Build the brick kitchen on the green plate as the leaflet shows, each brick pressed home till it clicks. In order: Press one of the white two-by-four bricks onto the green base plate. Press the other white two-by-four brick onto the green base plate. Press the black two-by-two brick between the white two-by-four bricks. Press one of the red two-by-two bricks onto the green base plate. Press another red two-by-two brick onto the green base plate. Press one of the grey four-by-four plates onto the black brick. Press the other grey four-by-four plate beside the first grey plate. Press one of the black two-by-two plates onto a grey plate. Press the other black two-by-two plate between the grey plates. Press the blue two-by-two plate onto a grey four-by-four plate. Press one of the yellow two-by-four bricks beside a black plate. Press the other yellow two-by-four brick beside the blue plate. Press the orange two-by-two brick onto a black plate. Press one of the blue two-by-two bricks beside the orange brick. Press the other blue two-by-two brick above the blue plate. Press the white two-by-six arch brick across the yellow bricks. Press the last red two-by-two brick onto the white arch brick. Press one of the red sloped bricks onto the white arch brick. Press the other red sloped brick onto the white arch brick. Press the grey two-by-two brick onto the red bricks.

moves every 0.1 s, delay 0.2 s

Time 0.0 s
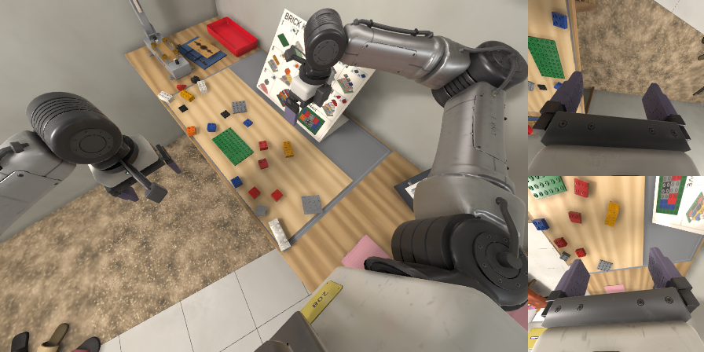C566 R528597346500600500577500564094e608563335 L437594291500600500423500436094e392558224 E461566

hold
R499493497500495500500 L497495494500502500500
R498483493500488500500 L494487485500504500500
R495477484500480500500 L488483471500507500500
R491478473500472500500 L482486458500510500500
R489483466500468500500 L478491449500513500500
R489488464500467500500 L478495447500514500500
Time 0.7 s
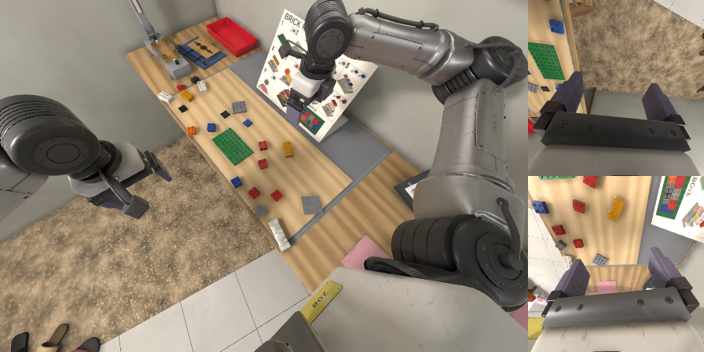C566 R527590341500600500563500578094e607561335 L434589283500600500418500442094e389556218 E461566

R489494465500467500500 L478498447499515500500
R489497465499466500500 L478500447499516500500
R489502464499467500500e482495507 L478502447499516500500e492504439
R489507463500468499500e480497508 L478503447500517500500
R491513468500472500500e482499506 L478504447500517500500
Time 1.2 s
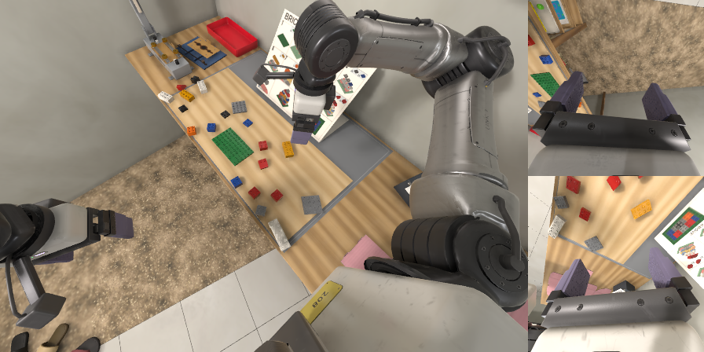C566 R521585323500600500508500600094e600559339 L422587256500600500406500465094e381558191 E461566

R493518477499477500500e486505505 L478505447499518500500
R496516488499486500500 L478507448499518500500
R499508495500494500500 L478508448499517500500
L478510448500517500500
L479511448500517500500
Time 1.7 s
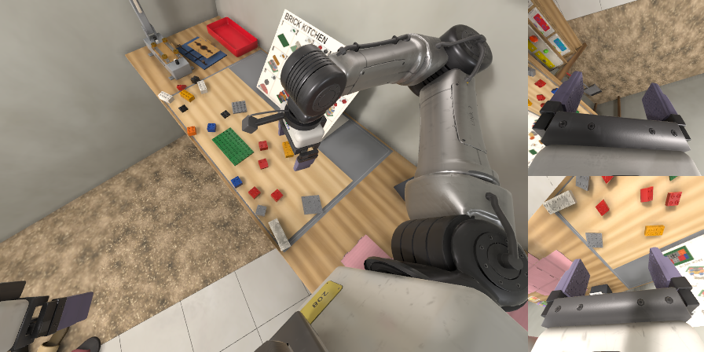C566 R517592311500600500469500595094e592560342 L411590229500600500400500496094e382561158 E461566

L479513449500517500500
L479515450499517500500
L479518450499516500500
L480520451500515501500
L481525454500514501500e539502457
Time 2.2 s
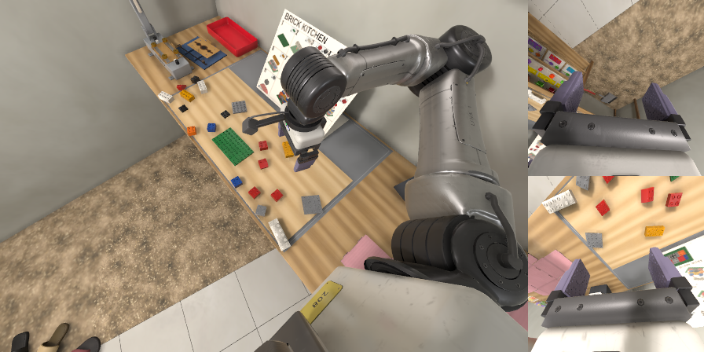C566 R517592311500600500469500595094e592560342 L400596203500600500403500526094e396564125 E461566

L483530459500513500500
L487532470500511500500
R499499501 L491531481500508500500
L496522491500505501500
L498510497
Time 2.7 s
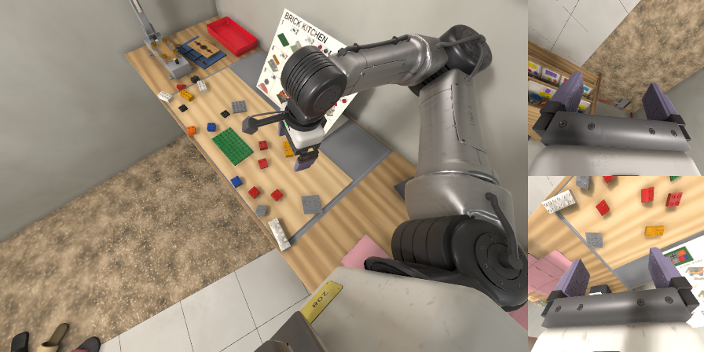C566 R517592311500600500469500595094e592560342 L392610183500600500411500546094e414564105 E461566

L500502500
hold
hold
B501500498
B503500491
B507500481
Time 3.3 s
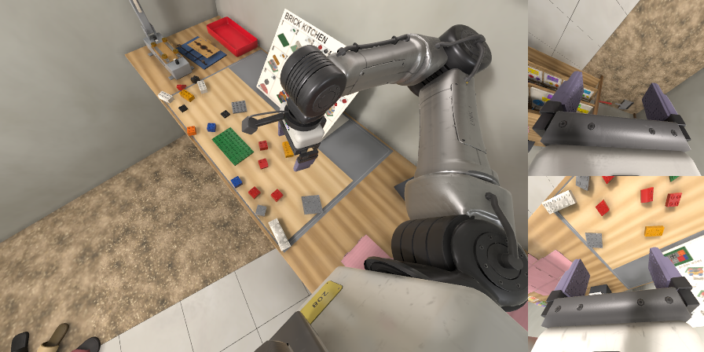C566 R517592311500600500469500595094e592560342 L391615181500600500413499549094e416563103 E461566

B511500471
B515500463
B519501454
B523502446
B526503438
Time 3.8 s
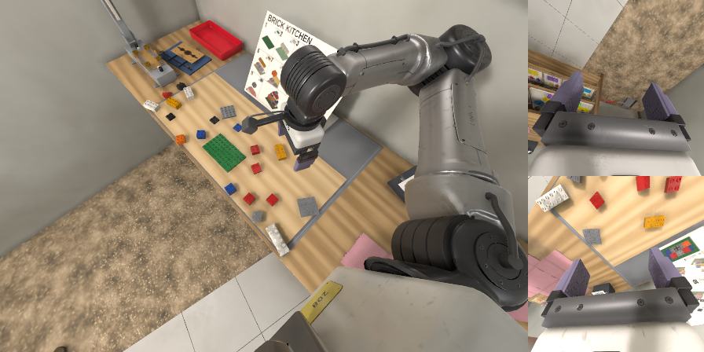C566 R517592311500600500469500595094e590560342 L391615181500600500413499549094e418563101 E461566

B528504432
B531506426
B533508422
B535511418
B535513415
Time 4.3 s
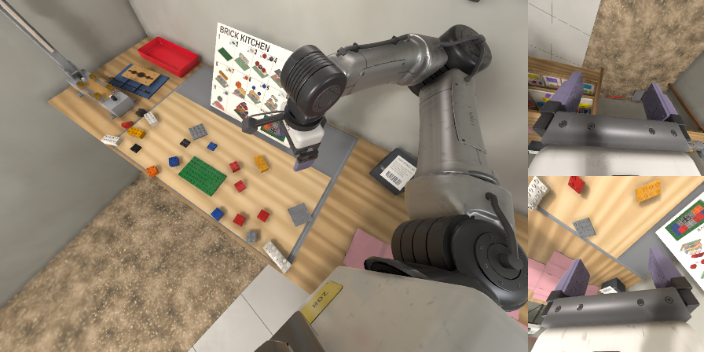C566 R517592311500600500469500595094e589560343 L391615181500600500413500549094e420563099 E461566

B535516414
B534518413
B533519414
B531521416
B528522419
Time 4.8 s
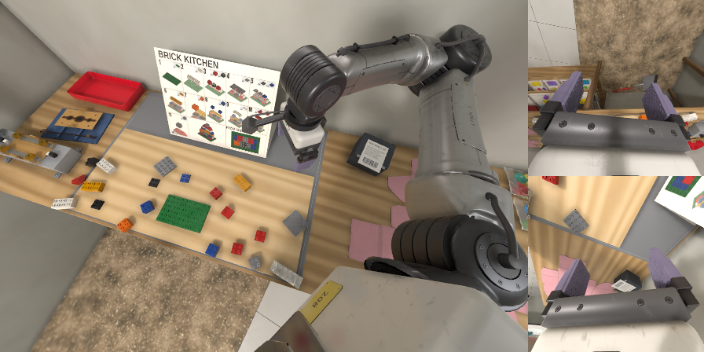C566 R517592311500600500469500595094e589560343 L391615181500600500413500549094e421564100 E461566

B525522423
B522522428
B519521433
B516519440
B513517448
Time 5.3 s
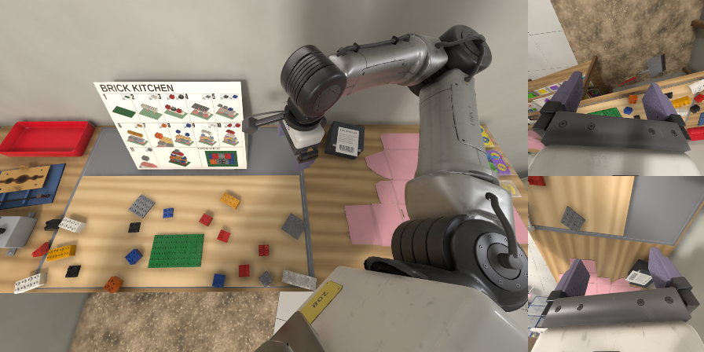C566 R517592311500600500469500595094e590560343 L391615181500600500413500549094e420564101 E461566

B510515456
B507512465
B505509474
B503505484
B501502493
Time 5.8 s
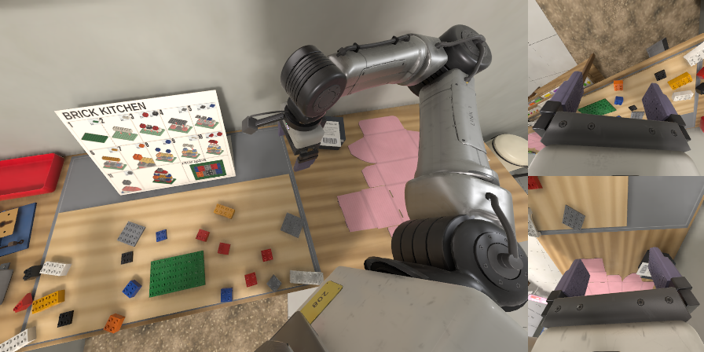C566 R517592311500600500469500595094e591560342 L391615181500600500413499549094e418564102 E461566

hold
hold
hold
hold
E502500
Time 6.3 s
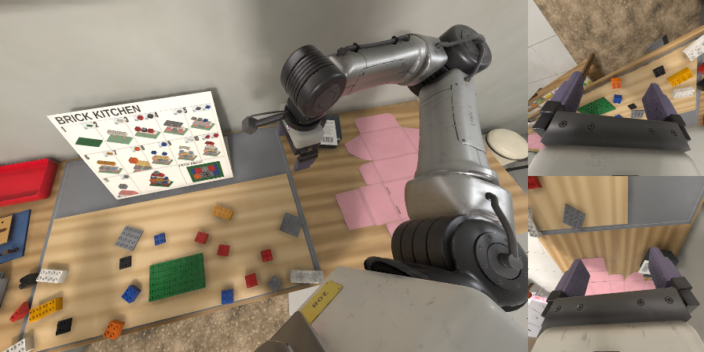C566 R517592311500600500469500595094e592560342 L391615181500600500413499549094e416563103 E461566

E519501
E549504
E582506
E605508
E609508
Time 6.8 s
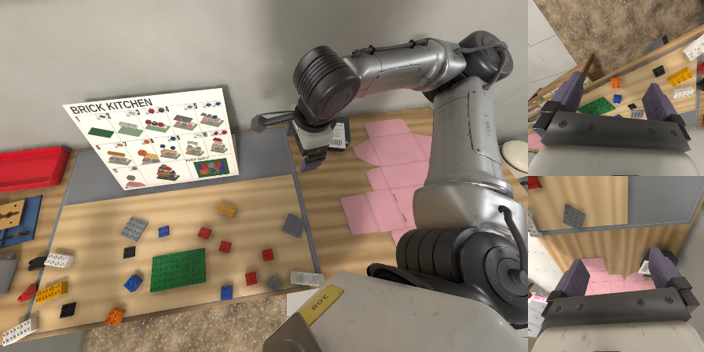C566 R524592309500600500478500598094e602559332 L386614193500600501418499557094e403563113 E466567

E592507
E559504
hold
hold
hold
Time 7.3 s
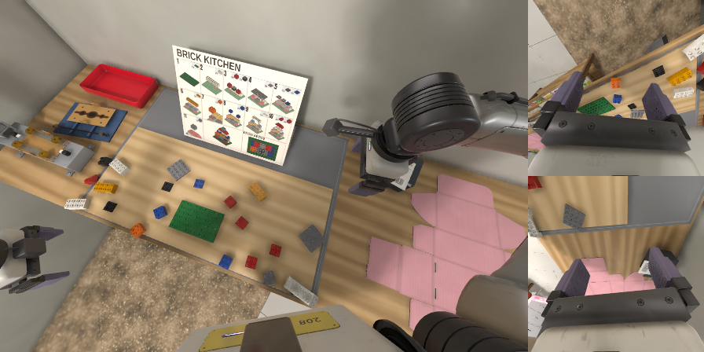C568 R554591291500600500524500597094e633559277 L377614249500600501452499588094e357563170 E493569

hold
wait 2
L492497509500502500460
L483495519500505500460
L472499531500508500460
L466504538500510500460
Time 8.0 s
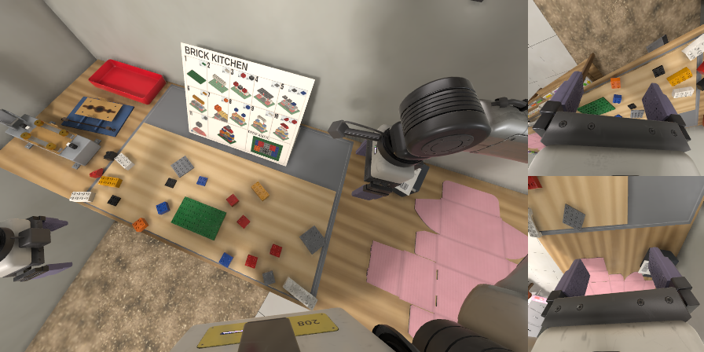C568 R555591290500600500527500596094e634559274 L377614253500600501455499589094e355563174 E494569

L464510540500512500460
L465514540500513500460
L465518539500514501467
L466522539500514501500
L467527537500514501500
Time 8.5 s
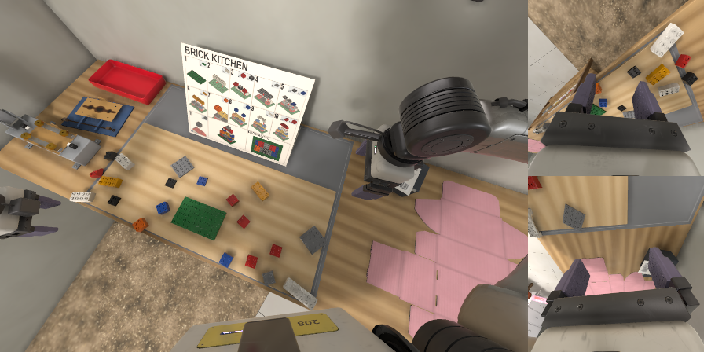C568 R555591290500600500527500596094e634559274 L360617271501600500472500596055e351565190 E494569

L470532533500513501500
L476536526500511501500
L483538519500509501500
L490533511501507500500
L495525504501504500500
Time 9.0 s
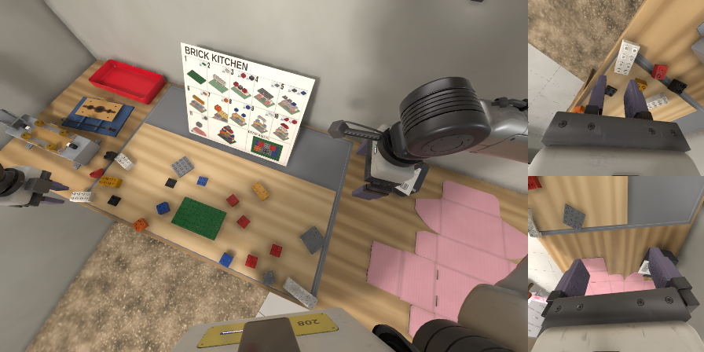C568 R555591290500600500527500596094e634559274 L345631288500600499495501600031e350569209 E494569

L498514500
L500505500500501501500
hold
hold
L500503500
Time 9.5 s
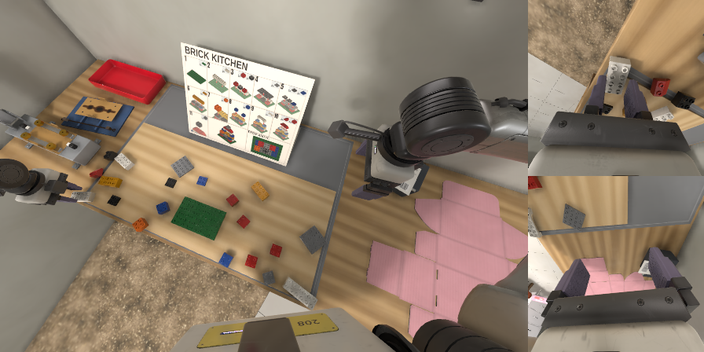C568 R555591290500600500527500596094e634559274 L342641291500600500502500600031e351572214 E494569

L500507500500501500500
L500510501
L500509501
L500506500
L500503500500500500469
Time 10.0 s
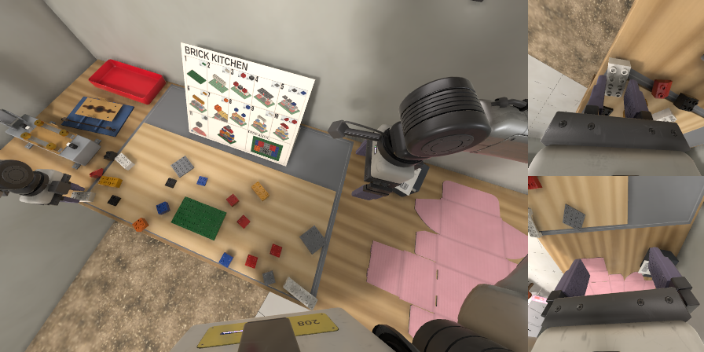C568 R555591290500600500527500596094e634559274 L342644292499600500503500600031e351573214 E494569

hold
L500501500
hold
hold
hold
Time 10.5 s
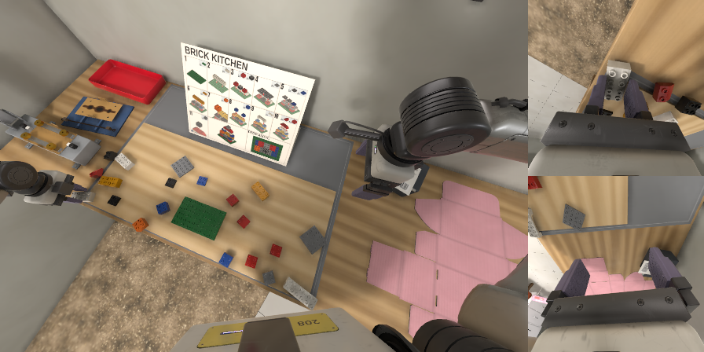C568 R555591290500600500527500596094e634559274 L342646292500600500503500600030e351573215 E494569

hold
hold
L503487500
L508474499500501500500
L522467498500502500500
L537470496500504500500
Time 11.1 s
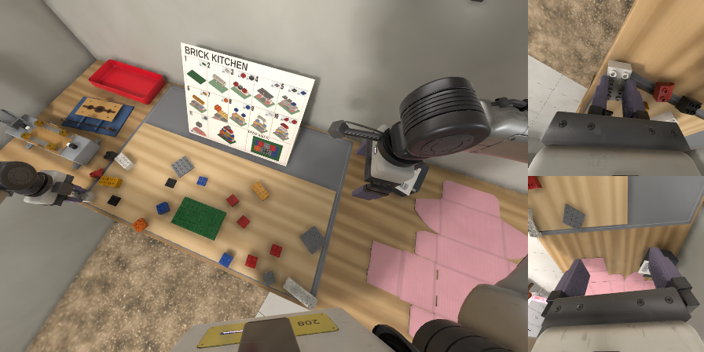C568 R555591290500600500527500596094e634559274 L343644291500600500503500600024e351573214 E494569

L549476495500505500500
L553482494500505499500
L555487494500505499500
L556490493500505499500e500497506
L557493493500506500500e500498510
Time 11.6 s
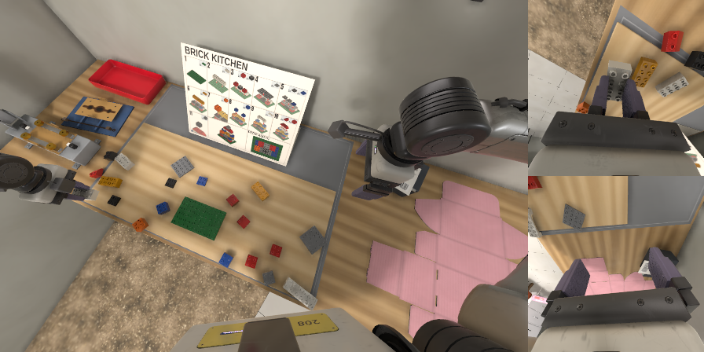C568 R555591290500600500527500596094e634559274 L361630290499600500509500600024e350570210 E494569

L557495494500506500500e501500515
L557498494499506499500
L557499494499506499500
L557501494500506499500
L557503493500506500500
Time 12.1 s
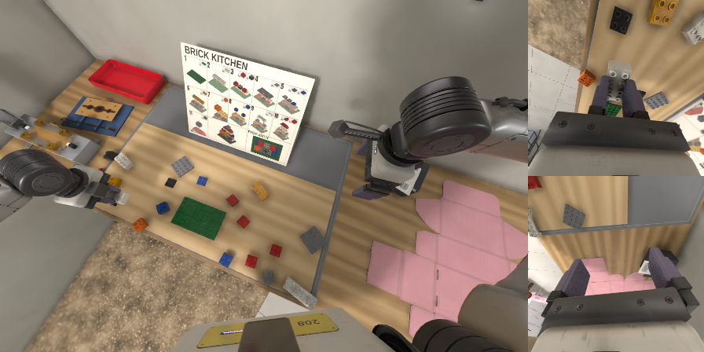C568 R555591290500600500527500596094e634559274 L390626286499600500519500598024e351569215 E494569

L556505493500505500500
L556507494500505499500
L555511494500505499500e517511544
L553515494500505500500e520512546
L545521495500504500500
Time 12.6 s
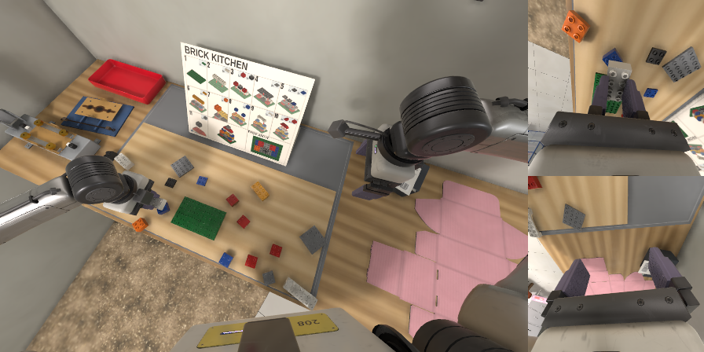C568 R555591290500600500527500596094e634559274 L419628283499600501529500596024e355573232 E494569

L534524496499503499500
L519523497500502499500
L507519499500501500500
L500511500
L499504500
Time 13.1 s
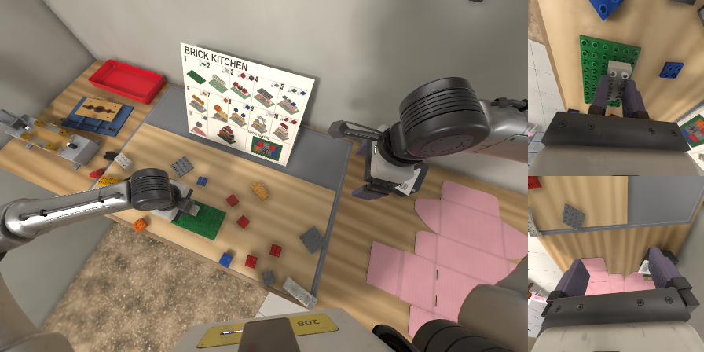C568 R555591290500600500527500596094e633559274 L439639281500600500535500594024e364581250 E494569

hold
hold
L499502501
L498505502
L498507501
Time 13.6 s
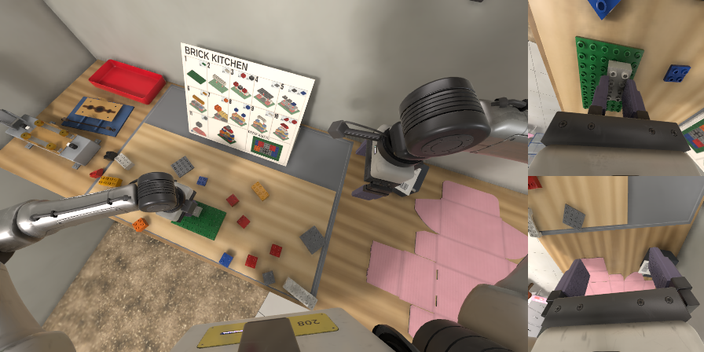C568 R555591290500600500527500596094e634559274 L439642280500600500535500594024e364583250 E494569

L499506500
L500507500
L500509500
L500512500
L500514500
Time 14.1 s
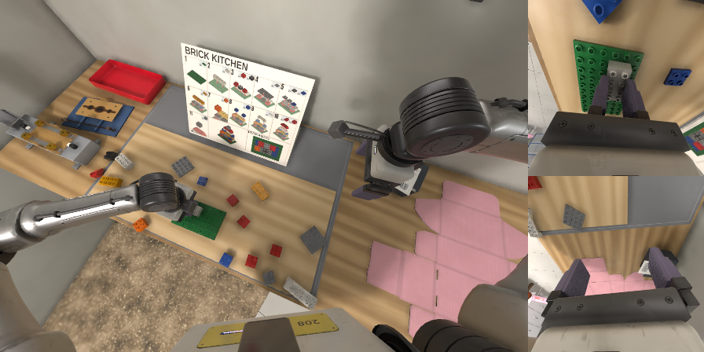C568 R555592290500600500527500596094e634559274 L439644281500600500535500594024e365584250 E494569

L500512500500500500500
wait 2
L500506500500500500510
L500501500500500500506
L500500500
hold
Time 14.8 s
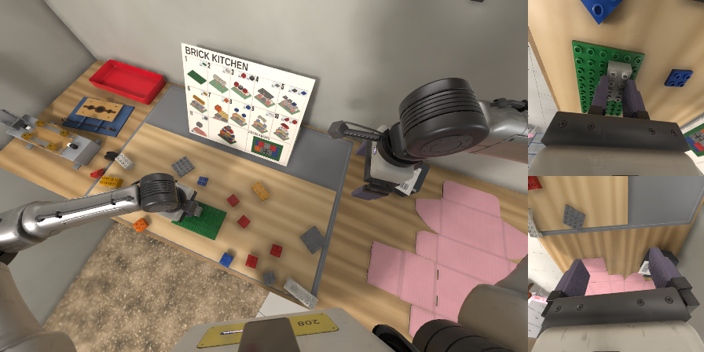C568 R555592290500600500527500596094e634559274 L439644281500600500535500594024e365584249 E494569

hold
L500499500
hold
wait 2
L498486502
L493473505500501500500
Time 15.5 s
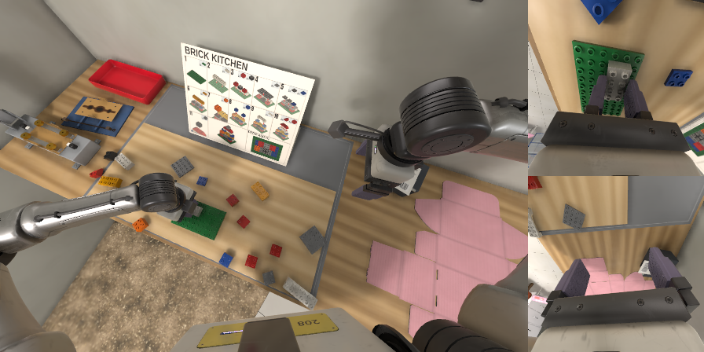C568 R555591290500600500527500596094e634559274 L439644281500600500535500594030e364584249 E494569

L479467514500503500500
L464471522500504500500
L454478528500505500500
L451485530500506500500
L451491531500507500500e492487484
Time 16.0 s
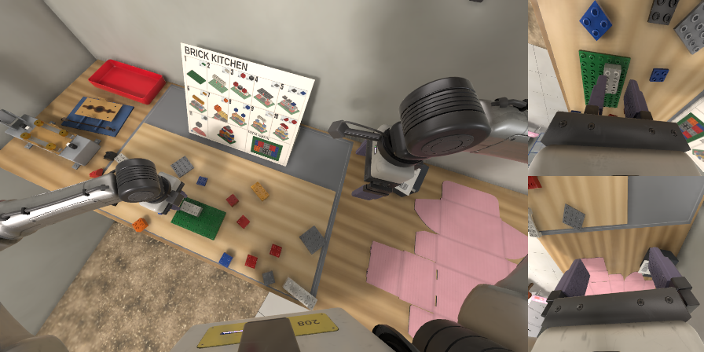C568 R555591290500600500527500596094e634559274 L431633286500600500539500592030e361577245 E494569

L451494531500507500500
L450497531501507501500
L449500531501506501500
L449503532500506501500
L450506532500507500500
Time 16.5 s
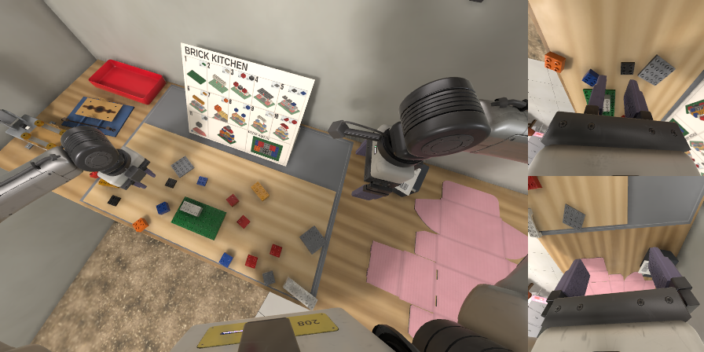C568 R555591290500600500527500596094e634559274 L406628302500600500549500587030e357572237 E494569

L451509531500507500500
L452513530500506501500
L456519528501505501500
L463524524501504501500
L476526516500503500500
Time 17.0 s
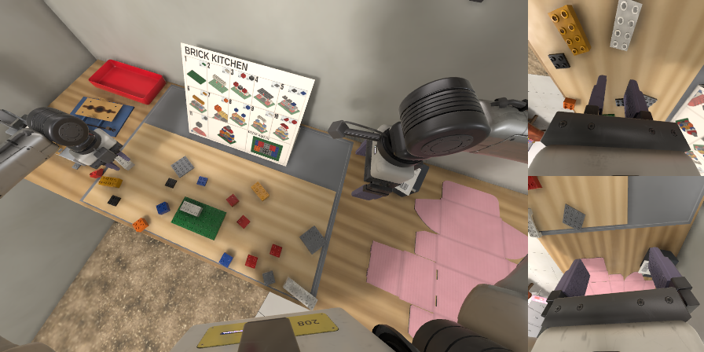C568 R555592290500600500527500596094e634559274 L380631317501600499558500581030e358573240 E494569

L489524508500502500500e505505509
L497516503e503502506
hold
hold
hold
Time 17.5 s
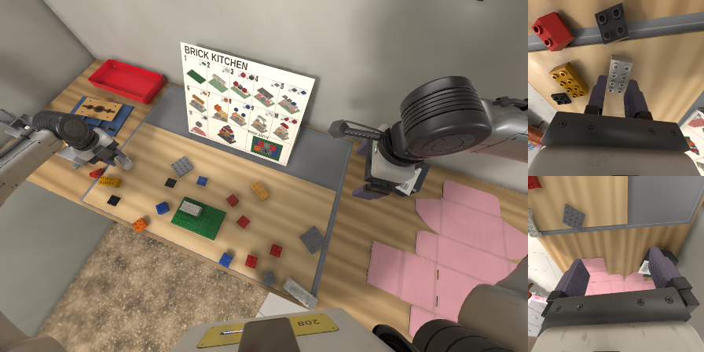C568 R555591290500600500527500596094e634559274 L368641325501600500562500578030e361576245 E494569

hold
hold
L501500499
hold
hold
hold
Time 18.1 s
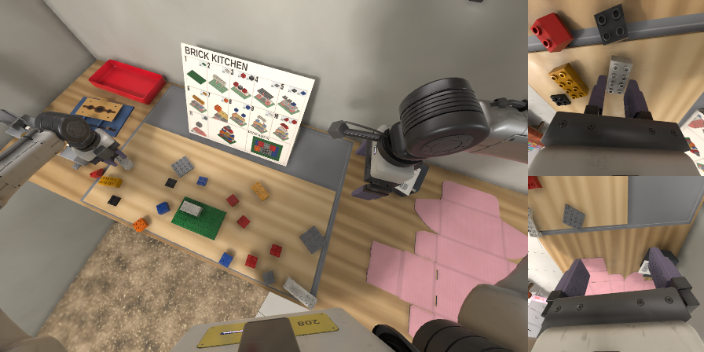C568 R555592290500600500527500596094e634559274 L369642325500600500562500578030e361577245 E494569

L501504501
L502507502
L502509502
L500509501
L499507500
L499503500500501500470
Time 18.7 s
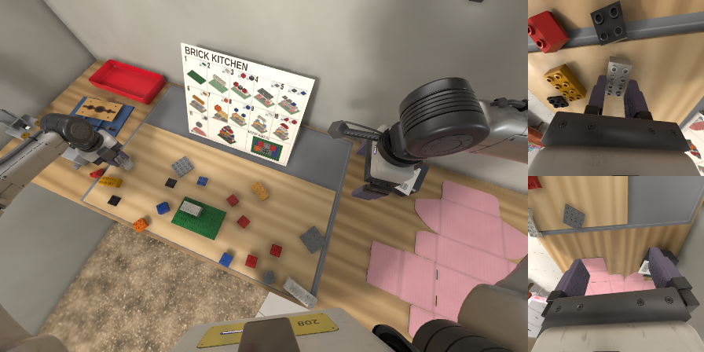C568 R555592290500600500527500596094e634559274 L369644325500600500562500578030e361578246 E494569

L500501500
L500501500
hold
hold
hold
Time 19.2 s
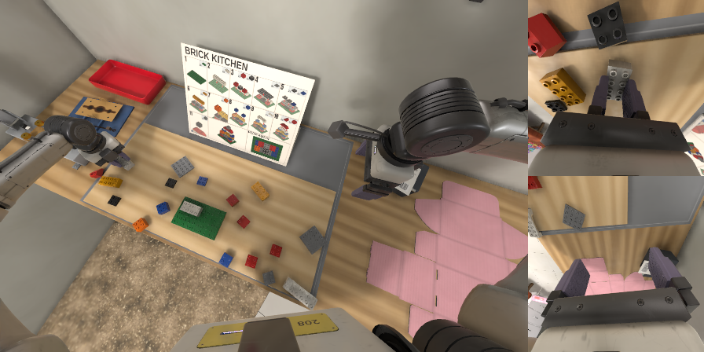C568 R555592290500600500527500596094e634559274 L369646325500600500563500578025e362579246 E494569

hold
L502487499500499500500
L507472496
L519463489500497500500
L533465481500496500500
L543472475500496500500
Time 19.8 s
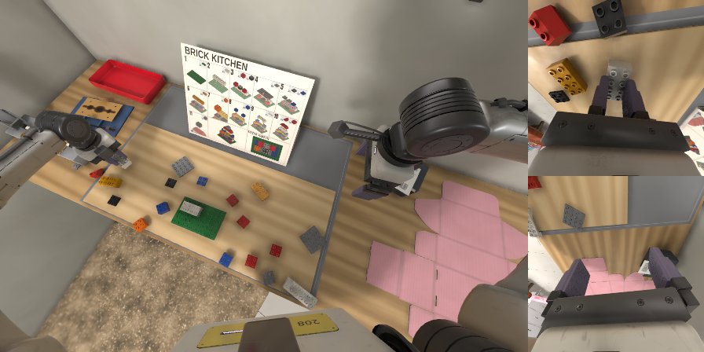C568 R555592290500600500527500596094e634559274 L371639324500600500562500579024e361577245 E494569

L548479472500496500500
L551485470499495500500
L551489470499494500500e498495496
L552492470499494499500e500494501
L552494470500494499500e501498503
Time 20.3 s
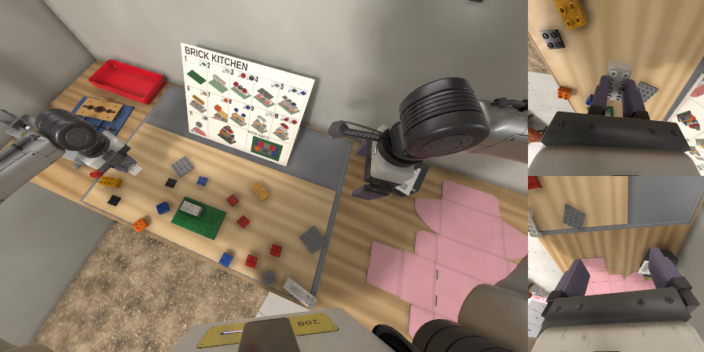C568 R555592290500600500527500596094e634559274 L394627311499600500555500583024e357573238 E494569

L552496469500495499500e504502508
L553497469499495499500e506503513
L553500470499494500500e508502519
L553502470499494500500
L553505470500495499500
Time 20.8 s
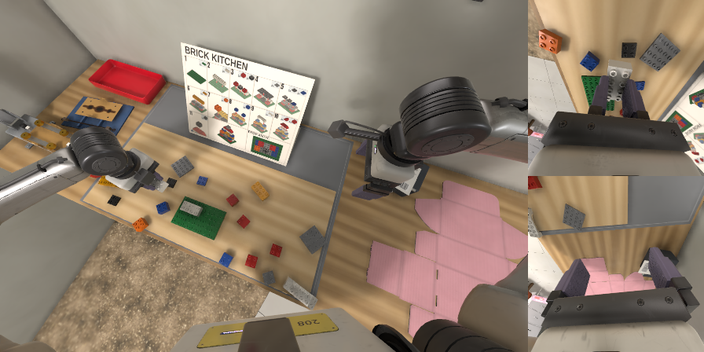C568 R555591290500600500527500596094e634559274 L420624295500600500547500588024e358572240 E494569

L552507469500495499500
L551512470499495500500
L548517472499496500500
L537527479500497499500
L524533486500498499500
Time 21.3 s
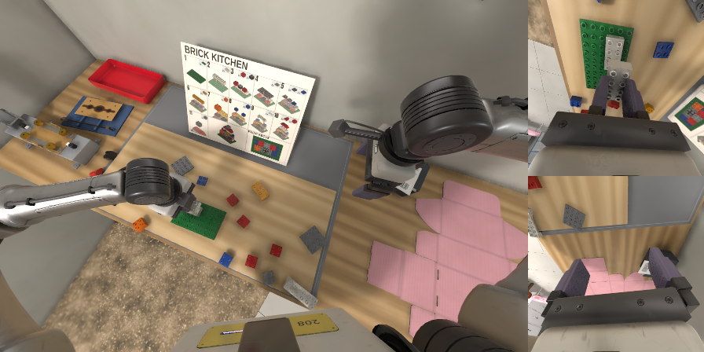C568 R555591290500600500527500596094e634559274 L446627280499600500538500592024e366575255 E494569

L510531493
L503523498500499500500
L500512500
L500504501
hold
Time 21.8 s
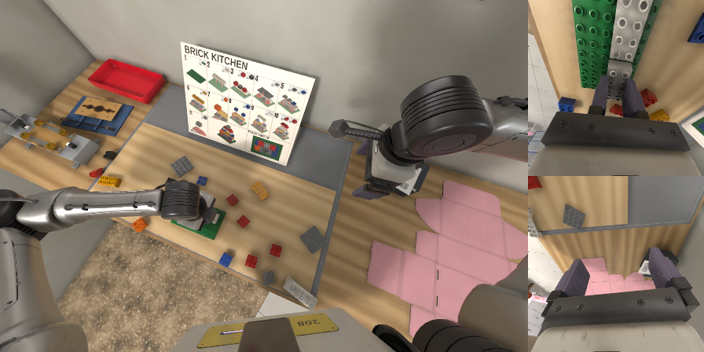C568 R555591290500600500527500596094e634559274 L455641275500600500535500594024e374586262 E494569

hold
hold
hold
L499500500
L499499500
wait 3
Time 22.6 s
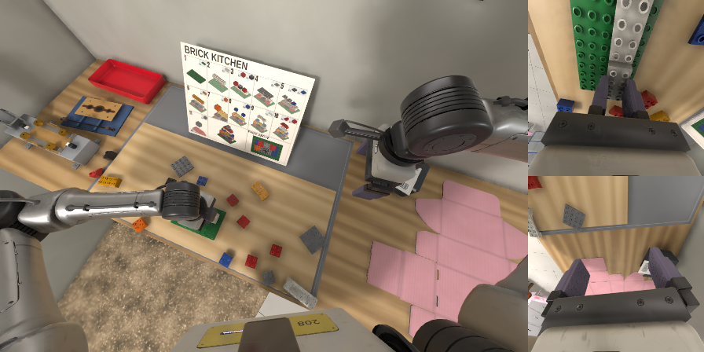C568 R555591290500600500527500596094e634559274 L455641275500600500535500594024e374587262 E494569

L499502501
L498503501
L498503501
L499503500
L500504500
L500505500
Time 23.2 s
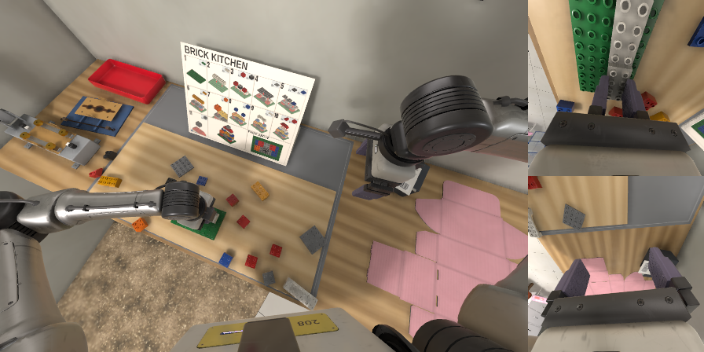C568 R555591290500600500527500596094e634559274 L454642275500600500535500594024e374587262 E494569

L500506500
L500508500
L500511500
L500514500
hold
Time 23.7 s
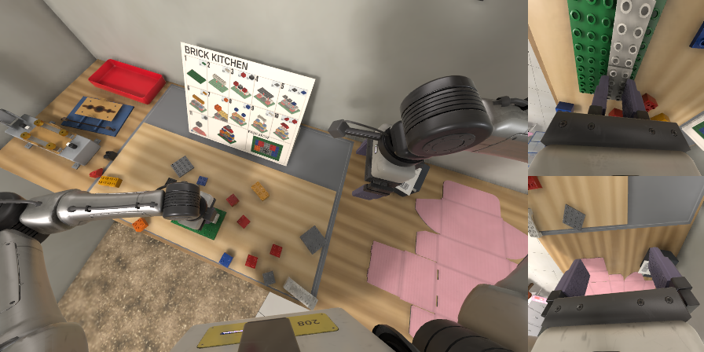C568 R555591290500600500527500596094e634559274 L454643275500600500536500593024e374588261 E494569

hold
L500506500500500501510
L500501500500500501506
L500500501
hold
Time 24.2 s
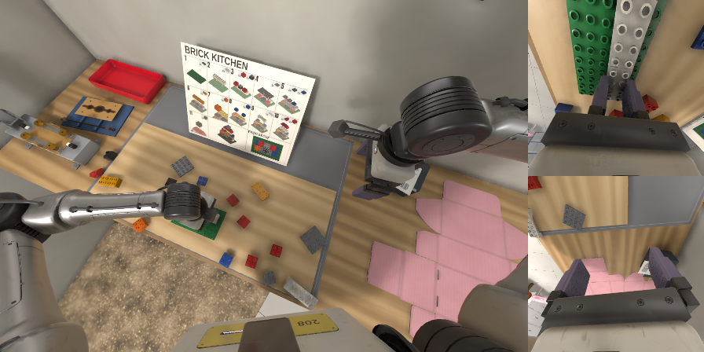C568 R555591290500600500527500596094e634559274 L454644275500600500536500593024e374588261 E494569

hold
hold
hold
hold
L500487500
L500475500
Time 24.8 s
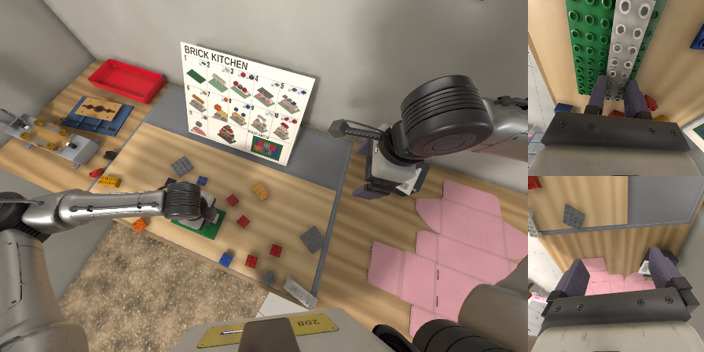C568 R555591290500600500527500596094e634559274 L454644275500600500536500593030e374588262 E494569

L500469500e498479504
L499472500
L500482500
L500494500
hold
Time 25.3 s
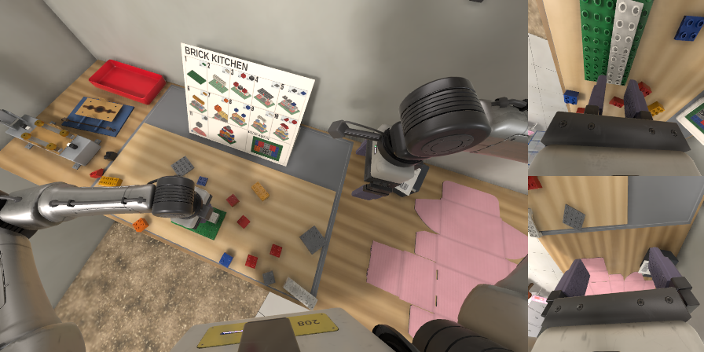C568 R555591290500600500527500596094e634559274 L454632275500600500536500593030e373582263 E494569

hold
hold
hold
B500500495
B500500482
B500500466
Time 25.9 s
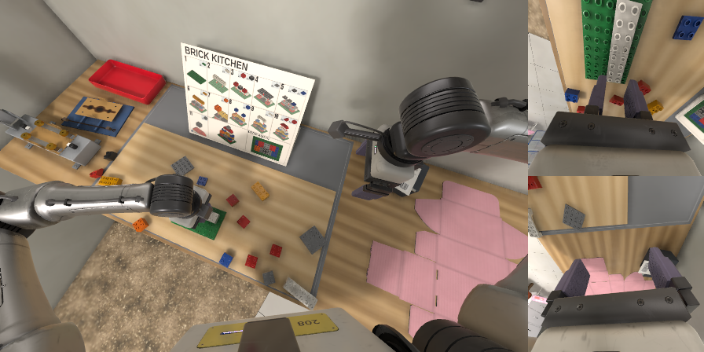C568 R555591290500600500527500596094e634559274 L454632275500600500536500593030e373581263 E494569

B500500459
B500500465
B500500482
hold
hold
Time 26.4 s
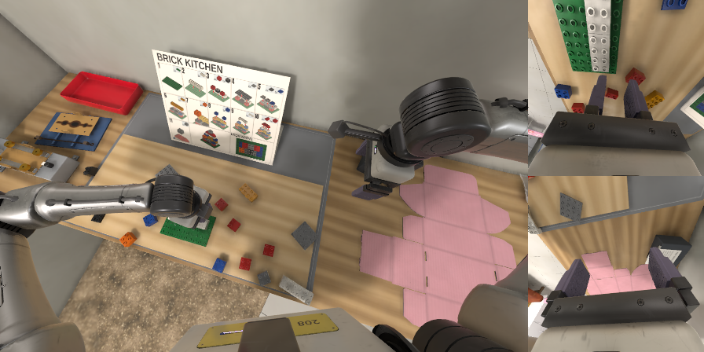C568 R555591290500600500527500596094e633559275 L454632275500600500536500593030e373581262 E494569

hold
hold
hold
hold
hold
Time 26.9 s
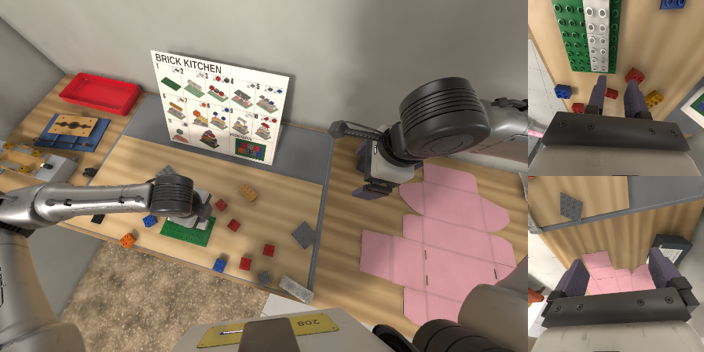C568 R555591290500600500527500596094e634559274 L454632275500600500536500593030e373581263 E494569

L492490503500493501500
L483480506500485501500
L468476510501476502500
L456480513501470503500
L450485516500466503500
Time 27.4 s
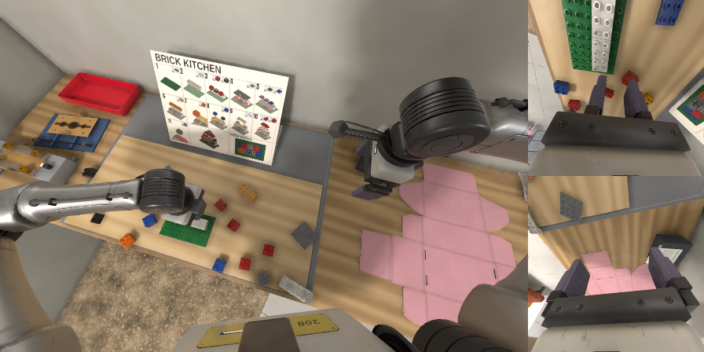C568 R555591290500600500527500596094e634559274 L449627277499600500522500597030e371578261 E494569

L450490516500465503500
L452493515500464503500
L454495514499464504500
L455496514498464504500
L456497514498464503500
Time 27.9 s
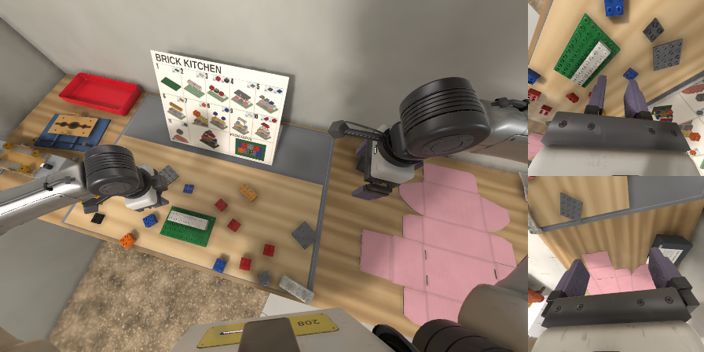C568 R555591290500600500527500596094e634559274 L425620285494600498462500593030e359572243 E494569

L458498513498465503500e493494483
L459499512498465503500e494494485
L460500513498464503500
L461501513498464502500
L461501512497464501500
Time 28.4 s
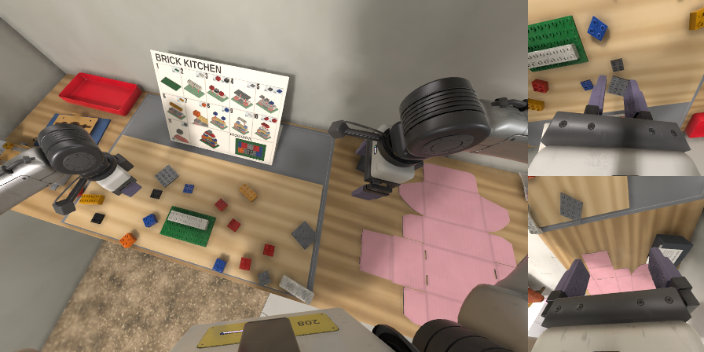C568 R555591290500600500527500596094e634559274 L402619291493599489414499552030e355570233 E494569

L461501512497465501500
L461502512497465501500
L461503513497465501500
L461504513497464500500
L461504514497465500500
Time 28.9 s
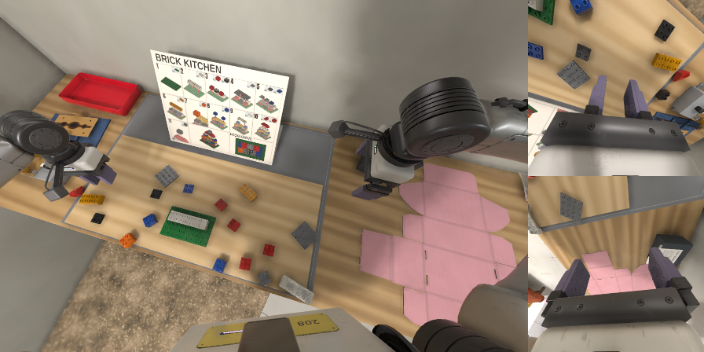C568 R555591290500600500527500596094e634559274 L382620298501598481400499490030e354570230 E494569

L460505514497465499500e502500506
L459507515498465499500e502498507
L458508515498464499500
L457510516498464499500
L455513517498465498500
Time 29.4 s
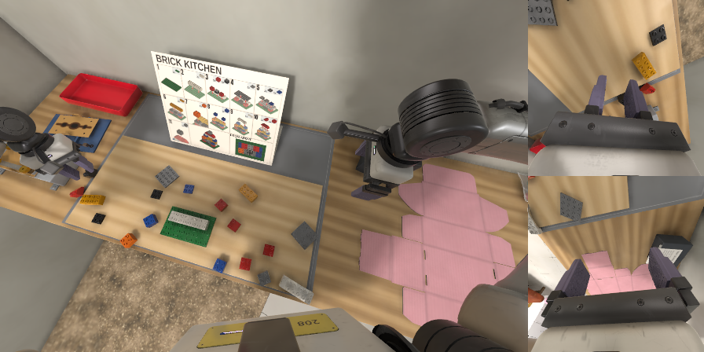C568 R555592290500600500527500596094e634559274 L362623305515597481426498433030e355570232 E494569

L455518518499466498500
L460523517499469498500
L468527514499473499500
L482527508500481499500
L494524504500488500500
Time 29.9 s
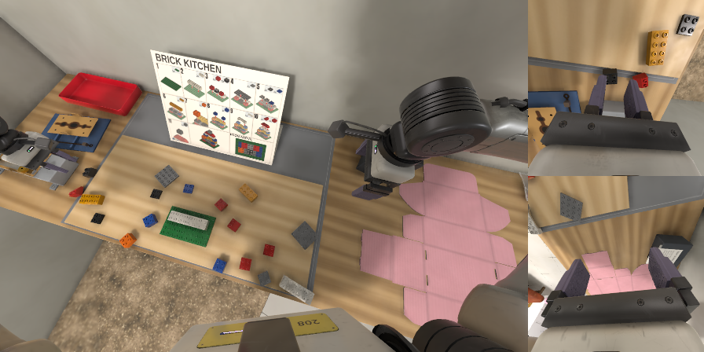C568 R555591290500600500527500596094e634559274 L340631313528595490477497403030e359574242 E494569

L500514501500495500500
L501506501
L500500501501500500500
hold
L501501500
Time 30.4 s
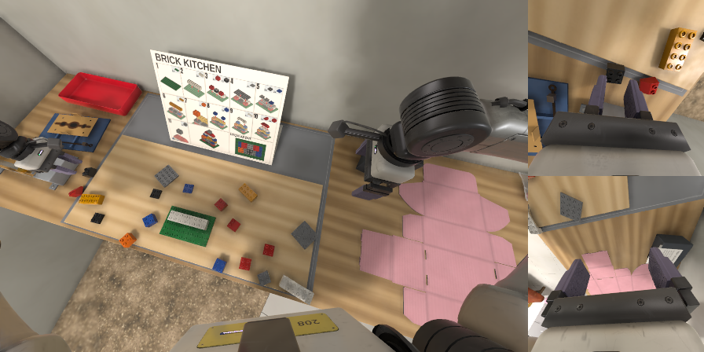C568 R555591290500600500527500596094e634559274 L337639315530595495492497400030e362579247 E494569

L502506500502500499500
L504512500504500498500
L505517499
L506518499
L504513500
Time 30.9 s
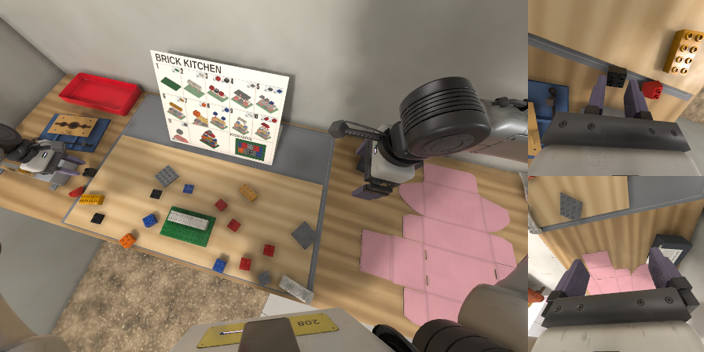C568 R555591290500600500527500596094e634559274 L338642315532595498492501400030e362580246 E494569

L502505501501500500470
L500501501
L500501500500500500500
hold
hold
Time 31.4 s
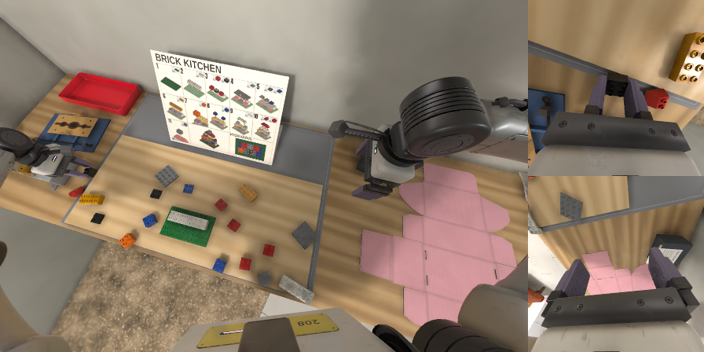C568 R555591290500600500527500596094e634559274 L339647315532595499492502400030e362583245 E494569

hold
hold
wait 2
R499502511 L496488500
R498507523 L494475499
R496517534 L499462496500500502500e489478485
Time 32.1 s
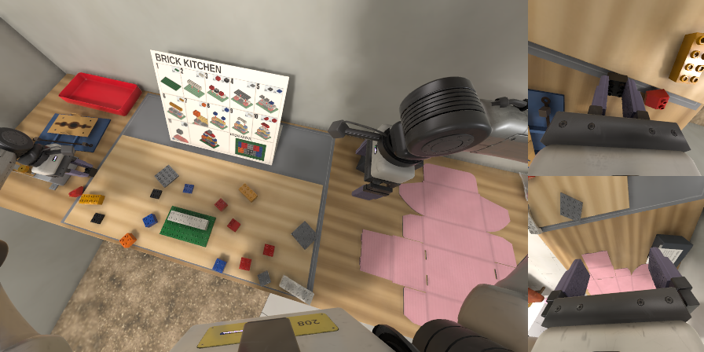C568 R555591290500600500527500596094e634559274 L339647315532595499492501400024e362583245 E494569

R495528538 L511458492500500505500
R496537533 L526463487500500506500
R498541525 L539472483500500506500
R499537515 L546479482500500507500
R500530508 L549483482500500507500
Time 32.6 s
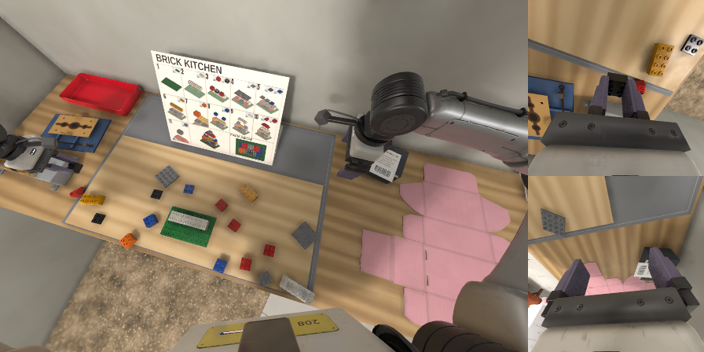C568 R553604306500600500527500596094e630565279 L345629311525597499492501400024e356574235 E494569

R499517504 L549488483500500507500
L550491483500500507500
R500500500 L551494483500500507500
L551497483500500507500
L549501483500500507500
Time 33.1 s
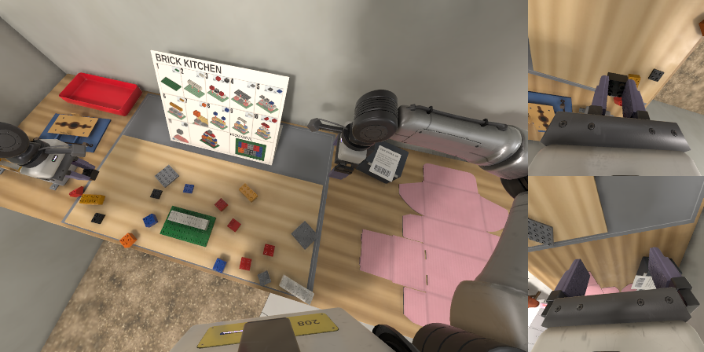C568 R552614310500600500526500596094e628571280 L369622302511599500492501400024e352570222 E494569

L545505484500500506500
L536510487500500504500
L526513491500500503500e502502508
L513510496e501500505
Le500500501
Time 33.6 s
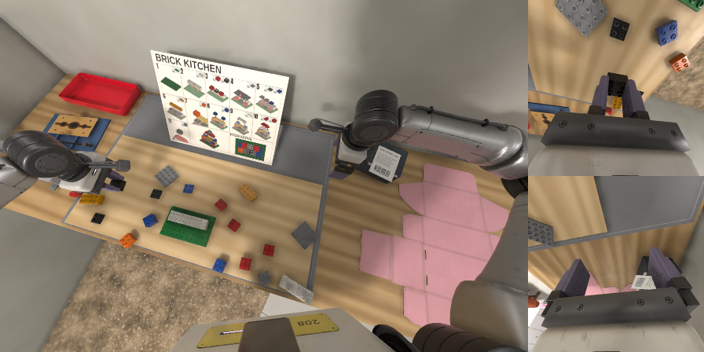C568 R553614310500600500527500596094e629571280 L391624294501600500492500400024e352571222 E494569

hold
hold
B500499501
B497491507
L501500500 B491477517
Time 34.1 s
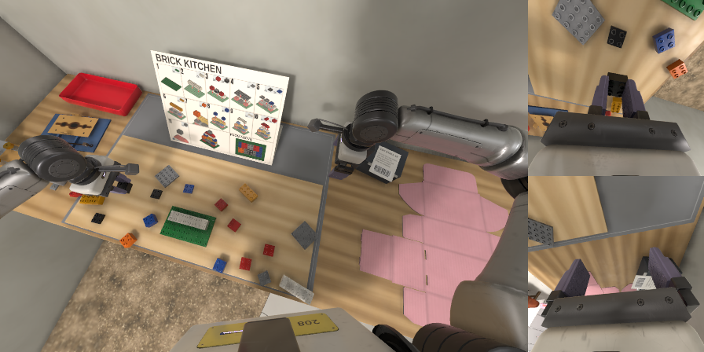C568 R552614310500600500527500596094e629571280 L393626294500600500492500400024e353571223 E494569

B485463527
B482455532
B482457531
R500500501 B485467524
B492484513
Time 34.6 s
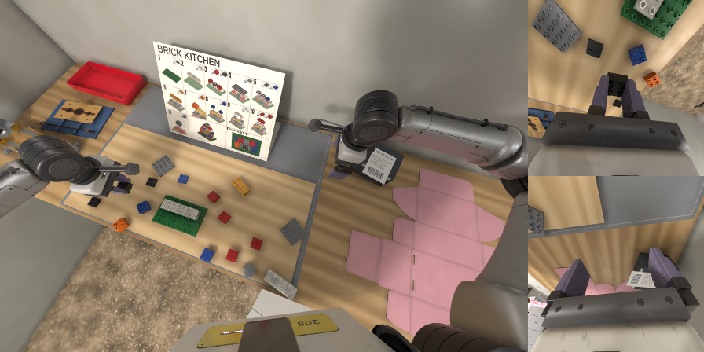C568 R553614309500600500527500596094e627571279 L394626293500600500492500400024e350571226 E494569

hold
hold
hold
hold
hold
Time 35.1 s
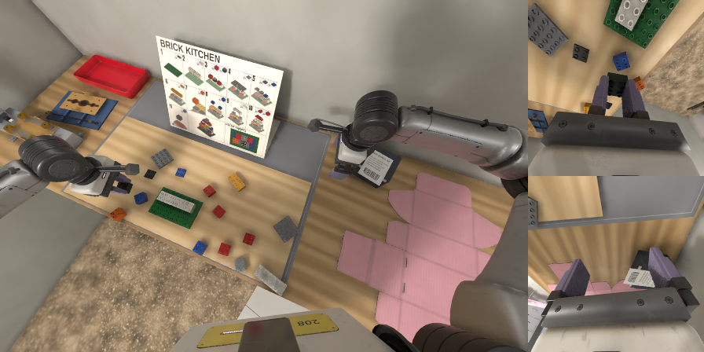C568 R552614310500600500527500596094e629571279 L393625294500600500492500400024e353571223 E494569

hold
hold
hold
hold
hold
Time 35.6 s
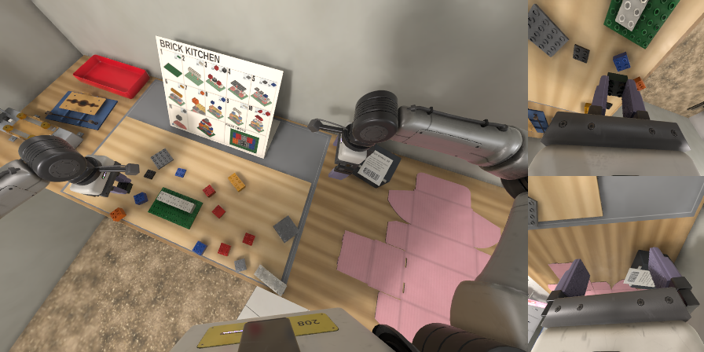C568 R552614310500600500527500596094e629571280 L393626294500600500492500400024e353571223 E494569

hold
hold
R500501500e500497500 L500501500e501496501
Re500495500 Le501493501
Re500493500 Le501491501
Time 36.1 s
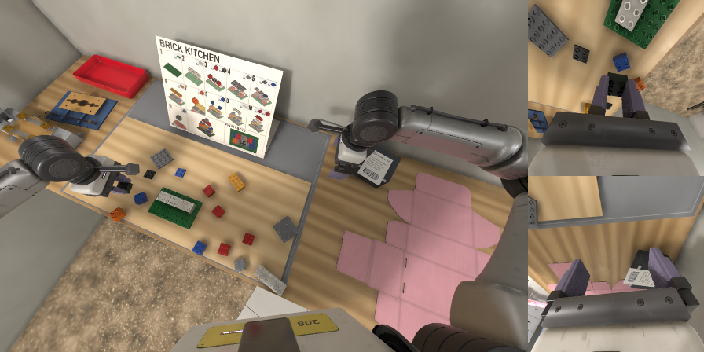C568 R552615310500600500527500596094e629571280 L394626294500600500492500400024e353571223 E494569

Re500493500 Le501491501
Re500491499 Le501488502
Re500490499 Le501486502
Re499489500 Le501486503
Re499490500 Le501487503
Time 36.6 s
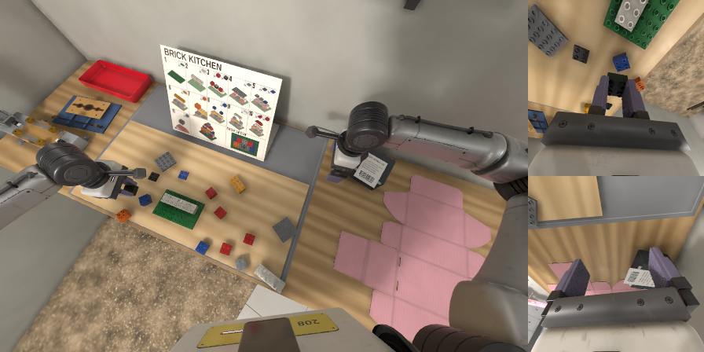C568 R553622310500600500527500596094e629575280 L394634294500600500492500400024e353574224 E494569

Re499490500 Le502487503
R500500500e499488499 Le501485503
Re499488499 Le502484504
Re498487500 Le502484504
Re498487500 Le502485504
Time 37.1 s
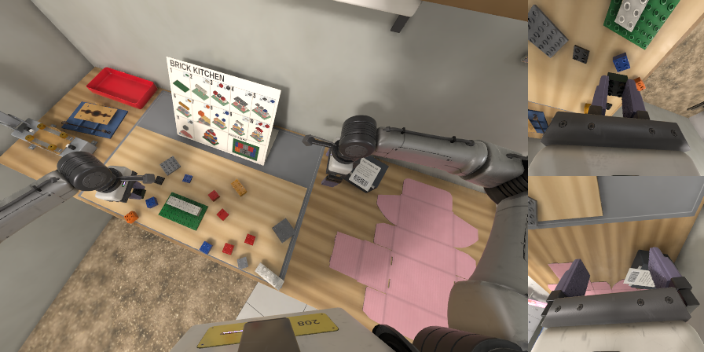C568 R553632310500600500527500596094e628579279 L394643294500600500492500400024e353577225 E494569

Re498488500 Le502485504
Re498488499 Le502486504
Re498487500 Le502485505
Re498488500 Le502486505
Re498490499 Le502488504
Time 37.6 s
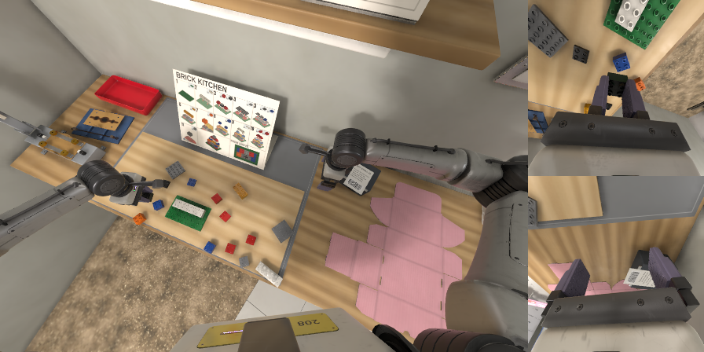C568 R552644310500600500527500596094e627584279 L394655294500600500492500400024e354580228 E494569

R500499500e498489499 Le503487504
Re497488500 L500499500e503487505
Re498490500 Le502490504
R500499500e499493500 Le502493502
Re499495500
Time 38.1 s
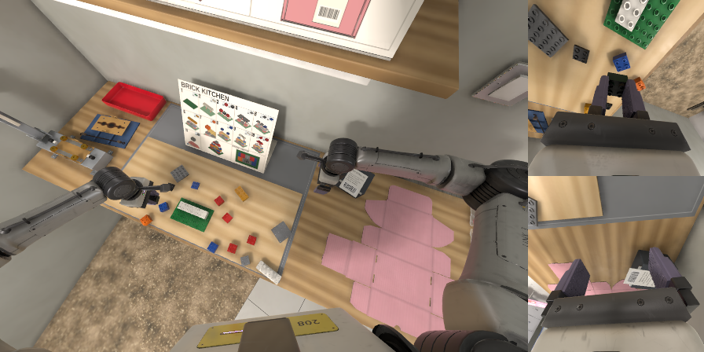C568 R552654310500600500527500596094e626588279 L394665294500600500492500400024e356584230 E494569

hold
L500499500
hold
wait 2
L506492497500511500500
L513486493501523500500
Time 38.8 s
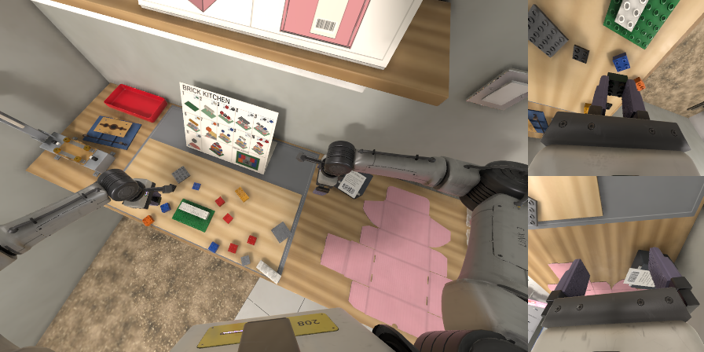C568 R552656309500600500527500596094e625589279 L394667293500600500492500400024e356584231 E494569

L519487489501532500500
L521494487500534499500e500495501
L522498488500536499500
L521500489500536499500
L520503488500535499500
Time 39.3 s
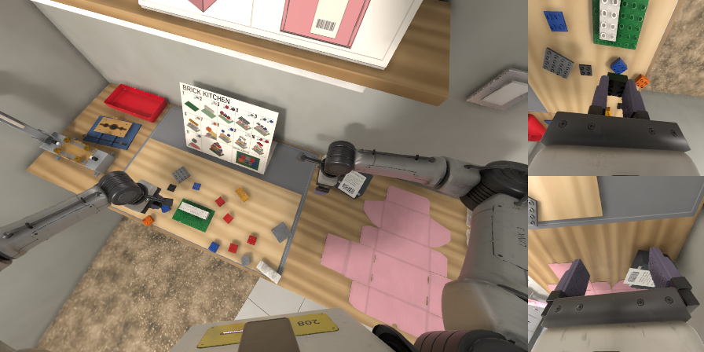C568 R552656309500600500527500596094e625589279 L400663290500600501454501411024e356583230 E494569

L520504488500535499500
L519506489500535499500
L519507490500535499500
L518510490500535499500e505504511
L518512489500535499500
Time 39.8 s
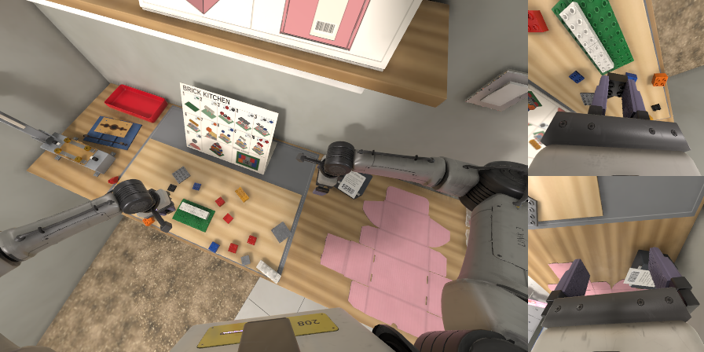C568 R552657309500600500527500596094e625589279 L411665284502600501410502456024e357584232 E494569

L517516490500536499500
L515520491500534499500
L510526494500529500500
L506530496500521500500
L503527498500512500500
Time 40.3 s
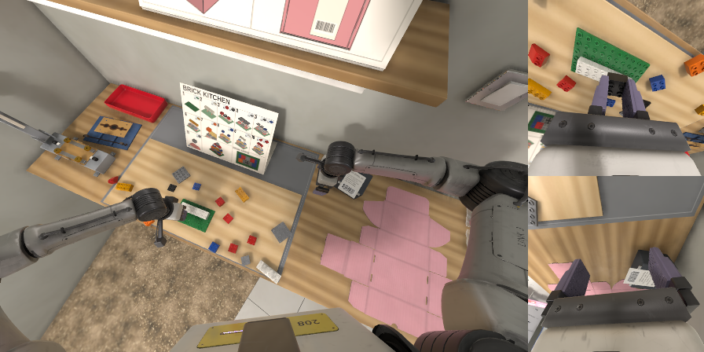C568 R552657310500600500527500596094e625589279 L419672279504600498401504516024e359588237 E494569

L501520499
L501510500
hold
L500500500
hold
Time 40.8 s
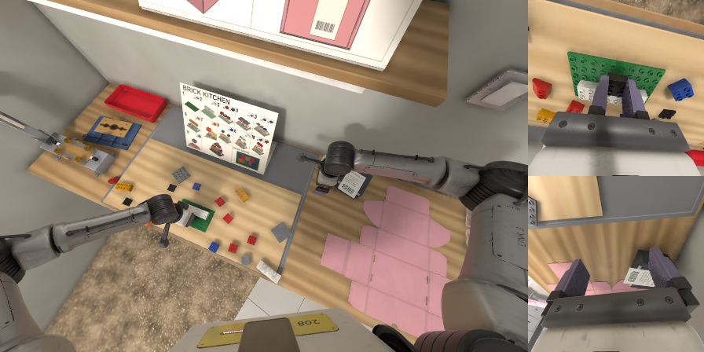C568 R552657310500600500527500596094e625589279 L421684278503600498407504536024e363594241 E494569

hold
L500501501
L501503502
L501504501
L501503501
L500503500
L500504500e501498504
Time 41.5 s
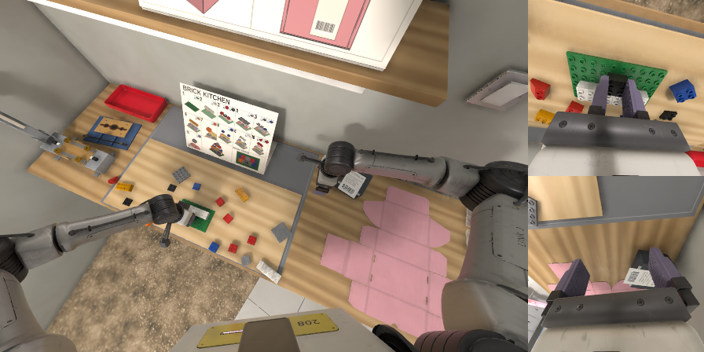C568 R552657310500600500527500596094e625589279 L422685278503600498407504536024e363594241 E494569

L500506500e502500504
L500507500
L500509500500500500500
L500509500
L500509500
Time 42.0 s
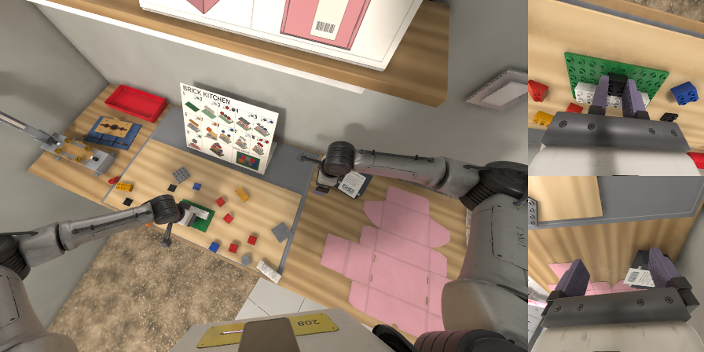C568 R552657310500600500527500596094e625589279 L422687278504600498407504536024e364594242 E494569

hold
hold
L500504500500500500510
L500500500500500500506
L500499500
hold
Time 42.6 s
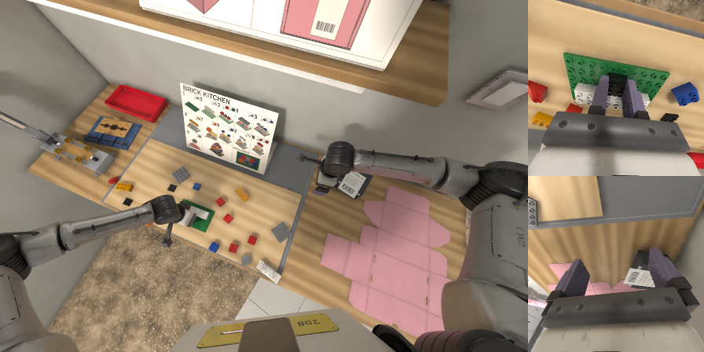C568 R552657309500600500527500596094e625589279 L422687278503600498407504536025e364595242 E494569

hold
hold
hold
hold
L500489501500501500500
L502478502500502500500
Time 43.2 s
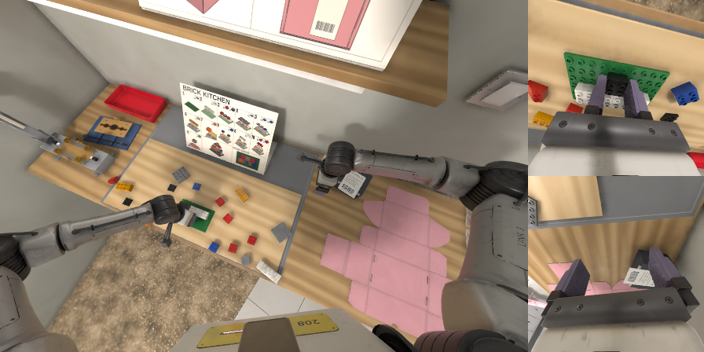C568 R552657310500600500527500596094e625589279 L422687278503600498407504536030e364594242 E494569

L513471510500507500500
L525473517500512501500
L535482523501516501500
L539491524501517501500e524503538
L539500523501517501500e528506539
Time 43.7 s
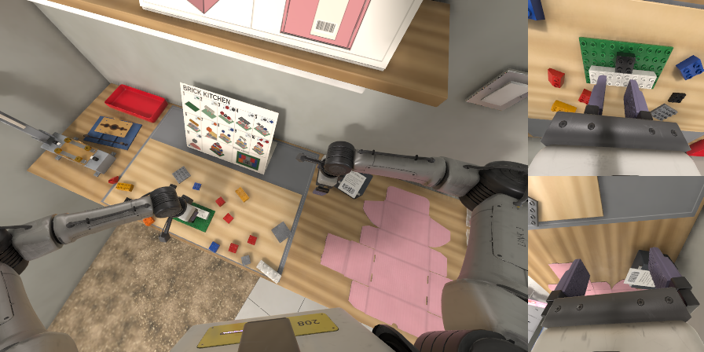C568 R552657309500600500527500596094e625589279 L428676283502600498412503547030e364591245 E494569

L538505523501517501500e531508537
L534513520501515501500
L528519516501513501500
L517521509501509500500
L508518505501505500500
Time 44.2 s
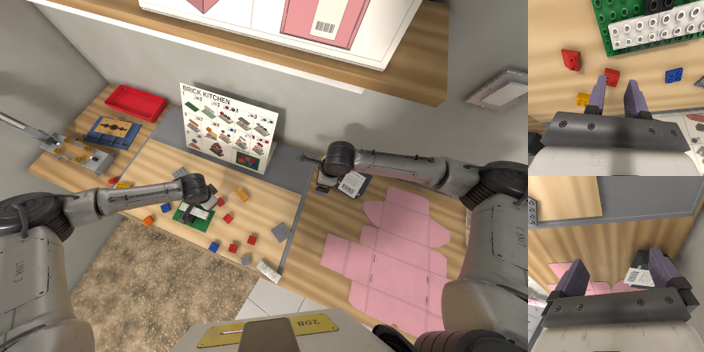C568 R552657310500600500527500596094e625589279 L447678294500600499429501570030e378595263 E494569

L501511501
hold
hold
hold
L500503500500501500500
L500507500
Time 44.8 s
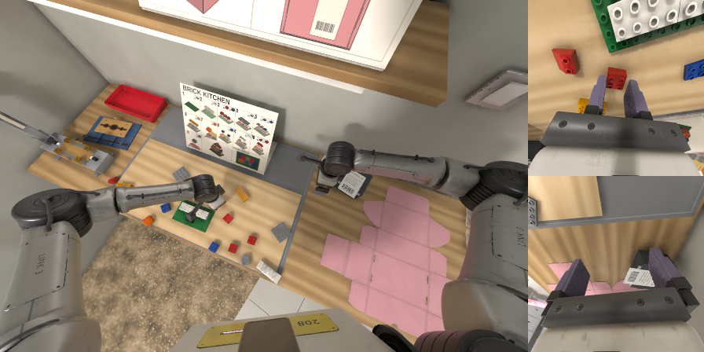C568 R552657310500600500527500596094e625589279 L450684296500600500433500575030e384599267 E494569

L500510500500501499500
L500509500
L499506500
L500503500500500500470
L500502500
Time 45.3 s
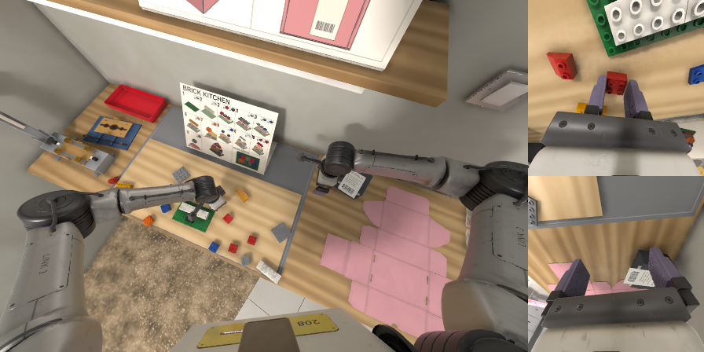C568 R552657309500600500527500596094e625589279 L450688296501600500434500575030e385601267 E494569

hold
L500501500
hold
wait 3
L499488500500499500500
L496476498500497500500
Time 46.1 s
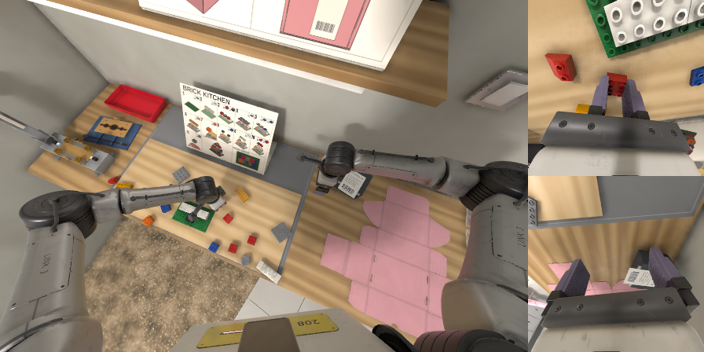C568 R552657310500600500527500596094e625589279 L450688296501600500434500575024e385602267 E494569

L484467495500493500500e480478491
L470467489500489500500
L459472485500486500500
L453481483500484500500
L451490482499483500500
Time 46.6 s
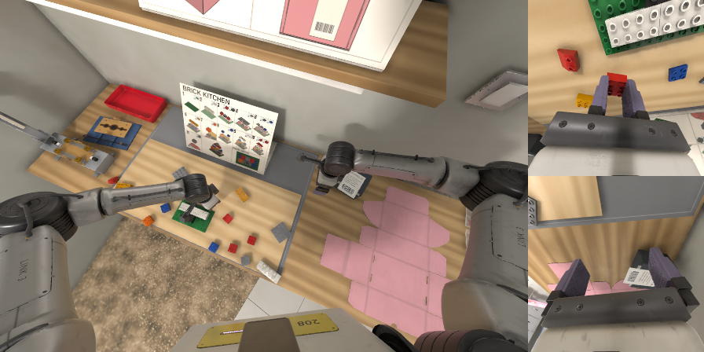C568 R553657310500600500527500596094e625589279 L444677294501600500428500569024e377595263 E494569

L451496482499483500500
L451503482500484500500
L454511483500486500500e481491465
L466521487500490501500e491498480
L482528494500494501500
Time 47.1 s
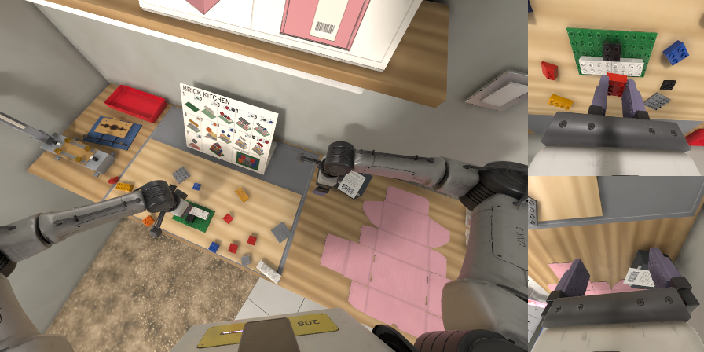C568 R552657310500600500527500596094e625589279 L420672285501600500411501546024e361587242 E494569

L494527498500497500500
L499520500
L500510500
hold
hold
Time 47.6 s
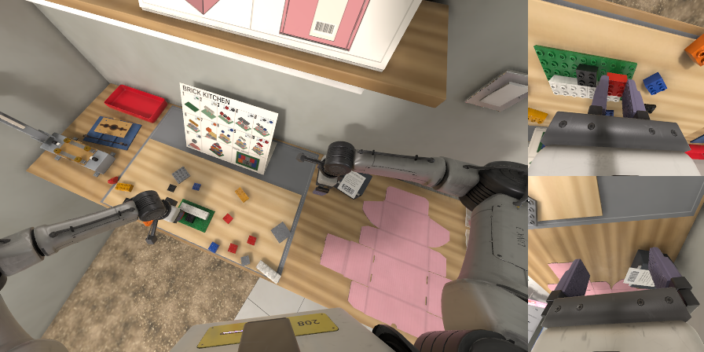C568 R553657310500600500527500596094e625589279 L410683281501600500407501536024e360589237 E494569

L500500500
hold
L500502501
L501503503
L501503503
L501503501
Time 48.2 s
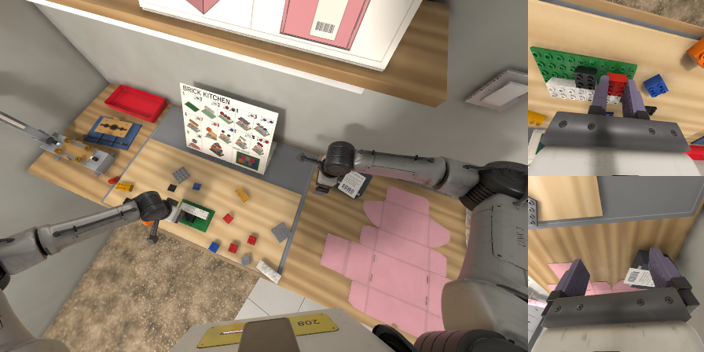C568 R552657309500600500527500596094e625589279 L410684282500600500407500536024e360590238 E494569

L500504500
L500505500
L500505500
L500508500
L500510500
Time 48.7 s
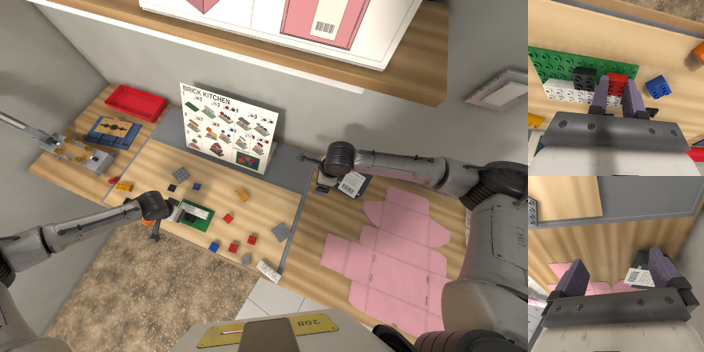C568 R552657309500600500527500596094e625589279 L410686282501600500407501536024e361591239 E494569

L500510500
hold
hold
L500505500500500501510
L500501500500500501506
L500500500
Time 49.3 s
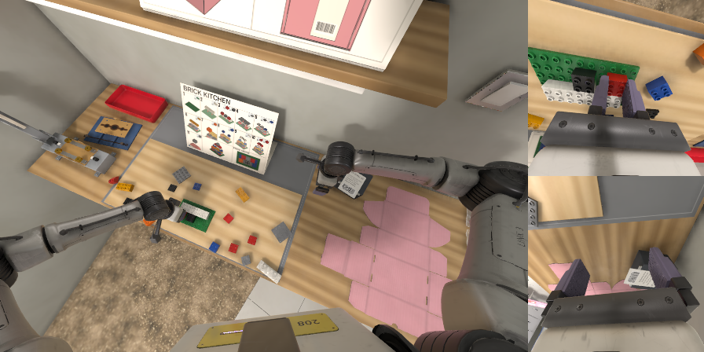C568 R552657309500600500527500596094e625589279 L410687282501600500407501536024e361592239 E494569

hold
hold
hold
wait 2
L502486499
L507472498
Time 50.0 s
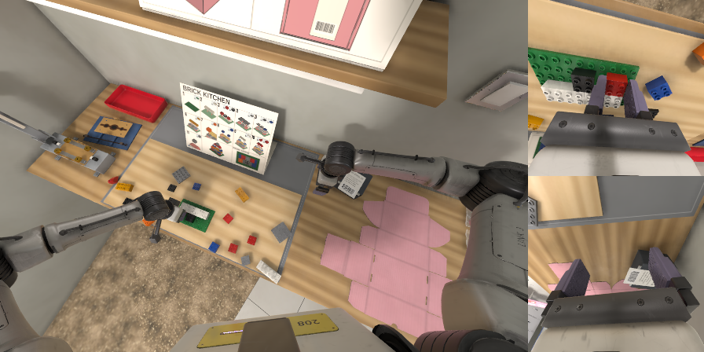C568 R552657310500600500527500596094e625589279 L410687282500600500407500536030e361592239 E494569

L521467493
L538472487e502496509
L551479483e509504519
L555485482e514510525
L555491481500499500500e520517528
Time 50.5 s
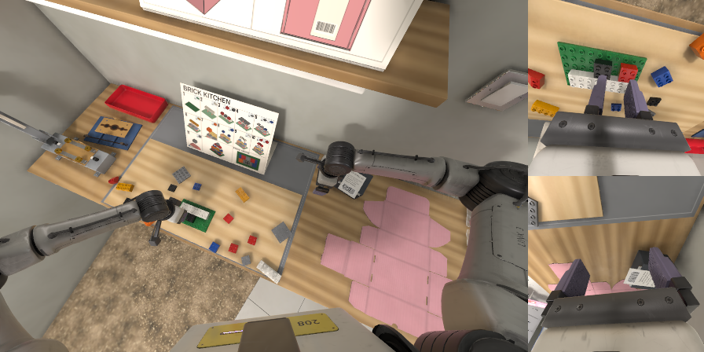C568 R552657309500600500527500596094e625589279 L418675279500600500407500536030e360589239 E494569

L554494481e524521530
L555497481e530525532
L556500481e535527533
L556503481
L555505482
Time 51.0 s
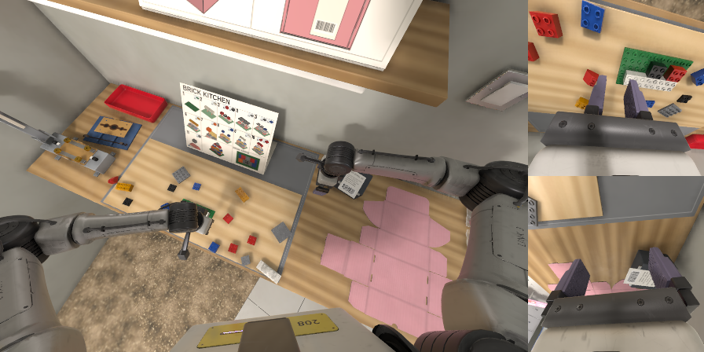C568 R552657309500600500527500596094e625589279 L446670270500600501406499535030e371597253 E494569

L555509481
L553513482e550533520
L548519483499499500500e548531514
L541522486e542527508
L526524491
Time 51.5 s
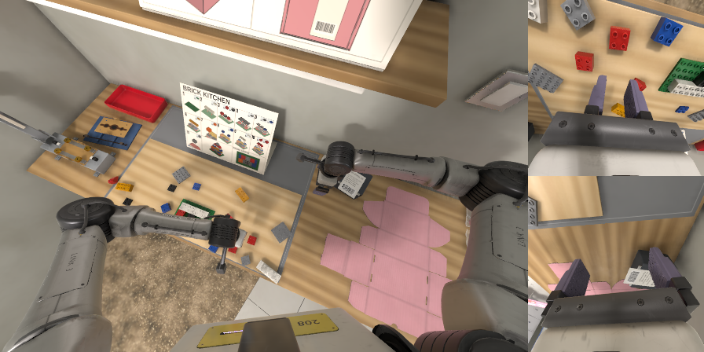C568 R552657310500600500527500596094e625589279 L475674260500600501406500535030e394614267 E494569

L512521496
L502514498
hold
hold
hold
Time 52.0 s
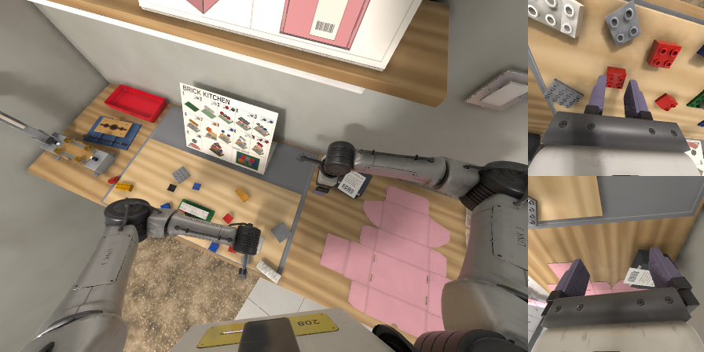C568 R552657310500600500527500596094e625589279 L487684256499600500406499534030e407623268 E494569

L500503500
L500507499
L501509499
L501509500
L500506500
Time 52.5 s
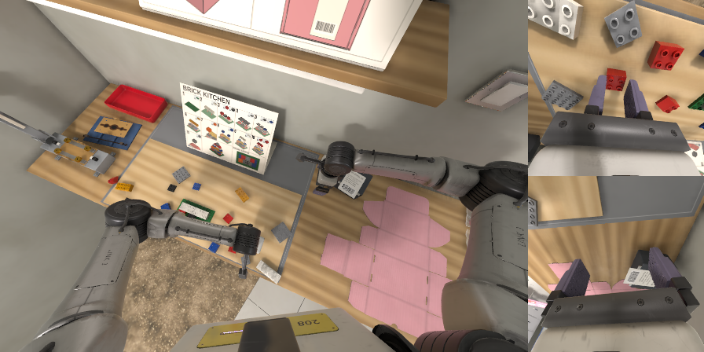C568 R552657310500600500527500596094e625589279 L487685256500600500406500534030e407624267 E494569

L500503500501499499470
L500502500
L500501500500500500500
hold
L500500501
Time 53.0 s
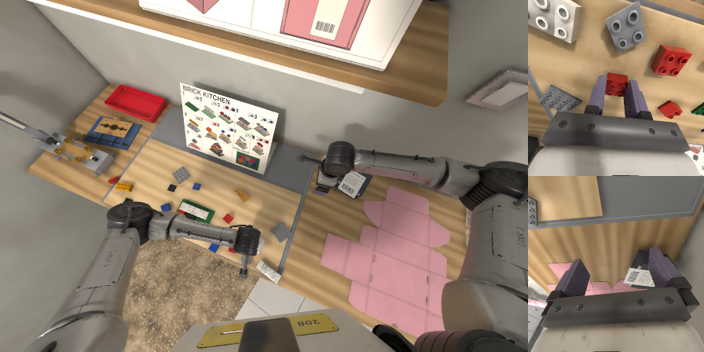C568 R552657310500600500527500596094e625589279 L487688256501600501406500533030e407625266 E494569

hold
hold
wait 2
L498487500
L495474501
L482466506e480478507
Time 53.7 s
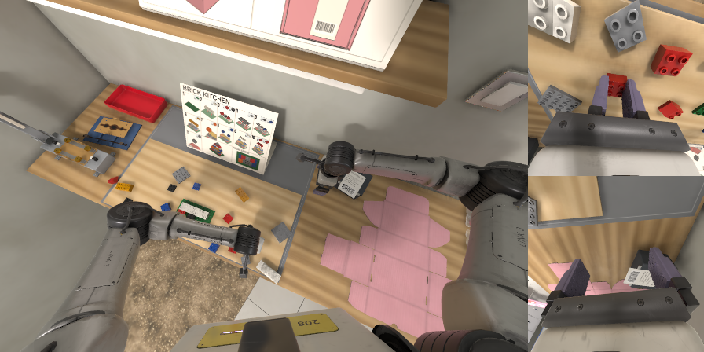C568 R552657310500600500527500596094e625589279 L487688256500600500406500534024e408625266 E494569

L467467510e466470503
L455472514500501500500
L450480515
L449488516
L448493517
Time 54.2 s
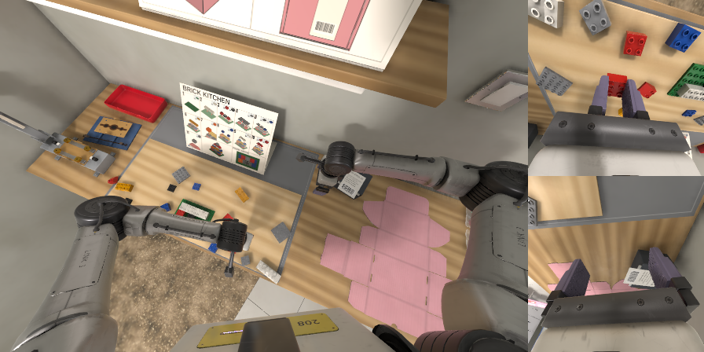C568 R552657310500600500527500596094e625589279 L475674259500600501406500534024e395614267 E494569

L447497516e458469472
L446500516500501500500e462470470
L448506516e468475470
L451513516e476482472
L464524511
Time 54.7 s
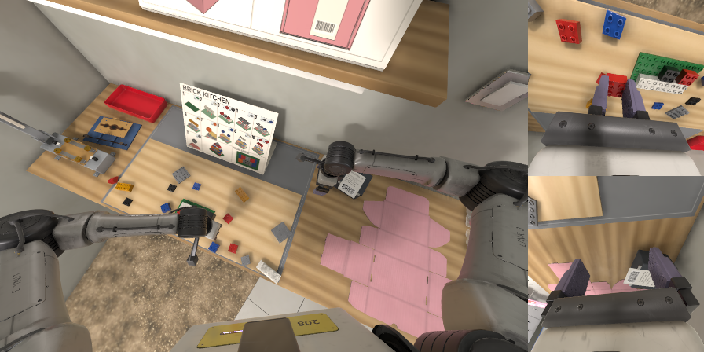C568 R552657310500600500527500596094e625589279 L448670268501600500406500535024e372598254 E494569

L479530507
L492529503
L499521501
L501511500
hold
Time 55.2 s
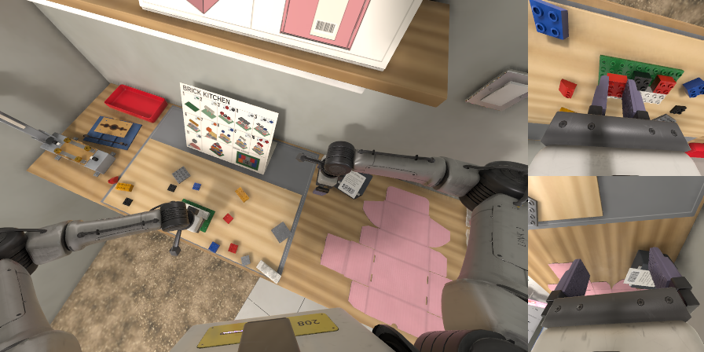C568 R552657309500600500527500596094e625589279 L432681273501600500407501536024e366596245 E494569

L500500500
hold
hold
L500502501
L501503502
L501503502
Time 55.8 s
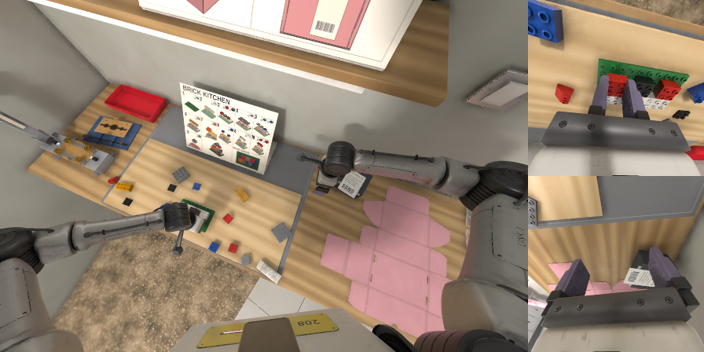C568 R552657310500600500527500596094e625589279 L432684273501600500407500536024e366598246 E494569

L501503501
L500504500
L500505500
L500505500
L500508500
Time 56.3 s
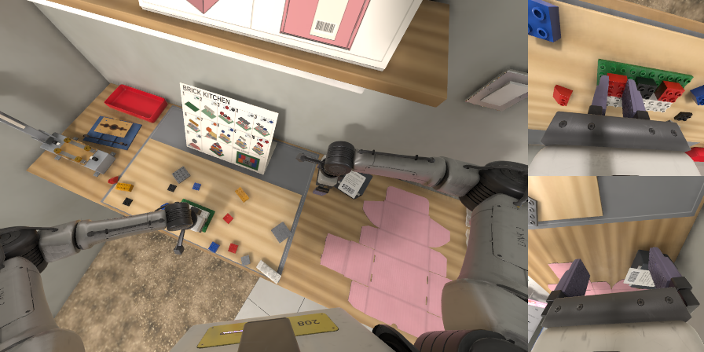C568 R552657310500600500527500596094e625589279 L433686273500600500407500536024e367599246 E494569

L500510500
L500510500
hold
hold
L500505500500501500510
L500501500500501500506
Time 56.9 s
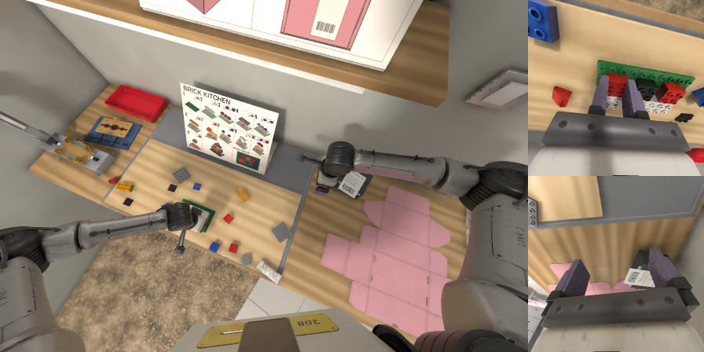C568 R552657310500600500527500596094e625589279 L433687273501600500407501536024e368599246 E494569

L500500500
hold
hold
hold
hold
hold
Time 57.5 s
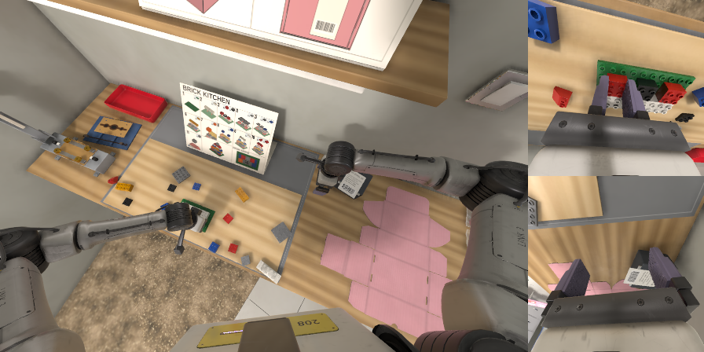C568 R552657310500600500527500596094e625589279 L433687273501600500407501536024e367599246 E494569

hold
L499487502500500501532
L497474505500501501500e494484501
L490468518501505500500e492476502
L482471532500508500500
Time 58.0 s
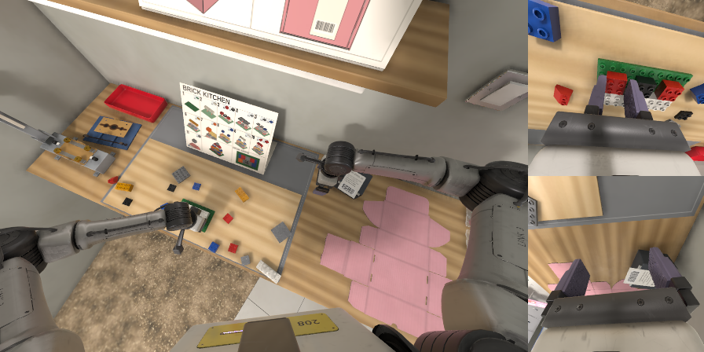C568 R553657309500600500527500596094e625589279 L433684274500600500407500537030e367598246 E494569

L476478543500510500500
L475485547500511500500
L474492548500512500500
L474496548500513500500
L473500549500513500500
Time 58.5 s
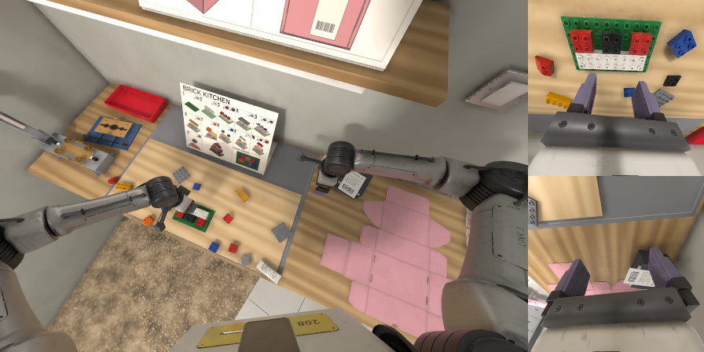C568 R552657310500600500527500596094e625589279 L422672292500600501414500551062e364588248 E494569

L474503549500513500500e512497520
L474508548500512501500
L475511547500512501500
L478517542501510500500
L481522534501508500500
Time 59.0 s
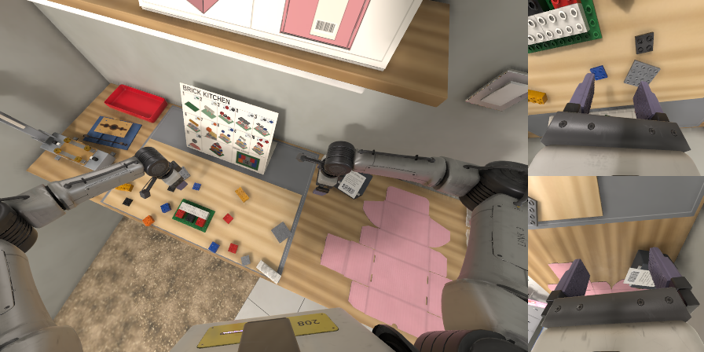C568 R552657310500600500527500596094e625589279 L409673317500600500427500568062e369586256 E494569

L488524521500506501500
L494522510500504501500
L499514502
L499506499
L500501500
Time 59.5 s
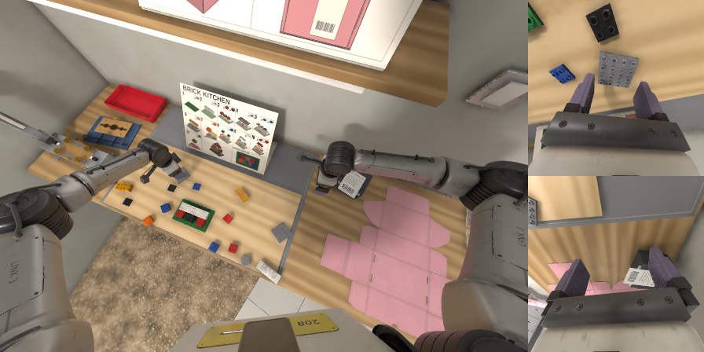C568 R553656310500600500527500596094e625589279 L402683330500600500435500576062e378593265 E494569

hold
L500501500
L500506499
L499512499
L500517500
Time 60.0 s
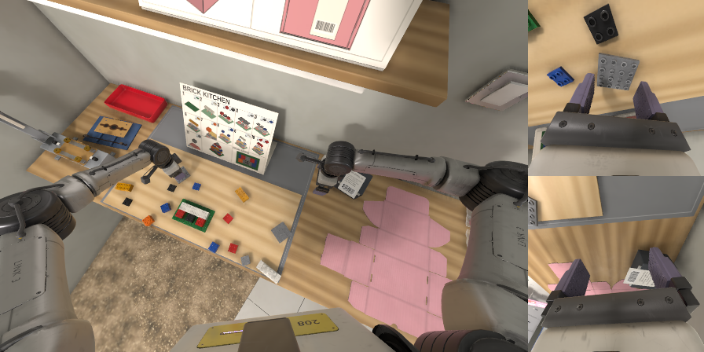C568 R552657310500600500527500596094e625589279 L402684330500600500435500576062e379594265 E494569

L500517500
L500512500e506504504
L500505500501500500460
L499501501501500500460
L499501500500500500460
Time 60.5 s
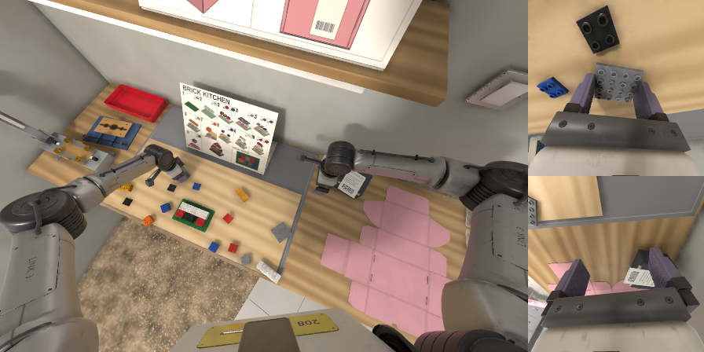C568 R553657309500600500527500596094e625589279 L402691330500600500435500576062e382598266 E494569

L500501500500500500460
L501501500500500500490
L500501500500500500490
L500501500500500500490
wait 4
L501489498500499500500
L502476495500497500500
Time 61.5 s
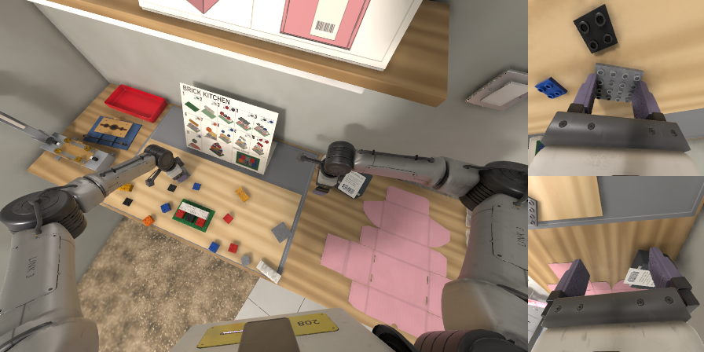C568 R552657310500600500527500596094e625589279 L402692330500600501435499576056e382598266 E494569

L505467484500493500500
L508467471500490500500
L512474459499487500500
L515481454499485499500
L517488451499484499500e480490475
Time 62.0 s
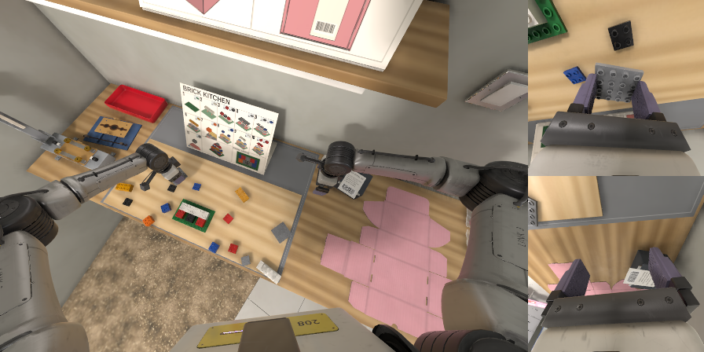C568 R552657310500600500527500596094e625589279 L404679322500600501428499569056e374590260 E494569

L517493450500484500500e483493476
L516499450500484500500e486498477
L516505451499485500500e489503479
L514512458499488500500e494507485
L511517469500491500500
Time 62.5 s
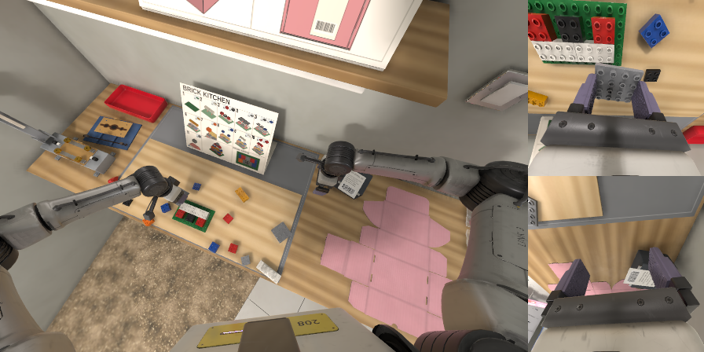C568 R552657310500600500527500596094e625589279 L412674297500600501411499546056e364586248 E494569

L506519483500495499500
L502517494
L500510500
L500503501
hold
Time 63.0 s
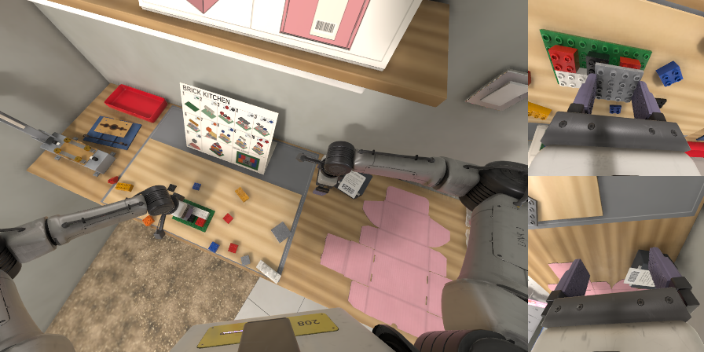C568 R552657309500600500527500596094e625589279 L416683286500600500407500536056e363590243 E494569

hold
L500502500
L500504500501499500500
L500506500
L499506500
L500507500
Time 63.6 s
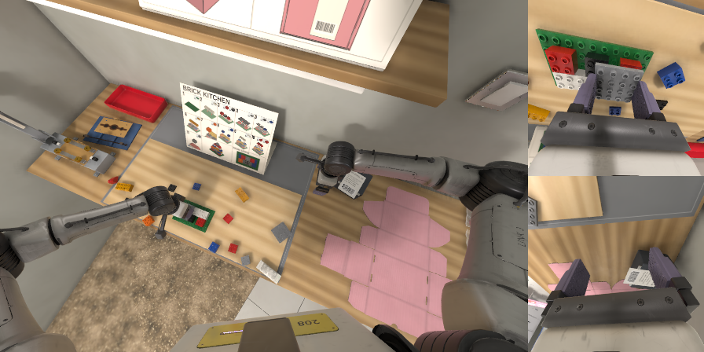C568 R552657310500600500527500596094e625589279 L416684286500600501406500535056e363591243 E494569

L500511500
L500515500
L500517500
L500516500500500501500
hold
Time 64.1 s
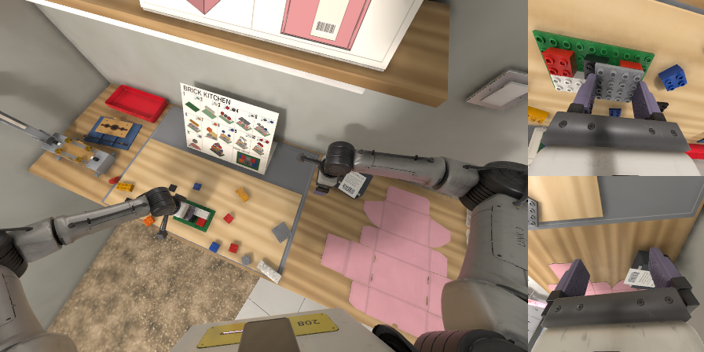C568 R552657309500600500527500596094e625589279 L416686286501600501407500536057e364592244 E494569

hold
L500507500501500501510
L500502500501500501506
L500500500
hold
hold
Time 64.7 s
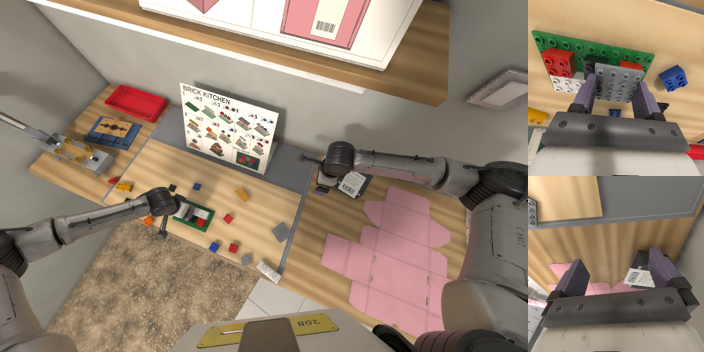C568 R552657310500600500527500596094e625589279 L416685286500600501407500535056e364592243 E494569

L500500500500500500500
hold
hold
hold
L502486499500501500500
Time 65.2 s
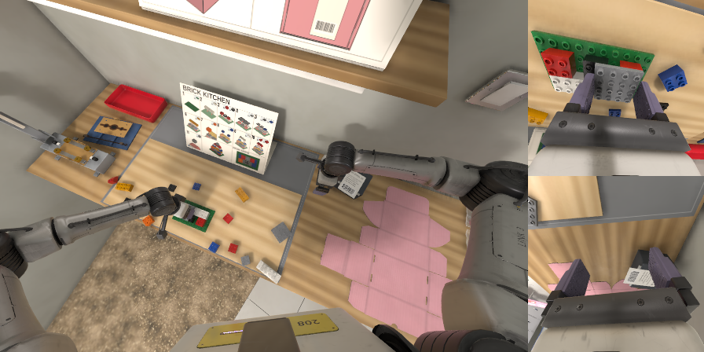C568 R553657310500600500527500596094e625589279 L416685286500600501407500536062e363592243 E494569

L507473498500502500500
L522467496500504500500e499487506
L539471492500506500500
L552478490500508500500
L556485489500509500500
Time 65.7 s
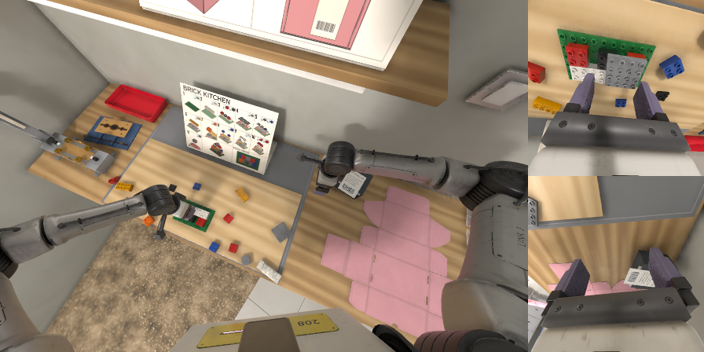C568 R552657309500600500527500596094e626589279 L422675284500600501408500539062e363589243 E494569

L557490488499509500500
L557492488499509500500e531513537
L557495489500510500500e536514538
L557497489500510500500e541516537
L557499488500510500500e545519534
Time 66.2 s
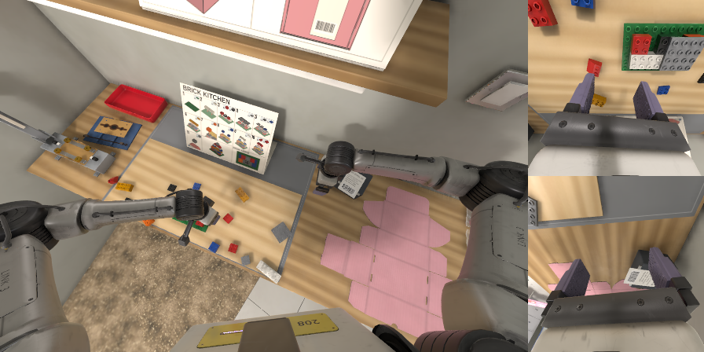C568 R552657310500600500527500596094e625589279 L450668279500600501415499553062e374594259 E494569

L557500488500510500500e549518532
L558503488500511499500e552518529
L557505488499511499500
L557507489499510500500
L556508489500509500500
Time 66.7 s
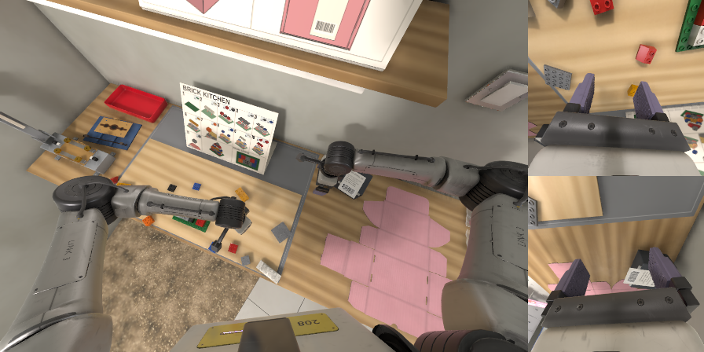C568 R552657310500600500527500596094e625589279 L480668273500600501427499568062e397602276 E494569

L556511488500509500500
L554515489500509500500e557515507
L549521490500508500500e552515502
L542524492500506499500e544516497
L526525494500504499500
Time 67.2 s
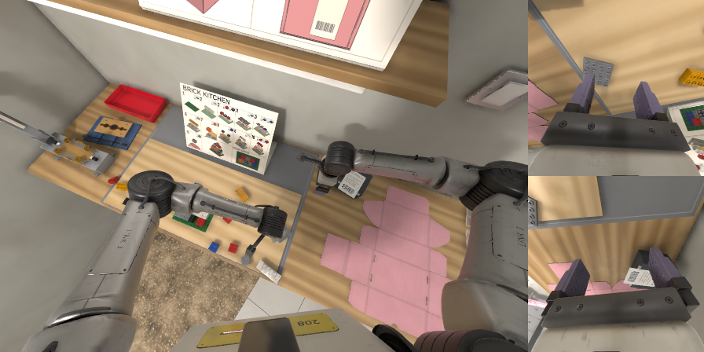C568 R552657310500600500527500596094e625589279 L508674267500600500439500579062e427612283 E494569

L512522497500503500500
L502514500
hold
hold
hold
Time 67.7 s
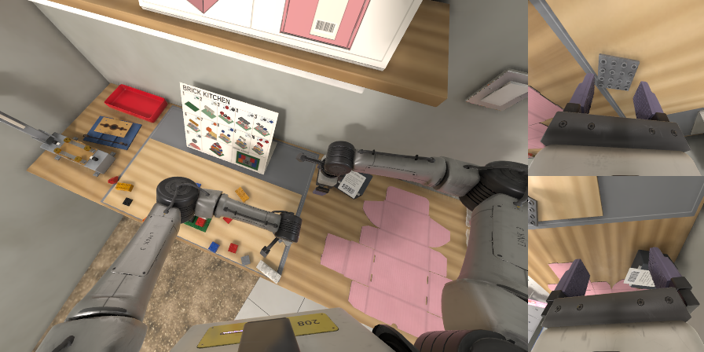C568 R552657310500600500527500596094e625589279 L518684265500600500444500583062e440618281 E494569

L500506500
L500512500
L500516499
L499516500
L500512500
L500506500500500499460
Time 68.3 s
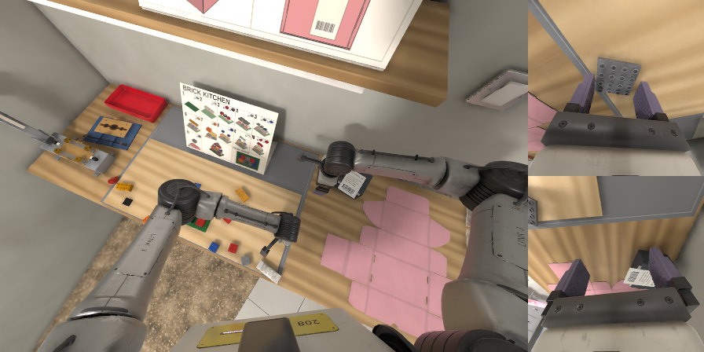C568 R552657310500600500527500596094e625589279 L518688265500600500444500583062e441620280 E494569

L500502500500500499460
L499501501500500500460
L500500500500500500460
L500500500500500500490
L500500500500500500490
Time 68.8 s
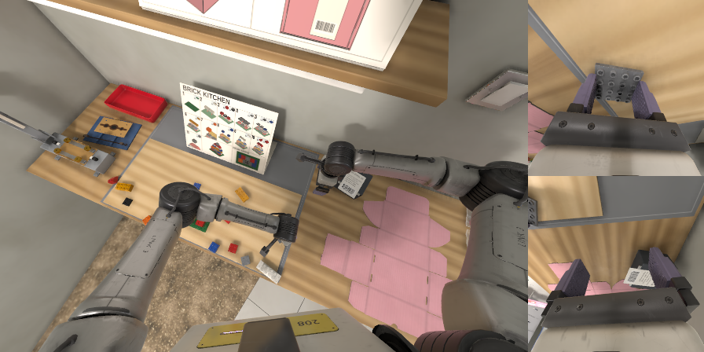C568 R552657310500600500527500596094e625589279 L518692265501600500444500583057e440621279 E494569

L500500500500500500490
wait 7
L498486501500502500500
L493472502500504500500
L478465505500508500500e479474515
L462467507500512501500
L451472508500515501500
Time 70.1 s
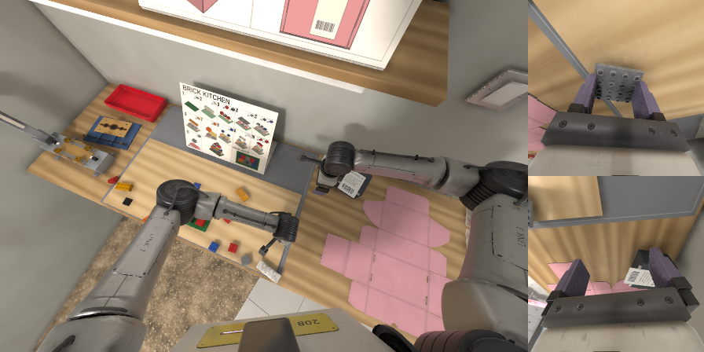C568 R553657309500600500527500596094e625589279 L517686265501600500446500584056e439619281 E494569

L447478508500516500500
L445485509499517500500
L443488510499518500500e447466496
L443491510500519501500
L443493510500519501500
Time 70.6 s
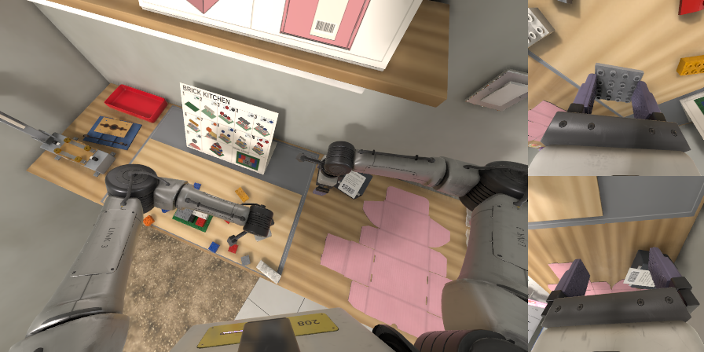C568 R553657309500600500527500596094e625589279 L493673269501600500469500595056e416603285 E494569

L443497509500519500500
L442499510500519500500
L442501510500518500500
L443502510500518500500
L443506510500517500500e458489462
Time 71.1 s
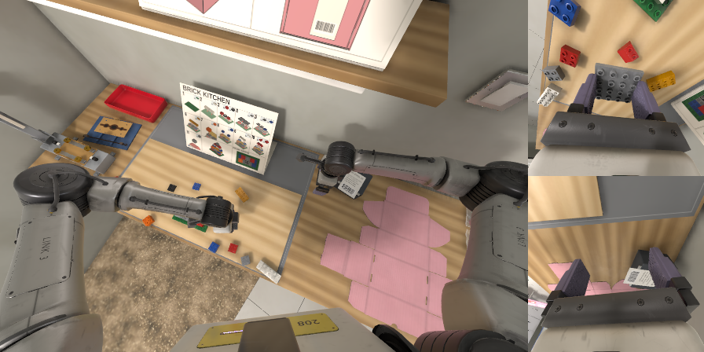C568 R552657309500600500527500596094e625589279 L464670274501600500502500600056e390588277 E494569

L445511510500516501500e462501458
L453520507500513501500e473506466
L466525506501510500500e485510477
L482525504501506500500e494516486
L494520501e500516494
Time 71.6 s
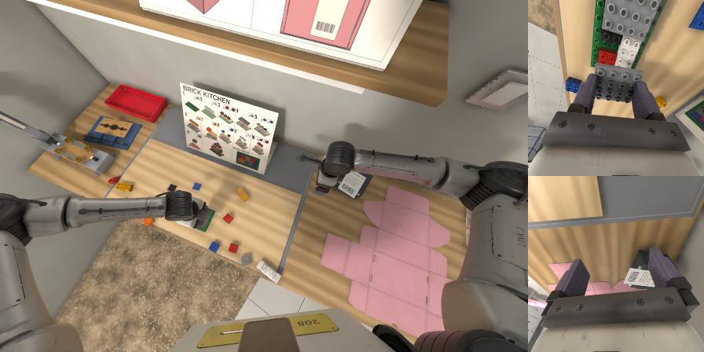C568 R552657309500600500527500596094e625589279 L436675279500600499530500595056e371583259 E494569

L500511500e502509499
hold
L500500501
hold
hold
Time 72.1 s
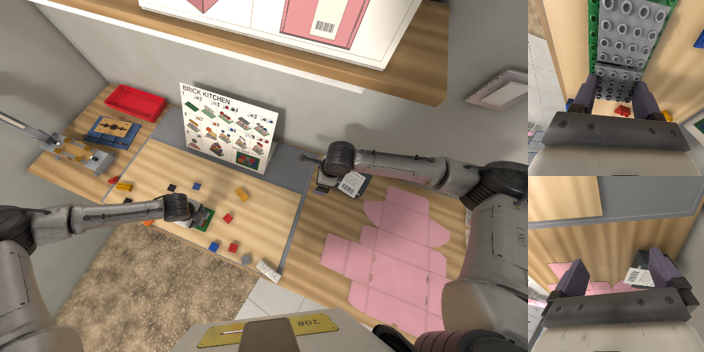C568 R553657310500600500527500596094e625589279 L431683280500600500535500594056e369589255 E494569

hold
L500501500
L500502500
L500503500
L500503500
L500504500
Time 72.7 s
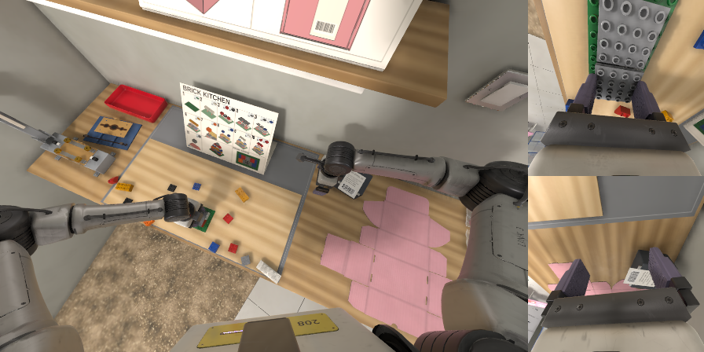C568 R552657310500600500527500596094e625589279 L431683280500600500535500594056e369589255 E494569

L500505500
L500507500
L500511500
L500515500500500500500
L500518500
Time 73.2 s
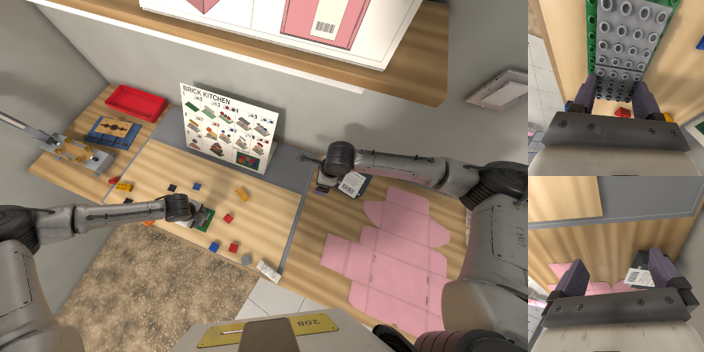C568 R552657310500600500527500596094e625589279 L431685280501600500535500593056e370590256 E494569

hold
hold
L500508499500500500510
L500502500500500500506
L500500500
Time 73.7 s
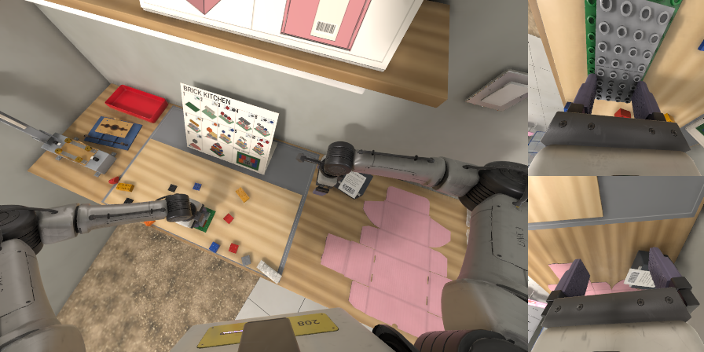C568 R552657310500600500527500596094e626589279 L431686280500600500536500593056e371590256 E494569

hold
hold
hold
hold
hold
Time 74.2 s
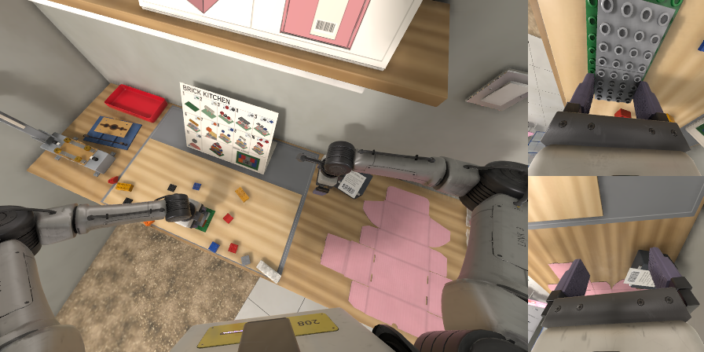C568 R552657310500600500527500596094e625589279 L431685280500600500535500594062e370590255 E494569

L500488500500500500468
L497476503
L485470513500499500500
L473473524
L464480532500499500500
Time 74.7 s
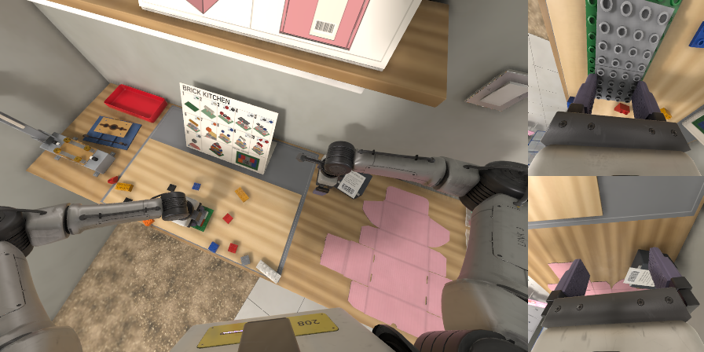C568 R553657309500600500527500596094e625589279 L430679281500600500535500594057e369588255 E494569

L462488534
L461496535500499500500e497489498
L461500536e500493502
L461506536501499501500e502498504
L462511534501499501500e505505507
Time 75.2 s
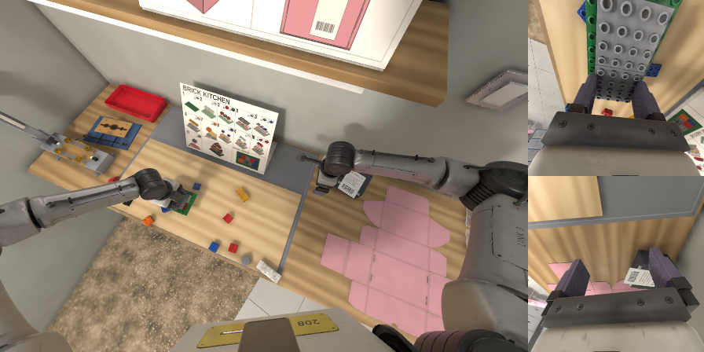C568 R553657309500600500527500596094e625589279 L411672297501600499534500594056e364579250 E494569

L467517529e508510510
L473522524500499500500e510512512
L484523515
L493520507
L498512501
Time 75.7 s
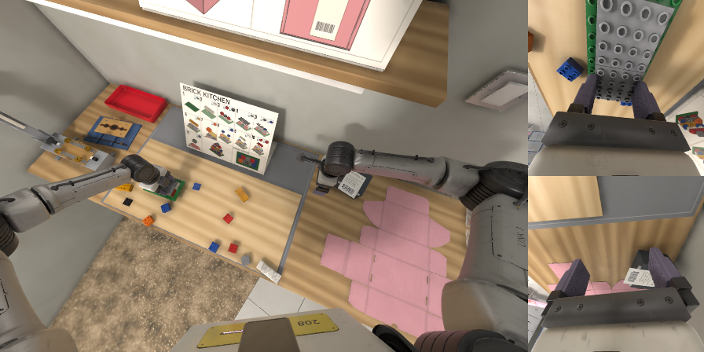C568 R552657310500600500527500596094e625589279 L395680312501600500532500595056e367581254 E494569

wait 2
L500507499
L500506499500501501500
L501501501500507501500
L502496504501513501500
L504497507501517501500
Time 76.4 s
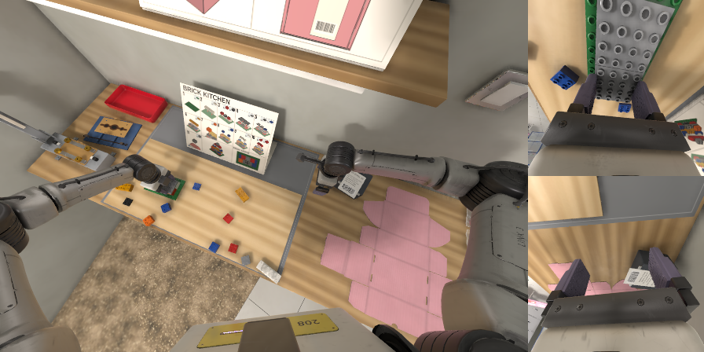C568 R552657310500600500527500596094e625589279 L394683314501600500533500595056e369584256 E494569

L505501509500518501500
L504509507500516500500
L503512504500512500500
L502512501501507500500
L501512500
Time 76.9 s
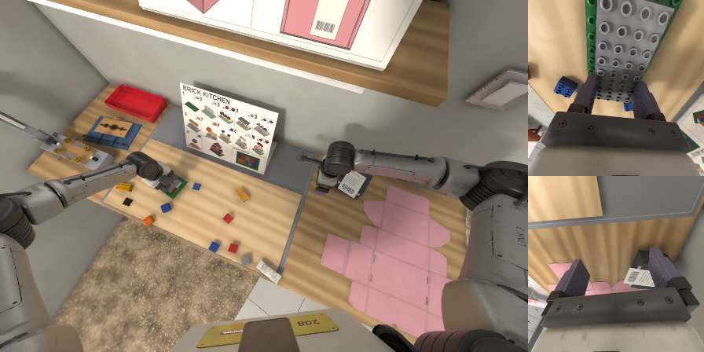C568 R552657310500600500527500596094e625589279 L395683317500600500557501582056e371585259 E494569

L501512499
hold
L502511499
L502505499
L502497498
L503487496501499500500e494489495
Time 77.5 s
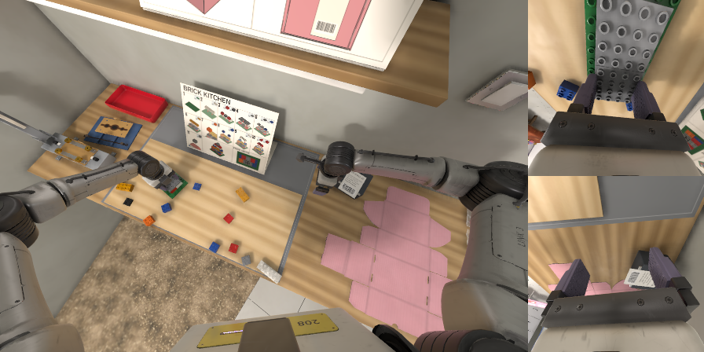C568 R552657310500600500527500596094e626589279 L395683317499600499562501579056e371585259 E494569

L505476494500498500500e492483494
L515473484500496500500e490483491
L527476472500494500500e489485488
L537484462500492500500
L539492460500491500500
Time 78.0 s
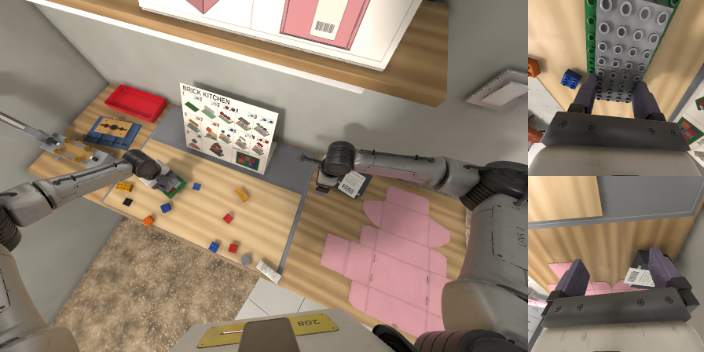C568 R552657310500600500527500596094e625589279 L398675314499600501560500580056e368580256 E494569

L539499460499491500500
L538504460499491499500
L538509460500491499500
L537515461500491500500
L531522468500493500500e510520509
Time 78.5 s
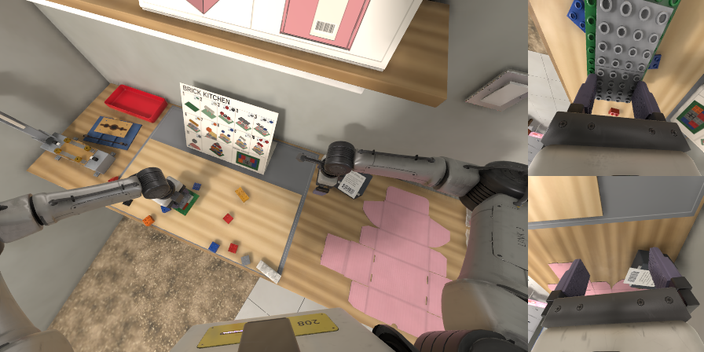C568 R552657310500600500527500596094e625589279 L417671294499600500547500588056e365579252 E494569

L523527477500495500500e512521510
L512525487500497500500
L505520495500498500500
L500512499
L500505501
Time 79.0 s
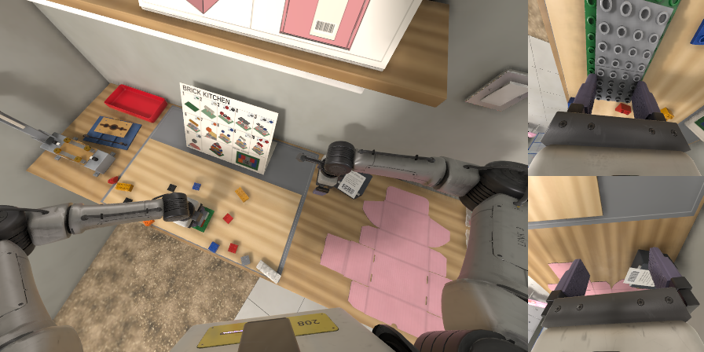C568 R553657310500600500527500596094e625589279 L431682280499600500537500593056e369589255 E494569

L499502501
hold
L499503501
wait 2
L499501501499500500510
L500499500499500500506
hold
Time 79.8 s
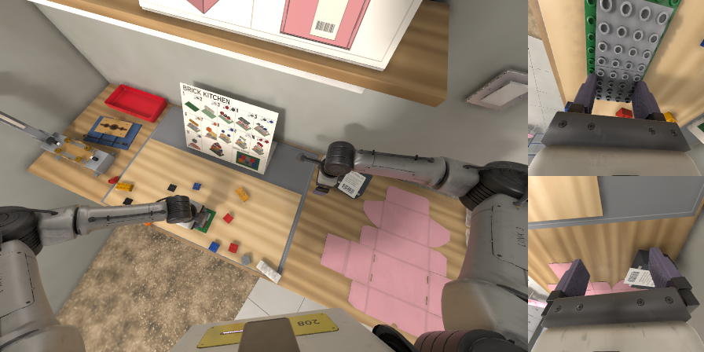C568 R552657309500600500527500596094e625589279 L432685279500600501536499593056e370591255 E494569

hold
hold
hold
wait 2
L499488501
L496475504500500500468
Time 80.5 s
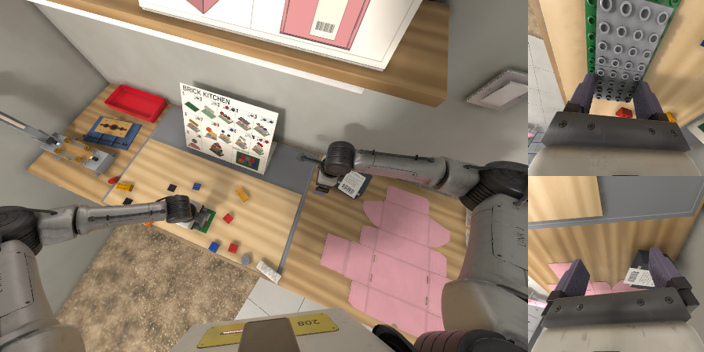C568 R552657310500600500527500596094e625589279 L432685279500600500536500593062e370591255 E494569

L485469514500499500500
L473473524
L464481532
L461489535500499501500
L460496536
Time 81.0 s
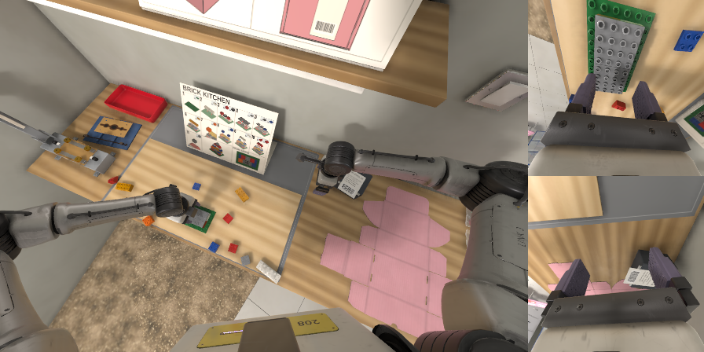C568 R553657310500600500527500596094e625589279 L426675284500600500535500594055e366583252 E494569

L461501536500499500500e500493502
L461507536
L462511535500499500500
L466517531
L473522525
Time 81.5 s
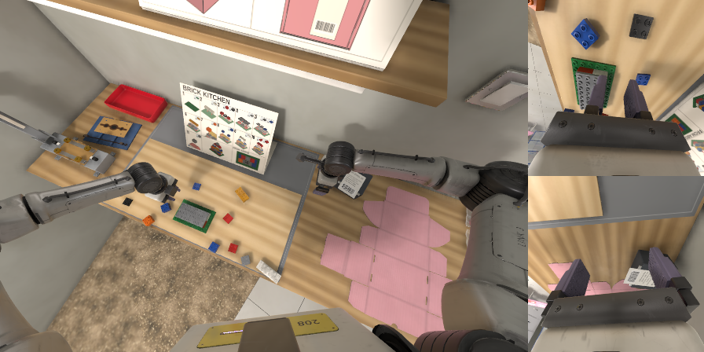C568 R552657309500600500527500596094e625589279 L406673303500600500534500594030e364578251 E494569

L483524515
L492521507
L498513501
hold
hold
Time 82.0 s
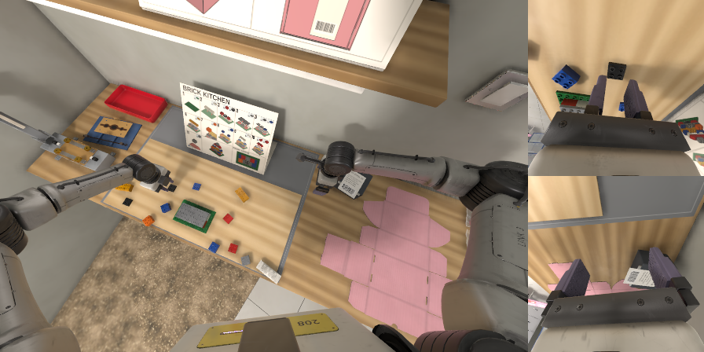C568 R552657310500600500527500596094e625589279 L394683313500600500533500594030e369584256 E494569

hold
L500506500500498500500
L500512500
L501517500
L500517500e507508506
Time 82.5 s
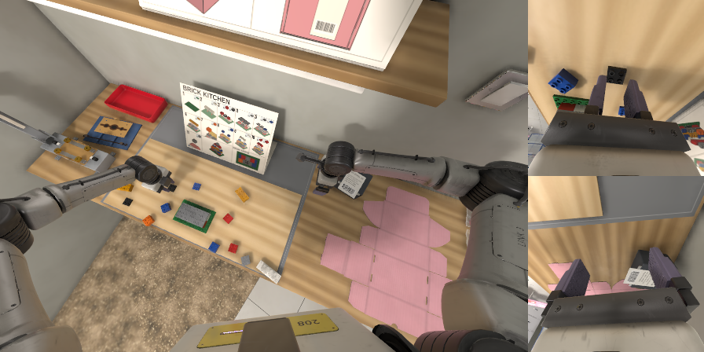C568 R552657310500600500527500596094e625589279 L394685313500600500532500595030e369586256 E494569

L500512500
L500506500500500500470
hold
hold
L500500500
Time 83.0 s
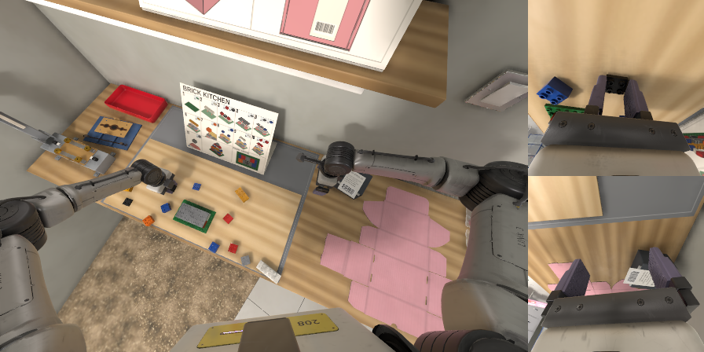C568 R552657310500600500527500596094e625589279 L394692313500600500532500595030e372589258 E494569

hold
hold
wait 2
L500488499
L502476497
L507466488
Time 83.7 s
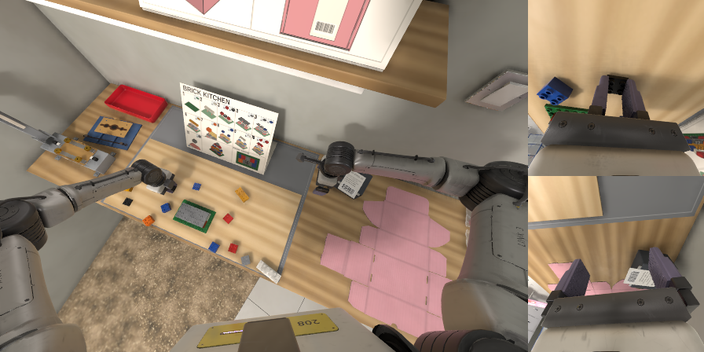C568 R552657310500600500527500596094e625589279 L394691313500600500532500595024e372589258 E494569

L514465476500501500500
L520471464500502500500
L524481458500502500500e485486479
L526490455500502500500e489491483
L526497456
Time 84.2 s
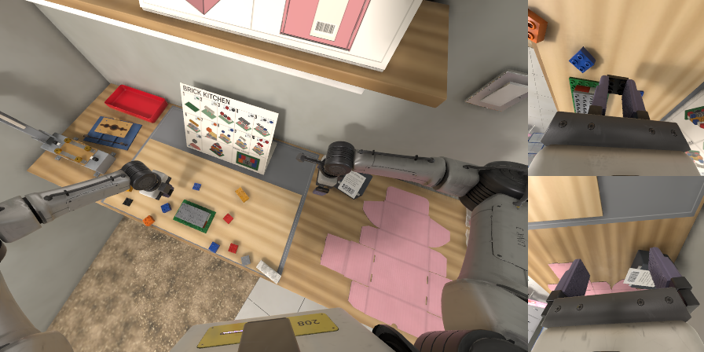C568 R552657310500600500527500596094e625589279 L400676302499600500533500594024e364581250 E494569

L523506462499502499500
L518514470
L510517483
L504515493
L500509499
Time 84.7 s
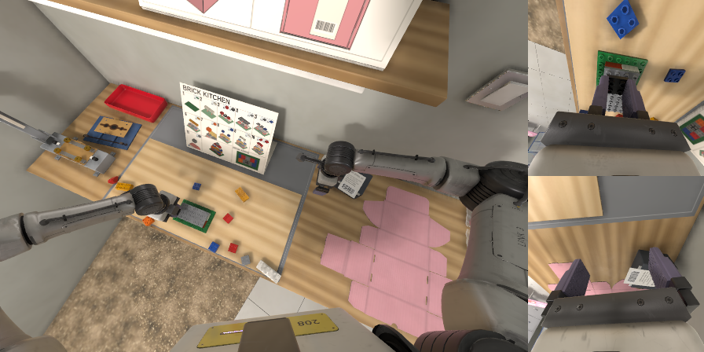C568 R552657309500600500527500596094e625589279 L411677284500600500536500593024e361580244 E494569

hold
hold
hold
L500503500
L500505500500500501500
L500506500
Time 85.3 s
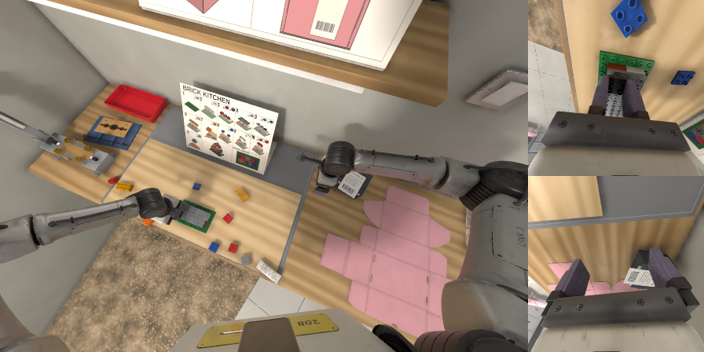C568 R552657310500600500527500596094e625589279 L412681283500600500536500593024e361582244 E494569

L500506500
L500507500
L499508500
L499509500
L499509500
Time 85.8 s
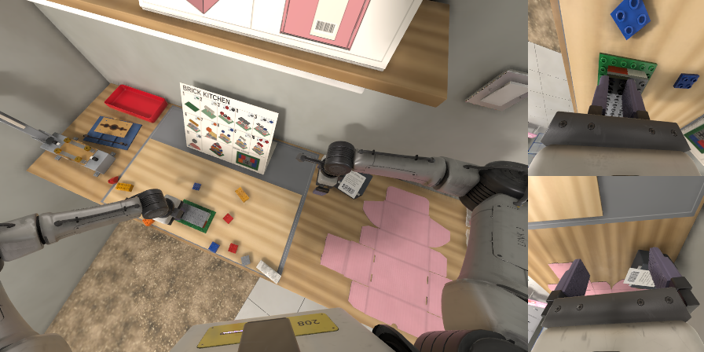C568 R552657310500600500527500596094e625589279 L412683283499600500536500593024e362584245 E494569

hold
hold
L500505500501500500510
L500501500501500500506
L500500501
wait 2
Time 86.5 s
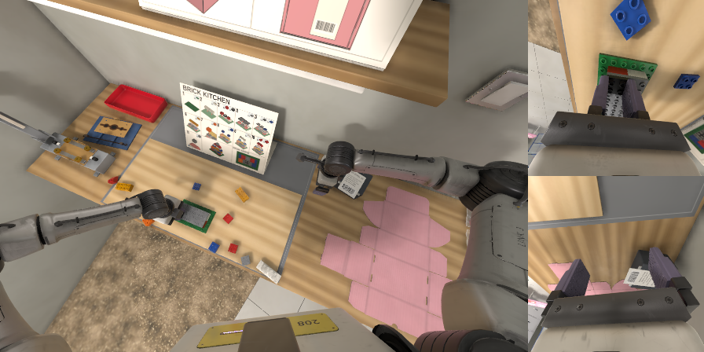C568 R552657310500600500527500596094e625589279 L412683283499600500536500593029e362584245 E494569

hold
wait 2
L498487500
L493474501
L477469505
L461474508
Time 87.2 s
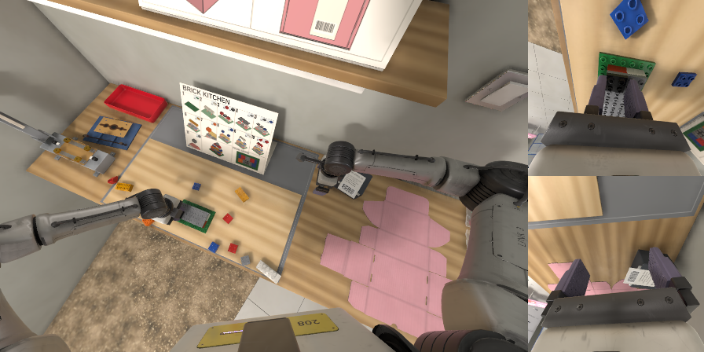C568 R553657310500600500527500596094e625589279 L411680283500600501536499593030e362583245 E494569

L449482511499499500500e488482476
L446489512
L446495512500499500500
L446498512
L445502512500499500500
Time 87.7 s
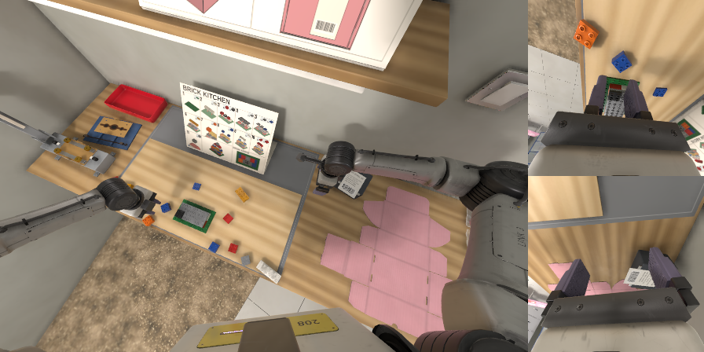C568 R552657310500600500527500596094e625589279 L389670288500600500535500594030e356574233 E494569

L445505512
L446509512500499501500e502502505
L448514511500499501500e504504511
L454520510
L462524508500499500500
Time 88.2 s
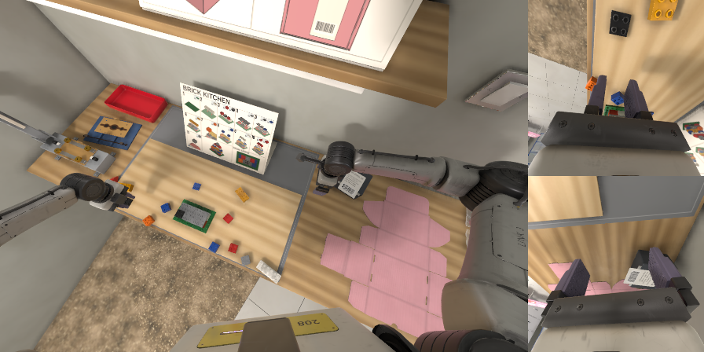C568 R552657309500600500527500596094e625589279 L361673294500600500534500594030e355575230 E494569

L476524505
L489522503
L498514501
hold
hold
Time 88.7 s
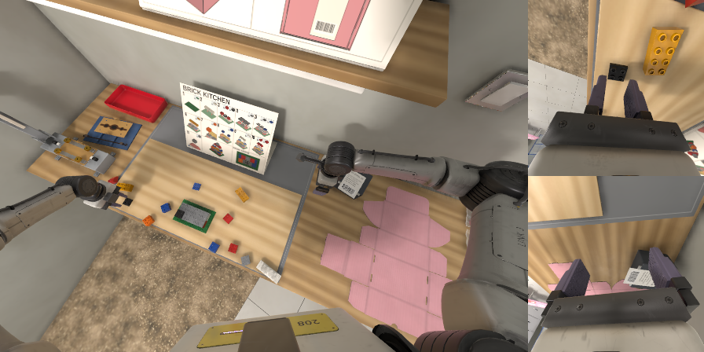C568 R552657310500600500527500596094e625589279 L347683297500600500532500595030e358581237 E494569

hold
L500506501
L501513502
L501518502
L501517501
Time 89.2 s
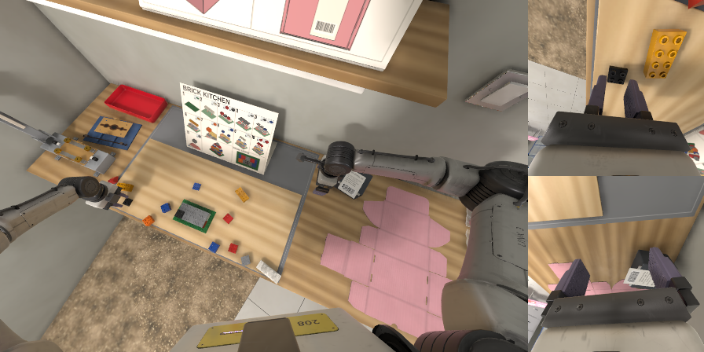C568 R552657310500600500527500596094e625589279 L347685297500600500532500595030e359583238 E494569

L500512500
L499506500501500500470
hold
L500501500
hold
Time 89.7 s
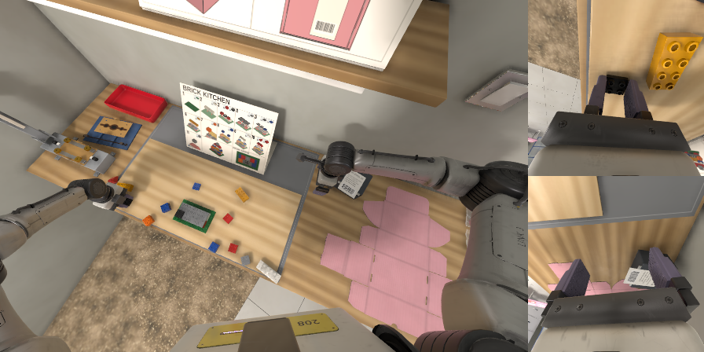C568 R552657310500600500527500596094e625589279 L348691297500600500533500595030e361588241 E494569

hold
hold
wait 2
L502486499
L506472498e490478489
L519463495
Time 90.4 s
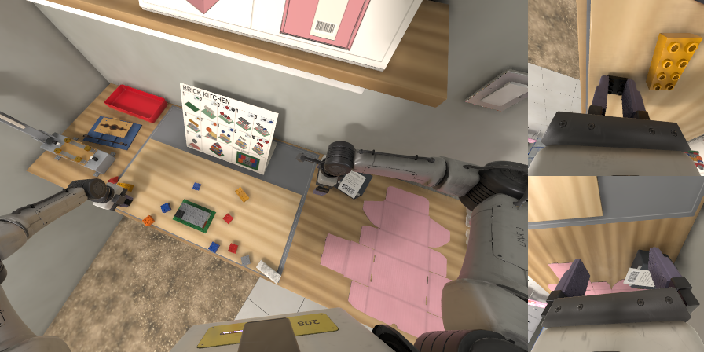C568 R552657310500600500527500596094e625589279 L348692297500600501533500595024e361588241 E494569

L534465491499501500500
L547472488
L553479486500501500500
L556485486500501500500
L556489486e499493499
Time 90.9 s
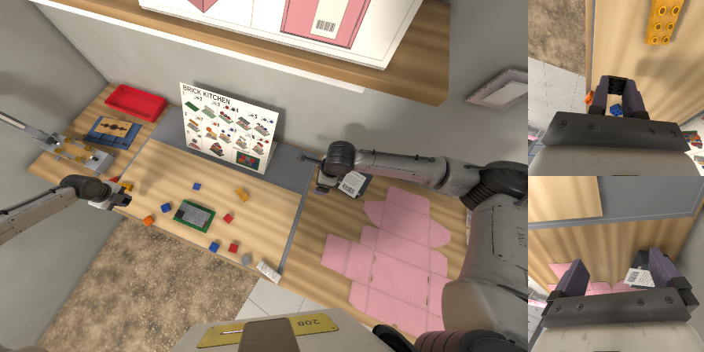C568 R552656310500600500527500596094e625589279 L360676294499600500533500594024e355576232 E494569

L557493486
L557495486500501499500
L557499486
L557501486499501500500
L557505486499501500500
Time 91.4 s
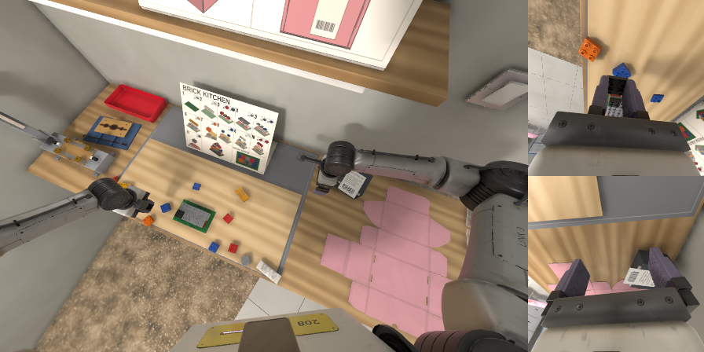C568 R552656310500600500527500596094e625589279 L389670287499600501534499594024e355574232 E494569

L555509486500501500500e514511530
L548515488
L538520490500501500500
L523521494
L509518498
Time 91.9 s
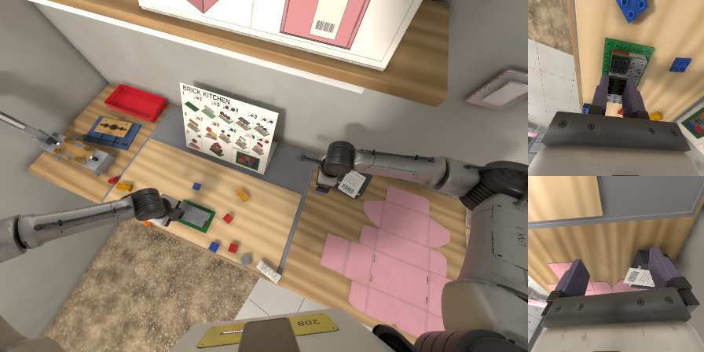C568 R552657310500600500527500596094e625589279 L416674280499600501536500593024e361579245 E494569

L501511500
hold
hold
hold
L500502500
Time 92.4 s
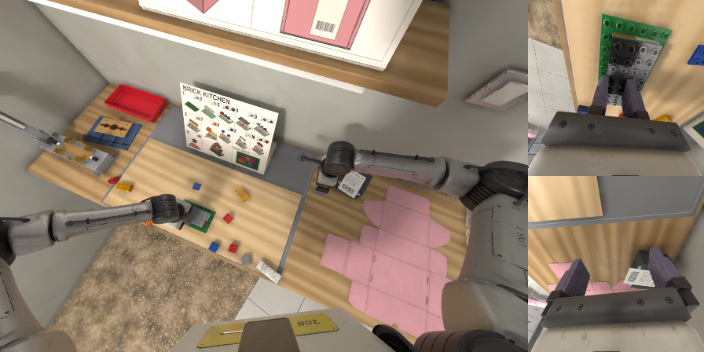C568 R552657310500600500527500596094e625589279 L423681279499600500537500593024e365585250 E494569

L500504500
L500506500
L500506500
L500506500
L500508500
L500510500
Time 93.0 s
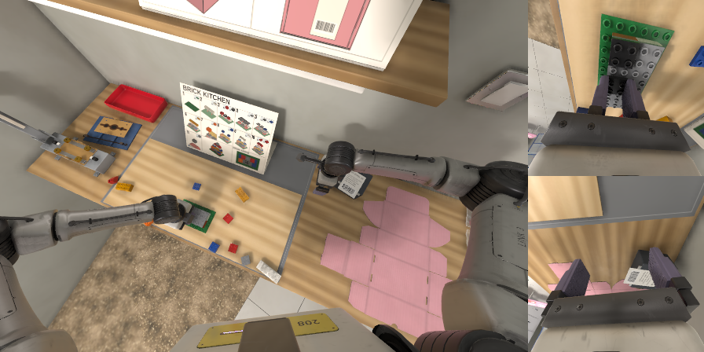C568 R552657310500600500527500596094e625589279 L423683279499600500537500593024e365586250 E494569

L500510500
hold
hold
L500505500500500500510
L500501500500500500506
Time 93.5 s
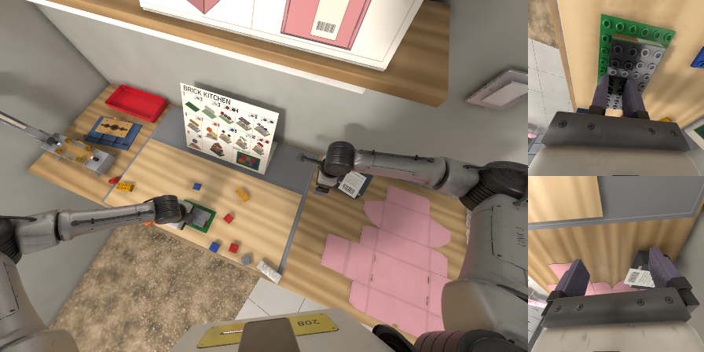C568 R552657310500600500527500596094e626589279 L423684279499600500537500593024e366587250 E494569

L500500500
hold
hold
hold
hold
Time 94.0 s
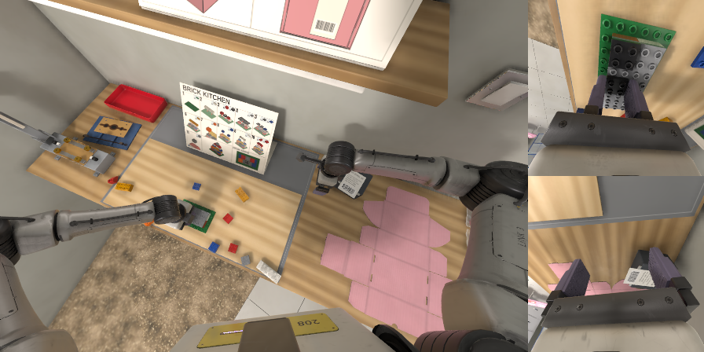C568 R552656310500600500527500596094e625589279 L423683279499600500537500593030e365586250 E494569

hold
L500489502
L500478505500499500500
L499473520500498500500
L499477535500497500500e505486513
L500486546500496500500e511489521
L501494550500495499500e515495524
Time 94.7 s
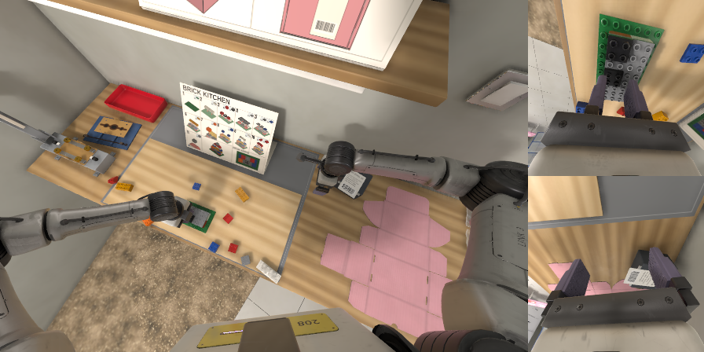C568 R552657309500600500527500596094e625589279 L422677282499600500535500594030e364583250 E494569

L500503550500495499500e518501525
L499510548500496500500
L499517541500497500500
L500522532501497500500
L500523518
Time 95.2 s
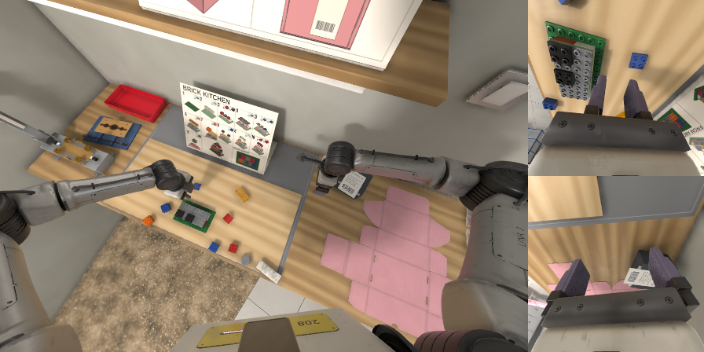C568 R552657309500600500527500596094e625589279 L422675306500600500528500596030e372581262 E494569

L500519508
L499512502500499500500
hold
hold
hold
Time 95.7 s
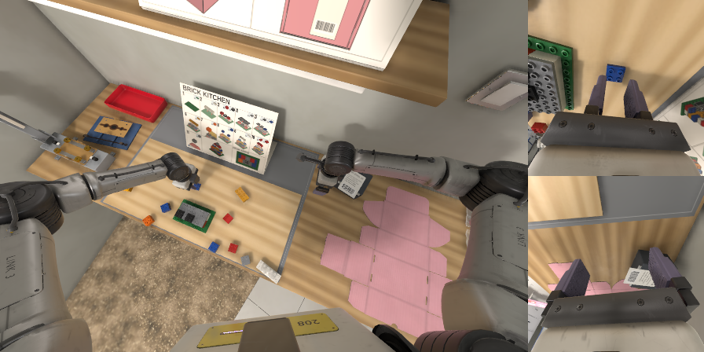C568 R552657310500600500527500596094e625589279 L422684316500600500525500597030e379588267 E494569

hold
L500506499
L499512499
L500517499
L500517499
L500512500
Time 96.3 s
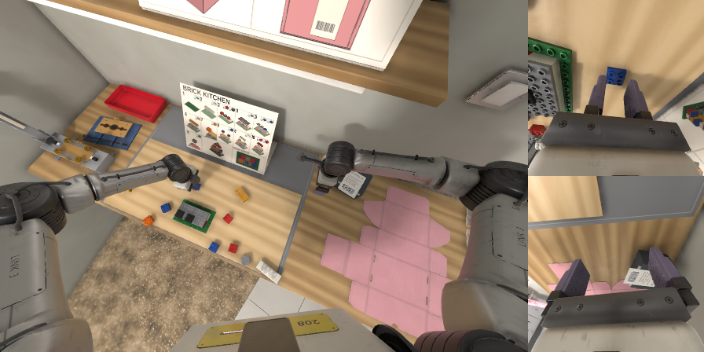C568 R552657310500600500527500596094e625589279 L422686315500600500525500597030e380589267 E494569

L500505500500500500470
L500501500
L500501500
hold
hold
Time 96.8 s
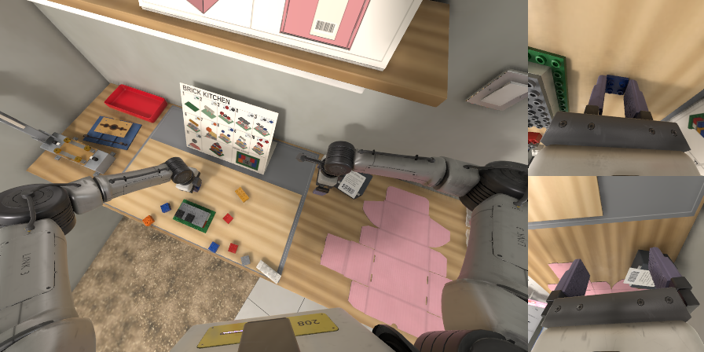C568 R552657310500600500527500596094e625589279 L422691315500600500525500597030e381592268 E494569

hold
hold
hold
hold
L500486498e495488500
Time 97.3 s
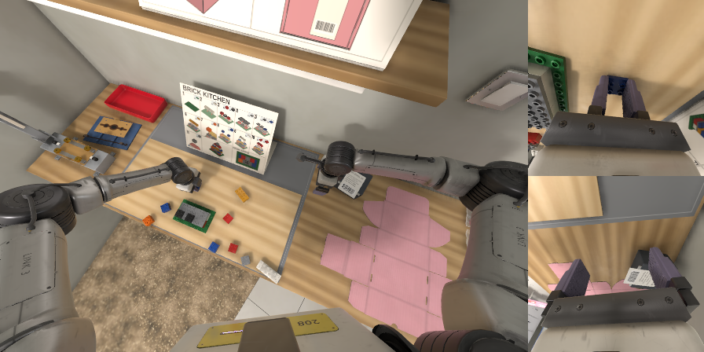C568 R552657310500600500527500596094e625589279 L422692315500600500525500597025e381593268 E494569

L502472493500501500500
L505464480500502500500
L510466465500504500500
L514473452500505500500
L516481447499505500500
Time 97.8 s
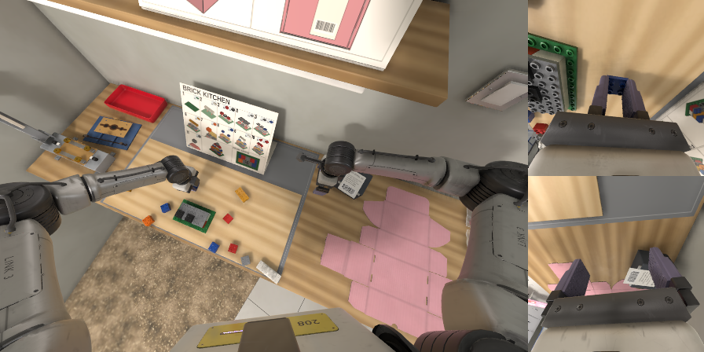C568 R552656310500600500527500596094e625589279 L423682312500600501526499597024e377586266 E494569

L516491445499504500500e487497484
L516498445499504500500e491502487
L514507450500504500500e495510489
L512514459500503500500e499513494
L508518475499502500500e503514499
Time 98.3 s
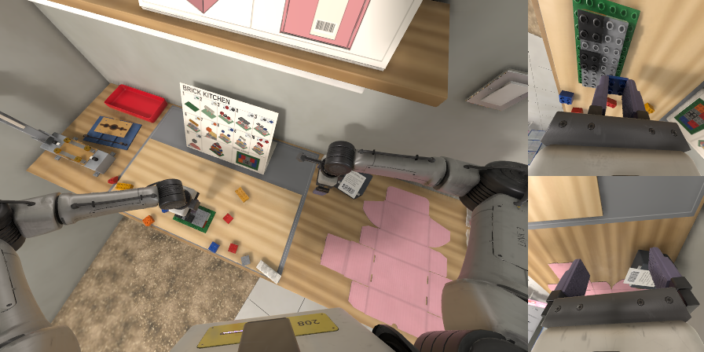C568 R552656310500600500527500596094e625589279 L430674286500600501533500594024e369582257 E494569

L504517491
L500511499
L499505500
hold
hold
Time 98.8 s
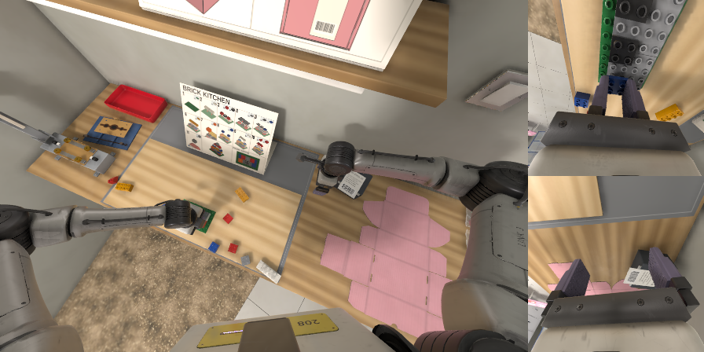C568 R553657310500600500527500596094e625589279 L434681274500600500536500593024e369588255 E494569

L500502500
L500504500501501500500
L500505500
L500506500500500500500
L500507500
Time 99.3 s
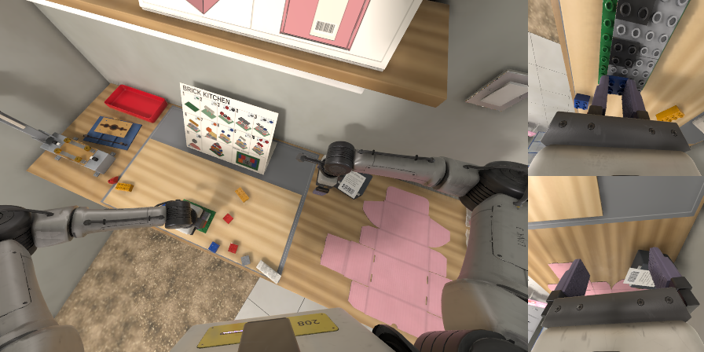C568 R552657310500600500527500596094e625589279 L434682274500600500537500593024e370589255 E494569

L500509500
L500512500
L500514500
hold
hold
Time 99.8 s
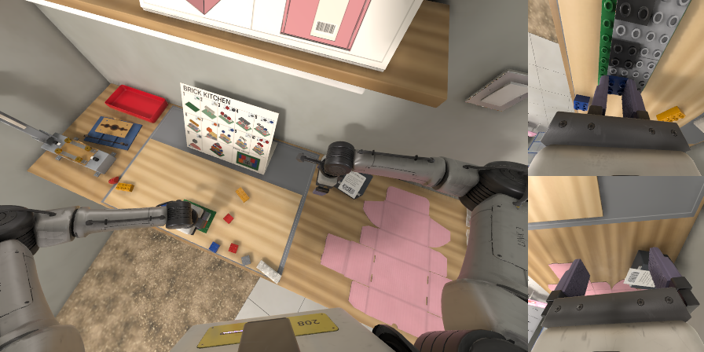C568 R552657310500600500527500596094e625589279 L434683274500600500537500593024e370590256 E494569

L500506500
L500499500
L500498500
L500497500
hold
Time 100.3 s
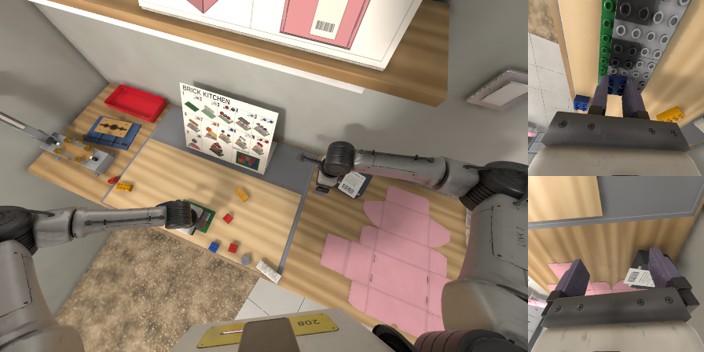C568 R553657309500600500527500596094e625589279 L434682274500600500537500593024e370589255 E494569

hold
hold
L500501500
L501502500500500501500
L500503500
hold
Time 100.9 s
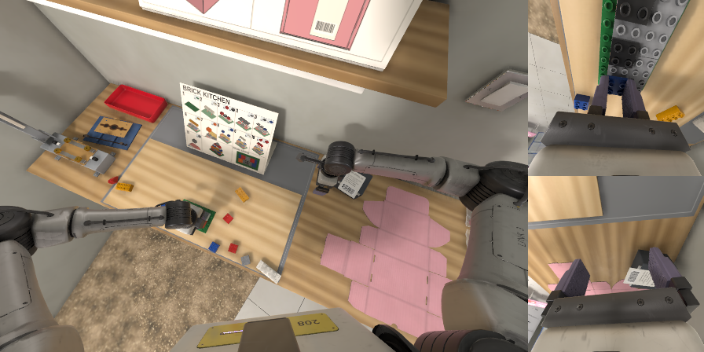C568 R552657310500600500527500596094e625589279 L434682274500600500537500593024e369589255 E494569

L500502501
L501501501
L501501500
L501500499
hold
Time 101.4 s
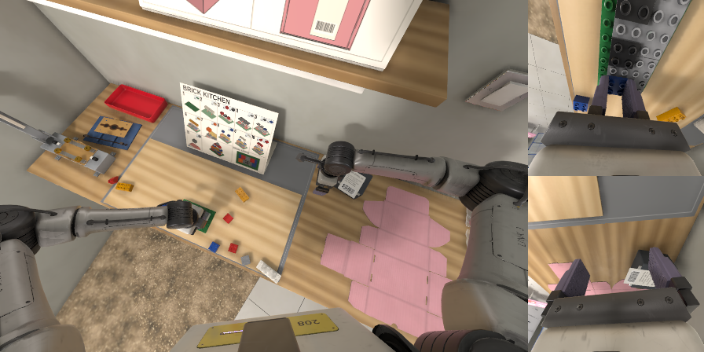C568 R552657309500600500527500596094e625589279 L434683274499600500537500593024e370590256 E494569

L499500499
hold
L498500501
L500501501
hold
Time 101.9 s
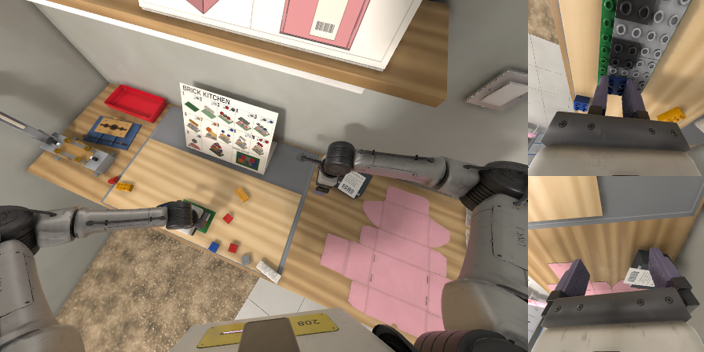C568 R552657310500600500527500596094e625589279 L434683274499600500537500593024e370590255 E494569

L501505500
L501508500
L501509500
L501509500
L501510500
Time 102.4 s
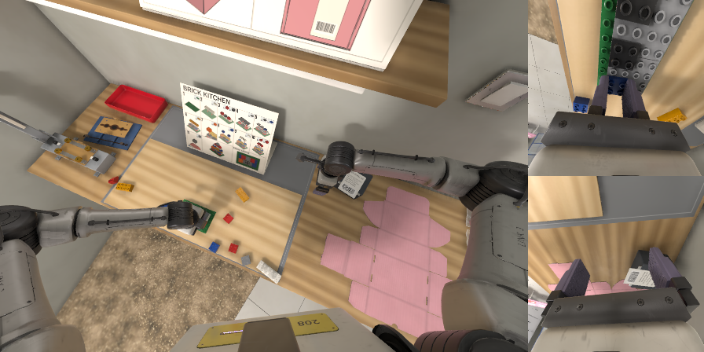C568 R552657310500600500527500596094e625589279 L434684274499600500537500593024e370591256 E494569

hold
hold
L500505500500500501510
L500501500500500501506
L500500500
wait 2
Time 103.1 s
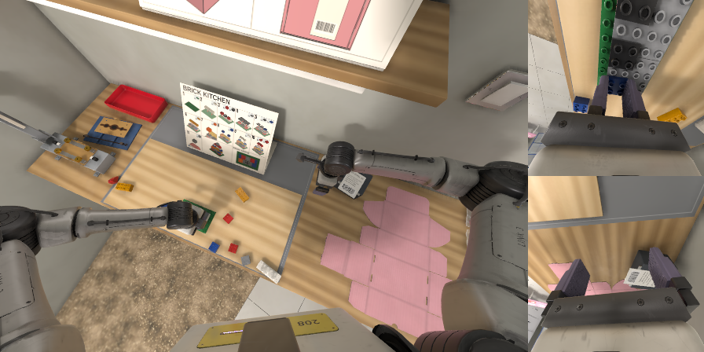C568 R552657310500600500527500596094e625589279 L434684274499600500537500593030e370590255 E494569

hold
hold
hold
L501488501
L505476503500502500500e497485503
L517470513500506499500e506483515
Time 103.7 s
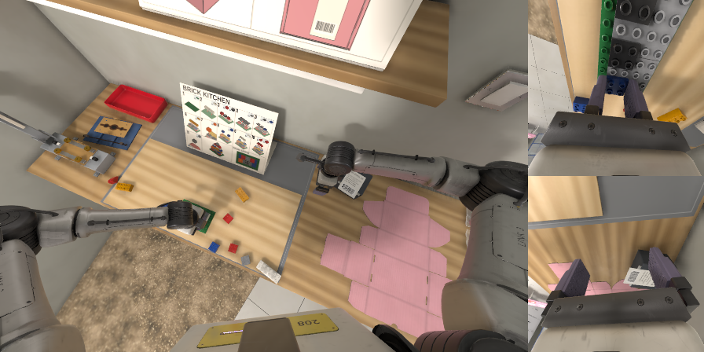C568 R552657310500600500527500596094e625589279 L434684274498600500537500593030e370590256 E494569

L530474523500510500500e519488529
L540482530500513500500e529493537
L543491532500514500500e536497539
L544498532500515499500e540499538
L544502532500515499500e542504534
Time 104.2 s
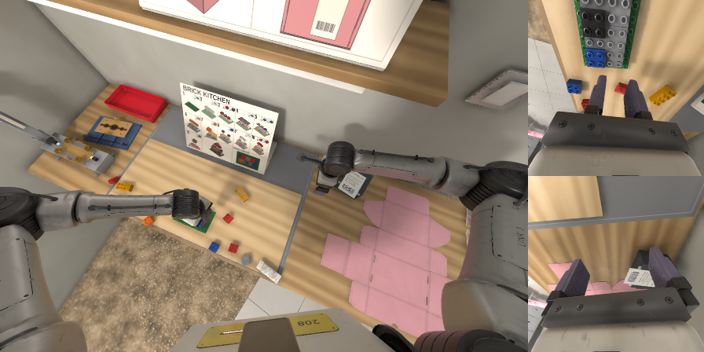C568 R552657310500600500527500596094e625589279 L444672282499600501548500588030e376584265 E494569

L543507532500515500500e542506530
L541512531500514500500e544509526
L536519527500512499500
L529524522500510499500
L518525513500507500500
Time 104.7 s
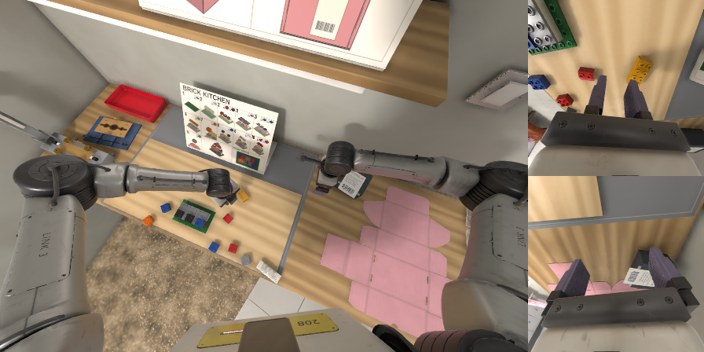C568 R552657310500600500527500596094e625589279 L466674298499600500569500572030e398586282 E494569

L508521506500504500500
L501513501500502500500
hold
hold
L500500500
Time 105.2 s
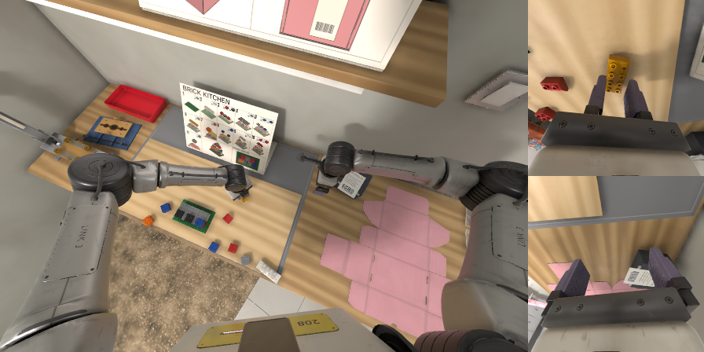C568 R553657309500600500527500596094e625589279 L475684305500600500577500564030e409594286 E494569

hold
L500503500
L499507500
L499509500
L500509500
L500506500
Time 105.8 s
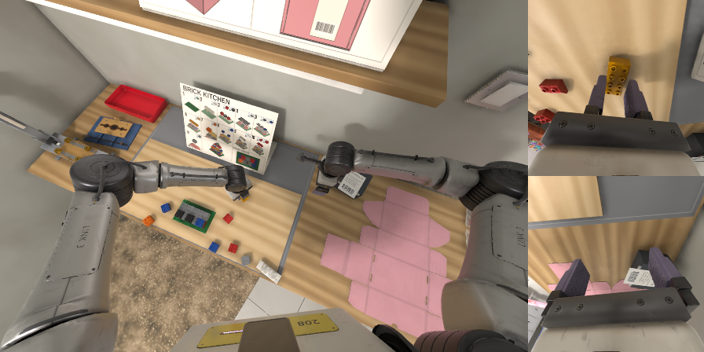C568 R552657310500600500527500596094e625589279 L475686305500600500577500564030e409595286 E494569

L500503500500500500470
L500501500
L500501500
L501501500
hold
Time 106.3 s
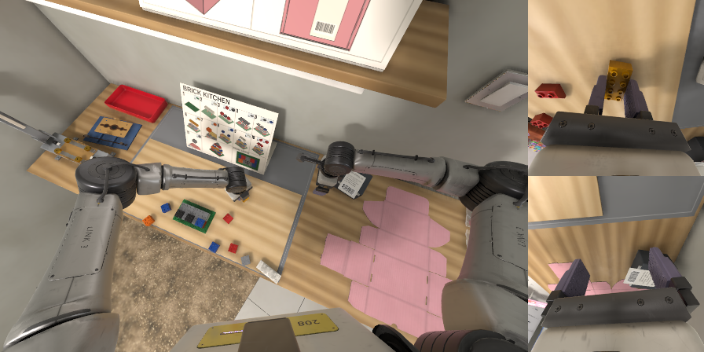C568 R552657310500600500527500596094e625589279 L475688305500600500577500564030e410596285 E494569

hold
hold
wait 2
L499488500
L495474499500498500500
L482465496500494500500e475474497
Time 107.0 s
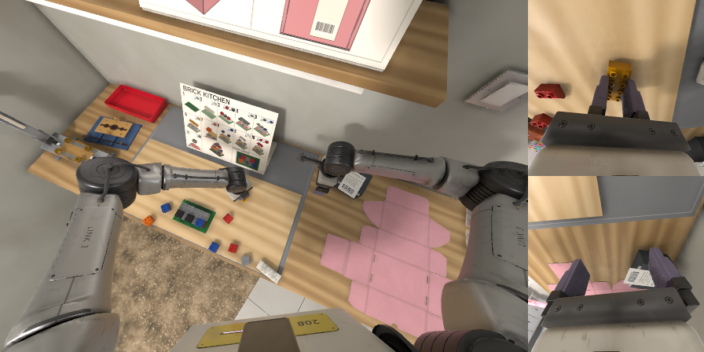C568 R552657310500600500527500596094e625589279 L475689305500600500577500564024e410596285 E494569

L468465492500491500500
L457470488500489500500
L452478486500487500500
L449485485500486500500
L448489485499487500500
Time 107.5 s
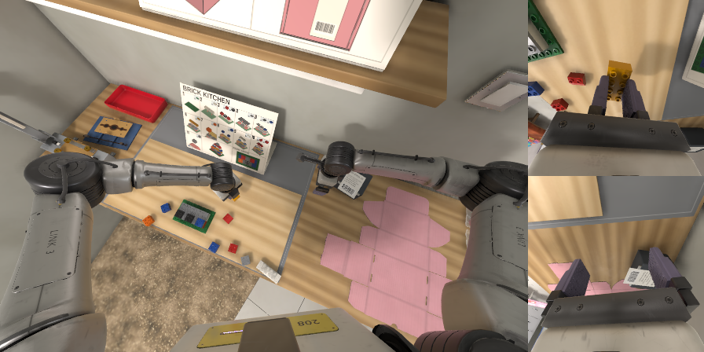C568 R552657310500600500527500596094e625589279 L464673302500600501570500572024e396586282 E494569

L447493485499487500500e460487466
L447497485500487501500
L448502485500487501500
L449506485500488500500
L458514488500490500500
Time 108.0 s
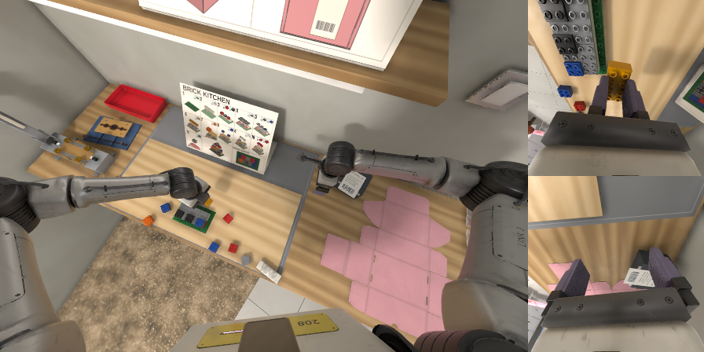C568 R552656310500600500527500596094e625589279 L437668294500600500551500586024e374579264 E494569

L469521492500493500500
L484522496
L495518499
L500510500
L500504500
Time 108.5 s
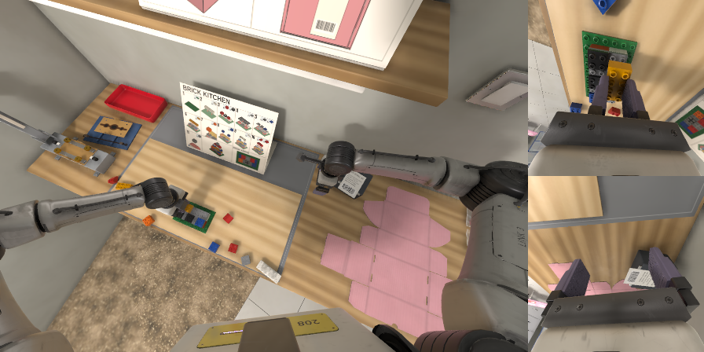C568 R552656310500600500527500596094e625589279 L418675289500600500537500593024e364580251 E494569

hold
hold
L500501500
L500503500
L500503500
L501503499
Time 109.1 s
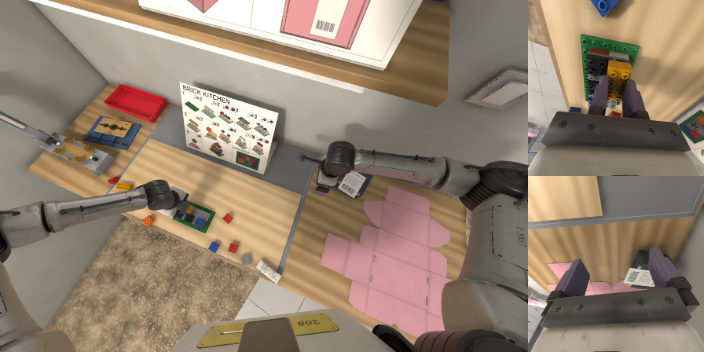C568 R552656310500600500527500596094e625589279 L418678289500600500537500593024e365582251 E494569

L500504500
L500505500e503501504
L500506500e503501504
L500510500
L500513500
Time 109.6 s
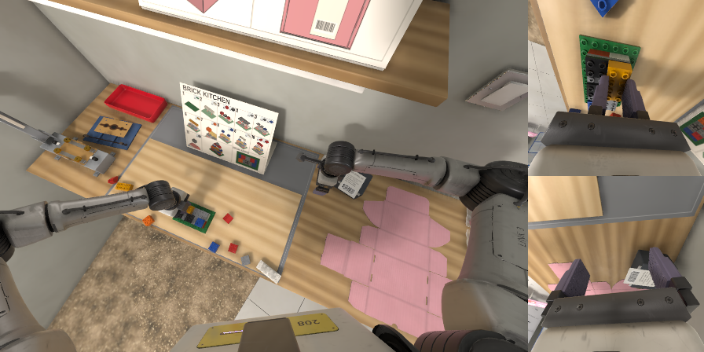C568 R552656310500600500527500596094e625589279 L418680289500600500537500593024e366583252 E494569

L500513500
L500513500
hold
hold
L500506500500500501510
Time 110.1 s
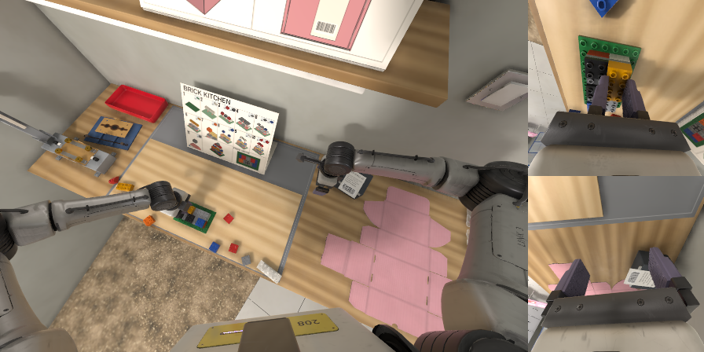C568 R552657310500600500527500596094e626589279 L418681289500600500537500593024e366583253 E494569

L500501500500500501506
L500500500
hold
hold
hold
hold
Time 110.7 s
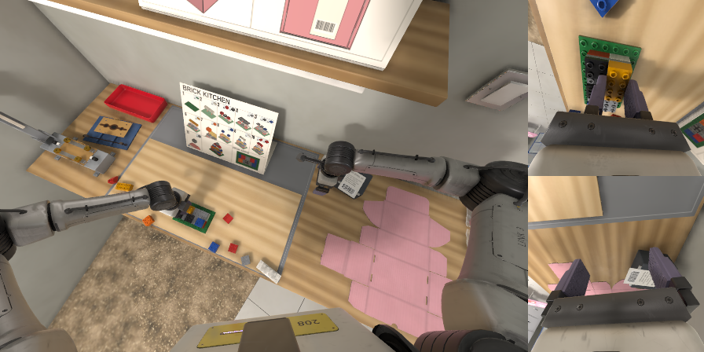C568 R552656310500600500527500596094e625589279 L418681289499600500537500593030e366583252 E494569

hold
L497486501500499500500
L492473503
L476469508501498500500
L459475513500497500500
L448482517500496500500e486482477
L445489518500495500500
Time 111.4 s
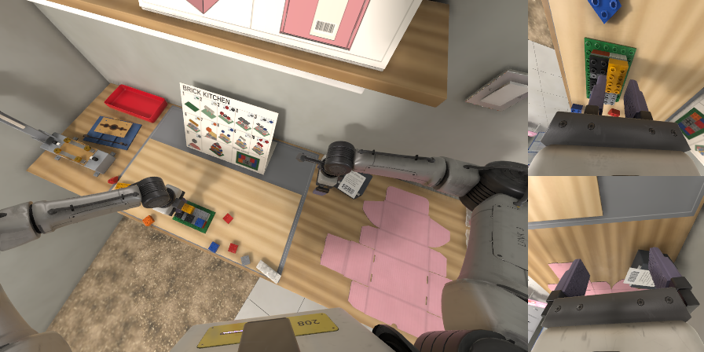C568 R552657310500600500527500596094e625589279 L414672290499600500536500593030e363578248 E494569

L444495518500495500500
L444498518500495500500
L444501518500495500500
L444503519500495500500
L444506518500495500500e502504504
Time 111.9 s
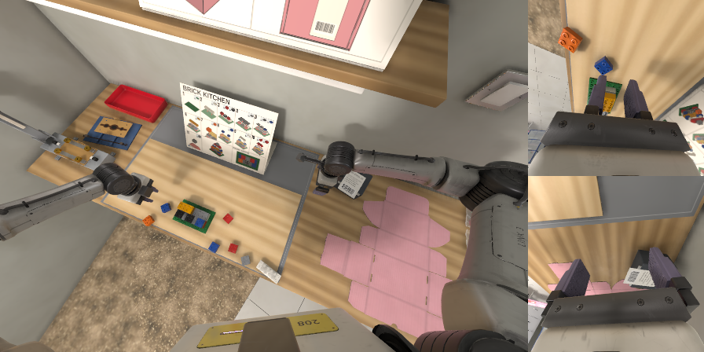C568 R552657309500600500527500596094e625589279 L386667299500600500528500596030e358573239 E494569

L445509518501495500500e505505511
L446512518501495501500e508510516
L448517518500496501500
L453524516500496501500
L461528512500497500500
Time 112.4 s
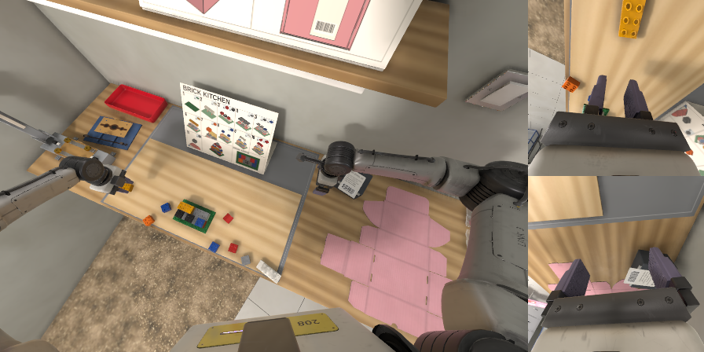C568 R552657310500600500527500596094e625589279 L358670308500600501519499598030e359576242 E494569

L476528507500498500500
L489525504
L498516502
hold
L499501500500499501500
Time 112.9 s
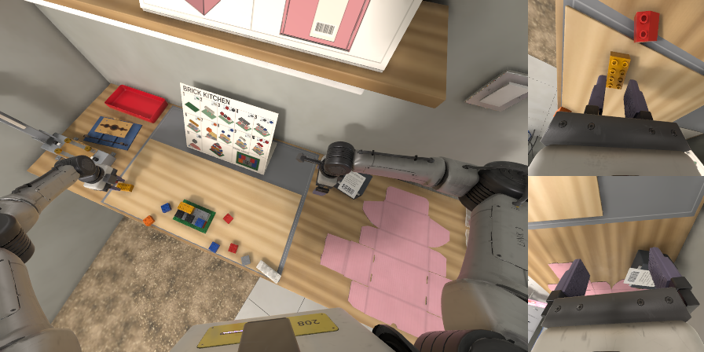C568 R552657310500600500527500596094e625589279 L341683314501600500515500599030e368591252 E494569

L499500500
hold
hold
L499503500
L498506500
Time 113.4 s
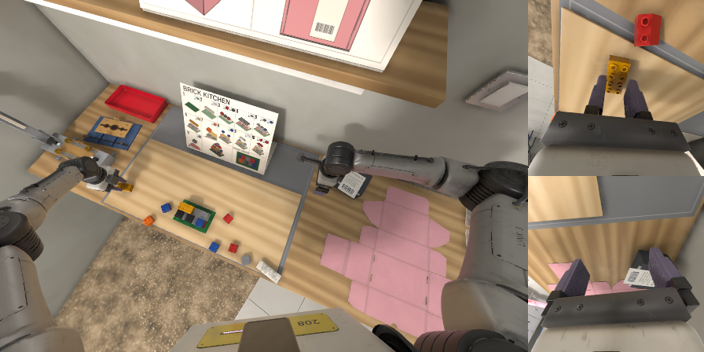C568 R552657310500600500527500596094e625589279 L341685314500600500514500599030e369592253 E494569

L499509500
L500510500
L500507500
L500503500500499500470
L500502500
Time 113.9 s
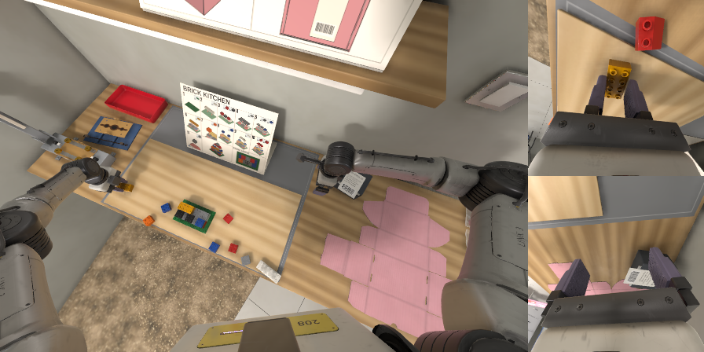C568 R552657310500600500527500596094e625589279 L340688314500600500514500599030e371595254 E494569

L500502500500500500500
hold
hold
hold
hold
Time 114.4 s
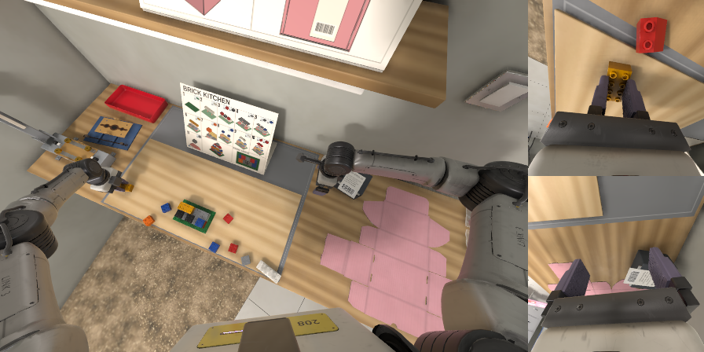C568 R552657310500600500527500596094e625589279 L340689314500600500514500599025e371596254 E494569

L502486499
L507471498500501500500e480469487
L519462493500502500500e474458479
L533463488500503500500e475460473
L546469484500503500500e480465473
L552476482500504499500
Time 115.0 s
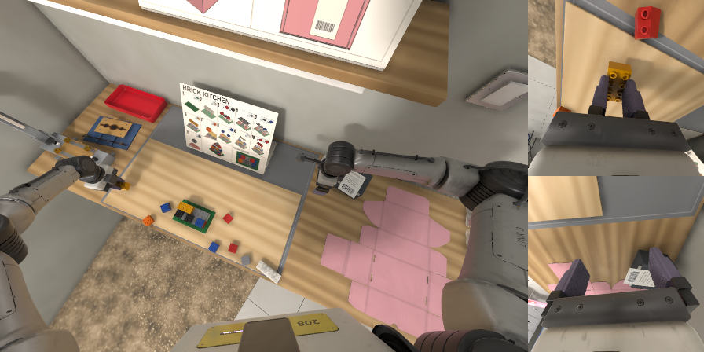C568 R552657310500600500527500596094e625589279 L344679313499600500515500599024e365585249 E494569

L555481482499504499500
L555485482499504499500
L556488481499504500500
L556491481500504500500e498492497
L557493481500505499500
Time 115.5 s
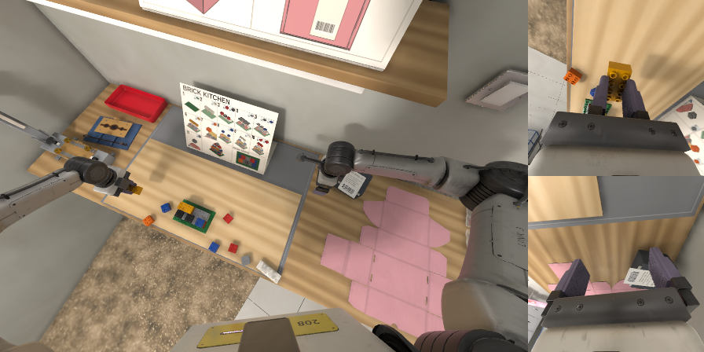C568 R552657310500600500527500596094e625589279 L369667304499600500521500598024e357573238 E494569

L557495482500505499500
L557497481499504499500
L557499481499504500500
L557501481500504500500e511505522
L557503482500504500500e514506527
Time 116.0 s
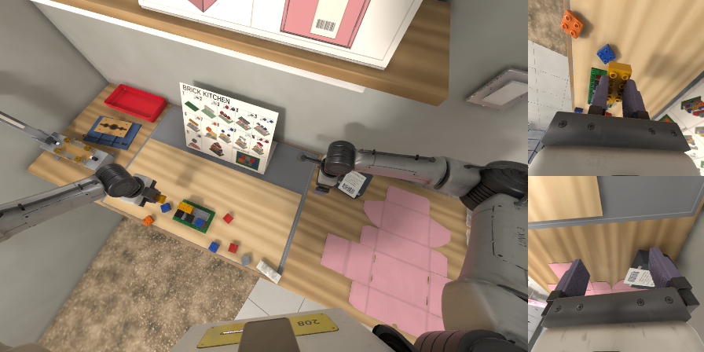C568 R552656310500600500527500596094e625589279 L398663294500600500529500596024e358571239 E494569

L555507482500504499500e518511530
L553513482499504499500e520516531
L541522485e520520527
L527530491500502500500e518522521
L512529496e513520512
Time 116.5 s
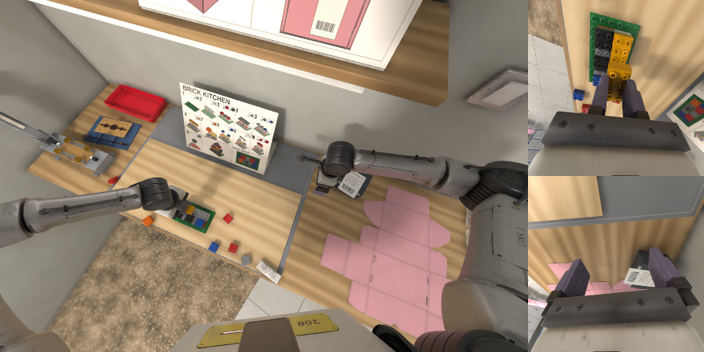C568 R552657310500600500527500596094e625589279 L426666285500600500535500594024e365576253 E494569

L503522498e507512506
L499512500e503506502
hold
hold
hold
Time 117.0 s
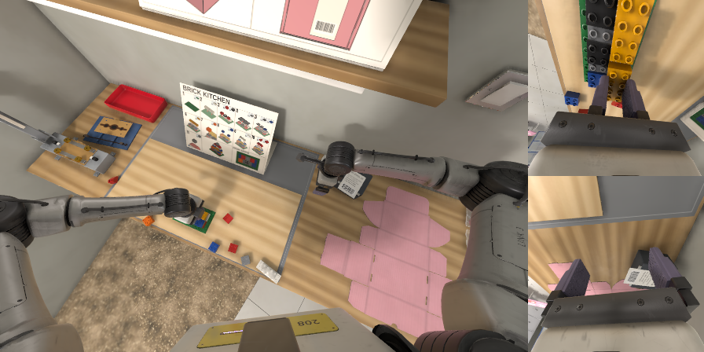C568 R552657309500600500527500596094e625589279 L433678282500600500537500593024e371584259 E494569

L500500501
L500500503
L499501502
L498502500
L498503499
L499504499
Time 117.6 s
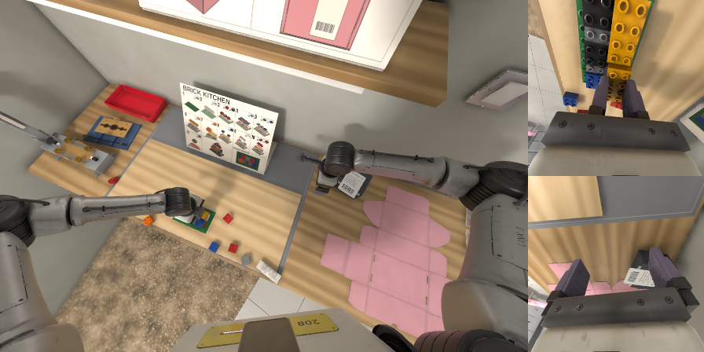C568 R552657310500600500527500596094e625589279 L433678283500600500537500593024e371585259 E494569

L500504500
L500504500
L500506500
L500510500
L500513500
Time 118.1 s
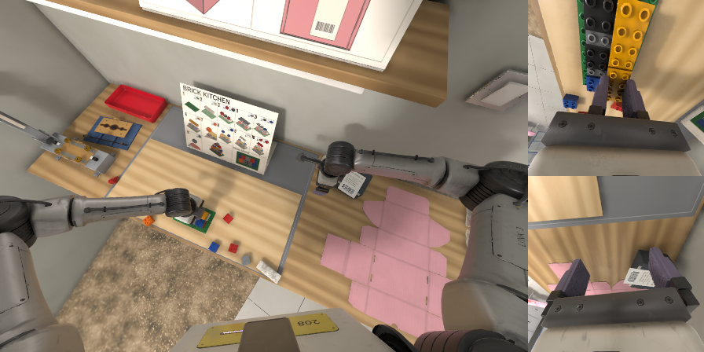C568 R552657310500600500527500596094e625589279 L433680283500600500537500593024e371585259 E494569

L500514500
L500513500
hold
hold
L500506500500500500510
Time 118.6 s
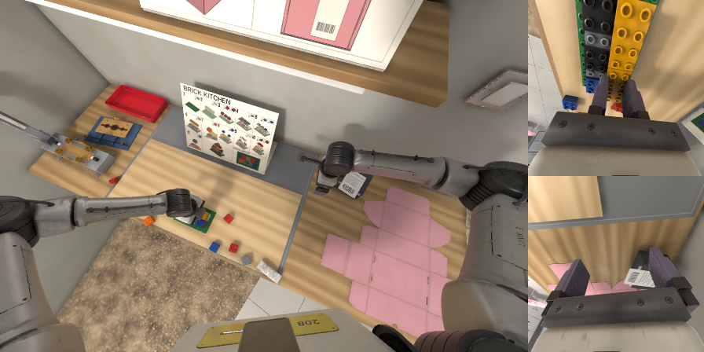C568 R552657310500600500527500596094e626589279 L433681283500600500537500593024e372586259 E494569

L500501500500500500506
L500500500
hold
hold
hold
hold
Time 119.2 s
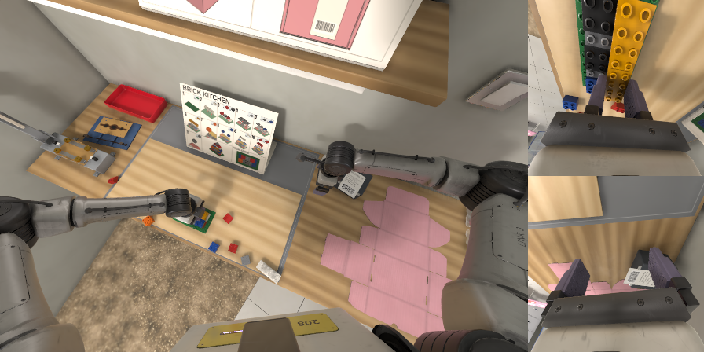C568 R552657310500600500527500596094e625589279 L433681283500600500537500593030e371586259 E494569

hold
L498487500
L492474499500502500500
L475470498500506500500
L457477495500509500500e471483459
L446487493500511500500
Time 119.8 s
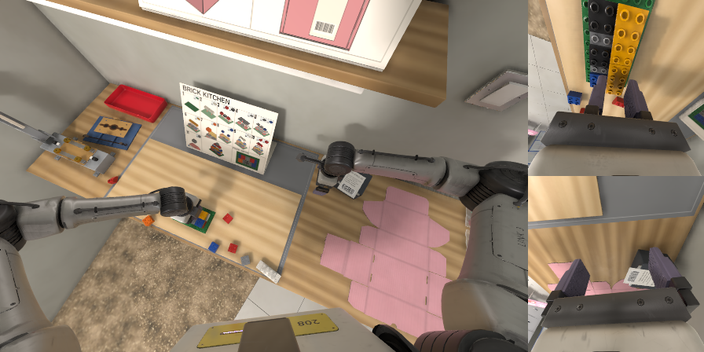C568 R553657310500600500527500596094e625589279 L431674283500600500539500592030e369583257 E494569

L443494492500512500500
L443500494500513500500e480494453
L443505495500514500500
L443511493500514501500
L445515494500513501500
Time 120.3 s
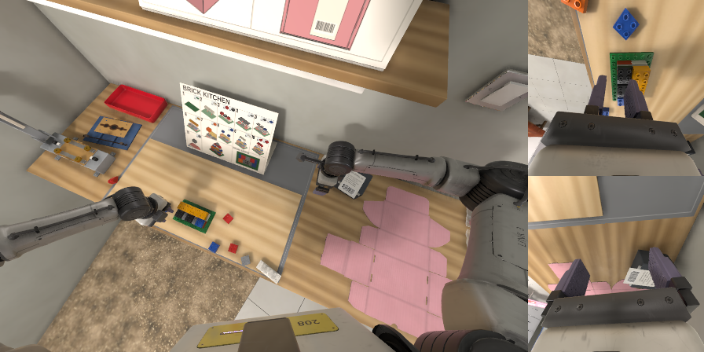C568 R552657310500600500527500596094e625589279 L403669280500600500557500582030e356576235 E494569

L452521495500511500500
L460526496500509500500
L475527497500507500500
L489523499e502510504
L497514500501502500500
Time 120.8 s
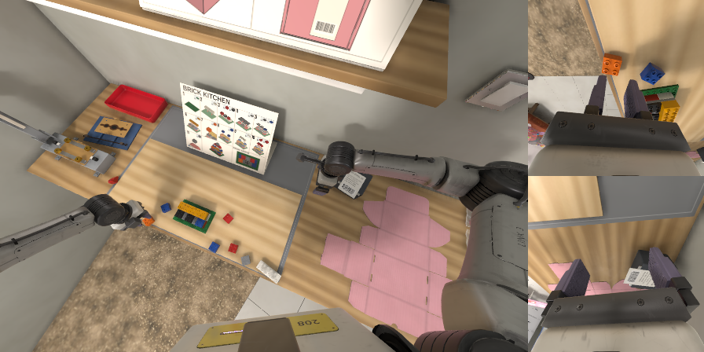C568 R552657309500600500527500596094e625589279 L378679277500600500572500569030e353576223 E494569

hold
hold
hold
L501503500500499501500
L501507500
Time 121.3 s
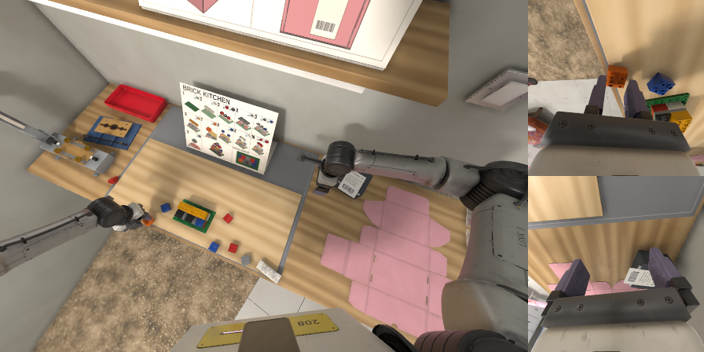C568 R552656310500600500527500596094e625589279 L377684277500600500574500567030e354579224 E494569

L500510500500499500500
L500509500
L500506499
L500503500500500500470
L500502500
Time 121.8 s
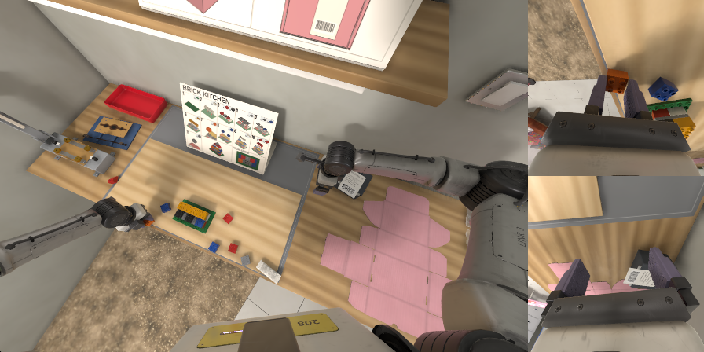C568 R552656310500600500527500596094e625589279 L377688276500600500573500568030e354581226 E494569

hold
L500501500
hold
hold
hold
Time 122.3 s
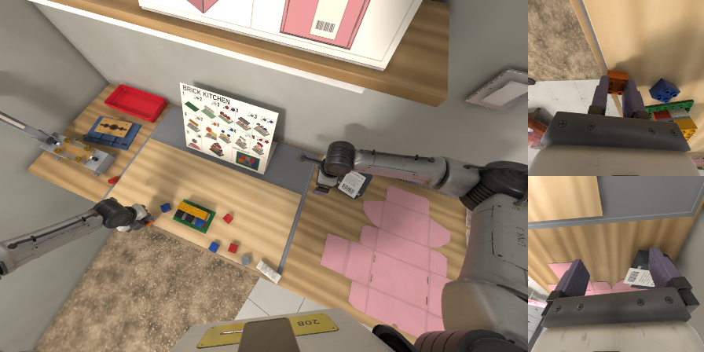C568 R552657310500600500527500596094e625589279 L377688276500600500573500568024e354581227 E494569

hold
L501487500500498500500
L504474501500496500500
L515464503500492500500
L529463505499487500500
L542467507500484500500
L548476508500483500500
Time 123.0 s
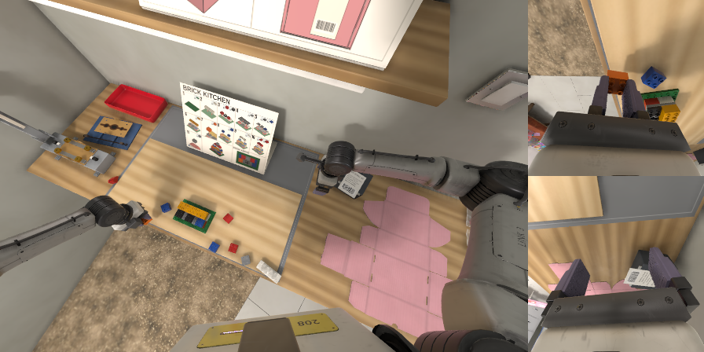C568 R552657309500600500527500596094e625589279 L381677277500600501567500574024e353578223 E494569

L552485509500483500500e508503528
L552493509500484500500e511505535
L543506508500487500500
L531517505499491500500
L515521502500495500500
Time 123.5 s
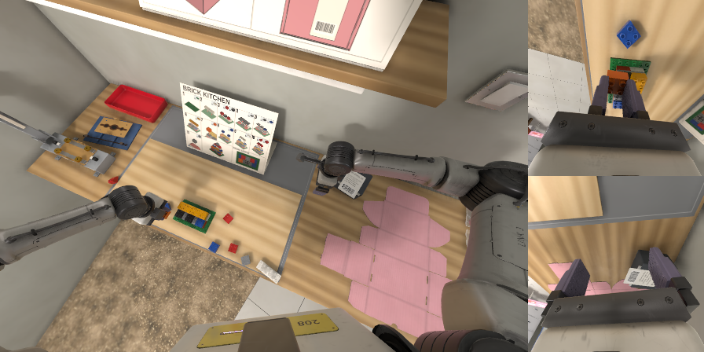C568 R552657310500600500527500596094e625589279 L406669281499600501543500590024e355578232 E494569

L505518501
L500511500
hold
L500500500
hold
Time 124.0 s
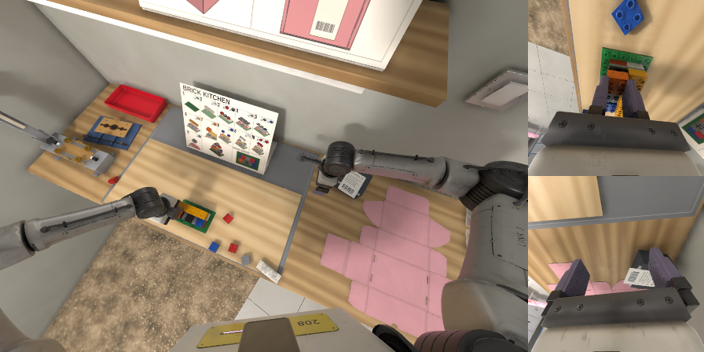C568 R552657309500600500527500596094e625589279 L411677282499600500537500593024e360583240 E494569

hold
L500501501
L501502501
L501503501499501500500
L501503501
L500504501
L500505500
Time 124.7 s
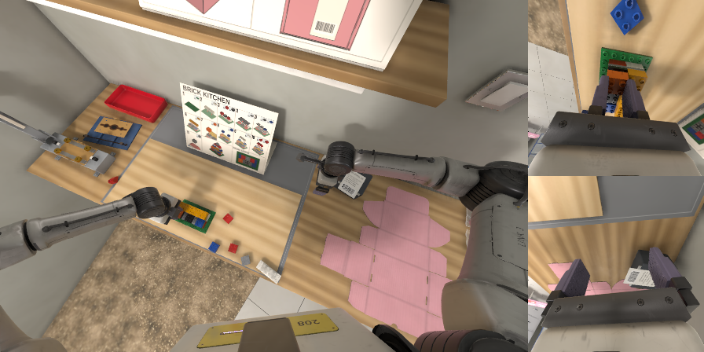C568 R552657310500600500527500596094e625589279 L412677283499600500538500593024e360584241 E494569

L500506500
L500508500
L500510500
L500509500
L500510500
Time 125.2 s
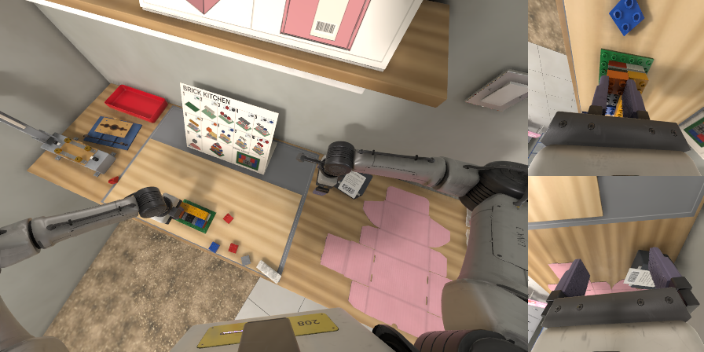C568 R552657310500600500527500596094e625589279 L412679283499600499538501592024e361585242 E494569

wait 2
L500505500501500500510
L500501500501500500506
L500500500
L500500500500500500500
hold
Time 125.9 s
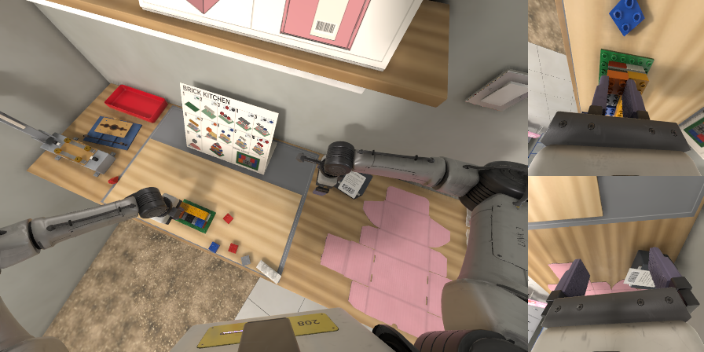C568 R552657310500600500527500596094e625589279 L412679283499600500538500593024e360585241 E494569

hold
hold
hold
L501488499
L505476496
L516473487500501500500
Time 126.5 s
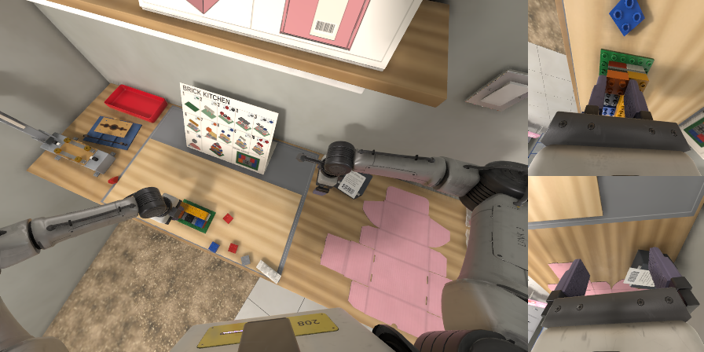C568 R552657310500600500527500596094e625589279 L412679283499600500538501593030e360585241 E494569

L529480475500502500500
L538489467500503500500
L541496465500503500500e507508513
L540502465500503500500e511514517
L540507466500503499500
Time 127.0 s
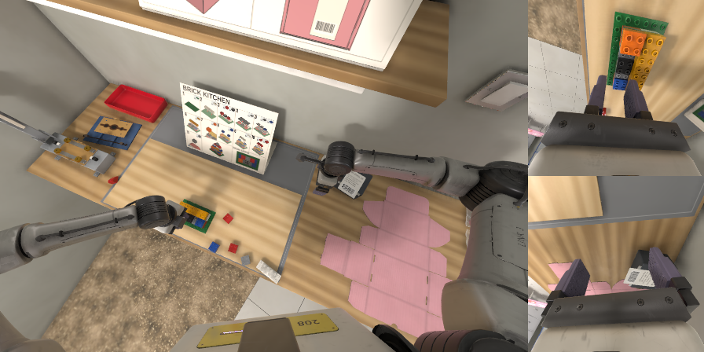C568 R552657309500600500527500596094e625589279 L424669272499600500541500591030e359583240 E494569

L540513466499504499500
L538517467
L532523472500503500500
L525527478
L514526487500502500500
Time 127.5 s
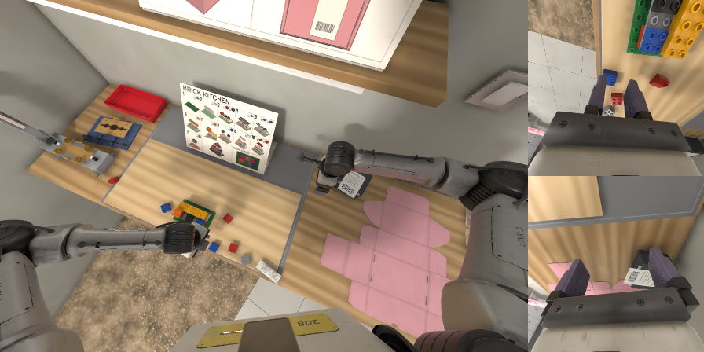C568 R552657310500600500527500596094e625589279 L444674255500600500546500589030e367595249 E494569

L506521494
L501512499
hold
hold
hold
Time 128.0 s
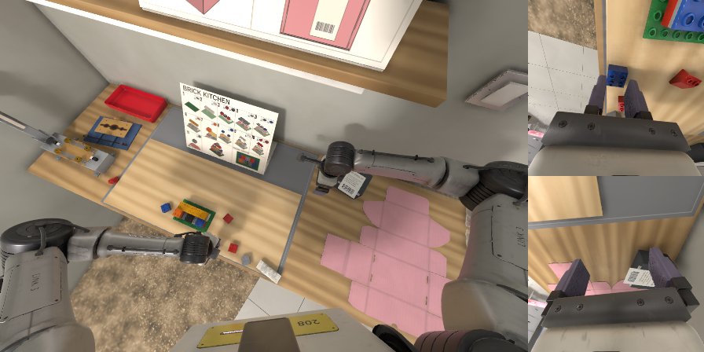C568 R552657310500600500527500596094e625589279 L449684250500600500548500588030e374606252 E494569

L499503501
L499507501
L500509500
L500509500
L500507500
L500504500500500499470
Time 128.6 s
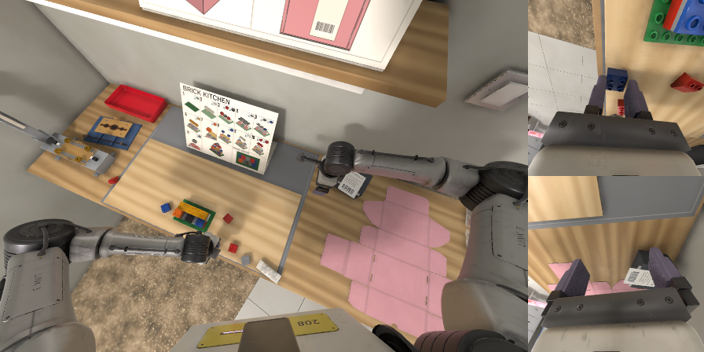C568 R552657310500600500527500596094e625589279 L449687251500600500548500588030e375607252 E494569

hold
L500501500500500500500
hold
hold
hold
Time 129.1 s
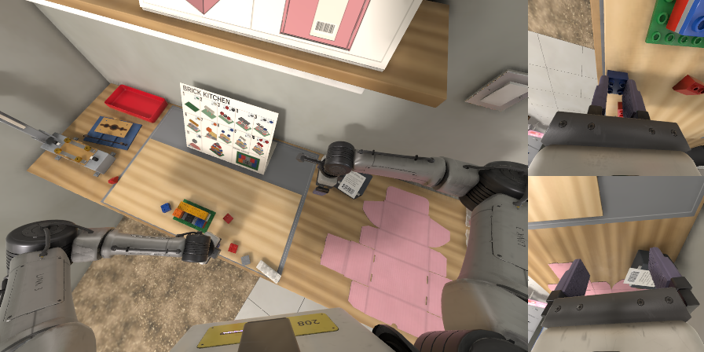C568 R552657310500600500527500596094e625589279 L449688251500600500548500588025e375608251 E494569

hold
L499486501
L497471504500499500500e492482503
L487461515500498500500
L477461526500498500500
L469466534499497500500
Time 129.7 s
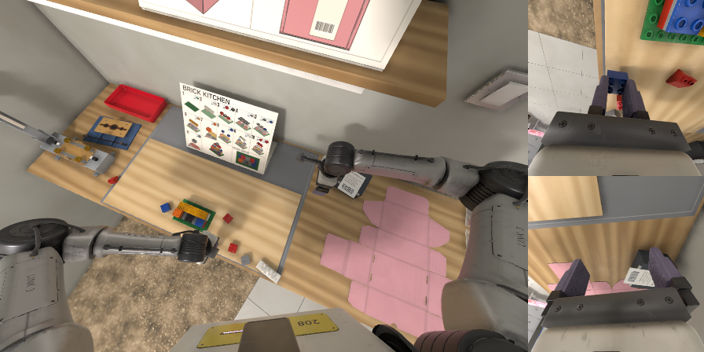C568 R553657309500600500527500596094e625589279 L448681252500600500547500588024e373604252 E494569

L466474539500497500500
L464482542500497500500
L463487544500497500500
L461492545500496500500
L462497544500497500500
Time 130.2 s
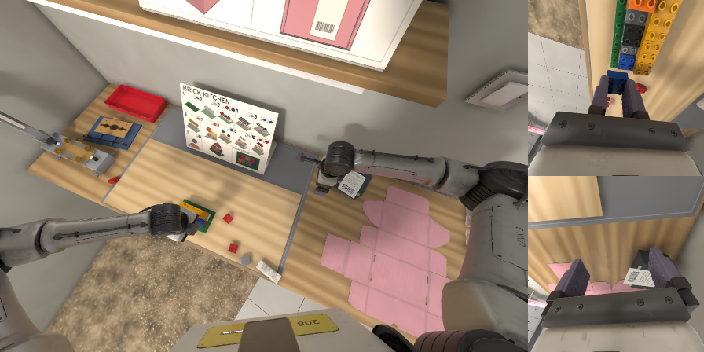C568 R552657309500600500527500596094e625589279 L432667270500600500542500591024e363586246 E494569

L466506539500497500500
L473514531e503499506
L484520518
L495519506
L500512500
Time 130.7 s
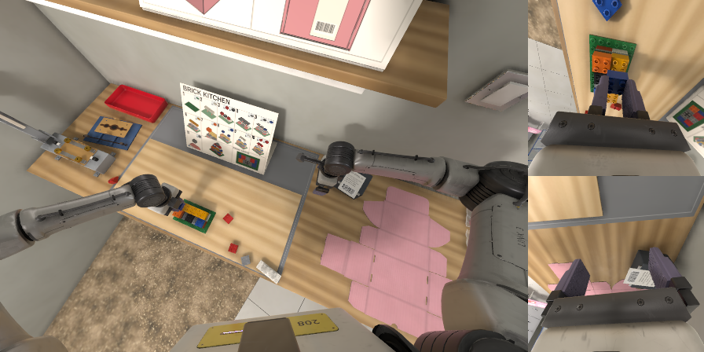C568 R552657310500600500527500596094e625589279 L415669290501600499538500592024e361581244 E494569

hold
L500500500
hold
hold
L500502500
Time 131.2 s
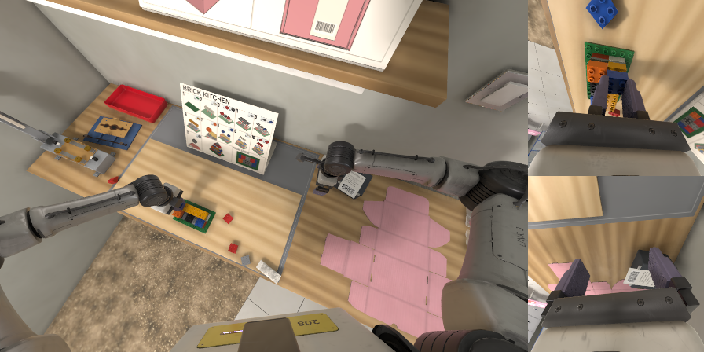C568 R552657310500600500527500596094e625589279 L414673290501600500538500592024e362583245 E494569

L500503501
L500503500
L501503500
L500504499
L500505500
L500505500
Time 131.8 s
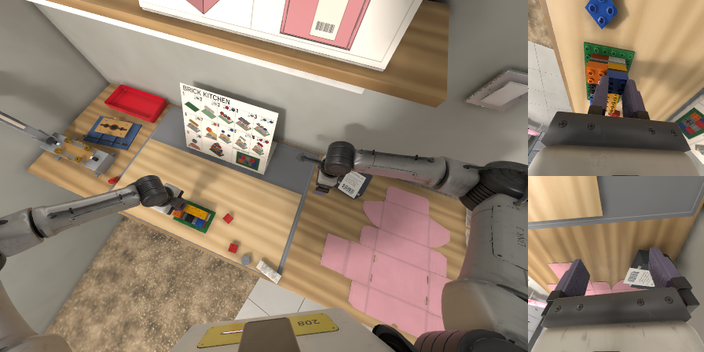C568 R552657310500600500527500596094e625589279 L414674290501600500538500592024e362583246 E494569

L500508500
L500510500
L500510500
hold
hold
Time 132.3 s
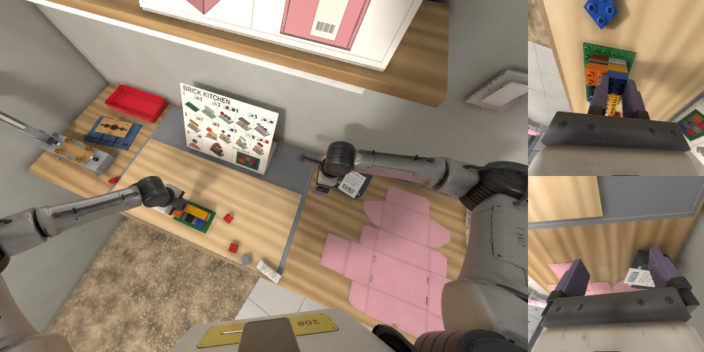C568 R552657310500600500527500596094e625589279 L415676290501600499538500592024e363584246 E494569

L500505500501500501510
L500501500501500501506
L500500500
L500500500500500500500
hold
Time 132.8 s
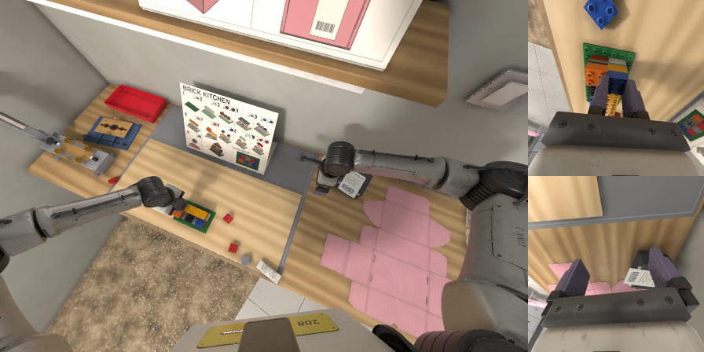C568 R552657310500600500527500596094e625589279 L415675290500600500538500592025e363584246 E494569

hold
hold
hold
L497489500500497500500
L493480500500493500500
L484483500500487500500
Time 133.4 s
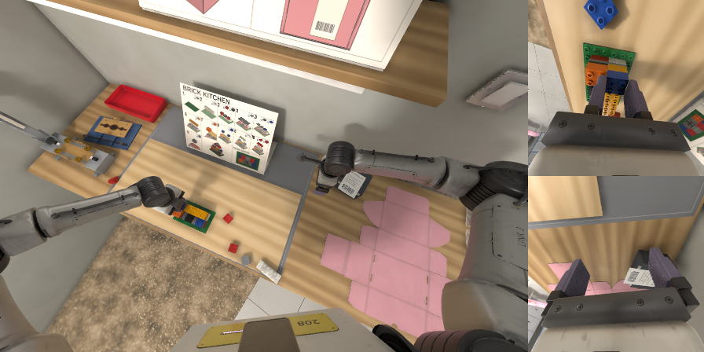C568 R552657310500600500527500596094e625589279 L415675290500600500538500592030e363584246 E494569

L478493500500482500500
L476500500500480500500
L478504500500479500500
L479507499500479500500e496497492
L481509500500480500500e497498494
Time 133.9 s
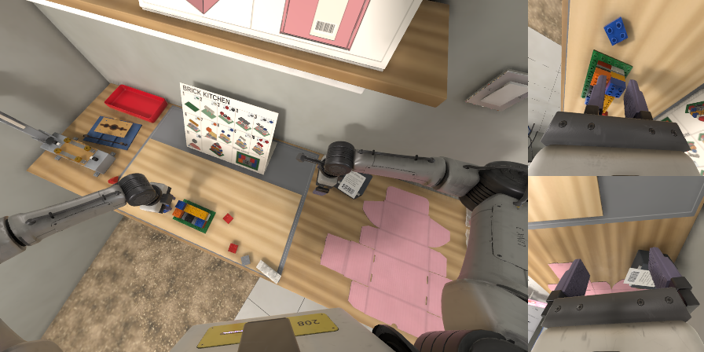C568 R552657310500600500527500596094e625589279 L405670291500600500512500599030e359581239 E494569

L482510500500480500500
L483513500500480500500
L485517499500480501500
L487520500500480501500
L491521500500483500500
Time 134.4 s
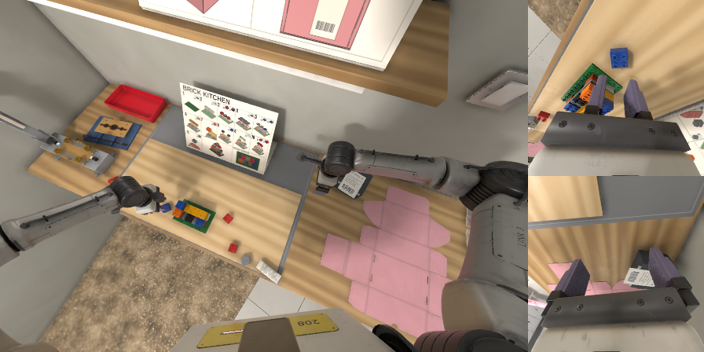C568 R552657310500600500527500596094e625589279 L396675290500600500475500597030e357581236 E494569

L495520500500487500500
L498514500500493500500
hold
hold
hold
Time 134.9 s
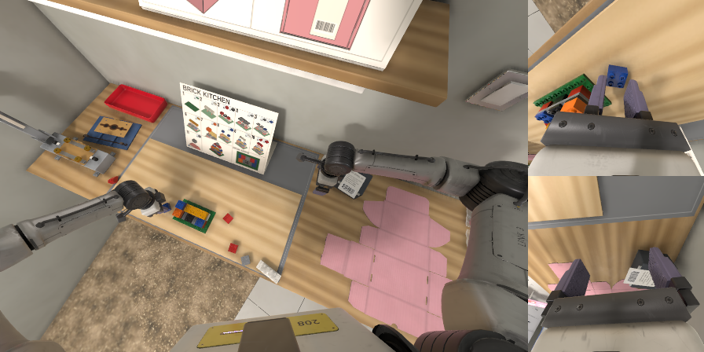C568 R553657310500600500527500596094e625589279 L393684290500600500454500589030e359586237 E494569

L500503500
L500506500
L500509500
L500509500
L500506499
L500503500501500500470
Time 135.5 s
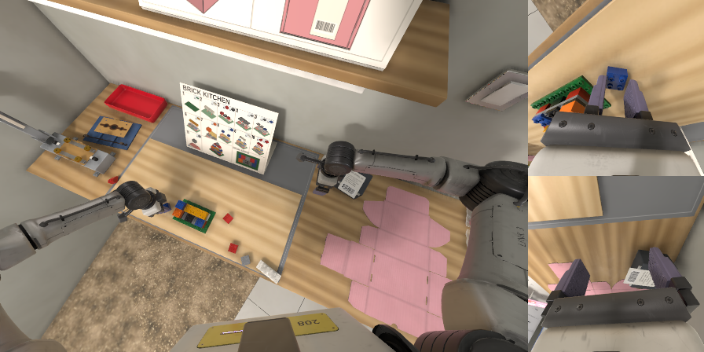C568 R552657310500600500527500596094e625589279 L393686290500600500454500589030e359587238 E494569

L500502500
L500501500500500500500
hold
hold
hold
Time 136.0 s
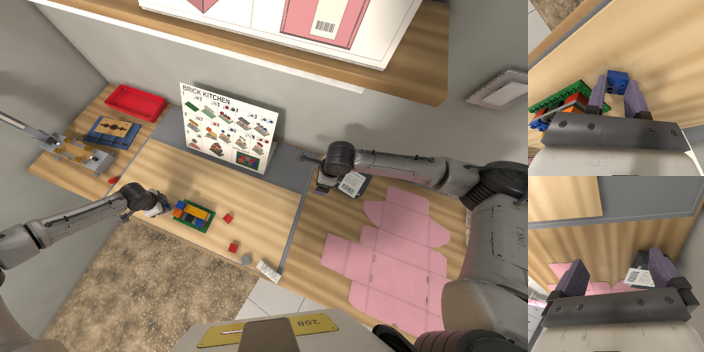C568 R552657310500600500527500596094e625589279 L393688290500600500454500589029e360588238 E494569

hold
hold
L500488500500499500500
L501475500500497500500
L506461499500492500500
L513455497500488500500e492481489
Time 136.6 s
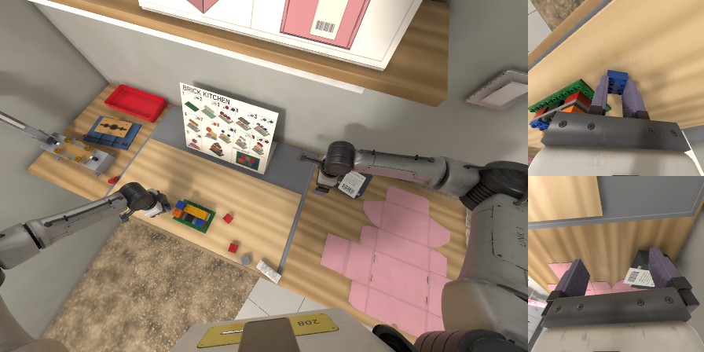C568 R553657310500600500527500596094e625589279 L393687290500600500454500589024e359587238 E494569

L523455495500484500500e494483492
L531460493500483500500e498488499
L539470492499482500500
L545478491499482500500
L549488490500482499500
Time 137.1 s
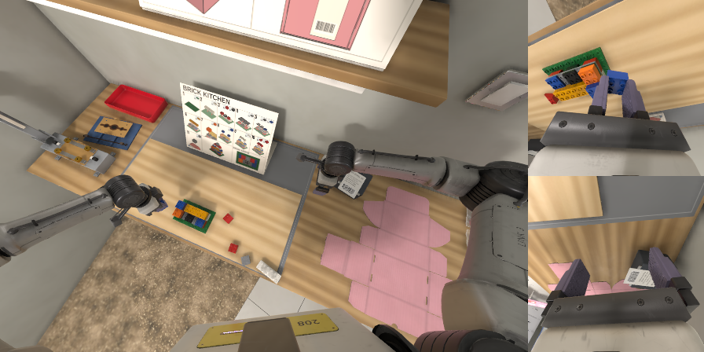C568 R552657310500600500527500596094e625589279 L401666288500600501436499577024e356579233 E494569

L550496490500482499500
L549506490500482499500
L547515491500483500500
L537523492500486500500e520522526
L525527494500490500500
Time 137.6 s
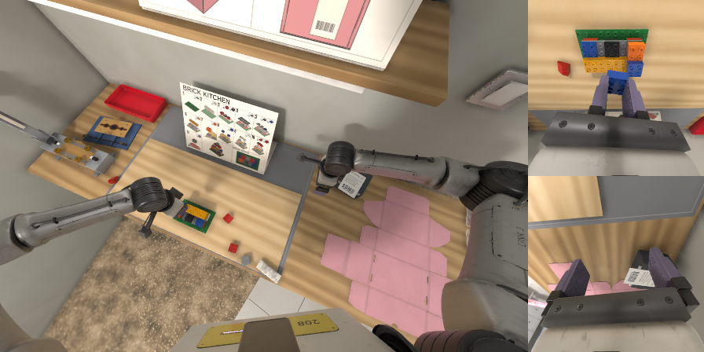C568 R552657309500600500527500596094e625589279 L425660284500600500415500552024e361584243 E494569

L511525497500494500500
L504519499
L500510500
hold
hold
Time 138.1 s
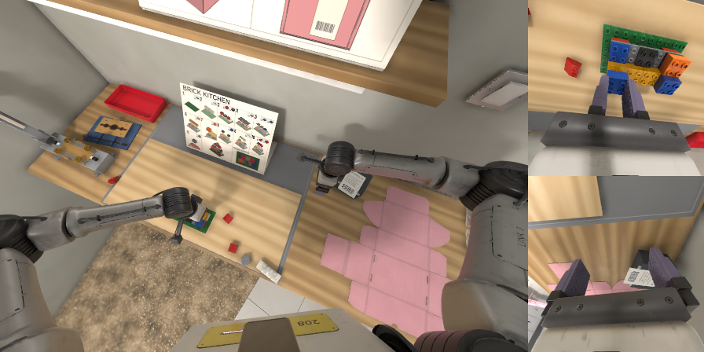C568 R552657309500600500527500596094e625589279 L437672281500600500408500538024e368593251 E494569

L500500500
hold
L500502500
L500504500
L500506500
L500506500
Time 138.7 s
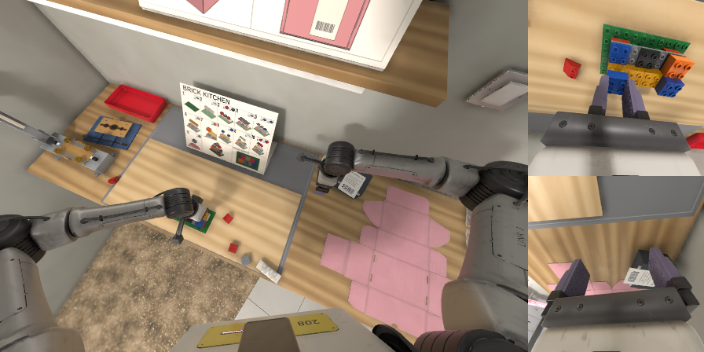C568 R552657310500600500527500596094e625589279 L437673281500600500408499538024e368594251 E494569

L500506500
L500507500
L500510500
L500509500
L500510500
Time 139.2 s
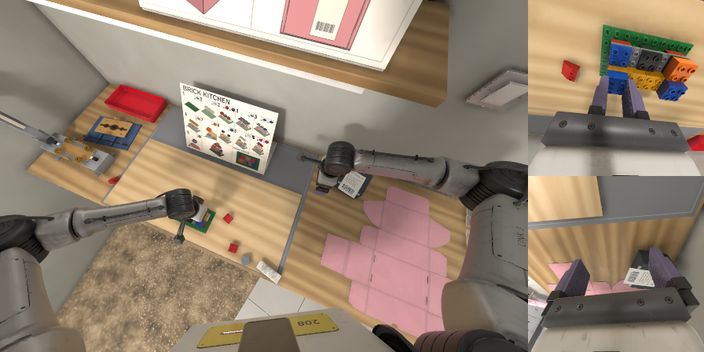C568 R552657310500600500527500596094e625589279 L437676281500600500408500538024e369595251 E494569

hold
hold
L500505500500500500510
L500501500500500500506
L500500500
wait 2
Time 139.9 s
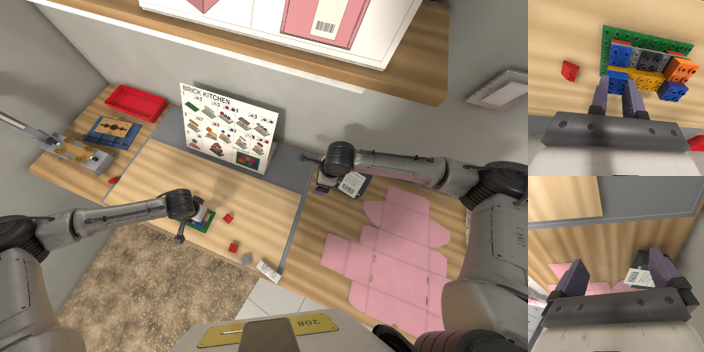C568 R552657310500600500527500596094e625589279 L437676281500600500408500538024e369595251 E494569

hold
hold
hold
L502487499500502500500
L506475496500505500500
L518472486500512500500e502489509
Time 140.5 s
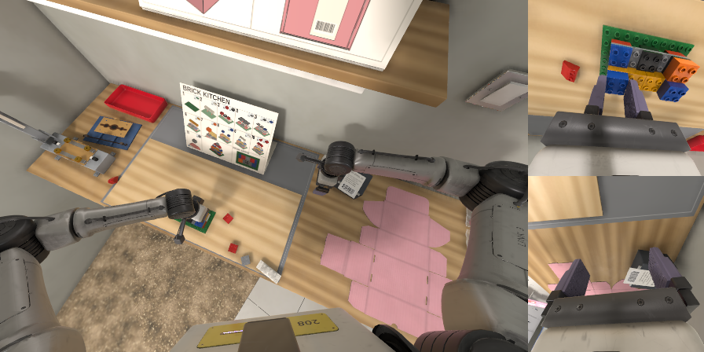C568 R552657310500600500527500596094e625589279 L437675281500600500408500539030e369595251 E494569

L531478475500520500500
L541486469500526500500
L544492467499529500500
L544496466499531500500
L544498466500532500500
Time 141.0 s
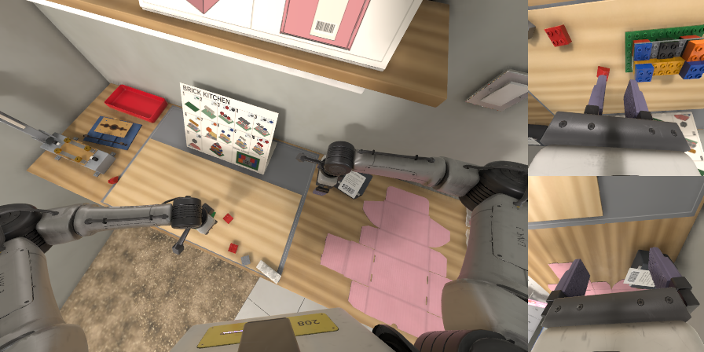C568 R552657309500600500527500596094e625589279 L450664271500600501424500565030e372593257 E494569

L544501466500533500500e544518533
L544504466500534500500e551517534
L544506467499535500500
L543508467499535500500
L543510467500534499500
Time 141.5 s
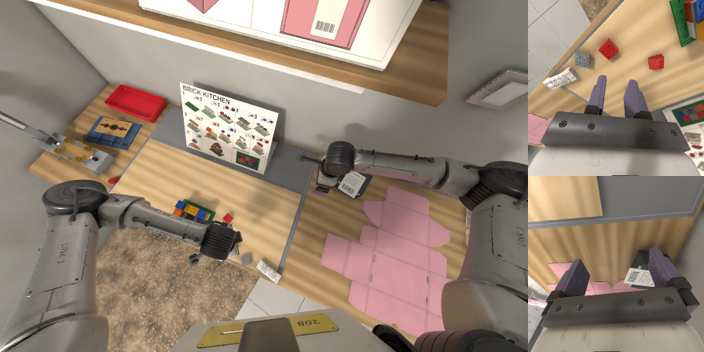C568 R552657310500600500527500596094e625589279 L473664253500600500473499596030e393602273 E494569

L542512467500533499500
L541516467499531500500
L540521469500529500500
L534526474500525500500
L527528479500521500500e543513496
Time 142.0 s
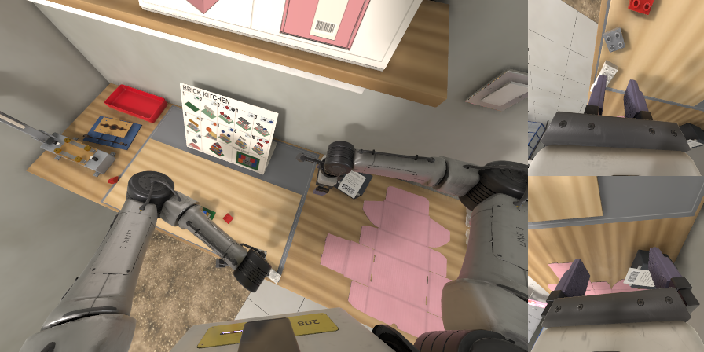C568 R552657310500600500527500596094e625589279 L494671237500600500531500595030e425612283 E494569

L515526488500515500500e527509496
L507522494500509500500e513507496
L501513499
L500505500
hold
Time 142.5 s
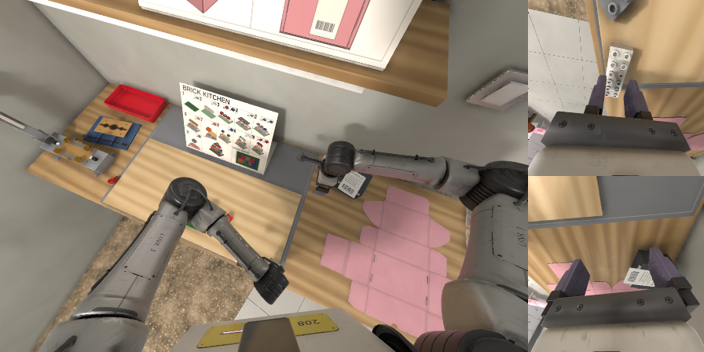C568 R552657310500600500527500596094e625589279 L504684229499600500557500582030e444619281 E494569

hold
L499503500500501500500
L498506500500502500500
L498509500
L499509500
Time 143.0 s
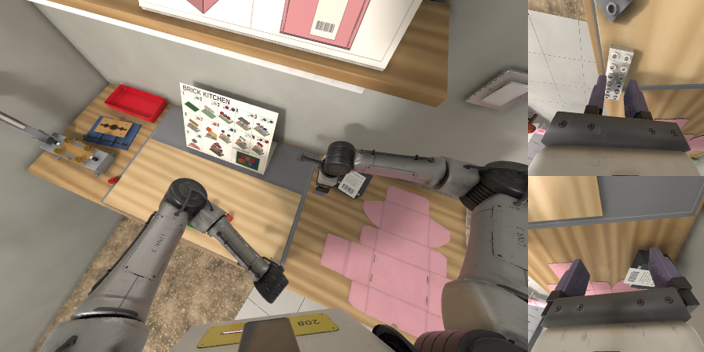C568 R552657310500600500527500596094e625589279 L504685229500600500558500582030e444619281 E494569

L500506500
L500503500500500500470
L500502500
hold
hold
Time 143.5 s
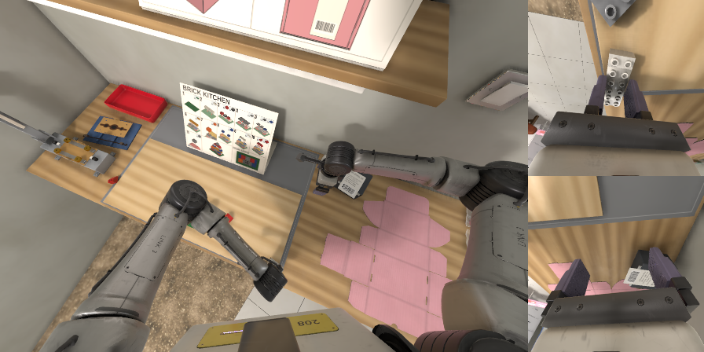C568 R552657310500600500527500596094e625589279 L504688229500600500558500581030e444620280 E494569

hold
hold
hold
hold
L499487501
L496473503500499500500
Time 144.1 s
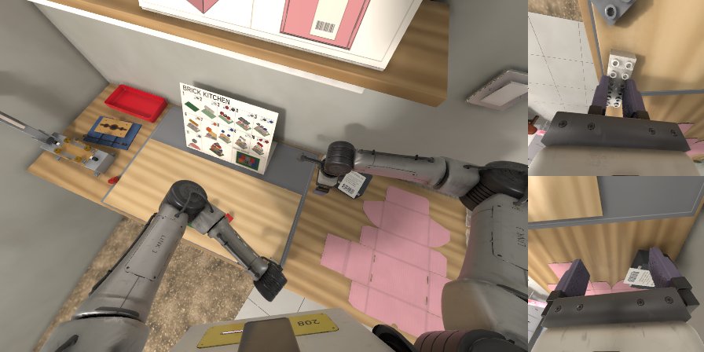C568 R552657310500600500527500596094e625589279 L504688229500600500558500581024e444620280 E494569

L485463511500498500500
L474462519500497500500
L465466526500497500500
L460472529500497500500
L457478531500497500500e445459506
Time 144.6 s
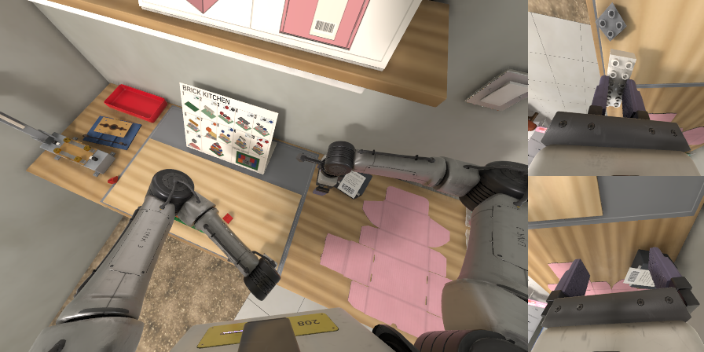C568 R553657310500600500527500596094e625589279 L497673234500600500556500583024e437612284 E494569

L456483532500496500500e443458500
L455486532500496501500
L455488532500496501500
L455490533500496500500e439470475
L455492533500495500500e438477467
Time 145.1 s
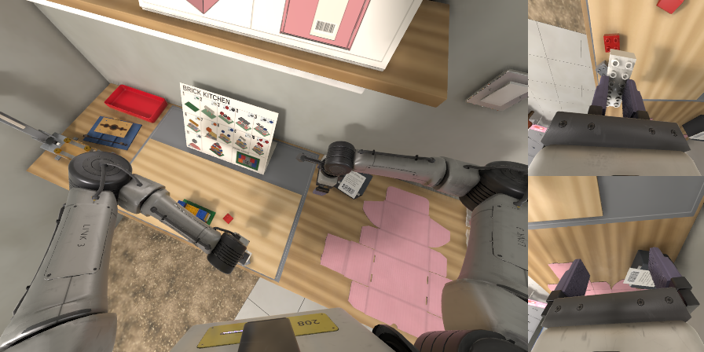C568 R552657310500600500527500596094e625589279 L474663250500600500551500586024e409592286 E494569

L454494533500495500500e444478464
L455496533500496500500e450483461
L455498534500497500500e456485461
L454500533500497500500
L454502534501496500500e471490466
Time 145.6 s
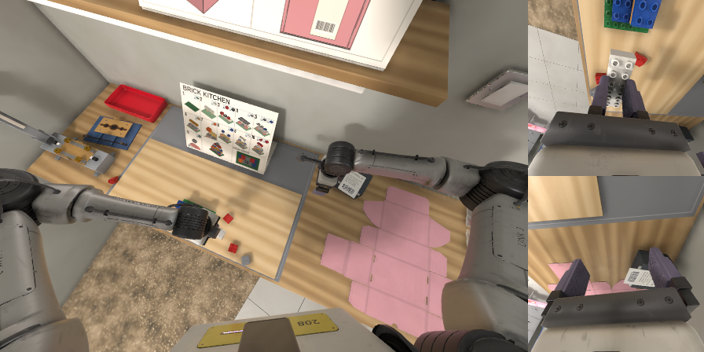C568 R552657310500600500527500596094e625589279 L451660267500600500544500590024e380579270 E494569

L455505533500496500500e476497468
L460510529500497501500
L468515523
L481517514501499500500
L493517506
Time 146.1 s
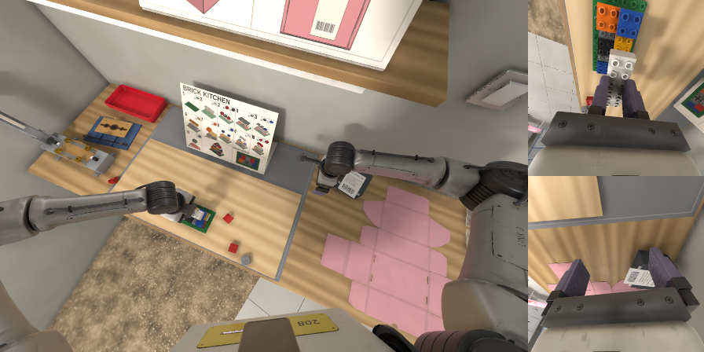C568 R552657309500600500527500596094e625589279 L429663283500600500539500592024e366575254 E494569

L499511501
hold
hold
hold
L500502500
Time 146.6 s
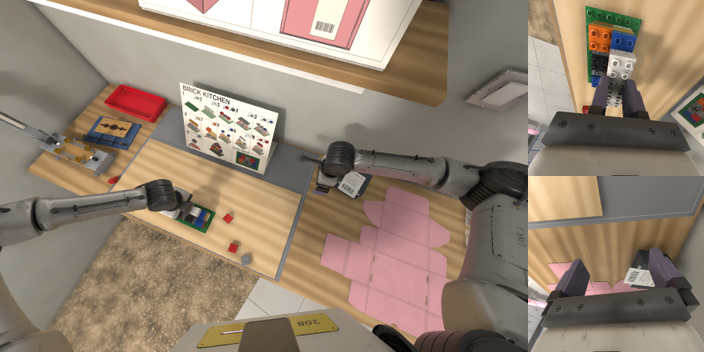C568 R552657310500600500527500596094e625589279 L426669286500600500538500592024e365578253 E494569

L500504500
L500505500
L500505500
L500506500
L500508500
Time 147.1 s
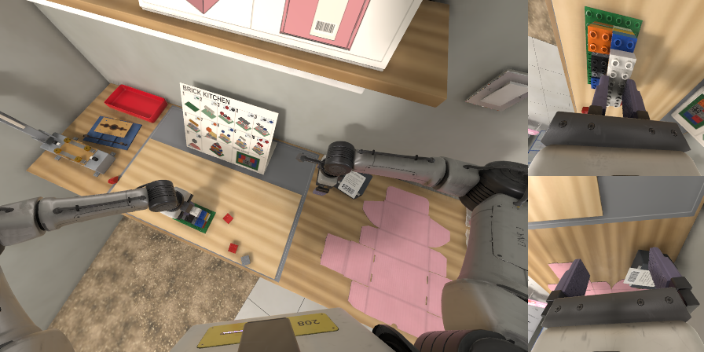C568 R552657310500600500527500596094e625589279 L426670286500600500538500592024e366578253 E494569

L500510500
L500510500
L500510500
hold
hold
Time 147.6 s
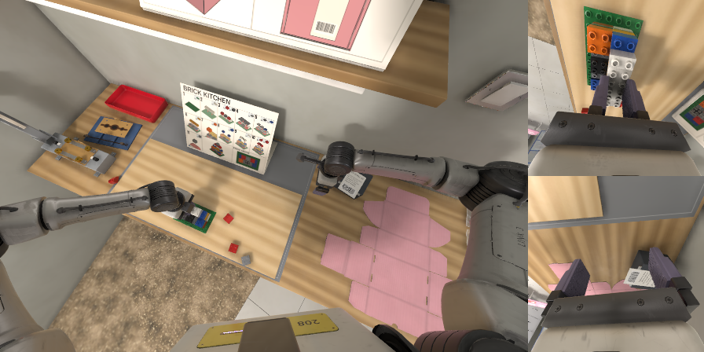C568 R552657310500600500527500596094e625589279 L426671286500600500538500592024e366579254 E494569

L500505500500500501510
L500501500500500501506
L500500500
hold
L500499500
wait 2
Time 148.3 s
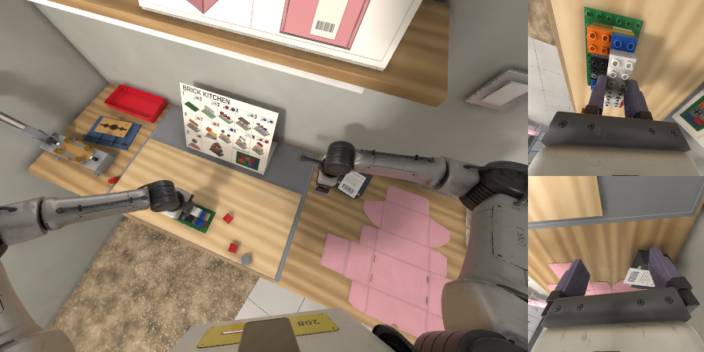C568 R552657310500600500527500596094e625589279 L426671286500600500538500592030e366579254 E494569

hold
L501489498
L505478495
L517475485500499500500
L530481475
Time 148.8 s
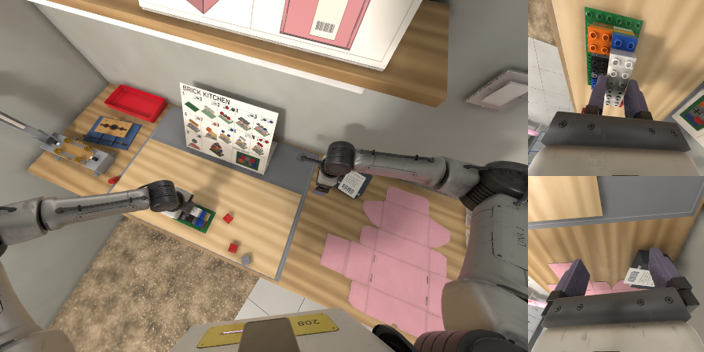C568 R553657310500600500527500596094e625589279 L426669286499600500538500592030e366578253 E494569

L540489467500498500500e510504516
L542495466
L541501466500498500500
L540505466499498499500
L540511466499497499500
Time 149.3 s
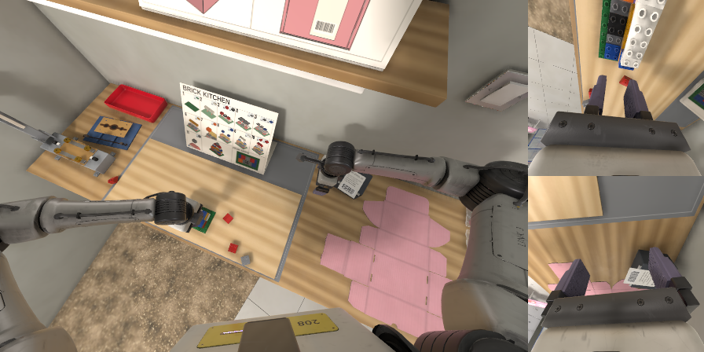C568 R552657310500600500527500596094e625589279 L441661273499600501536500593030e369579258 E494569

L539515467
L537523469500498500500
L533529472500498500500
L525534478500498500500
L517535485500498500500e522531500
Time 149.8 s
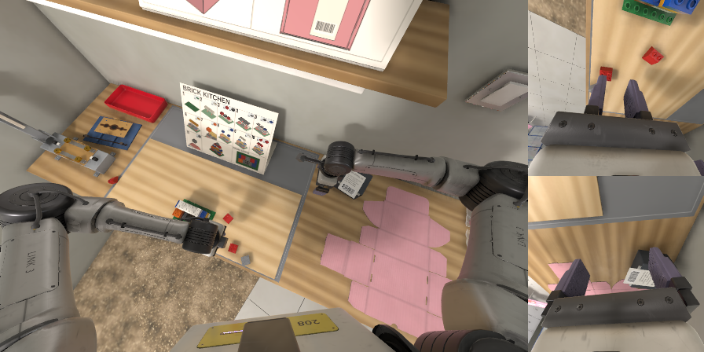C568 R552657310500600500527500596094e625589279 L461667256500600500532500595030e384595269 E494569

L508531492e513521498
L503524497
L500513500
hold
hold
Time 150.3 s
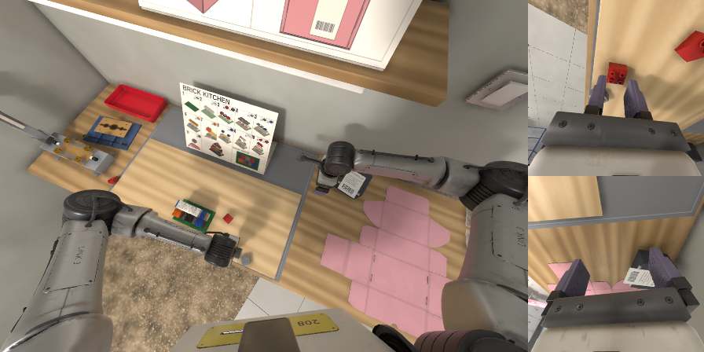C568 R553657310500600500527500596094e625589279 L469683249500600500530500595030e394610270 E494569

hold
hold
L499503500
L499507501500501500500
L500509501
L500509500
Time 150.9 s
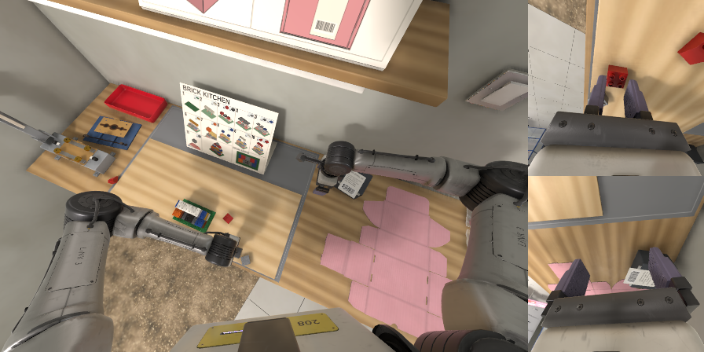C568 R552656310500600500527500596094e625589279 L468685249500600500530500595030e394610269 E494569

L500507500
L500504500500500500470
hold
L500501500
hold
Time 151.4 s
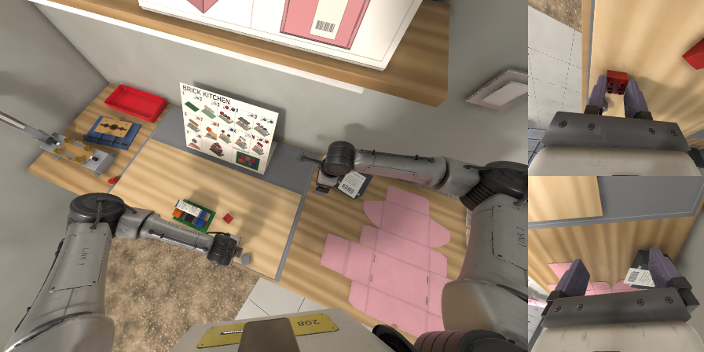C568 R552657310500600500527500596094e625589279 L468688250500600500531500595030e395612269 E494569

hold
hold
hold
L499488500
L497475502
L490463509500501500500
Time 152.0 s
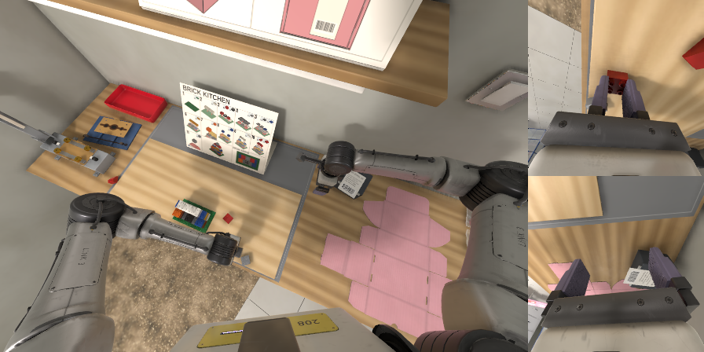C568 R552657310500600500527500596094e625589279 L468688250500600500531500595024e395612268 E494569

L482459516
L473462523500502500500
L467468527500502500500e467454492
L464474530500502500500
L463479532500502500500
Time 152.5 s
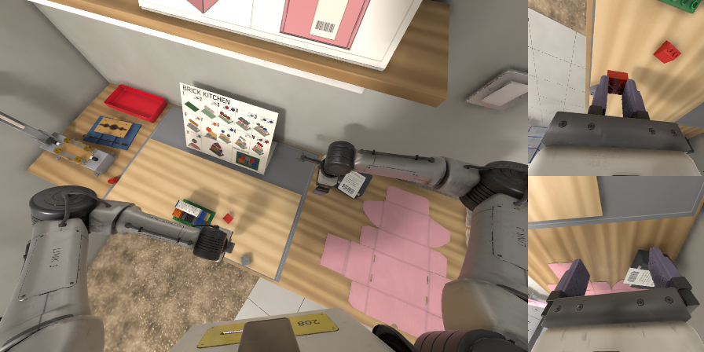C568 R553656310500600500527500596094e625589279 L462671255500600500532500595024e386598269 E494569

L461484533500502500500
L460487534500502500500
L460490534500502500500
L460493534500502500500
L464498531500502501500
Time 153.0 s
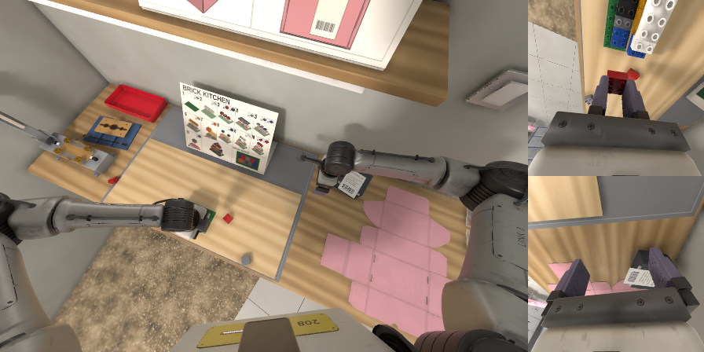C568 R552656309500600500527500596094e625589279 L442661272500600500536500593024e370579259 E494569

L470504525
L482510515e499499498
L492513506e502503502
L499510501e502503503
hold
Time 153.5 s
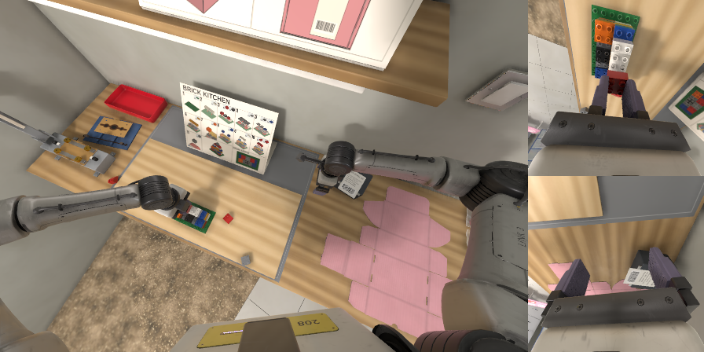C568 R552657310500600500527500596094e625589279 L426661286500600500538500593024e364573252 E494569

hold
hold
L500502500
L500504500500501500500
L500506500
L500506500
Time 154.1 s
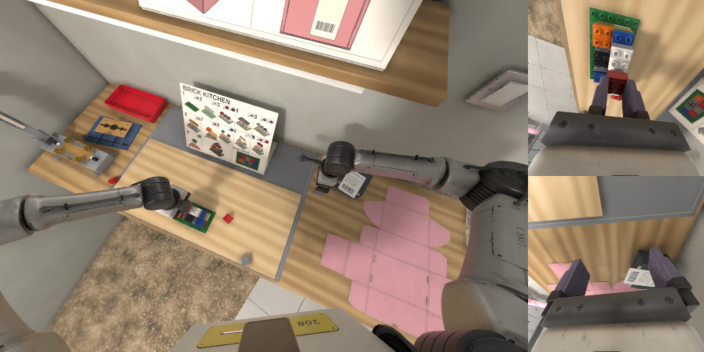C568 R552657310500600500527500596094e625589279 L426664286499600500538500593024e365574253 E494569

L500506500
L500508500
L500510500
L500510500
R501500500
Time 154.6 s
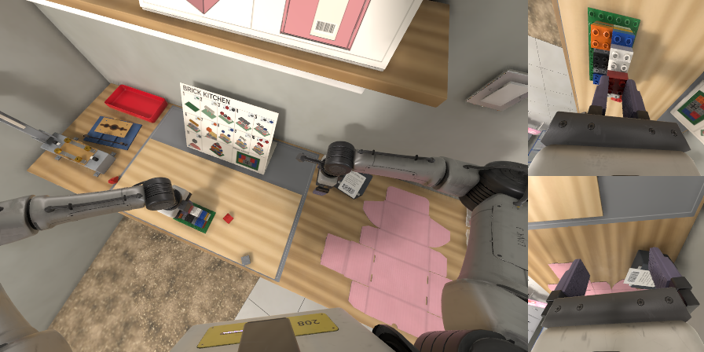C568 R552657310500600500527500596094e625589279 L426666286499600500539500592024e365576253 E494569

hold
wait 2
L500505500501500500510
L500501500501500500506
L500500500
L500500500500500500500
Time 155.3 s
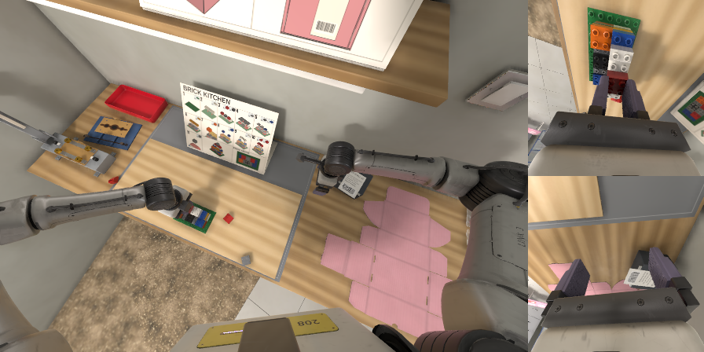C568 R552657310500600500527500596094e625589279 L426666286499600500539500592024e365576253 E494569

hold
hold
hold
hold
L503490500500495500500
L507481499500488500500
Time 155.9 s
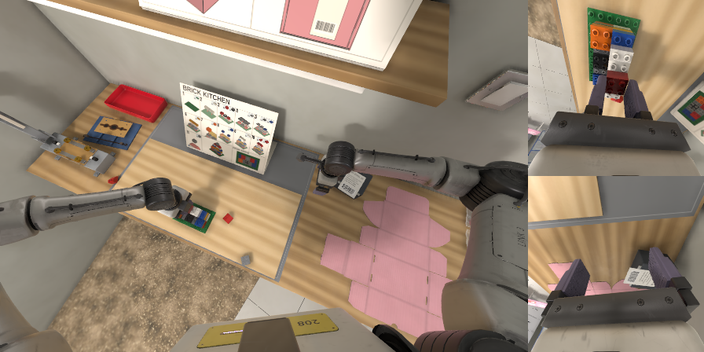C568 R553657310500600500527500596094e625589279 L426666286499600500539500592030e365576253 E494569

L515482497500478500500
L522491495500469500500e507504510
L525497495500464500500e510509513
L524500495500463500500e510510513
L522502495500464500500e511513512
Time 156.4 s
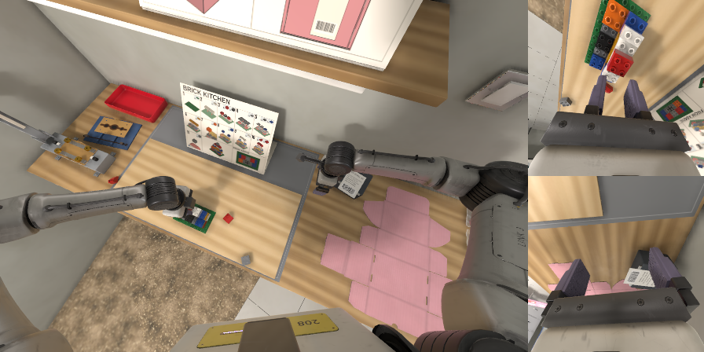C568 R552657309500600500527500596094e625589279 L432660285499600500505500600030e366575254 E494569

L521503495500464500500e510513511
L520503496500463500500
L520505496500463500500
L519506496500464500500
L518507496500464499500
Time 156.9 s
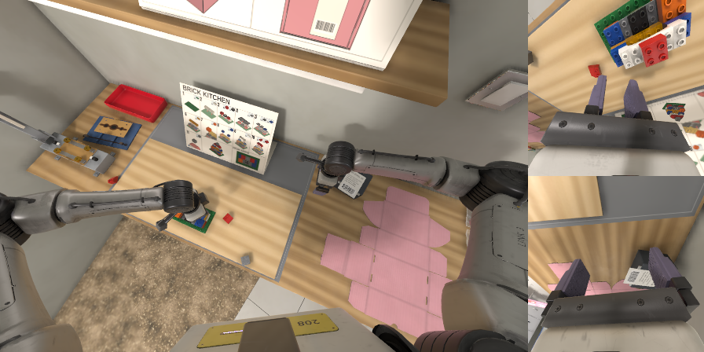C568 R553657310500600500527500596094e625589279 L443660282499600500443500582030e371581260 E494569

L517508497500463500500
L517509496500463500500e511517506
L517511497501464500500
L516512497501464500500
L514514496500464500500
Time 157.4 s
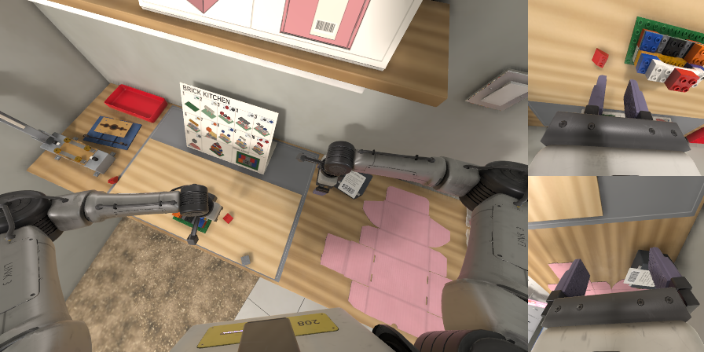C568 R553657310500600500527500596094e625589279 L453665280500600500405500531030e377591263 E494569

L513515497500464500500
L512517498500464500500e510521498
L511519498500464500500e510521497
L509522498500464500500e509523494
L507524498500465500500e507524491
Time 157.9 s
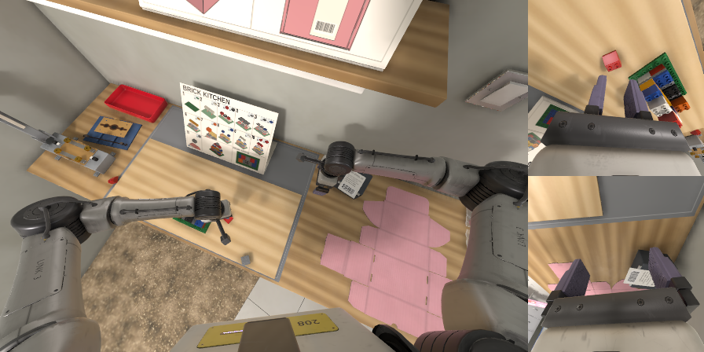C568 R553657310500600500527500596094e625589279 L460673279500600500405500468030e382603263 E494569

L504523499501470500500
L502521500501478500500
L500513500500488500500
L500505499
hold
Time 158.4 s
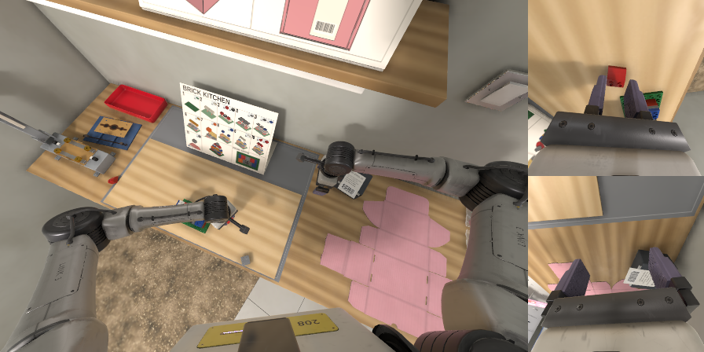C568 R553657309500600500527500596094e625589279 L462684278500600500433500426030e386614260 E494569

L500500500
hold
L500503500
L500507499
L500509499
L500509500
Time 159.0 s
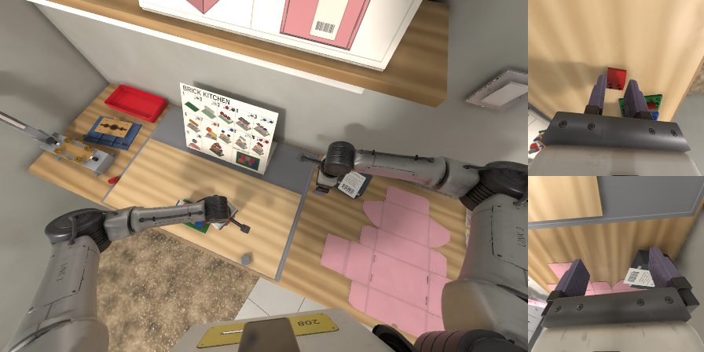C568 R553657310500600500527500596094e625589279 L462685278500600500434499425030e386615259 E494569

L500506500
L500504500501500499470
hold
L500501500500500500500
hold
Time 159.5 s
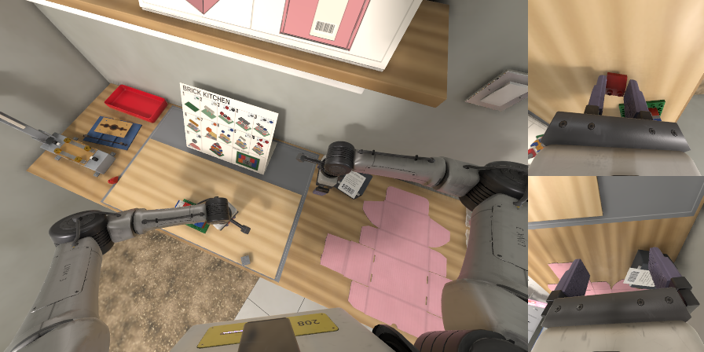C568 R553657310500600500527500596094e625589279 L462688278501600500433501425030e387616258 E494569

hold
hold
hold
hold
hold
L499486500500499500500
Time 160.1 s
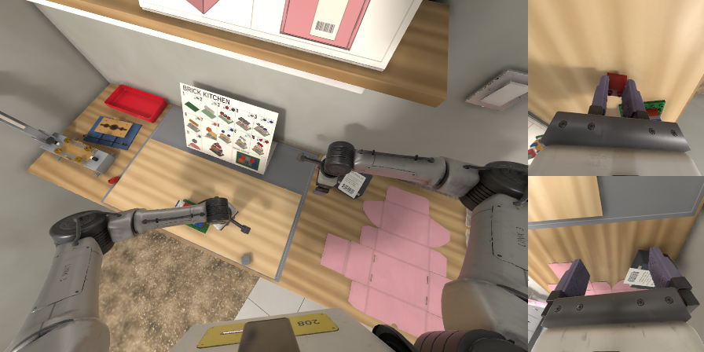C568 R553657309500600500527500596094e625589279 L462689278500600500433500425024e387617258 E494569

L497470500500497500500e491486504
L489455502500493500500e483477502
L481449504500489500500e477473497
L472449504500487500500e472470489
L465453505500487500500e469469483
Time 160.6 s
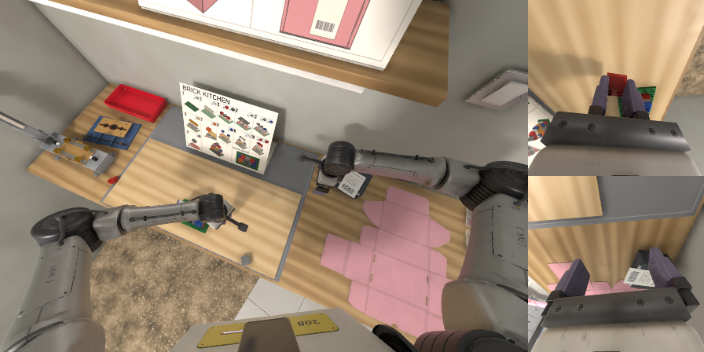C568 R553656310500600500527500596094e625589279 L459675279500600500439501421024e383611259 E494569

L457460506499487500500e467468476
L454470507499487500500e469470472
L461492506500490500500
L473514504500493501500
L487524502
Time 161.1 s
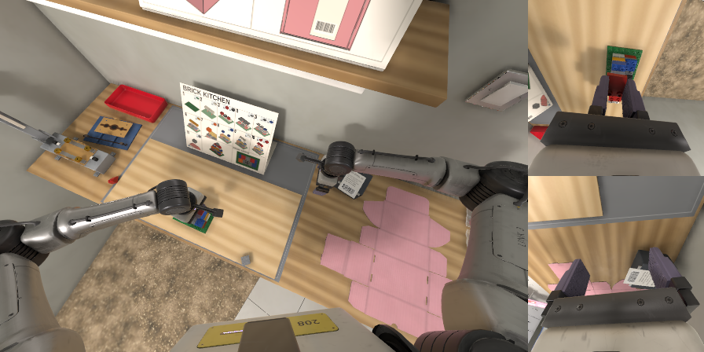C568 R552657310500600500527500596094e625589279 L440655281501600500458500409024e368596249 E494569

L496521500500499500500
L499513500
hold
hold
hold
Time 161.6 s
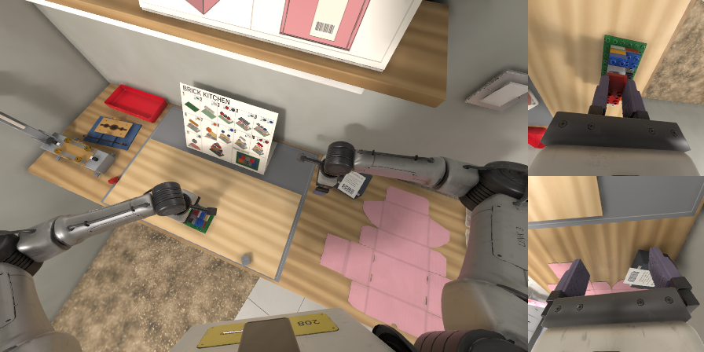C568 R553657309500600500527500596094e625589279 L435664282500600500462500407024e365597244 E494569

L499501501
L499502501
L499503501
L499503501
L500504501
L500505500
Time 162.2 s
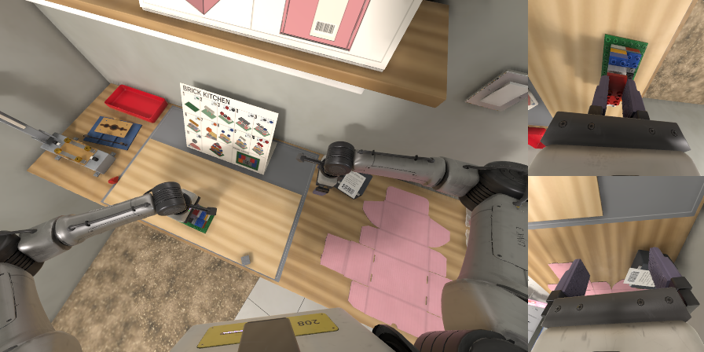C568 R553657310500600500527500596094e625589279 L434665282500600500462500408024e365597244 E494569

L500506500
L500508500
L500510500
L500510500
hold
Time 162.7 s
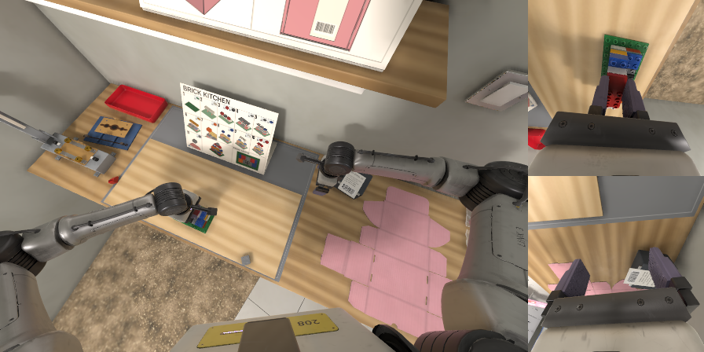C568 R552657309500600500527500596094e625589279 L434666283500600500462500408024e366598244 E494569

hold
L500512500
L500513500501499499500
L500514500500500498500
L500513500499500498500
L500513500498500499500
L500513500498500500500
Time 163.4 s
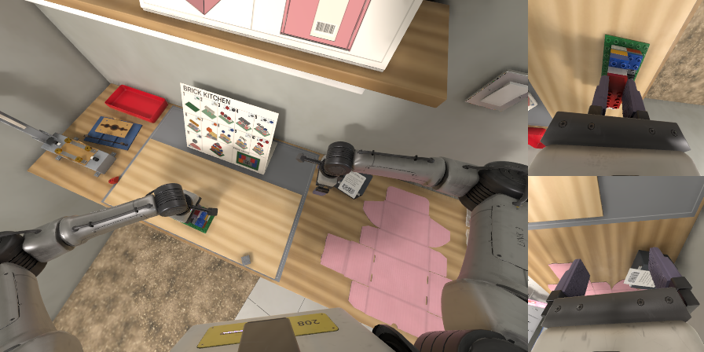C568 R552657309500600500527500596094e625589279 L434667283500600501462501407024e366598244 E494569

L500513500500500500500
hold
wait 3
L500506500500500499510
L500501500500500499506
L500500501
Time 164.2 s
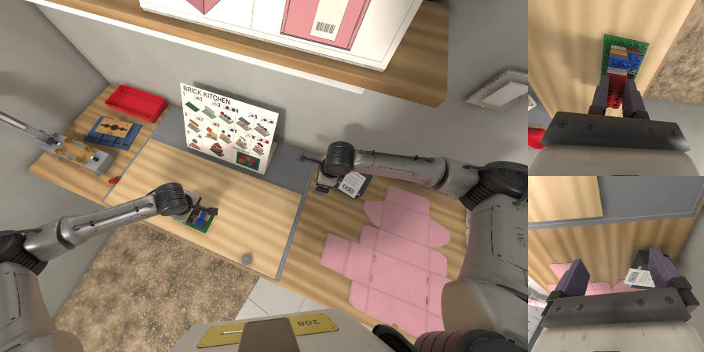C568 R552657310500600500527500596094e625589279 L434667283499600500462500407024e366598244 E494569

hold
L500500500
hold
hold
hold
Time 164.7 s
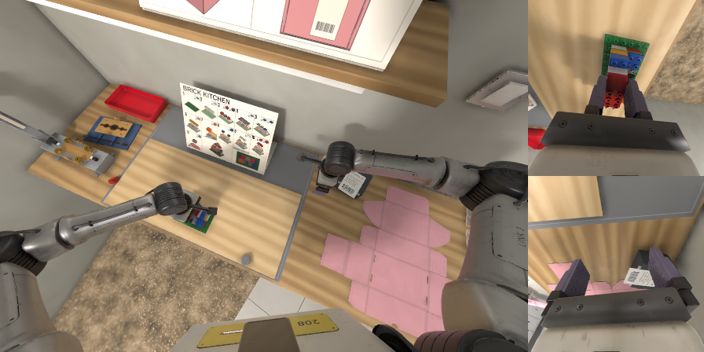C568 R552657310500600500527500596094e625589279 L434666283500600500462500407030e366598244 E494569

L499487500500501500500
L496475499500504500500e493484499
L482468497500510500500
L468470493500515500500
L459478490500518500500
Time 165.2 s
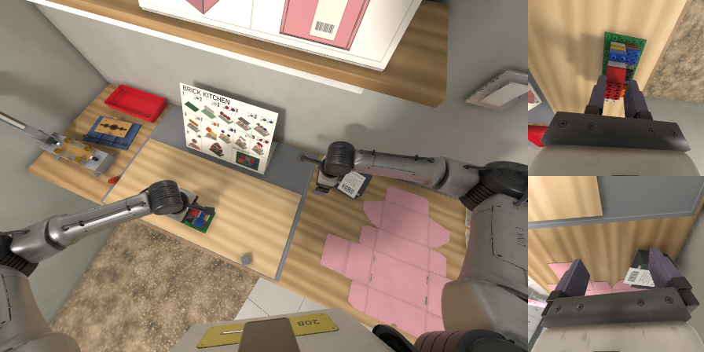C568 R553657309500600500527500596094e625589279 L433660282500600500459500409030e364595243 E494569

L457487489500519500500
L457495490500519500500
L457499491500519500500
L457506491500518500500
L458511491500518501500
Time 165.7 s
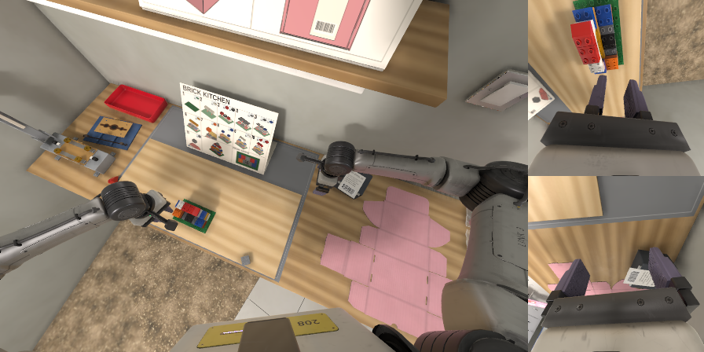C568 R553657310500600500527500596094e625589279 L412651278501600500432501427030e355582226 E494569

L467517492500515501500
L479520494500510500500
L490514498500505500500
L497506500
hold
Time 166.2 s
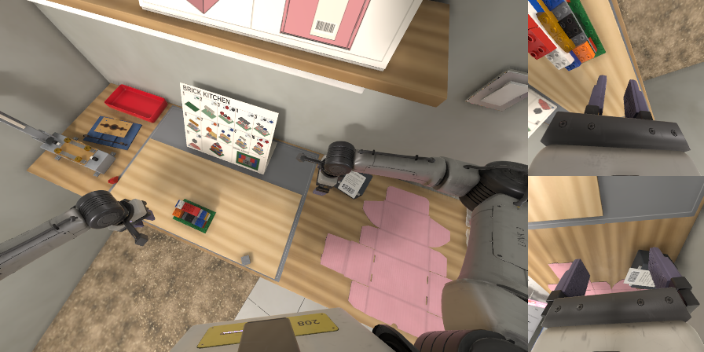C568 R553657309500600500527500596094e625589279 L396658274501600500416501446030e352578214 E494569

hold
B500501499
B503507489
B509518472
B515530453
B518538442
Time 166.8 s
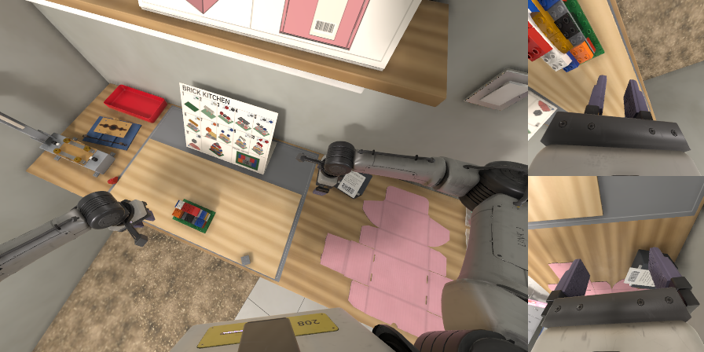C568 R553657309500600500527500596094e625589279 L396659274500600500416500446030e351578214 E494569

B518540439
B514536447
B509526461
B504512481
hold
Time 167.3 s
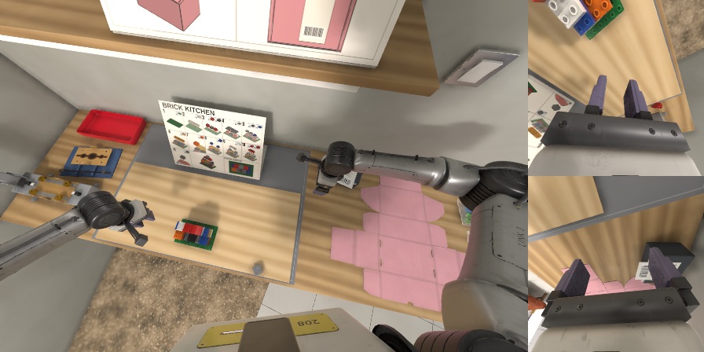C568 R552657310500600500527500596094e626589279 L395659274500600500416500446030e352578214 E494569

L503501499
hold
hold
hold
hold
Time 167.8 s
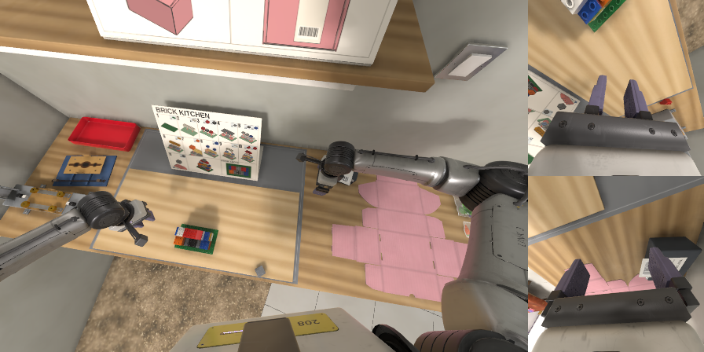C568 R553657309500600500527500596094e625589279 L396659274500600500416500446030e352578214 E494569

hold
hold
L489494500501501499500
L476489500501502498500
L460489499502502497500
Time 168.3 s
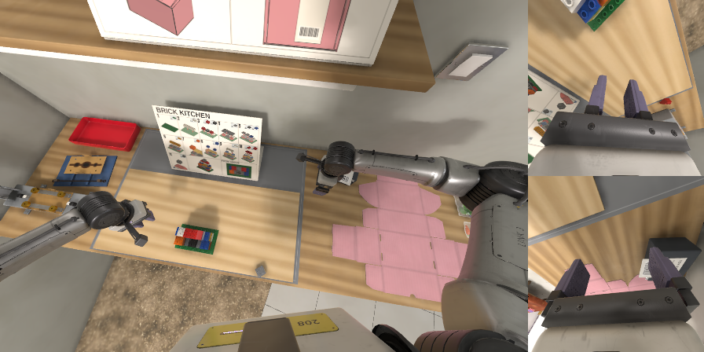C568 R553657310500600500527500596094e625589279 L395659274500600500416500446030e352578214 E494569

L450494499502503496500
L445499499503504496500
L444502500504504495500
L444505500504505495500
L445507500503505495500
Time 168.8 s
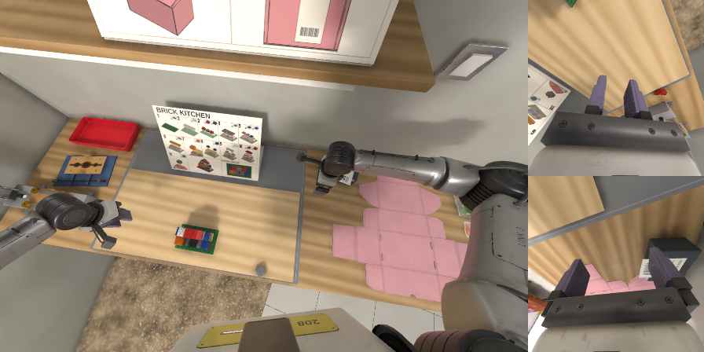C568 R552657309500600500527500596094e625589279 L376655274506600504413507451030e350571203 E494569

L446510500503505495500
L446511500503505494500
L447514500503505494500
L447517501503505495500
L450522502503505495500
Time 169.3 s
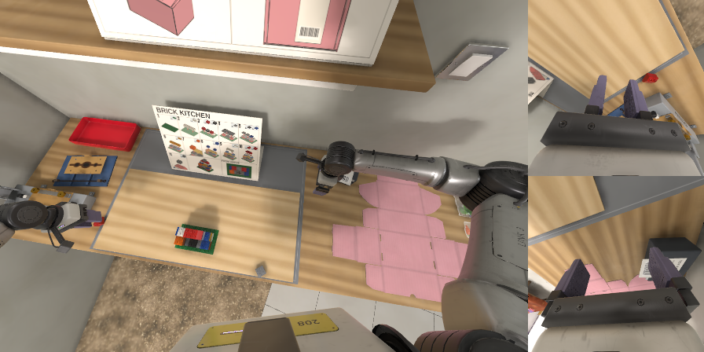C568 R553657309500600500527500596094e625589279 L347659274517598508411519458030e350571201 E494569

L453526502503505495500
L462532503502504496500e509531537
L473536503501503497500e512535540
L488533504501503498500
L498526503
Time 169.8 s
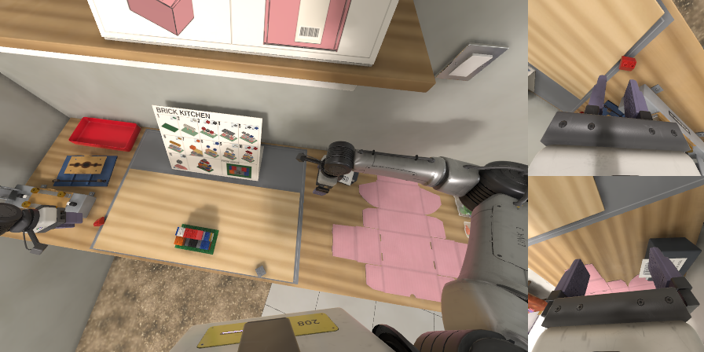C568 R552657309500600500527500596094e625589279 L323671274527596512410529467030e352582215 E494569

L502515501
L501506500500500500500
hold
hold
hold
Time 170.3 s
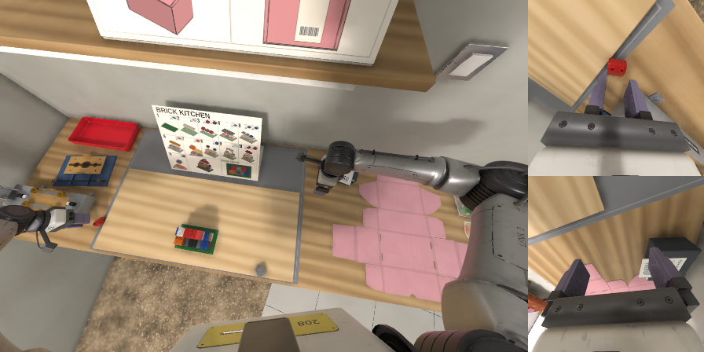C568 R553656310500600500527500596094e625589279 L320681275529595512410532469030e356592224 E494569

L501502501
L501504501
L502506501500499499500
L502506501
L502506501
L502506501
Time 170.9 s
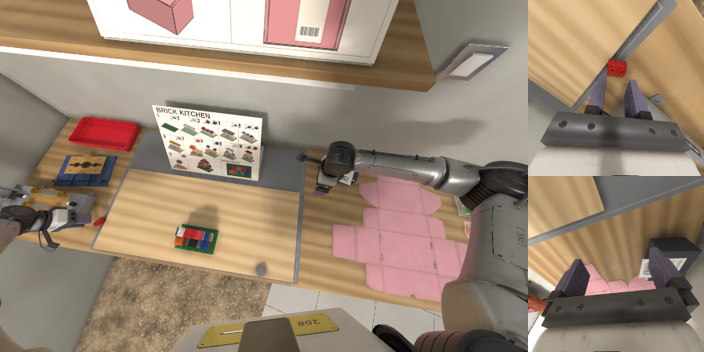C568 R553657310500600500527500596094e625589279 L320683276530595512411532469030e357593225 E494569

L502506501
L502506501
L502506501
L502506501
L502505501
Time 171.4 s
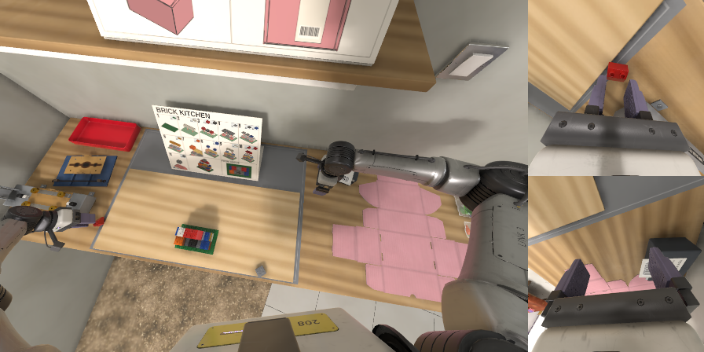C568 R553657309500600500527500596094e625589279 L321686276530595512411533468030e358596227 E494569

L502505500
L501505500
hold
L500502501500500500470
L500501501
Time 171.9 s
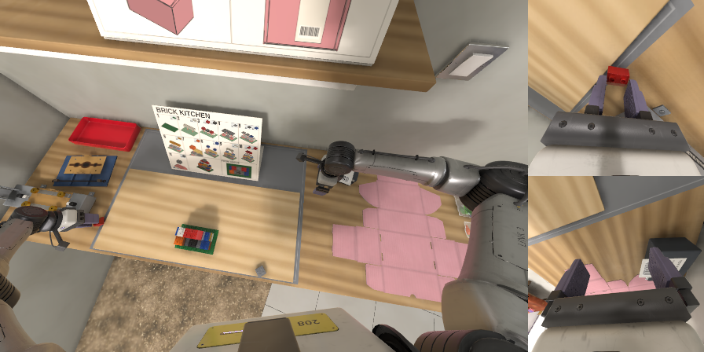C568 R553657310500600500527500596094e625589279 L322689276530595512411533468030e359598228 E494569

L501501500
L501501500
hold
hold
hold
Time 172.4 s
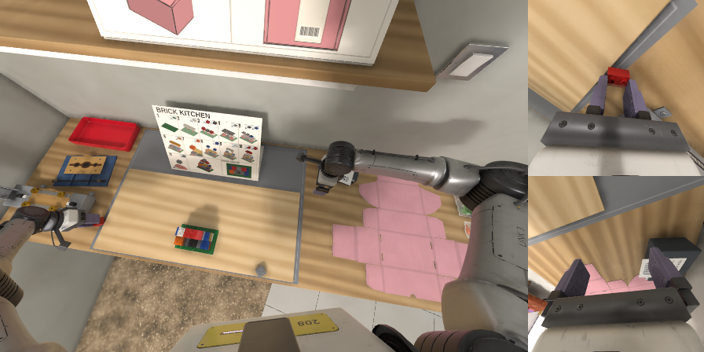C568 R553657310500600500527500596094e625589279 L322689277530595512411532468025e360599228 E494569

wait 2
L496487498500499500500
L493472496500498501500
L498461494500495502500
L510460494499492502500
L525462493498490502500
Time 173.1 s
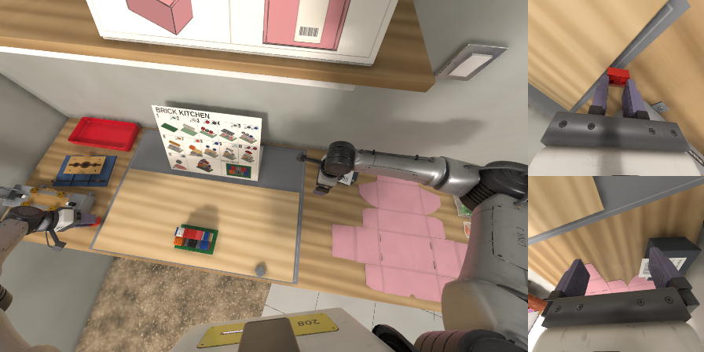C568 R553656310500600500527500596094e625589279 L321684276529595513411532467024e357594225 E494569

L538466493498488503500
L548471493498486503500
L553476493498484503500
L555480494497483503500
L556483495496483504500
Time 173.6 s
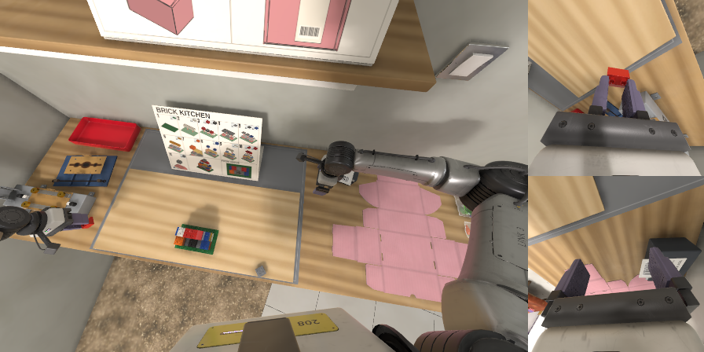C568 R552657310500600500527500596094e625589279 L334666272521597515417526450024e351574205 E494569

L556486495496483504500
L557488495496482503500
L557490494495481502500
L557491495495481502500
L557492495495482503500
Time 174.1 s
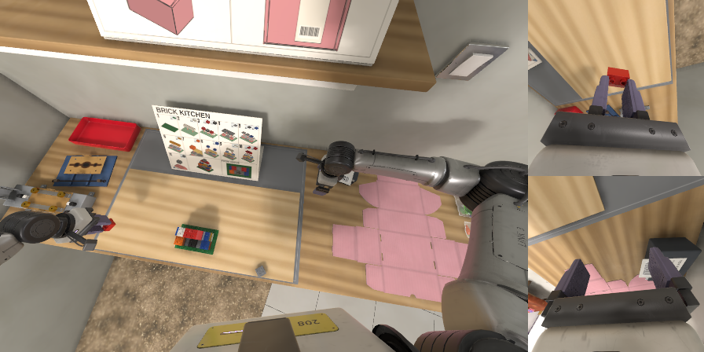C568 R553657310500600500527500596094e625589279 L363657269510599514434517426024e351567195 E494569

L558493495495483502500
L558495495495483502500
L558497495495483501500e501519531
L558499495495484501500e504521539
L558501495495486501500
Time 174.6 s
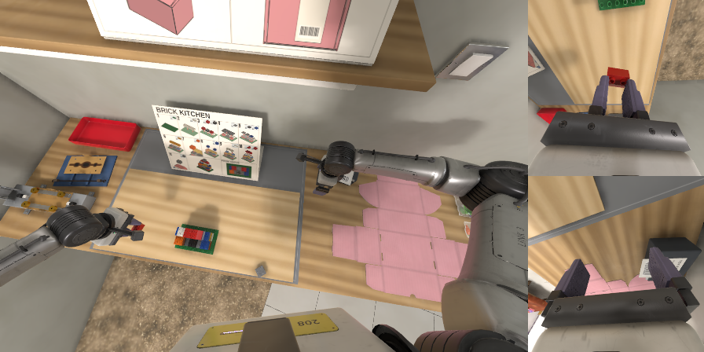C568 R553657309500600500527500596094e625589279 L392653267502600507460507409024e350572203 E494569

L551509495496488500500
L540519496497491500500
L524524497498494500500
L510523499
L501516500
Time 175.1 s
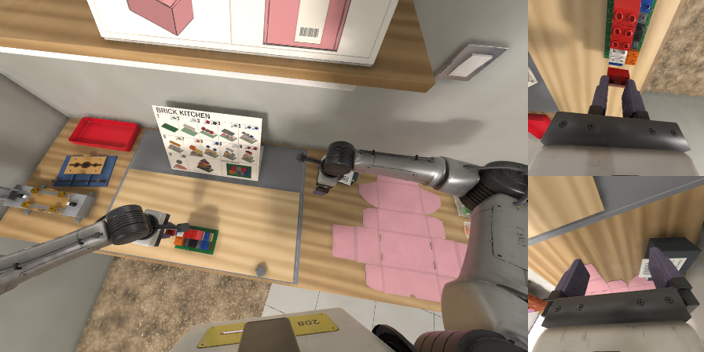C568 R553657310500600500527500596094e625589279 L419657264500600500482500402024e354585222 E494569

L499507500
hold
L500500500
hold
L500501500
L501501500
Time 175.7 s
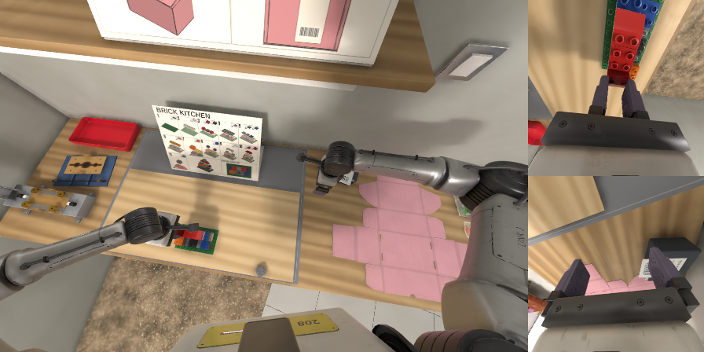C568 R553657310500600500527500596094e625589279 L422664264500600499484499401024e356589225 E494569

L502502500
L502503500
L501504500
L500504500
L500505500
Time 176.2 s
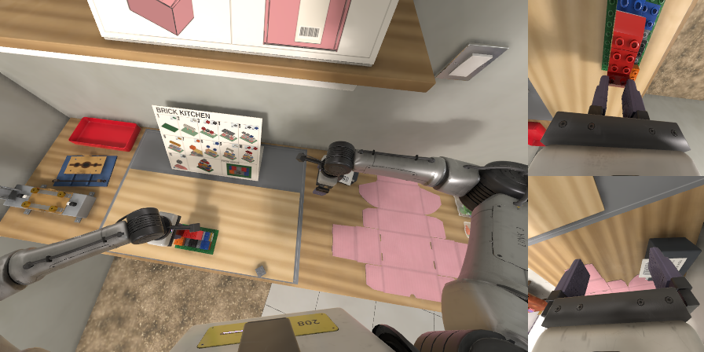C568 R553657310500600500527500596094e625589279 L422665264499600499484499401024e356590226 E494569

L500507500
L500511500
L500513500500500500500
L500513500
hold
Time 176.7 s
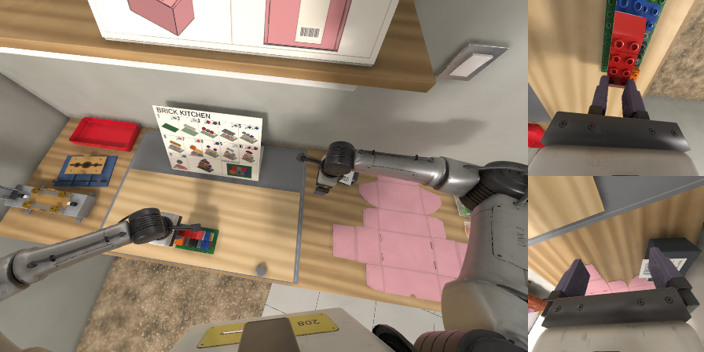C568 R552657310500600500527500596094e626589279 L422666264500600499484499401024e357591226 E494569

hold
hold
L500506500500500502510
L500501500500500502506
L500500500
hold
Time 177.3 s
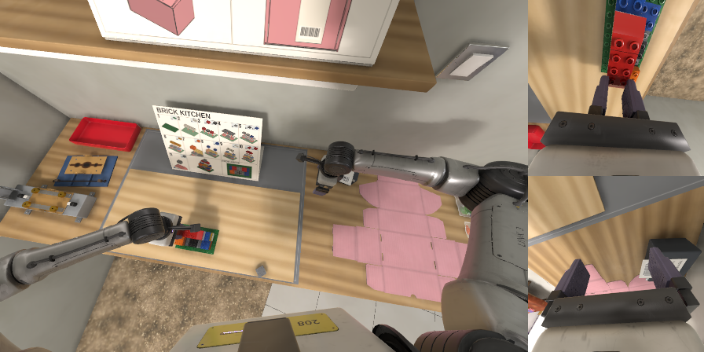C568 R552657310500600500527500596094e625589279 L422666264501600499483499401024e356590226 E494569

hold
hold
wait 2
L503488501500501500500
L509478501500503500500
L526477500500506500500
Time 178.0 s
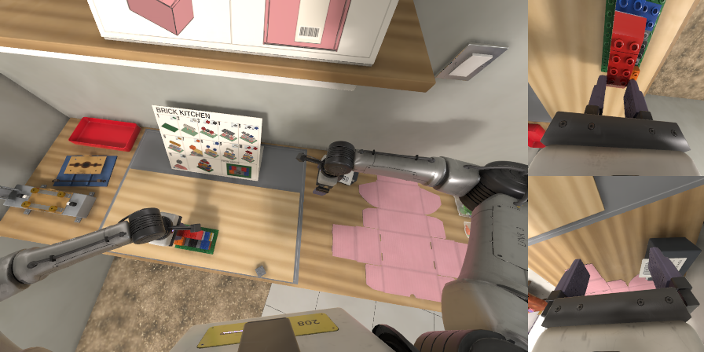C568 R553657310500600500527500596094e625589279 L422666264499600499483499401030e356591226 E494569

L543485498500510500500e516515535
L555493495500513500500e525524546
L556498492500515500500
L554501487500516499500
L553504484500517499500
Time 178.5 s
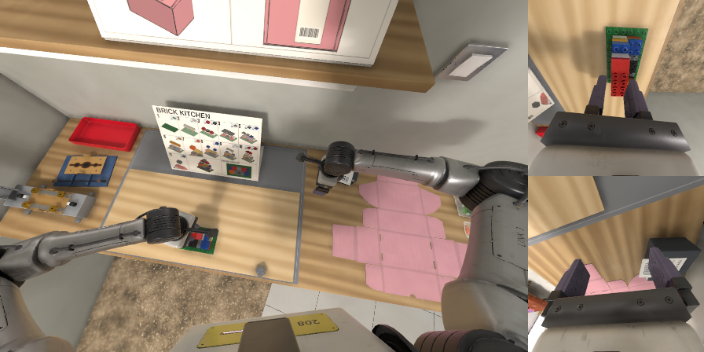C568 R553657310500600500527500596094e625589279 L440658263499600499468499405030e362595238 E494569

L552506481500517500500e545532538
L551508478500517500500e549531535
L549510475500518500500e550531529
L547513472500518499500e552531522
L544515470500517499500e552530516
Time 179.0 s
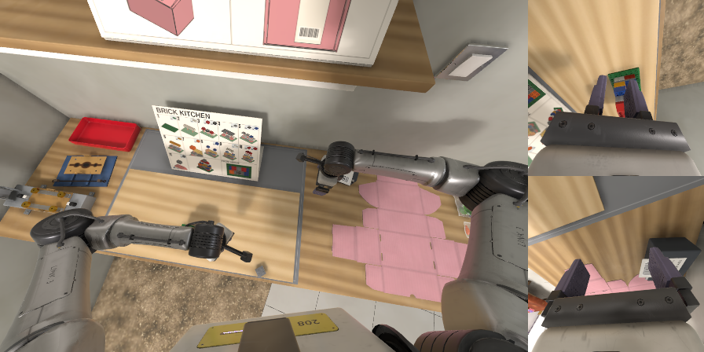C568 R553657310500600500527500596094e625589279 L467660254499600500441499419030e383612258 E494569

L542518468500517500500e551530510
L538522467500516500500e549529503
L535526466500515499500e545527498
L527530470500513499500e535523494
L520532475500511500500e526518491
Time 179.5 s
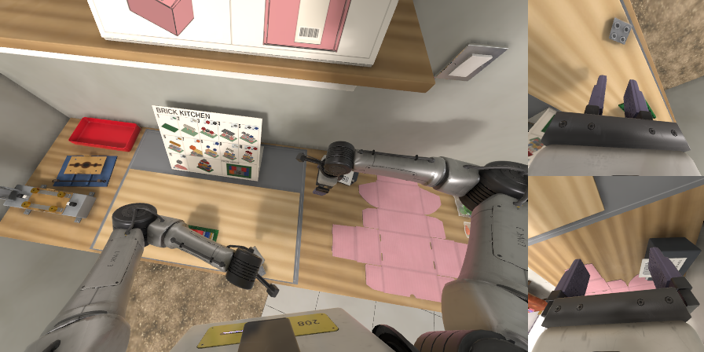C568 R553657310500600500527500596094e625589279 L489670238500600500420500440030e410627265 E494569

L511529485500507500500e514511492
L505523493500504500500
L501513499
hold
hold
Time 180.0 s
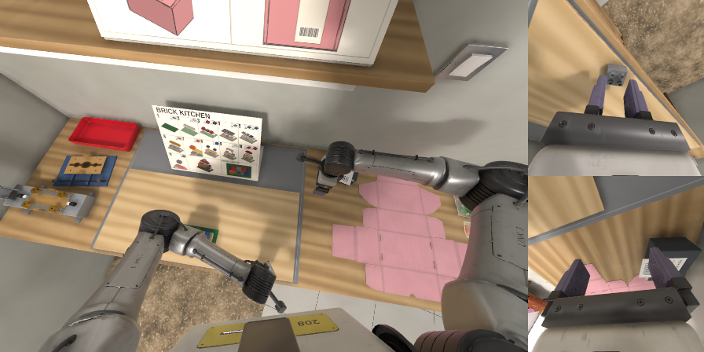C568 R553657309500600500527500596094e625589279 L496684229499600500412500452030e422635262 E494569

L500500500
L500501500500501500500
L500503500
L500506501500501500500
L500509501
L500509500
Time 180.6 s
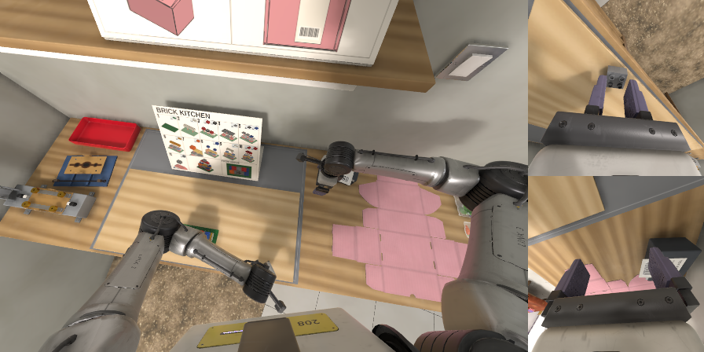C568 R553657310500600500527500596094e625589279 L496685229500600500412500453030e422636262 E494569

L500506500
L500503500500500499470
L500502500
hold
hold
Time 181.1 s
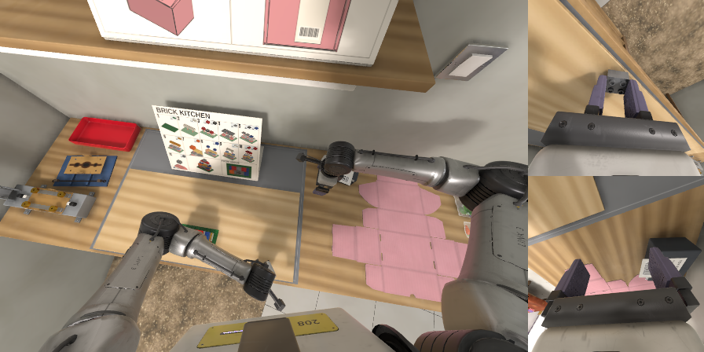C568 R553657310500600500527500596094e625589279 L496688229500600500411501454030e421636261 E494569

hold
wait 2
L499486501500502500500
L497471504500503500500e500489513
L490460515500506501500e493478522
L482457526500509501500e484468526
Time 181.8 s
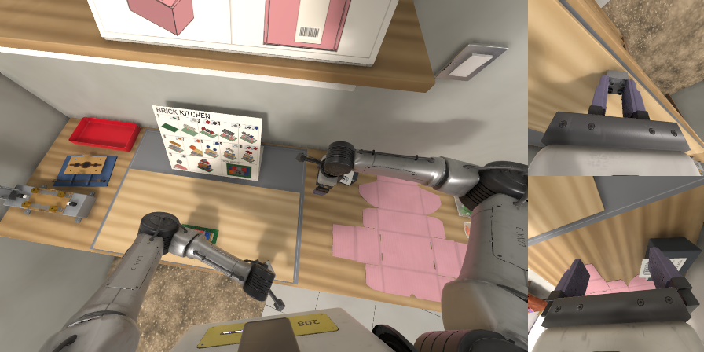C568 R553657309500600500527500596094e625589279 L496687229501600500411501454024e421636261 E494569

L473460534500512500500e470460525
L467467536500513500500e461455521
L461473536499513501500e453452513
L458477535500513500500e449450504
L454481532500514500500
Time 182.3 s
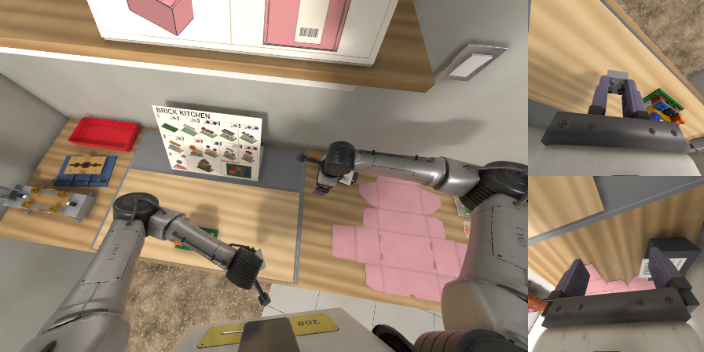C568 R553657310500600500527500596094e625589279 L486667242501600500405501470024e410619273 E494569

L450483529500515500500
L448486524500514500500
L446489521500513500500
L444492516500513501500e451462459
L443495512500512501500e455466453
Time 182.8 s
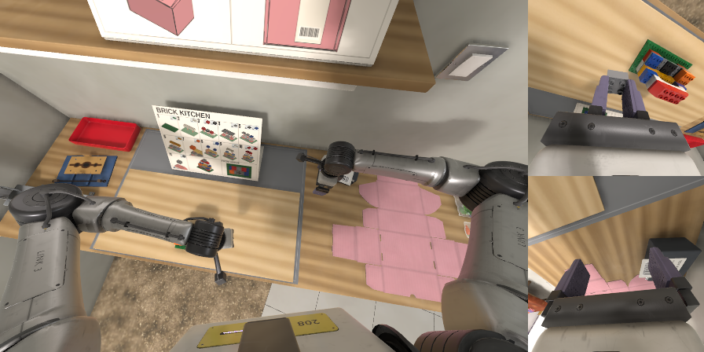C568 R553657310500600500527500596094e625589279 L462657258501600500400501494024e382595268 E494569

L447499507500511500500e462473451
L454503503500509500500e471481455
L470509501
L486513500500502501500
L497511500
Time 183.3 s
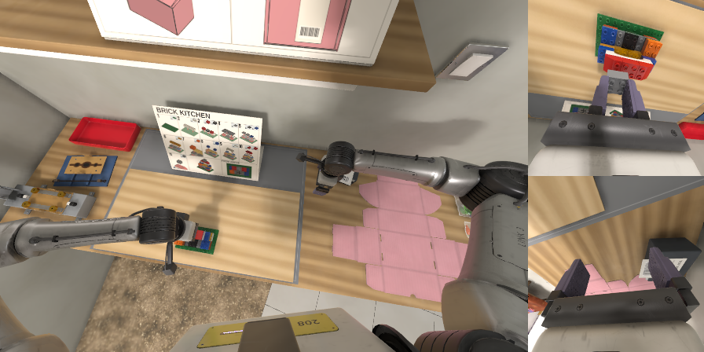C568 R552657309500600500527500596094e625589279 L435655263501600500401501514024e361579244 E494569

L500505500500501500500
hold
hold
L500502500
L500504500
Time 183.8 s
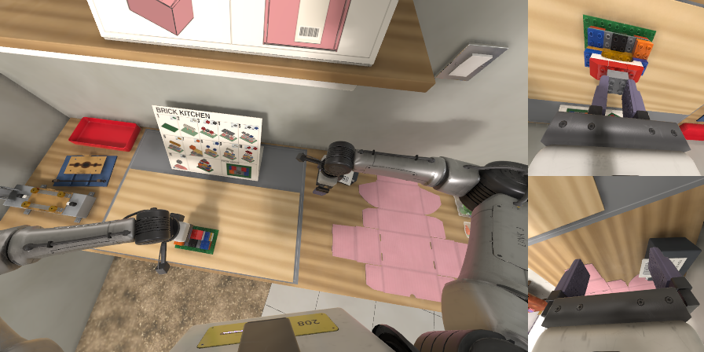C568 R553657310500600500527500596094e625589279 L431659263500600500401500516024e359580241 E494569

L500505499
L500505500
L500506500
L500509500
L500511500
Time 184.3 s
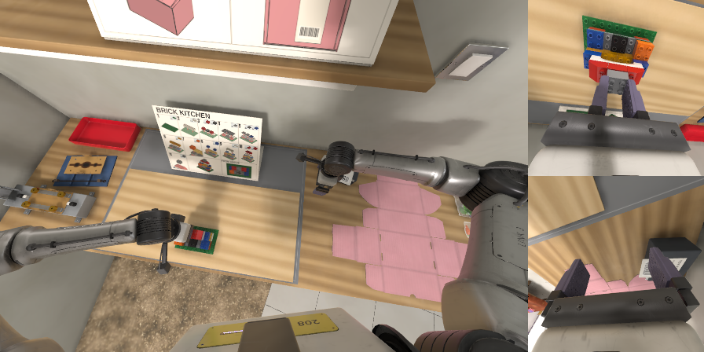C568 R553657310500600500527500596094e625589279 L431660263500600499401500516024e360581241 E494569

L500511500
hold
hold
L500506500500500500510
L500501500500500500506
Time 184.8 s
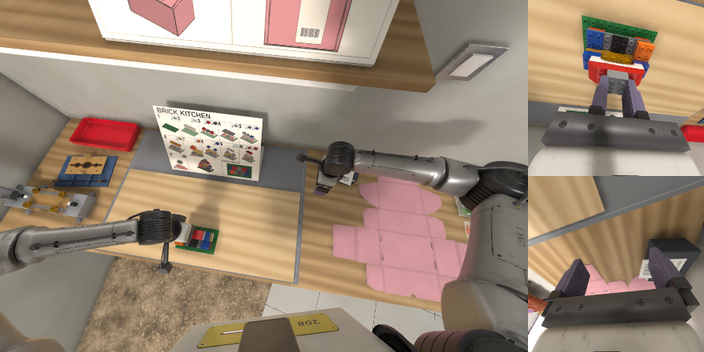C568 R552657310500600500527500596094e625589279 L431661263500600500401500516024e360581242 E494569

L500500500
hold
hold
hold
hold
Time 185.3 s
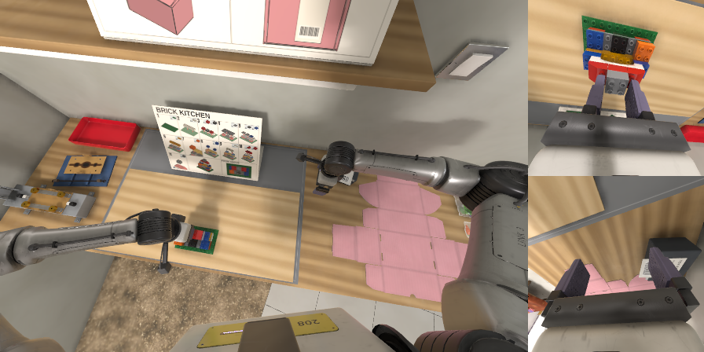C568 R553657310500600500527500596094e625589279 L431661263500600500401500516031e360581241 E494569

hold
L499487500
L497475501500500500540
L487465505500500500540
L475464510500500500540
L463469513500500500540
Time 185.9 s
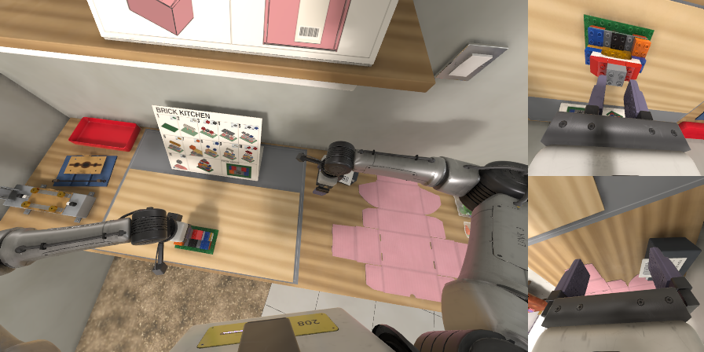C568 R553657310500600500527500596094e625589279 L430655263500600500401501516030e359579240 E494569

L457479515500500500540
L455489516500500500540
L458498516500500500537
L467506512
L479511507
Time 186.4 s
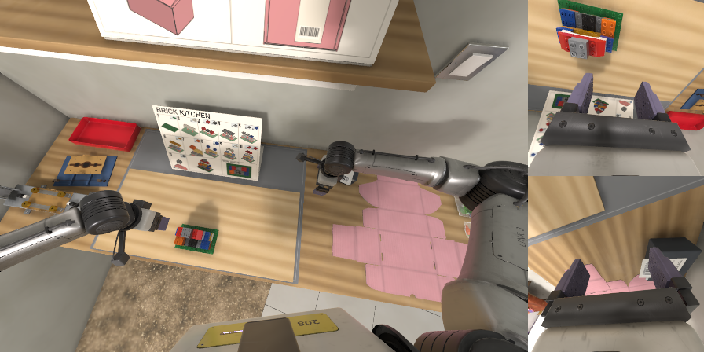C568 R553657309500600500527500596094e625589279 L411643270501600500401501516071e352570221 E494569

L490509503500500501500e500498501
hold
L500500501
hold
hold
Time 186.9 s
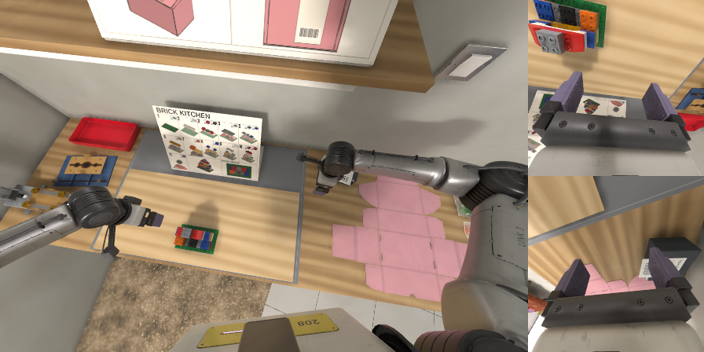C568 R553657310500600500527500596094e625589279 L403646273500600499401500516094e351570217 E494569

hold
hold
hold
hold
hold
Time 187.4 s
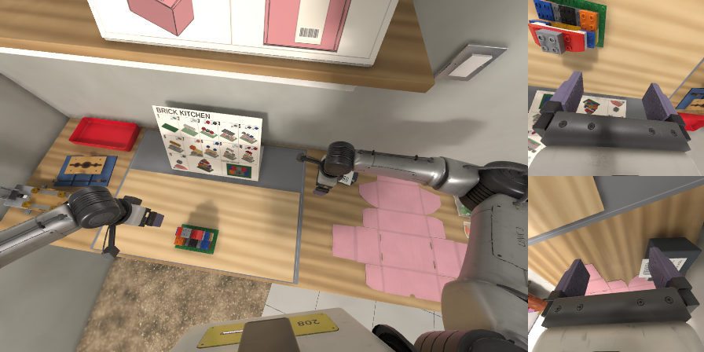C568 R553657310500600500527500596094e625589279 L403646273500600499401500516094e351570217 E494569

hold
hold
hold
hold
hold
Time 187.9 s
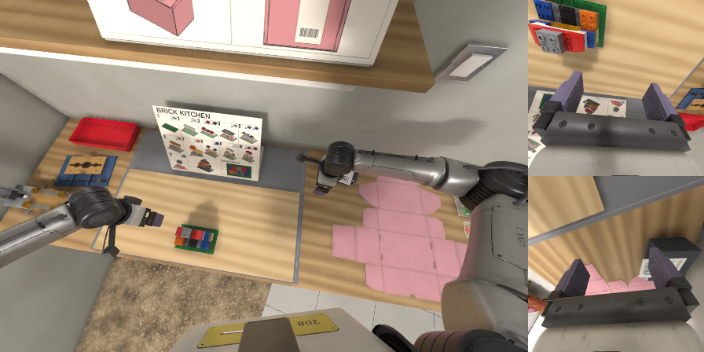C568 R553657309500600500527500596094e625589279 L403646273500600499401500516094e351570217 E494569

done
